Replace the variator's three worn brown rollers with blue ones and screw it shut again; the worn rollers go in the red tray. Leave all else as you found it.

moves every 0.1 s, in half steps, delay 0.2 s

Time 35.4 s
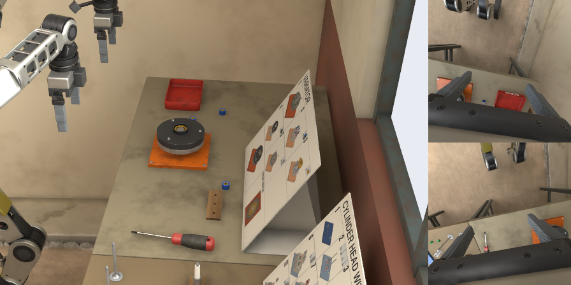C535 R420705570500600500506500600110e389662506 L428714673500600500506500600110e367645709

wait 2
L500498503
L498498507500498500500
L494496512500496500500
L492496516499496498500e485498507
L491494520499494498500e481498508
L489494524499492498500e477502510
L487494528497492500500e474504513
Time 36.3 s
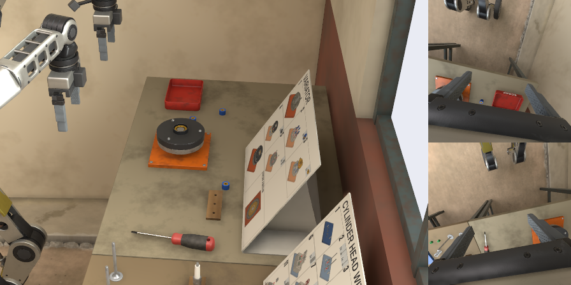C535 R420705570500600500506500600110e389662506 L427714676501600500503500600110e364645710

L484492531497492500500e472504512
L481494531497490500500e468506515
L478496530496490501500e465508517
L476496531494490499500e462510517
L474498531493490501500e461514518
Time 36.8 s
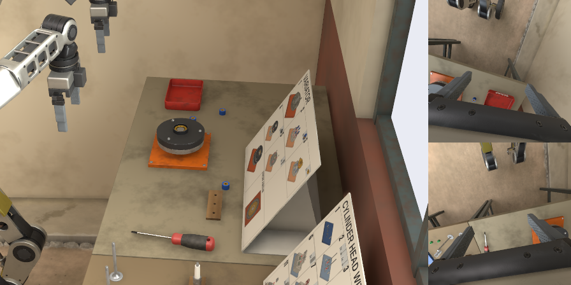C535 R420705570500600500506500600110e389662506 L422712683502600497495503600110e357646714

L472500530490490500500e461520521
L471504525490490500500e461524521
L471508521488492502500e462526520
L470510516486494501500
L472512512486494501500
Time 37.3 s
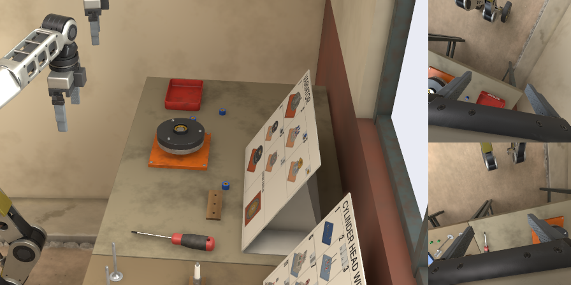C535 R420705570500600500506500600110e389662506 L415712692502599489485511598110e346651720

L474514506483494501500e471540521
L479514499480498501500e475548523
L485512491480500501500e482552522
L490512485479502499500e489554519
L495510478478504497500e496560518
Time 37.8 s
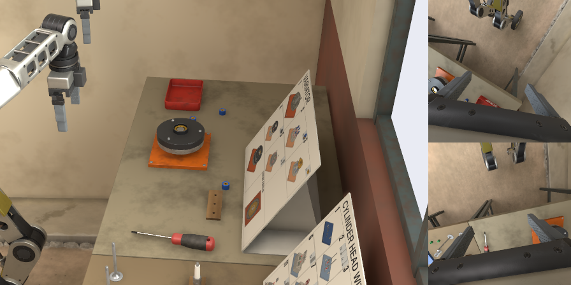C535 R420705570500600500506500600110e389662506 L408715694503596473481527594110e336662726

L500506472478506497500e504562518
L507504467480510498500e517560515
L512500460482514496500e527556512
L514496456482516496500e533554510
L514492453483518495500e541546506
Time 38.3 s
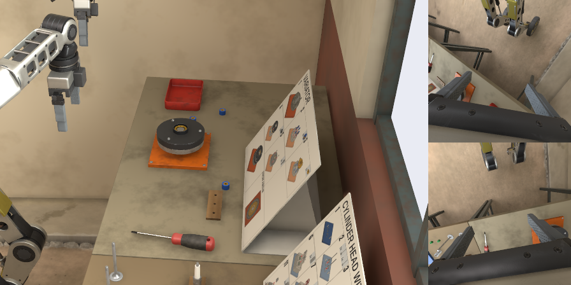C535 R420705570500600500506500600110e389662506 L407717687503589454486546588110e336678731

L513488452486520496500e545536502
L513486449489522496500
L512482447492522496500
Re500500500 L510478449496524495500e557512491
L509476450501524494500e558498490
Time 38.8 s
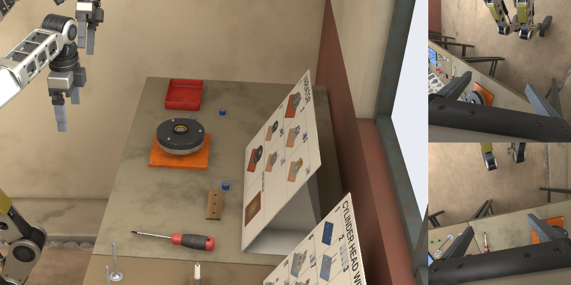C535 R420705570500600500506500600110e389662506 L411715674496581441504559581110e348689732

Re500498500 L509470447504526492500e562488484
Re500502500 L507472451506526495500e558480482
L503470459508524494500e555476479
L503468462511520491500e547466478
L501470466514518492500e541458478
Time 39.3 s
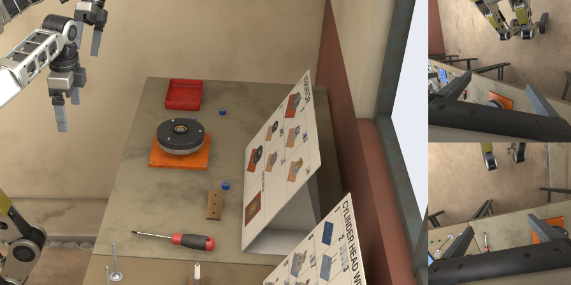C535 R420705570500600500506500600110e389662506 L413708660487582444525557578110e364689728

L499470470517518492500e541458475
L500470474518516491500e534456475
L501472479518514491500e526450475
L499472483519512492500e519448475
L496472485519508492500e513446474
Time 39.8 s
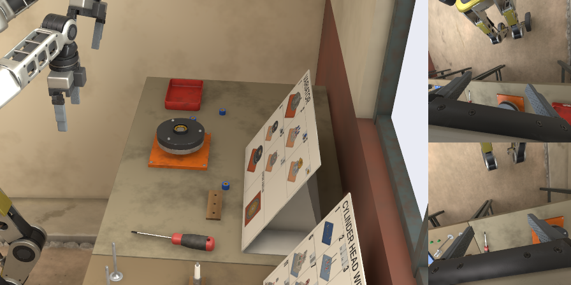C535 R420705570500600500506500600110e389662506 L413700651485590460544543579110e376678722

L497474490518506491500e507450477
L498476494518506491500e503452478
L499476496519504492500e500452477
L498476497517502492500e498458478
L498480497517502492500e495462481
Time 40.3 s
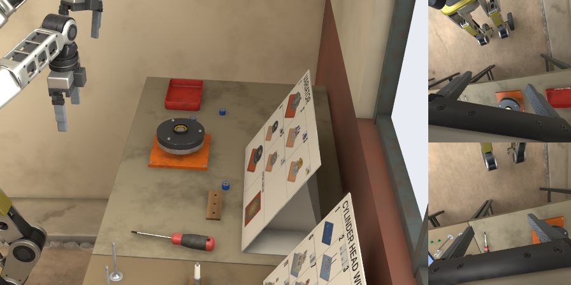C535 R420705570500600500506500600110e389662506 L413692648490597478553524581110e379664715

L497482500515502493500e494464482
L498482501513500494500e493470485
L498484501511500494500e492474486
L498488501509500495500e491478489
L498490501508498497500e493482491
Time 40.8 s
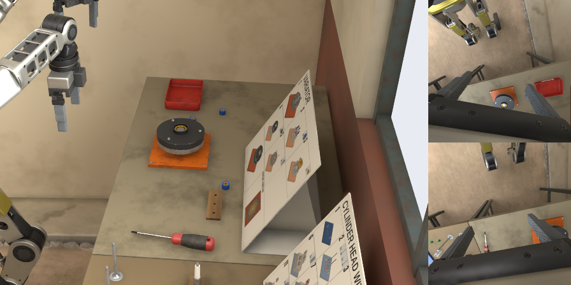C535 R420705570500600500506500600110e389662506 L412686647496600493555508583110e378653709

L498492501506498498500e495486494
L498494501503500498500
hold
hold
hold
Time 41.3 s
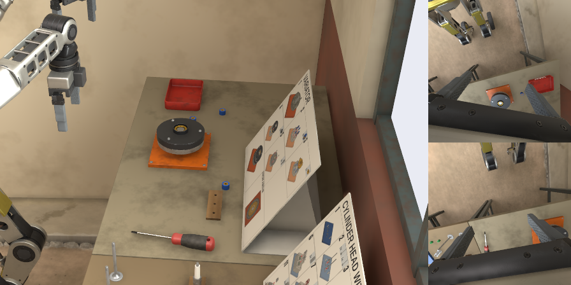C535 R420705570500600500506500600110e389662506 L412684648500600500555500584110e376649707

R500492500e500492500 L500492500e499490498
R500476500e500476500 L500476500e499476498
R500464500e500464500 L500464500e502464499
R500462500e500460500 L500462500e502460499
R500468500e500466500 L500468500e500466500
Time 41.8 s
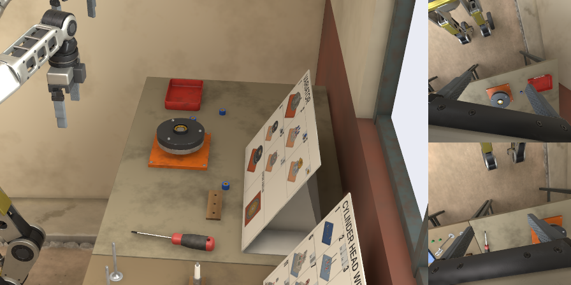C535 R420701570500600500506500600110e389660506 L412680648500600500555500584110e376646707

R500482500e500482500 L500482500e500480500
hold
hold
hold
hold
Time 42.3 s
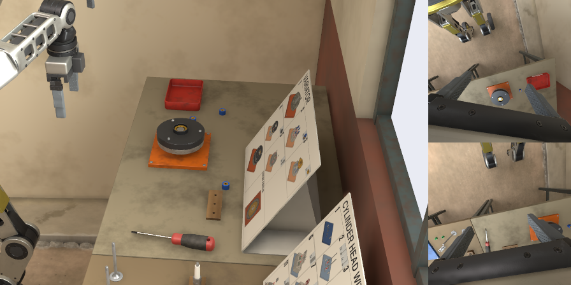C535 R420696570500600500506500600110e389653506 L412675648500600500555500584110e376639707

B502500500
B511500502
B526500504
B541500506
B550500508
B554501508
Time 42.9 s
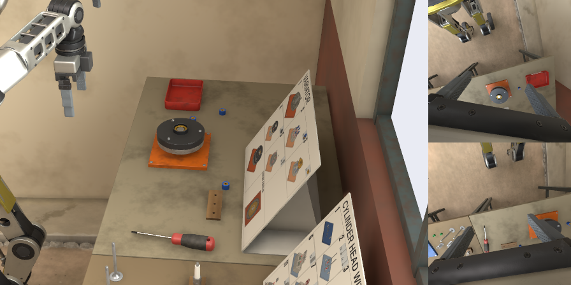C535 R427695571500600500505500600110e395653506 L418674648500600500554500584110e380639707

B551501508
B542500506
B529500504
R494498499 B513500502
B508500499
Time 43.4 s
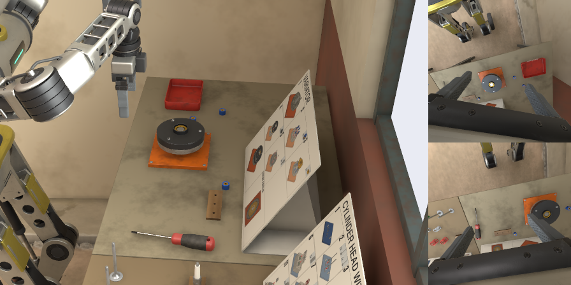C535 R456696572500600500502500600110e425653507 L445675650500600500552501585110e404639708

B518500494
B534500489
B547499485
B553499483
B553499483
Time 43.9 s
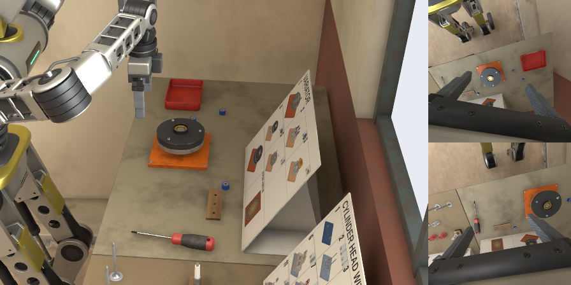C535 R466695570500600500504500600110e434653506 L457674648500600500554500584110e417639707

B546499486
B534500490
B518500494
hold
hold
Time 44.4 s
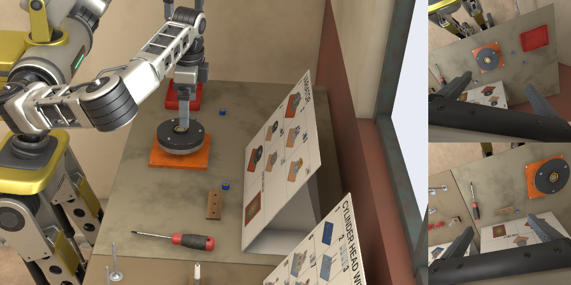C535 R490696563500600500510500600110e455653501 L485675641499600500558501581110e449639702

hold
hold
hold
hold
hold
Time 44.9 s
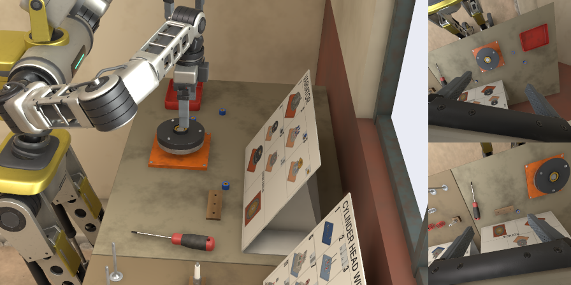C535 R489696563500600500510500600110e455653500 L484675641500600500558500581110e450639702

B500500495
B500500481
B500500463
L500500497 B500500450
R499500496 B500500446
R499500498 B500500450
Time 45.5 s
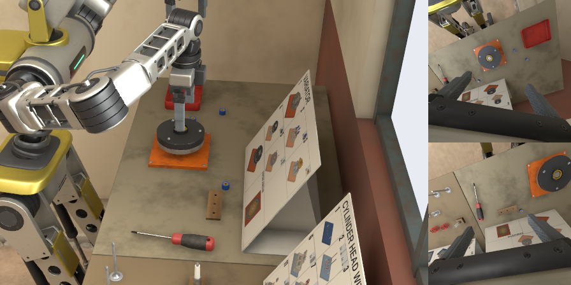C535 R487695558500600500516500599110e450653497 L486674636500600499563500578110e456639698

L500500500 B500500463
B500500483
R502500503 L500500503
hold
hold
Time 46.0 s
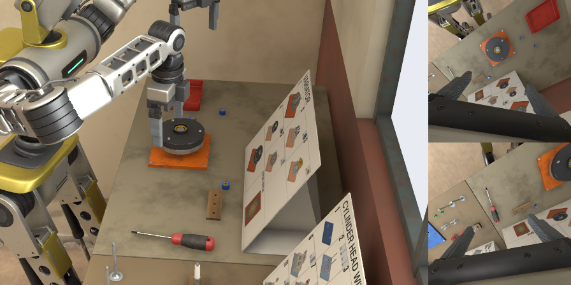C535 R479695543500600500531500595110e433653489 L491674621500600500574500567110e471639687

R499500498
hold
hold
R498470491500522500500
R495440481500548500500
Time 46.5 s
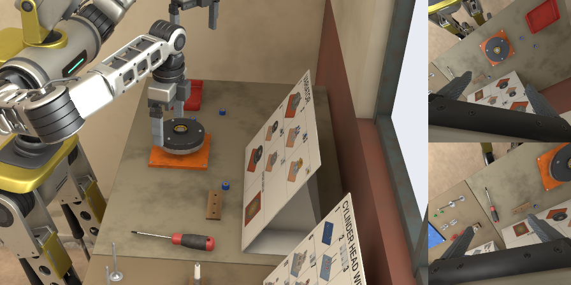C535 R479695544500600500530500595110e434653490 L491674621500600500574500567110e470639688

R491428469500568500500
R489438460500580500500
R490480462500568500500e467484488
R492520468500546500500
R496522482500522500500
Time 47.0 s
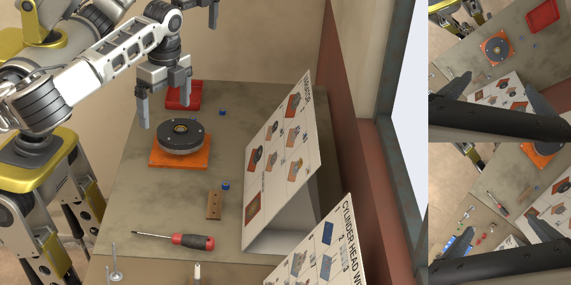C535 R477682538500600500571500570110e428647489 L491674621500600500574500567110e470639688

R498508494 L499504496500500500460
L497522477498496497460
L494544451496490495460
L493562427495486494472
L491572415491484492500e523488451
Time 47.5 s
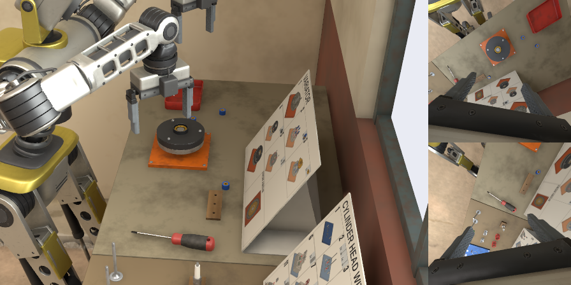C535 R476685534500600500585500553110e424647486 L490677619501600499573500568078e471640687

L490578411490484490500e522486441
L489578409491484489500
L489580409493484491500
L491580408491484492500
L491578408491484489500e519496401
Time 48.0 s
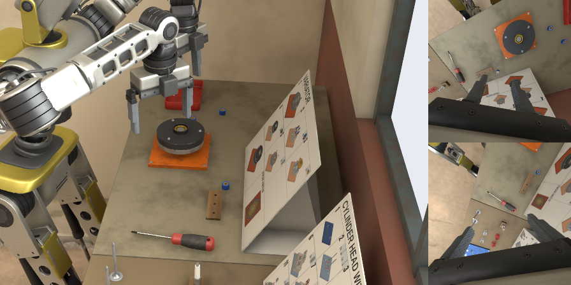C535 R476685534500600500584500554110e424647486 L488696597509599494562499578050e478636672

L489578409491482489500e511496392
R500500500 L489578409491482489500e506506385
L491578408491484489500e499516383
L491580408494484489500
L492578409494482489500
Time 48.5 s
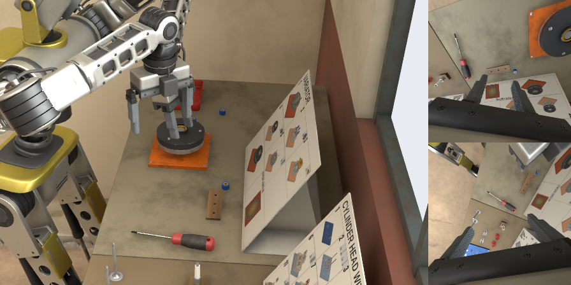C535 R476684534500600500584500554110e424647486 L485718571520597490549499587050e482636643

L492578409493482488500
L492578409494484487500e486570396
L492574412494486487500e497598413
L492568419494486489500e498608430
L493554434495488491500e495598448
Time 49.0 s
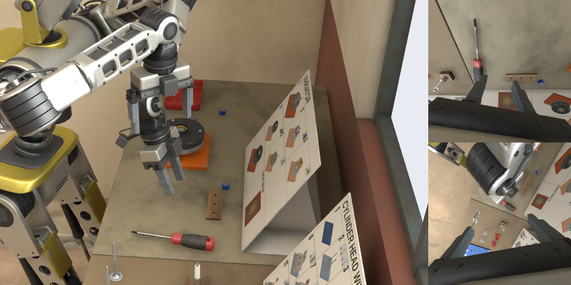C535 R476684534500600500584500554110e424647486 L482740547532594489534499594050e479649611

L497540451497490492500e493578465
L500522474e496542485
hold
hold
L502498499
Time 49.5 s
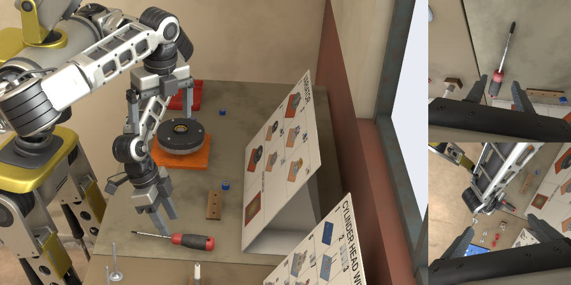C535 R476685534500600500584500554110e424647486 L480754531539592490525500597050e478672599

hold
L502504499
L506520498e504526499
L513536494500502500500e508548501
L516542495e507550502
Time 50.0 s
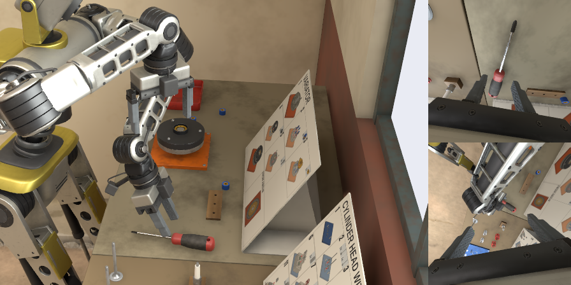C535 R476685534500600500584500554110e424647486 L481754531539591490525500597050e478672599

Re500504500 L515536496e507546505
L509520498e505532506
Le502510503
hold
L500500500
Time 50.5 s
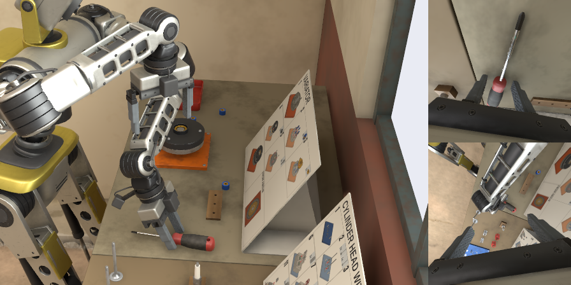C535 R476685534500600500584500554110e424647486 L484763530539592490526500597050e480684600

hold
L500500500500500500460
L500500500500500500460
L500500500500500500460
L500500500500500500490
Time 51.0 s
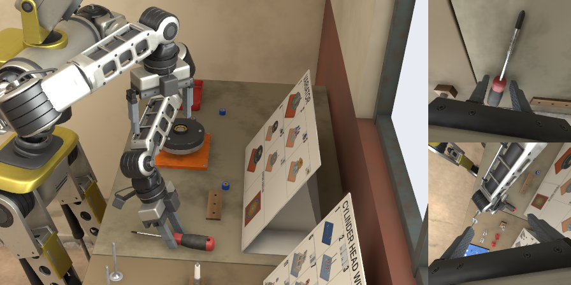C535 R476685534500600500584500554110e424647486 L484763530539591490526500597028e480684600

L500500500500500500490
L500500500500500500490
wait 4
L498476501e507498509
L498448507e514490514
L503436533
L511436563501500502500
L514452591501500504500
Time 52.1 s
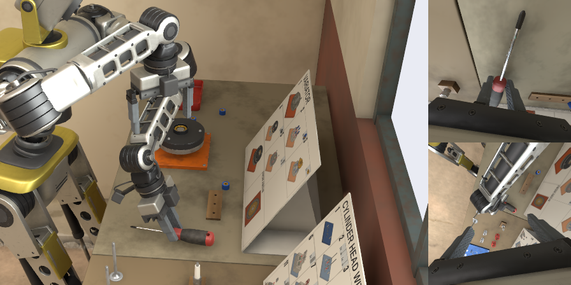C535 R476685534500600500584500554110e424647486 L484757530539592490526500597027e481683602

L514470611501500504500e547462598
L514476621502500506500e539466604
L513476623e530470609
L513478623504500505500e522470618
L513478623504498505500
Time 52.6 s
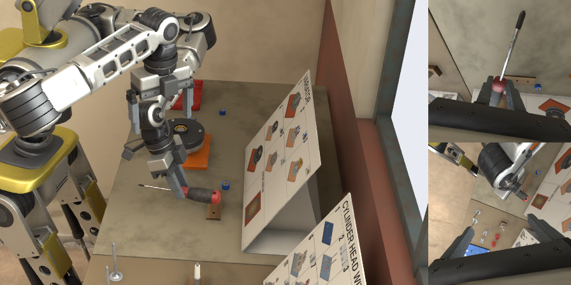C535 R476685534500600500584500554110e424647486 L487745556536593489526501596027e493672625

L513478623502498506500
L516478623502500506500
L514478624504500505500e473486636
L513478623504500505500e457490636
L512478621502500506500e440498637
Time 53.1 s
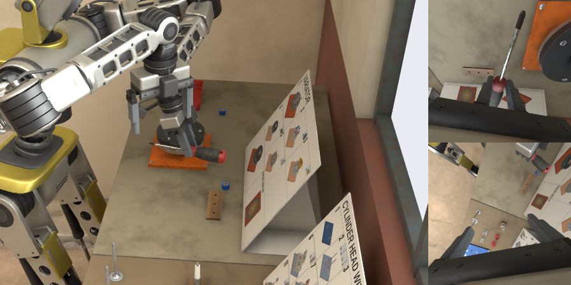C535 R476685534500600500584500554110e424647486 L491739589532594490526501597027e495667660

L514478621502500506500
L513478623502498506500
L513478623504498505500
L513478623504500505500
L514478621502500506500
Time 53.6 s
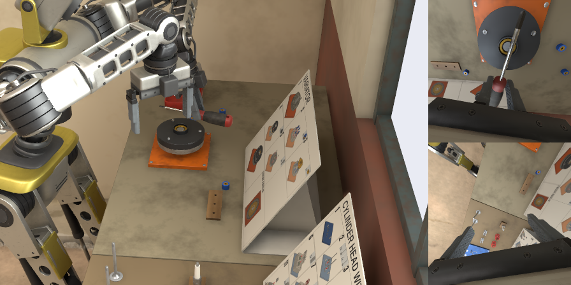C535 R476685534500600500584500554110e424647486 L495732623528596492526501597027e477668698

L514476621502500506500
L514476621504500505500
L514478617504500505500
L511480611502500506500e431544516
L511484591e457534506
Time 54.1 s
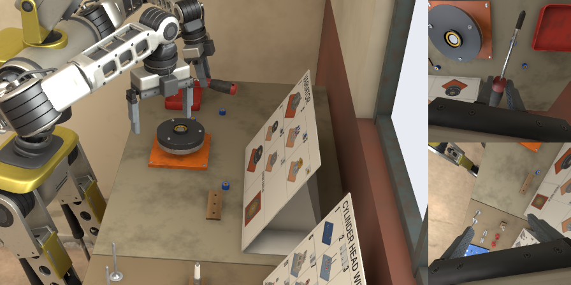C535 R476685534500600500584500554110e424647486 L499726656524597493526500597027e447683719

L508490568502500503500
L504494538
hold
hold
hold
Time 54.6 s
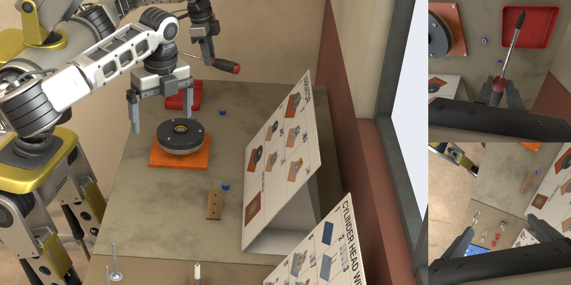C535 R476685534500600500584500554110e424648487 L501722677520598494526500596027e436691722

L502500499 B500500501
R501500502 L502500496 B500500503
R504500505 L503500495 B500500507
R505500506500498500500 L505500493500502500500 B500500510
R506500508 L508500491500504500500 B500500513
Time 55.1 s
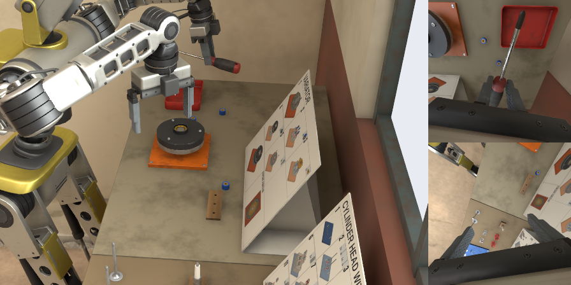C535 R477685534500600500584500554110e425648487 L501722677520598495526500597027e436690722

R506500508500498500500 L512500486500504500500 B500500515
R503500508500496500500 L514500482500504500500 B500500518
R503500508 L515498478500506500500 B500500520
R505500506 L517498476499506498500 B500500521
L520500474499508498500 B500500521
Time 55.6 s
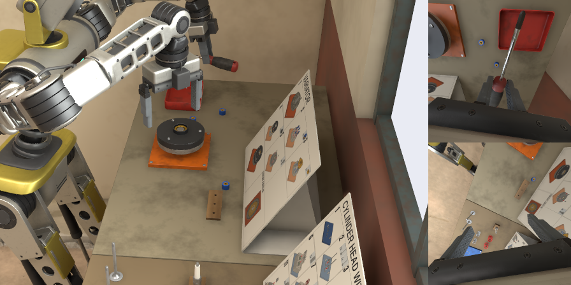C535 R482684541500600500579500561110e433647490 L499722680520598495523500597027e433688723

R501502502500498500500 L522500470500508500500 B500500521
L522500470500508500500 B500500521
L522500470500508500500 B500500520
L520500471500508500500 B500500519
R498500497500502500500 L522498473500508500500 B500500517
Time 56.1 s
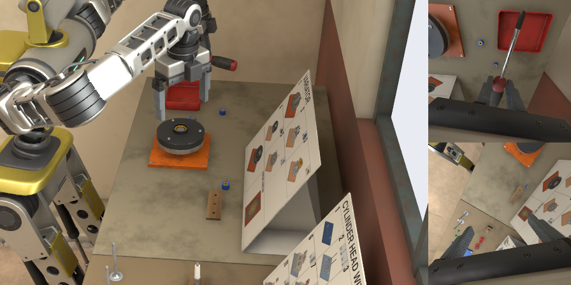C535 R487685550500600500573500568110e442647494 L499722680521598495523500597027e431683725

R498500494 L520498474500508500500 B500500514
R497500492500502500500 L517498476500506500500 B500500511
R495500491500502500500 L515500480499504498500e519484492 B500500508
R495498491500502500500 L513500484499504498500e516486495 B500500505
R495500491500504500500 L510498487500504500500e512486496
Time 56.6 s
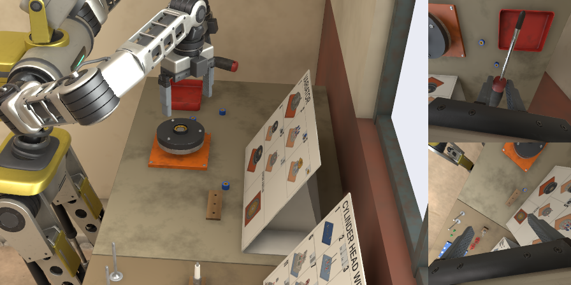C535 R489685554500600500570500571110e448647497 L500722679520598495524500597027e432679725

R495502491 L507500489e510490497
R497500492 L507498492500502500500
L502500496
hold
hold
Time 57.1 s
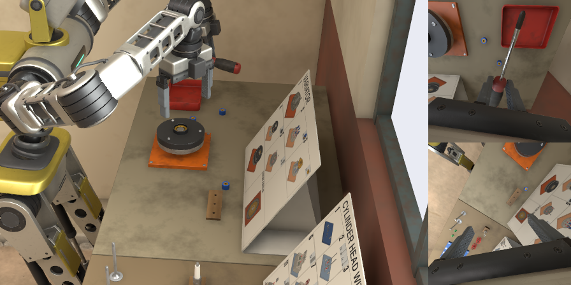C535 R488685552500600500571500570110e447648495 L502722677520598495526500597027e434675724

R501502507495530497460 L498496466496520488500
R501506514489564493460 L495490430491540476500
R501508517484584492460 L493486404484554467500
R501508520479594493478e510460548 L489484386477564465500
R497508522479600496500e512458557 L486482376470570465500
R496508524480602501500e516466562 L483482373464572467500
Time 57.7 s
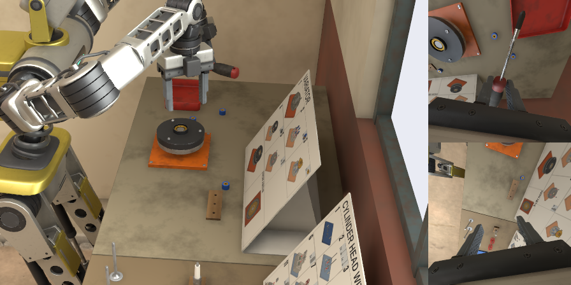C535 R488686554502600492593501536068e449644499 L501720663532593481550500587027e433676725

R495508522478602505500e520476563 L479480371460572473500
R493508523479602509500e520484561 L477478371457572478500
R491508527483600511500e520492551 L476478379456570484500
R492506529486600514500e518498542 L476478389459564490500
R492506532489602519500e516504530 L480482411465550495500
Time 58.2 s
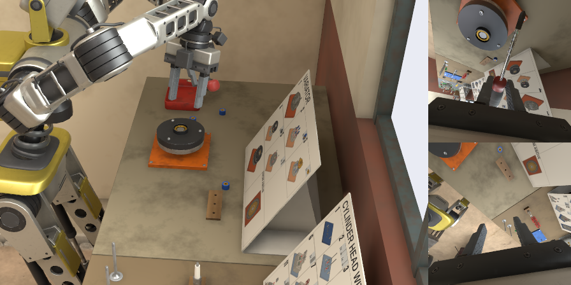C535 R487688561483596476582501443055e453635516 L495715628525569432594501535027e438676723

R492508535493602521500 L486488437473536498500
R494508538496600521500 L492492468484520500500
R495506539501600520500 L497496490
R497504541505602519500e485500466
R501506540508602519500e479504448
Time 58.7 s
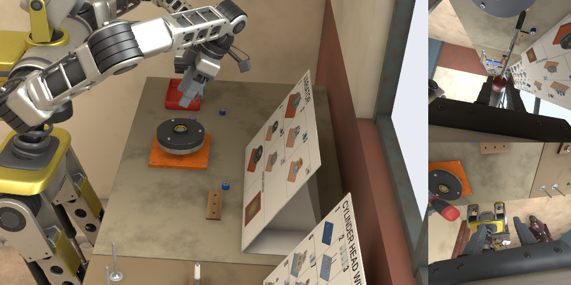C535 R485690570452588501499501400055e457637522 L491711608495546411600500494027e453679716

R507506541512600518500e473512430
R509506541517600515500e460508424
R513504538519598511500e449508423
R515502534519594508500e443500435
R513502526517580505500
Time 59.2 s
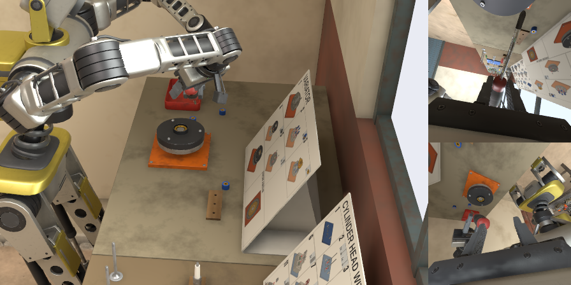C535 R486692582464577554417500444055e451638507 L490711607495545411600500494027e453679716

R509502518513560500500
R506502511507532499500
R502500503502510499500
hold
hold
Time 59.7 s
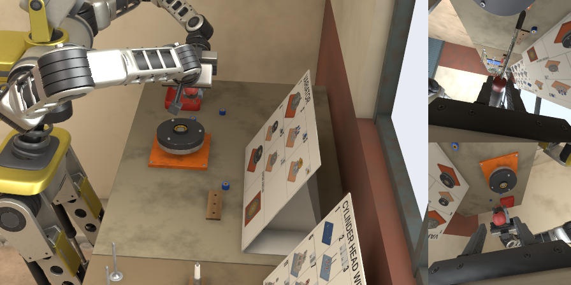C535 R489692588504567574400500506055e439636497 L490711608495545411600500494027e453679716

R500514516
R502528532
R503534539
R501534540
R500536538
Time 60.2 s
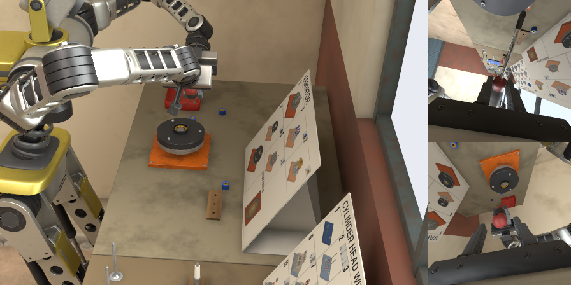C535 R489695591505567574400500506055e441636499 L490711607495545411600500494027e453679716

R501534537
R503530533
R502524529
R500514516
R501504504
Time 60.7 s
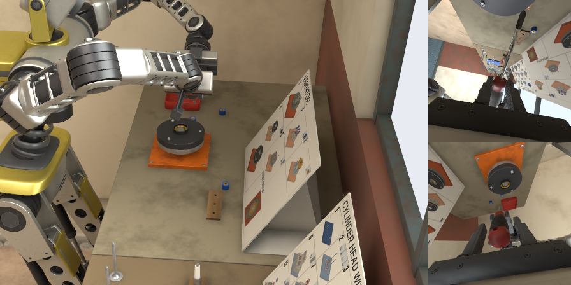C535 R490705602504567574400500506055e450638507 L490711607495545411600500494027e453679716

hold
hold
R500500500500500500460
R499500498500500500460
R499500498500500500460
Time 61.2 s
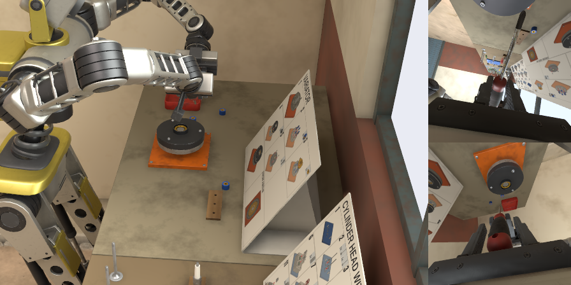C535 R490707604505567574400500506055e452639509 L490711607495545411600500494027e453679716

R500500500500500500490
R500500500500500500490
R500500500500500500490
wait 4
L500500500500500500523
hold
hold
hold
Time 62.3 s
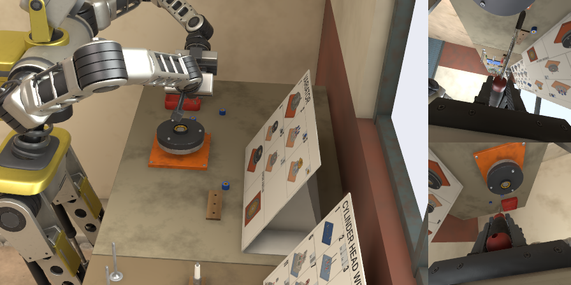C535 R490707604505567574400500506033e452639509 L490711607495545411600500494041e453679716

L500494513
L501482537
L502476560504504499500
L499482572510512500500
Re502508493 L499490560510514500500
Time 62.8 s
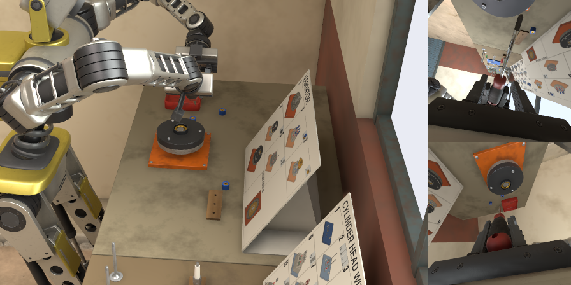C535 R490707604505567574400500506033e452639509 L491709611495545411600500494050e450679718

Re506522485 L500496528
Re508530478
Re510534477
Re511538476
Re511542478
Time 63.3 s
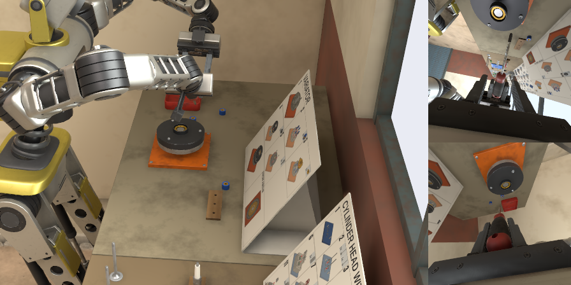C535 R490707604505567574400500506033e453643506 L490707623489550414599500487050e445679721

Re511544478
Re511544481
Re512550483 L498500501
R492502519486500501500 L495516535515520496500
R480506546468498502500e525446577 L488538581535548490500e520484489
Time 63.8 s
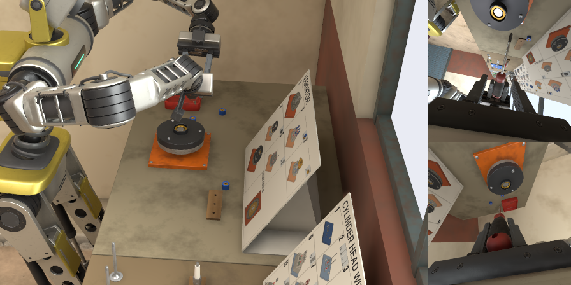C535 R490707604505567574400500506033e456654500 L490707623489550414599500487050e445679720

R468508572448496503500e526414633 L486548611544564485500e524480486
R460508585436496503500 L488550620547568478500e523488487
R458506589432496501500 L490550620544570472500e512492493
R458506589432498501500 L493550620541570468500e494492502
R463504575443498502500e480504671 L498548619536570461500
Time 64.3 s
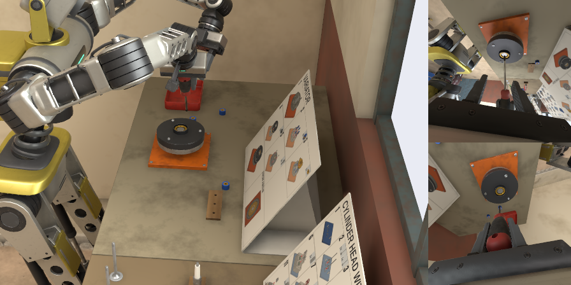C535 R484708618501589545400500504033e462641527 L488716644466575444585499447050e449676718

R472502555460496501500e487524622 L500544620531570455500
R485500530477498500500e494520566 L503542613525568455500
R493500511 L504540604518564455500
L505534583510554461500
L504524560508540471500
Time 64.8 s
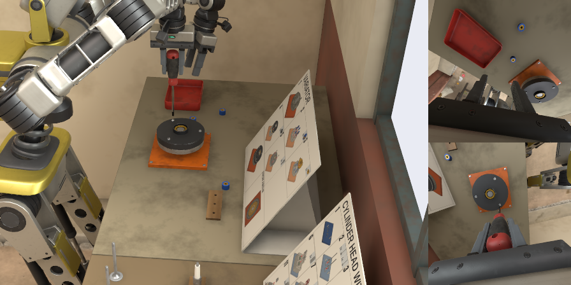C535 R476709635500600500400500502033e458640567 L487729676478597491534499406050e440677723

L503512536505522483500
hold
hold
R500510497 L502500499500500500500
R500518497 L500500500
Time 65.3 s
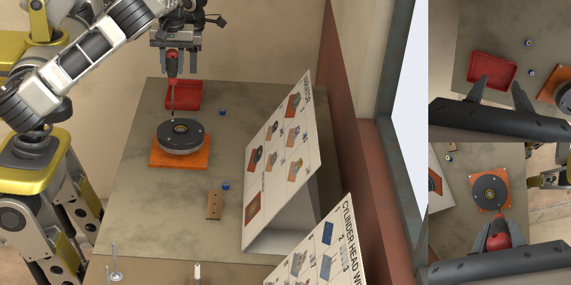C535 R476709636500600500400500502033e458640567 L488735691500600500503500400050e426682727

R502520499
R500520500500492500500
R498512501500450500500
R500508500499406498500
R500508500498386501500
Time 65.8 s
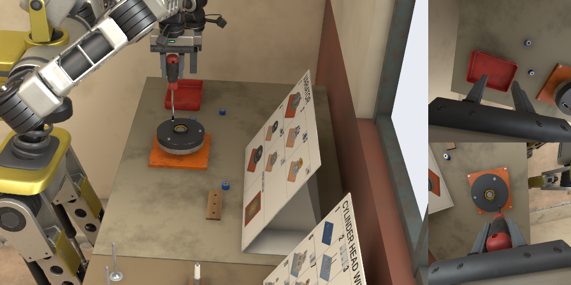C535 R476713635500600500400500499033e459641567 L488734691500600500503500400050e426681727

R500508500498382501500
R500508500500382500500
R500510500500382500500
R500510500500380500500
R500510500500380500500
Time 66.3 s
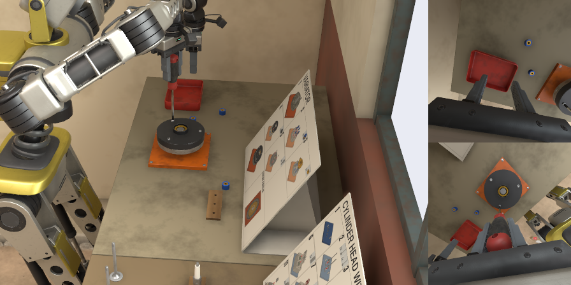C535 R476713635500600500447500415033e464648565 L488734691500600500503500400050e426682727

R502510499500382500500
R502510499501382502500
R500510500500382500500
R500510500500382500500
R500510500500380500500
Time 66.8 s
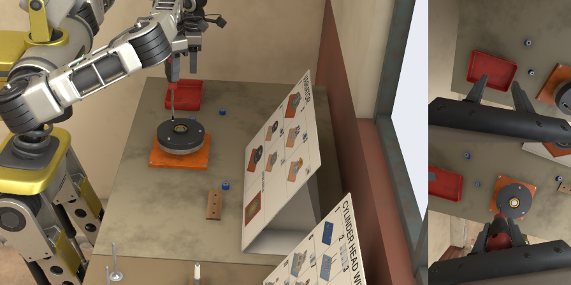C535 R476713635500600500554500416033e468655564 L488734691500600500503500400050e426682727

R500510500501380502500
R502510499501382502500
R500510500500382500500
R500510500500382500500
R500510500498382501500
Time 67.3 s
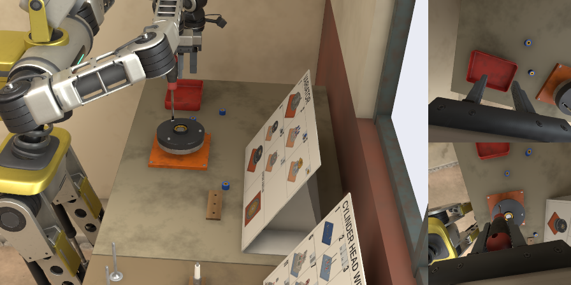C535 R476713635500600500599500512033e470660563 L488734690500600500503500400050e426682727

R502510499500380503500
R502510499500380503500
R500510500500382500500
R500510500500390500500
R500510500498430501500
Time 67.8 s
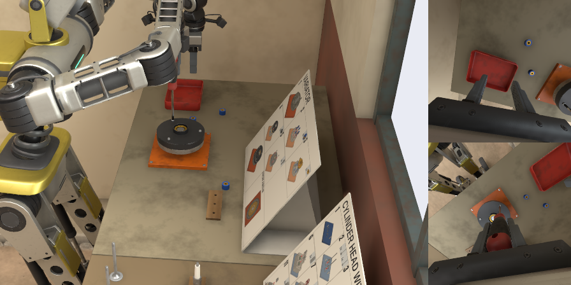C535 R476713635500600500532500595033e471665563 L488734691500600500503500400050e426682727

hold
hold
hold
R500498500
R500490500498506501500
R500488500500548500500
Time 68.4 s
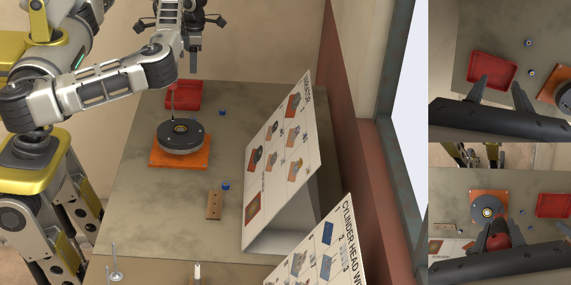C535 R476713635500600500481500598033e472666563 L488734691500600500503500400050e426682727

R497492500500592500500
R499498498500612500500
R500500500500616500500
R500500500500614500500
R500498500500614500500
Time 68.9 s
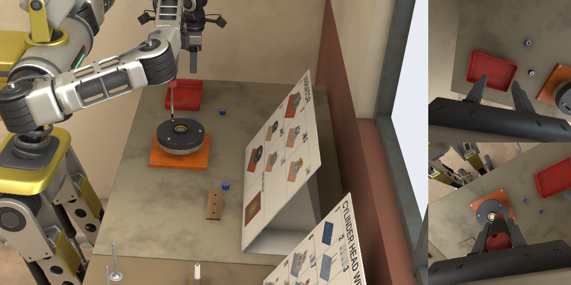C535 R476711635500600500538500593033e471664563 L488734691500600500503500400050e426682727

R500500500500616500500
R500500500500616500500
R500500503500614500500
R500500503500614500500
R500500500499616498500e489472499
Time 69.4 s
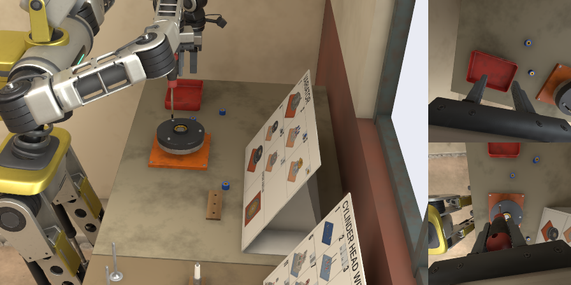C535 R476711635500600500600500508033e470660563 L488734691500600500503500400050e426682727

R500500500500616500500
R500498500500616500500
R501498502500616500500
R500500500500614500500
R500500500500614500500
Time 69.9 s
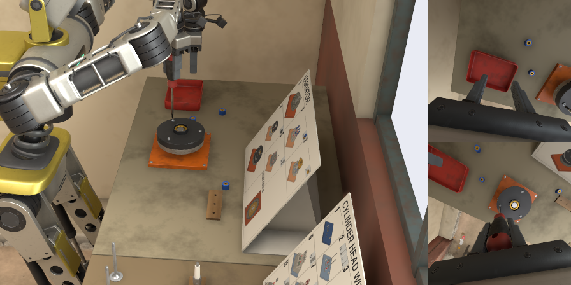C535 R476711635500600500552500415033e467653564 L488734691500600500503500400050e426682727

R502500499500616500500
R502500499500616500500
R500500500500614500500
R500498500500614500500
R500498500498614501500
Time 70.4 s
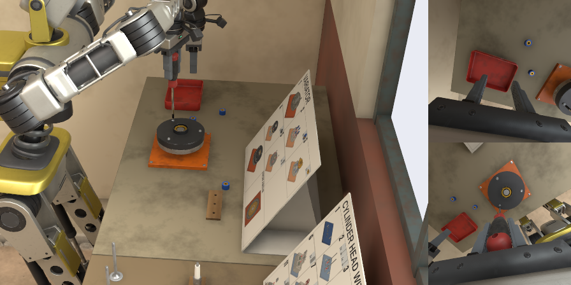C535 R476711635500600500447500415033e464647564 L488734691500600500503500400050e426682727

R500500500498608501500
R500500500500566500500
R500498500500522500500
hold
hold
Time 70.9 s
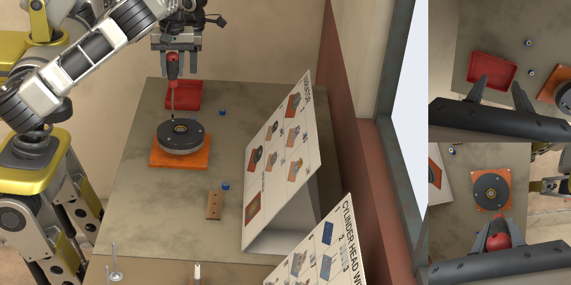C535 R476711635500600500400500492033e459641567 L488734691500600500503500400050e426682727

R500512500
R500520500500492500500
R498514501500450500500
R498506501500406500500
R498506501500386500500
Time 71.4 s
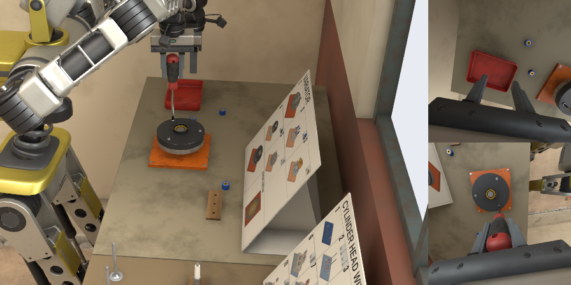C535 R476713635500600500400500492033e460642567 L488734691500600500503500400050e426682727

R500506500501382502500
R500506500501380502500
R500506500501380502500
R498506501501382502500
R498506501500382500500
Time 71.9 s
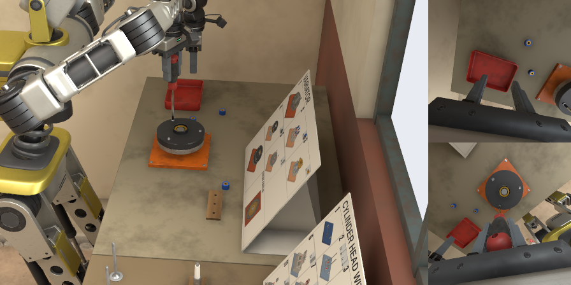C535 R476713635500600500455500411033e464648565 L488734691500600500503500400050e426682727

R497506500501382502500
R499506498501382502500
R499506498501380502500
R500504500500380503500
R500504500500382503500
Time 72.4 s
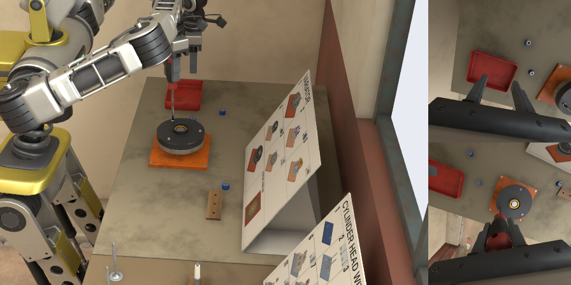C535 R475713635501600500560500420033e468655564 L488734691500600500503500400050e426682727

R499504498498382501500
R499504498501382502500
R500504497500382503500
R502504499498380501500
R500504500498380501500
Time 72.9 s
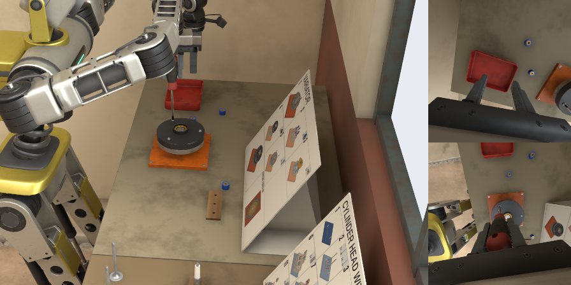C535 R475713635501600500598499519033e470661563 L488734691500600500503500400050e426682727

R502504499498382501500
R502504499500382500500
R502504499500382500500
R503502500498390501500
R501494502498430501500
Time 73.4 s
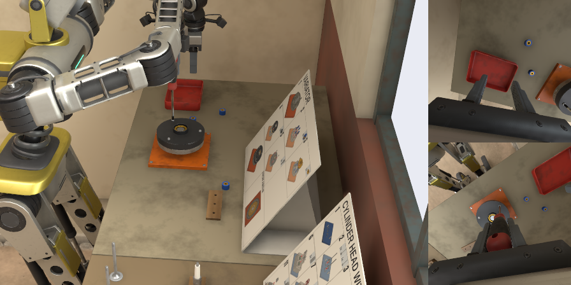C535 R476713635500600500525500597033e471665563 L488734691500600500503500400050e426682727

R500486500500484500500
R499486498500544500500
R499494498500592500500
R500500500500612500500
R500500500500614500500
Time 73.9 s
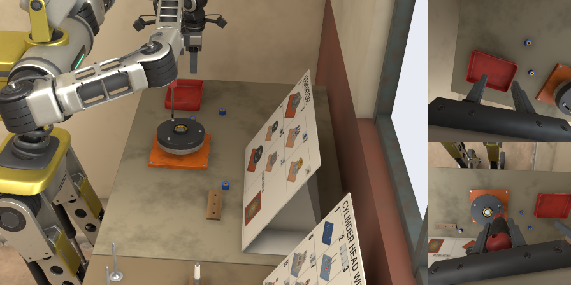C535 R476711635500600500488500599033e471665564 L488734691500600500503500400050e426682727

R500500500500614500500
R500498500500616500500
R498498501500616500500e493476498
R500500500500616500500
R500500500500614500500
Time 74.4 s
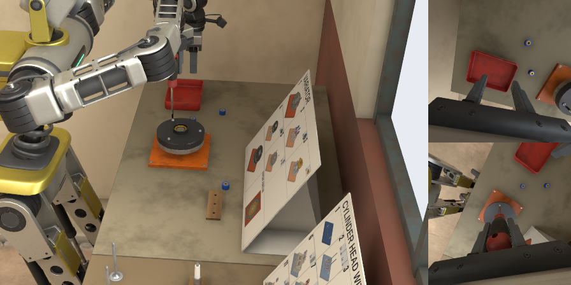C535 R476711635500600500582500557033e470662563 L488734691500600500503500400050e426682727

R500500500500614500500
R498498501500616500500
R500498500499616498500
R500500500500614500500
R501500502500614500500
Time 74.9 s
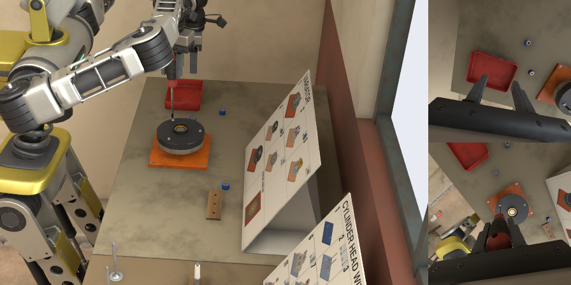C535 R475711635500600500588500452033e468656563 L488735691500600500503500400050e426681727

R501500502500616500500
R500500503500616500500
R500500500500614500500
R500498500500614500500
R500498500500616500500
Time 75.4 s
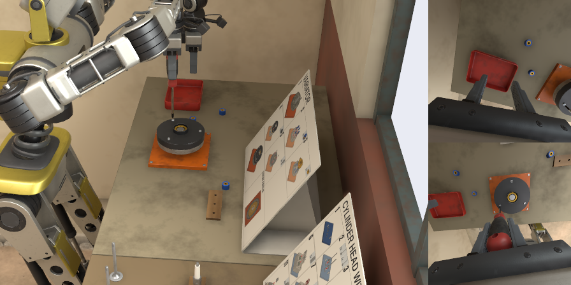C535 R476711636500600500497500400033e466650564 L488734691500600500503500400050e426681727

R500500500500616500500
R502500499500614500500e477470510
R502500499500606500500
R500498500500566500500
R500498500500524500500
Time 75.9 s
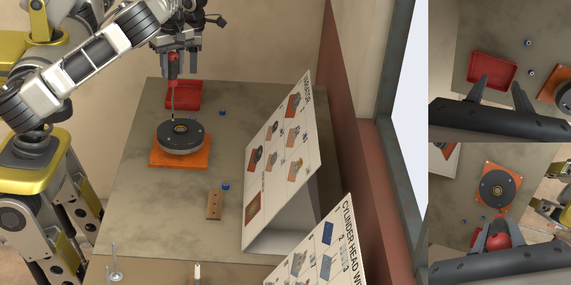C535 R476711635500600500410500457033e461643566 L488735691500600500503500400050e426681727

hold
hold
R499510498
R499518498500490500500
R498514501501450502500
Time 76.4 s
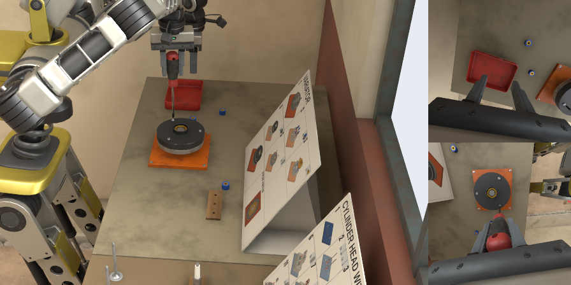C535 R476711635501600500401501487033e459640567 L488734691500600500503500400050e426681727

R500506503500408500500
R498504501500388500500
R500504500501384502500
R500504500501384502500
R498504501500384500500
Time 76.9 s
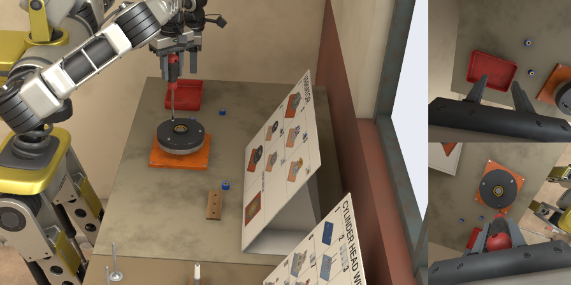C535 R476713635501600500425500434033e462645566 L488734691500600500503500400050e426681727

R498504501500384500500
R500504500501384502500
R500504500500382503500
R499504498501382502500
R499504498500384500500
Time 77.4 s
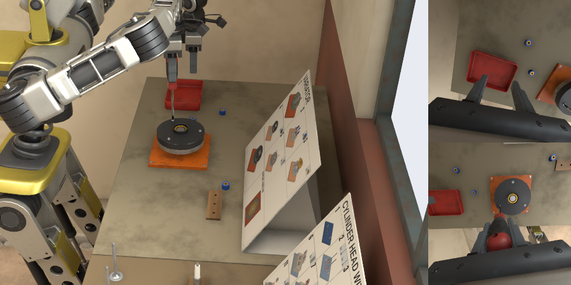C535 R475713635501600500524500403033e467652564 L488734691500600500503500400050e426681727

R499504498500384500500
R500504500498384501500
R500504500498384501500
R499504498500384503500
R499504498501382502500
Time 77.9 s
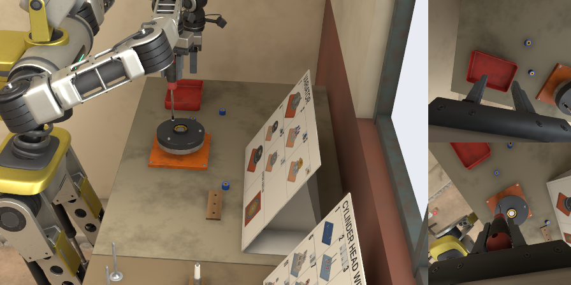C535 R475713635501600500598499478033e469658563 L488734691500600500503500400050e426681727

R499504498501382502500
R500504500498384501500
R500504500498384501500
R502504499498384501500
R502504499500384503500
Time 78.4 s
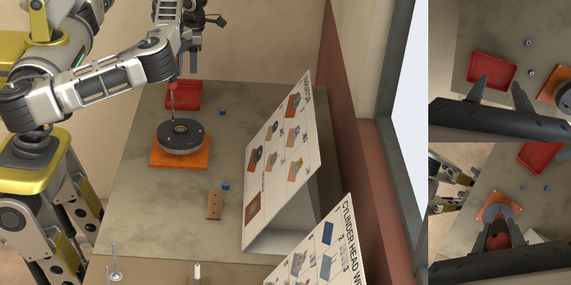C535 R475713635501600500564499577033e471663563 L488734691500600500503500400050e426681727

R500504500498384501500
R500504500500382500500
R500504500500382500500
R500504500500384500500
R501504502498392501500
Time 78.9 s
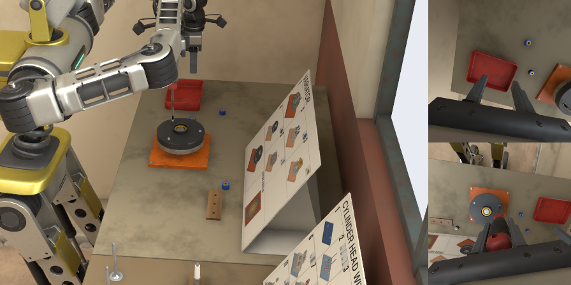C535 R476712635500600500460500592033e472667563 L488734691500600500503500400050e426681727

R501504502498432501500
R500504500500476500500
hold
hold
R500478500500502500500e496480501
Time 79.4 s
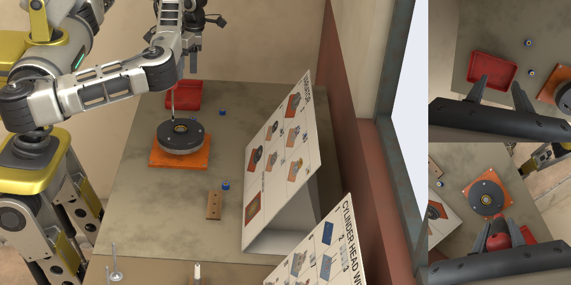C535 R476712635500600500409500541033e472668564 L488734691500600500503500400050e426681727

R502456499500510500500e488452502
R505460496500542500500e489456499
R506480495500574500500e495476497
R511494494500592500500e498486494
R512498493500598500500e498486491 L500502500
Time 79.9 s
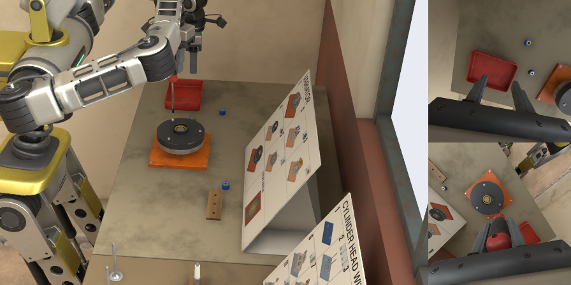C535 R476706635500600500416500554033e470662564 L488734691500600500503500400050e426682727

R512500493500600500500
R512502493500600500500
R512502493500600500500
R511502491500602500500
R511502491500602500500
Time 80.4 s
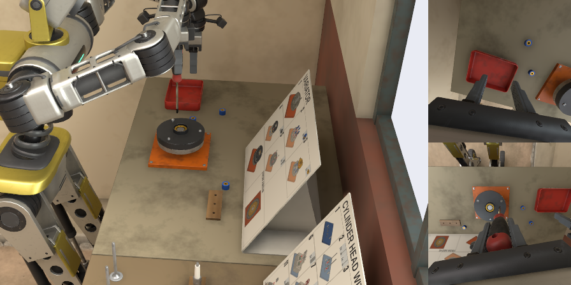C535 R479706633500600500492500600033e470658562 L488735691500600500503500400050e426681727

R512502493500602500500
R512502493502602499500
R512502493502600499500
R511502491500600500500
R511502494500602500500
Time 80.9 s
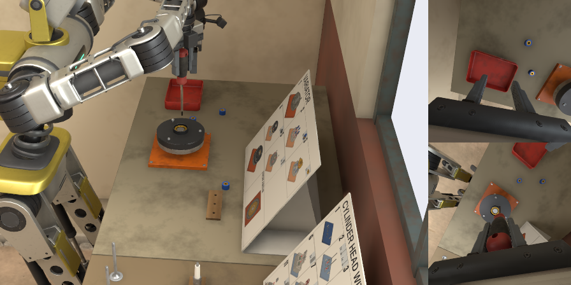C535 R483706631500600500578500562033e469655560 L488735691500600500503500400050e426681727

R511502494500602500500
R512500493500602500500
R511500491500602500500
R511502491500602500500
R512502493500600500500
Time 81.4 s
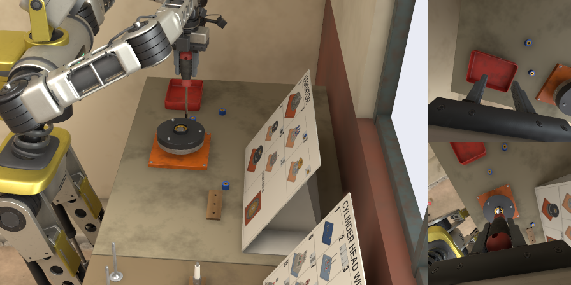C535 R486707629500600500596500471033e468651559 L488735691500600500503500400050e426681727

R512502493500600500500
R512502493500602500500
R511502491500602500500
R511500491500602500500
R512500493500602500500
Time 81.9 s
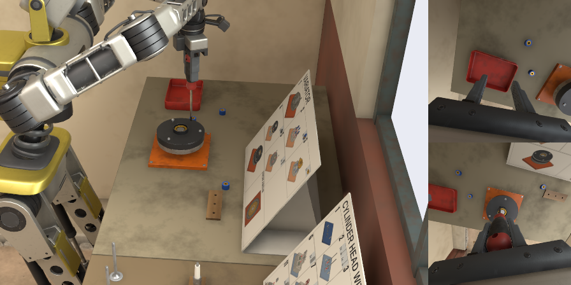C535 R489708627500600500529500404033e466647559 L488735691500600500503500400050e426681727

R511502494500600500500
R509502493500600500500e485480510
R511502491500602500500e483478511
R512502493500600500500
R511502494500596500500
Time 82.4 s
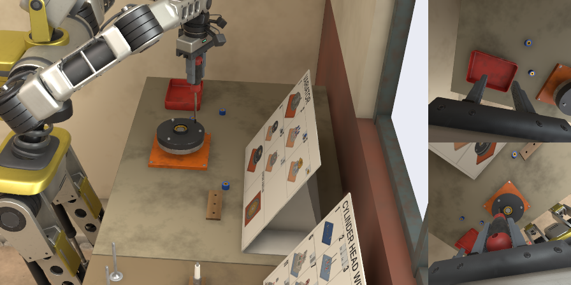C535 R492708625500600500438500422033e463642560 L488735691500600500503500400050e426682727

R511500494498590501500
R508500494500576500500
R506500495500558500500
R503502498500532500500
R500500500500510500500
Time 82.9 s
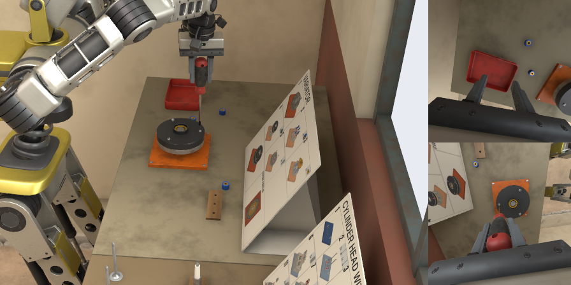C535 R495709623500600500400500498033e459639562 L488735691500600500503500400050e426682727

hold
hold
R500518500500500500500
R500534500500492500500
R500526500500450500500
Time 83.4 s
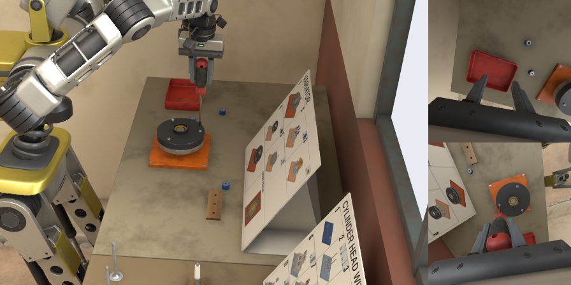C535 R495709623500600500401500512033e458638563 L488735691500600500503500400050e426682727

R500508500500406500500
R500504500500386500500
R500504500500382500500
R500504500500382500500
R500504500500382500500
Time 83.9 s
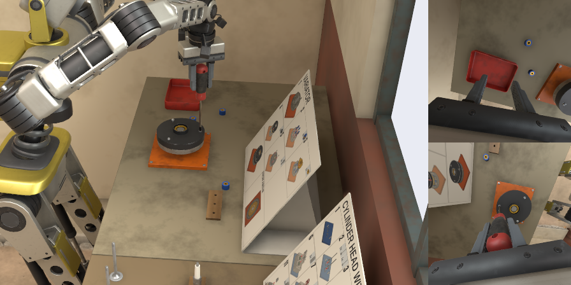C535 R495713623500600500411500455033e462643560 L488735691500600500503500400050e426682727

R502504499501382502500
R502504499501382502500
R500504500500382500500
R500504500500382500500e509518493
R500504500501382502500
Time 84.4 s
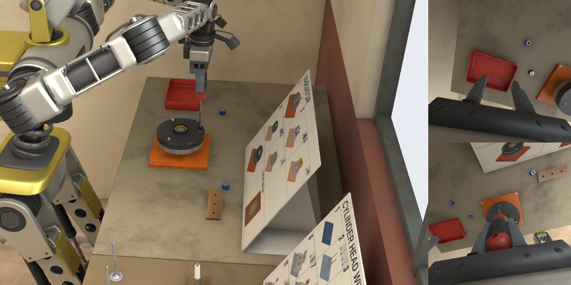C535 R495713623500600500502500400033e467649557 L488735691500600500503500400050e426682727

R500504500501382502500
R500504500501382502500
R500504500501382502500
R500504500501382502500
R500504500501382502500
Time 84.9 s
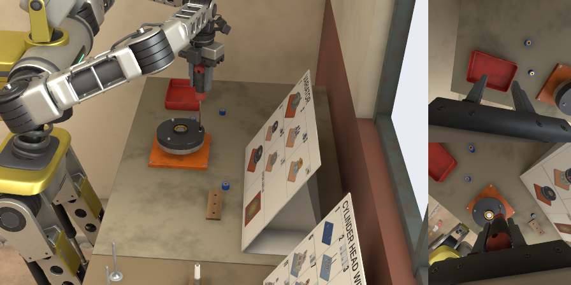C535 R495713623500600499591500458033e470655555 L488735691500600500503500400050e426682727

R500504500501382502500
R500504500501380502500
R500504500501380502500e504514492
R500504500501382502500
R500504500500382500500
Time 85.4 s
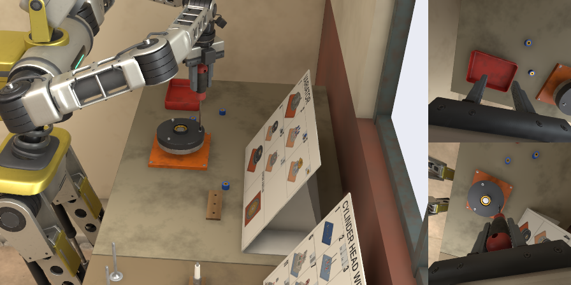C535 R495713622500600499577500564033e472660554 L488735691500600500503500400050e426682727

R500504500500390500500
R500494500501432502500
R500486500501484502500
R500486500500544500500
R500494500500592500500
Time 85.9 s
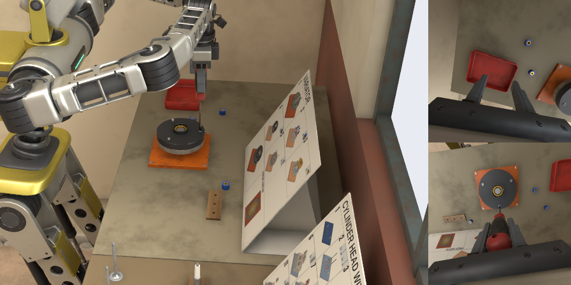C535 R495713622500600500492500600033e473663554 L488735691500600500503500400050e426682727

R500500500500612500500
R500500500500614500500e493480501
R500498500500614500500
R500498500500614500500
R500500500500616500500
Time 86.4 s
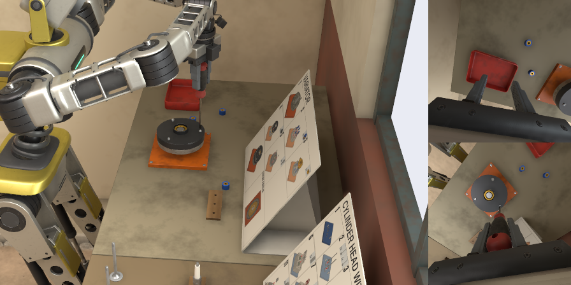C535 R495711622500600500565500576033e472659554 L488735691500600500503500400050e426682727

R500500500500616500500
R498498501500614500500
R498500501500614500500
R500500500500616500500e490476503
R500500500500616500500
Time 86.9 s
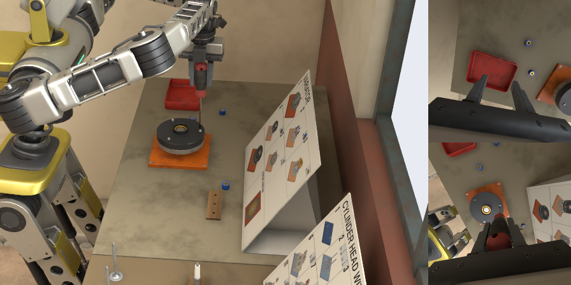C535 R495711622500600500597500476033e470655555 L488735691500600500503500400050e426682727

R500498500499614498500
R500500500499614498500
R500500500500616500500
R500500500500616500500
R502498499500614500500
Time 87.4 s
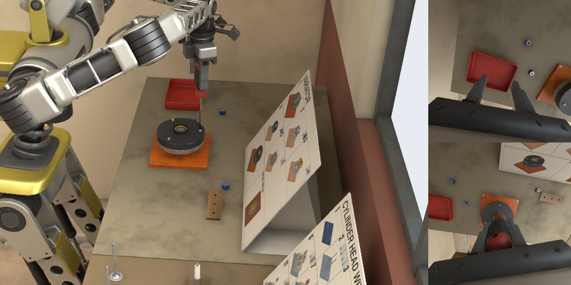C535 R495711623500600500523500403033e467649557 L488735691500600500503500400050e426682727

R502498499500614500500e482474512
R500500500500616500500
R500500500500616500500
R500500500500614500500
R500500500500606500500
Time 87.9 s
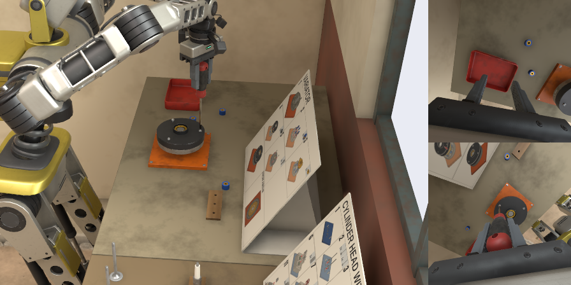C535 R495711622500600500423500436033e463643559 L488735691500600500503500400050e426682727

R500498500500566500500
R500498500500522500500
hold
R500500500500500500500
R500502500
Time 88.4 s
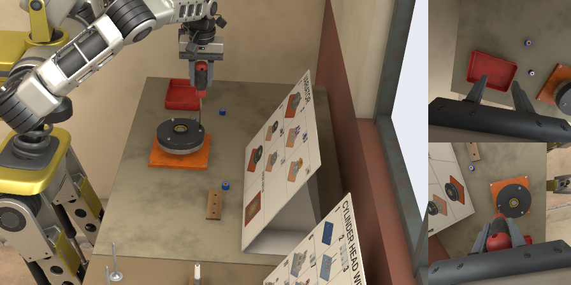C535 R495711622500600500400500504033e459639562 L488735691500600500503500400050e426682727

R500510500
R499518498500492500500
R500514500500450500500
R500506500500406500500
R500506500500386500500
R500506500500382500500
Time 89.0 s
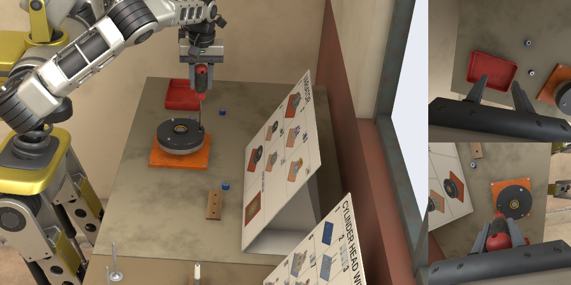C535 R495713622500600500401500488033e461640562 L488735691500600500503500400050e426682727

R500506500500382500500
R500504500500382500500
R499504498500382500500
R499504498500382500500
R500504500498380501500e511520494
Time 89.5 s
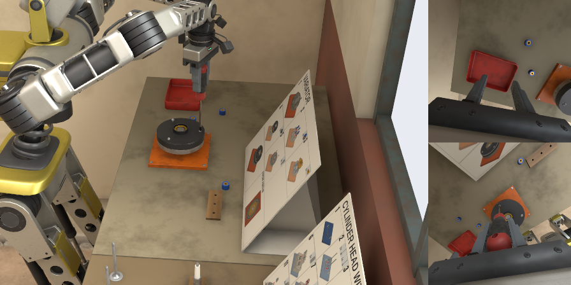C535 R495713623500600500465500406033e466647558 L488735691500600500503500400050e426682727

R500504500500380503500
R499504498501382502500
R499504498501382502500
R500504500500382500500
R500504500498382501500
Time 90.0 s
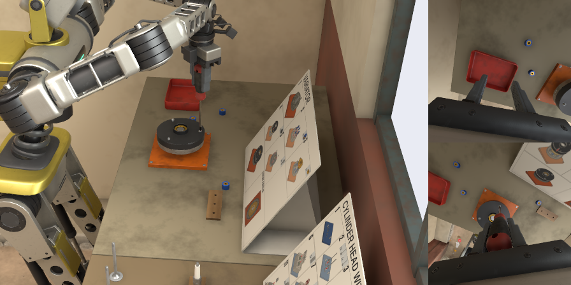C535 R495713622501600500569500428033e469652555 L488735691500600500503500400050e426682727

R502504499500382503500
R502504499501380502500
R500504497501380502500
R500504500500382500500e505514496
R500504500498382501500
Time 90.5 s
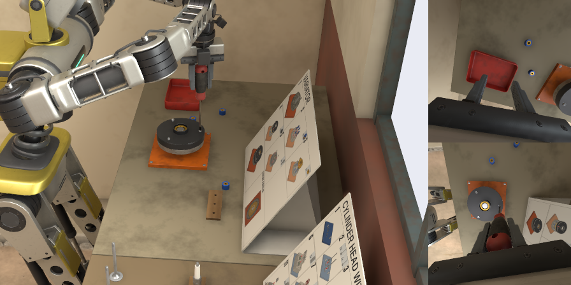C535 R495713622500600500595500531033e471658554 L488735691500600500503500400050e426682727

R500504500498382501500
R502504499501382502500
R502502499501390502500
R500494500498430501500
R500486500498482501500
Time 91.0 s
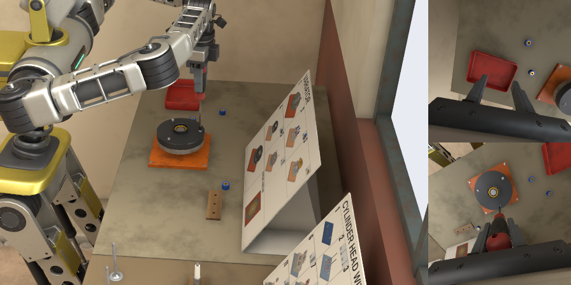C535 R495713622501600500513500599033e473662554 L488735691500600500503500400050e426682727

R500486500500544500500
R500494500500592500500
R500498500500612500500e493480498
R498500501500614500500
R499500498500614500500
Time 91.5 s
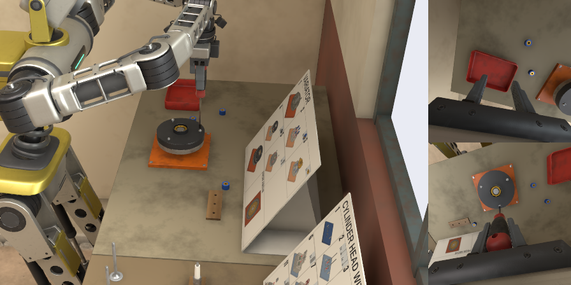C535 R495711622500600500519500598033e472661554 L488735691500600500503500400050e426682727

R499500498500616500500
R500498500502616499500
R498498501500614500500
R500498500500614500500
R501500502500616500500
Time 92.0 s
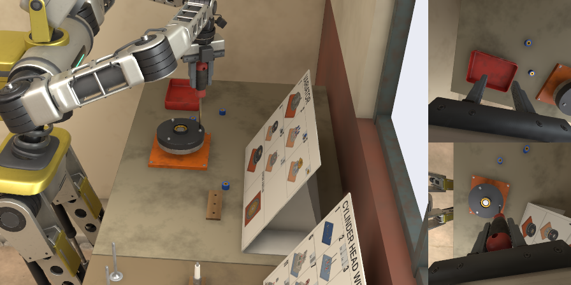C535 R495711622500600500596500528033e471657554 L488735691500600500503500400050e426682727

R500500500500616500500e489476506
R498500501500614500500
R498500501500614500500
R500500500500616500500
R501498502500616500500
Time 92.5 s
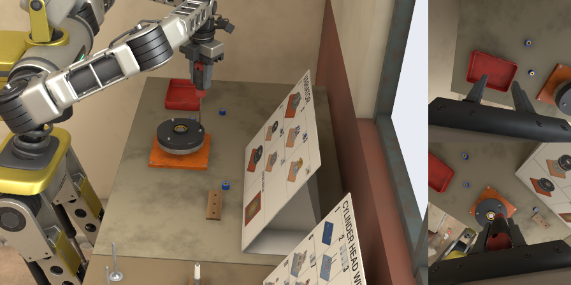C535 R495711622500600500568500427033e468651555 L488735691500600500503500400050e426682727

R500498500498614501500
R500500500500614500500
R500500500500616500500e480472513
R500500500500616500500
R503498500500614500500
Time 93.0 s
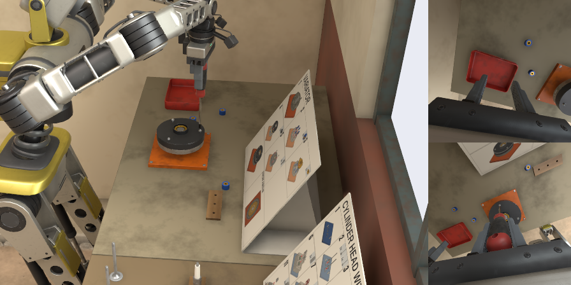C535 R495711622500600500466500406033e465646557 L488735691500600500503500400050e426682727

R502498499500614500500
R500500500500608500500
R500500500500566500500
R500500500498522501500
hold
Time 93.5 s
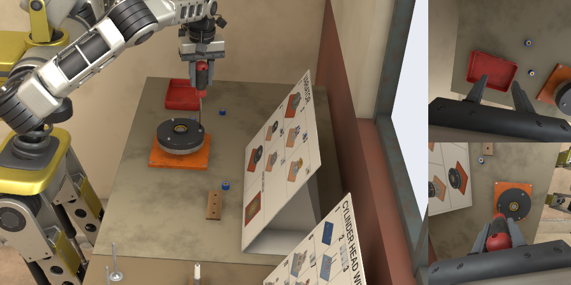C535 R495711623500600500401500486033e460639562 L488735691500600500503500400050e426682727

R500500500500500500500
hold
R500500500
R500510500
R500518500500492500500
R500514500500452500500
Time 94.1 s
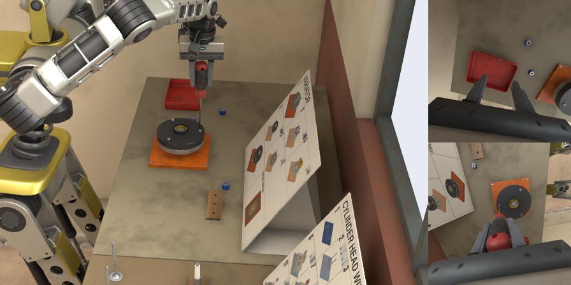C535 R495711623500600500400500496033e459639562 L488735691500600500503500400050e426682727

R500504500500410500500
R500504500501392502500
R500504500501388502500
R499504498500386500500
R499504498500386500500
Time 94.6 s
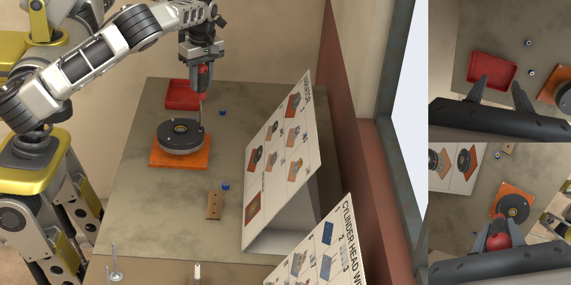C535 R495713623500600500424500435033e463643560 L488735691500600500503500400050e426682727

R499504498501386502500
R500504500501386502500
R500504500500388500500
R499504498500388500500e511518494
R499504498501386502500
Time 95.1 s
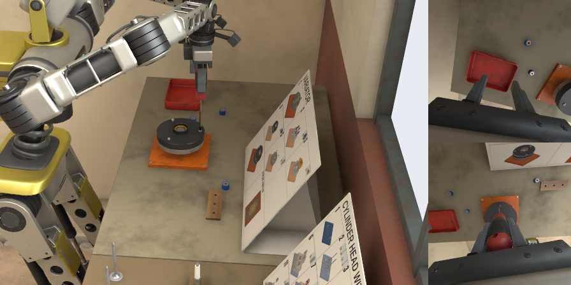C535 R495713622500600500521500402033e467649556 L488735691500600500503500400050e426682727

R500504500501386502500
R500504500500386500500
R500504500500386500500
R500504500501386502500
R502504499501388502500
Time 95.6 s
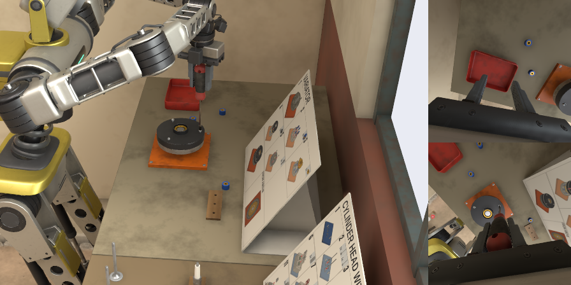C535 R495713622500600500596499472033e470654555 L488735691500600500503500400050e426682727

R500504500500388500500
R500504500500386500500e504510499
R500504500498386501500
R502504499500386503500
R502504499501386502500
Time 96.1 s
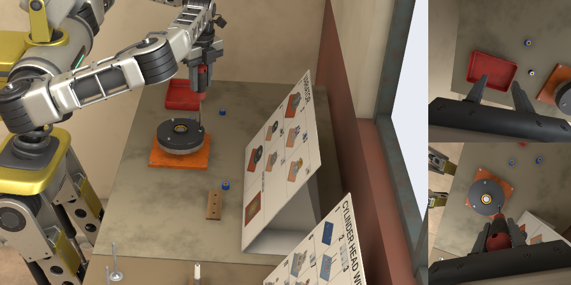C535 R495713622501600500571500571033e472659554 L488735691500600500503500400050e426682727

R502504499500388500500
R500504500500388500500
R500504500498386501500
R500504500500386500500
R500504500500394500500
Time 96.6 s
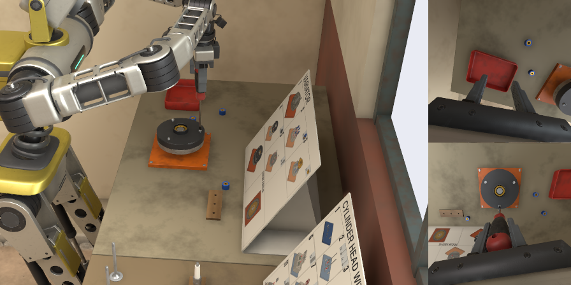C535 R495713622500600500472500596033e473663554 L488735691500600500503500400050e426682727

R500504500500434500500
hold
R502504499498496501500
hold
hold
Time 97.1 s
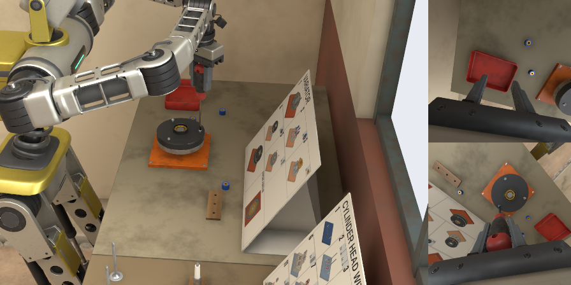C535 R495712622501600500422500562033e473665554 L488735691500600500503500400050e426682727

R499478498500502500500
R499456498500512500500
R495460497500544500500
R489480496500576500500
R488494494500592500500
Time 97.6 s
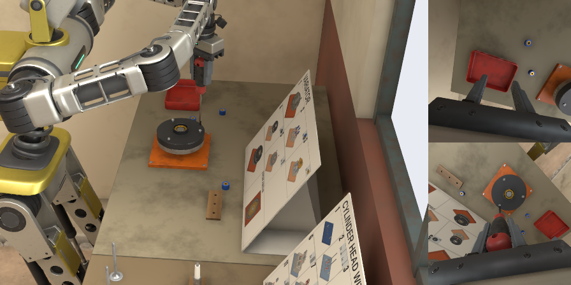C535 R495707622500600500427500569033e473663554 L488735691500600500503500400050e426682727

R488500494500600500500e494480487
R488500494500602500500
R487502493500602500500
R487502493500602500500
R487502493501604502500
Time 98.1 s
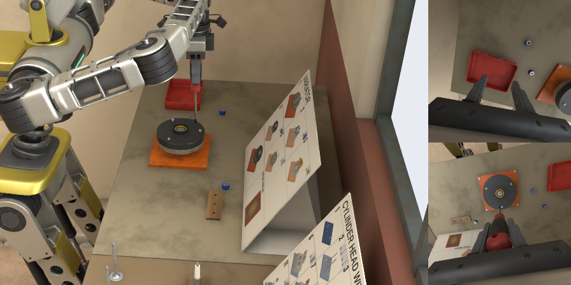C535 R492706621500600500509500600033e471658552 L488735691500600500503500400050e426682727

R488502494501604502500
R488502494500602500500
R487502493500602500500e489472493
R487500493500604500500
R487500493500604500500
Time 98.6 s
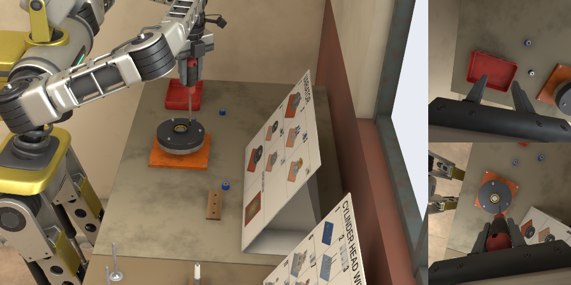C535 R488706619500600500588500547033e470654549 L488735691500600500503500400050e426682727

R488502494500602500500
R488502494500602500500
R487502493500604500500
R487502493500604500500e482468499
R487500493500602500500e478466502
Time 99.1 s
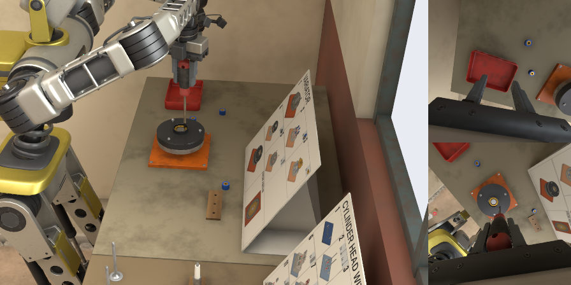C535 R484707617500600500588500452033e467646547 L488735691500600500503500400050e426682727

R488500494500602500500e477468503
R488502494498604501500e478470505
R487502493498604501500e475468507
R487502493500602500500e472466507
R488500494500602500500
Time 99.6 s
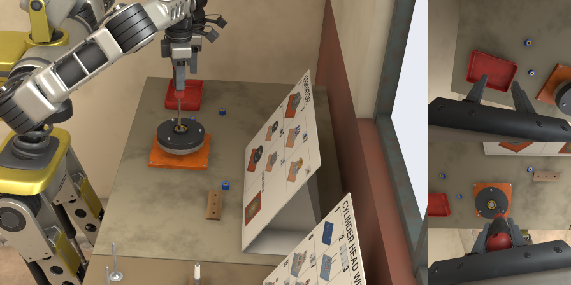C535 R481708615500600500508500400033e461638548 L488735691500600500503500400050e426682727

R488500494500602500500
R485502494500602500500
R485502494500602500500
R488502494500598500500
R489502493500592500500
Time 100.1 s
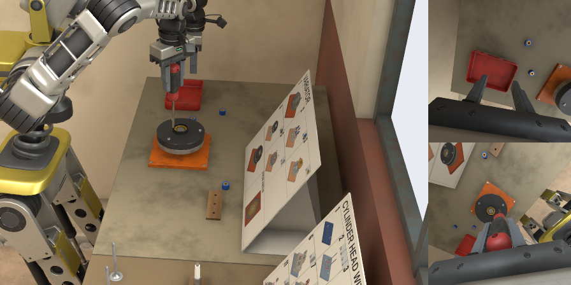C535 R477708613500600500422500438033e453628550 L488735691500600500503500400050e426682727

R491500495500578500500
R492500496500560500500
R496500498500534500500
hold
hold
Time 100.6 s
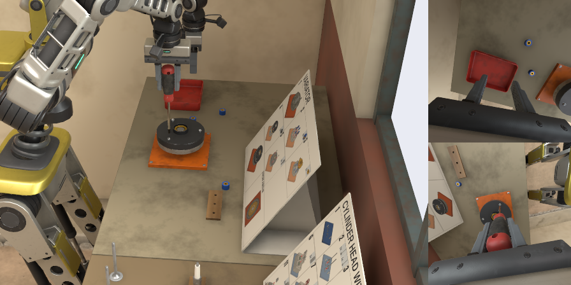C535 R475709612500600500400500506033e444622555 L488735691500600500503500400050e426682727

R500520500
R500536500498492501500
R499526498498450501500
R500508500500406500500
R499506498500386500500
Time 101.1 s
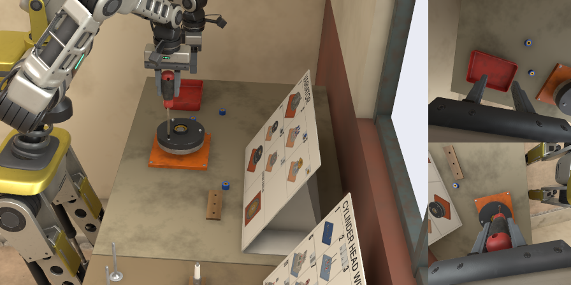C535 R475713612500600500400500500033e445623556 L488735691500600500503500400050e426682727

R499506498500382500500
R499508498500380500500
R502508499500380503500
R502506499500382503500e534534478
R499506498500382500500
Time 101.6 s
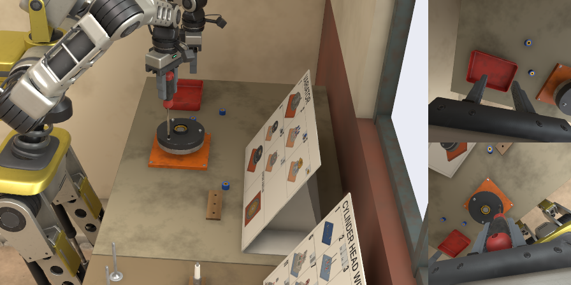C535 R474713612501600500453500412033e455630548 L488735691500600500503500400050e426682727

R499506498500382500500
R500506497501382502500
R500506497500382503500
R499506498500382500500
R500506497500382500500
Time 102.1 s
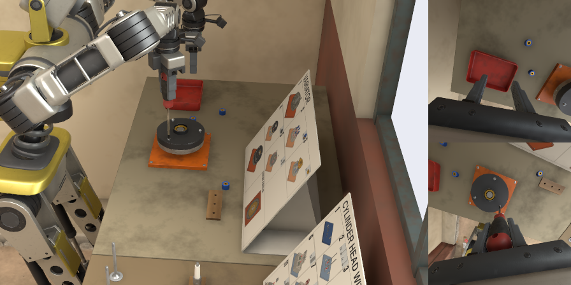C535 R474713612500600500559500419033e463639543 L488735691500600500503500400050e426682727

R500506497500382503500e518534491
R502506499498382501500
R500506497498382501500
R500506497500382500500
R500506497501382502500
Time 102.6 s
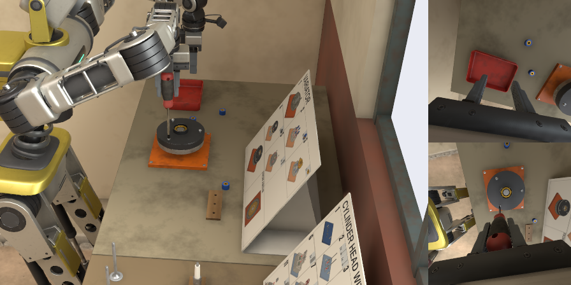C535 R474713612501600500598499517033e468648541 L488735691500600500503500400050e426682727

R502506499498380501500e512528498
R502506499498380501500
R502506499498382501500
R502504499498390501500
R502496499498432501500
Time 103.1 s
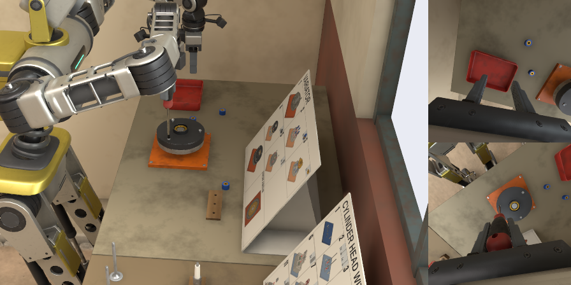C535 R474713612500600500527500596033e472657539 L488735691500600500503500400050e426682727

R502488499500484500500
R500486497500544500500e494482499
R499494498500592500500e490470500
R500500500500612500500
R500498500500614500500
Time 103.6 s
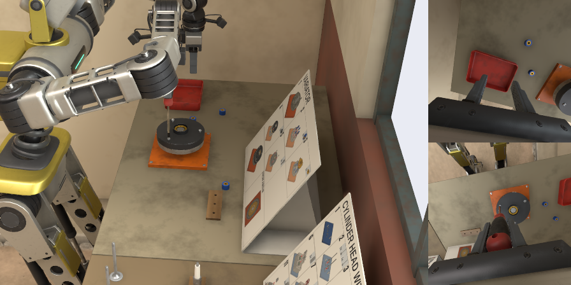C535 R474711611500600500511500599033e472658539 L488735691500600500503500400050e426682727

R500498500500614500500
R498500501500616500500
R498500501500616500500e484466502
R498498501500614500500
R500498500500614500500
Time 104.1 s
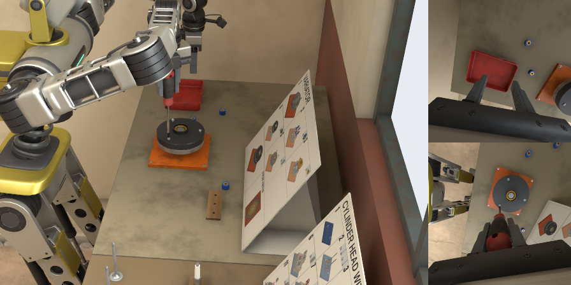C535 R474711612500600500594500535033e469651540 L488735691500600500503500400050e426682727

R500500500500616500500
R498500501500616500500
R498500501499614498500e476462511
R500500500499614498500
R501498502500614500500
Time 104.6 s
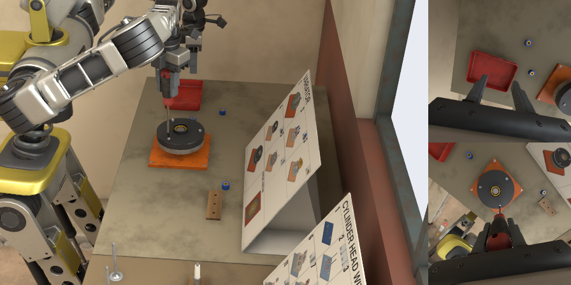C535 R474711612500600500574500432033e465642541 L488735691500600500503500400050e426682727

R501498502500614500500
R500500500500616500500e468462520
R500500500500616500500
R500498500500614500500
R502500499500614500500
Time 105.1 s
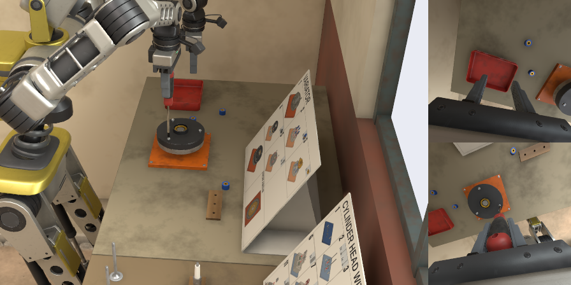C535 R474711612500600500473500404033e457632546 L488735691500600500503500400050e426681727

R502500499500614500500
R500500500500614500500
R501498502500608500500
R500498500500566500500
R502500499500522500500
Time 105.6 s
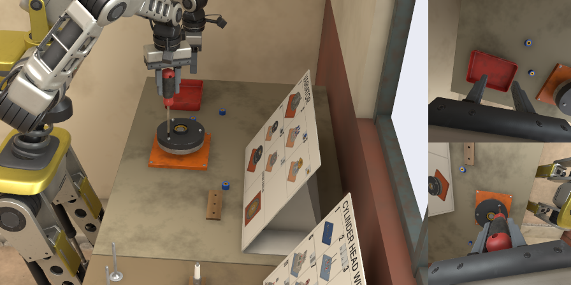C535 R474711612500600500402500480033e447624553 L488735691500600500503500400050e426681727

R502500499
hold
R498500501
R500510500
R500518500500492500500
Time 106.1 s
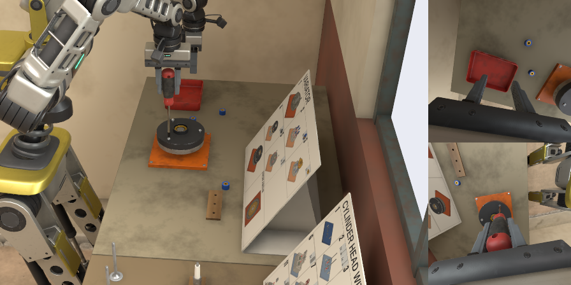C535 R475711612500600500400500499033e444622556 L488735691500600500503500400050e426681727

R500512500500450500500
R498506501500406500500
R498506501500386500500
R497506500500382500500
R499506498500382500500
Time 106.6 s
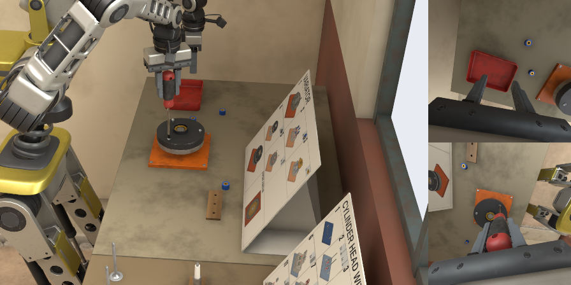C535 R474713612500600500412500453033e449625553 L488735691500600500503500400050e426681727

R499506498501382502500
R499506498500382503500
R499506498498382501500e529534482
R499506498500382500500
R499506498501380502500
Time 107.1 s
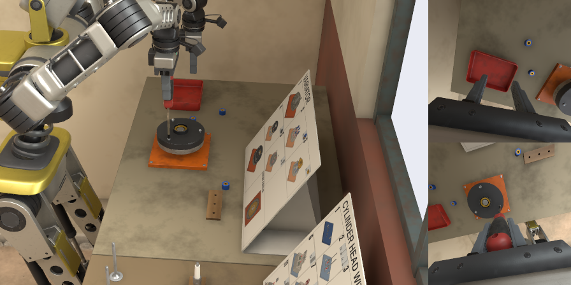C535 R474713612500600500503500400033e459634546 L488735691500600500503500400050e426681727

R499506498500380503500
R499506498500382503500
R500506497501382502500e520534489
R500506497501382502500
R499506498500382500500
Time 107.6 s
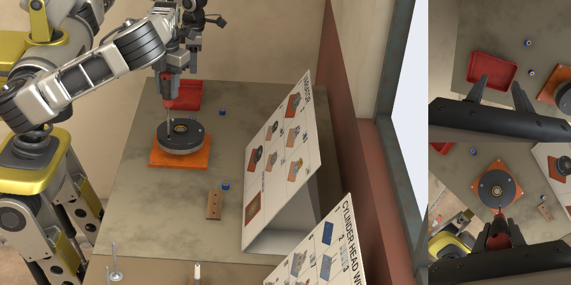C535 R474713612500600500591500459033e466644542 L488735691500600500503500400050e426682727

R499506498500380500500
R502506499498380501500
R502504499500382503500
R502504499498382501500e510526497
R502504499500382500500
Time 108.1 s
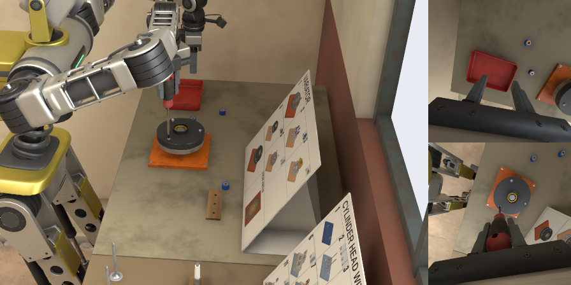C535 R474713612501600500576500565033e470652540 L488735691500600500503500400050e426682727

R500504500498382501500
R502504499498390501500
R500494500500430500500
R499486498500482500500
R499486498500544500500
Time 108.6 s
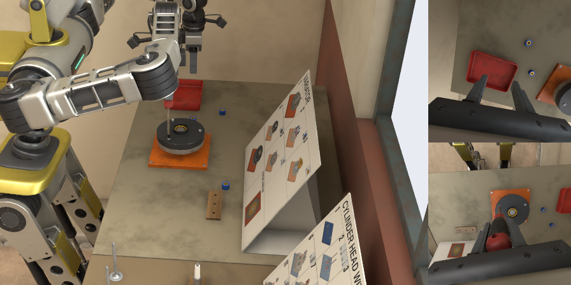C535 R474713612500600500483500598033e473660540 L488735691500600500503500400050e426682727

R500494500500592500500e490472500
R500500500500612500500
R500500500500614500500
R499498498501614502500
R497498500501616502500e486468501
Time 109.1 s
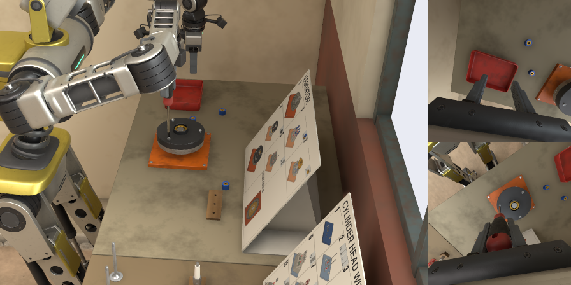C535 R474711612500600500545500589033e471655539 L488735691500600500503500400050e426682727

R498500501500616500500
R498500501499614498500
R500500500500614500500
R500500500500614500500
R498498501500616500500e479462512
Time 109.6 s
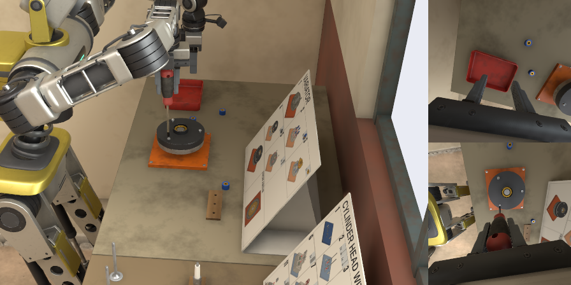C535 R474711612500600500600500500033e467647540 L488735691500600500503500400050e426682727

R500498503500616500500
R501500502500614500500
R500500500500614500500
R500500500500616500500
R500500500500616500500e466462522
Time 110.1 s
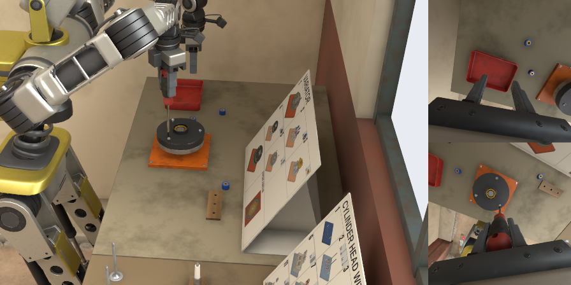C535 R474711612500600500545500411033e462638543 L488735691500600500503500400050e426682727

R501498502500614500500
R501498502500614500500
R502500499500614500500
R502500499500614500500
R500500500498614501500
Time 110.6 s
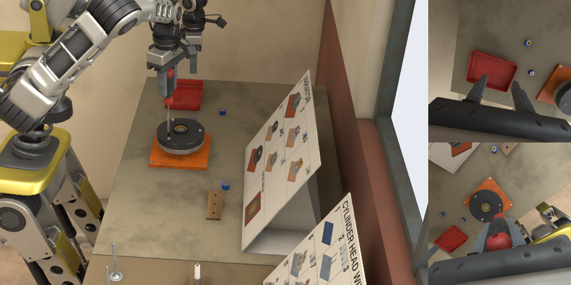C535 R474711612500600500441500420033e453629548 L488735691500600500503500400050e426682727

R501498502498608501500
R502498499500566500500
R502500499500522500500
hold
R500500500500500500500
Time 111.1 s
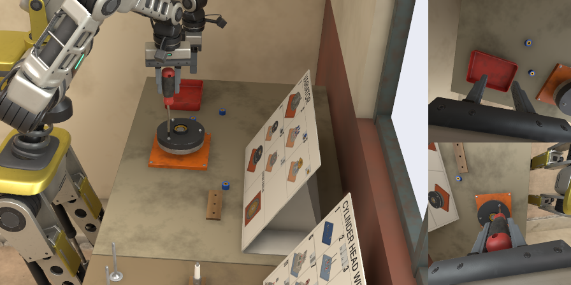C535 R475711612500600500400500491033e444622556 L488735691500600500503500400050e426682727

hold
R499508498
R500518500500492500500
R498514501500452500500
R498504501500410500500
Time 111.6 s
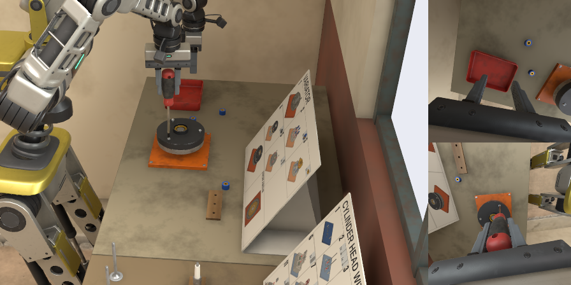C535 R474712612500600500400500491033e445623556 L488735691500600500503500400050e426682727

R497504500500392500500
R497504500501388502500
R497504500501386502500
R497504500501386502500
R497504500500386503500e532532480
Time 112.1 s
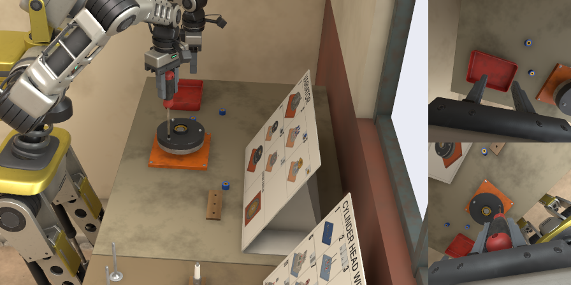C535 R474713612501600500443500418033e452628550 L488735691500600500503500400050e426682727

R499504498500388503500
R499504498501388502500
R499504498501386502500
R499504498498386501500
R499504498498386501500
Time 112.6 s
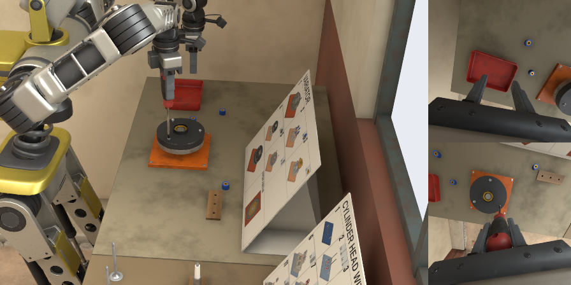C535 R474713612501600500545500411033e461637544 L488735691500600500503500400050e426682727

R499504498500386503500e520534487
R500504497500388503500
R499504498500388503500
R500504497498386501500
R500504497498386501500e515530493
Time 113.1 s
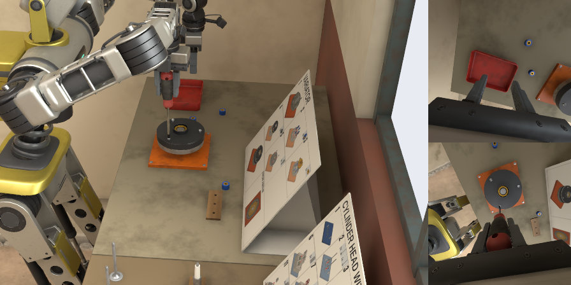C535 R474713612501600500600500496033e467646541 L488735691500600500503500400050e426682727

R500504497500388503500
R500504497498388501500
R500504497498386501500
R502504499498386501500e509524498
R502504499498386501500
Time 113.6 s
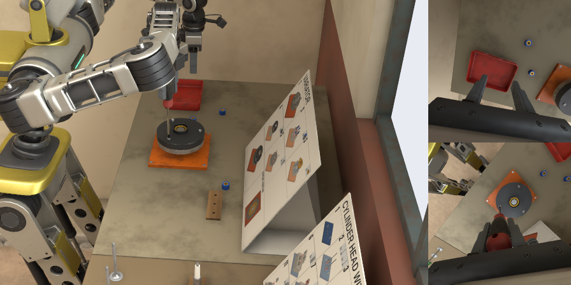C535 R474713612501600500551499586033e471654539 L488735691500600500503500400050e426682727

R500504500498386501500
R500504500498388501500
R500504500498388501500
R500504500500394500500
R500504500500434500500
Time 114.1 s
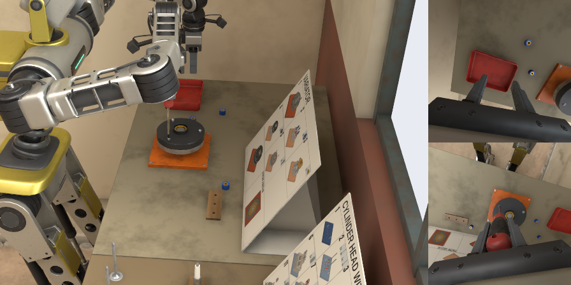C535 R474713612500600500449500586033e473661540 L488735691500600500503500400050e426682727

R500504500498476501500
hold
hold
R500478497500500500500e495482497 L494504474500518500468
R501456489502502499500 L488508443499536498500
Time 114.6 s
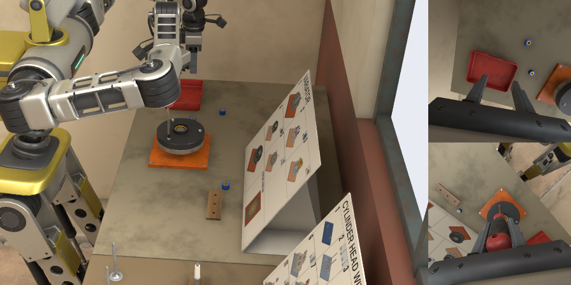C535 R475713612500600500419500559033e474664540 L488735691500600500503500400050e426682727

R501456459505508496500 L482510420500550500500
R500472426508514494500 L478514408500560500500
R504482402509518493500 L479516399500566500500
R504486389511520491500 L478514398500566500500
R504488382511522488500 L475514397498566501500e578482466
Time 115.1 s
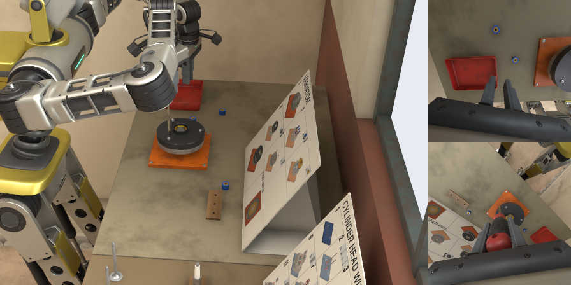C535 R475704600504600505424500565033e472660530 L484738672500600500461500408018e433680725

R504490382511522488500 L476516399498566501500e583482457
R504490382508522488500 L479514402500564500500e585486450
R504490382508522488500 L480514411500558500500e581492444
R505488381510522487500 L484510431497546500500
R504488379509524485500 L487506452497532500500
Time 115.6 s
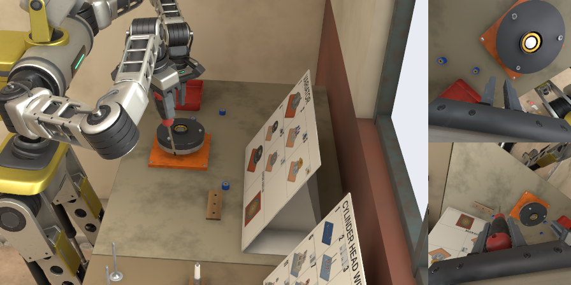C535 R476701568517598513439500580033e456664495 L478742644500600501414500448018e456676714

R504488382507524487500 L494504474500516500500
R504488382507522487500 L499502493500504500500
R505488381506522485500
R505488381503522485500
R505488384504522486500
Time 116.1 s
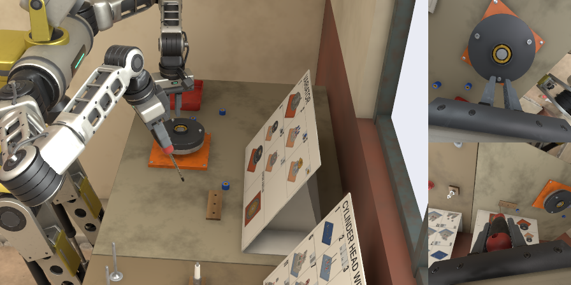C535 R477698535533593516458499591033e424673472 L476743635500600500406500467018e466676705

R504488392504520486500
R503490413503516488500
R503492439501512492500
R502496468
hold
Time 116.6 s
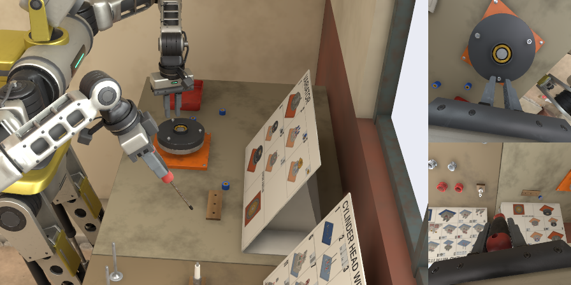C535 R478695507547587512475500597033e397679468 L475743635500600500406500466018e465676706

hold
hold
hold
R500500500502502499500 L500508500
L500518500
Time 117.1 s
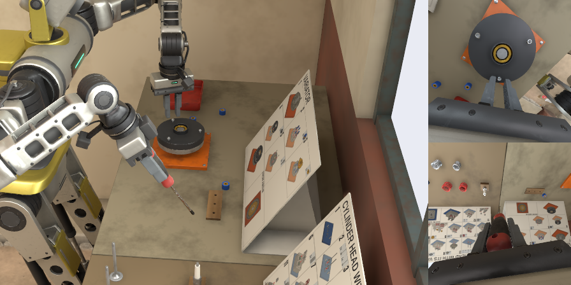C535 R478695504548587511476500597033e394680469 L476743635500600500406500466018e465676706

R500500500500500500500 L500520500
L501514502
L500508500
L500504500500500500482
L500500500
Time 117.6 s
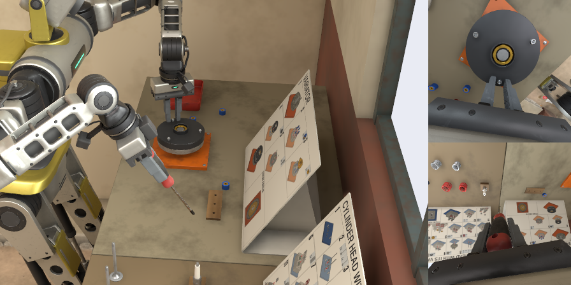C535 R478695504548587512477500597033e394680469 L476747635500600500406500466018e466678705

hold
hold
L500500500500494500500
L500500500500468500500
L500500500500438500500
L500500500500416500500e500498500
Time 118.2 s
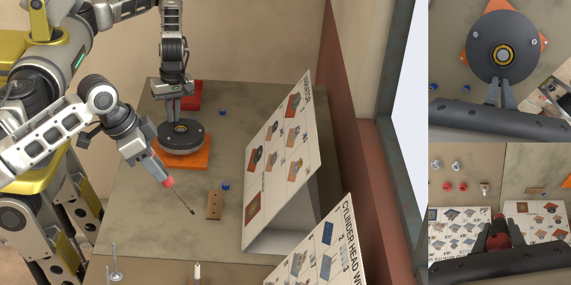C535 R478695504548587512477500597033e394680469 L476747635500600500406500465008e466678705

L500500500500404500500
L500500500500398500500
L500500500500394500500
L500500500500392500500e500502500
L500500500500392500500
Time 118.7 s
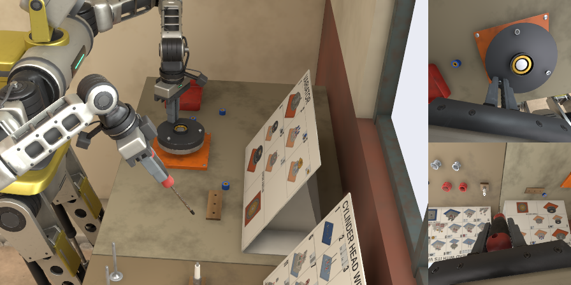C535 R478695504548587512477500597033e394680469 L476747635500600500460500409008e466679705

L500500500500392500500
L499500498500392500500e502498499
L499500498500392500500
L499500498500392500500
L499500498500392500500
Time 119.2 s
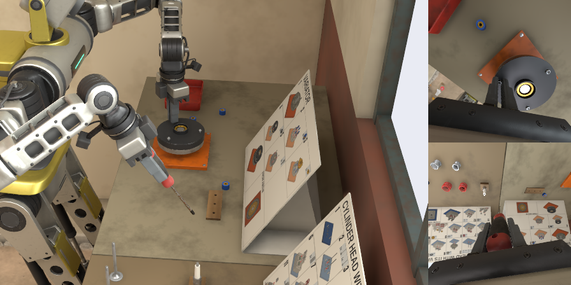C535 R478695504548587512477500597033e394680469 L476747635500600500558500418008e466679706

L499500498500392500500
L499500498500392500500e500502500
L500500500500392500500
L500500500499392498500
L500500500499392498500e498500501
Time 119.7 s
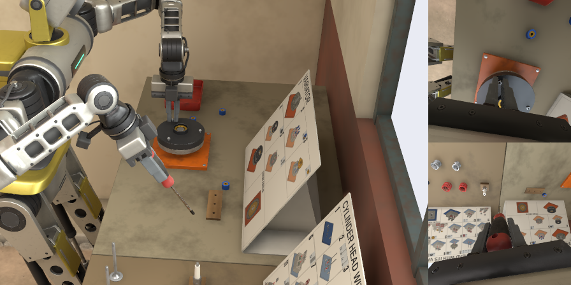C535 R478695504548587512477500597033e394680469 L476747635500600501600500508008e466681705

L500500500500392500500
L500500500500392500500
L500500500500392500500
L500500500500390500500e501502502
L499500498500390500500
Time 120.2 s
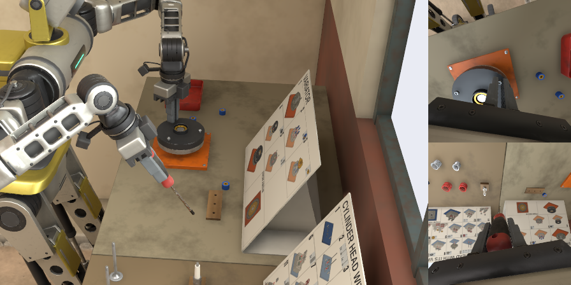C535 R478695504548587512477500597033e394680469 L476747635500600501544499590008e466682706

L499500498500392500500
L500500500500392500500e500502500
L500500500499394498500
L500500500499398498500
L500502500500404500500
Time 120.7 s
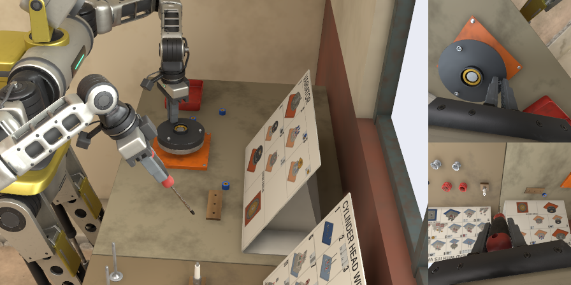C535 R478695504548587512477500597033e394680469 L476747635499600500445499583008e466683706

L500500500500420500500e500498503
L500500500500440500500
L500496500500468500500
L500492500500490500500
hold
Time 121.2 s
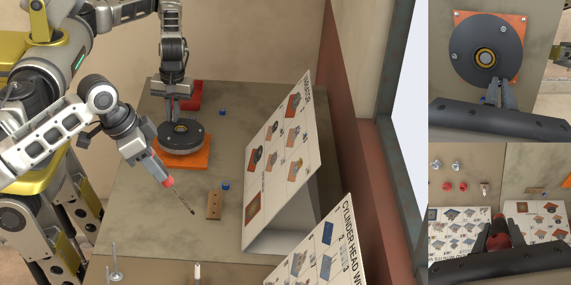C535 R478695504548587512477500597033e394680469 L476747635500600500402500517008e465684706

hold
hold
L502480499500502500500
L505462491500508500500
L514464463500534500500
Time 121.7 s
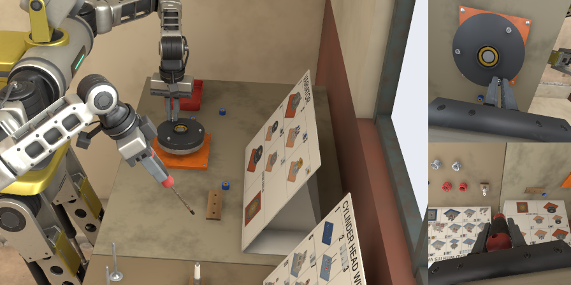C535 R478695504548587512477500597033e394680469 L476746635500600500401500513008e465683706

L525476435500560500500
L532482411500580500500
L537482399500594500500e561484403
L539484395500598500500
L539490395500600500500
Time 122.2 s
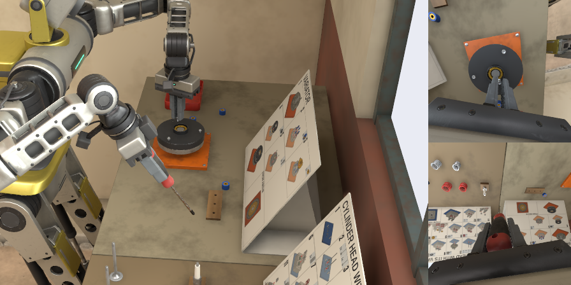C535 R478695504548587511477500597033e394680469 L481738622500600500415500552008e475680694

L539504395498602501500
L539516395497604500500
L540530399499604498500e516516401
L540542402499602498500e507518400
L537552405499600498500e499524402
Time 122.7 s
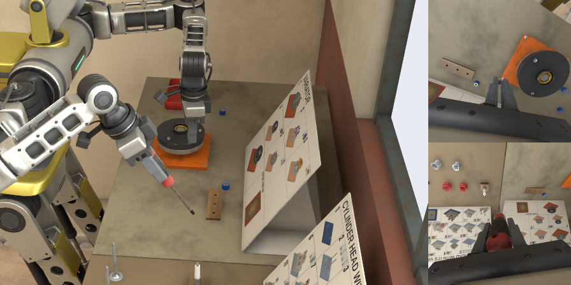C535 R478695504548587511477500597033e395681469 L491737593499600501495499600008e486680664

L536558407499598498500
L536556410499596498500
L532552418499590498500
L527542435499572498500
L520532454499550498500
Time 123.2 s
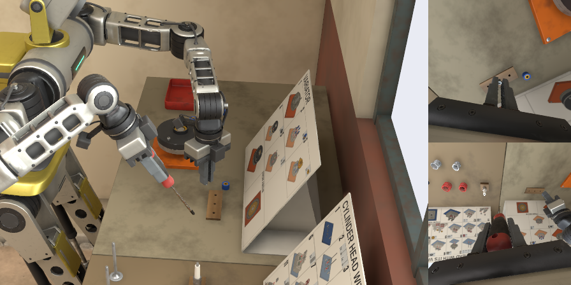C535 R478695504548587512477500597033e395681469 L501750566499600501578500562008e485688635

L511518478499526498500
hold
hold
hold
L500510500
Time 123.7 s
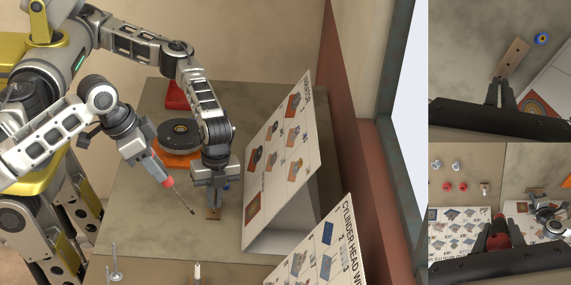C535 R478695504548587512477500597033e395681469 L505757555500600501597500526008e479692622

L500518500
L500518500
L500512500
L500510500e498498497
L500510500
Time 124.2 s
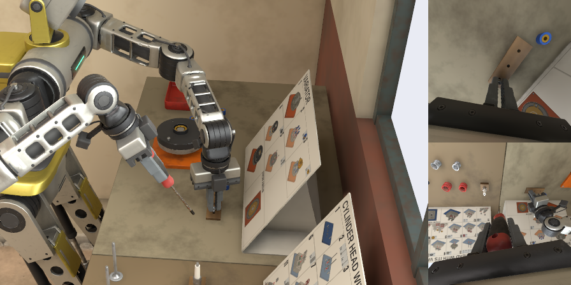C535 R478695504548587512477500597033e395681469 L505760556500600501596500526008e479694622

hold
L500502500
hold
hold
L500500500500500500510
hold
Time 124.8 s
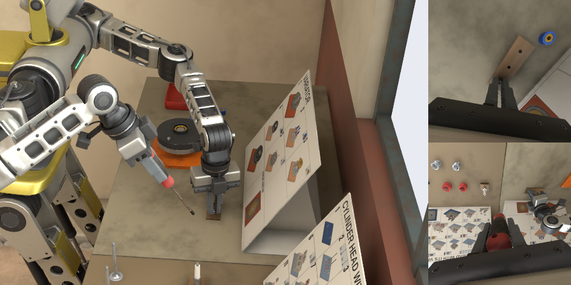C535 R478695504548587512477500597033e394680469 L505762555500600501596500527008e479694621

hold
hold
L498496501500502500500
L495474509500512500500
L489454519500526500500
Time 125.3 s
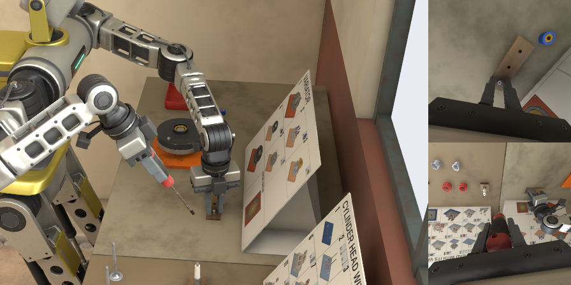C535 R478695504548587512477500597033e394680469 L505762555500600501596500526018e479694621

L477454541500556500500
L464462561500584500500e530470583
L459466571500596500500
L459468574501600502500
L460468572501600502500
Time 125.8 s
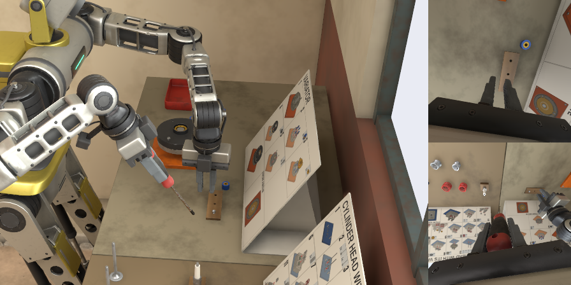C535 R478695504548587512477500597033e394680469 L499752566501600500597499476018e484688634

L463470573501598502500e506476575
L470474575501598502500e501480576
L477480577501600502500e496486575
L488488578501600502500e492490573
L499492580501598502500e487492577
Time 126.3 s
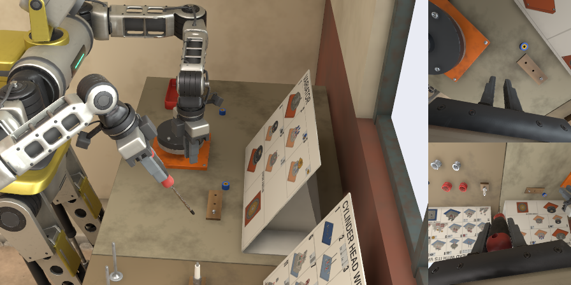C535 R478695504548587512477500597033e394680469 L490743586501600500537499407018e487682656

L509496582501598502500e482498578
Re499498498 L515500583500600500500e478498579
L520506583500598500500e473500572
Re502504499 L525506580501594502500e471502569
L521504565500578500500e474500551
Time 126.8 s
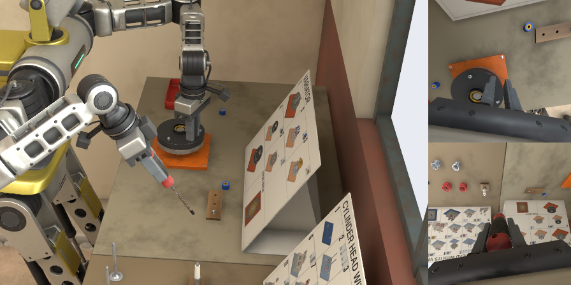C535 R478695504548587512477500597033e394680469 L491742609500600499446500416018e483680678

L514504547500558500500
L508502527502532499500
hold
hold
hold
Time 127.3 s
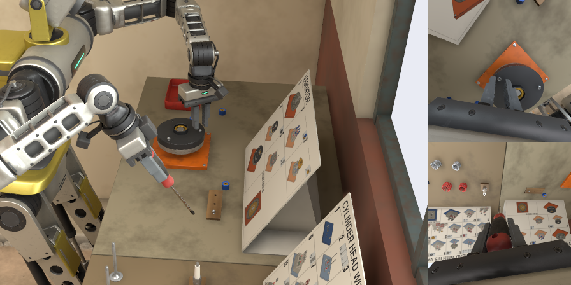C535 R478695504548587512477500597033e394680469 L495743622500600500411500455018e477681692

L500510500
L500518500
L500518500
L500514500
L500510500
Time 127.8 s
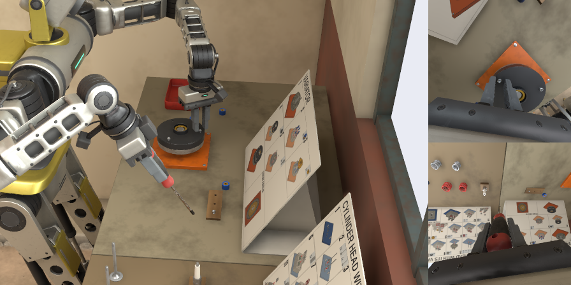C535 R478695504548587512477500597033e394680469 L495745622500600500411500455018e477682692

L500504500500500500482
hold
hold
hold
L500498500500496500500
L500498500500468500500
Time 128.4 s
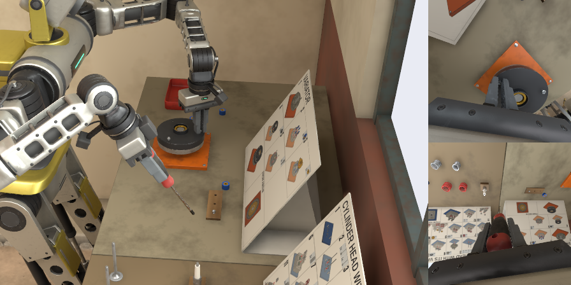C535 R478695504548587512477500597033e394680469 L495747622500600500411500455008e477683691

L500498500500438500500
L500498500500418500500
L500498500500404500500e500498503
L500498500500396500500
L500498500500394500500
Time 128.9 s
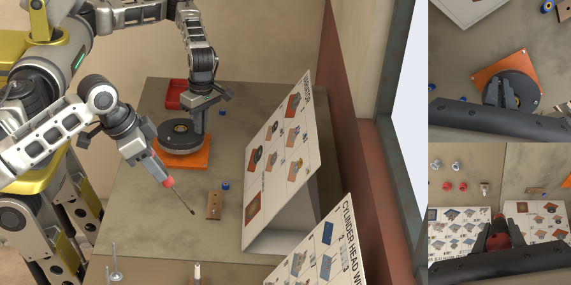C535 R478695504548587512477500597033e394680469 L495747622500600500436500423008e477684691

L500498500500392500500
L499498498500392500500e500498503
L499498498500392500500
L499500498500392500500
L499500498500392500500
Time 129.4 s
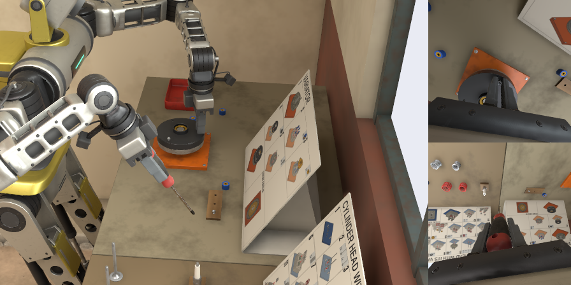C535 R478695504548587512477500597033e395680469 L495747622500600500532500405008e477684692

L499500498500392500500e500502500
L499500498500392500500
L499500498500392500500
L500500497500392500500e500500503
L500500497500392500500
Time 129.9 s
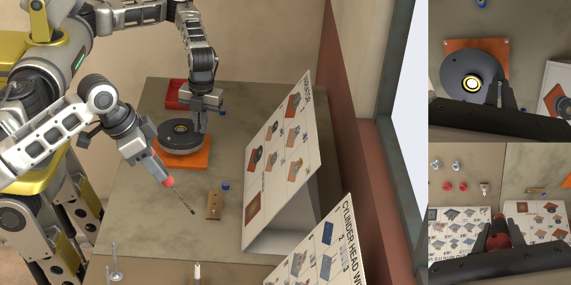C535 R478695504548587512477500597033e394680469 L495747622500600500598500479008e477685692

L502500499499392498500
L502500499499392498500
L502500499500392500500e500502500
L502500499500390500500
L500500500500390500500
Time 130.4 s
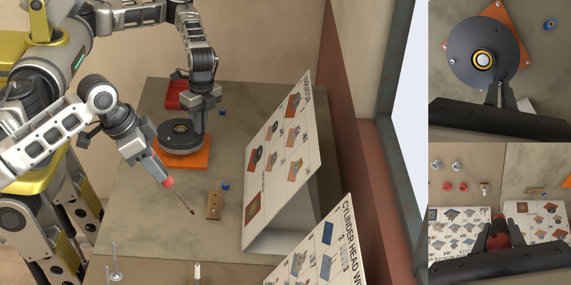C535 R478695504548587512477500597033e394680469 L495747622500600501568500573008e476686692

L500500500499392498500e498502504
L500500500499392498500
L500500500500392500500
L500500500500392500500
L500500500500392500500e500500500
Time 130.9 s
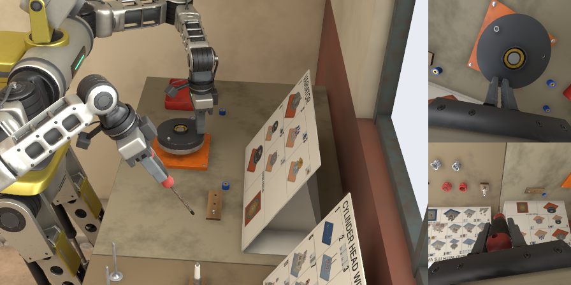C535 R478695504548587512477500597033e395681469 L495747622500600500471500596008e476687692

L500500500500398500500
L500500500500406500500
L500502500500420500500
L500500500500440500500
L500496500500466500500
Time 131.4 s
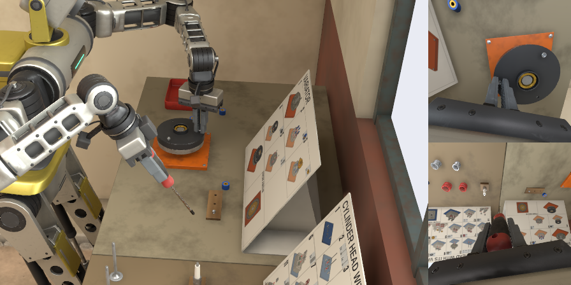C535 R478695504548587512477500597033e394680469 L495747622500600500404500529008e476688692

L500492500
hold
hold
hold
L500478497500504500500e503480498
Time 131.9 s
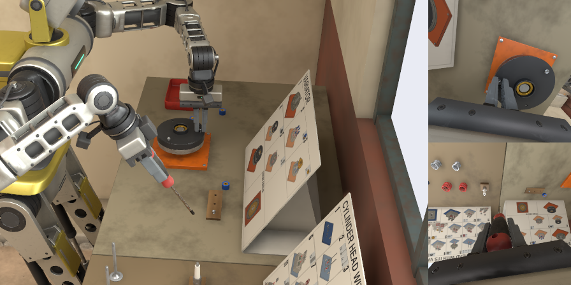C535 R478695504548587512477500597033e394680469 L495746622500600500400500500008e476689692

L503458488500512500500e508474488
L508460458500542500500e523482459
L513472426500572500500e535488431
L518478404500594500500e539488411
L521482394500604500500e534490401
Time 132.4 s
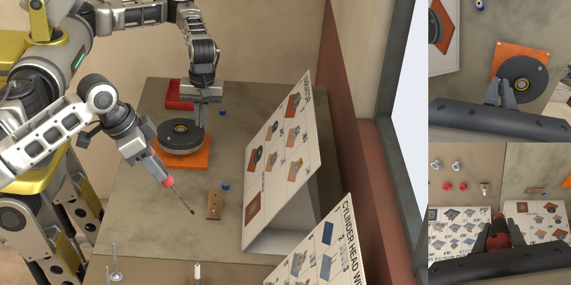C535 R478695505548587511477500597033e394680469 L496739618500600500401500516008e479685688

L518502394500610500500e526500395
L519520395499612498500e518506397
L520544403499610498500
L518560409499608498500
L516568414497606500500
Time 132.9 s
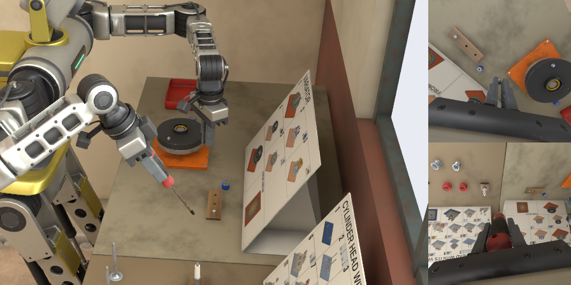C535 R478695504548587511477500597033e394680469 L501738590499600501459499591008e487684660

L515568419499600498500
L512558434499582498500e485520423
L510542454499560498500e485516446
L507522477499532498500e490512472
L502510493e497506492
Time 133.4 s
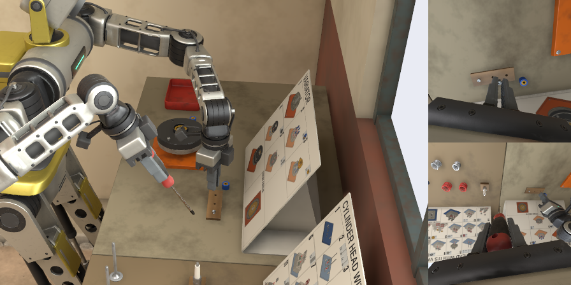C535 R478695504548587512477500597033e395680469 L505754567500600501549500587008e484692636

hold
hold
L500508500
L500516500
L498516501
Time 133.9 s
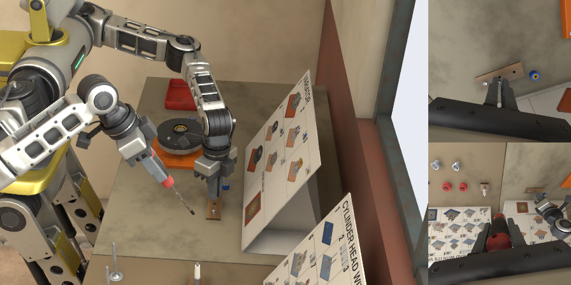C535 R478695504548587512477500597033e394680469 L506758564500600500561500579008e483693632

L498512501
L500512500
L500510500
L500506500
hold
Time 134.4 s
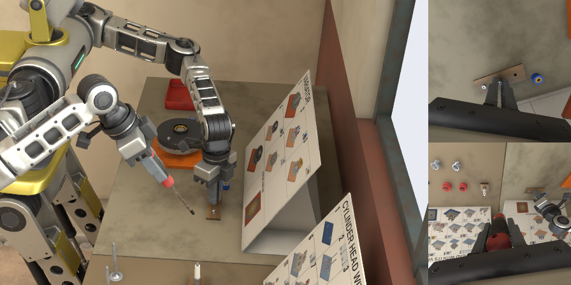C535 R478695504548587512477500597033e394680469 L506761564500600500561500579008e483695632

hold
hold
L500500500500500500510
hold
hold
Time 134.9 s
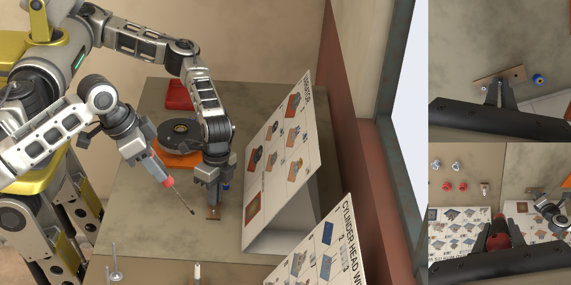C535 R478695504548587512477500597033e394680469 L506762564500600500561500579010e483696632

hold
L498486504500508500500
L495460509500522500500
L488448517500548500500
L480454529500578500500e514472540
L474464538501598502500e513470548
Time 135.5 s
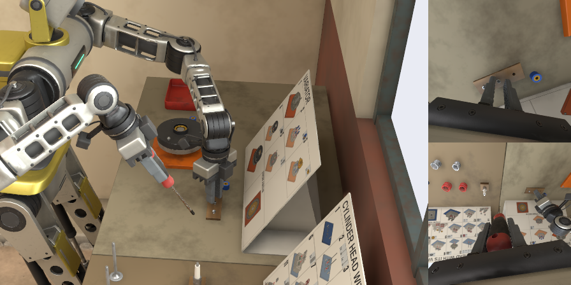C535 R478695504548587512477500597033e394680469 L505758565500600500567500574018e483694633

L474466541501604502500
L475466540500604500500
L474464538500604500500
L473466540501604502500e504476543
L473468540501604502500e502474542
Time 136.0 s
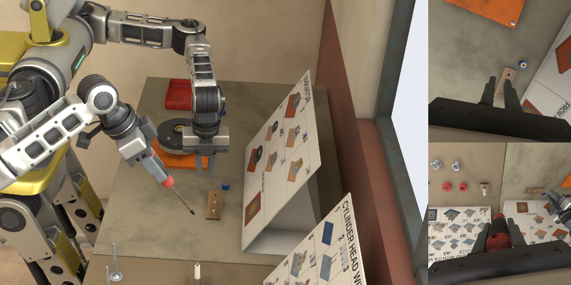C535 R478695504548587512477500597033e394680469 L499747575501600500600499495018e487687646

L474472541500604500500
L474476541500604500500
L472484542501604502500
L471492544501604502500
L469500545500604500500e494496543
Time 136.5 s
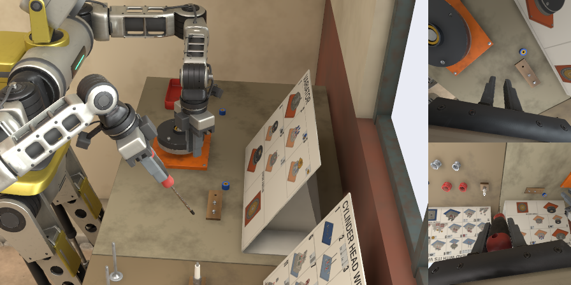C535 R478695504548587512477500597033e395681469 L491739586500600499550499413018e487682659

L469506548500604500500e492498545
L469510548500604500500e490502546
L469514548500604500500e489506544
L469516548500604500500e486504544
L469516548501604502500
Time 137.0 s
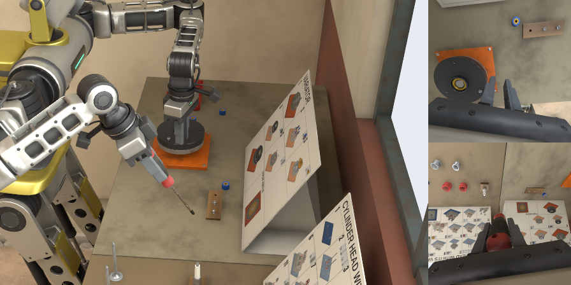C535 R478695504548587512477500597033e394680469 L483739599500600499454500411018e485682671

L472512542500592500500
L478510533500574500500
L486508521502548499500
L493504508501520502500
L498500501501504502500
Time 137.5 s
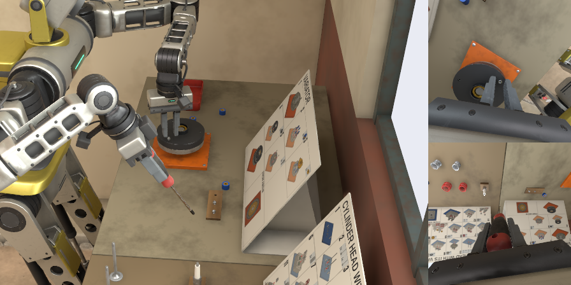C535 R478695504548587512477500597033e394680469 L475743611500600499402500480018e481683683

hold
hold
L500510500
L500518500
L500518500
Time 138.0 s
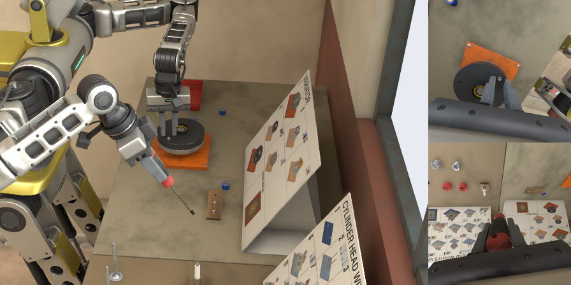C535 R478695504548587512477500597033e394680469 L474743612500600500401500489018e481684684

L500514500
L500508500
L500502500500500500482
hold
L500500500
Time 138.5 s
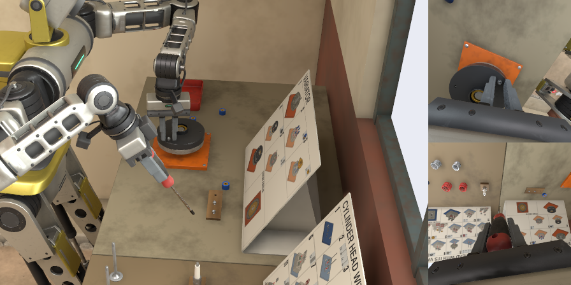C535 R478695504548587512477500597033e394680469 L474747612500600500401500489018e481686683

hold
L500500500500496500500
L500500500500468500500
L500500500500438500500
L500502500500416500500
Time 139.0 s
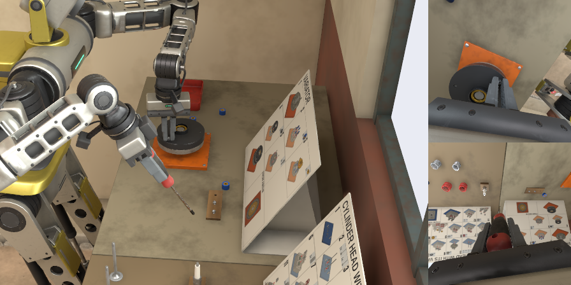C535 R478695504548587512477500597033e394680469 L474747612500600500401500485008e481686683

L500502500500404500500
L500502500500398500500e500500503
L500502500500394500500
L500502500500392500500
L500502500500390500500
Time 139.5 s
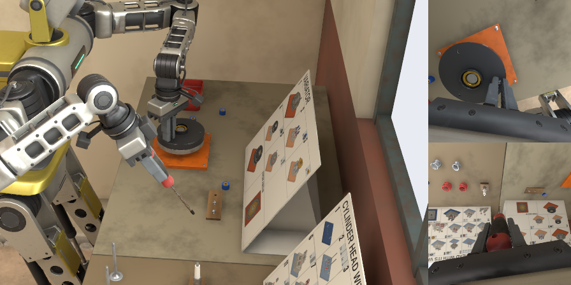C535 R478695504548587512477500597033e394680469 L474747612500600500447500415008e481687684

L500502500500392500500
L500502500500392500500
L500502500500392500500
L500502500500392500500e500502500
L500502500500392500500
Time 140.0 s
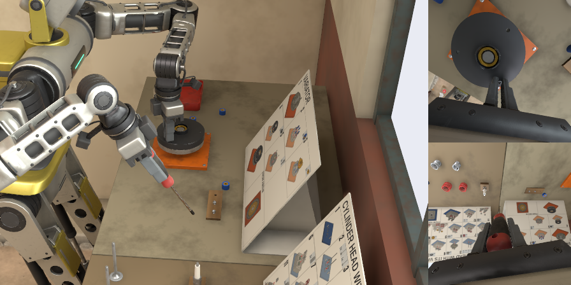C535 R478695504548587512477500597033e394680469 L474747612500600500547500412008e480690684

L500502500500392500500
L500502500500392500500
L500502500500392500500
L500502500500392500500
L500502500500390500500
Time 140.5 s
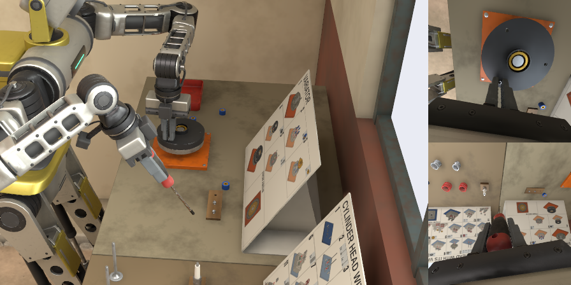C535 R478695504548587512477500597033e394680469 L474747612500600500600500495008e480692684

L500502500500390500500e498508501
L500502500500392500500
L500502500500392500500
L502502499500392500500
L500502500500392500500
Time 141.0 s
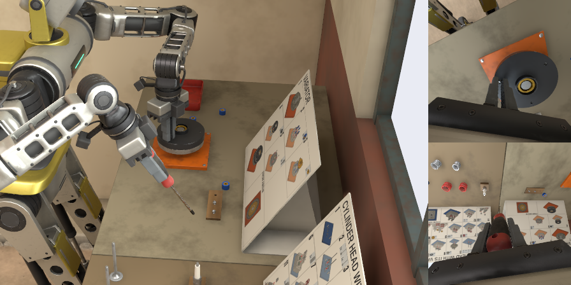C535 R478695504548587512477500597033e394680469 L474747612500600500555500583008e480695684

L500502500500392500500e498508501
L500502500500392500500
L500502500500392500500
L500502500500398500500
L500502500500406500500
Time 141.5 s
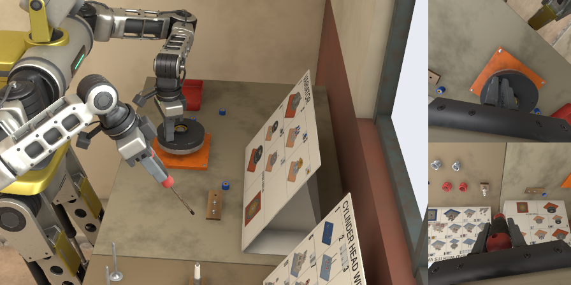C535 R478695504548587512477500597033e394680469 L474747612500600500456500590008e479698683

L500502500500420500500
L500502500500440500500e500502500
L500498500500466500500
L500494500
hold
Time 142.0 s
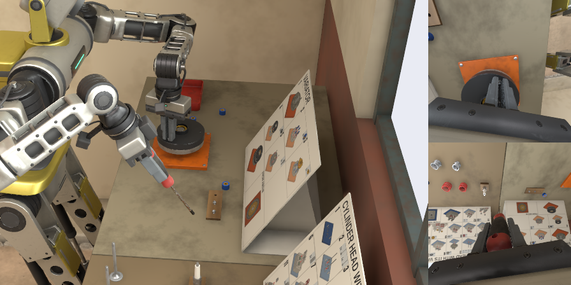C535 R478695504548587512477500597033e394680469 L474747612500600500407500537008e478701683

hold
hold
L503478498500504500500
L508458491500512500500
L526458469500544500500
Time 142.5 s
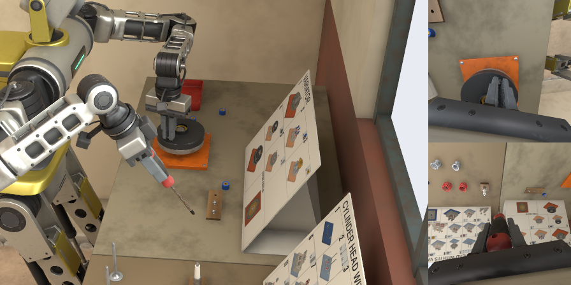C535 R478695504548587512477500597033e394680469 L474746612500600500407500536008e479700683

L545470447500576500500
L555478434500594500500
L558486428499600498500
L557502430499604498500
L555520434499604498500
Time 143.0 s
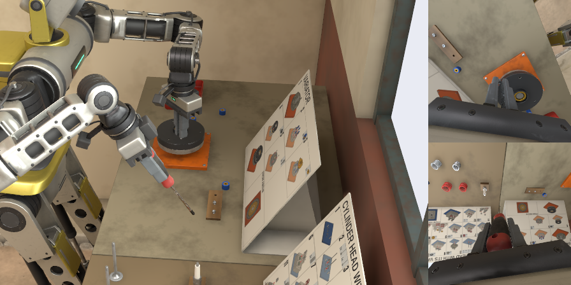C535 R478695504548587511477500597033e394680469 L485736599499600500444499583008e484694672

L551542439499604498500e506502439
L548558441499604498500e502506442
L548568444499604498500
L545568447499602498500
L538558457499584498500
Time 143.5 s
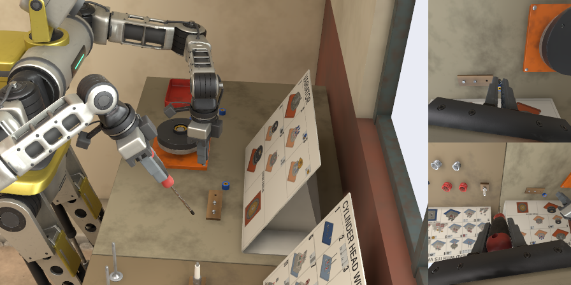C535 R478695504548587511477500597033e394680469 L499746582499600500538500592008e486693654

L528544468499562498500
L515524483499534498500
hold
L500502500500502500500
hold
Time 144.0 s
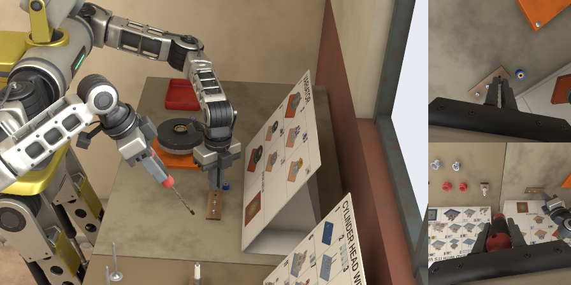C535 R478695504548587512477500597033e395680469 L506757573500600500583500556008e485698642

hold
L500510500
L500518500
L500516500
L500512500
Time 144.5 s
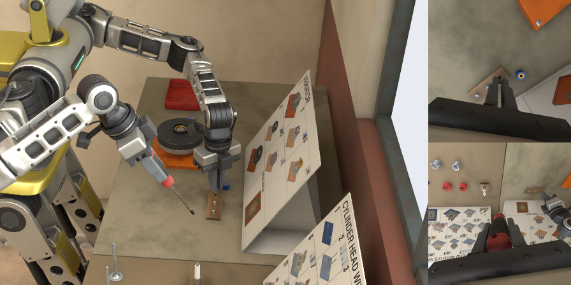C535 R478695504548587512477500597033e394680469 L506759573500600500583500555008e484698641

L500510500
L500510500
hold
L500502500
hold
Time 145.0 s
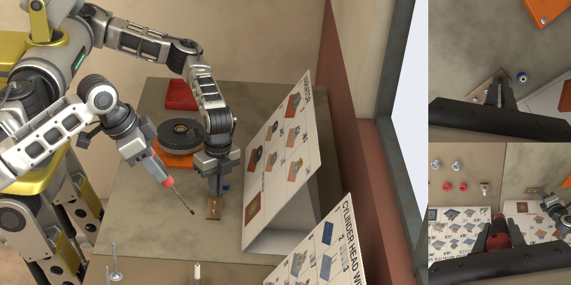C535 R478695504548587512477500597033e394680469 L506762573500600500583500555008e484700641

hold
L500500500500500500510
hold
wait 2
L497484505500500500540
L493458513e509472521
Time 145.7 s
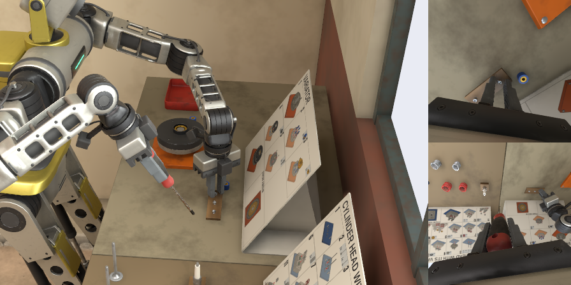C535 R478695504548587512477500597033e394680469 L506762573500600500583500555018e484700641

L485436532500502500500
L472426561500506500500
L461426582500508500500
L457430590500506500500
L453444596501506502500
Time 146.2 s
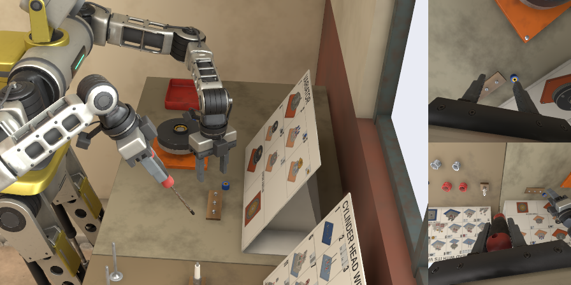C535 R478695504548587512477500597033e394680469 L503750580500600500584500554058e486694651

L448464602501508502500
L446490606501508502500
L448514605501506502500
L455524592501506502500e457504590
L465520569
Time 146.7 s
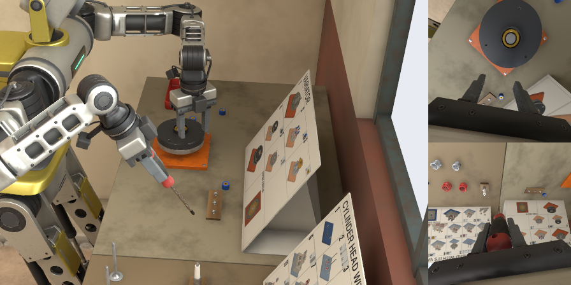C535 R478695504548587512477500597033e394680469 L490737607501600500588499548058e482690679

L480512542501502502500
L491506517
hold
hold
L500512500
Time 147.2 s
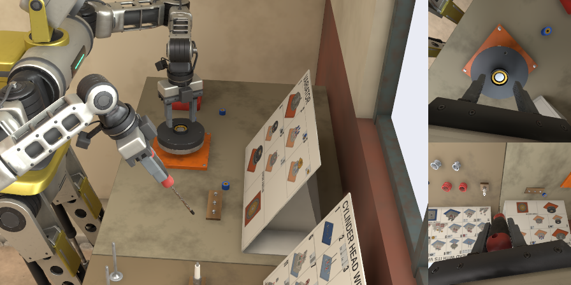C535 R478695504548587512477500597033e394680469 L482741623501600500589499545058e474691695

L500524500
L500526500
L500522500
L500512500
hold
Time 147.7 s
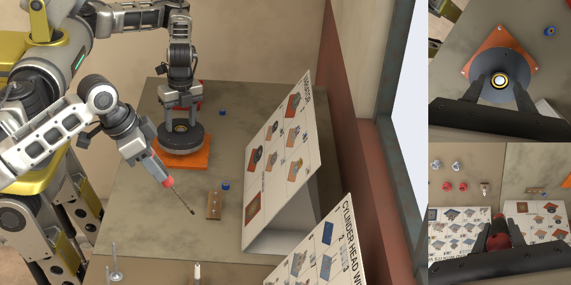C535 R478695504548587512477500597033e394680469 L482745623500600500589500545058e474693695

L500500500
L500500500500500500460
L500500500498500501460
L500500500498500501460
L500500500500500500490
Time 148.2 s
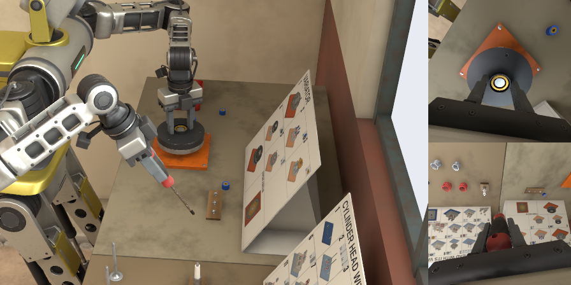C535 R478695504548587512477500597033e394680469 L482747623500600500589500545042e474693695

L500500500500502500490
L500500500500502500490
hold
hold
hold
hold
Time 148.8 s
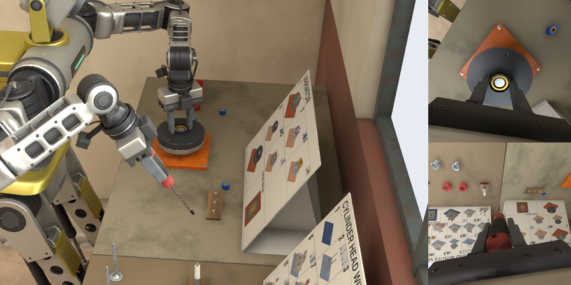C535 R478695504548587512477500597033e394680469 L482747623500600500590500544042e473693695

L500486500
L500468500
L500446497
L494432489
L476436457
L460452424
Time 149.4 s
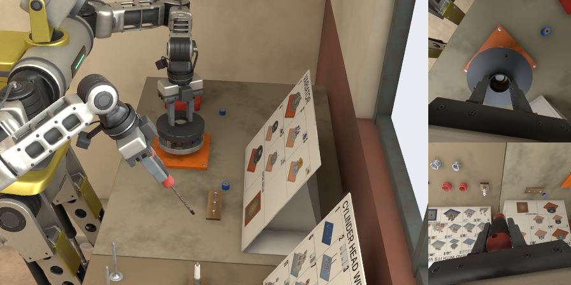C535 R478695504548587512477500597033e394680469 L482739623500600500590500544042e474691695

L451472406
L449492403e540488392
L451520409
L454546414
L458562418
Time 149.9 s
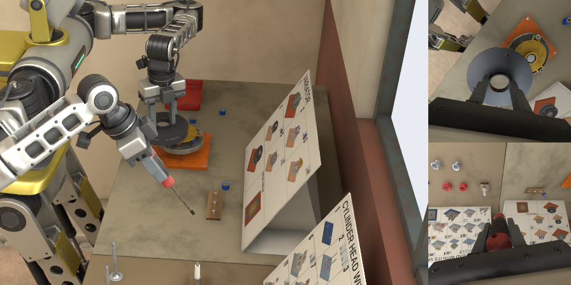C535 R478695504548587512477500597033e394680469 L470731601500600500590500544042e484685673

L462568426
L471572447
L482572468
L492564486
L498552497
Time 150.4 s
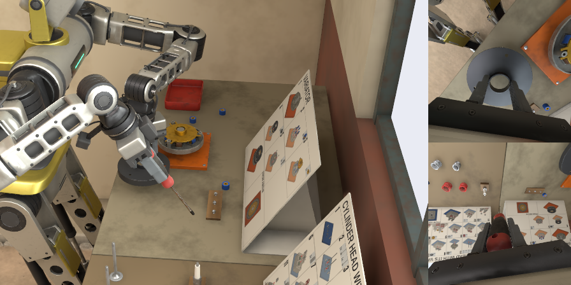C535 R478695504548587512477500597033e394680469 L460749582500600500590500544042e486694650

L500534500
L500518500
L500508500
hold
hold
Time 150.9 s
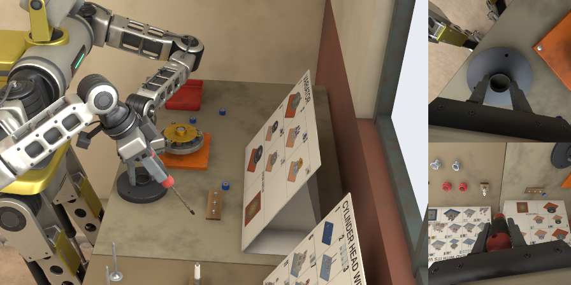C535 R478695504548587512477500597033e394680469 L459760581500600500590500544042e484701648

L500498500
hold
hold
hold
L500500500500500500515
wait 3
L500490500
L502466503
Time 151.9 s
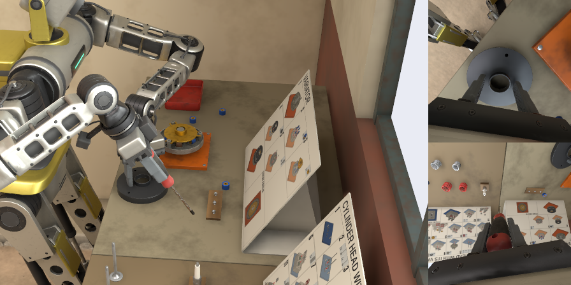C535 R478695504548587512477500597033e394680469 L459760581500600500590500544057e484701648

L508444517501510502491
L521438542501532502500
L535438564500550500500
L541440577500558500500
L544450585500562500500
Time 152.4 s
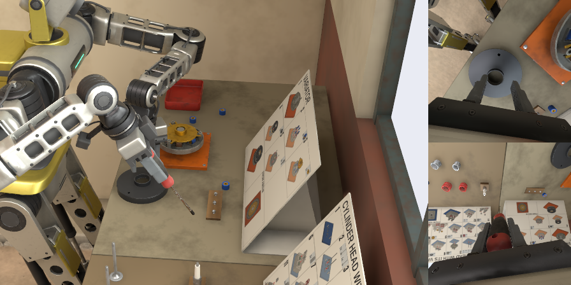C535 R478695504548587512477500597033e394680469 L461749585500600500594500534048e486695653

L548468590502566499500
L550490593502566499500
L548512592501562502500
L542522582501554502500
L533520561502542499500
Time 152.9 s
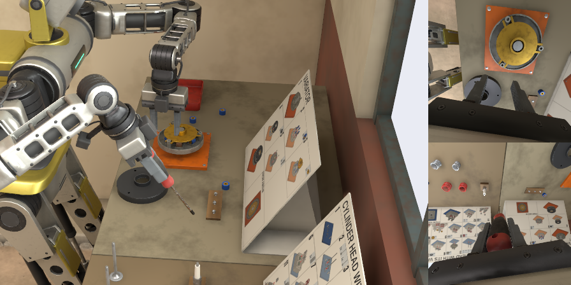C535 R478695504548587512477500597033e394680469 L474738609500600500597500475048e482687681

L521514537502528499500
L508508517
hold
L500500500
hold
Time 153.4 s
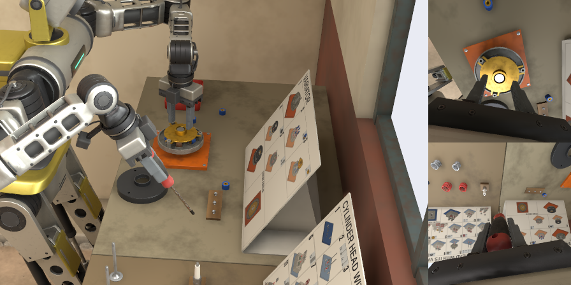C535 R478695504548587512477500597033e394680469 L482743623500600500583500445048e474689695

L500504500
L500514500
L500524500
L500524500
L500518500
L500510500
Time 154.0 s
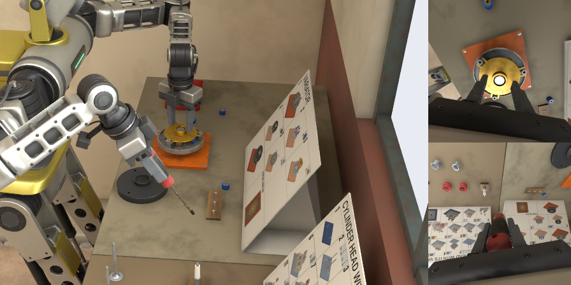C535 R478695504548587512477500597033e394680469 L482746623500600501584500445048e474690695

L500502500
hold
L500500500500502500460
L500500500500502500460
L500500500500500500460
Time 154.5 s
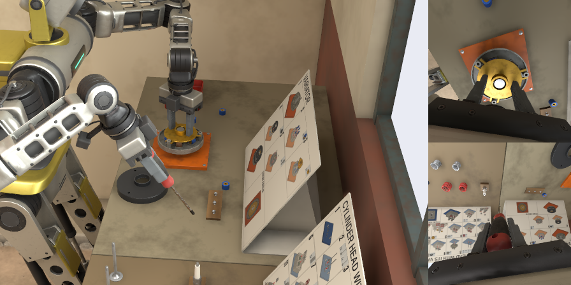C535 R478695504548587512477500597033e394680469 L482748623500600500584500445048e474691695

hold
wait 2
L500484500
L500468500e503478500
L504448502e503468500
L515436506e499466508
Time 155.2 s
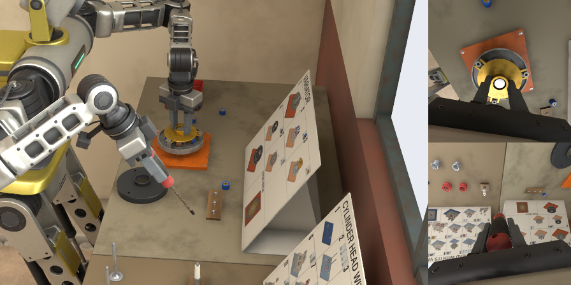C535 R478695504548587512477500597033e394680469 L482747623500600501583501445034e474691695

L551446519
L586468531
L602482539
L606488541
L606488541
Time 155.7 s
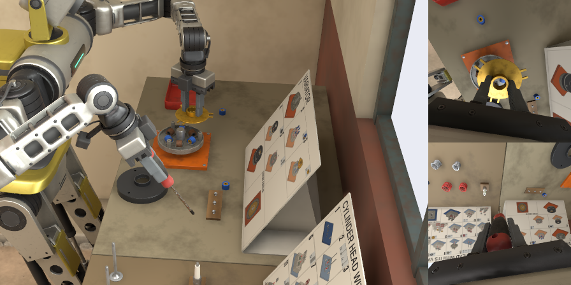C535 R478695504548587512477500597033e394679469 L493734627499600500583501445034e474684696

L605488539
L608488540
L608488540e521488468
L608490540500500497500e524486456
L604496538e526492449
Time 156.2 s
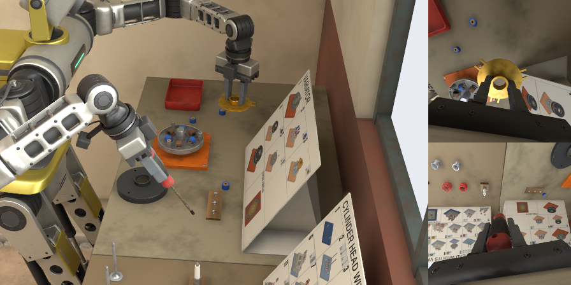C535 R478695504548587512477500597033e394679469 L522731638499600500583501445034e476683693

L587528533e525506447
L567564523
L537592514
L514598504
L502582499
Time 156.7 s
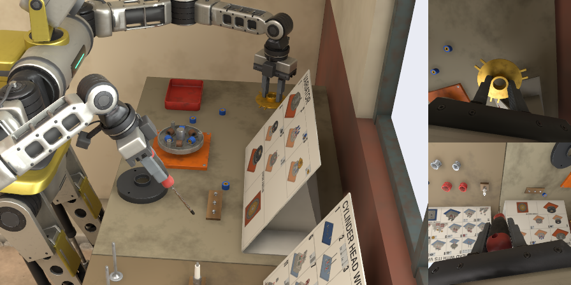C535 R478695504548587512477500597033e394680469 L547736647499600500583501445034e482683679

L499556498
L500528500
L500508500
hold
hold
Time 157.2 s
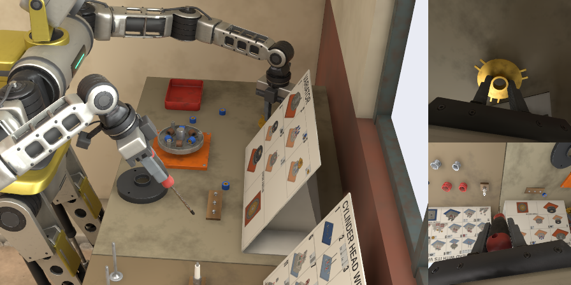C535 R478695504548587512477500597033e394680469 L549755648500600500583500445034e483692677

L500514500
L500526500
L499530498
L500526500
L498518501
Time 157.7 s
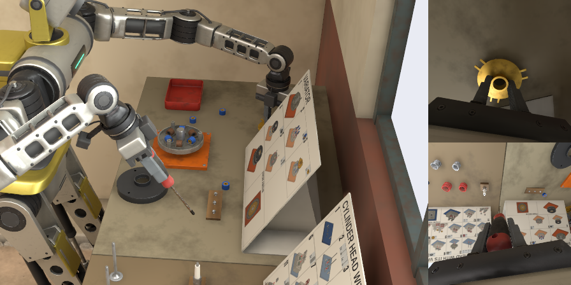C535 R478695504548587512477500597033e394680469 L549759648500600500583500445034e483694676

L498512501
L500506500
hold
hold
hold
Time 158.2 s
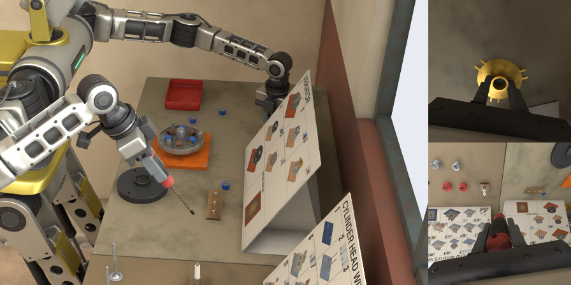C535 R478695504548587512477500597033e394680469 L548763648500600500583500445034e483696675

L500502500500500500515
hold
hold
hold
L496484501
L490456500e496474524
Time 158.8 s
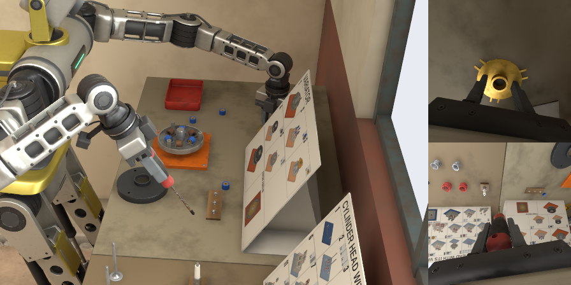C535 R478695504548587512477500597033e394680469 L548763648500600500583500445049e483696675

L471446502500506500472e486470547
L437460504500512500500e472480574
L411474507500516500500e460484588
L395476506498520501500
L383476506500522503500
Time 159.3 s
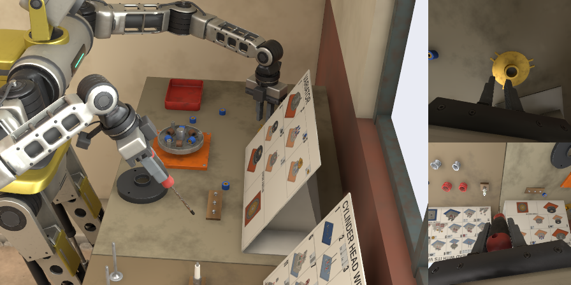C535 R478695504548587512477500597033e394679469 L538754649501600501580500440021e479692685

L380472506498522501500
L380474506498522501500
L381476498500524503500
L387476483501526502500e467486529
L414482443501526502500e508492494
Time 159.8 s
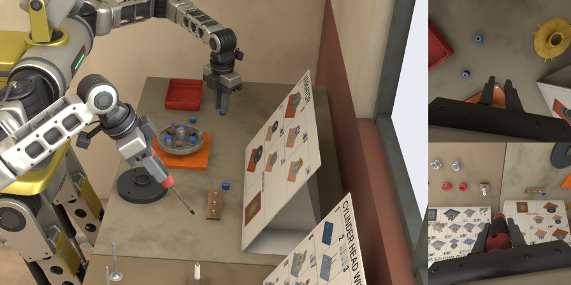C535 R478695504548587512477500597033e394680469 L507747650501600500566499425021e464688707

L447490407500526503500e549498456
L475502400500522503500
L490508416500516503500
L494524451498508501500
L498536481
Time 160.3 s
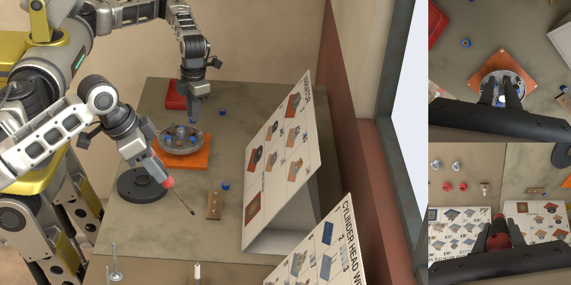C535 R478695504548587512477500597033e394680469 L490744631500600500547500412021e469687702

L500536497
L500530500
L500518500500502500500
L501504502500502500479
L500500500
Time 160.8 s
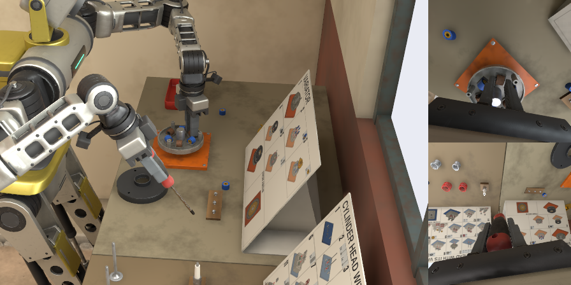C535 R478695504548587512477500597033e394680469 L489752627500600500545500411021e472692697

hold
hold
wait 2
L500472500
L499448506
L498452527502496499500
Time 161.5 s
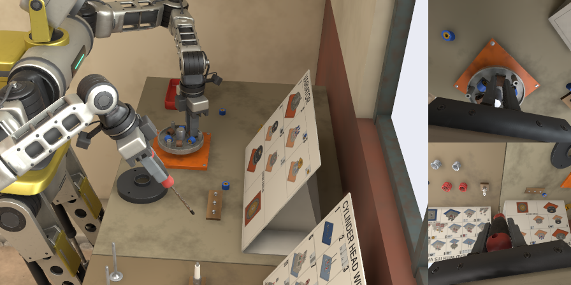C535 R478695504548587512477500597033e394680469 L489752627500600500544500410014e472692697

L495470552500494500500
L494490586500492500500
L493506610500488500500
L490512620501488502500
L490512623501488502500
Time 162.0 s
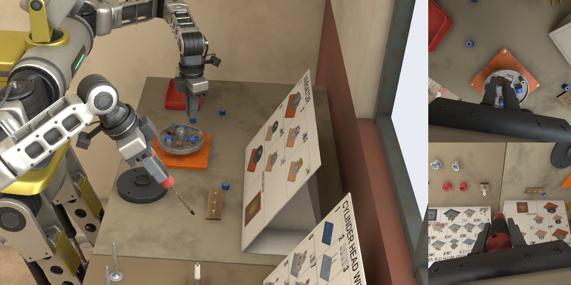C535 R478695504548587512477500597033e394680469 L489743638501600500548500412014e465687707

L490514623500488500500
L490514623500488500500
L491512624502488499500
L493510623502488499500
L490512620501488502500
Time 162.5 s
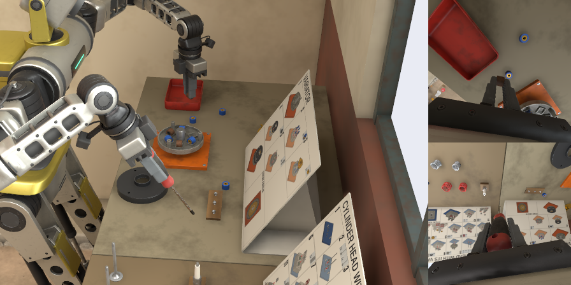C535 R478695504548587512477500597033e394680469 L486746672500600499558499418014e436685724

L491514611501488502500
L495520581502492499500
L498526545502496499500
L498518520
hold
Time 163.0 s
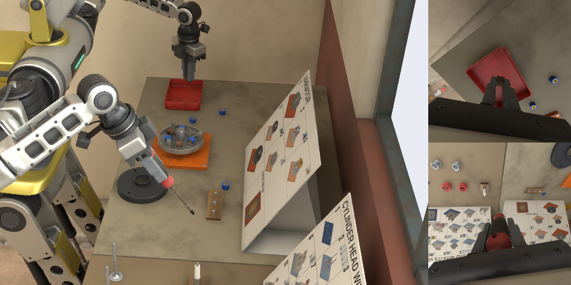C535 R478695504548587512477500597033e394680469 L484750702500600500566500425014e418681728

L500500500
hold
L502504499
L502522499
L500538500
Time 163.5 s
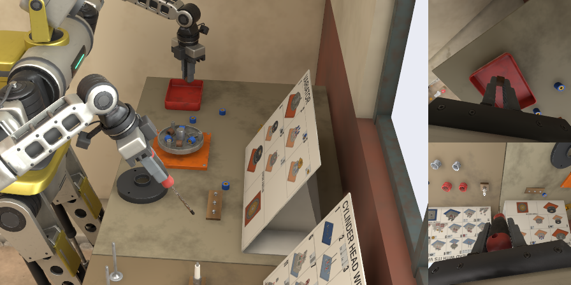C535 R478695504548587512477500597033e394680469 L484753705500600500567500425014e417681728

L500536500
L499526498
hold
L500502500
hold
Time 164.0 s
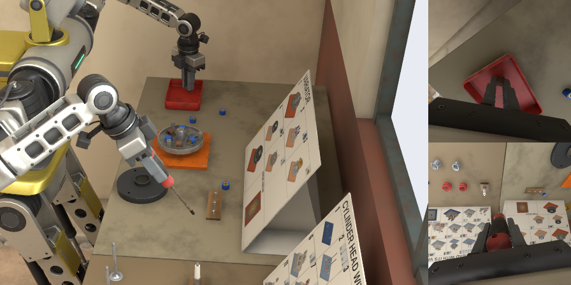C535 R478695504548587512477500597033e394680469 L484761705500600500566500425014e420682728

hold
L500500500500500500510
L500500500500500500507
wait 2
L500484500
L500458500
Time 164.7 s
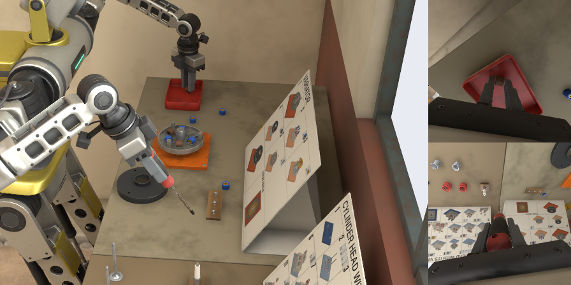C535 R478695504548587512477500597033e394680469 L484761705500600500567500425021e420682728

L511448488505492493517
L529458469519478482500
L546480451533464474500
L555502441542456469500e597526484
L559516436548452470500e637534463
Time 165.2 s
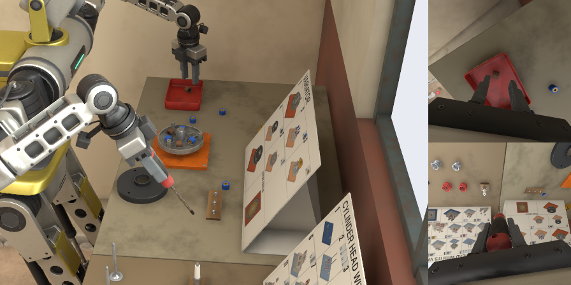C535 R478695504548587512477500597033e394680469 L487751702506600507572500431038e420682728

L557516437552450472500
L553514438554450475500
L545512441550456483500
L538512445545462490500e616530382
L532510447542464492500e606490370
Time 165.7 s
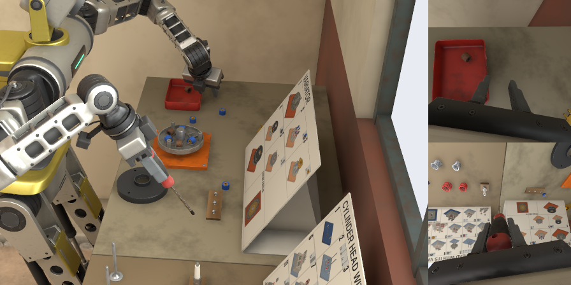C535 R478695504548587511477500597033e394680469 L502754685517581556595501470038e456692713

L530506454538468496500e589470368
L526502462532474498500e562476382
L514500476519484498500e531492427
L505500491e510496474
hold
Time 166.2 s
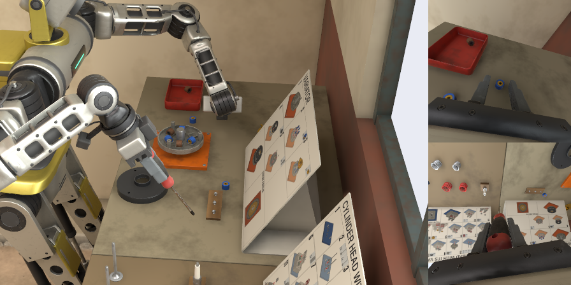C535 R478695504548587511477500597033e394680469 L511756671498552585600501502038e482692679

hold
L499514508e500498500
L499526518e502496496
L499528521
L499522518
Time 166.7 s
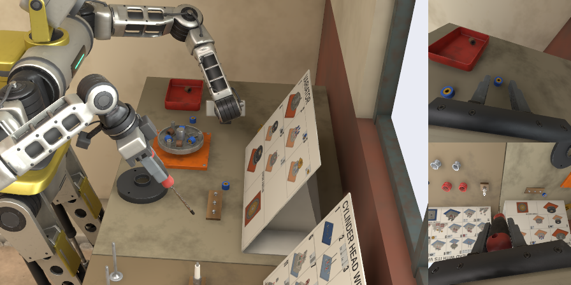C535 R478695504548587512477500597033e394680469 L511757671496550587600500505038e483691676

L499512511
hold
L500500500
L500500500500500500462
hold
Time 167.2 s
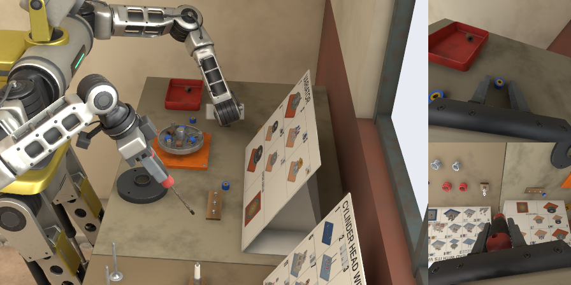C535 R478695504548587512477500597033e394680469 L511762675496550587600500505038e483692676

hold
hold
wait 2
L500472500
L498444497496498501500
L487434477476492499500e494434531
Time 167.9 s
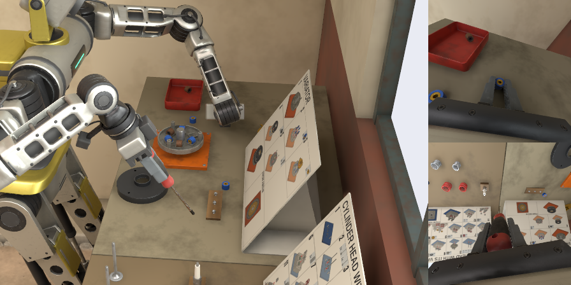C535 R478695504548587512477500597033e394680469 L511762675496550587600500505019e483692677

Re501500502 L475436456456488496500e485422542
L463440430433480492500e469424560
L452450410413474487500e451446583
L448464393403472480500e436484597
L449480385402472476500e427518598
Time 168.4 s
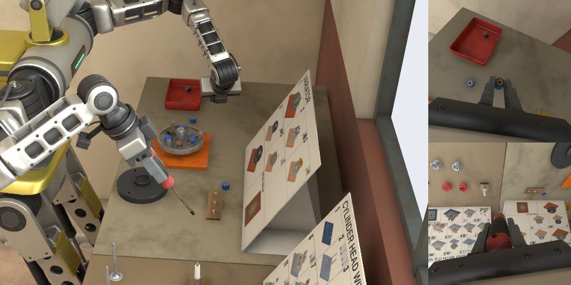C535 R478695504548587512477500597033e394680469 L505744663491581559599499516019e479675687

L452502385406472472500
L456518392412474470500
L466518415432480475500
L477512442454486480500
L488508469476494489500
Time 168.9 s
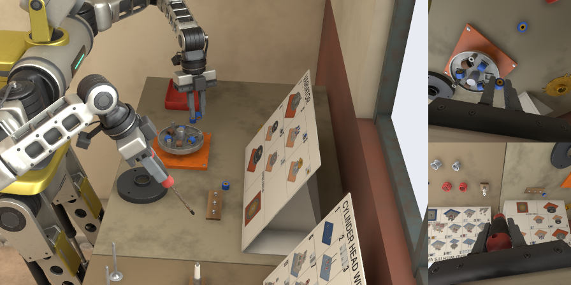C535 R478695504548587512477500597033e394680469 L492743634511597478591499541019e460679711

L494502489490498497500
L499500498
hold
L500504500
L500520500
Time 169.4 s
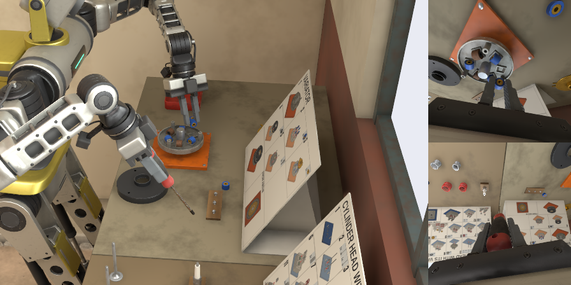C535 R478695504548587512477500597033e394680469 L490744628518591463589500545019e455683715

L498536501
L498532501
L500520500
L500514500
L501512502
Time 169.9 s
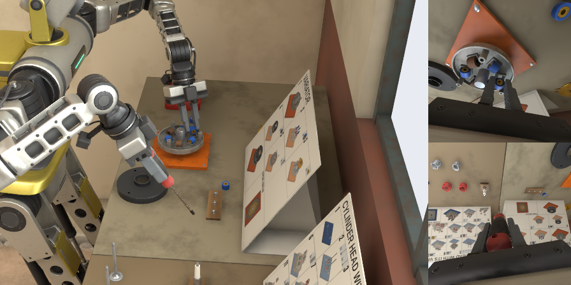C535 R478695504548587512477500597033e394680469 L489750628518591463589500545019e455685714

L501508502
hold
hold
L500500500500500500510
L500500500500500500505
hold
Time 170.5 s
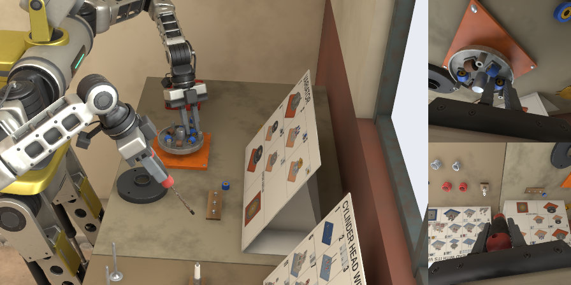C535 R478695504548587512477500597033e394680469 L490752628518591463589500545019e456686714

L500500500
L500492500
L498478501
L498468504e495480504
L497460505
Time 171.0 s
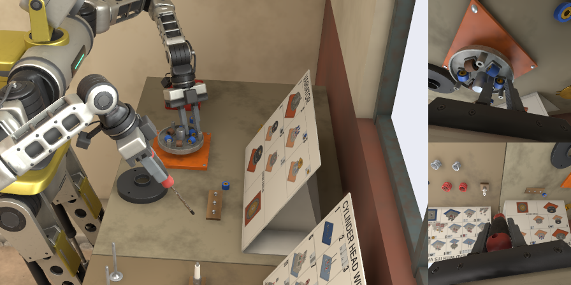C535 R478695504548587512477500597033e394680469 L490752628518591463589500545024e455686714

L497468505
L498486504
hold
hold
L488498479515520506497
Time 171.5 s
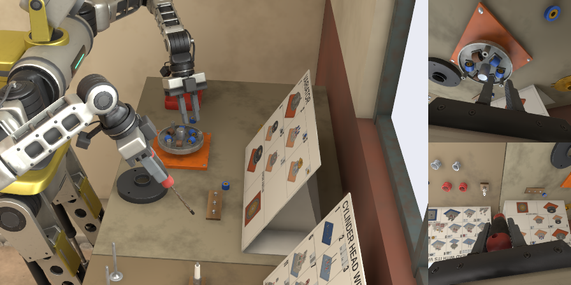C535 R478695504548587512477500597033e394680469 L489744629518591464589500545024e453683716

L478498459531542511500
L472498446543554512500
L471498444546558510500
L477508455537548504500
L485520471526530500500
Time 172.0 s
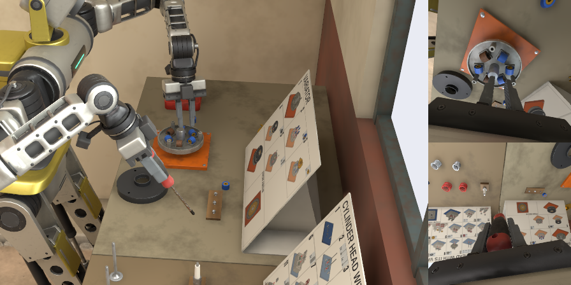C535 R478695504548587511477500597033e394680469 L485744622505598480598500520021e468680703

L493526488513514500500
L499528498
L500528500e502510496
L500524500e502504496
L500514500e500506500
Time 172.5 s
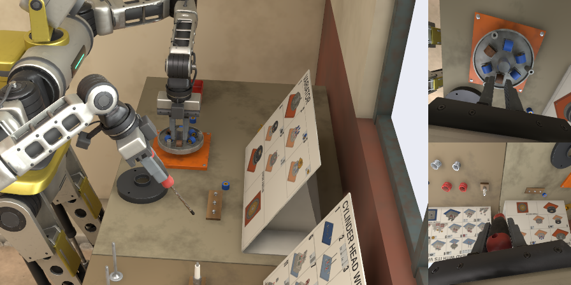C535 R478695504548587512477500597033e394680469 L481749615500600500600500494021e480679685

L500504500500500500479e500504500
hold
L500498500
hold
hold
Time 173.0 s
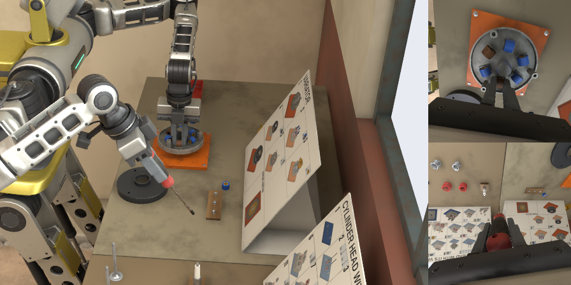C535 R478695504548587512477500597033e394680469 L481752615500600500600500494014e480680685

hold
L500476500
L500452503500498500500
L501446517500486500500
L501454537500470500500
L502466570500444500500
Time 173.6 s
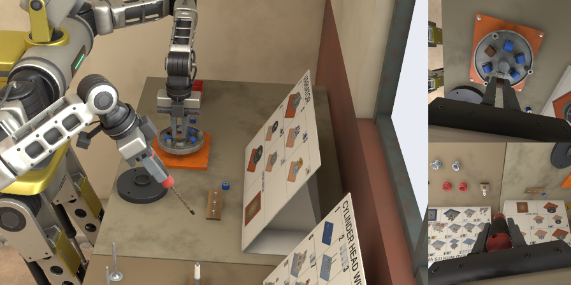C535 R478695504548587512477500597033e394680469 L481745615500600500600500496014e480678686

L501476598500420500500e436488587
L501482611500410500500e419496595
L503486613501406502500e410506592
L504492614501404502500e404510579
L502502616501404502500
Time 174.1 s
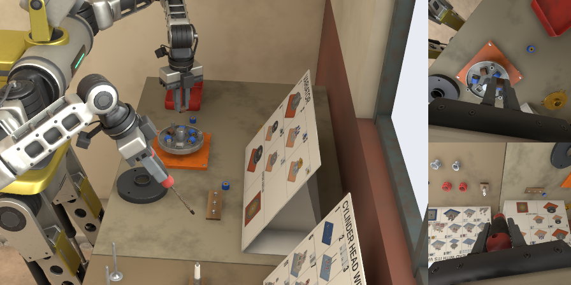C535 R478695504548587512477500597033e394680469 L482737639500600500581500559014e465674706

L502512616500404500500
L503522613502404499500
L504532612503406500500
L503538610501408502500
L502538606500410500500
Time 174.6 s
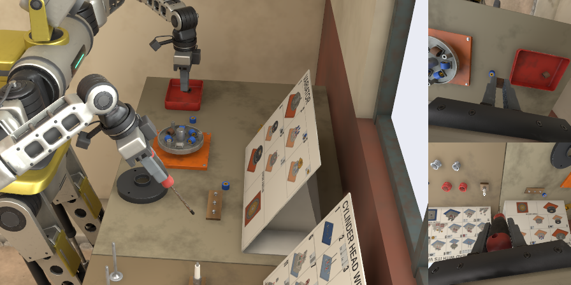C535 R478695504548587512477500597033e394680469 L483740670500600500501500600014e437679724

L502538596502416499500
L502538567502442499500
L501534537500470500500
L501520514500488500500
hold
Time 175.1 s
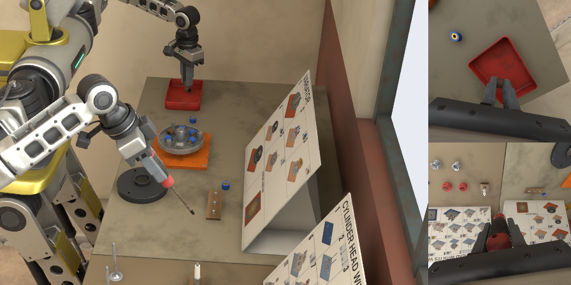C535 R478695504548587512477500597033e394680469 L483751695500600500436500577014e421683728

hold
L499500498
L500504500
L500522500
L500538500
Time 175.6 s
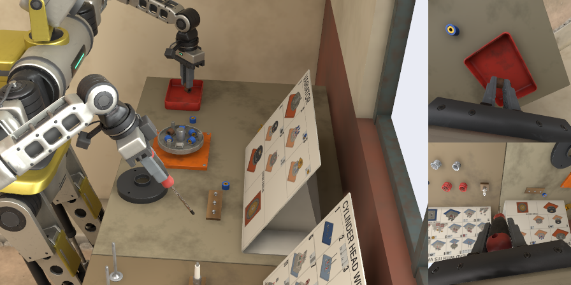C535 R478695504548587512477500597033e394680469 L483753695500600500433500575014e420683728

L500536500
L500526500
L502512499
hold
hold
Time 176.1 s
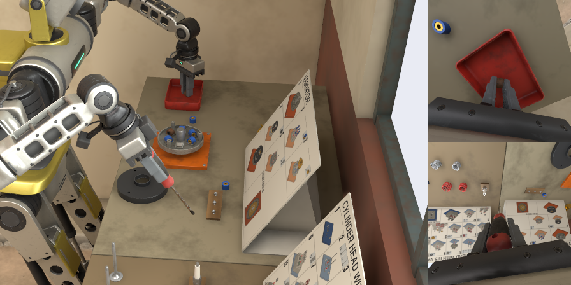C535 R478695504548587512477500597033e394680469 L483761696500600500434500575014e422683727

L500500500500500500510
L500500500500500500507
hold
hold
L500494500
L500468500
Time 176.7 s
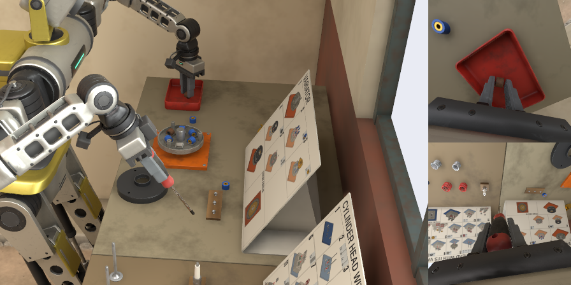C535 R478695504548587512477500597033e394680469 L484761695500600500434500575021e423683727

L501444494500504500517
L502440468497524505500
L507450435493548513500
L511468407492570519500e590486482
Re496496501 L513484388491586525500e619478464
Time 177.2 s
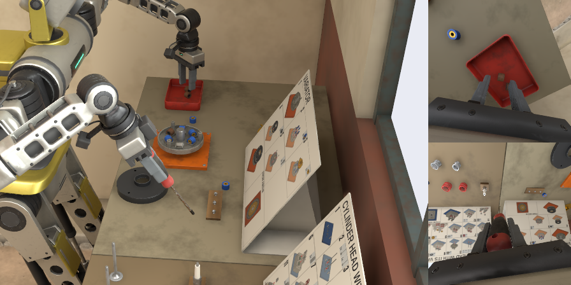C535 R478695504548587512477500597033e394680469 L484751692499600499440500580038e422683727

L512490383494590528500e636478446
L515488386500590526500e640478422
L515486386504592525500
L517486390507592525500
L518488391511592524500
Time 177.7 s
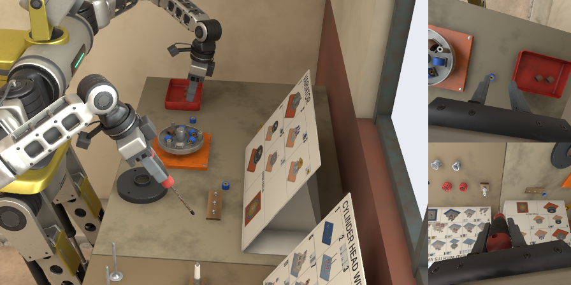C535 R478695504548587511477500597033e394680469 L487745663476597504514499599038e455678715

L521488391516592520500
L521486389521592517500e574474332
L526486388523592513500e548452319
L530484390523592507500e521452320
L531486388525592503500e495458326
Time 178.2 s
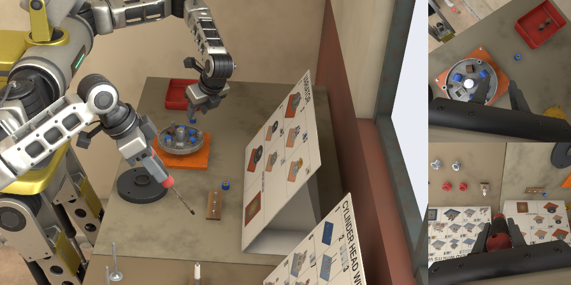C535 R478695504548587511477500597033e394680469 L492741633475587542586500551038e483674675

L535486386524592499500e478476344
L536486382525594493500e468494367
L539500385526600487500e466508389
L538520391525606483500e469516415
L532556421519604479500e490540462
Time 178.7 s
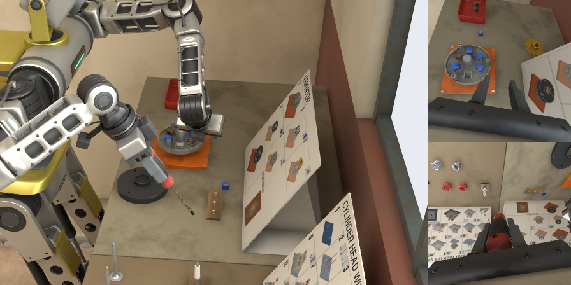C535 R478695504548587512477500597033e394680469 L501737601523572565594500466038e482666630

L521586453515598478500e513568507
L511584476508578481500e521578527
L502562486503552488500e518560529
L499534496501528494500e508534519
L499512498
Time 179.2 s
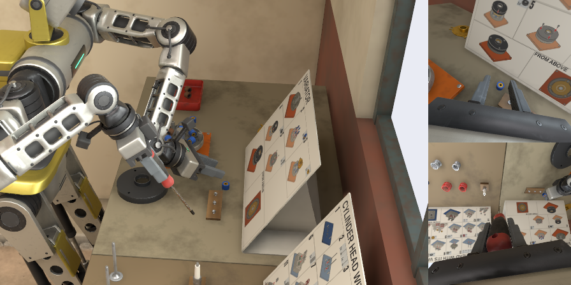C535 R478695504548587512477500597033e394680469 L509752583581552528532501405038e480679622

hold
hold
L511514501e503520510
L522526503e506538521
L524530504e505544522
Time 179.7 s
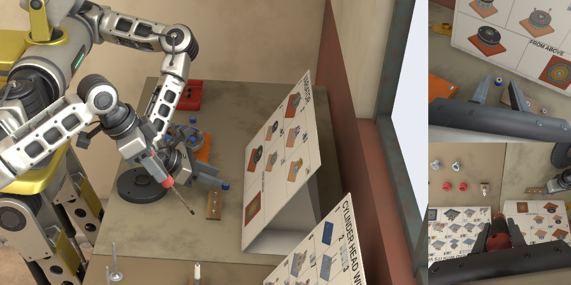C535 R478695504548587512477500597033e394680469 L509756582585550518520501402038e481683624

L518522504e503538520
L510512503499500498500
hold
hold
hold
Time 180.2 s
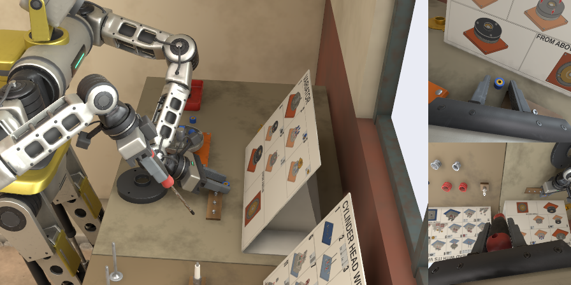C535 R478695504548587512477500597033e394680469 L514762582585550518521500402038e482692629

L500500500500500500462
hold
hold
hold
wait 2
L500474500
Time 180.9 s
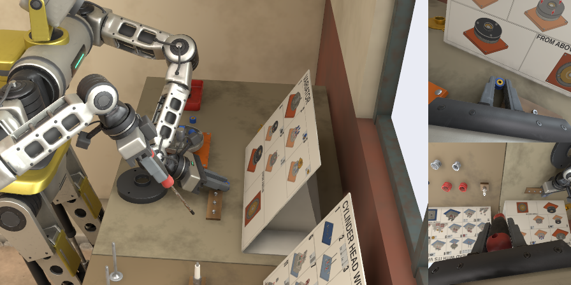C535 R478695504548587512477500597033e394680469 L514762582585550518521500402019e482692629

L498446504499500506500
L487436516496504524500
L474438528494508543500
L458442546489512567500
L442450559489514586500
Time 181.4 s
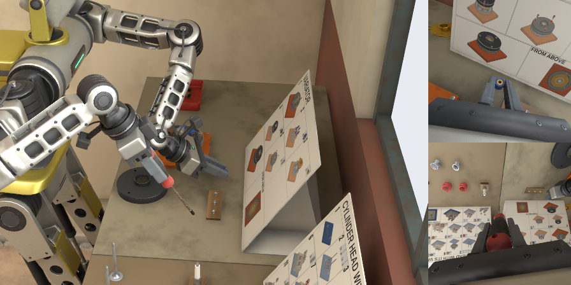C535 R478695504548587512477500597033e394680469 L511751585578560515518500402019e485684635

L430462566489516596500
L423478571491518601500
L420500573494518599500
L423516574498516594500
L439520561500512574500
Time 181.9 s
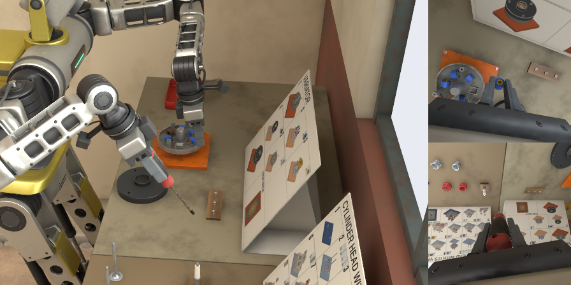C535 R478695504548587512477500597033e394680469 L494741602509600501503501400019e485675670

L458516544501508553500
L477510523501504527500
L492502506500502510500
hold
hold
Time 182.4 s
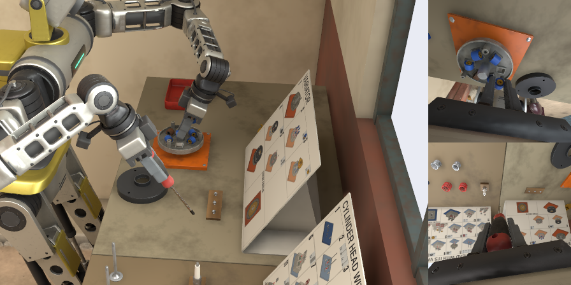C535 R478695504548587512477500597033e394680469 L482744614460591502494500400019e482685681

L501522502502500499500
L503538500e502510493
L502534499
L500520500
L500514500
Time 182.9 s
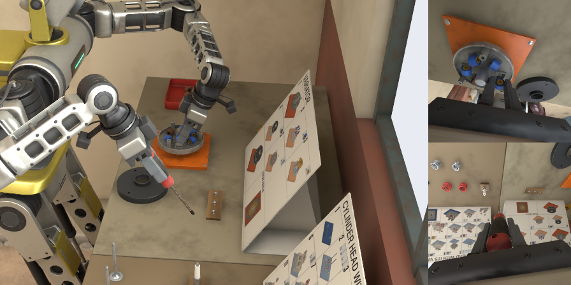C535 R478695504548587512477500597033e394680469 L482749614459591503494500400019e482686680

L500512500
hold
hold
hold
L500500500500500500510
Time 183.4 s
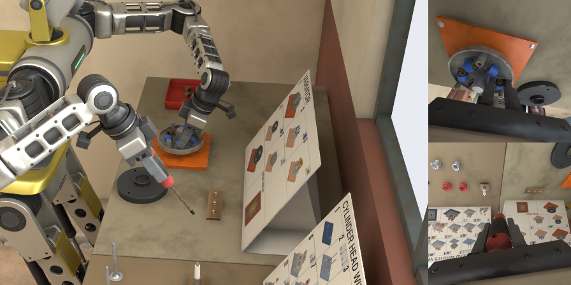C535 R478695504548587512477500597033e394680469 L482752614459591503494500400019e482688680

L500500500500500500505
hold
hold
L500492500
L503478500
L506466501
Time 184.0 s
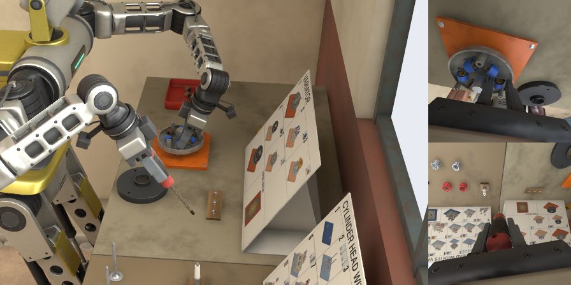C535 R478695504548587512477500597033e394680469 L482752614459591503494500400024e482688680

L506460501
L504468499
hold
L500498500
L500500500
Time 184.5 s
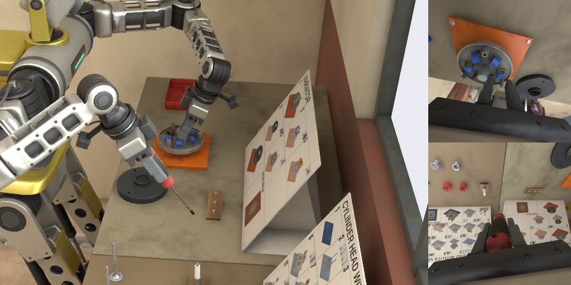C535 R478695504548587512477500597033e394680469 L483744614460591503494500400024e482684680

hold
L491500515498514488497
L478498540494540469500
L466498557487558454500e467472567
L463500563480566449500
L469510548483554460500
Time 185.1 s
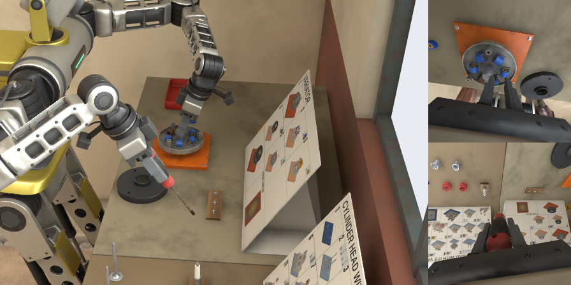C535 R478695504548587512477500597033e394680469 L481744618470595506480500402021e480683684

L482528522492528481500
L494538505
L500536500
L500524500500500500500
L500510500
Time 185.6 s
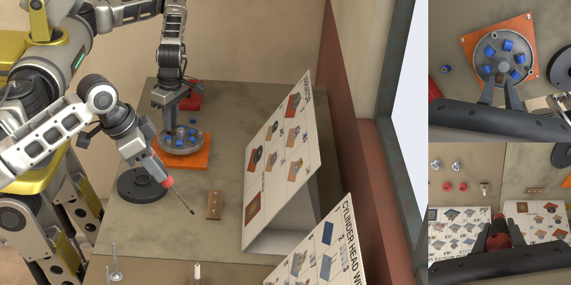C535 R478695504548587512477500597033e394680469 L475749628500600500445500417021e472683699

L500502500500500500479
hold
hold
hold
hold
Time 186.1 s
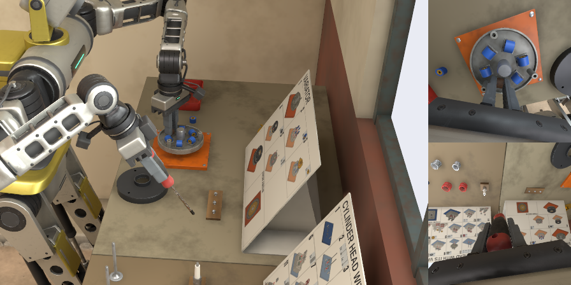C535 R478695504548587512477500597033e394680469 L475752628500600500445500417014e472684699

hold
L500476500
L500454503500496500500
L501454517500482500500
L504466538498462501500
L508486562498436501500
L512504583500416500500e430498563
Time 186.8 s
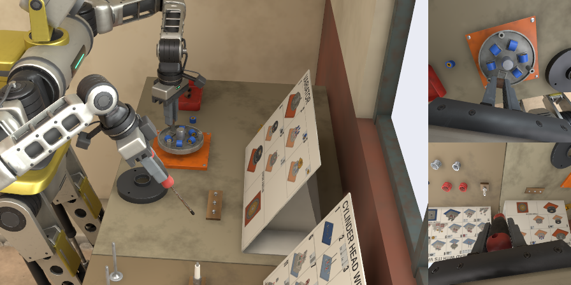C535 R478695504548587512477500597033e394680469 L475744630500600500453500412014e470681701

L512512593502406499500
L512512593500404500500
L512514593501404502500
L513514594501404502500
L512512593502406499500
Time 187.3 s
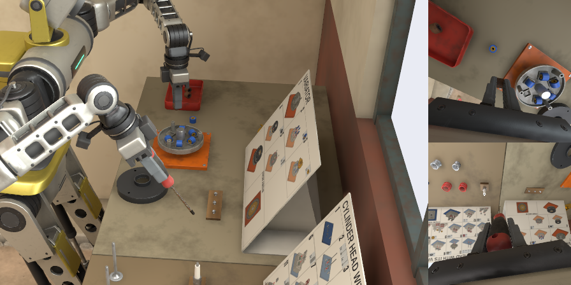C535 R478695504548587512477500597033e394680469 L478745654500600499534499406014e450681718

L512512593502406499500
L514512591500406500500
L513514587501410502500
L508520562501436502500
L505526535502464499500
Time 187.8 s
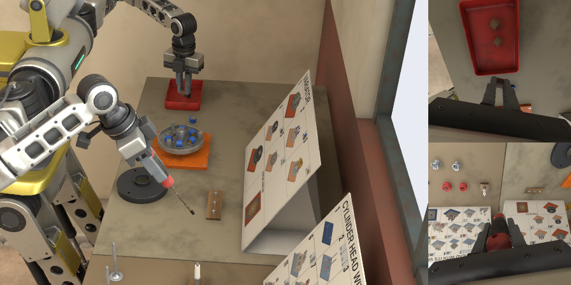C535 R478695504548587512477500597033e394680469 L482749679500600499595500470014e429683726

L501518514502486499500
hold
L500500500500500500500
hold
L500504497
L500522497
L500538500
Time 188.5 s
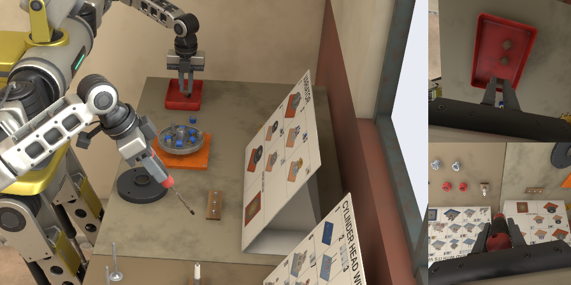C535 R478695504548587512477500597033e394680469 L483753687500600500600500495014e425683727

L500536500
L500526500
L500512500
hold
hold
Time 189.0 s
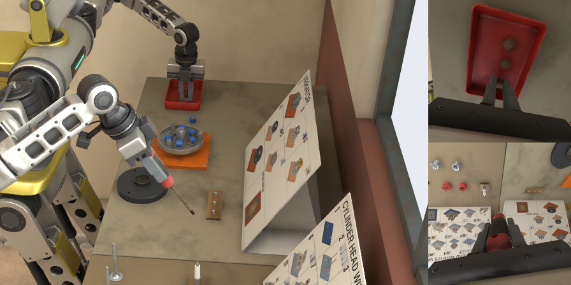C535 R478695504548587512477500597033e395680469 L483760686500600500600500494014e427684727

L500500500500500500510
L500500500500500500507
hold
hold
L500496500
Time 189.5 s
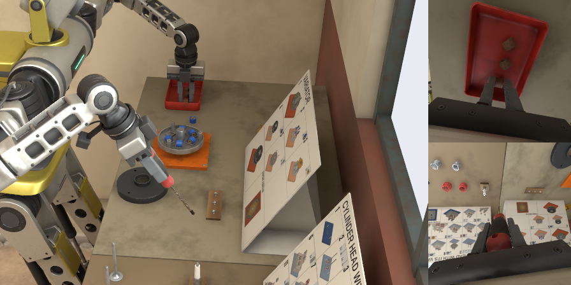C535 R478695504548587512477500597033e395680469 L483761686500600500600500494021e427684727

L500472500
L502448499503496500517
L510450487518478501500e536492494
L519468472537458504500e592494478
L523492461551444510500e644494450
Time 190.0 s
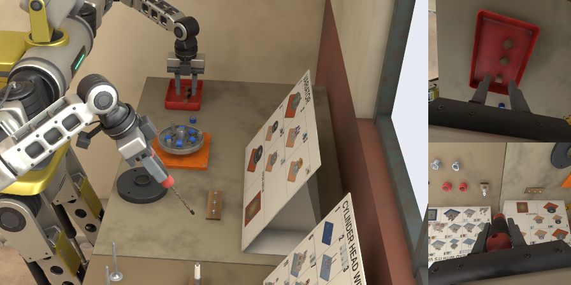C535 R478695504548587512477500597033e395680469 L483753686500600503600500498038e426684727

L524512456561434516500e668506415
L523518449563428524500e664518388
L516518444556428532500e642516370
L514514443546436535500e611500369
L515510448539442536500e581502374
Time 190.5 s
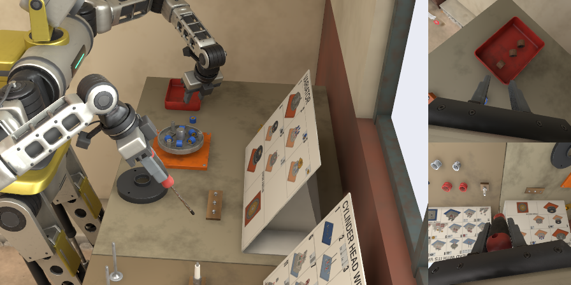C535 R478695504548587511477500597033e394680469 L489754674469584545584502555038e462684709

L514508453532448534500e555524390
L510508459522456531500e538532403
L508506471513470523500e521522430
L504502486e508506468
hold
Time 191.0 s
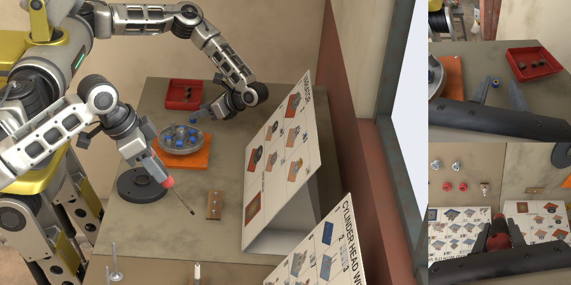C535 R478695504548587512477500597033e394680469 L492756661424552540547500588038e483689676

L501500502
hold
hold
L492514503
L483528508
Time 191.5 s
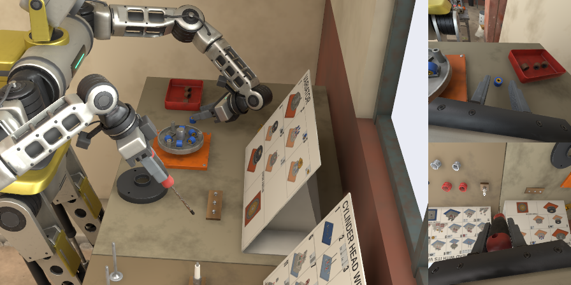C535 R478695504548587512477500597033e394680469 L493756660422550539545500589038e484690672

L480528511
L483522508
L491512505
hold
hold
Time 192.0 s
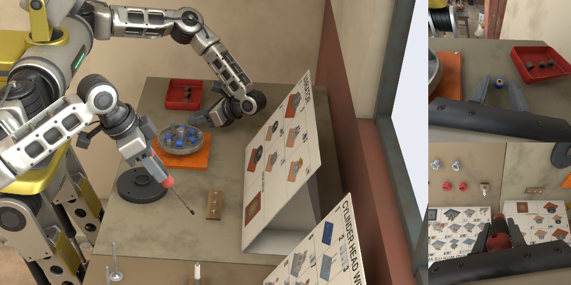C535 R478695504548587512477500597033e394680469 L489762662423550539545500589038e483692674

L500500500500500500462
hold
hold
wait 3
L499470498500498500500
L495442497499494496500
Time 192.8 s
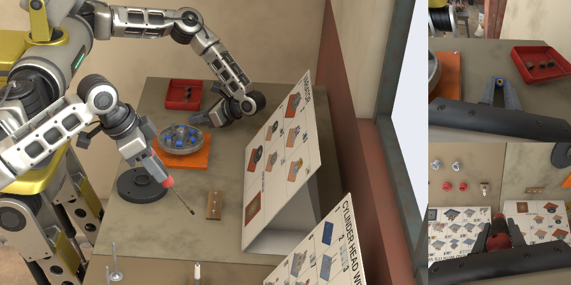C535 R478695504548587512477500597033e394680469 L489762662423550539545500589019e483693674

L478440482491476476500e479432570
L460452463486456457500e452426604
R498498501 L449464451485442443500e428436621
L448474447489434435500e411448616
L451478447498432433500e407462599
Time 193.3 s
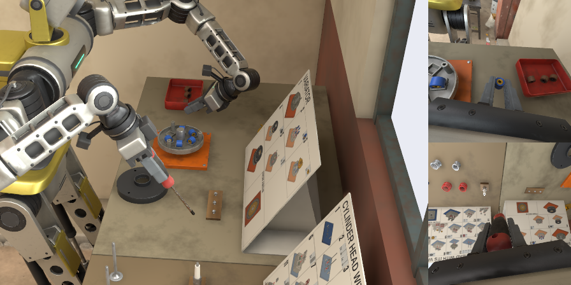C535 R478695504548587512477500597033e394680469 L484751658428565523529498596019e478680689

L454478452505434435500e418474573
L467482455512440442500e451474539
L481488456517444451500e496472495
L492492458521448453500
L502498458526450456500e568470428
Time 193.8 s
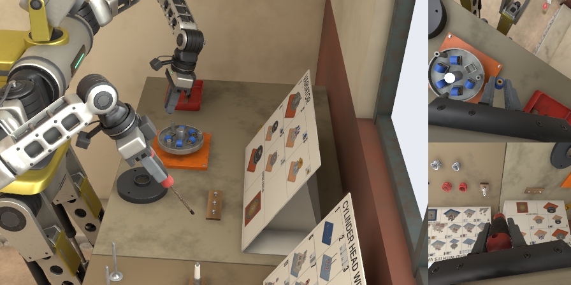C535 R478695505548587512477500597033e394680469 L471744645477597494468499595019e458669711

L511502456530450461500e592498394
L517504454531450462500e596528376
L516504456531454468500e579532371
L511502466526462475500e553518384
L506500482514478486500
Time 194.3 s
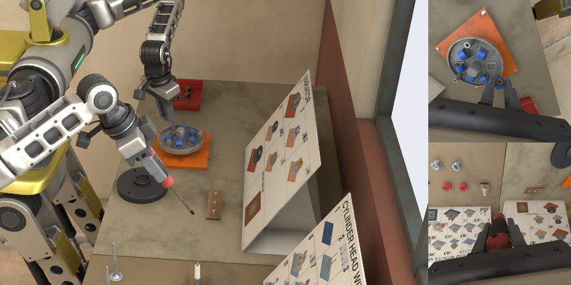C535 R478695504548587511477500597033e394680469 L473744632516597519428499569019e476666689

L501500494
hold
hold
L500520500
L500538500
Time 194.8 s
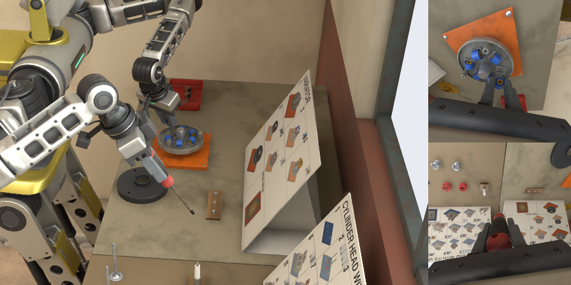C535 R478695505548587512477500597033e394680469 L474744628522591534416500555019e483669673

L498534501
L500520500
L500514500
L500512500
hold
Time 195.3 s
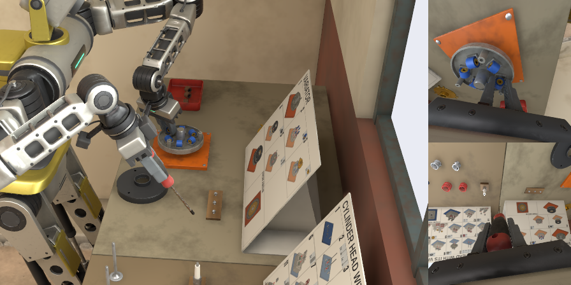C535 R478695504548587512477500597033e394680469 L474751628522591534416500555019e484673672

hold
hold
L498502501500500500510
L498502501500500500505
hold
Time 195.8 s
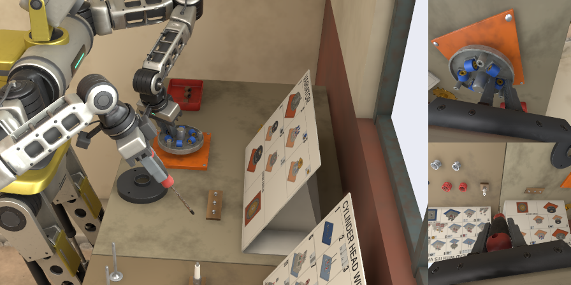C535 R478695504548587512477500597033e394680469 L474752628522591534416500555019e485674672

L500500500500500500497
L500498500
L500484500
L499470498
L496460495
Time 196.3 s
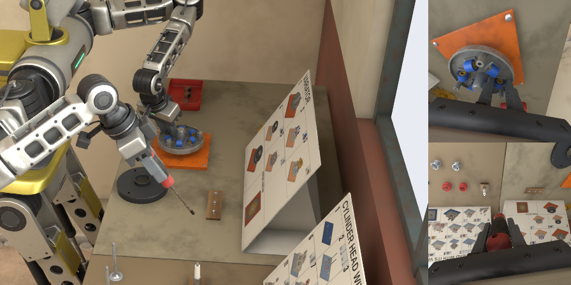C535 R478695504548587512477500597033e394680469 L474752628523591534416500555023e485674672

L495462494
L498476497
L499492498
L500500500501500502503
hold
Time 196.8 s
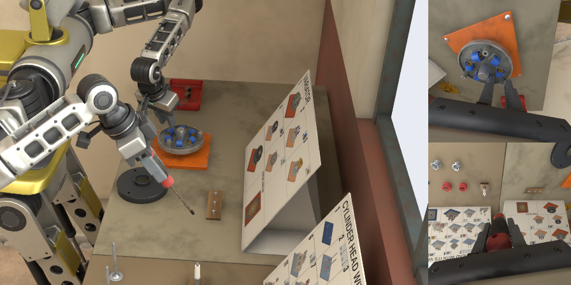C535 R478695504548587512477500597033e394680469 L473744627523591534416500555022e484669672

hold
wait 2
L533496510496510501524
L571492518492522503500e476484563
L596490528491528507500e466482576
L610488530490534510500
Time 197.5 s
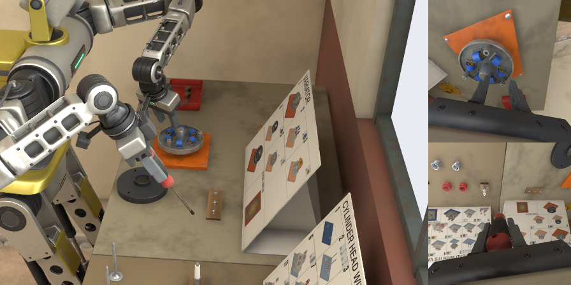C535 R478695504548587512477500597033e394680469 L476744627523592532418500558049e483669675

L617486532490536510500
L619486534490538510500
L617486535490538510500
L616486533493538511500e496506508
L617486532494538512500e507506492
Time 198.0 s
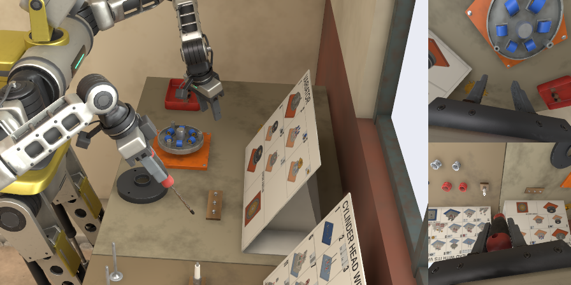C535 R478695504548587512477500597033e394680469 L506740636521596517440500580049e474668693

L614488532494538512500e519512475
L605496529494536512500e524520466
L594506528497536512500e530520451
L573534521497538512500
L543578509498540514500
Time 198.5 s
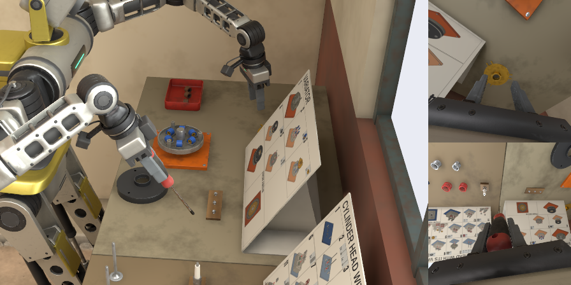C535 R478695504548587512477500597033e394680469 L538737645513599504471500596049e477672690

L518596504498536514500
L504582499500528510500
L498552497501516504500
L498522497501506502500
hold
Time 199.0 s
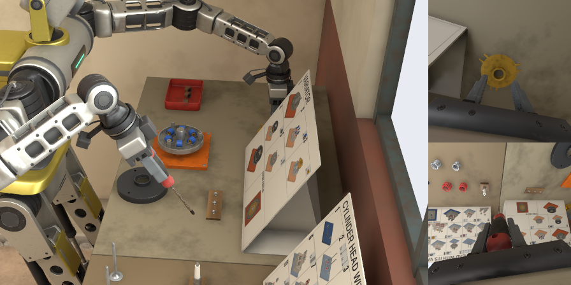C535 R478695505548587512477500597033e394680469 L549755649501600500503500600049e483684677

hold
hold
L499512498
L500524497
L500526497
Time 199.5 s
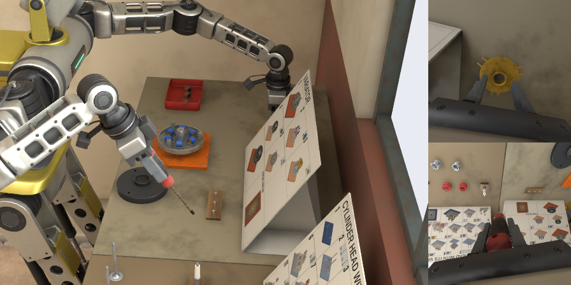C535 R478695504548587512477500597033e394680469 L548758648500600500506500600049e484686676

L500522500
L500512500
L500504500
hold
L500500500500500500460
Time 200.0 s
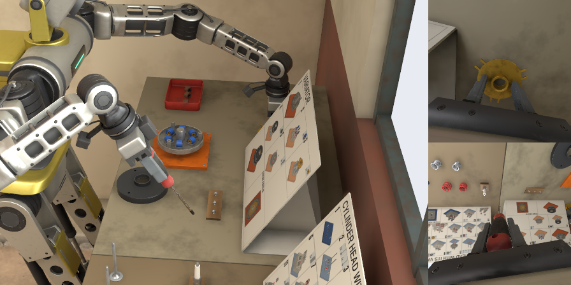C535 R478695504548587512477500597033e394680469 L548763648500600500506500600049e484689674

L500500500500500500460
L500500500500500500467
hold
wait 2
L500478500
L500450500
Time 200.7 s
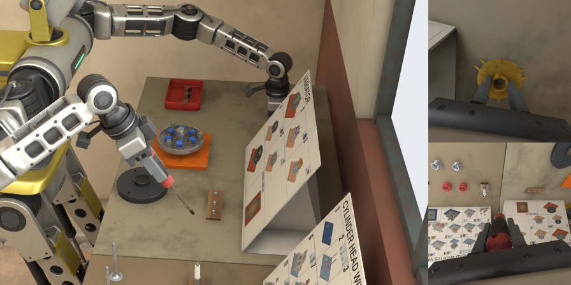C535 R478695504548587512477500597033e394680469 L548763648500600500506500600034e484689674

L500416500e500450516
L492398499e495442522
L460410491e484444544
L425438483e470456565
L397468477e463472570
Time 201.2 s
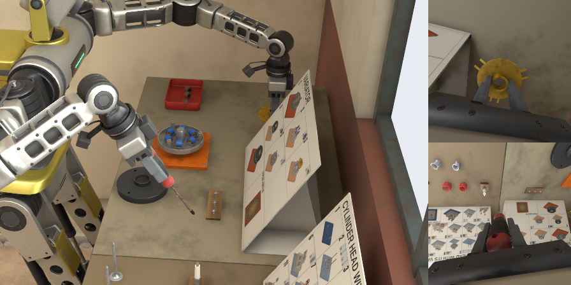C535 R478694504548587512477500597033e394680469 L547744647501600500506500600034e483680678

L385482471e461476564
L377492470e464484554
L377494470e468488543
L380498465e477490529
L384500457e487492516
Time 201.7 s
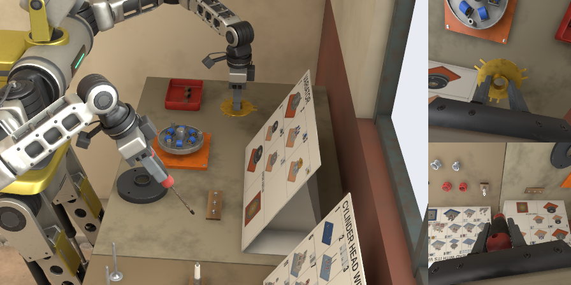C535 R478695504548587512477500597033e394680469 L517737640501600500506499600034e473672695

L389504447e502494496
L398508438498502501500e515494478
L420510444
L445508459
L470504478
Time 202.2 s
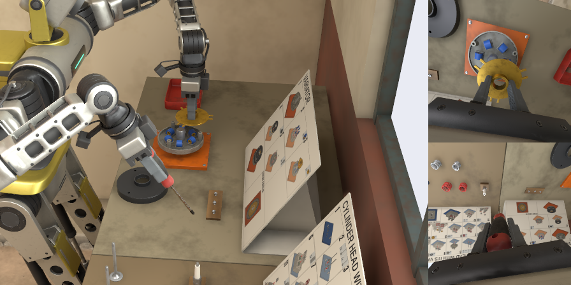C535 R478695504548587512477500597033e394680469 L487738627501600500507500600034e472669697

hold
L498500497
hold
hold
L500510500500498500500
L502522499
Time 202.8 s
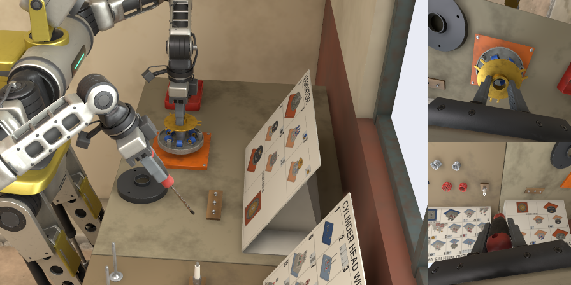C535 R478695504548587512477500597033e394680469 L482739623500600500507500600034e474669693

L502526499500498500500
L500522500
L500520500
L500520500
L500516500
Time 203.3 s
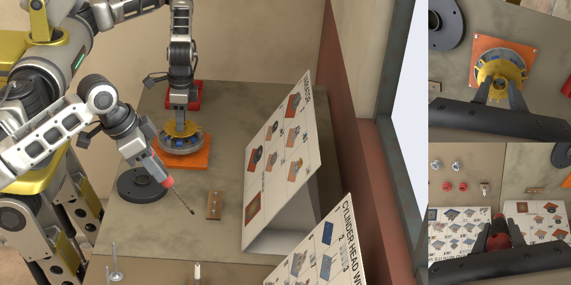C535 R478695504548587512477500597033e394680469 L482744623500600500505500600034e475672693

L500510500
L500506500
hold
hold
L500502500500500500515
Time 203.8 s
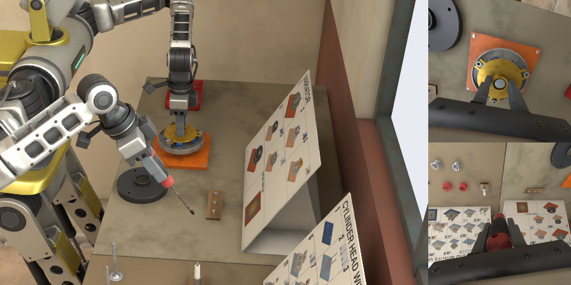C535 R478695504548587512477500597033e394680469 L482748623500600500505500600034e476674692

hold
hold
hold
L499488498
L498462497500502500500
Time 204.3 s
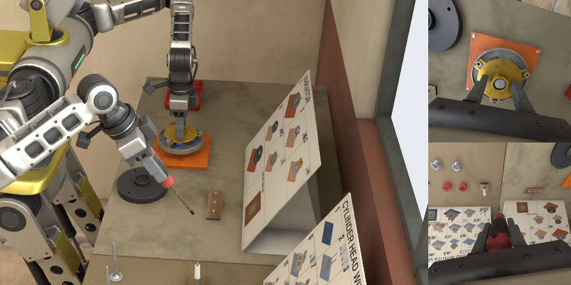C535 R478695504548587512477500597033e394680469 L482748623500600500505500600049e476674692

L488446479500514500509e503464485
L471452444500536500500
L457466417501552502500
L451482406501562502500
L448504406500566500500
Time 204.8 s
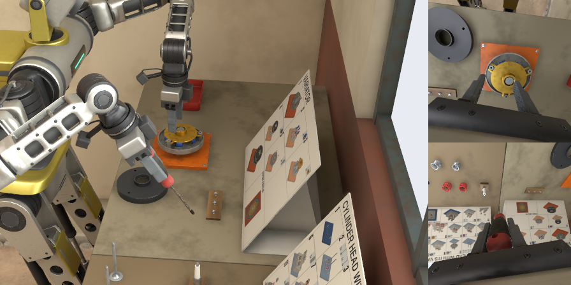C535 R478695505548587511477500597033e394680469 L477738615500600500524500597058e478668687

L451532409498564501500
L454554416498562501500e520530397
L460564424498560501500e511536402
L466560438499552498500
L476546453499538498500
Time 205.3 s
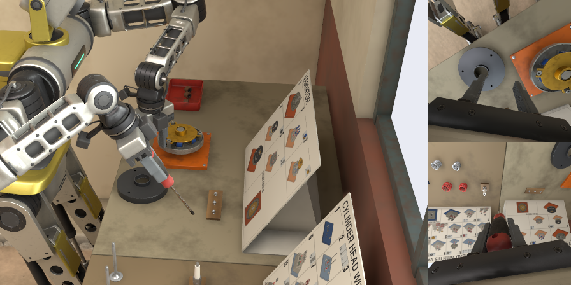C535 R478695504548587511477500597033e394680469 L464745590500600501575500566058e486671658

L485530471498522501500
L493514488498510501500
hold
hold
L501512502
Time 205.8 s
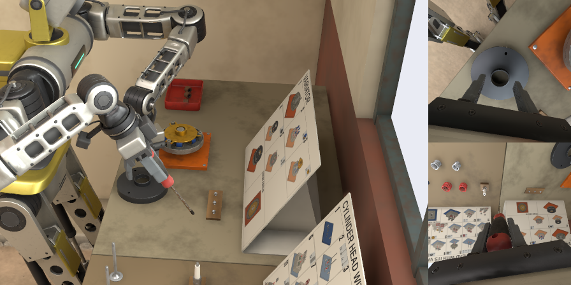C535 R478695504548587512477500597033e394680469 L459754581500600500590500544058e486678644

L502524499
L500526500
L500520500
L500512500
hold
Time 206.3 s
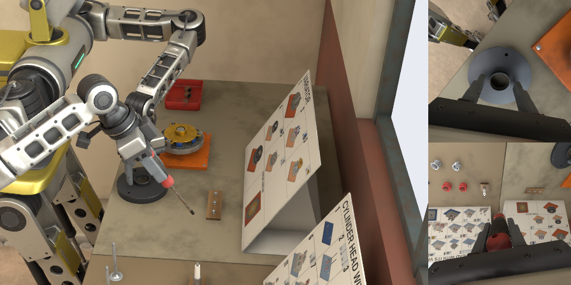C535 R478695504548587512477500597033e394680469 L459759581500600500589500545058e487680644

hold
L500500500500500500460
L500500500500500500460
L500500500500500500460
L500500500500500500490
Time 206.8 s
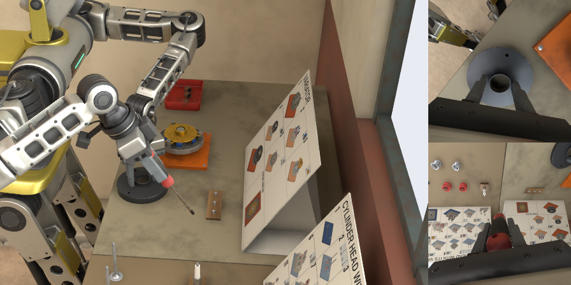C535 R478695504548587512477500597033e394680469 L459760581500600500589500545042e486681643

L500500500500500500490
L500500500500500500490
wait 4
L500480500
L500456500
L500430500
L502412506e497446515
L514412527e497444541
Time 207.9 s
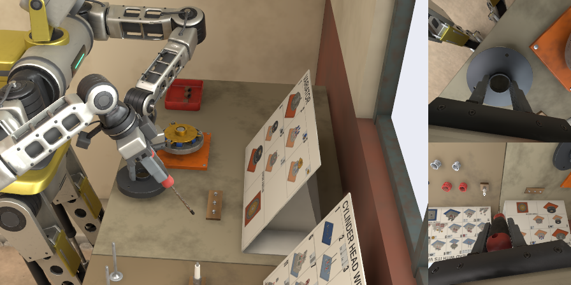C535 R478695504548587512477500597033e394680469 L459753581500600500589500545042e487679644

L529424553
L541446577
L546466591
L550486595
L550500595502498499500
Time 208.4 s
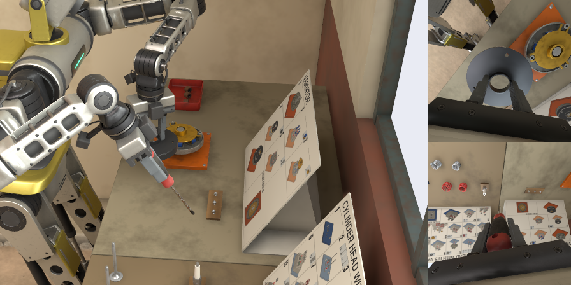C535 R478695504548587512477500597033e394680469 L466734594500600500589500545042e485667660

L548516592e466512599
L544524585e463514585
L537520565e468512563
L523514545
L513506523
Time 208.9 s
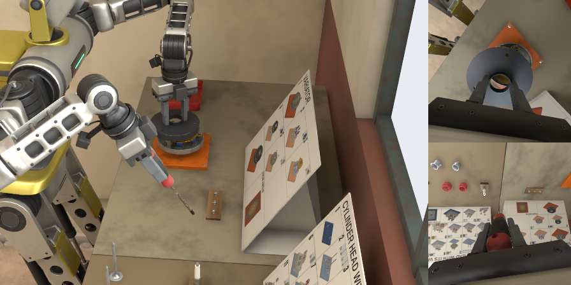C535 R478695505548587512477500597033e394680469 L479737619500600500589500546042e477670688

hold
hold
hold
L500512500
L500524500
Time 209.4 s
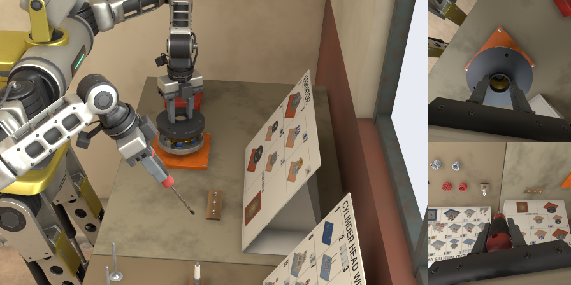C535 R478695504548587512477500597033e394680469 L482738623500600500589500545042e474671694

L500524500
L499520498
L499520498
L500520500
L500514500
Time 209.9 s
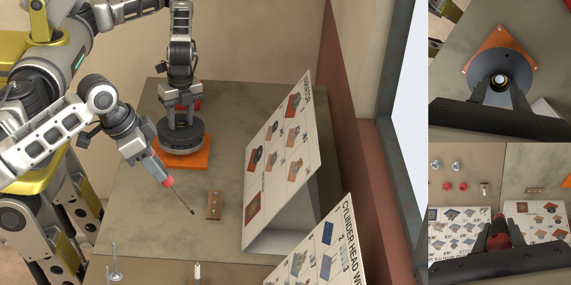C535 R478695504548587512477500597033e394680469 L482744623500600500589500546042e475674693

L500510500
hold
L500500500
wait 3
L498498501500498500500
hold
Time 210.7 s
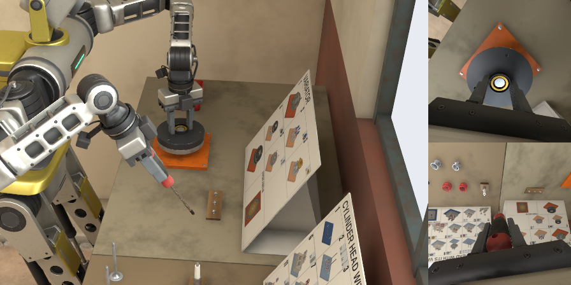C535 R478695504548587512477500597033e394680469 L482747623500600500589500546042e475676693

hold
hold
L502500499500500500515
hold
L500500500
hold
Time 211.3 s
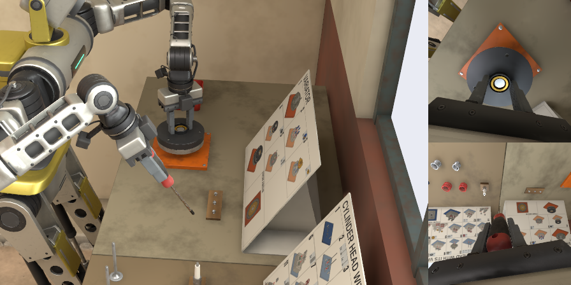C535 R478695504548587512477500597033e394680469 L482747623500600500589500546056e475676693

L500496500
L502474493500502500500
L505456481500506500461
L519478447500516500500e527484448
L532512411500524500500e544498411
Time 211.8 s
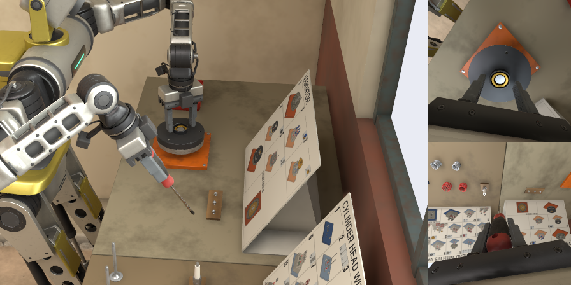C535 R478695505548587512477500597033e394680469 L482743622500600500589500545057e476675693

L537528392500528500500
L539530388500530500500
L540530389500532500500
L540530389499532498500
L539530388497530500500
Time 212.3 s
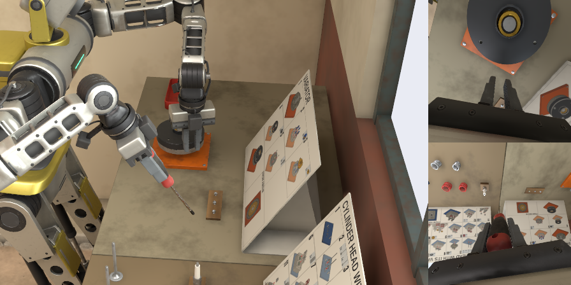C535 R478695504548587511477500597033e394680469 L491747596500600501597500522018e485676669

L537530389499530498500e495528384
L538530393499530498500e484524383
Re497496500 L537528399499530498500
L529524418499524498500
L521518443499516498500
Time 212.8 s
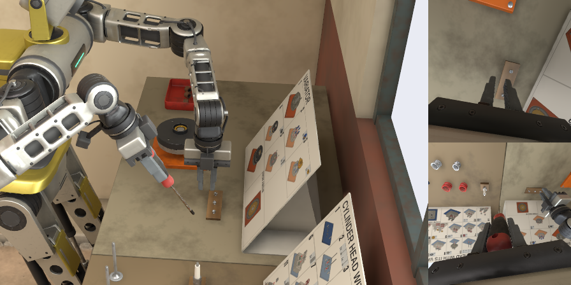C535 R478694504548587512477500597033e394679469 L502755566499600500600501493018e485684637

L515506470499508498500
L505504491
hold
hold
L501508502
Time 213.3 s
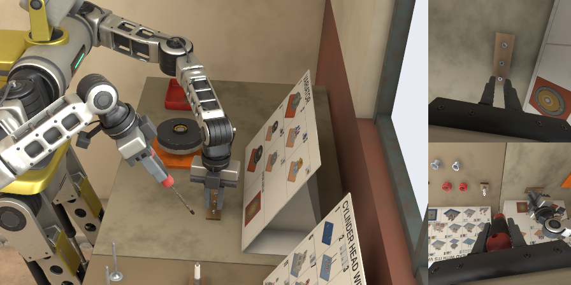C535 R478695504548587512477500597033e394680469 L505758555499600500599501483018e479689621

L501516502
L501520502
L500516500
hold
L500502500
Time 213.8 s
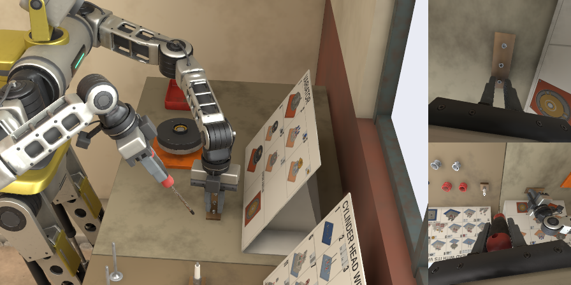C535 R478695504548587512477500597033e394680469 L505762556500600500599500483018e479691621

L500500500499500498482
hold
hold
hold
hold
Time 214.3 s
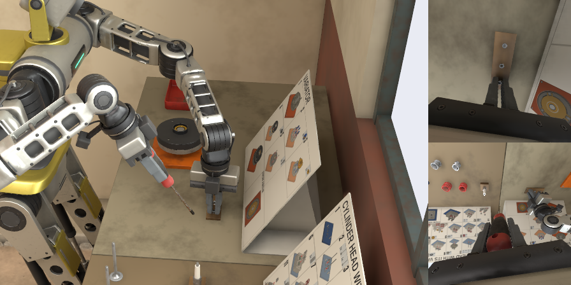C535 R478695504548587512477500597033e394680469 L505762555500600500599500483008e479692621

hold
L500476500
L500452503500496500500
L493436513501480502500e513454526
L484432528501458502500
L474442548500428500500
L464456564500404500500
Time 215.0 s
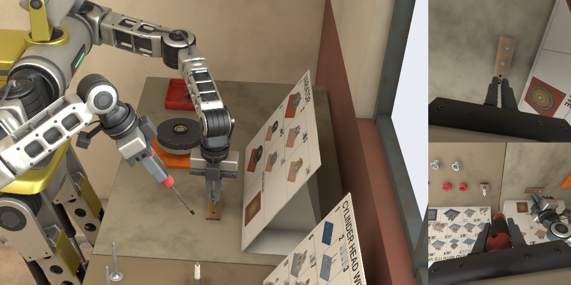C535 R478695504548587512477500597033e394680469 L504751557500600500600500494008e481686624

L461462569501394502500e517460579
L459466571500392503500e510456574
L460472572500392503500
L460478572501392502500
L459488574501392502500
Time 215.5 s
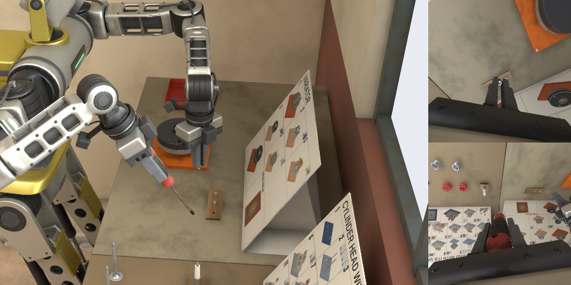C535 R478695504548587512477500597033e394680469 L494739575501600499565500576008e486674644

L459496574501392502500e493478572
L459504574500392503500e489480570
L459512574500392503500e486486570
L458518576501392502500
L459518574501396502500
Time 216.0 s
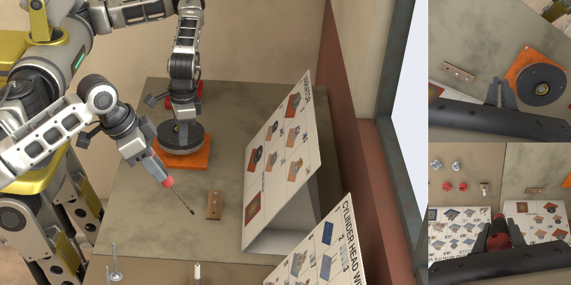C535 R478695504548587512477500597033e394680469 L483738595500600500468500595008e485668664

L466516560500414500500
L475512545500436500500
L487506523500464500500
hold
L500500500
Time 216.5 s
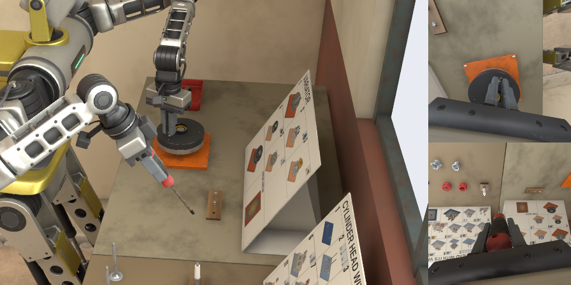C535 R478695505548587512477500597033e394680469 L474742612500600499410500544008e480667681

hold
L500502500
L500510500
L500518500
L500518500
L500516500
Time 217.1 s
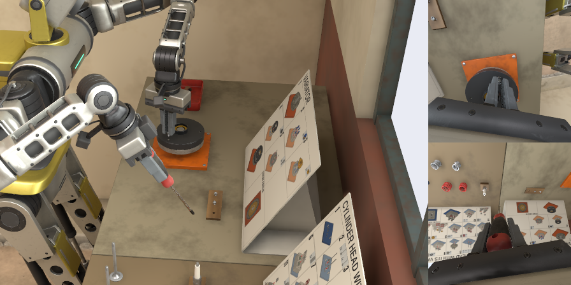C535 R478695504548587512477500597033e394680469 L474743612500600500409500542008e480668681

L500514500
L500510500
L500506500
hold
hold
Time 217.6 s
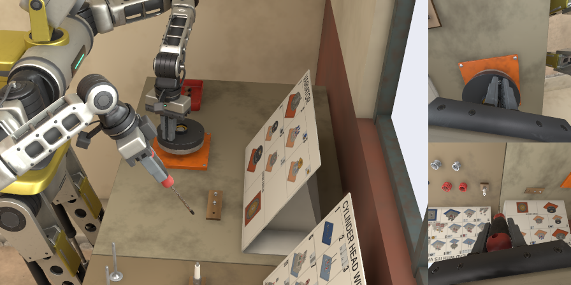C535 R478695504548587512477500597033e394680469 L474747612500600500409500542008e481670681

L498502501501530502500e501494494
L498502501501564502500
L498502501500586500500
L498502501500598500500
L498502501500604500500e500498497
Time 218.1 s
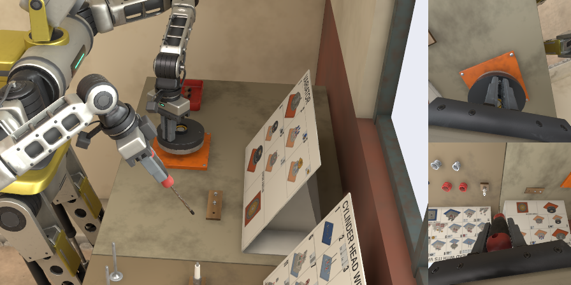C535 R478695504548587512477500597033e394680469 L474747612500600500427500568008e481670680

L498502501500608500500
L498504501500608500500
L498504501500608500500e500500500
L498504501500608500500
L498504501503608500500
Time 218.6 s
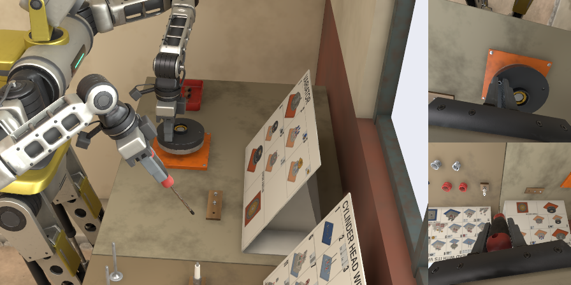C535 R478695504548587512477500597033e394680469 L474747612500600500518500598008e481670681

L498504501503608500500e502498496
L498504501500608500500
L498504501500610500500
L498504501501610502500e502502499
L498504501501608502500
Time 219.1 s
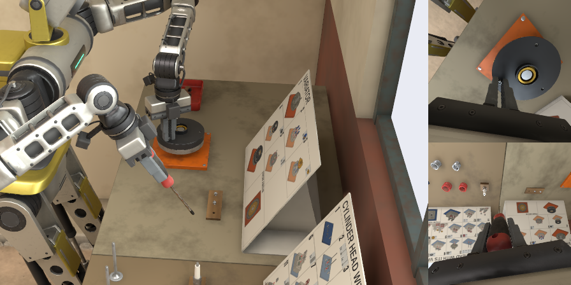C535 R478695504548587512477500597033e394680469 L474747612501600500594500534008e481669680

L498504501500608500500
L498504501500608500500e499496498
L498504501500608500500
L498504501500608500500
L498504501500608500500
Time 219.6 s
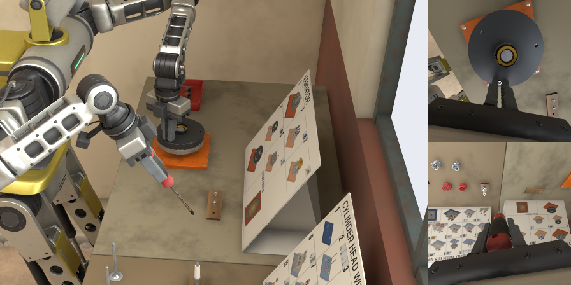C535 R478695504548587512477500597033e394680469 L474747612500600500577499436008e481669680

L498504501500608500500e500496497
L498504501500608500500
L498504501502608499500
L498504501502608499500
L498504501501610502500
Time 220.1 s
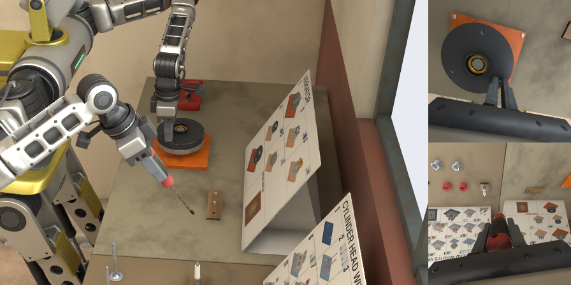C535 R478695504548587512477500597033e394680469 L474747612500600499485499401008e481669680

L498504501501608502500e500498497
L498504501500602500500
L498504501500596500500
L498504501501580502500
L498504501501560502500
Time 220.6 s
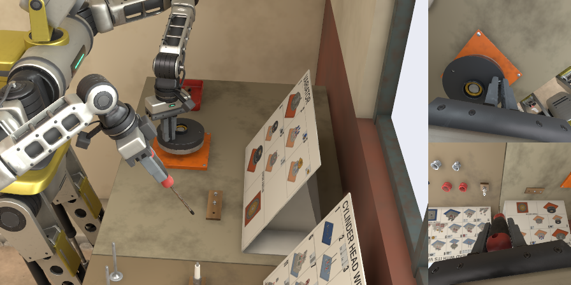C535 R478695504548587512477500597033e394680469 L474747612501600500408500460008e481669680

L498504501500532500500
L498504501500510500500
hold
hold
L500500500500500500500
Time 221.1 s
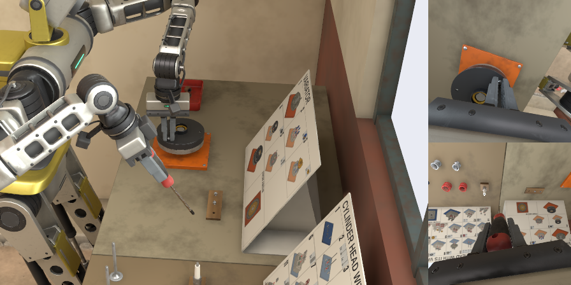C535 R478695504548587512477500597033e394680469 L474747612500600500400500497008e481670680

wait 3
L500500500500498500510
hold
L500500500500500500500
hold
L499492496500494500500
L500472484501480502500
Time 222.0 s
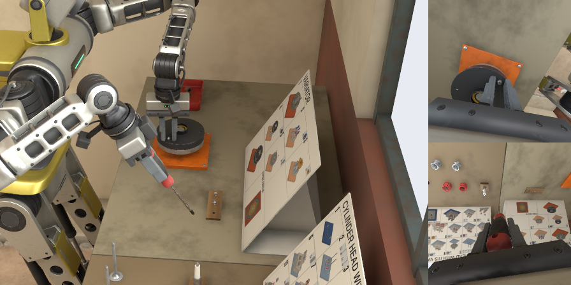C535 R478695504548587512477500597033e394680469 L474747612500600500400500496018e481670680

L501462466501460502500
L503474439500428500500
L506490421500404500500e519490421
L512498419500396500500e515490419
L522504424499396498500e510496426
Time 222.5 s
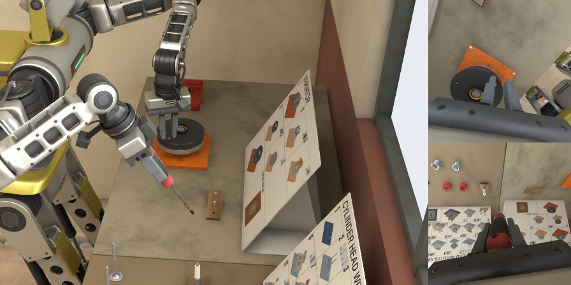C535 R478695505548587511477500597033e394680469 L475741604500600500407500464018e483667673

L533514433499396498500e507508435
L544524440500396500500e505514442
L553532445500396500500e503520446
L559536448499396498500e501524450
L561538452499396498500e499526447
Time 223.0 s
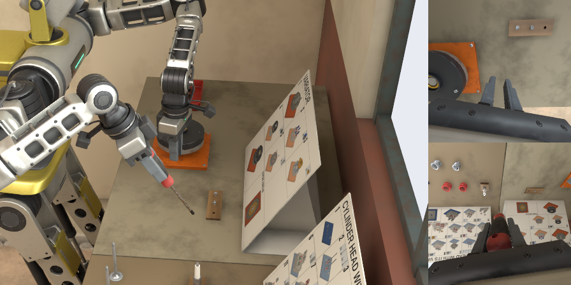C535 R478695504548587511477500597033e394680469 L482744584500600500479500402018e486667653

L561538452499396498500e497530444
L561538452499398498500e492532442
L556534455499406498500
L548528464500424500500
L531518475500446500500
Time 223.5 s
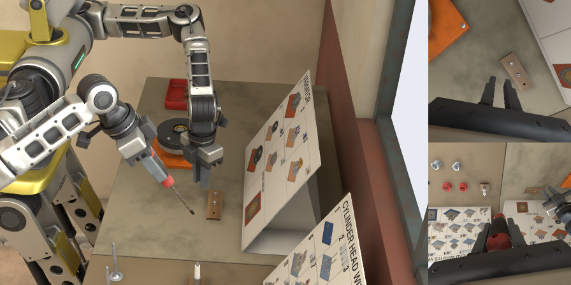C535 R478695504548587511477500597033e394680469 L498754570500600500571500429018e485675637

L514508489499474498500
hold
hold
L501500502
hold
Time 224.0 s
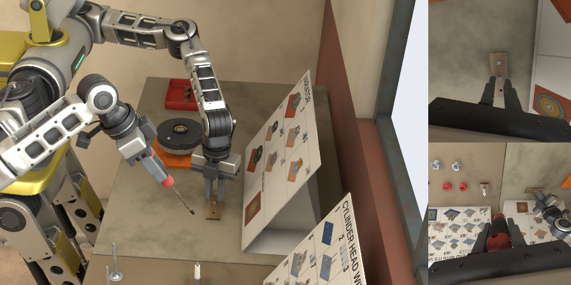C535 R478695504548587512477500597033e394680469 L506758564500600500594500465018e483681629

hold
L500508500
L500518500
L500520500
L500516500
hold
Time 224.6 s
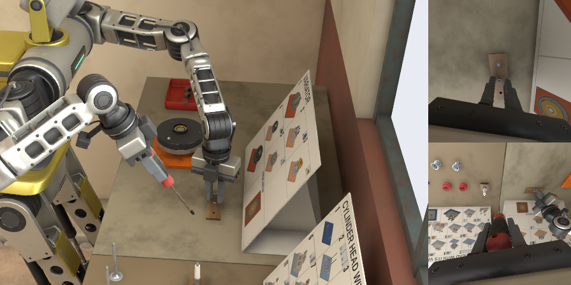C535 R478695504548587512477500597033e394680469 L506761564500600500593500464018e483682629

hold
L500500500500500500482
hold
hold
hold
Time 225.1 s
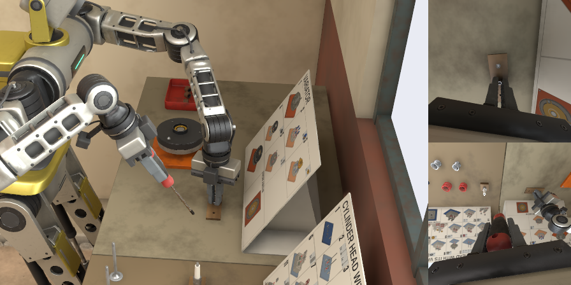C535 R478695504548587512477500597033e394680469 L506762564500600500593500464008e483683629

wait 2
L500478500
L500454500500498500500e501464504
L500432500500486500500
L500420500500468500500
L500414500501438502500
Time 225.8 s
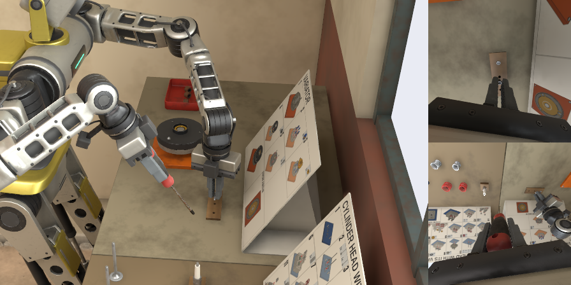C535 R478695504548587512477500597033e394680469 L506755564500600500594500466008e483680629

L500416503501412502500e492446503
L497428510500402500500e493446511
L496442521500398500500e495450519
L494462538500398500500e497454535
L490482551501398502500e499462547
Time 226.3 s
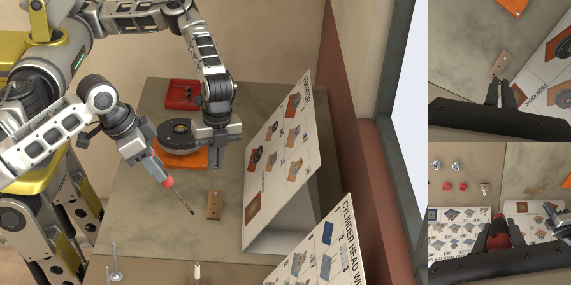C535 R478695504548587512477500597033e394680469 L505734566501600500593500537008e482666632

L487500564498398501500e500466558
L487514574500398500500e497466564
L485520581500398500500e494468563
L485520581501398502500e490470561
L485520581500398503500e488472558
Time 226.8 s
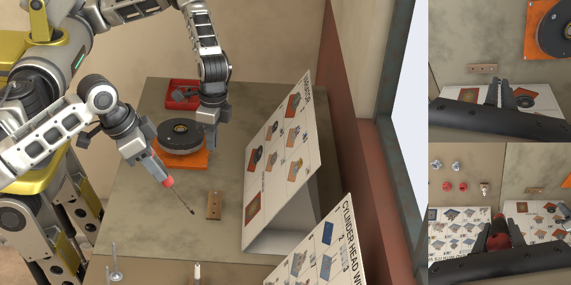C535 R478695504548587512477500597033e394680469 L503732582501600500522500598008e481654646

L485520581500396500500e484470556
L486520582500396500500e487486564
L485520581500398500500e491508576
L485520581501400502500e491518579
L487520577501404502500e487514571
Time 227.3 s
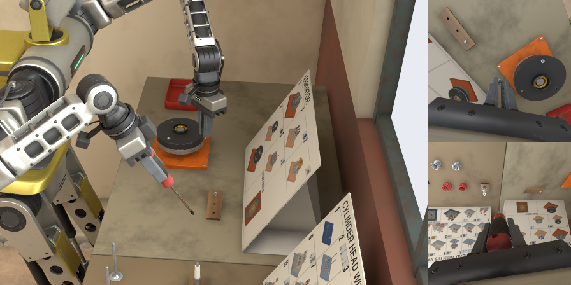C535 R478695504548587512477500597033e394680469 L499738605500600500430500572008e478647663

L488516563500420500500e484504554
L490512546502440499500
L494506525502468499500
L499502508500490500500
L500500500
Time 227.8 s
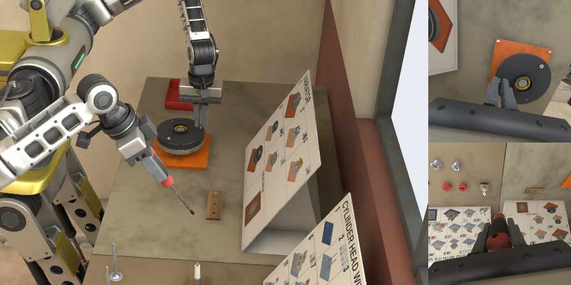C535 R478695504548587512477500597033e394680469 L495742622500600500400500507008e474650680

hold
hold
hold
L500510500
L500518500
L500518500
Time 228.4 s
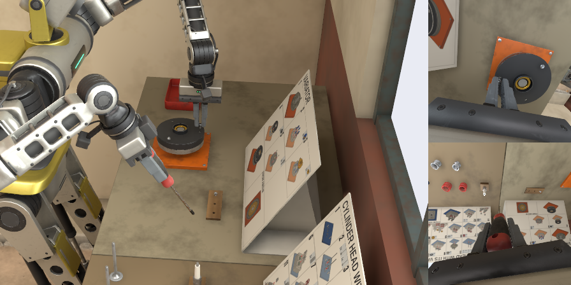C535 R478695504548587512477500597033e394680469 L495742622500600500400500505008e474650680

L500514500
L500512500
L500512500
L500508500
hold
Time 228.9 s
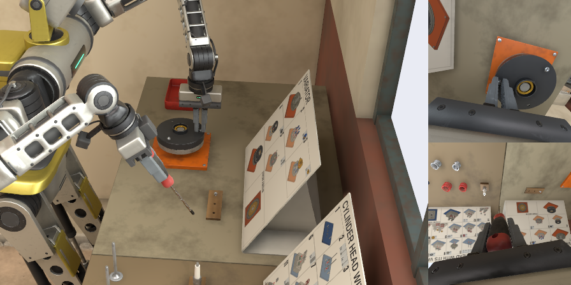C535 R478695504548587512477500597033e394680469 L495747622500600500400500505008e476652679

hold
L500504500500532500500e504520512
L500504500500564500500
L500504500500584500500e506542523
L500504500500598500500
L500504500500606500500
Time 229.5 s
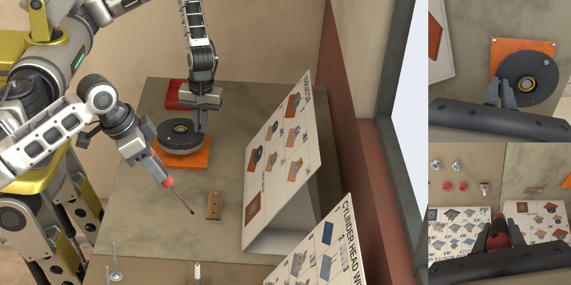C535 R478695504548587512477500597033e394680469 L495747622500600500404500528008e476655681

L500504500500608500500
L500504500500608500500
L500504500500610500500e501510502
L502504499501610502500
L502504499501610502500
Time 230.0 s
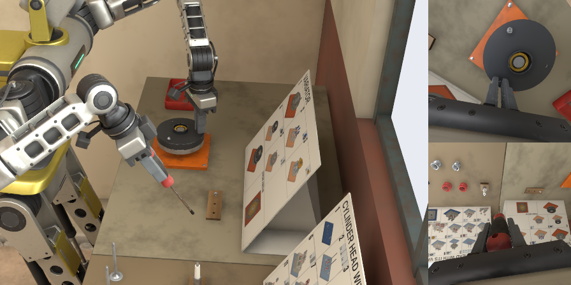C535 R478695504548587512477500597033e394680469 L495747622501600500470500595008e477662685

L502504499500610500500e501508504
L502506499499610498500
L502506499500610500500e501508504
L502506499498610501500
L502506499498610501500e501508502
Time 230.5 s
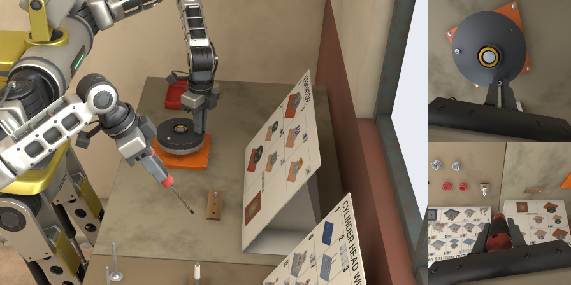C535 R478695505548587512477500597033e394680469 L495747622500600500567499574008e477664686

L500506497500608500500
L500506497500608500500
L500506497500610500500e501508502
L500506497498610501500
L499506498498610501500e500506503
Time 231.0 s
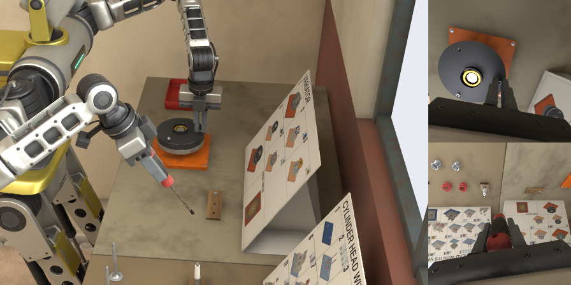C535 R478695505548587512477500597033e394680469 L495747623500600501598500481008e477666687

L499506498498610501500
L499506498500610500500
L499506498500610500500e501506502
L499506498498610501500
L499506498498610501500
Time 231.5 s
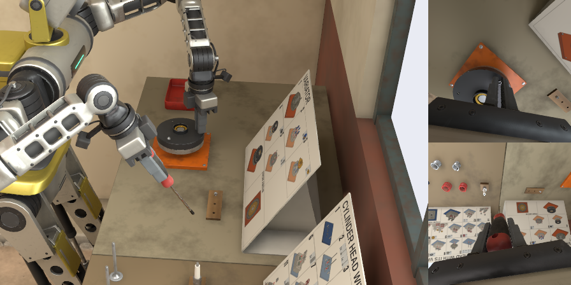C535 R478695504548587512477500597033e394680469 L495747622500600500533500406008e477667688

L499506498500608500500e502504499
L499506498500604500500
L500506500500598500500
L500506500498580501500
L500506500498560501500e500502500
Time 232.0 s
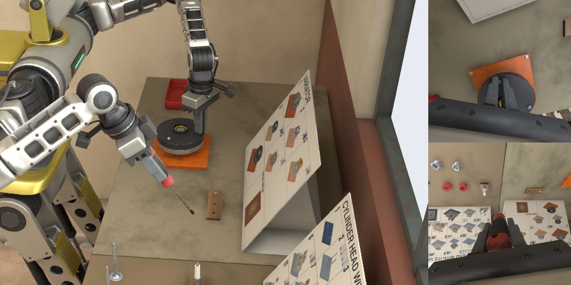C535 R478695504548587512477500597033e394680469 L495747622501600500437501422008e477668688

L500506500500534500500
L500506500500512500500
hold
hold
L500500500
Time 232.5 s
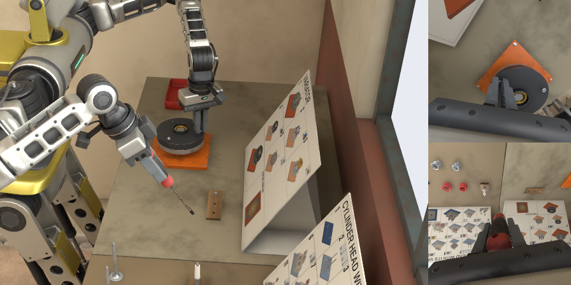C535 R478695504548587512477500597033e394680469 L495747622500600500409500459008e477669688

hold
hold
hold
L500500500500500500510
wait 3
L499492496500496500500
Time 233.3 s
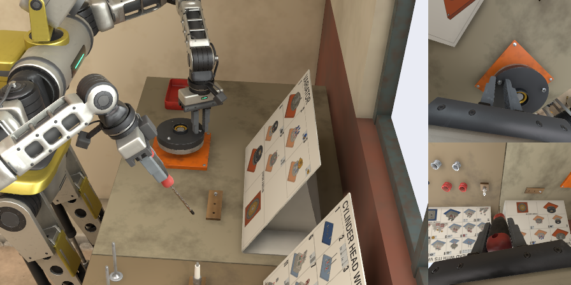C535 R478695504548587512477500597033e394680469 L495747622500600500409500459018e477669688

L494474487500482500500
L488466469500460500500
L478476446501430502500e517478454
L474488429501406502500e523480436
L476496425500396500500e523486429
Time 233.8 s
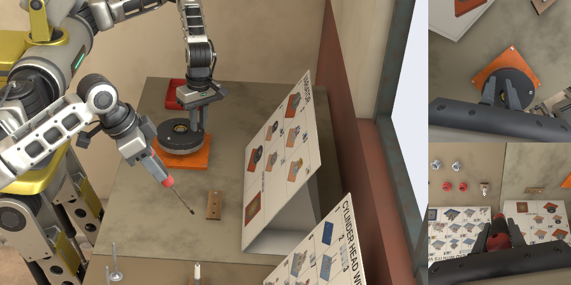C535 R478695505548587511477500597033e394680469 L493742617500600500421500439018e478667686

L486502427499396498500e520490428
L497510431500396500500e517496428
L509520434500396500500e515506432
L524528437500396500500e512512434
L535534441500396500500e509518434
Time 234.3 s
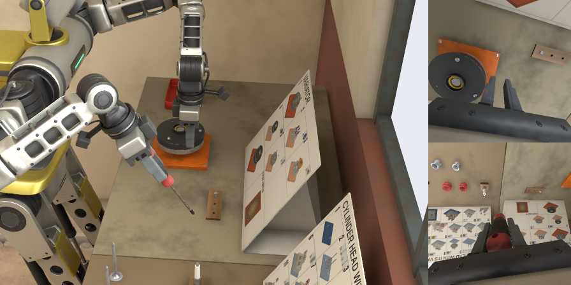C535 R478695504548587512477500597033e394680469 L490742597500600500506500400018e483663667

L542538444499396498500e507526435
L543540445499398498500e505530435
L545540444499398498500e501532433
L543538448499406498500e497534438
L533530458499424498500e495526448
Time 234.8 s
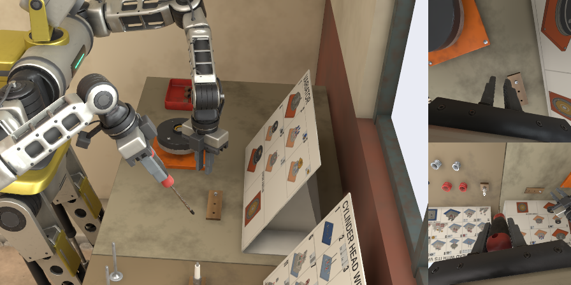C535 R478695504548587511477500597033e394680469 L500752581500600500587500450018e486669648

L522520473499446498500
L511510488500474500500
L503502498500494500500
hold
hold
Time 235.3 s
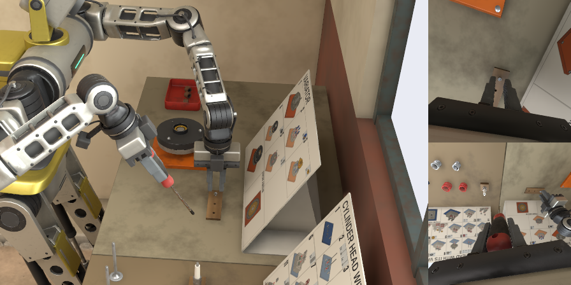C535 R478695504548587512477500597033e394680469 L506758573500600500600500500018e485675636

L500510500
L502518499
L500518500
L500514500
L500510500
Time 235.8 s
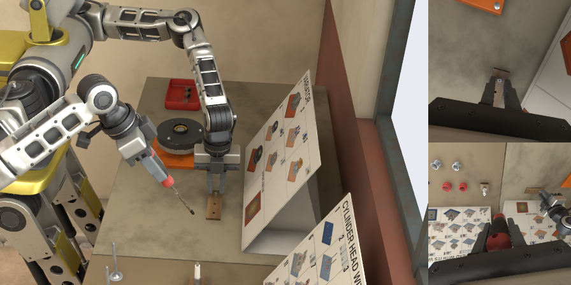C535 R478695504548587512477500597033e394680469 L507761573500600500600500500018e485677635

hold
hold
L500498500500500500482
hold
L500500500
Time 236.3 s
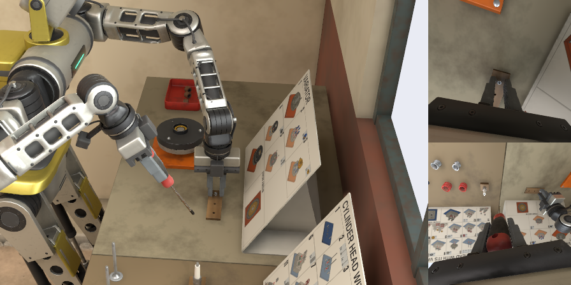C535 R478695504548587512477500597033e394680469 L507762573500600500600500500018e485678635

hold
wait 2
L500480500
L500458503500498500500
L500442513500488500500e499454521
L501438530500474500500
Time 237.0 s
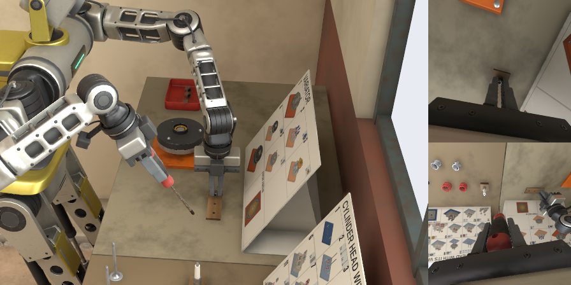C535 R478695504548587512477500597033e394680469 L507761573500600500600500500008e485677635

L504456563500446500500
L506476592500418500500e501458581
L508486606498406501500e494458586
L506486607500404503500e487460587
L505486606501404502500e483466582
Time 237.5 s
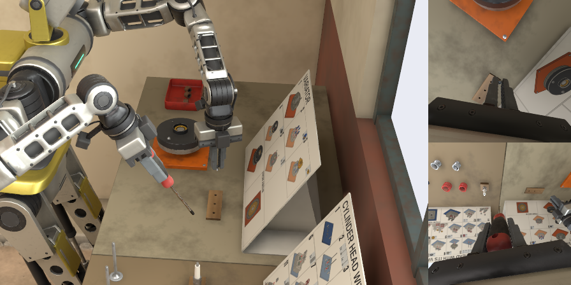C535 R478695504548587512477500597033e394680469 L507748586501600500592499539008e485665649

L505486606501402502500e481484589
L503488607501400502500e476496595
L496488605501400502500e469502596
L477488590500396500500e465508591
L456490573500392500500e461504582
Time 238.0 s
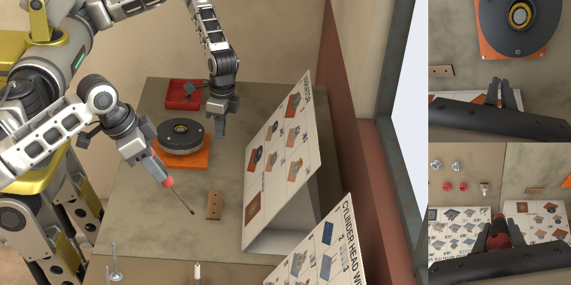C535 R478695504548587512477500597033e394680469 L509744616500600500523500597008e480658674

L431494552501392502500e460488559
L412498534501394502500e464484544
L401498517501400502500e470510546
L402500509501408502500e478528543
L423502505500428500500
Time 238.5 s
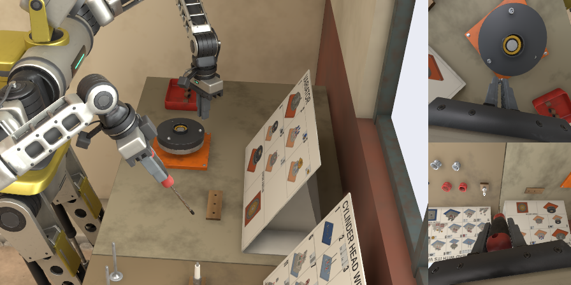C535 R478695504548587512477500597033e394680469 L494742634500600500430500571008e469657695

L447500504500450500500
L471500502501472502500
hold
hold
hold
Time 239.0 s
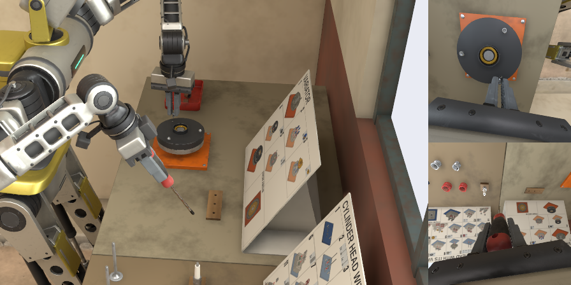C535 R478695504548587512477500597033e394680469 L476742635500600500402500520008e465660701

L500510500
L500518500
L502518499
L502514499
L500512500
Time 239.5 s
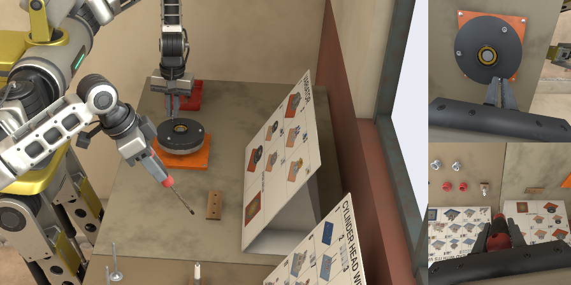C535 R478695504548587512477500597033e394680469 L476744635500600501402500520008e466661701

L500516500e504516505
L498518501
hold
hold
hold
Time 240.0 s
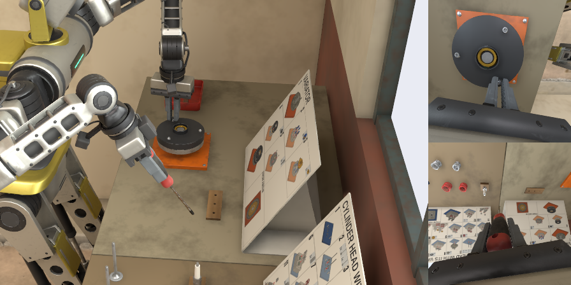C535 R478695504548587512477500597033e394680469 L476746635500600500402500520009e467663701

L502498499499532498500
L500498500500566500500
L500498500500584500500
L500498500500596500500e500496497
L500498500500604500500
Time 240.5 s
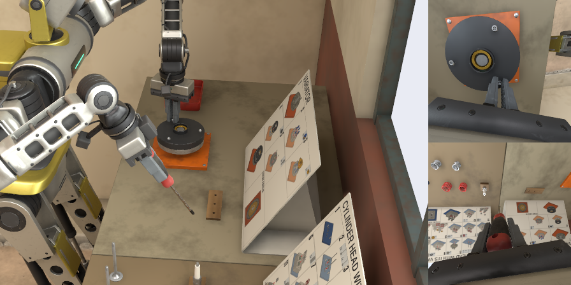C535 R478695504548587512477500597033e394680469 L476748635500600500410500543008e467664701

L500498500500606500500
L500498500500608500500e500496497
L500498500500608500500
L500498500500608500500
L500498500500608500500e499498498
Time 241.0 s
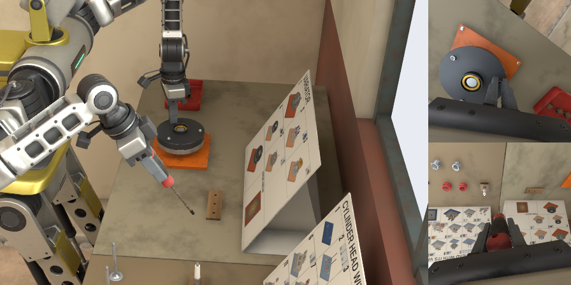C535 R478695504548587512477500597033e394680469 L476748635500600500485500599008e467664701

L500498500500608500500
L500498500500608500500e500496500
L500498500500610500500
L501500502500610500500
L501500502500608500500e499496498
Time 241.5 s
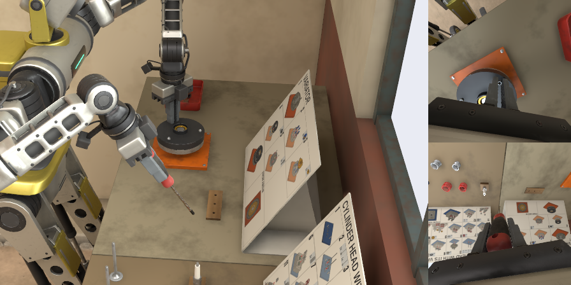C535 R478695504548587512477500597033e394680469 L476748635500600500577500564008e467664701

L501500502500608500500
L501500502500608500500
L501500502500608500500e500498500
L501500502500608500500
L501500502500608500500
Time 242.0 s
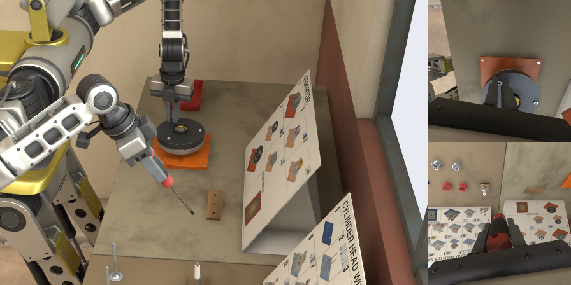C535 R478695504548587512477500597033e394680469 L476748635500600500594500466008e467664701

L501500502499608498500e497494500
L501500502499608498500
L501500502500610500500
L501500502500608500500
L501500502500608500500e500498500
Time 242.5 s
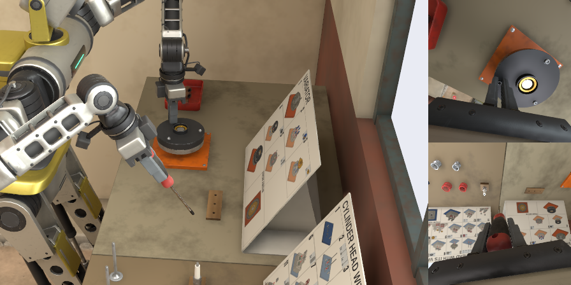C535 R478695504548587512477500597033e394680469 L476748635500600500519500402008e467663701

L501500502500608500500
L502500499500604500500
L502500499499596498500e500496497
L500500500499578498500
L500500500500560500500
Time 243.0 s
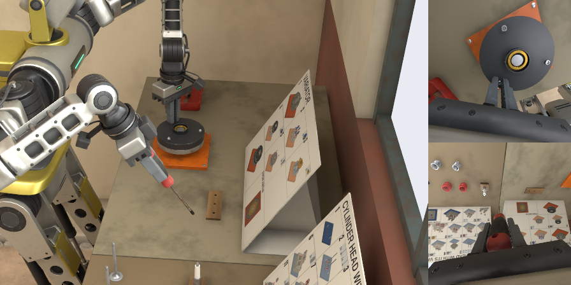C535 R478695504548587512477500597033e394680469 L476748635499600500426500433008e467664701

L500500500500534500500
hold
hold
R499504534498490504500 L500500500500500500510
R497510571497478510500 L501496502500498500500
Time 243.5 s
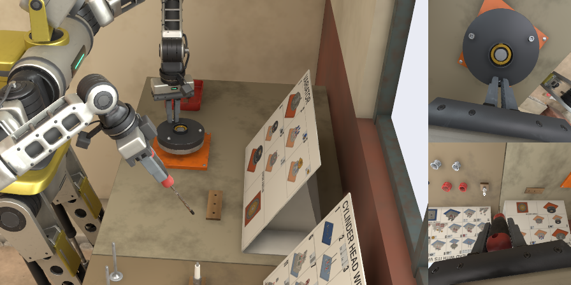C535 R478695504548587512477500597033e394680469 L476748635500600500404500473008e467663701

R497512599494472512500 L503478510500484500500e485506520
R497514615496468514500 L506460523500464500500e469508535
R494514622494464515500 L509468547500434500500e453508547
R493514623493462513500 L515482564500408500500e441512554
R493514623490464513500 L516490572500396500500e437528555
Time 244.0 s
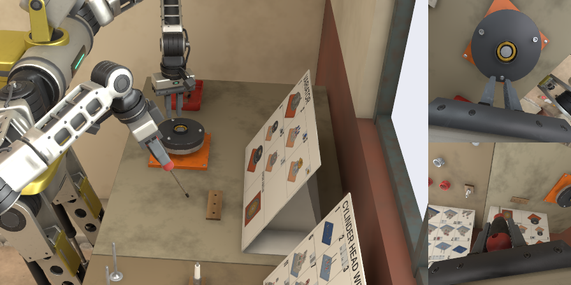C535 R477697525538591517458500591033e410677469 L476743638500600500408500460018e464664705

R494516622490464513500 L517492573500394500500e436538551
R496516621490464513500 L517492573500394500500e437532543
R496514621489464512500e615474590 L516490572501394502500
R496514621487464510500e604474602 L514490573501394502500
R496514621487464510500e592478616 L516492574502394499500
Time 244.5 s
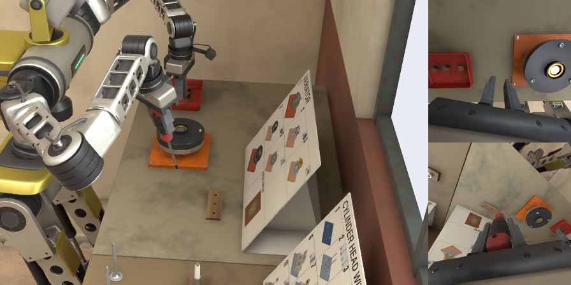C535 R476702559518597518429500570033e445670483 L481739657500600499480499402018e446671719

R496514621488462507500e577482623 L517492573502394499500
R496514618488462507500 L517490570500396500500
R497514612487466506500 L515490570500396500500
R498512607488468504500 L513490568501400502500
R500508587490474503500 L513492558501416502500
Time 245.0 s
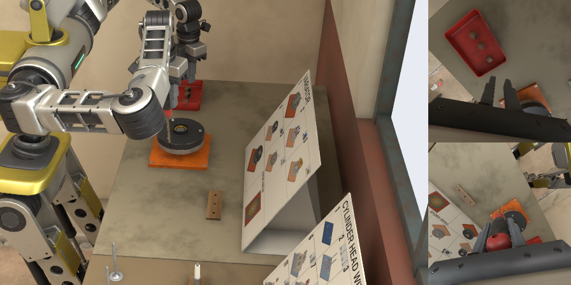C535 R475706592504600509409500541033e469665516 L486736677500600499573499432018e432678725

R500506561493480501500 L511496543500438500500
R501504530497488500500 L506498521502466499500
R502500509
hold
hold
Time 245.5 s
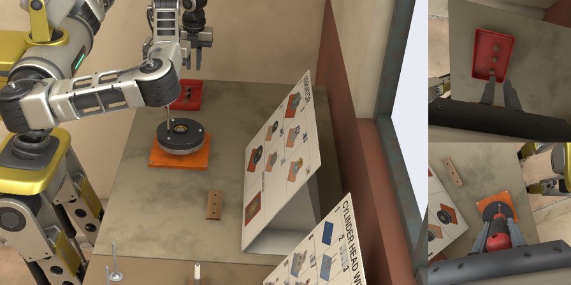C535 R474708612501600500402501520033e474664541 L488735691500600499600500494018e426681727

R500518500
R500534500501508502500
R499526498501550502500
R500508500500594500500e496482498 L500498500
R499504498498614501500
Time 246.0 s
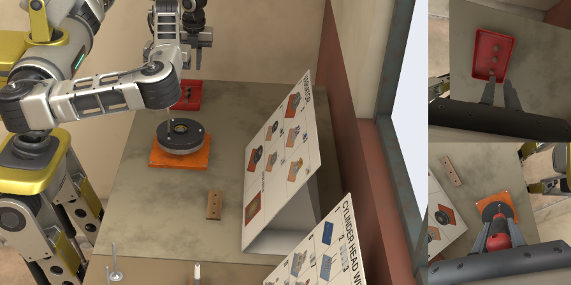C535 R475712612500600500403500523033e474666540 L488735691500600500600500494018e426681727

R500504497498618501500
R500504497501618502500
R499504498501618502500 L500500500
R499504498498618501500e493476501
R497504500498618501500
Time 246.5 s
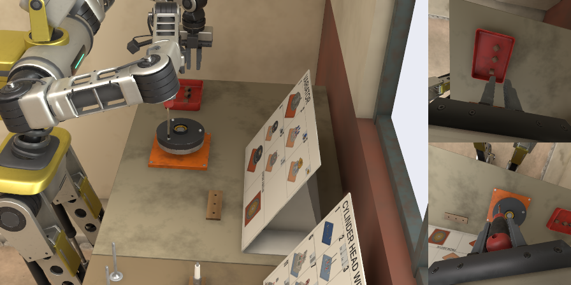C535 R475713612501600501468500595033e473661539 L488735691500600500600500494018e426681727

R497504500501618502500
R497504500501618502500e490474500
R497504500501618502500
R497504500500618500500
R498504501500618500500
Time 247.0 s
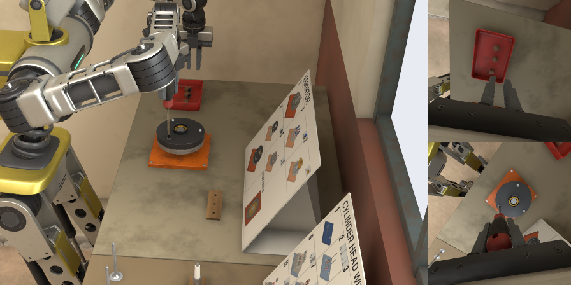C535 R474713612501600500571499570033e471654540 L488735690500600500600500494018e426681727

R498504501501618502500e483468508
R498504501501618502500
R498506501500618500500
R498506501500618500500
R500506503500618500500e478466515
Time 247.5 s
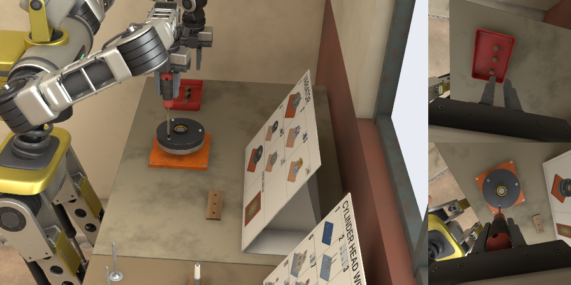C535 R474713612500600500594500466033e467645541 L488735691500600500600500494018e426681727

R500506503500618500500
R500506503500618500500
R501506502500618500500
R501504502500610500500e471466521
R500496500500568500500
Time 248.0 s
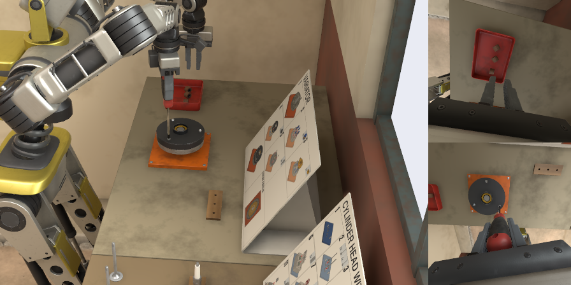C535 R474713612500600500511500401033e461636545 L488735691500600500600500494018e426681727

R500486500500516500500
R500486500500456500500
R500494500500408500500
R499500498500390500500
R499500498500386500500
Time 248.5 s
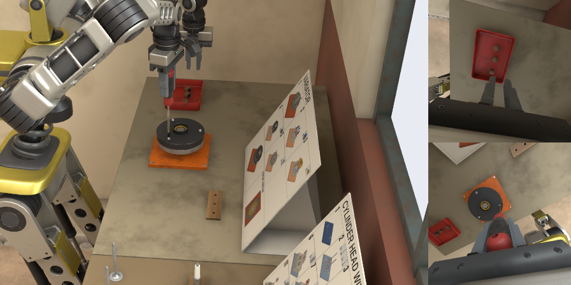C535 R474711612500600500474500403033e457632546 L488735691500600500600500494018e426681727

R499500498500386500500
R502500499500386500500e521530488
R502498499501386502500
R500500500500384500500
R500500500500384500500
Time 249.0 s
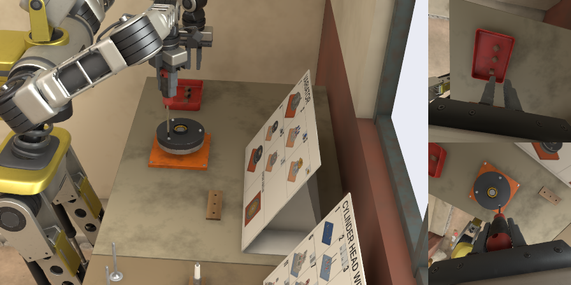C535 R474711612500600500573500432033e465642542 L489735691500600500600500494018e426681727

R500500500500386500500
R502500499500386500500e512526496
R502500499500386500500
R502500499500386500500
R500500500500384500500
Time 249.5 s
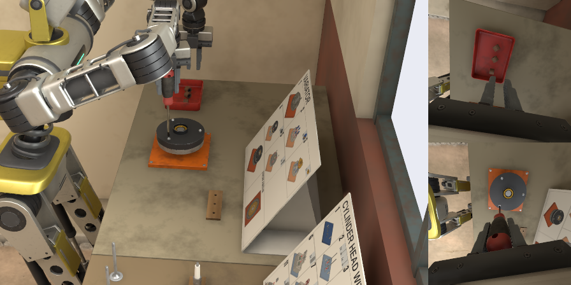C535 R474711612500600500594500534033e469651540 L488735691500600500600500494018e426681727

R500500500500384500500
R501500502500384500500e507520502
R501500502498386501500
R500500503500386500500
R500500500500384500500
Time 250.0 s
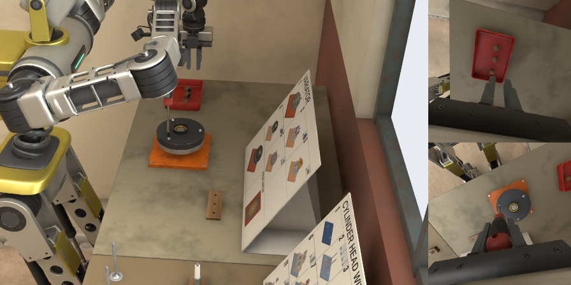C535 R475711612500600501512499599033e472658539 L488735691500600500600500494018e426681727

R500500500500384500500
R500500503500386500500
R500500503499394498500
R498500501500434500500
R500500500500476500500
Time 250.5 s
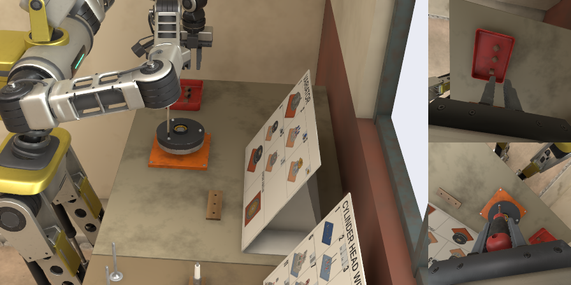C535 R475711612500600500417500556033e474665540 L489735691500600500600500494018e426681727

hold
hold
R500508500e499496498
R500518500500508500500
R500514500500550500500
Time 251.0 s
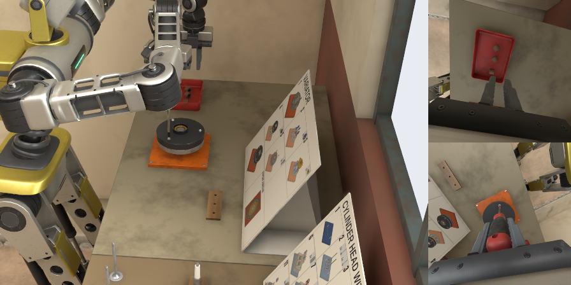C535 R475711612500600500404500528033e475666541 L489735691500600500600500494018e426681727

R500504500500594500500
R502506499500614500500
R500506497500618500500
R500506497500618500500
R500506497500618500500e493476495
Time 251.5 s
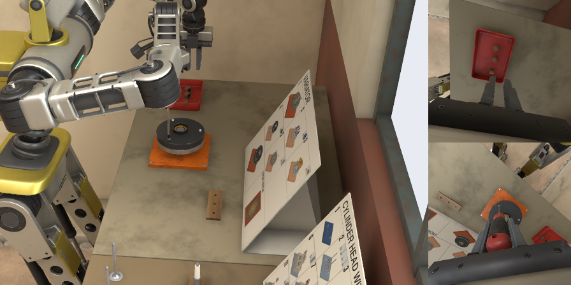C535 R475713612500600500436500577033e474664540 L488735691500600500600500494018e426681727

R499506498500618500500
R499506498500618500500
R499506498500620500500
R499506498500620500500
R499506498500618500500e488472502
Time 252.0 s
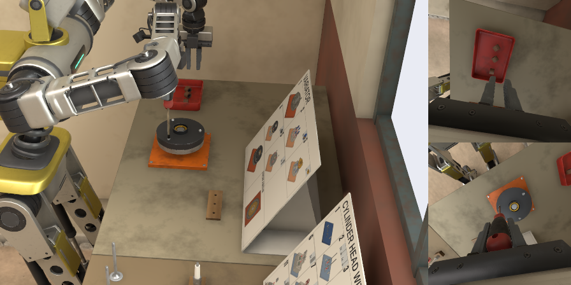C535 R474713612501600500541500591033e472658540 L488735691500600500600500494018e426681727

R499506498500618500500
R499506498500618500500
R498506501500618500500
R498506501498618501500
R498506501500618500500e483466511
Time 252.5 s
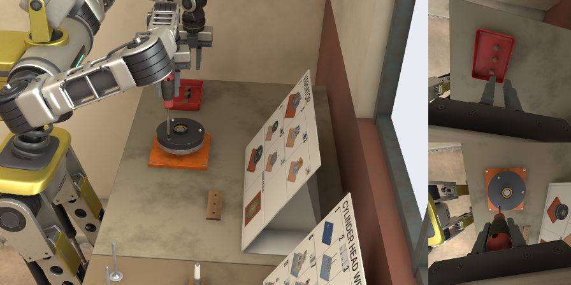C535 R474713611500600500600500503033e469651540 L488735691500600500600500494018e426681727

R498506501500620500500
R498506501500620500500
R498506501500618500500
R498506501500618500500e475464517
R501506502500618500500
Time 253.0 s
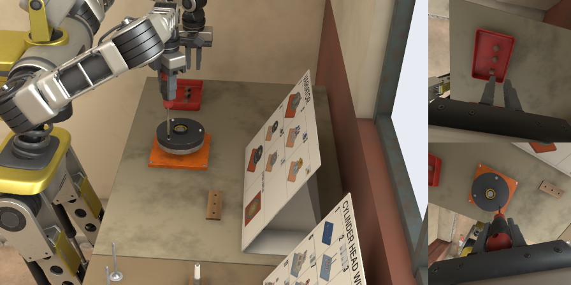C535 R474713612500600500545500411033e465642542 L488735691500600500600500494018e426681727

R501504502500610500500
R500496500500568500500
R500488500500516500500
R500486500500456500500
R499494498500410500500
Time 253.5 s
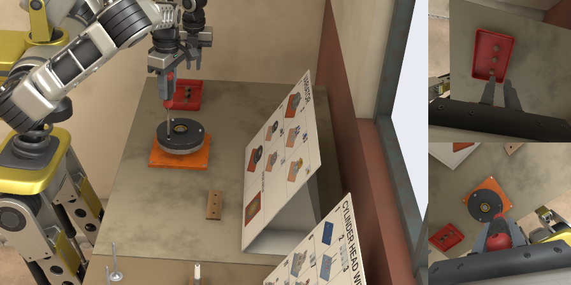C535 R474713612500600500454500411033e458634546 L488735691500600500600500494018e426681727

R500500497500390500500
R500500500500386500500
R500500500500384500500e521530491
R502500499500384500500
R500500497500386500500
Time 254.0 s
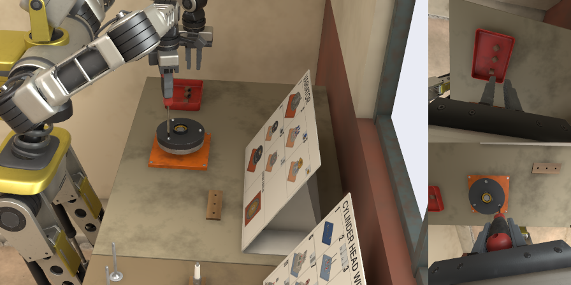C535 R474711612500600500530500404033e464640542 L489735691500600500600500494018e426681727

R500500497500386500500
R500500500500386500500
R500500500498386501500
R502500499498384501500e512526498
R503500500500384500500
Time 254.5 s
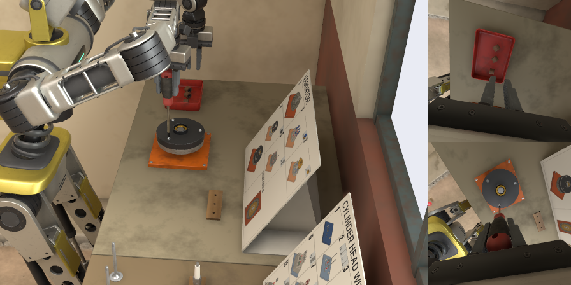C535 R474711612500600500599500483033e469649540 L488735691500600500600500494018e426681727

R501500502500386500500
R501500502500386500500
R501500502500384500500
R501500502500384500500
R501500502500386500500e506518501
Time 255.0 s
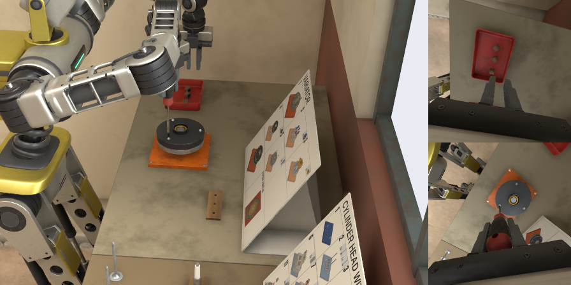C535 R474711612500600500560500580033e472657540 L488735691500600500600500494018e426681727

R501500502500386500500
R498500501500384500500
R498500501500384500500
R498500501500386500500
R498500501500394500500
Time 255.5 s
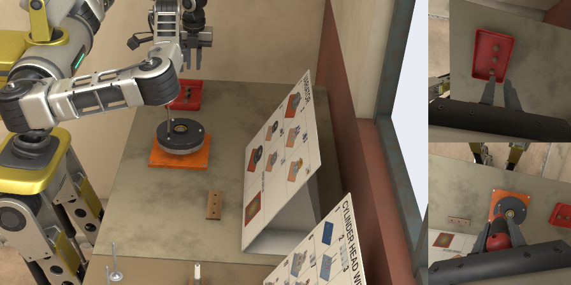C535 R475711612500600500455500589033e474663540 L488735691500600500600500494018e426681727

R498500501500434500500
R500500500499476498500
hold
R500498500500500500500
R500500500
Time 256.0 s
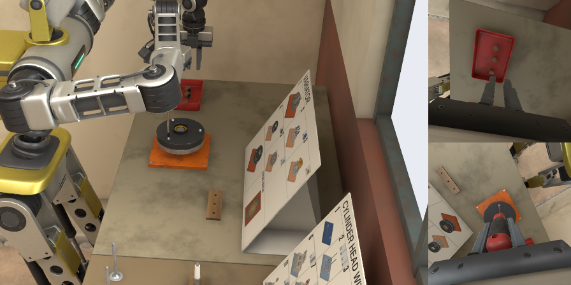C535 R474711612500600500407500536033e475667541 L489735691500600500600500494018e426681727

R500510500
R500518500500508500500
R501512502500544500500
R500506500500584500500e496482498
R500506500500602500500
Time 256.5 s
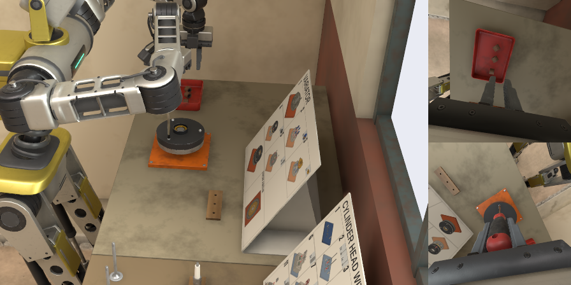C535 R474713612500600500409500542033e475668541 L488735691500600500600500494018e426681727

R502506499501606502500
R502506499501608502500
R499506498501608502500
R499504498500608500500
R499504498500606500500
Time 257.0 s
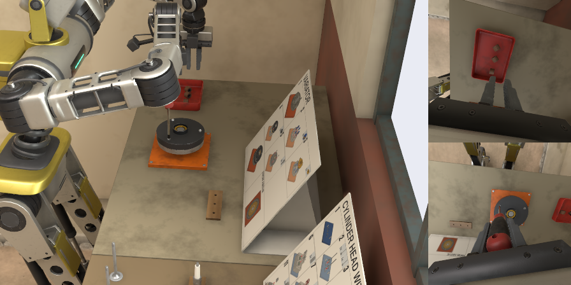C535 R475713612500600500483500599033e474663540 L488735690500600500600500494018e426681727

R499504498501606502500
R499504498501608502500e493478498
R497504500500608500500
R497504500500606500500
R498504501500606500500
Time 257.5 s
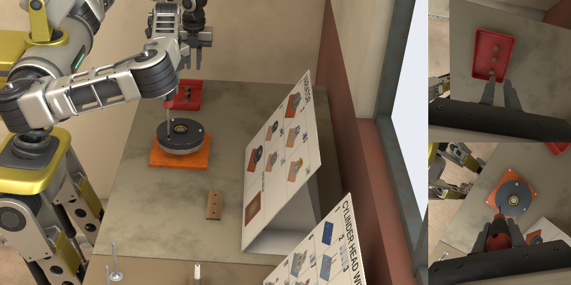C535 R474713612500600500575500566033e472658539 L488735690500600500600500494018e426681727

R498504501500608500500
R498504501500608500500e488472504
R498504501500606500500
R498504501500606500500
R498504501500606500500
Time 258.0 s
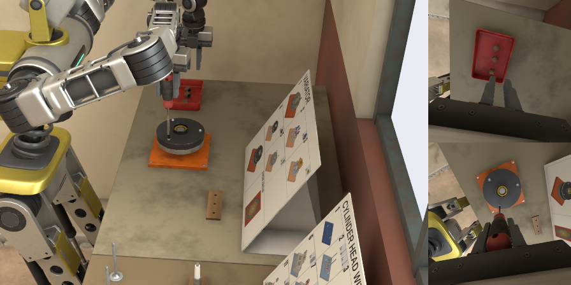C535 R474713612500600499596500471033e470651540 L488735691500600500600500494018e426681727

R498504501500606500500
R498504501500608500500e482466509
R498504501500608500500
R500504503500606500500
R500504503500606500500
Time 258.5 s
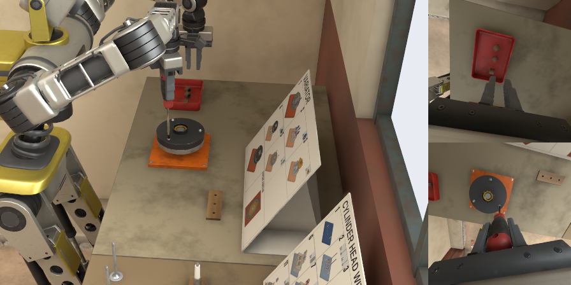C535 R474713612500600500527500404033e466643542 L488735691500600500600500494018e426681727

R501504502500608500500
R501504502500608500500
R500504500500608500500
R500504500500610500500
R500504500500604500500e467468523
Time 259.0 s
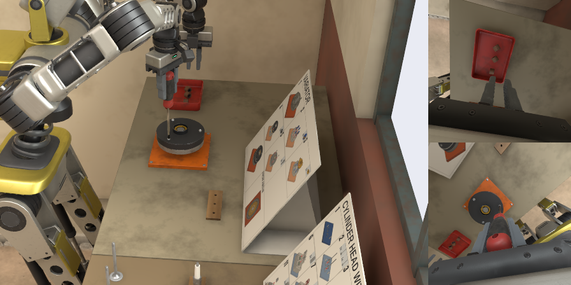C535 R474713612500600500434500425033e460635546 L488735691500600500600500494018e426681727

R500504500500566500500
R500504500500526500500
hold
hold
R500500500500494500500
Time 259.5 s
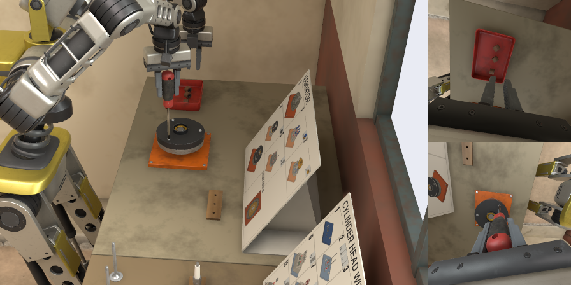C535 R474713613500600500404500472033e454629549 L488735691500600500600500494018e426681727

R500494500500482500500
R502472499500480500500
R503452500500478500500
R507464505500450500500
R511488507498418501500
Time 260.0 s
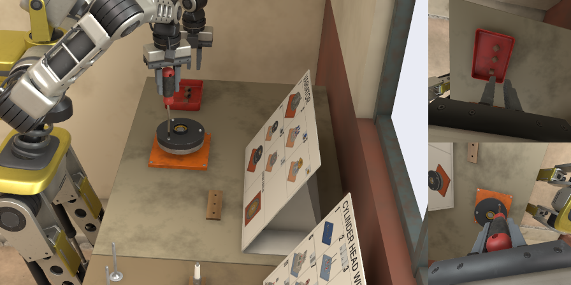C535 R474709612500600500408500461033e454629548 L489735691500600500600500494018e426681727

R515500506498402501500
R515502506500398500500
R513502507500396500500
R513502507500396500500
R513502507500396500500
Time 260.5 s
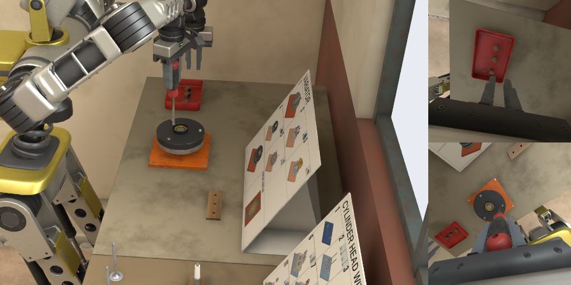C535 R478706614500600499466499406033e460636546 L489735691500600500600500494018e426681727

R515502506500396500500
R513502507500396500500
R513502507501396502500
R513502507501396502500e512524503
R515502506500396500500
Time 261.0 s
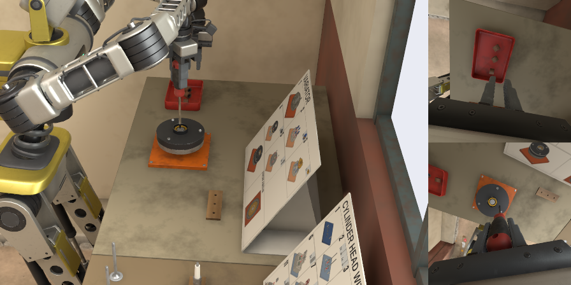C535 R482707616500600500560500420033e467646546 L488735691500600500600500494018e426681727

R513500507502396499500
R513502507502396499500
R513502507500396500500
R513502507500396500500
R513502507500396500500
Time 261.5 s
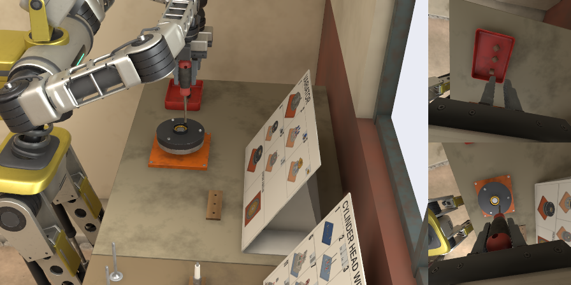C535 R485707618500600500600500508033e470653547 L489735691500600500600500494018e426681727

R515500506500396500500
R513502507500396500500
R513502507500396500500
R516502508499396498500
R513502507500396500500
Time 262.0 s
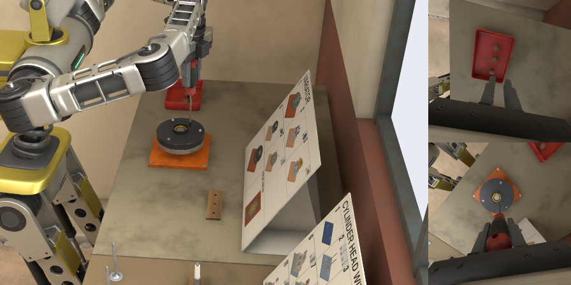C535 R489708620500600500548500588033e473660550 L488735691500600500600500494018e426681727

R513502507500396500500
R515500506500396500500
R513500507500398500500
R512502506502406499500
R509502505500422500500
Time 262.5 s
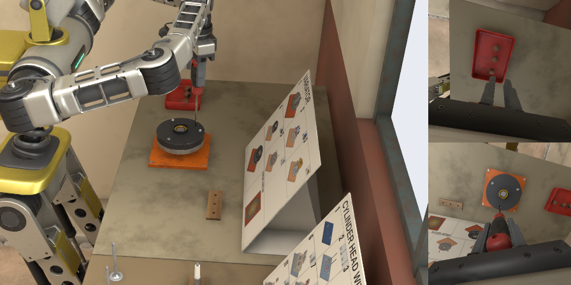C535 R493708622500600500453500588033e473664553 L489735691500600500600500494018e426681727

R508500504500438500500
R504500502500464500500
hold
hold
R501518502
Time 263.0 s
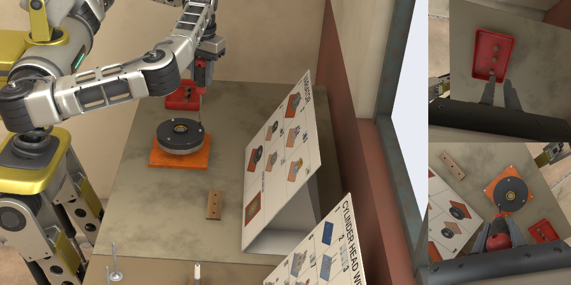C535 R495709623500600500413500549033e474666555 L489735691500600500600500494018e426681727

R501534502500508500500
R500526500500550500500
R502508499500594500500
R502506499500614500500
R500506497500618500500e499488498
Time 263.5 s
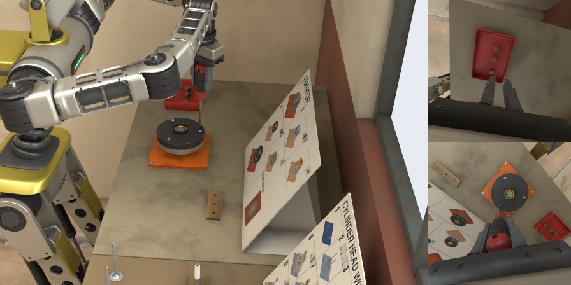C535 R496712623500600500429500570033e474668555 L488735690500600500600500494018e426681727

R500504497500618500500
R500504497500618500500
R499506498500618500500
R499506498500618500500
R499506498500618500500
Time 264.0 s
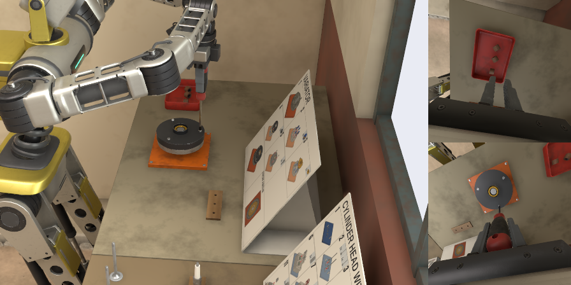C535 R496713622500600500532500595033e473665554 L488735691500600500600500494018e426681727

R497506500501618502500
R497506500501618502500
R497506500501618502500e496484498
R497506502501618502500
R497506502500618500500
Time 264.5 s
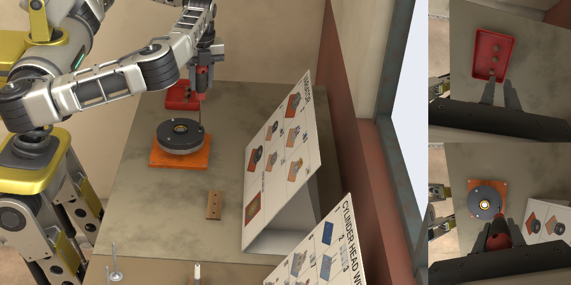C535 R495713622500600500599500513033e473662554 L488735690500600500600500494018e426681727

R497506502500618500500
R497506502501618502500
R500506503501618502500
R500506503501618502500
R498506504500618500500
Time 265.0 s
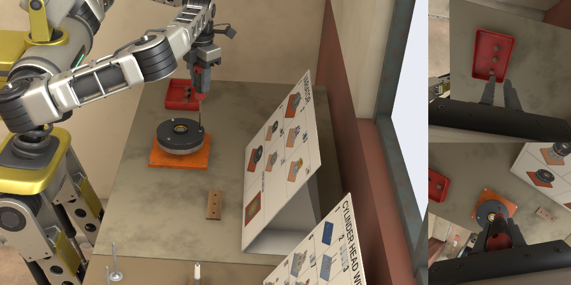C535 R495713622500600500555500416033e471657554 L488735690500600500600500494018e426681727

R501506504500618500500
R501506504500618500500e489478509
R502504503500608500500
R501496502500568500500
R500486500500516500500
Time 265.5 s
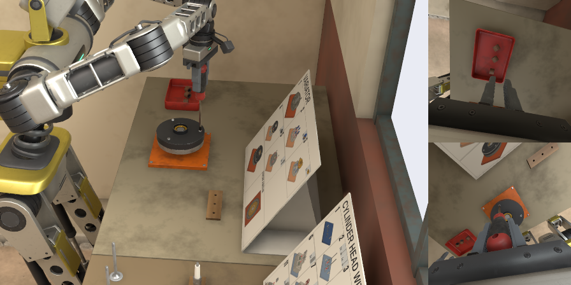C535 R495713623500600500449500414033e469652556 L488735690500600500600500494018e426681727

R500486500502456499500
R499494498502408499500
R499500498500388500500
R499500498500386500500
R499500498500386500500
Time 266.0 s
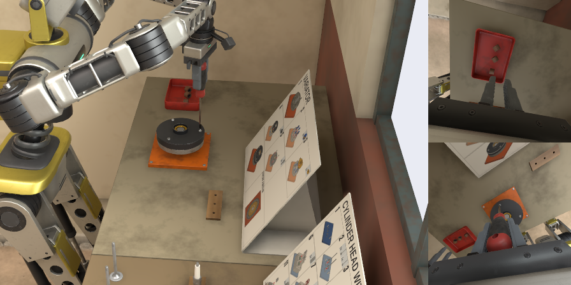C535 R495711623500600500475500403033e469652555 L488735691500600500600500494018e426681727

R500500497500386500500
R502498499500384500500
R502500499500384500500
R502500499500386500500
R502500499500386500500
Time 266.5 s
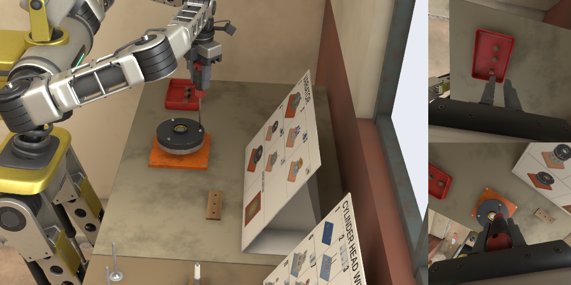C535 R495711622500600500575500434033e471657554 L489735691500600500600500494018e426681727

R502500499500384500500
R502500499500384500500
R503500500500386500500
R503500500500386500500
R501500502500384500500
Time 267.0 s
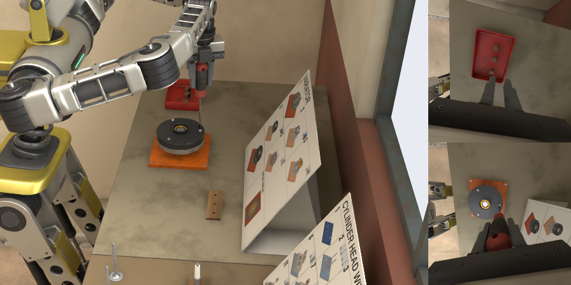C535 R495711622500600500593500537033e473661554 L488735691500600500600500494018e426681727

R501500502500384500500
R501500502500384500500
R500498503500386500500
R500498503500386500500
R500500503500384500500
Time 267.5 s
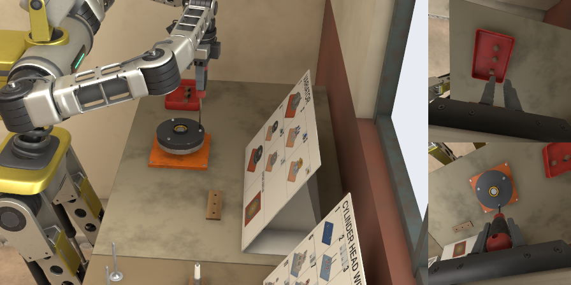C535 R496711622500600500509500600033e473665554 L489735691500600500600500494018e426681727

R500500503500384500500
R498500501500392500500
R498500501500434500500
R500500500500478500500
hold
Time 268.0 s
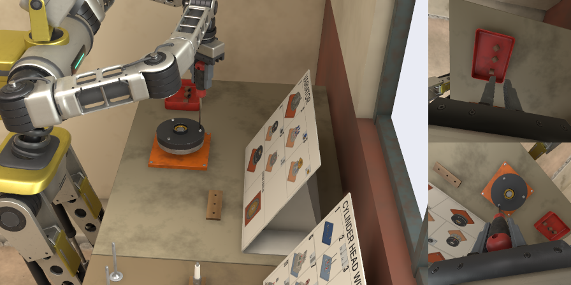C535 R496711623500600500420500559033e474667555 L488735691500600500600500494018e426681727

hold
R500510500
R500518500499508498500
R500514497499548498500
R500506497500594500500
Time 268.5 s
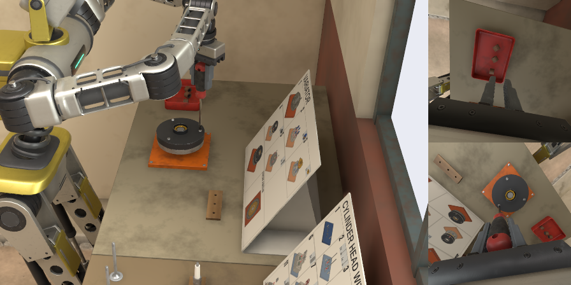C535 R496712623500600500418500557033e474668555 L488735691500600500600500494018e426681727

R502506496500614500500
R500506497498618501500e497488500
R500506497498618501500
R500506497498618501500
R499506496500618500500
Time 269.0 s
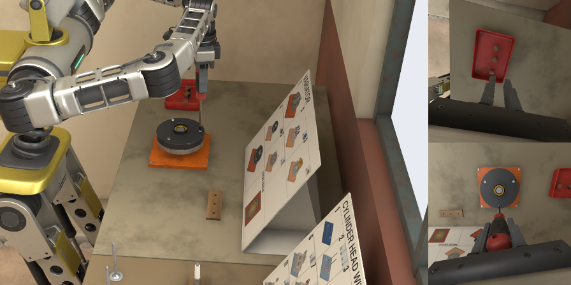C535 R496713622500600500495500600033e474666554 L488735691500600500600500494018e426681727

R498506497500618500500
R499506498500618500500
R499506498498620501500
R497506500500620500500
R497506500500618500500
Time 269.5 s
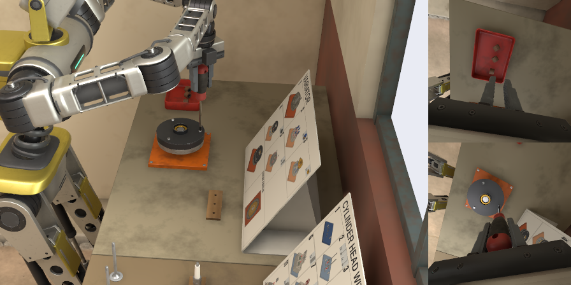C535 R495713622500600500587500548033e473664553 L488735691500600500600500494018e426681727

R497506500501618502500
R498506501501618502500
R497506502500618500500e494482502
R498506504500618500500
R500506503500618500500
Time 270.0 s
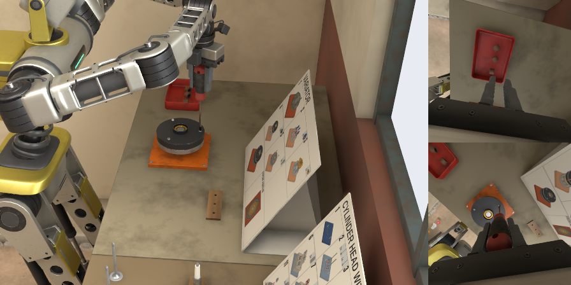C535 R495713622500600500582500442033e472660553 L488735690500600500600500494018e426681727

R500506503500618500500
R500506503500620500500
R500506503500620500500
R501506502500618500500
R501504502500610500500
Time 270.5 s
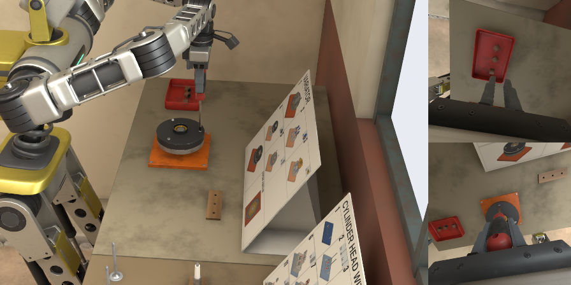C535 R495713622500600500483500401033e470655554 L488735691500600500600500494018e426681727

R501496502500568500500
R501488502500516500500
R500488500500456500500
R499494498500408500500
R499498498500388500500
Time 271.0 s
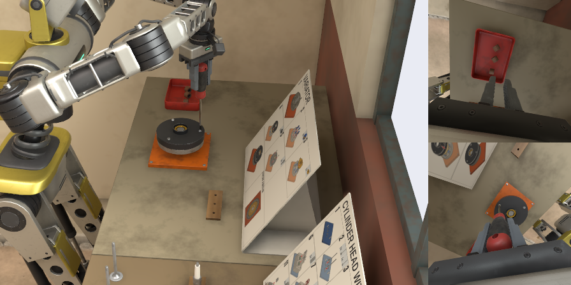C535 R495711623500600500433500426033e469652555 L488735691500600500600500494018e426681727

R499500498500386500500
R500500497500386500500
R500500497500386500500
R500500497500386500500e503510495
R500500497500384500500
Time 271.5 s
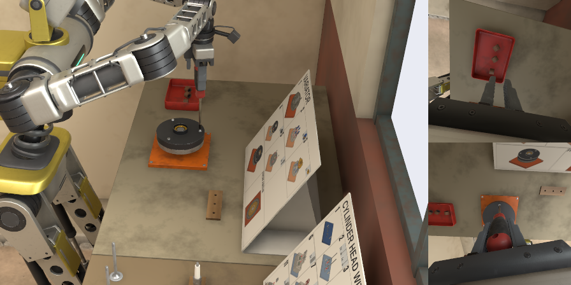C535 R495711622500600500532500405033e471656554 L488735691500600500600500494018e426681727

R502500499500384500500
R503500500500386500500
R503500500500386500500
R502498499500384500500
R502500499500384500500
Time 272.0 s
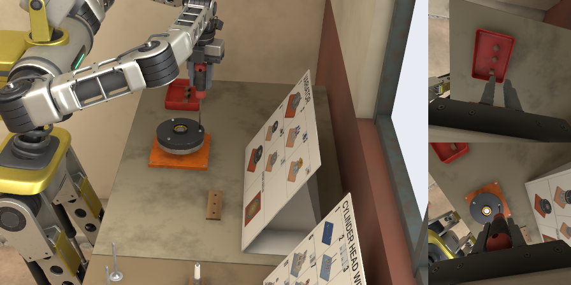C535 R495711622500600500599500485033e472660554 L489735691500600500600500494018e426681727

R503500500500386500500
R502500503500386500500
R501500502500384500500
R501500502500384500500
R500500503500384500500
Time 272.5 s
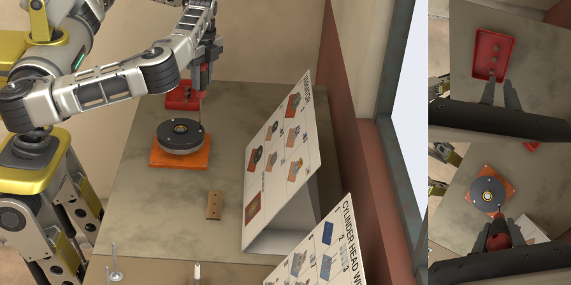C535 R496711622500600500558500582033e473664554 L489735691500600500600500494018e426681727

R500500503500384500500
R500500503498386501500
R498498501498386501500
R498498501500392500500
R498500501500434500500
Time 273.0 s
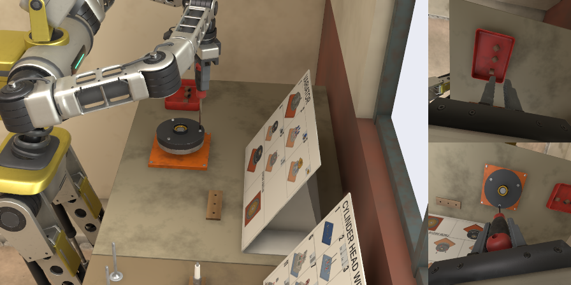C535 R496711623500600500453500588033e474667555 L489735691500600500600500494018e426681727

R500500500500478500500
hold
R500500500
R500502500500500500500
R500510500
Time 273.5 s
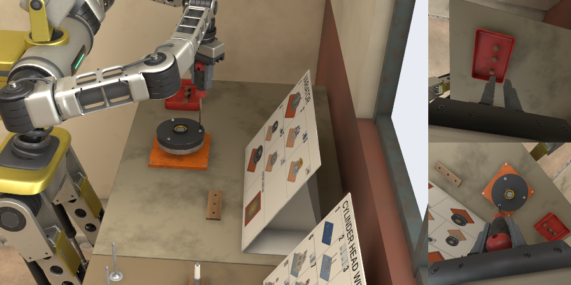C535 R496711623500600500422500562033e474668555 L488735691500600500600500494018e426681727

R500518500500506500500
R500512500500544500500
R502506499500586500500
R502506499500604500500
R502506499500606500500
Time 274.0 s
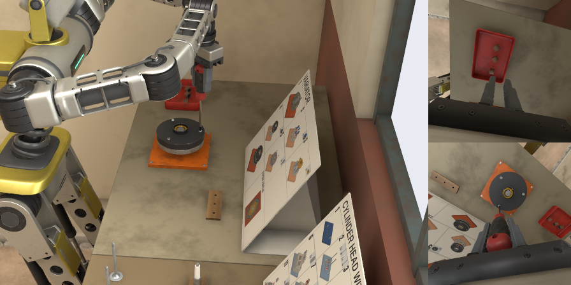C535 R496713623500600500438500579033e474668555 L488735691500600500600500494018e426681727

R500506497500606500500
R500506497500608500500
R499506498500608500500
R499506498498606501500
R499506498498606501500e496486498
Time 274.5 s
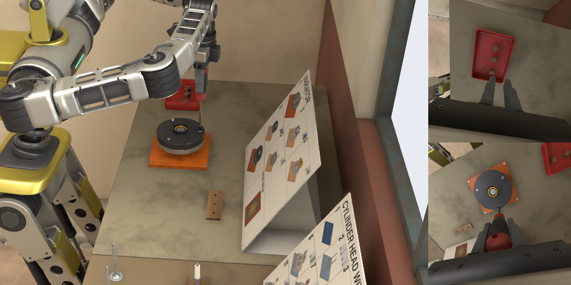C535 R496713622500600500534500594033e474667554 L488735691500600500600500494018e426681727

R499506498500608500500
R497506500500608500500
R497506500500606500500
R497506500500606500500
R497506500501608502500
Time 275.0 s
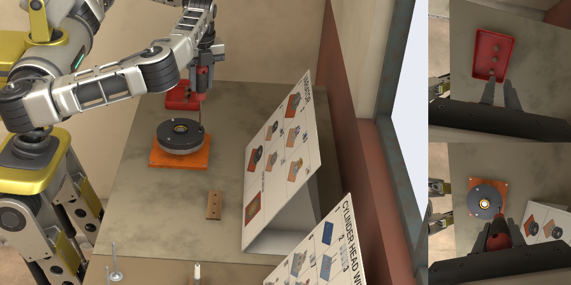C535 R495713622500600500598500521033e473663554 L488735691500600500600500494018e426681727

R498506501501608502500
R498506501500608500500
R497506502500606500500
R498506501500606500500
R500506503501608502500
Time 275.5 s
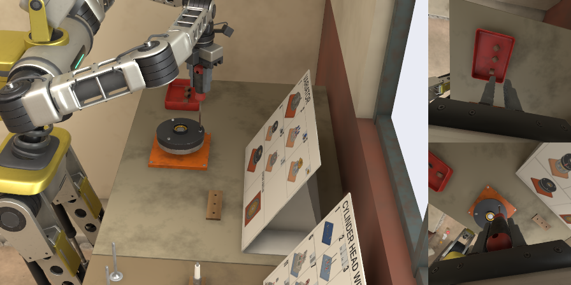C535 R495713622500600500570500428033e472660553 L488735691500600500600500494018e426681727

R500506503501608502500
R500506503500606500500
R500506503500606500500
R500506503500608500500
R502506503500608500500
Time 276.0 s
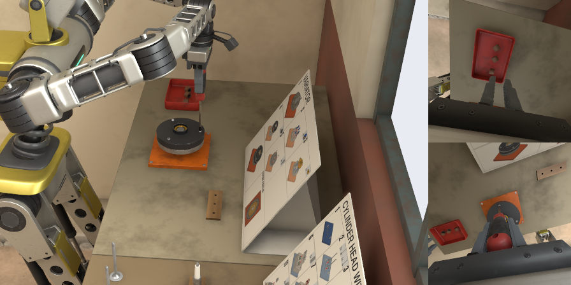C535 R495713622500600500476500403033e471656554 L488735691500600500600500494018e426681727

R502506503500608500500
R501506502500604500500e489478509
R501506502500580500500
R501506502500554500500
R500500500500500500500
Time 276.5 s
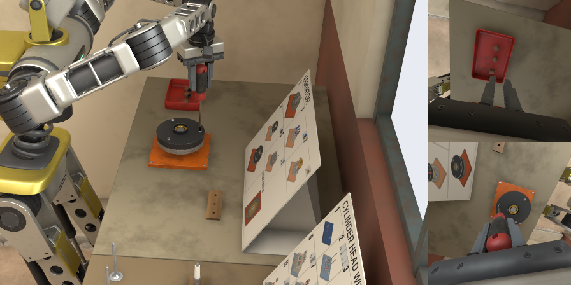C535 R495713623500600500407500463033e468651556 L488735691500600500600500494018e426681727

hold
hold
hold
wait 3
R501494502
R501472502500494500500
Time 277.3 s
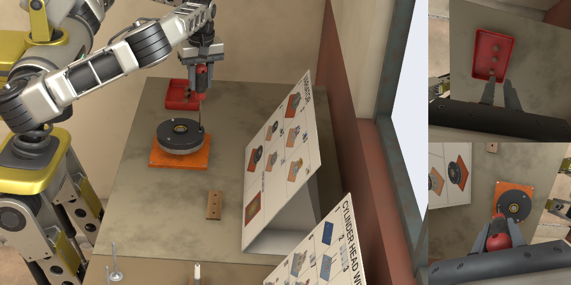C535 R495713623500600500405500468033e468651556 L488735691500600500600500494018e426681727

R498454501500484500500
R494466502500454500500
R491486505500420500500
R491500507498404501500
R489502509498400501500
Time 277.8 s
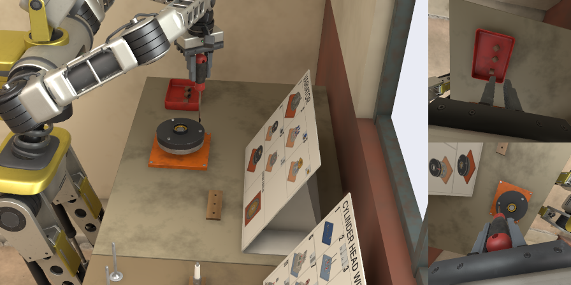C535 R494706623500600500417500445033e467649556 L488735691500600500600500494018e426681727

R486502508500398500500
R486502508502398499500
R488502507500398500500
R488502507500398500500
R487502510500398500500
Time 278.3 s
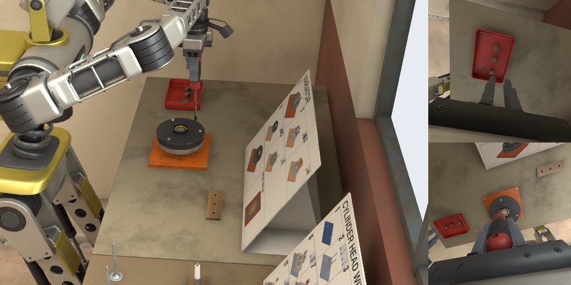C535 R491706626500600500498500400033e469653557 L488735691500600500600500494018e426681727

R489502509500398500500
R488502507500398500500
R488502507500398500500
R488502507500398500500
R489502509500398500500
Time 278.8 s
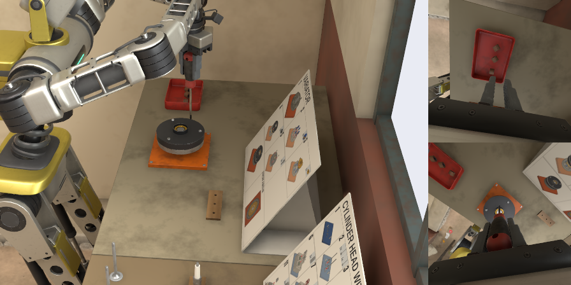C535 R488707628501600500582500443033e470657558 L489735691500600500600500494018e426681727

R489500509500398500500
R488500507498398501500
R486502508498398501500
R489502509500398500500
R488502507500398500500
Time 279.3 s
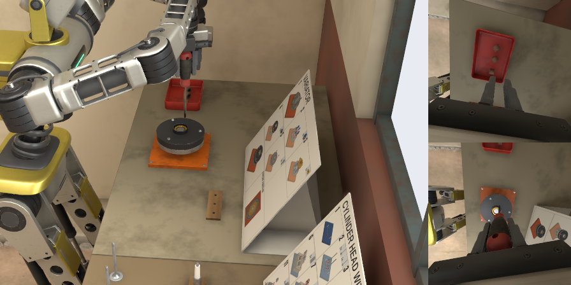C535 R484707630500600500593500536033e471661559 L488735691500600500600500494018e426681727

R488502507500398500500
R488502507500398500500
R488500507500398500500
R489500509500398500500e497494505
R487502510500398500500e495486507
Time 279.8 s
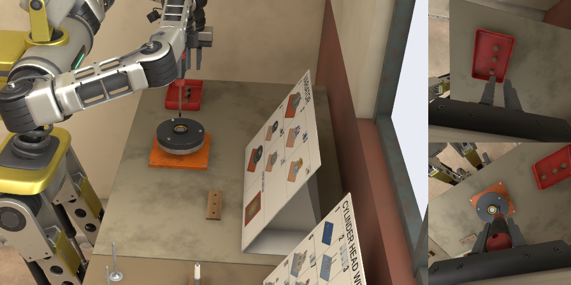C535 R481708632500600500522500598033e472664561 L488735691500600500600500494018e426681727

R486502508500398500500e498496507
R488502507498398501500
R491502507500402500500
R491500507500408500500
R491500505500422500500
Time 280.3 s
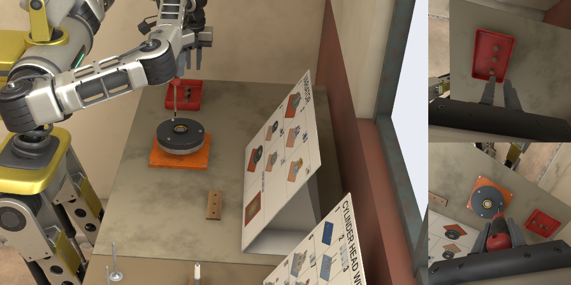C535 R478709635500600500431500573033e471664563 L489735691500600500600500494018e426681727

R492500503500440500500
R495500504500468500500
R498500501500490500500
hold
hold
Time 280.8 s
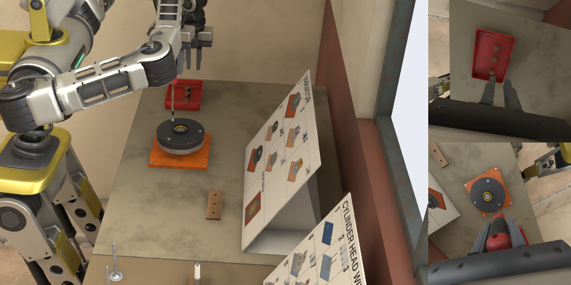C535 R476709636500600500404500527033e471666565 L488735691500600500600500494018e426681727

R500518500
R500534500500508500500
R502524499500550500500
R502508499500594500500
R502508499498614501500
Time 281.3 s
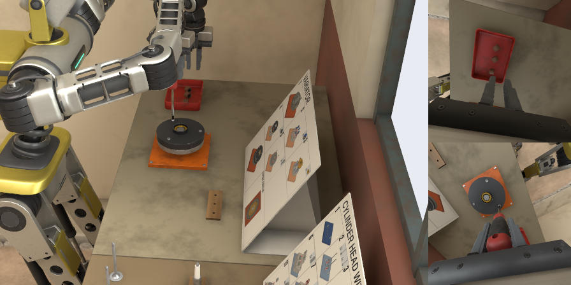C535 R476712636500600500406500534033e472668564 L488735691500600500600500494018e426681727

R502508499498618501500
R502508499498618501500
R500508497500618500500
R500508497500618500500
R500508497500618500500
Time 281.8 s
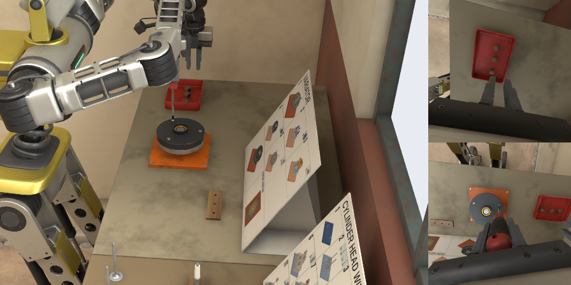C535 R476712635500600500485500599033e471665564 L488735691500600500600500494018e426681727

R499508498500618500500
R499510498500618500500
R499510498500618500500
R499508498500618500500
R497508500500618500500
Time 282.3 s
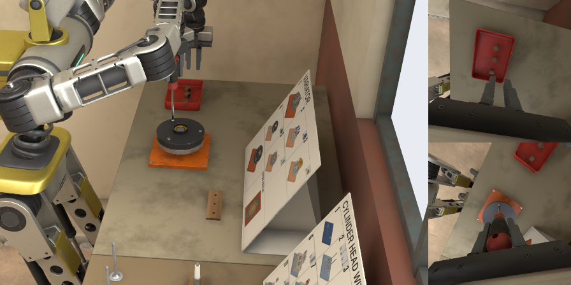C535 R476713635500600500582500557033e471661563 L488735690500600500600500494018e426681727

R498508501500618500500e491476502
R498508501500618500500
R498508501500618500500
R498508501500618500500
R498508501499618498500
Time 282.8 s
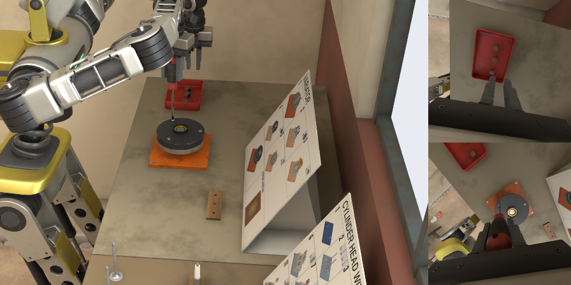C535 R475713635500600500587500451033e469656563 L488735691500600500600500494018e426681727

R500508503499618498500
R500508503500618500500
R501508502500618500500
R500506503499610498500
R500498503497568500500
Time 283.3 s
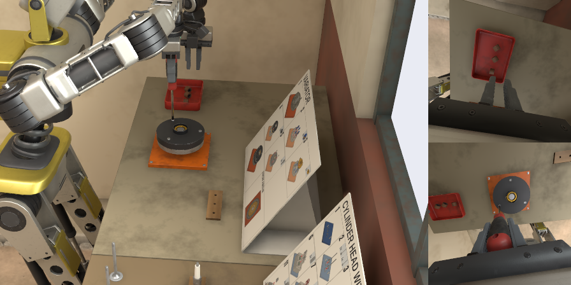C535 R475713635500600501493501400033e466650564 L488735691500600500600500494018e426681727

R500488500497516500500
R500488497500456500500
R500494497500408500500
R502498499500388500500
R500498500500386500500
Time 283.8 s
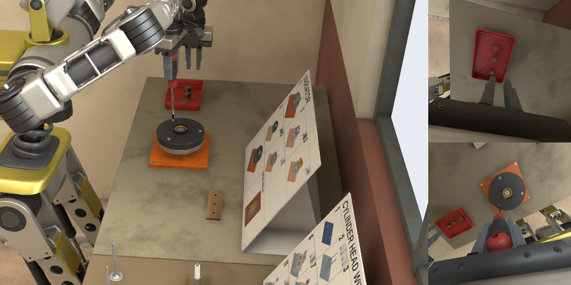C535 R475711635500600500478500403033e464647565 L488735691500600500600500494018e426681727

R502500499500386500500
R502500499500386500500
R502500499501386502500
R502500499500384500500
R502500499500384500500
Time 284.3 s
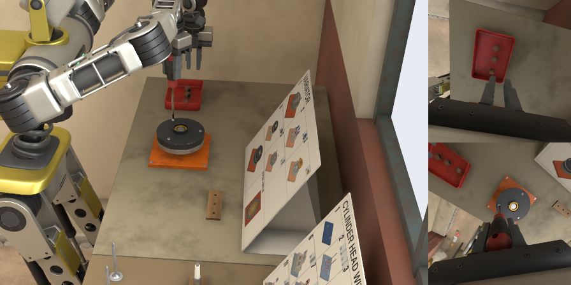C535 R475711635500600500576500435033e468654563 L489735691500600500600500494018e426681727

R502500499500386500500
R503500500500386500500
R501500502500384500500
R501500502500384500500
R501500502500384500500
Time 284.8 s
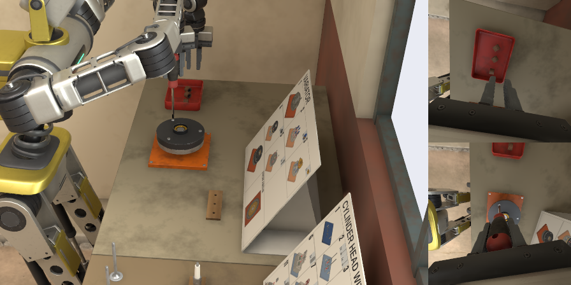C535 R476711635500600500592500539033e470659563 L489735691500600500600500494018e426681727

R501500502500386500500
R500500503498386501500
R501500504500384500500
R500500503500384500500
R498500501500384500500
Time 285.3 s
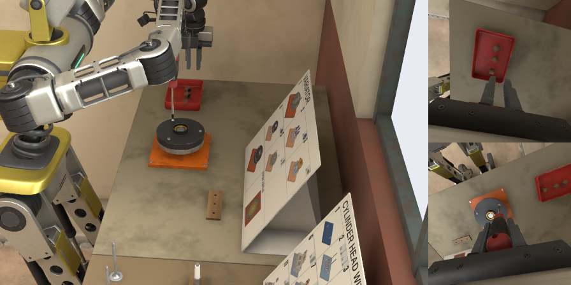C535 R476711635500600500507500600033e471664563 L488735691500600500600500494018e426681727

R498500501500386500500
R498500501500386500500
R498500501500392500500
R498500501500432500500
hold
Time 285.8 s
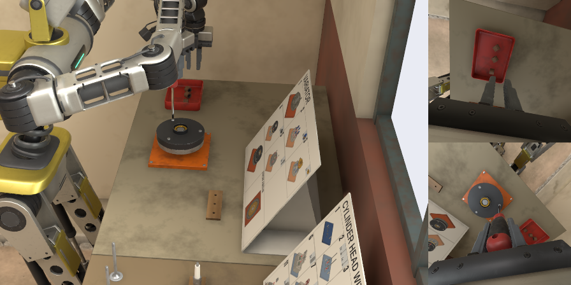C535 R476711636500600500415500552033e472667564 L489735691500600500600500494018e426681727

hold
R500498500500500500500
hold
R500502500
R500510500
R500516500500508500500
R502510499500550500500
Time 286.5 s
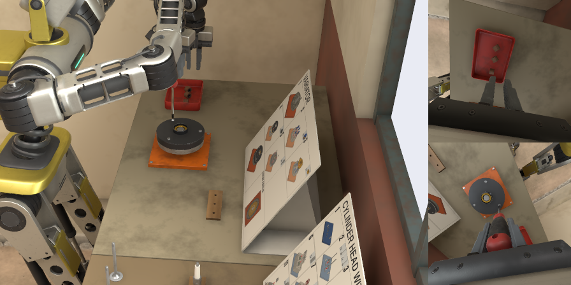C535 R476711636500600500406500534033e472668565 L488735691500600500600500494018e426681727

R502506499500594500500
R502506499500614500500
R502506499498618501500
R500506497498618501500
R500506497500618500500
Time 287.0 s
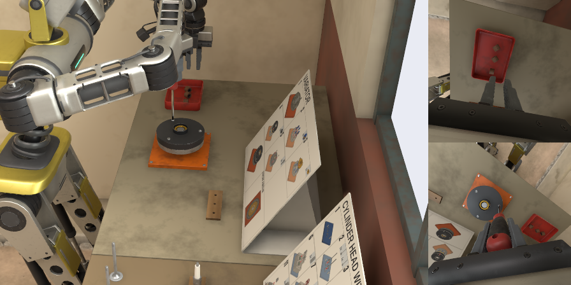C535 R476713636500600500441500581033e472667564 L488735691500600500600500494018e426681727

R500506497500618500500
R500506497498618501500
R499506498498618501500e495480497
R498506497500618500500
R496506498500618500500
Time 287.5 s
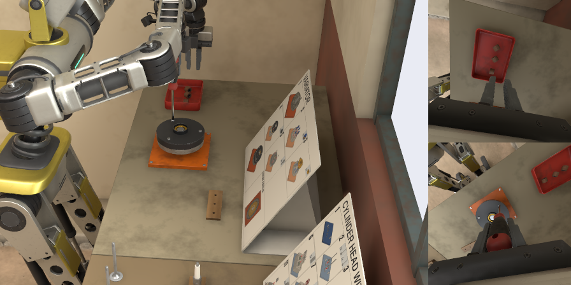C535 R476713635500600500546500589033e471664563 L488735691500600500600500494018e426681727

R497506500500620500500
R497506500498620501500
R497506500500618500500
R497506500500618500500
R498506501500618500500
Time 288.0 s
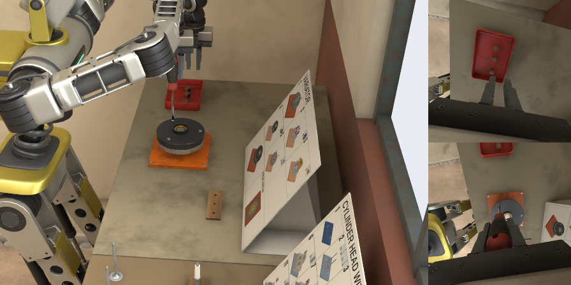C535 R476713635500600500600500496033e470659563 L488735691500600500600500494018e426681727

R500506503498618501500
R500506503500618500500
R498506501500618500500
R500506503500618500500
R500506503500618500500
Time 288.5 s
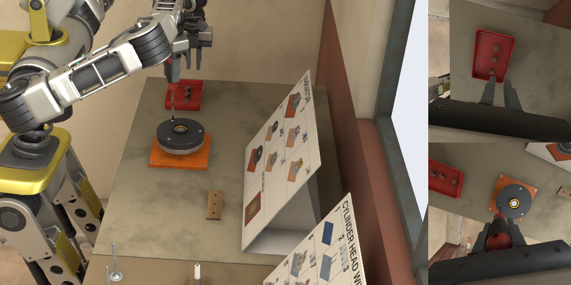C535 R475713635500600500541500409033e467653563 L488735691500600500600500494018e426681727

R500504503500610500500
R501496502500570500500
R501488502500516500500
R500488500500456500500
R499494498499408498500
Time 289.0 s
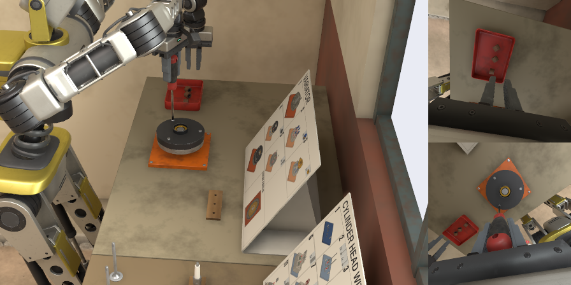C535 R475713635500600500448500414033e464648565 L488735691500600500600500494018e426681727

R500498497499388498500
R500500497500386500500
R500500497501386502500
R500500497500386500500
R502500499500386500500
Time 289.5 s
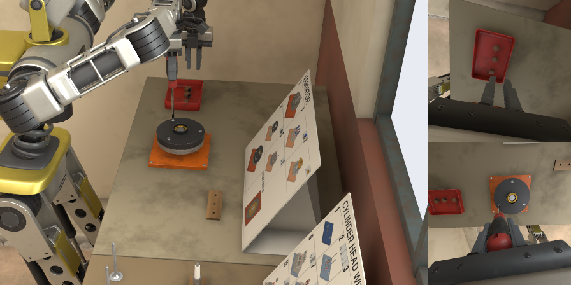C535 R475711635500600500524500403033e467652563 L489735691500600500600500494018e426681727

R502500499500384500500
R502500499500384500500
R503500500500386500500
R503500500500386500500
R501500502500384500500
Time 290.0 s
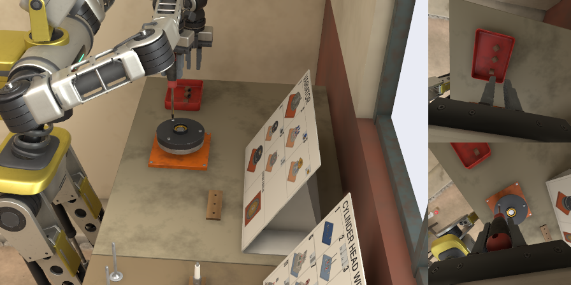C535 R476711634500600500597500478033e470658562 L489735691500600500600500494018e426681727

R501500502500384500500
R501498502500386500500
R503500500500386500500
R501500502500384500500
R500500503500384500500
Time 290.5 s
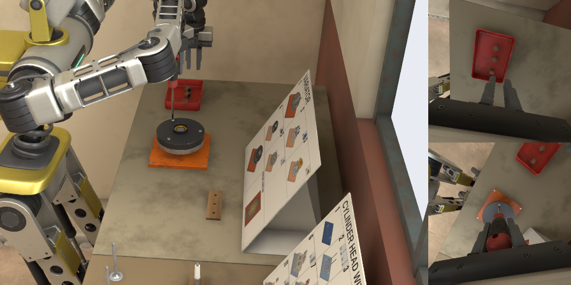C535 R476711635500600500564500577033e471663563 L488735691500600500600500494018e426681727

R500500503500386500500
R500500503500386500500
R500500503500384500500
R498500501500384500500
R498500501500392500500
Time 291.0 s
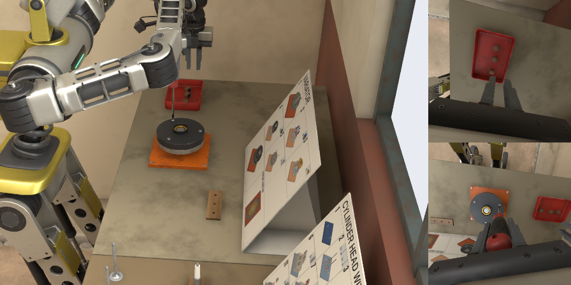C535 R476711635500600500461500592033e471666564 L488735691500600500600500494018e426681727

R498500501500434500500
R498500501500478500500
hold
hold
R500508500
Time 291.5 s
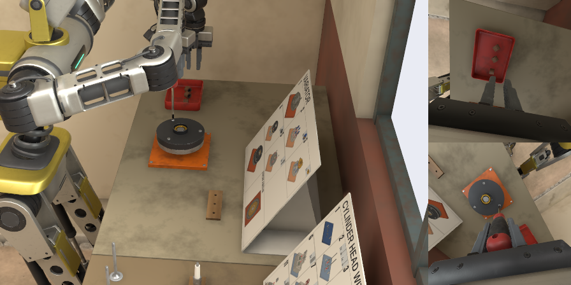C535 R476711636500600500409500542033e472668565 L488735691500600500600500494018e426681727

R502518499499506498500
R502514499499544498500
R503506498500586500500
R503506498500604500500
R503506498500602500500
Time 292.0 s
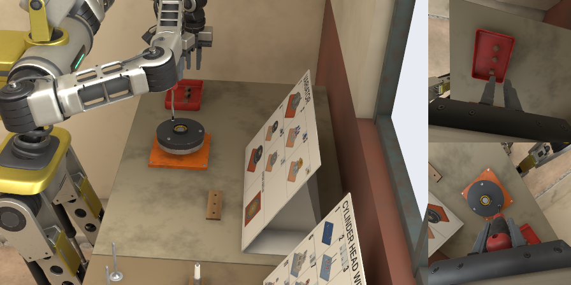C535 R476713636500600500416500554033e472669565 L488735691500600500600500494018e426681727

R502506499500576500500
R502506499499550498500
R500506500499538498500
R502506499500536500500
R502506499500536500500
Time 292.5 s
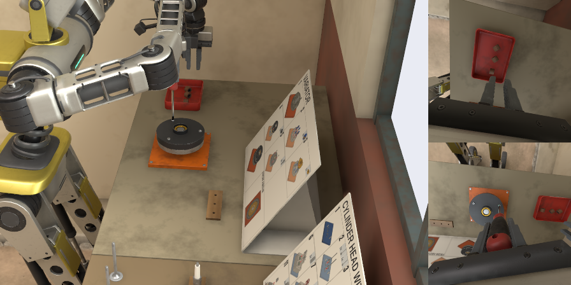C535 R476713635500600500477500597033e472667564 L488735691500600500600500494018e426681727

R502506499500536500500
R500506500499536498500
R500506500499536498500
R502506499500536500500
R502506499500536500500
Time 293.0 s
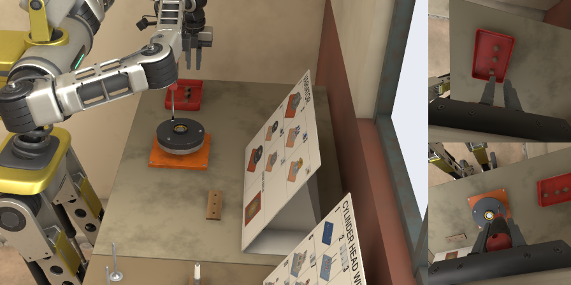C535 R476713635500600500511500599033e472666563 L488735691500600500600500494018e426681727

R500506500500536500500
R500506500500542500500
R499506498500566500500
R499506498500588500500
R499506498498574501500
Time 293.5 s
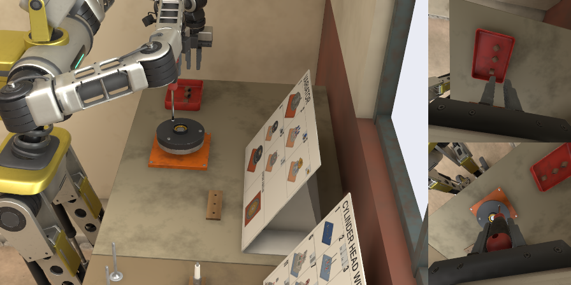C535 R476713635500600500545500589033e471665563 L488735691500600500600500494018e426681727

R500506500498550501500
R500506500500538500500
R499506498500536500500
R500506500500536500500
R500506500500540500500
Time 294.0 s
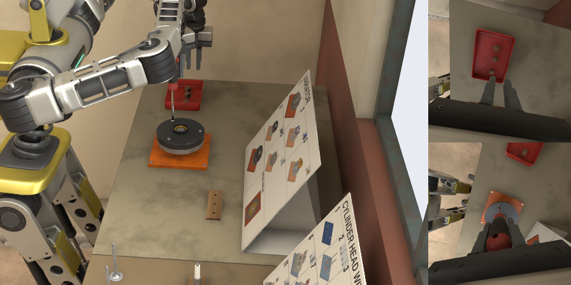C535 R476713635500600500587500549033e471663563 L488735691500600500600500494018e426681727

R500506500500566500500
R497506500500592500500e494482499
R498506501500604500500
R498506501500608500500
R498506501500608500500
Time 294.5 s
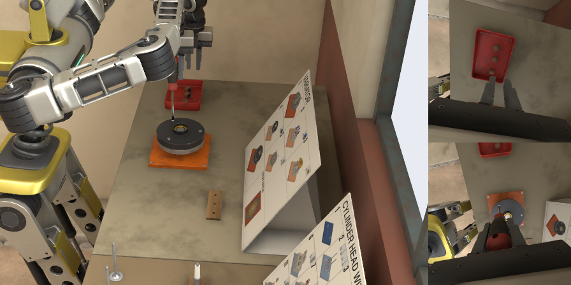C535 R476713635500600500600500496033e470660563 L488735690500600500600500494018e426681727

R498506501500606500500
R500504503500606500500
R500504503500602500500
R500504503500578500500
R500504503500552500500
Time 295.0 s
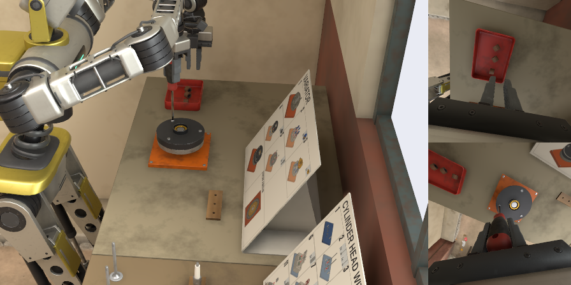C535 R475713635500600500549500413033e468656563 L488735691500600500600500494018e426681727

R501504502500540500500
R500504500500536500500
R500504500500536500500
R501504502500540500500
R500504503499566498500
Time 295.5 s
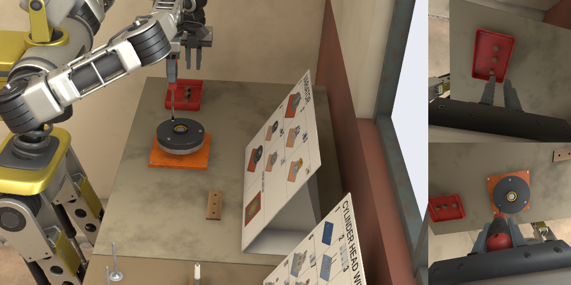C535 R475713635500600500499500400033e467653564 L488735691500600500600500494018e426681727

R500504503499592498500
R501504502500604500500
R501504502500606500500
R502504503500606500500
R504504502499600498500
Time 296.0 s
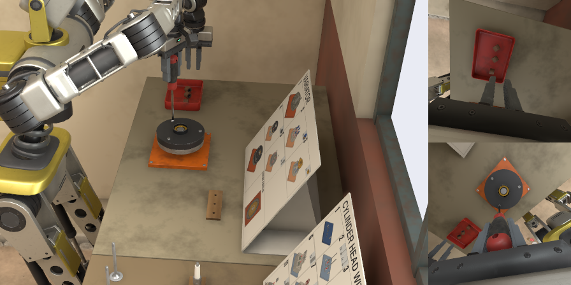C535 R475713636500600500435500424033e465649565 L488735691500600500600500494018e426681727

R503504500499564498500
R502504499500524500500
hold
R500500500500500500500
hold
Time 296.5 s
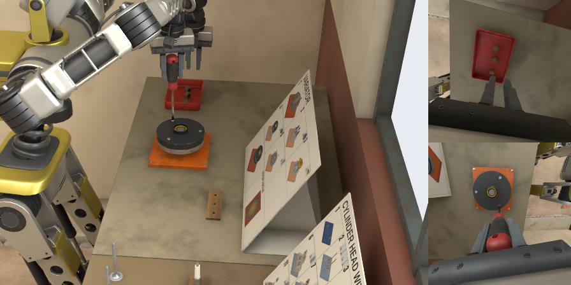C535 R476713636500600500402500480033e462645566 L488735691500600500600500494018e426681727

hold
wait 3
R500494500 L501498494497500500532
R502474499503502500500 L501488463486500501500
R505456491507504502500 L501474428468500502500
R515464465524508504500 L503462398456500502500
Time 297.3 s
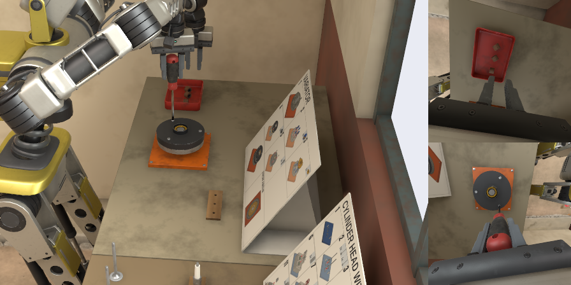C535 R476713636500600500402500480033e462645566 L489734689500600498600500494038e426681727

R525488442543514506500 L506458378448500503500
R535500421557518508500 L505452368444500503500
R537502412565520507500 L505448368443500505500
R537502412565520505500 L504446369441500503500
R538500419561518503500 L505446371441500503500e531482488
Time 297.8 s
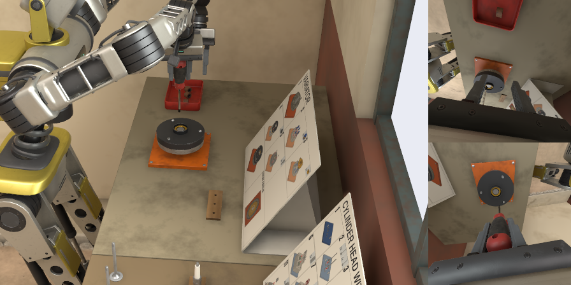C535 R482707622497593537400500492033e465644538 L490723659498589455600500494050e431678725

R530498435547514501500 L506446375444500503500
R524498453532510498500 L506448383446500502500
R513498477517506499500 L504458408456500502500
L503470436468500502500
R500500500 L501484466481498502500
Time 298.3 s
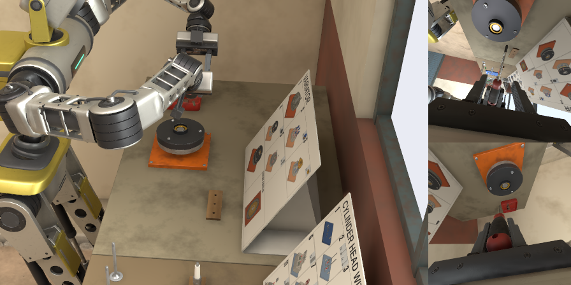C535 R490707604504568573400500506033e459662499 L491709625495556417600500493050e441675722

L501494489493498501500
hold
hold
L498510484
L497518467
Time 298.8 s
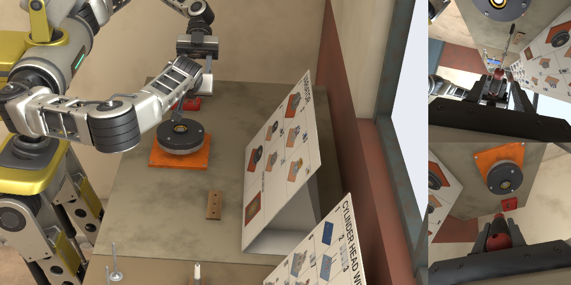C535 R490707604504567574400500506033e458664498 L491706619495546411600500494050e445675720

L497520461
L498518466
L498518468
L499514473
L499508486
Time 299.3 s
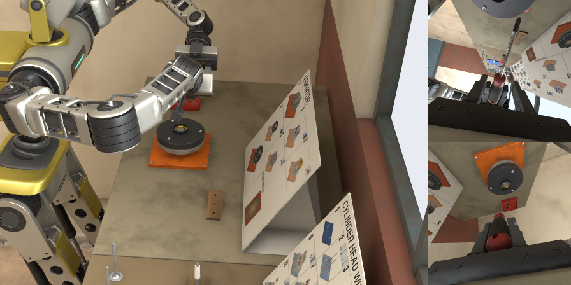C535 R490707604504567574400500506033e458664498 L490710610495546411600500494050e451675717

L499502496
hold
L500500500
L500500500499500498460
L500500500499500498460
L500500500500500500464
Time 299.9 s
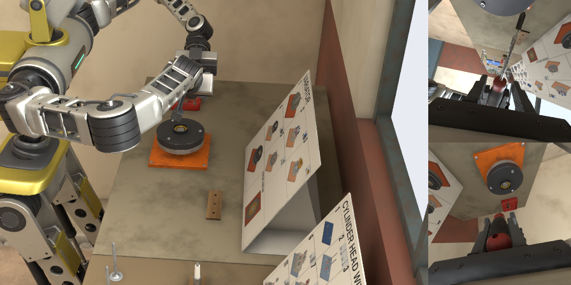C535 R490707604504567574400500506033e458664498 L490712607495546411600500494050e454675715

hold
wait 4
R500500500502500499523
R500496497
R499480480
R498464458
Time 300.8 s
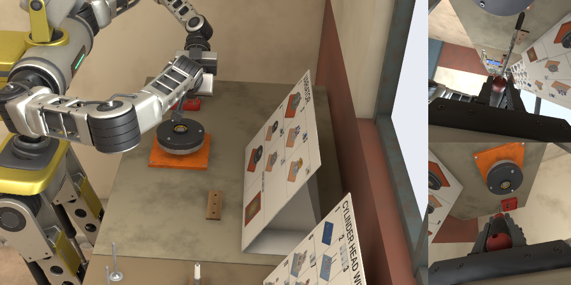C535 R490707604504567574400500506034e458664497 L490712607495546411600499494026e453675715

R496452447
R494450441497500500540
R491454433490498500540
R483464424481498502525
R474476409464500503500
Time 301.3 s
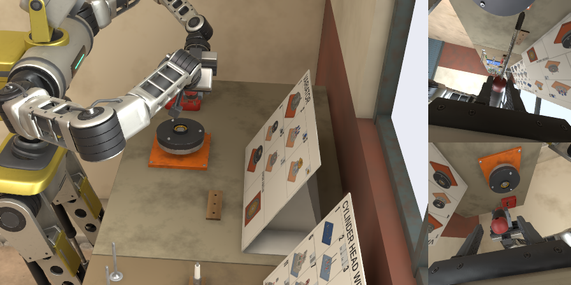C535 R489697593505567574400500507085e450663490 L490712607495546411600500494026e454675715

R462484395448500503500
R458488385441500503500
R458490383440500504500
R459490384441500506500
R460490391444500503500
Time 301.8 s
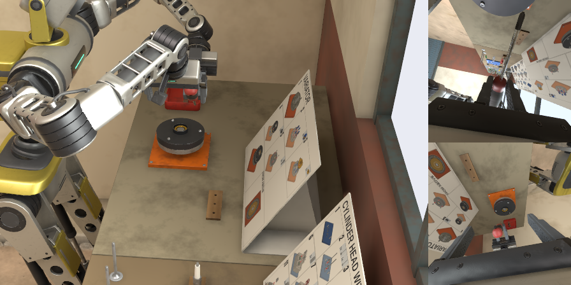C535 R481690566503589545400501506110e438655484 L490712607495546411600500494026e454675715

R467490414454500503500
R477492439467500503500e483482501
R491496469481500502500
R498500491
hold
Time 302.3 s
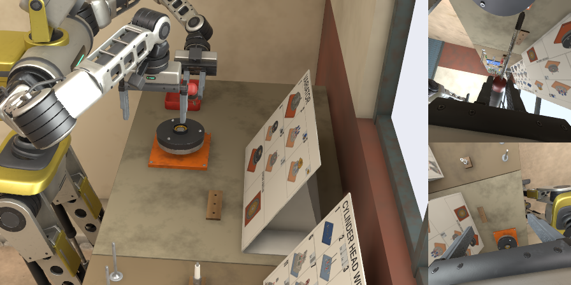C535 R472687541500600503400500506110e431650482 L490712607495546411600500494026e454675715

hold
B500500499
B500500489
B500500472
R499500496 B500500456
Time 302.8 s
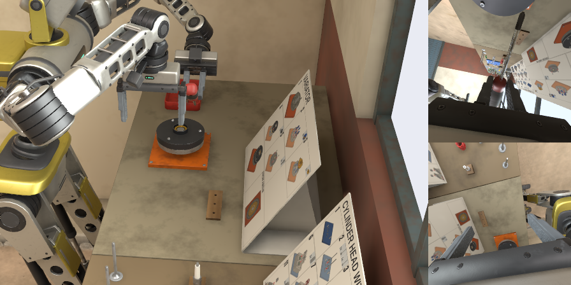C535 R471687539500600500400500506110e430649483 L490712607495546411600500494026e454675715

B500500447
B500500447
L500500500 B500500456
B500500473
hold
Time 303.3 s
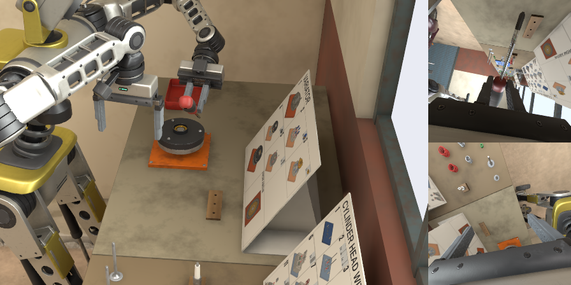C535 R459687527500600500403500524110e411649478 L490712590479546414597500476026e471675704

R502500503
hold
R500500500
hold
hold
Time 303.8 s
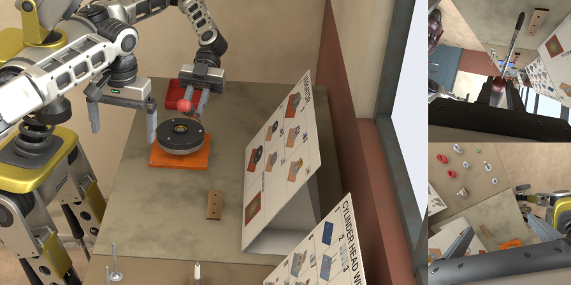C535 R457687525500600500404500527110e406649478 L490712587477546414596500474026e476675701

hold
L503468500506486501500
L506438498512472498500
L506440488519462498500
L504456476520458499500e490398475
L504462473518456501500e481372454
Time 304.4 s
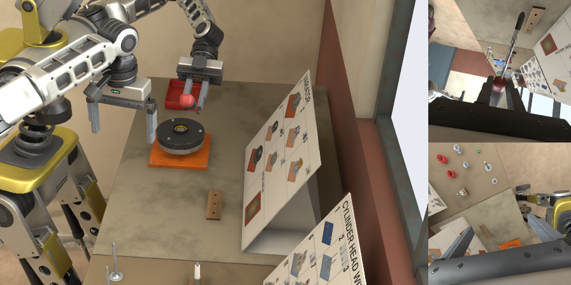C535 R457687525500600500404500527110e406649478 L491705587486550414599500484026e474670702

L504474476514462502500e475378446
L501498479508474501500e479406445
L501516479507482502500e484422438
L502522480504484502500e481424428
L499520480504486502500e474424419
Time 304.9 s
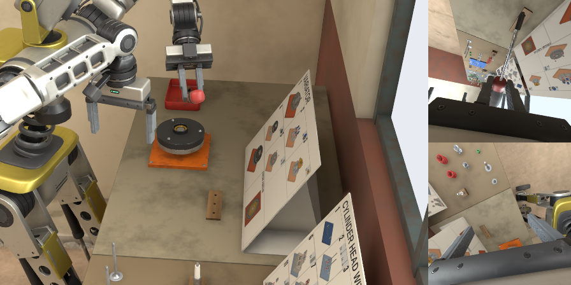C535 R457687525500600500404500527110e406649478 L491698581515562423598499518026e470641690

L491524479508490504500e501470446
L495524481507488502500e544534491
L502522483504486502500e557552501
L503532472505478503500
L498558446512464506500
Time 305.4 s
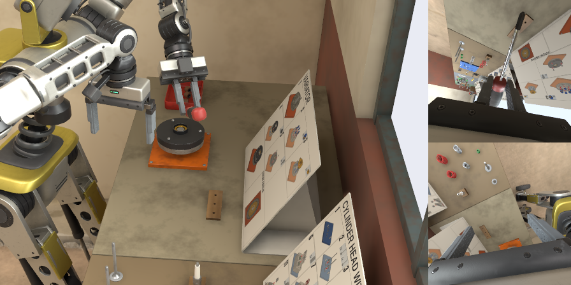C535 R457687525500600500404500527110e405649478 L490704575523567430595500530026e470631676

L494578425516454508500
L492586419516450510500e536526326
L488588420516450513500e512532325
L486588422515450516500e496548337
L485590423514448517500e486562353
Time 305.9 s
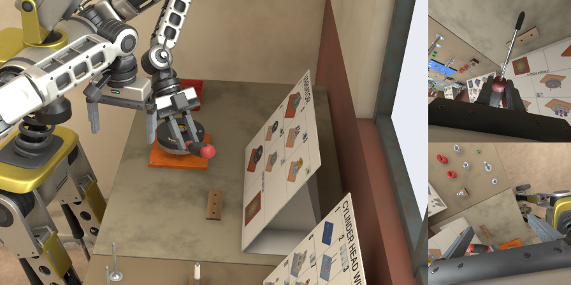C535 R457687525500600500404500527110e406649478 L490721559539577449579500561026e485640646

L485590423512448518500e484586370
L485586423509452518500e490616398
L485582430506456518500e492636422
L486576447504466515500e488624446
L493564472503482508500e490590475
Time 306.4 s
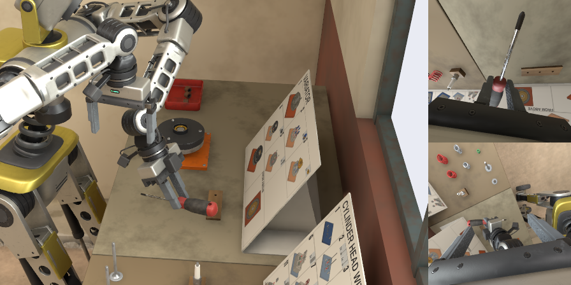C535 R457687525500600500404500527110e406649478 L486746538543588480542500591026e482661608

Re499502498 L499550493501494502500e497564492
L503534500e501542502
L503518500e501524502
L500508500
hold
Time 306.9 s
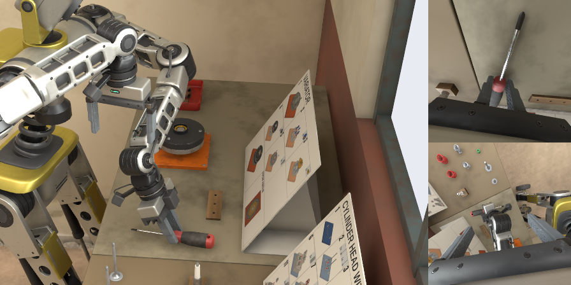C535 R457687525500600500404500527110e406649478 L484762530540591490526500597026e480685601

hold
hold
L501500502500500500524
hold
hold
hold
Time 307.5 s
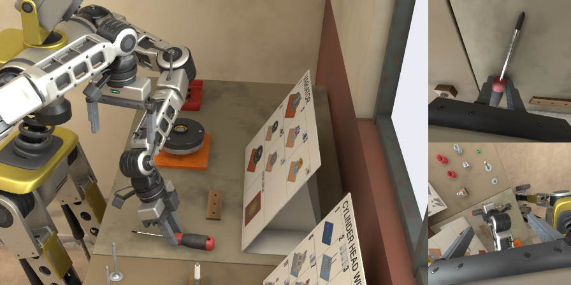C535 R457687525500600500404500527110e406649478 L484763530540591489526500597028e481686601

L496490501
L485468504
L478448515501504502540
L479442535502516506540
L484444561503530510540e543450568
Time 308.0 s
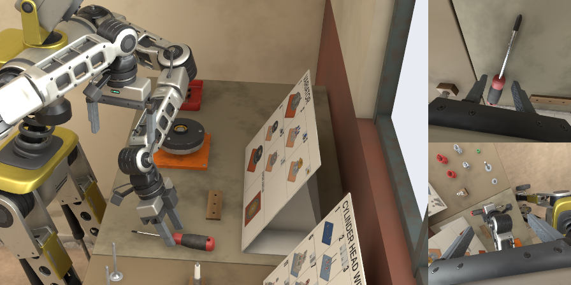C535 R457687525500600500404500527110e406649478 L483759531540591489526500597050e481684601

L490450584504542512520
L493454597507550512500
L492456603511552514500
L492454603513552513500
L492456603513554513500e515466616
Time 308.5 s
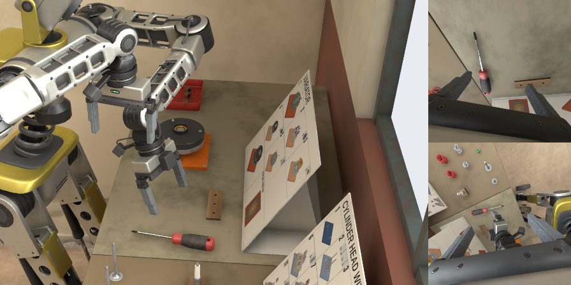C535 R457687525500600500404500527110e406649478 L479744549527595482554500584110e492672622

L494456605513554510500e504472612
L495454606515552509500e496480608
L495454606516552508500e489484606
L496456608516552508500e480486600
L496456608518552506500
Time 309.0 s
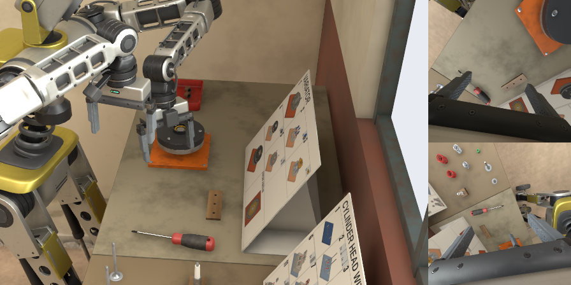C535 R457687525500600500404500527110e406649478 L477732578509598484588500547110e496665653

L497458602518550504500
L497462589515546503500
L497470571511536501500
L499482547508522501500
L500492523506510501500
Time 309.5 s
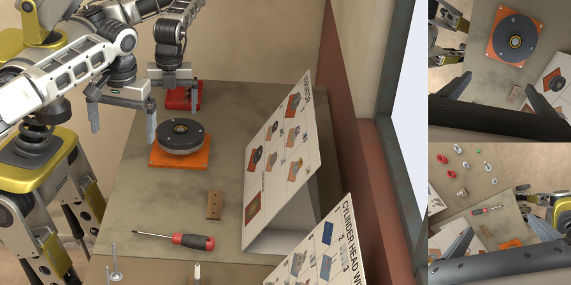C535 R457687525500600500404500527110e406649478 L476720605500600496600500502110e489663678

hold
hold
hold
hold
hold
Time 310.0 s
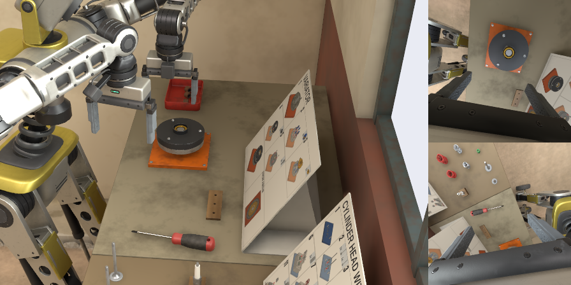C535 R457687525500600500404500527110e406649478 L476717612500600500600500491110e487663683

hold
hold
hold
hold
hold
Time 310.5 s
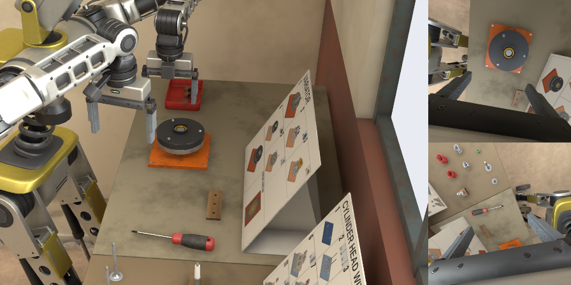C535 R457687525500600500404500527110e406649478 L476717612500600500600500491110e487663683

done
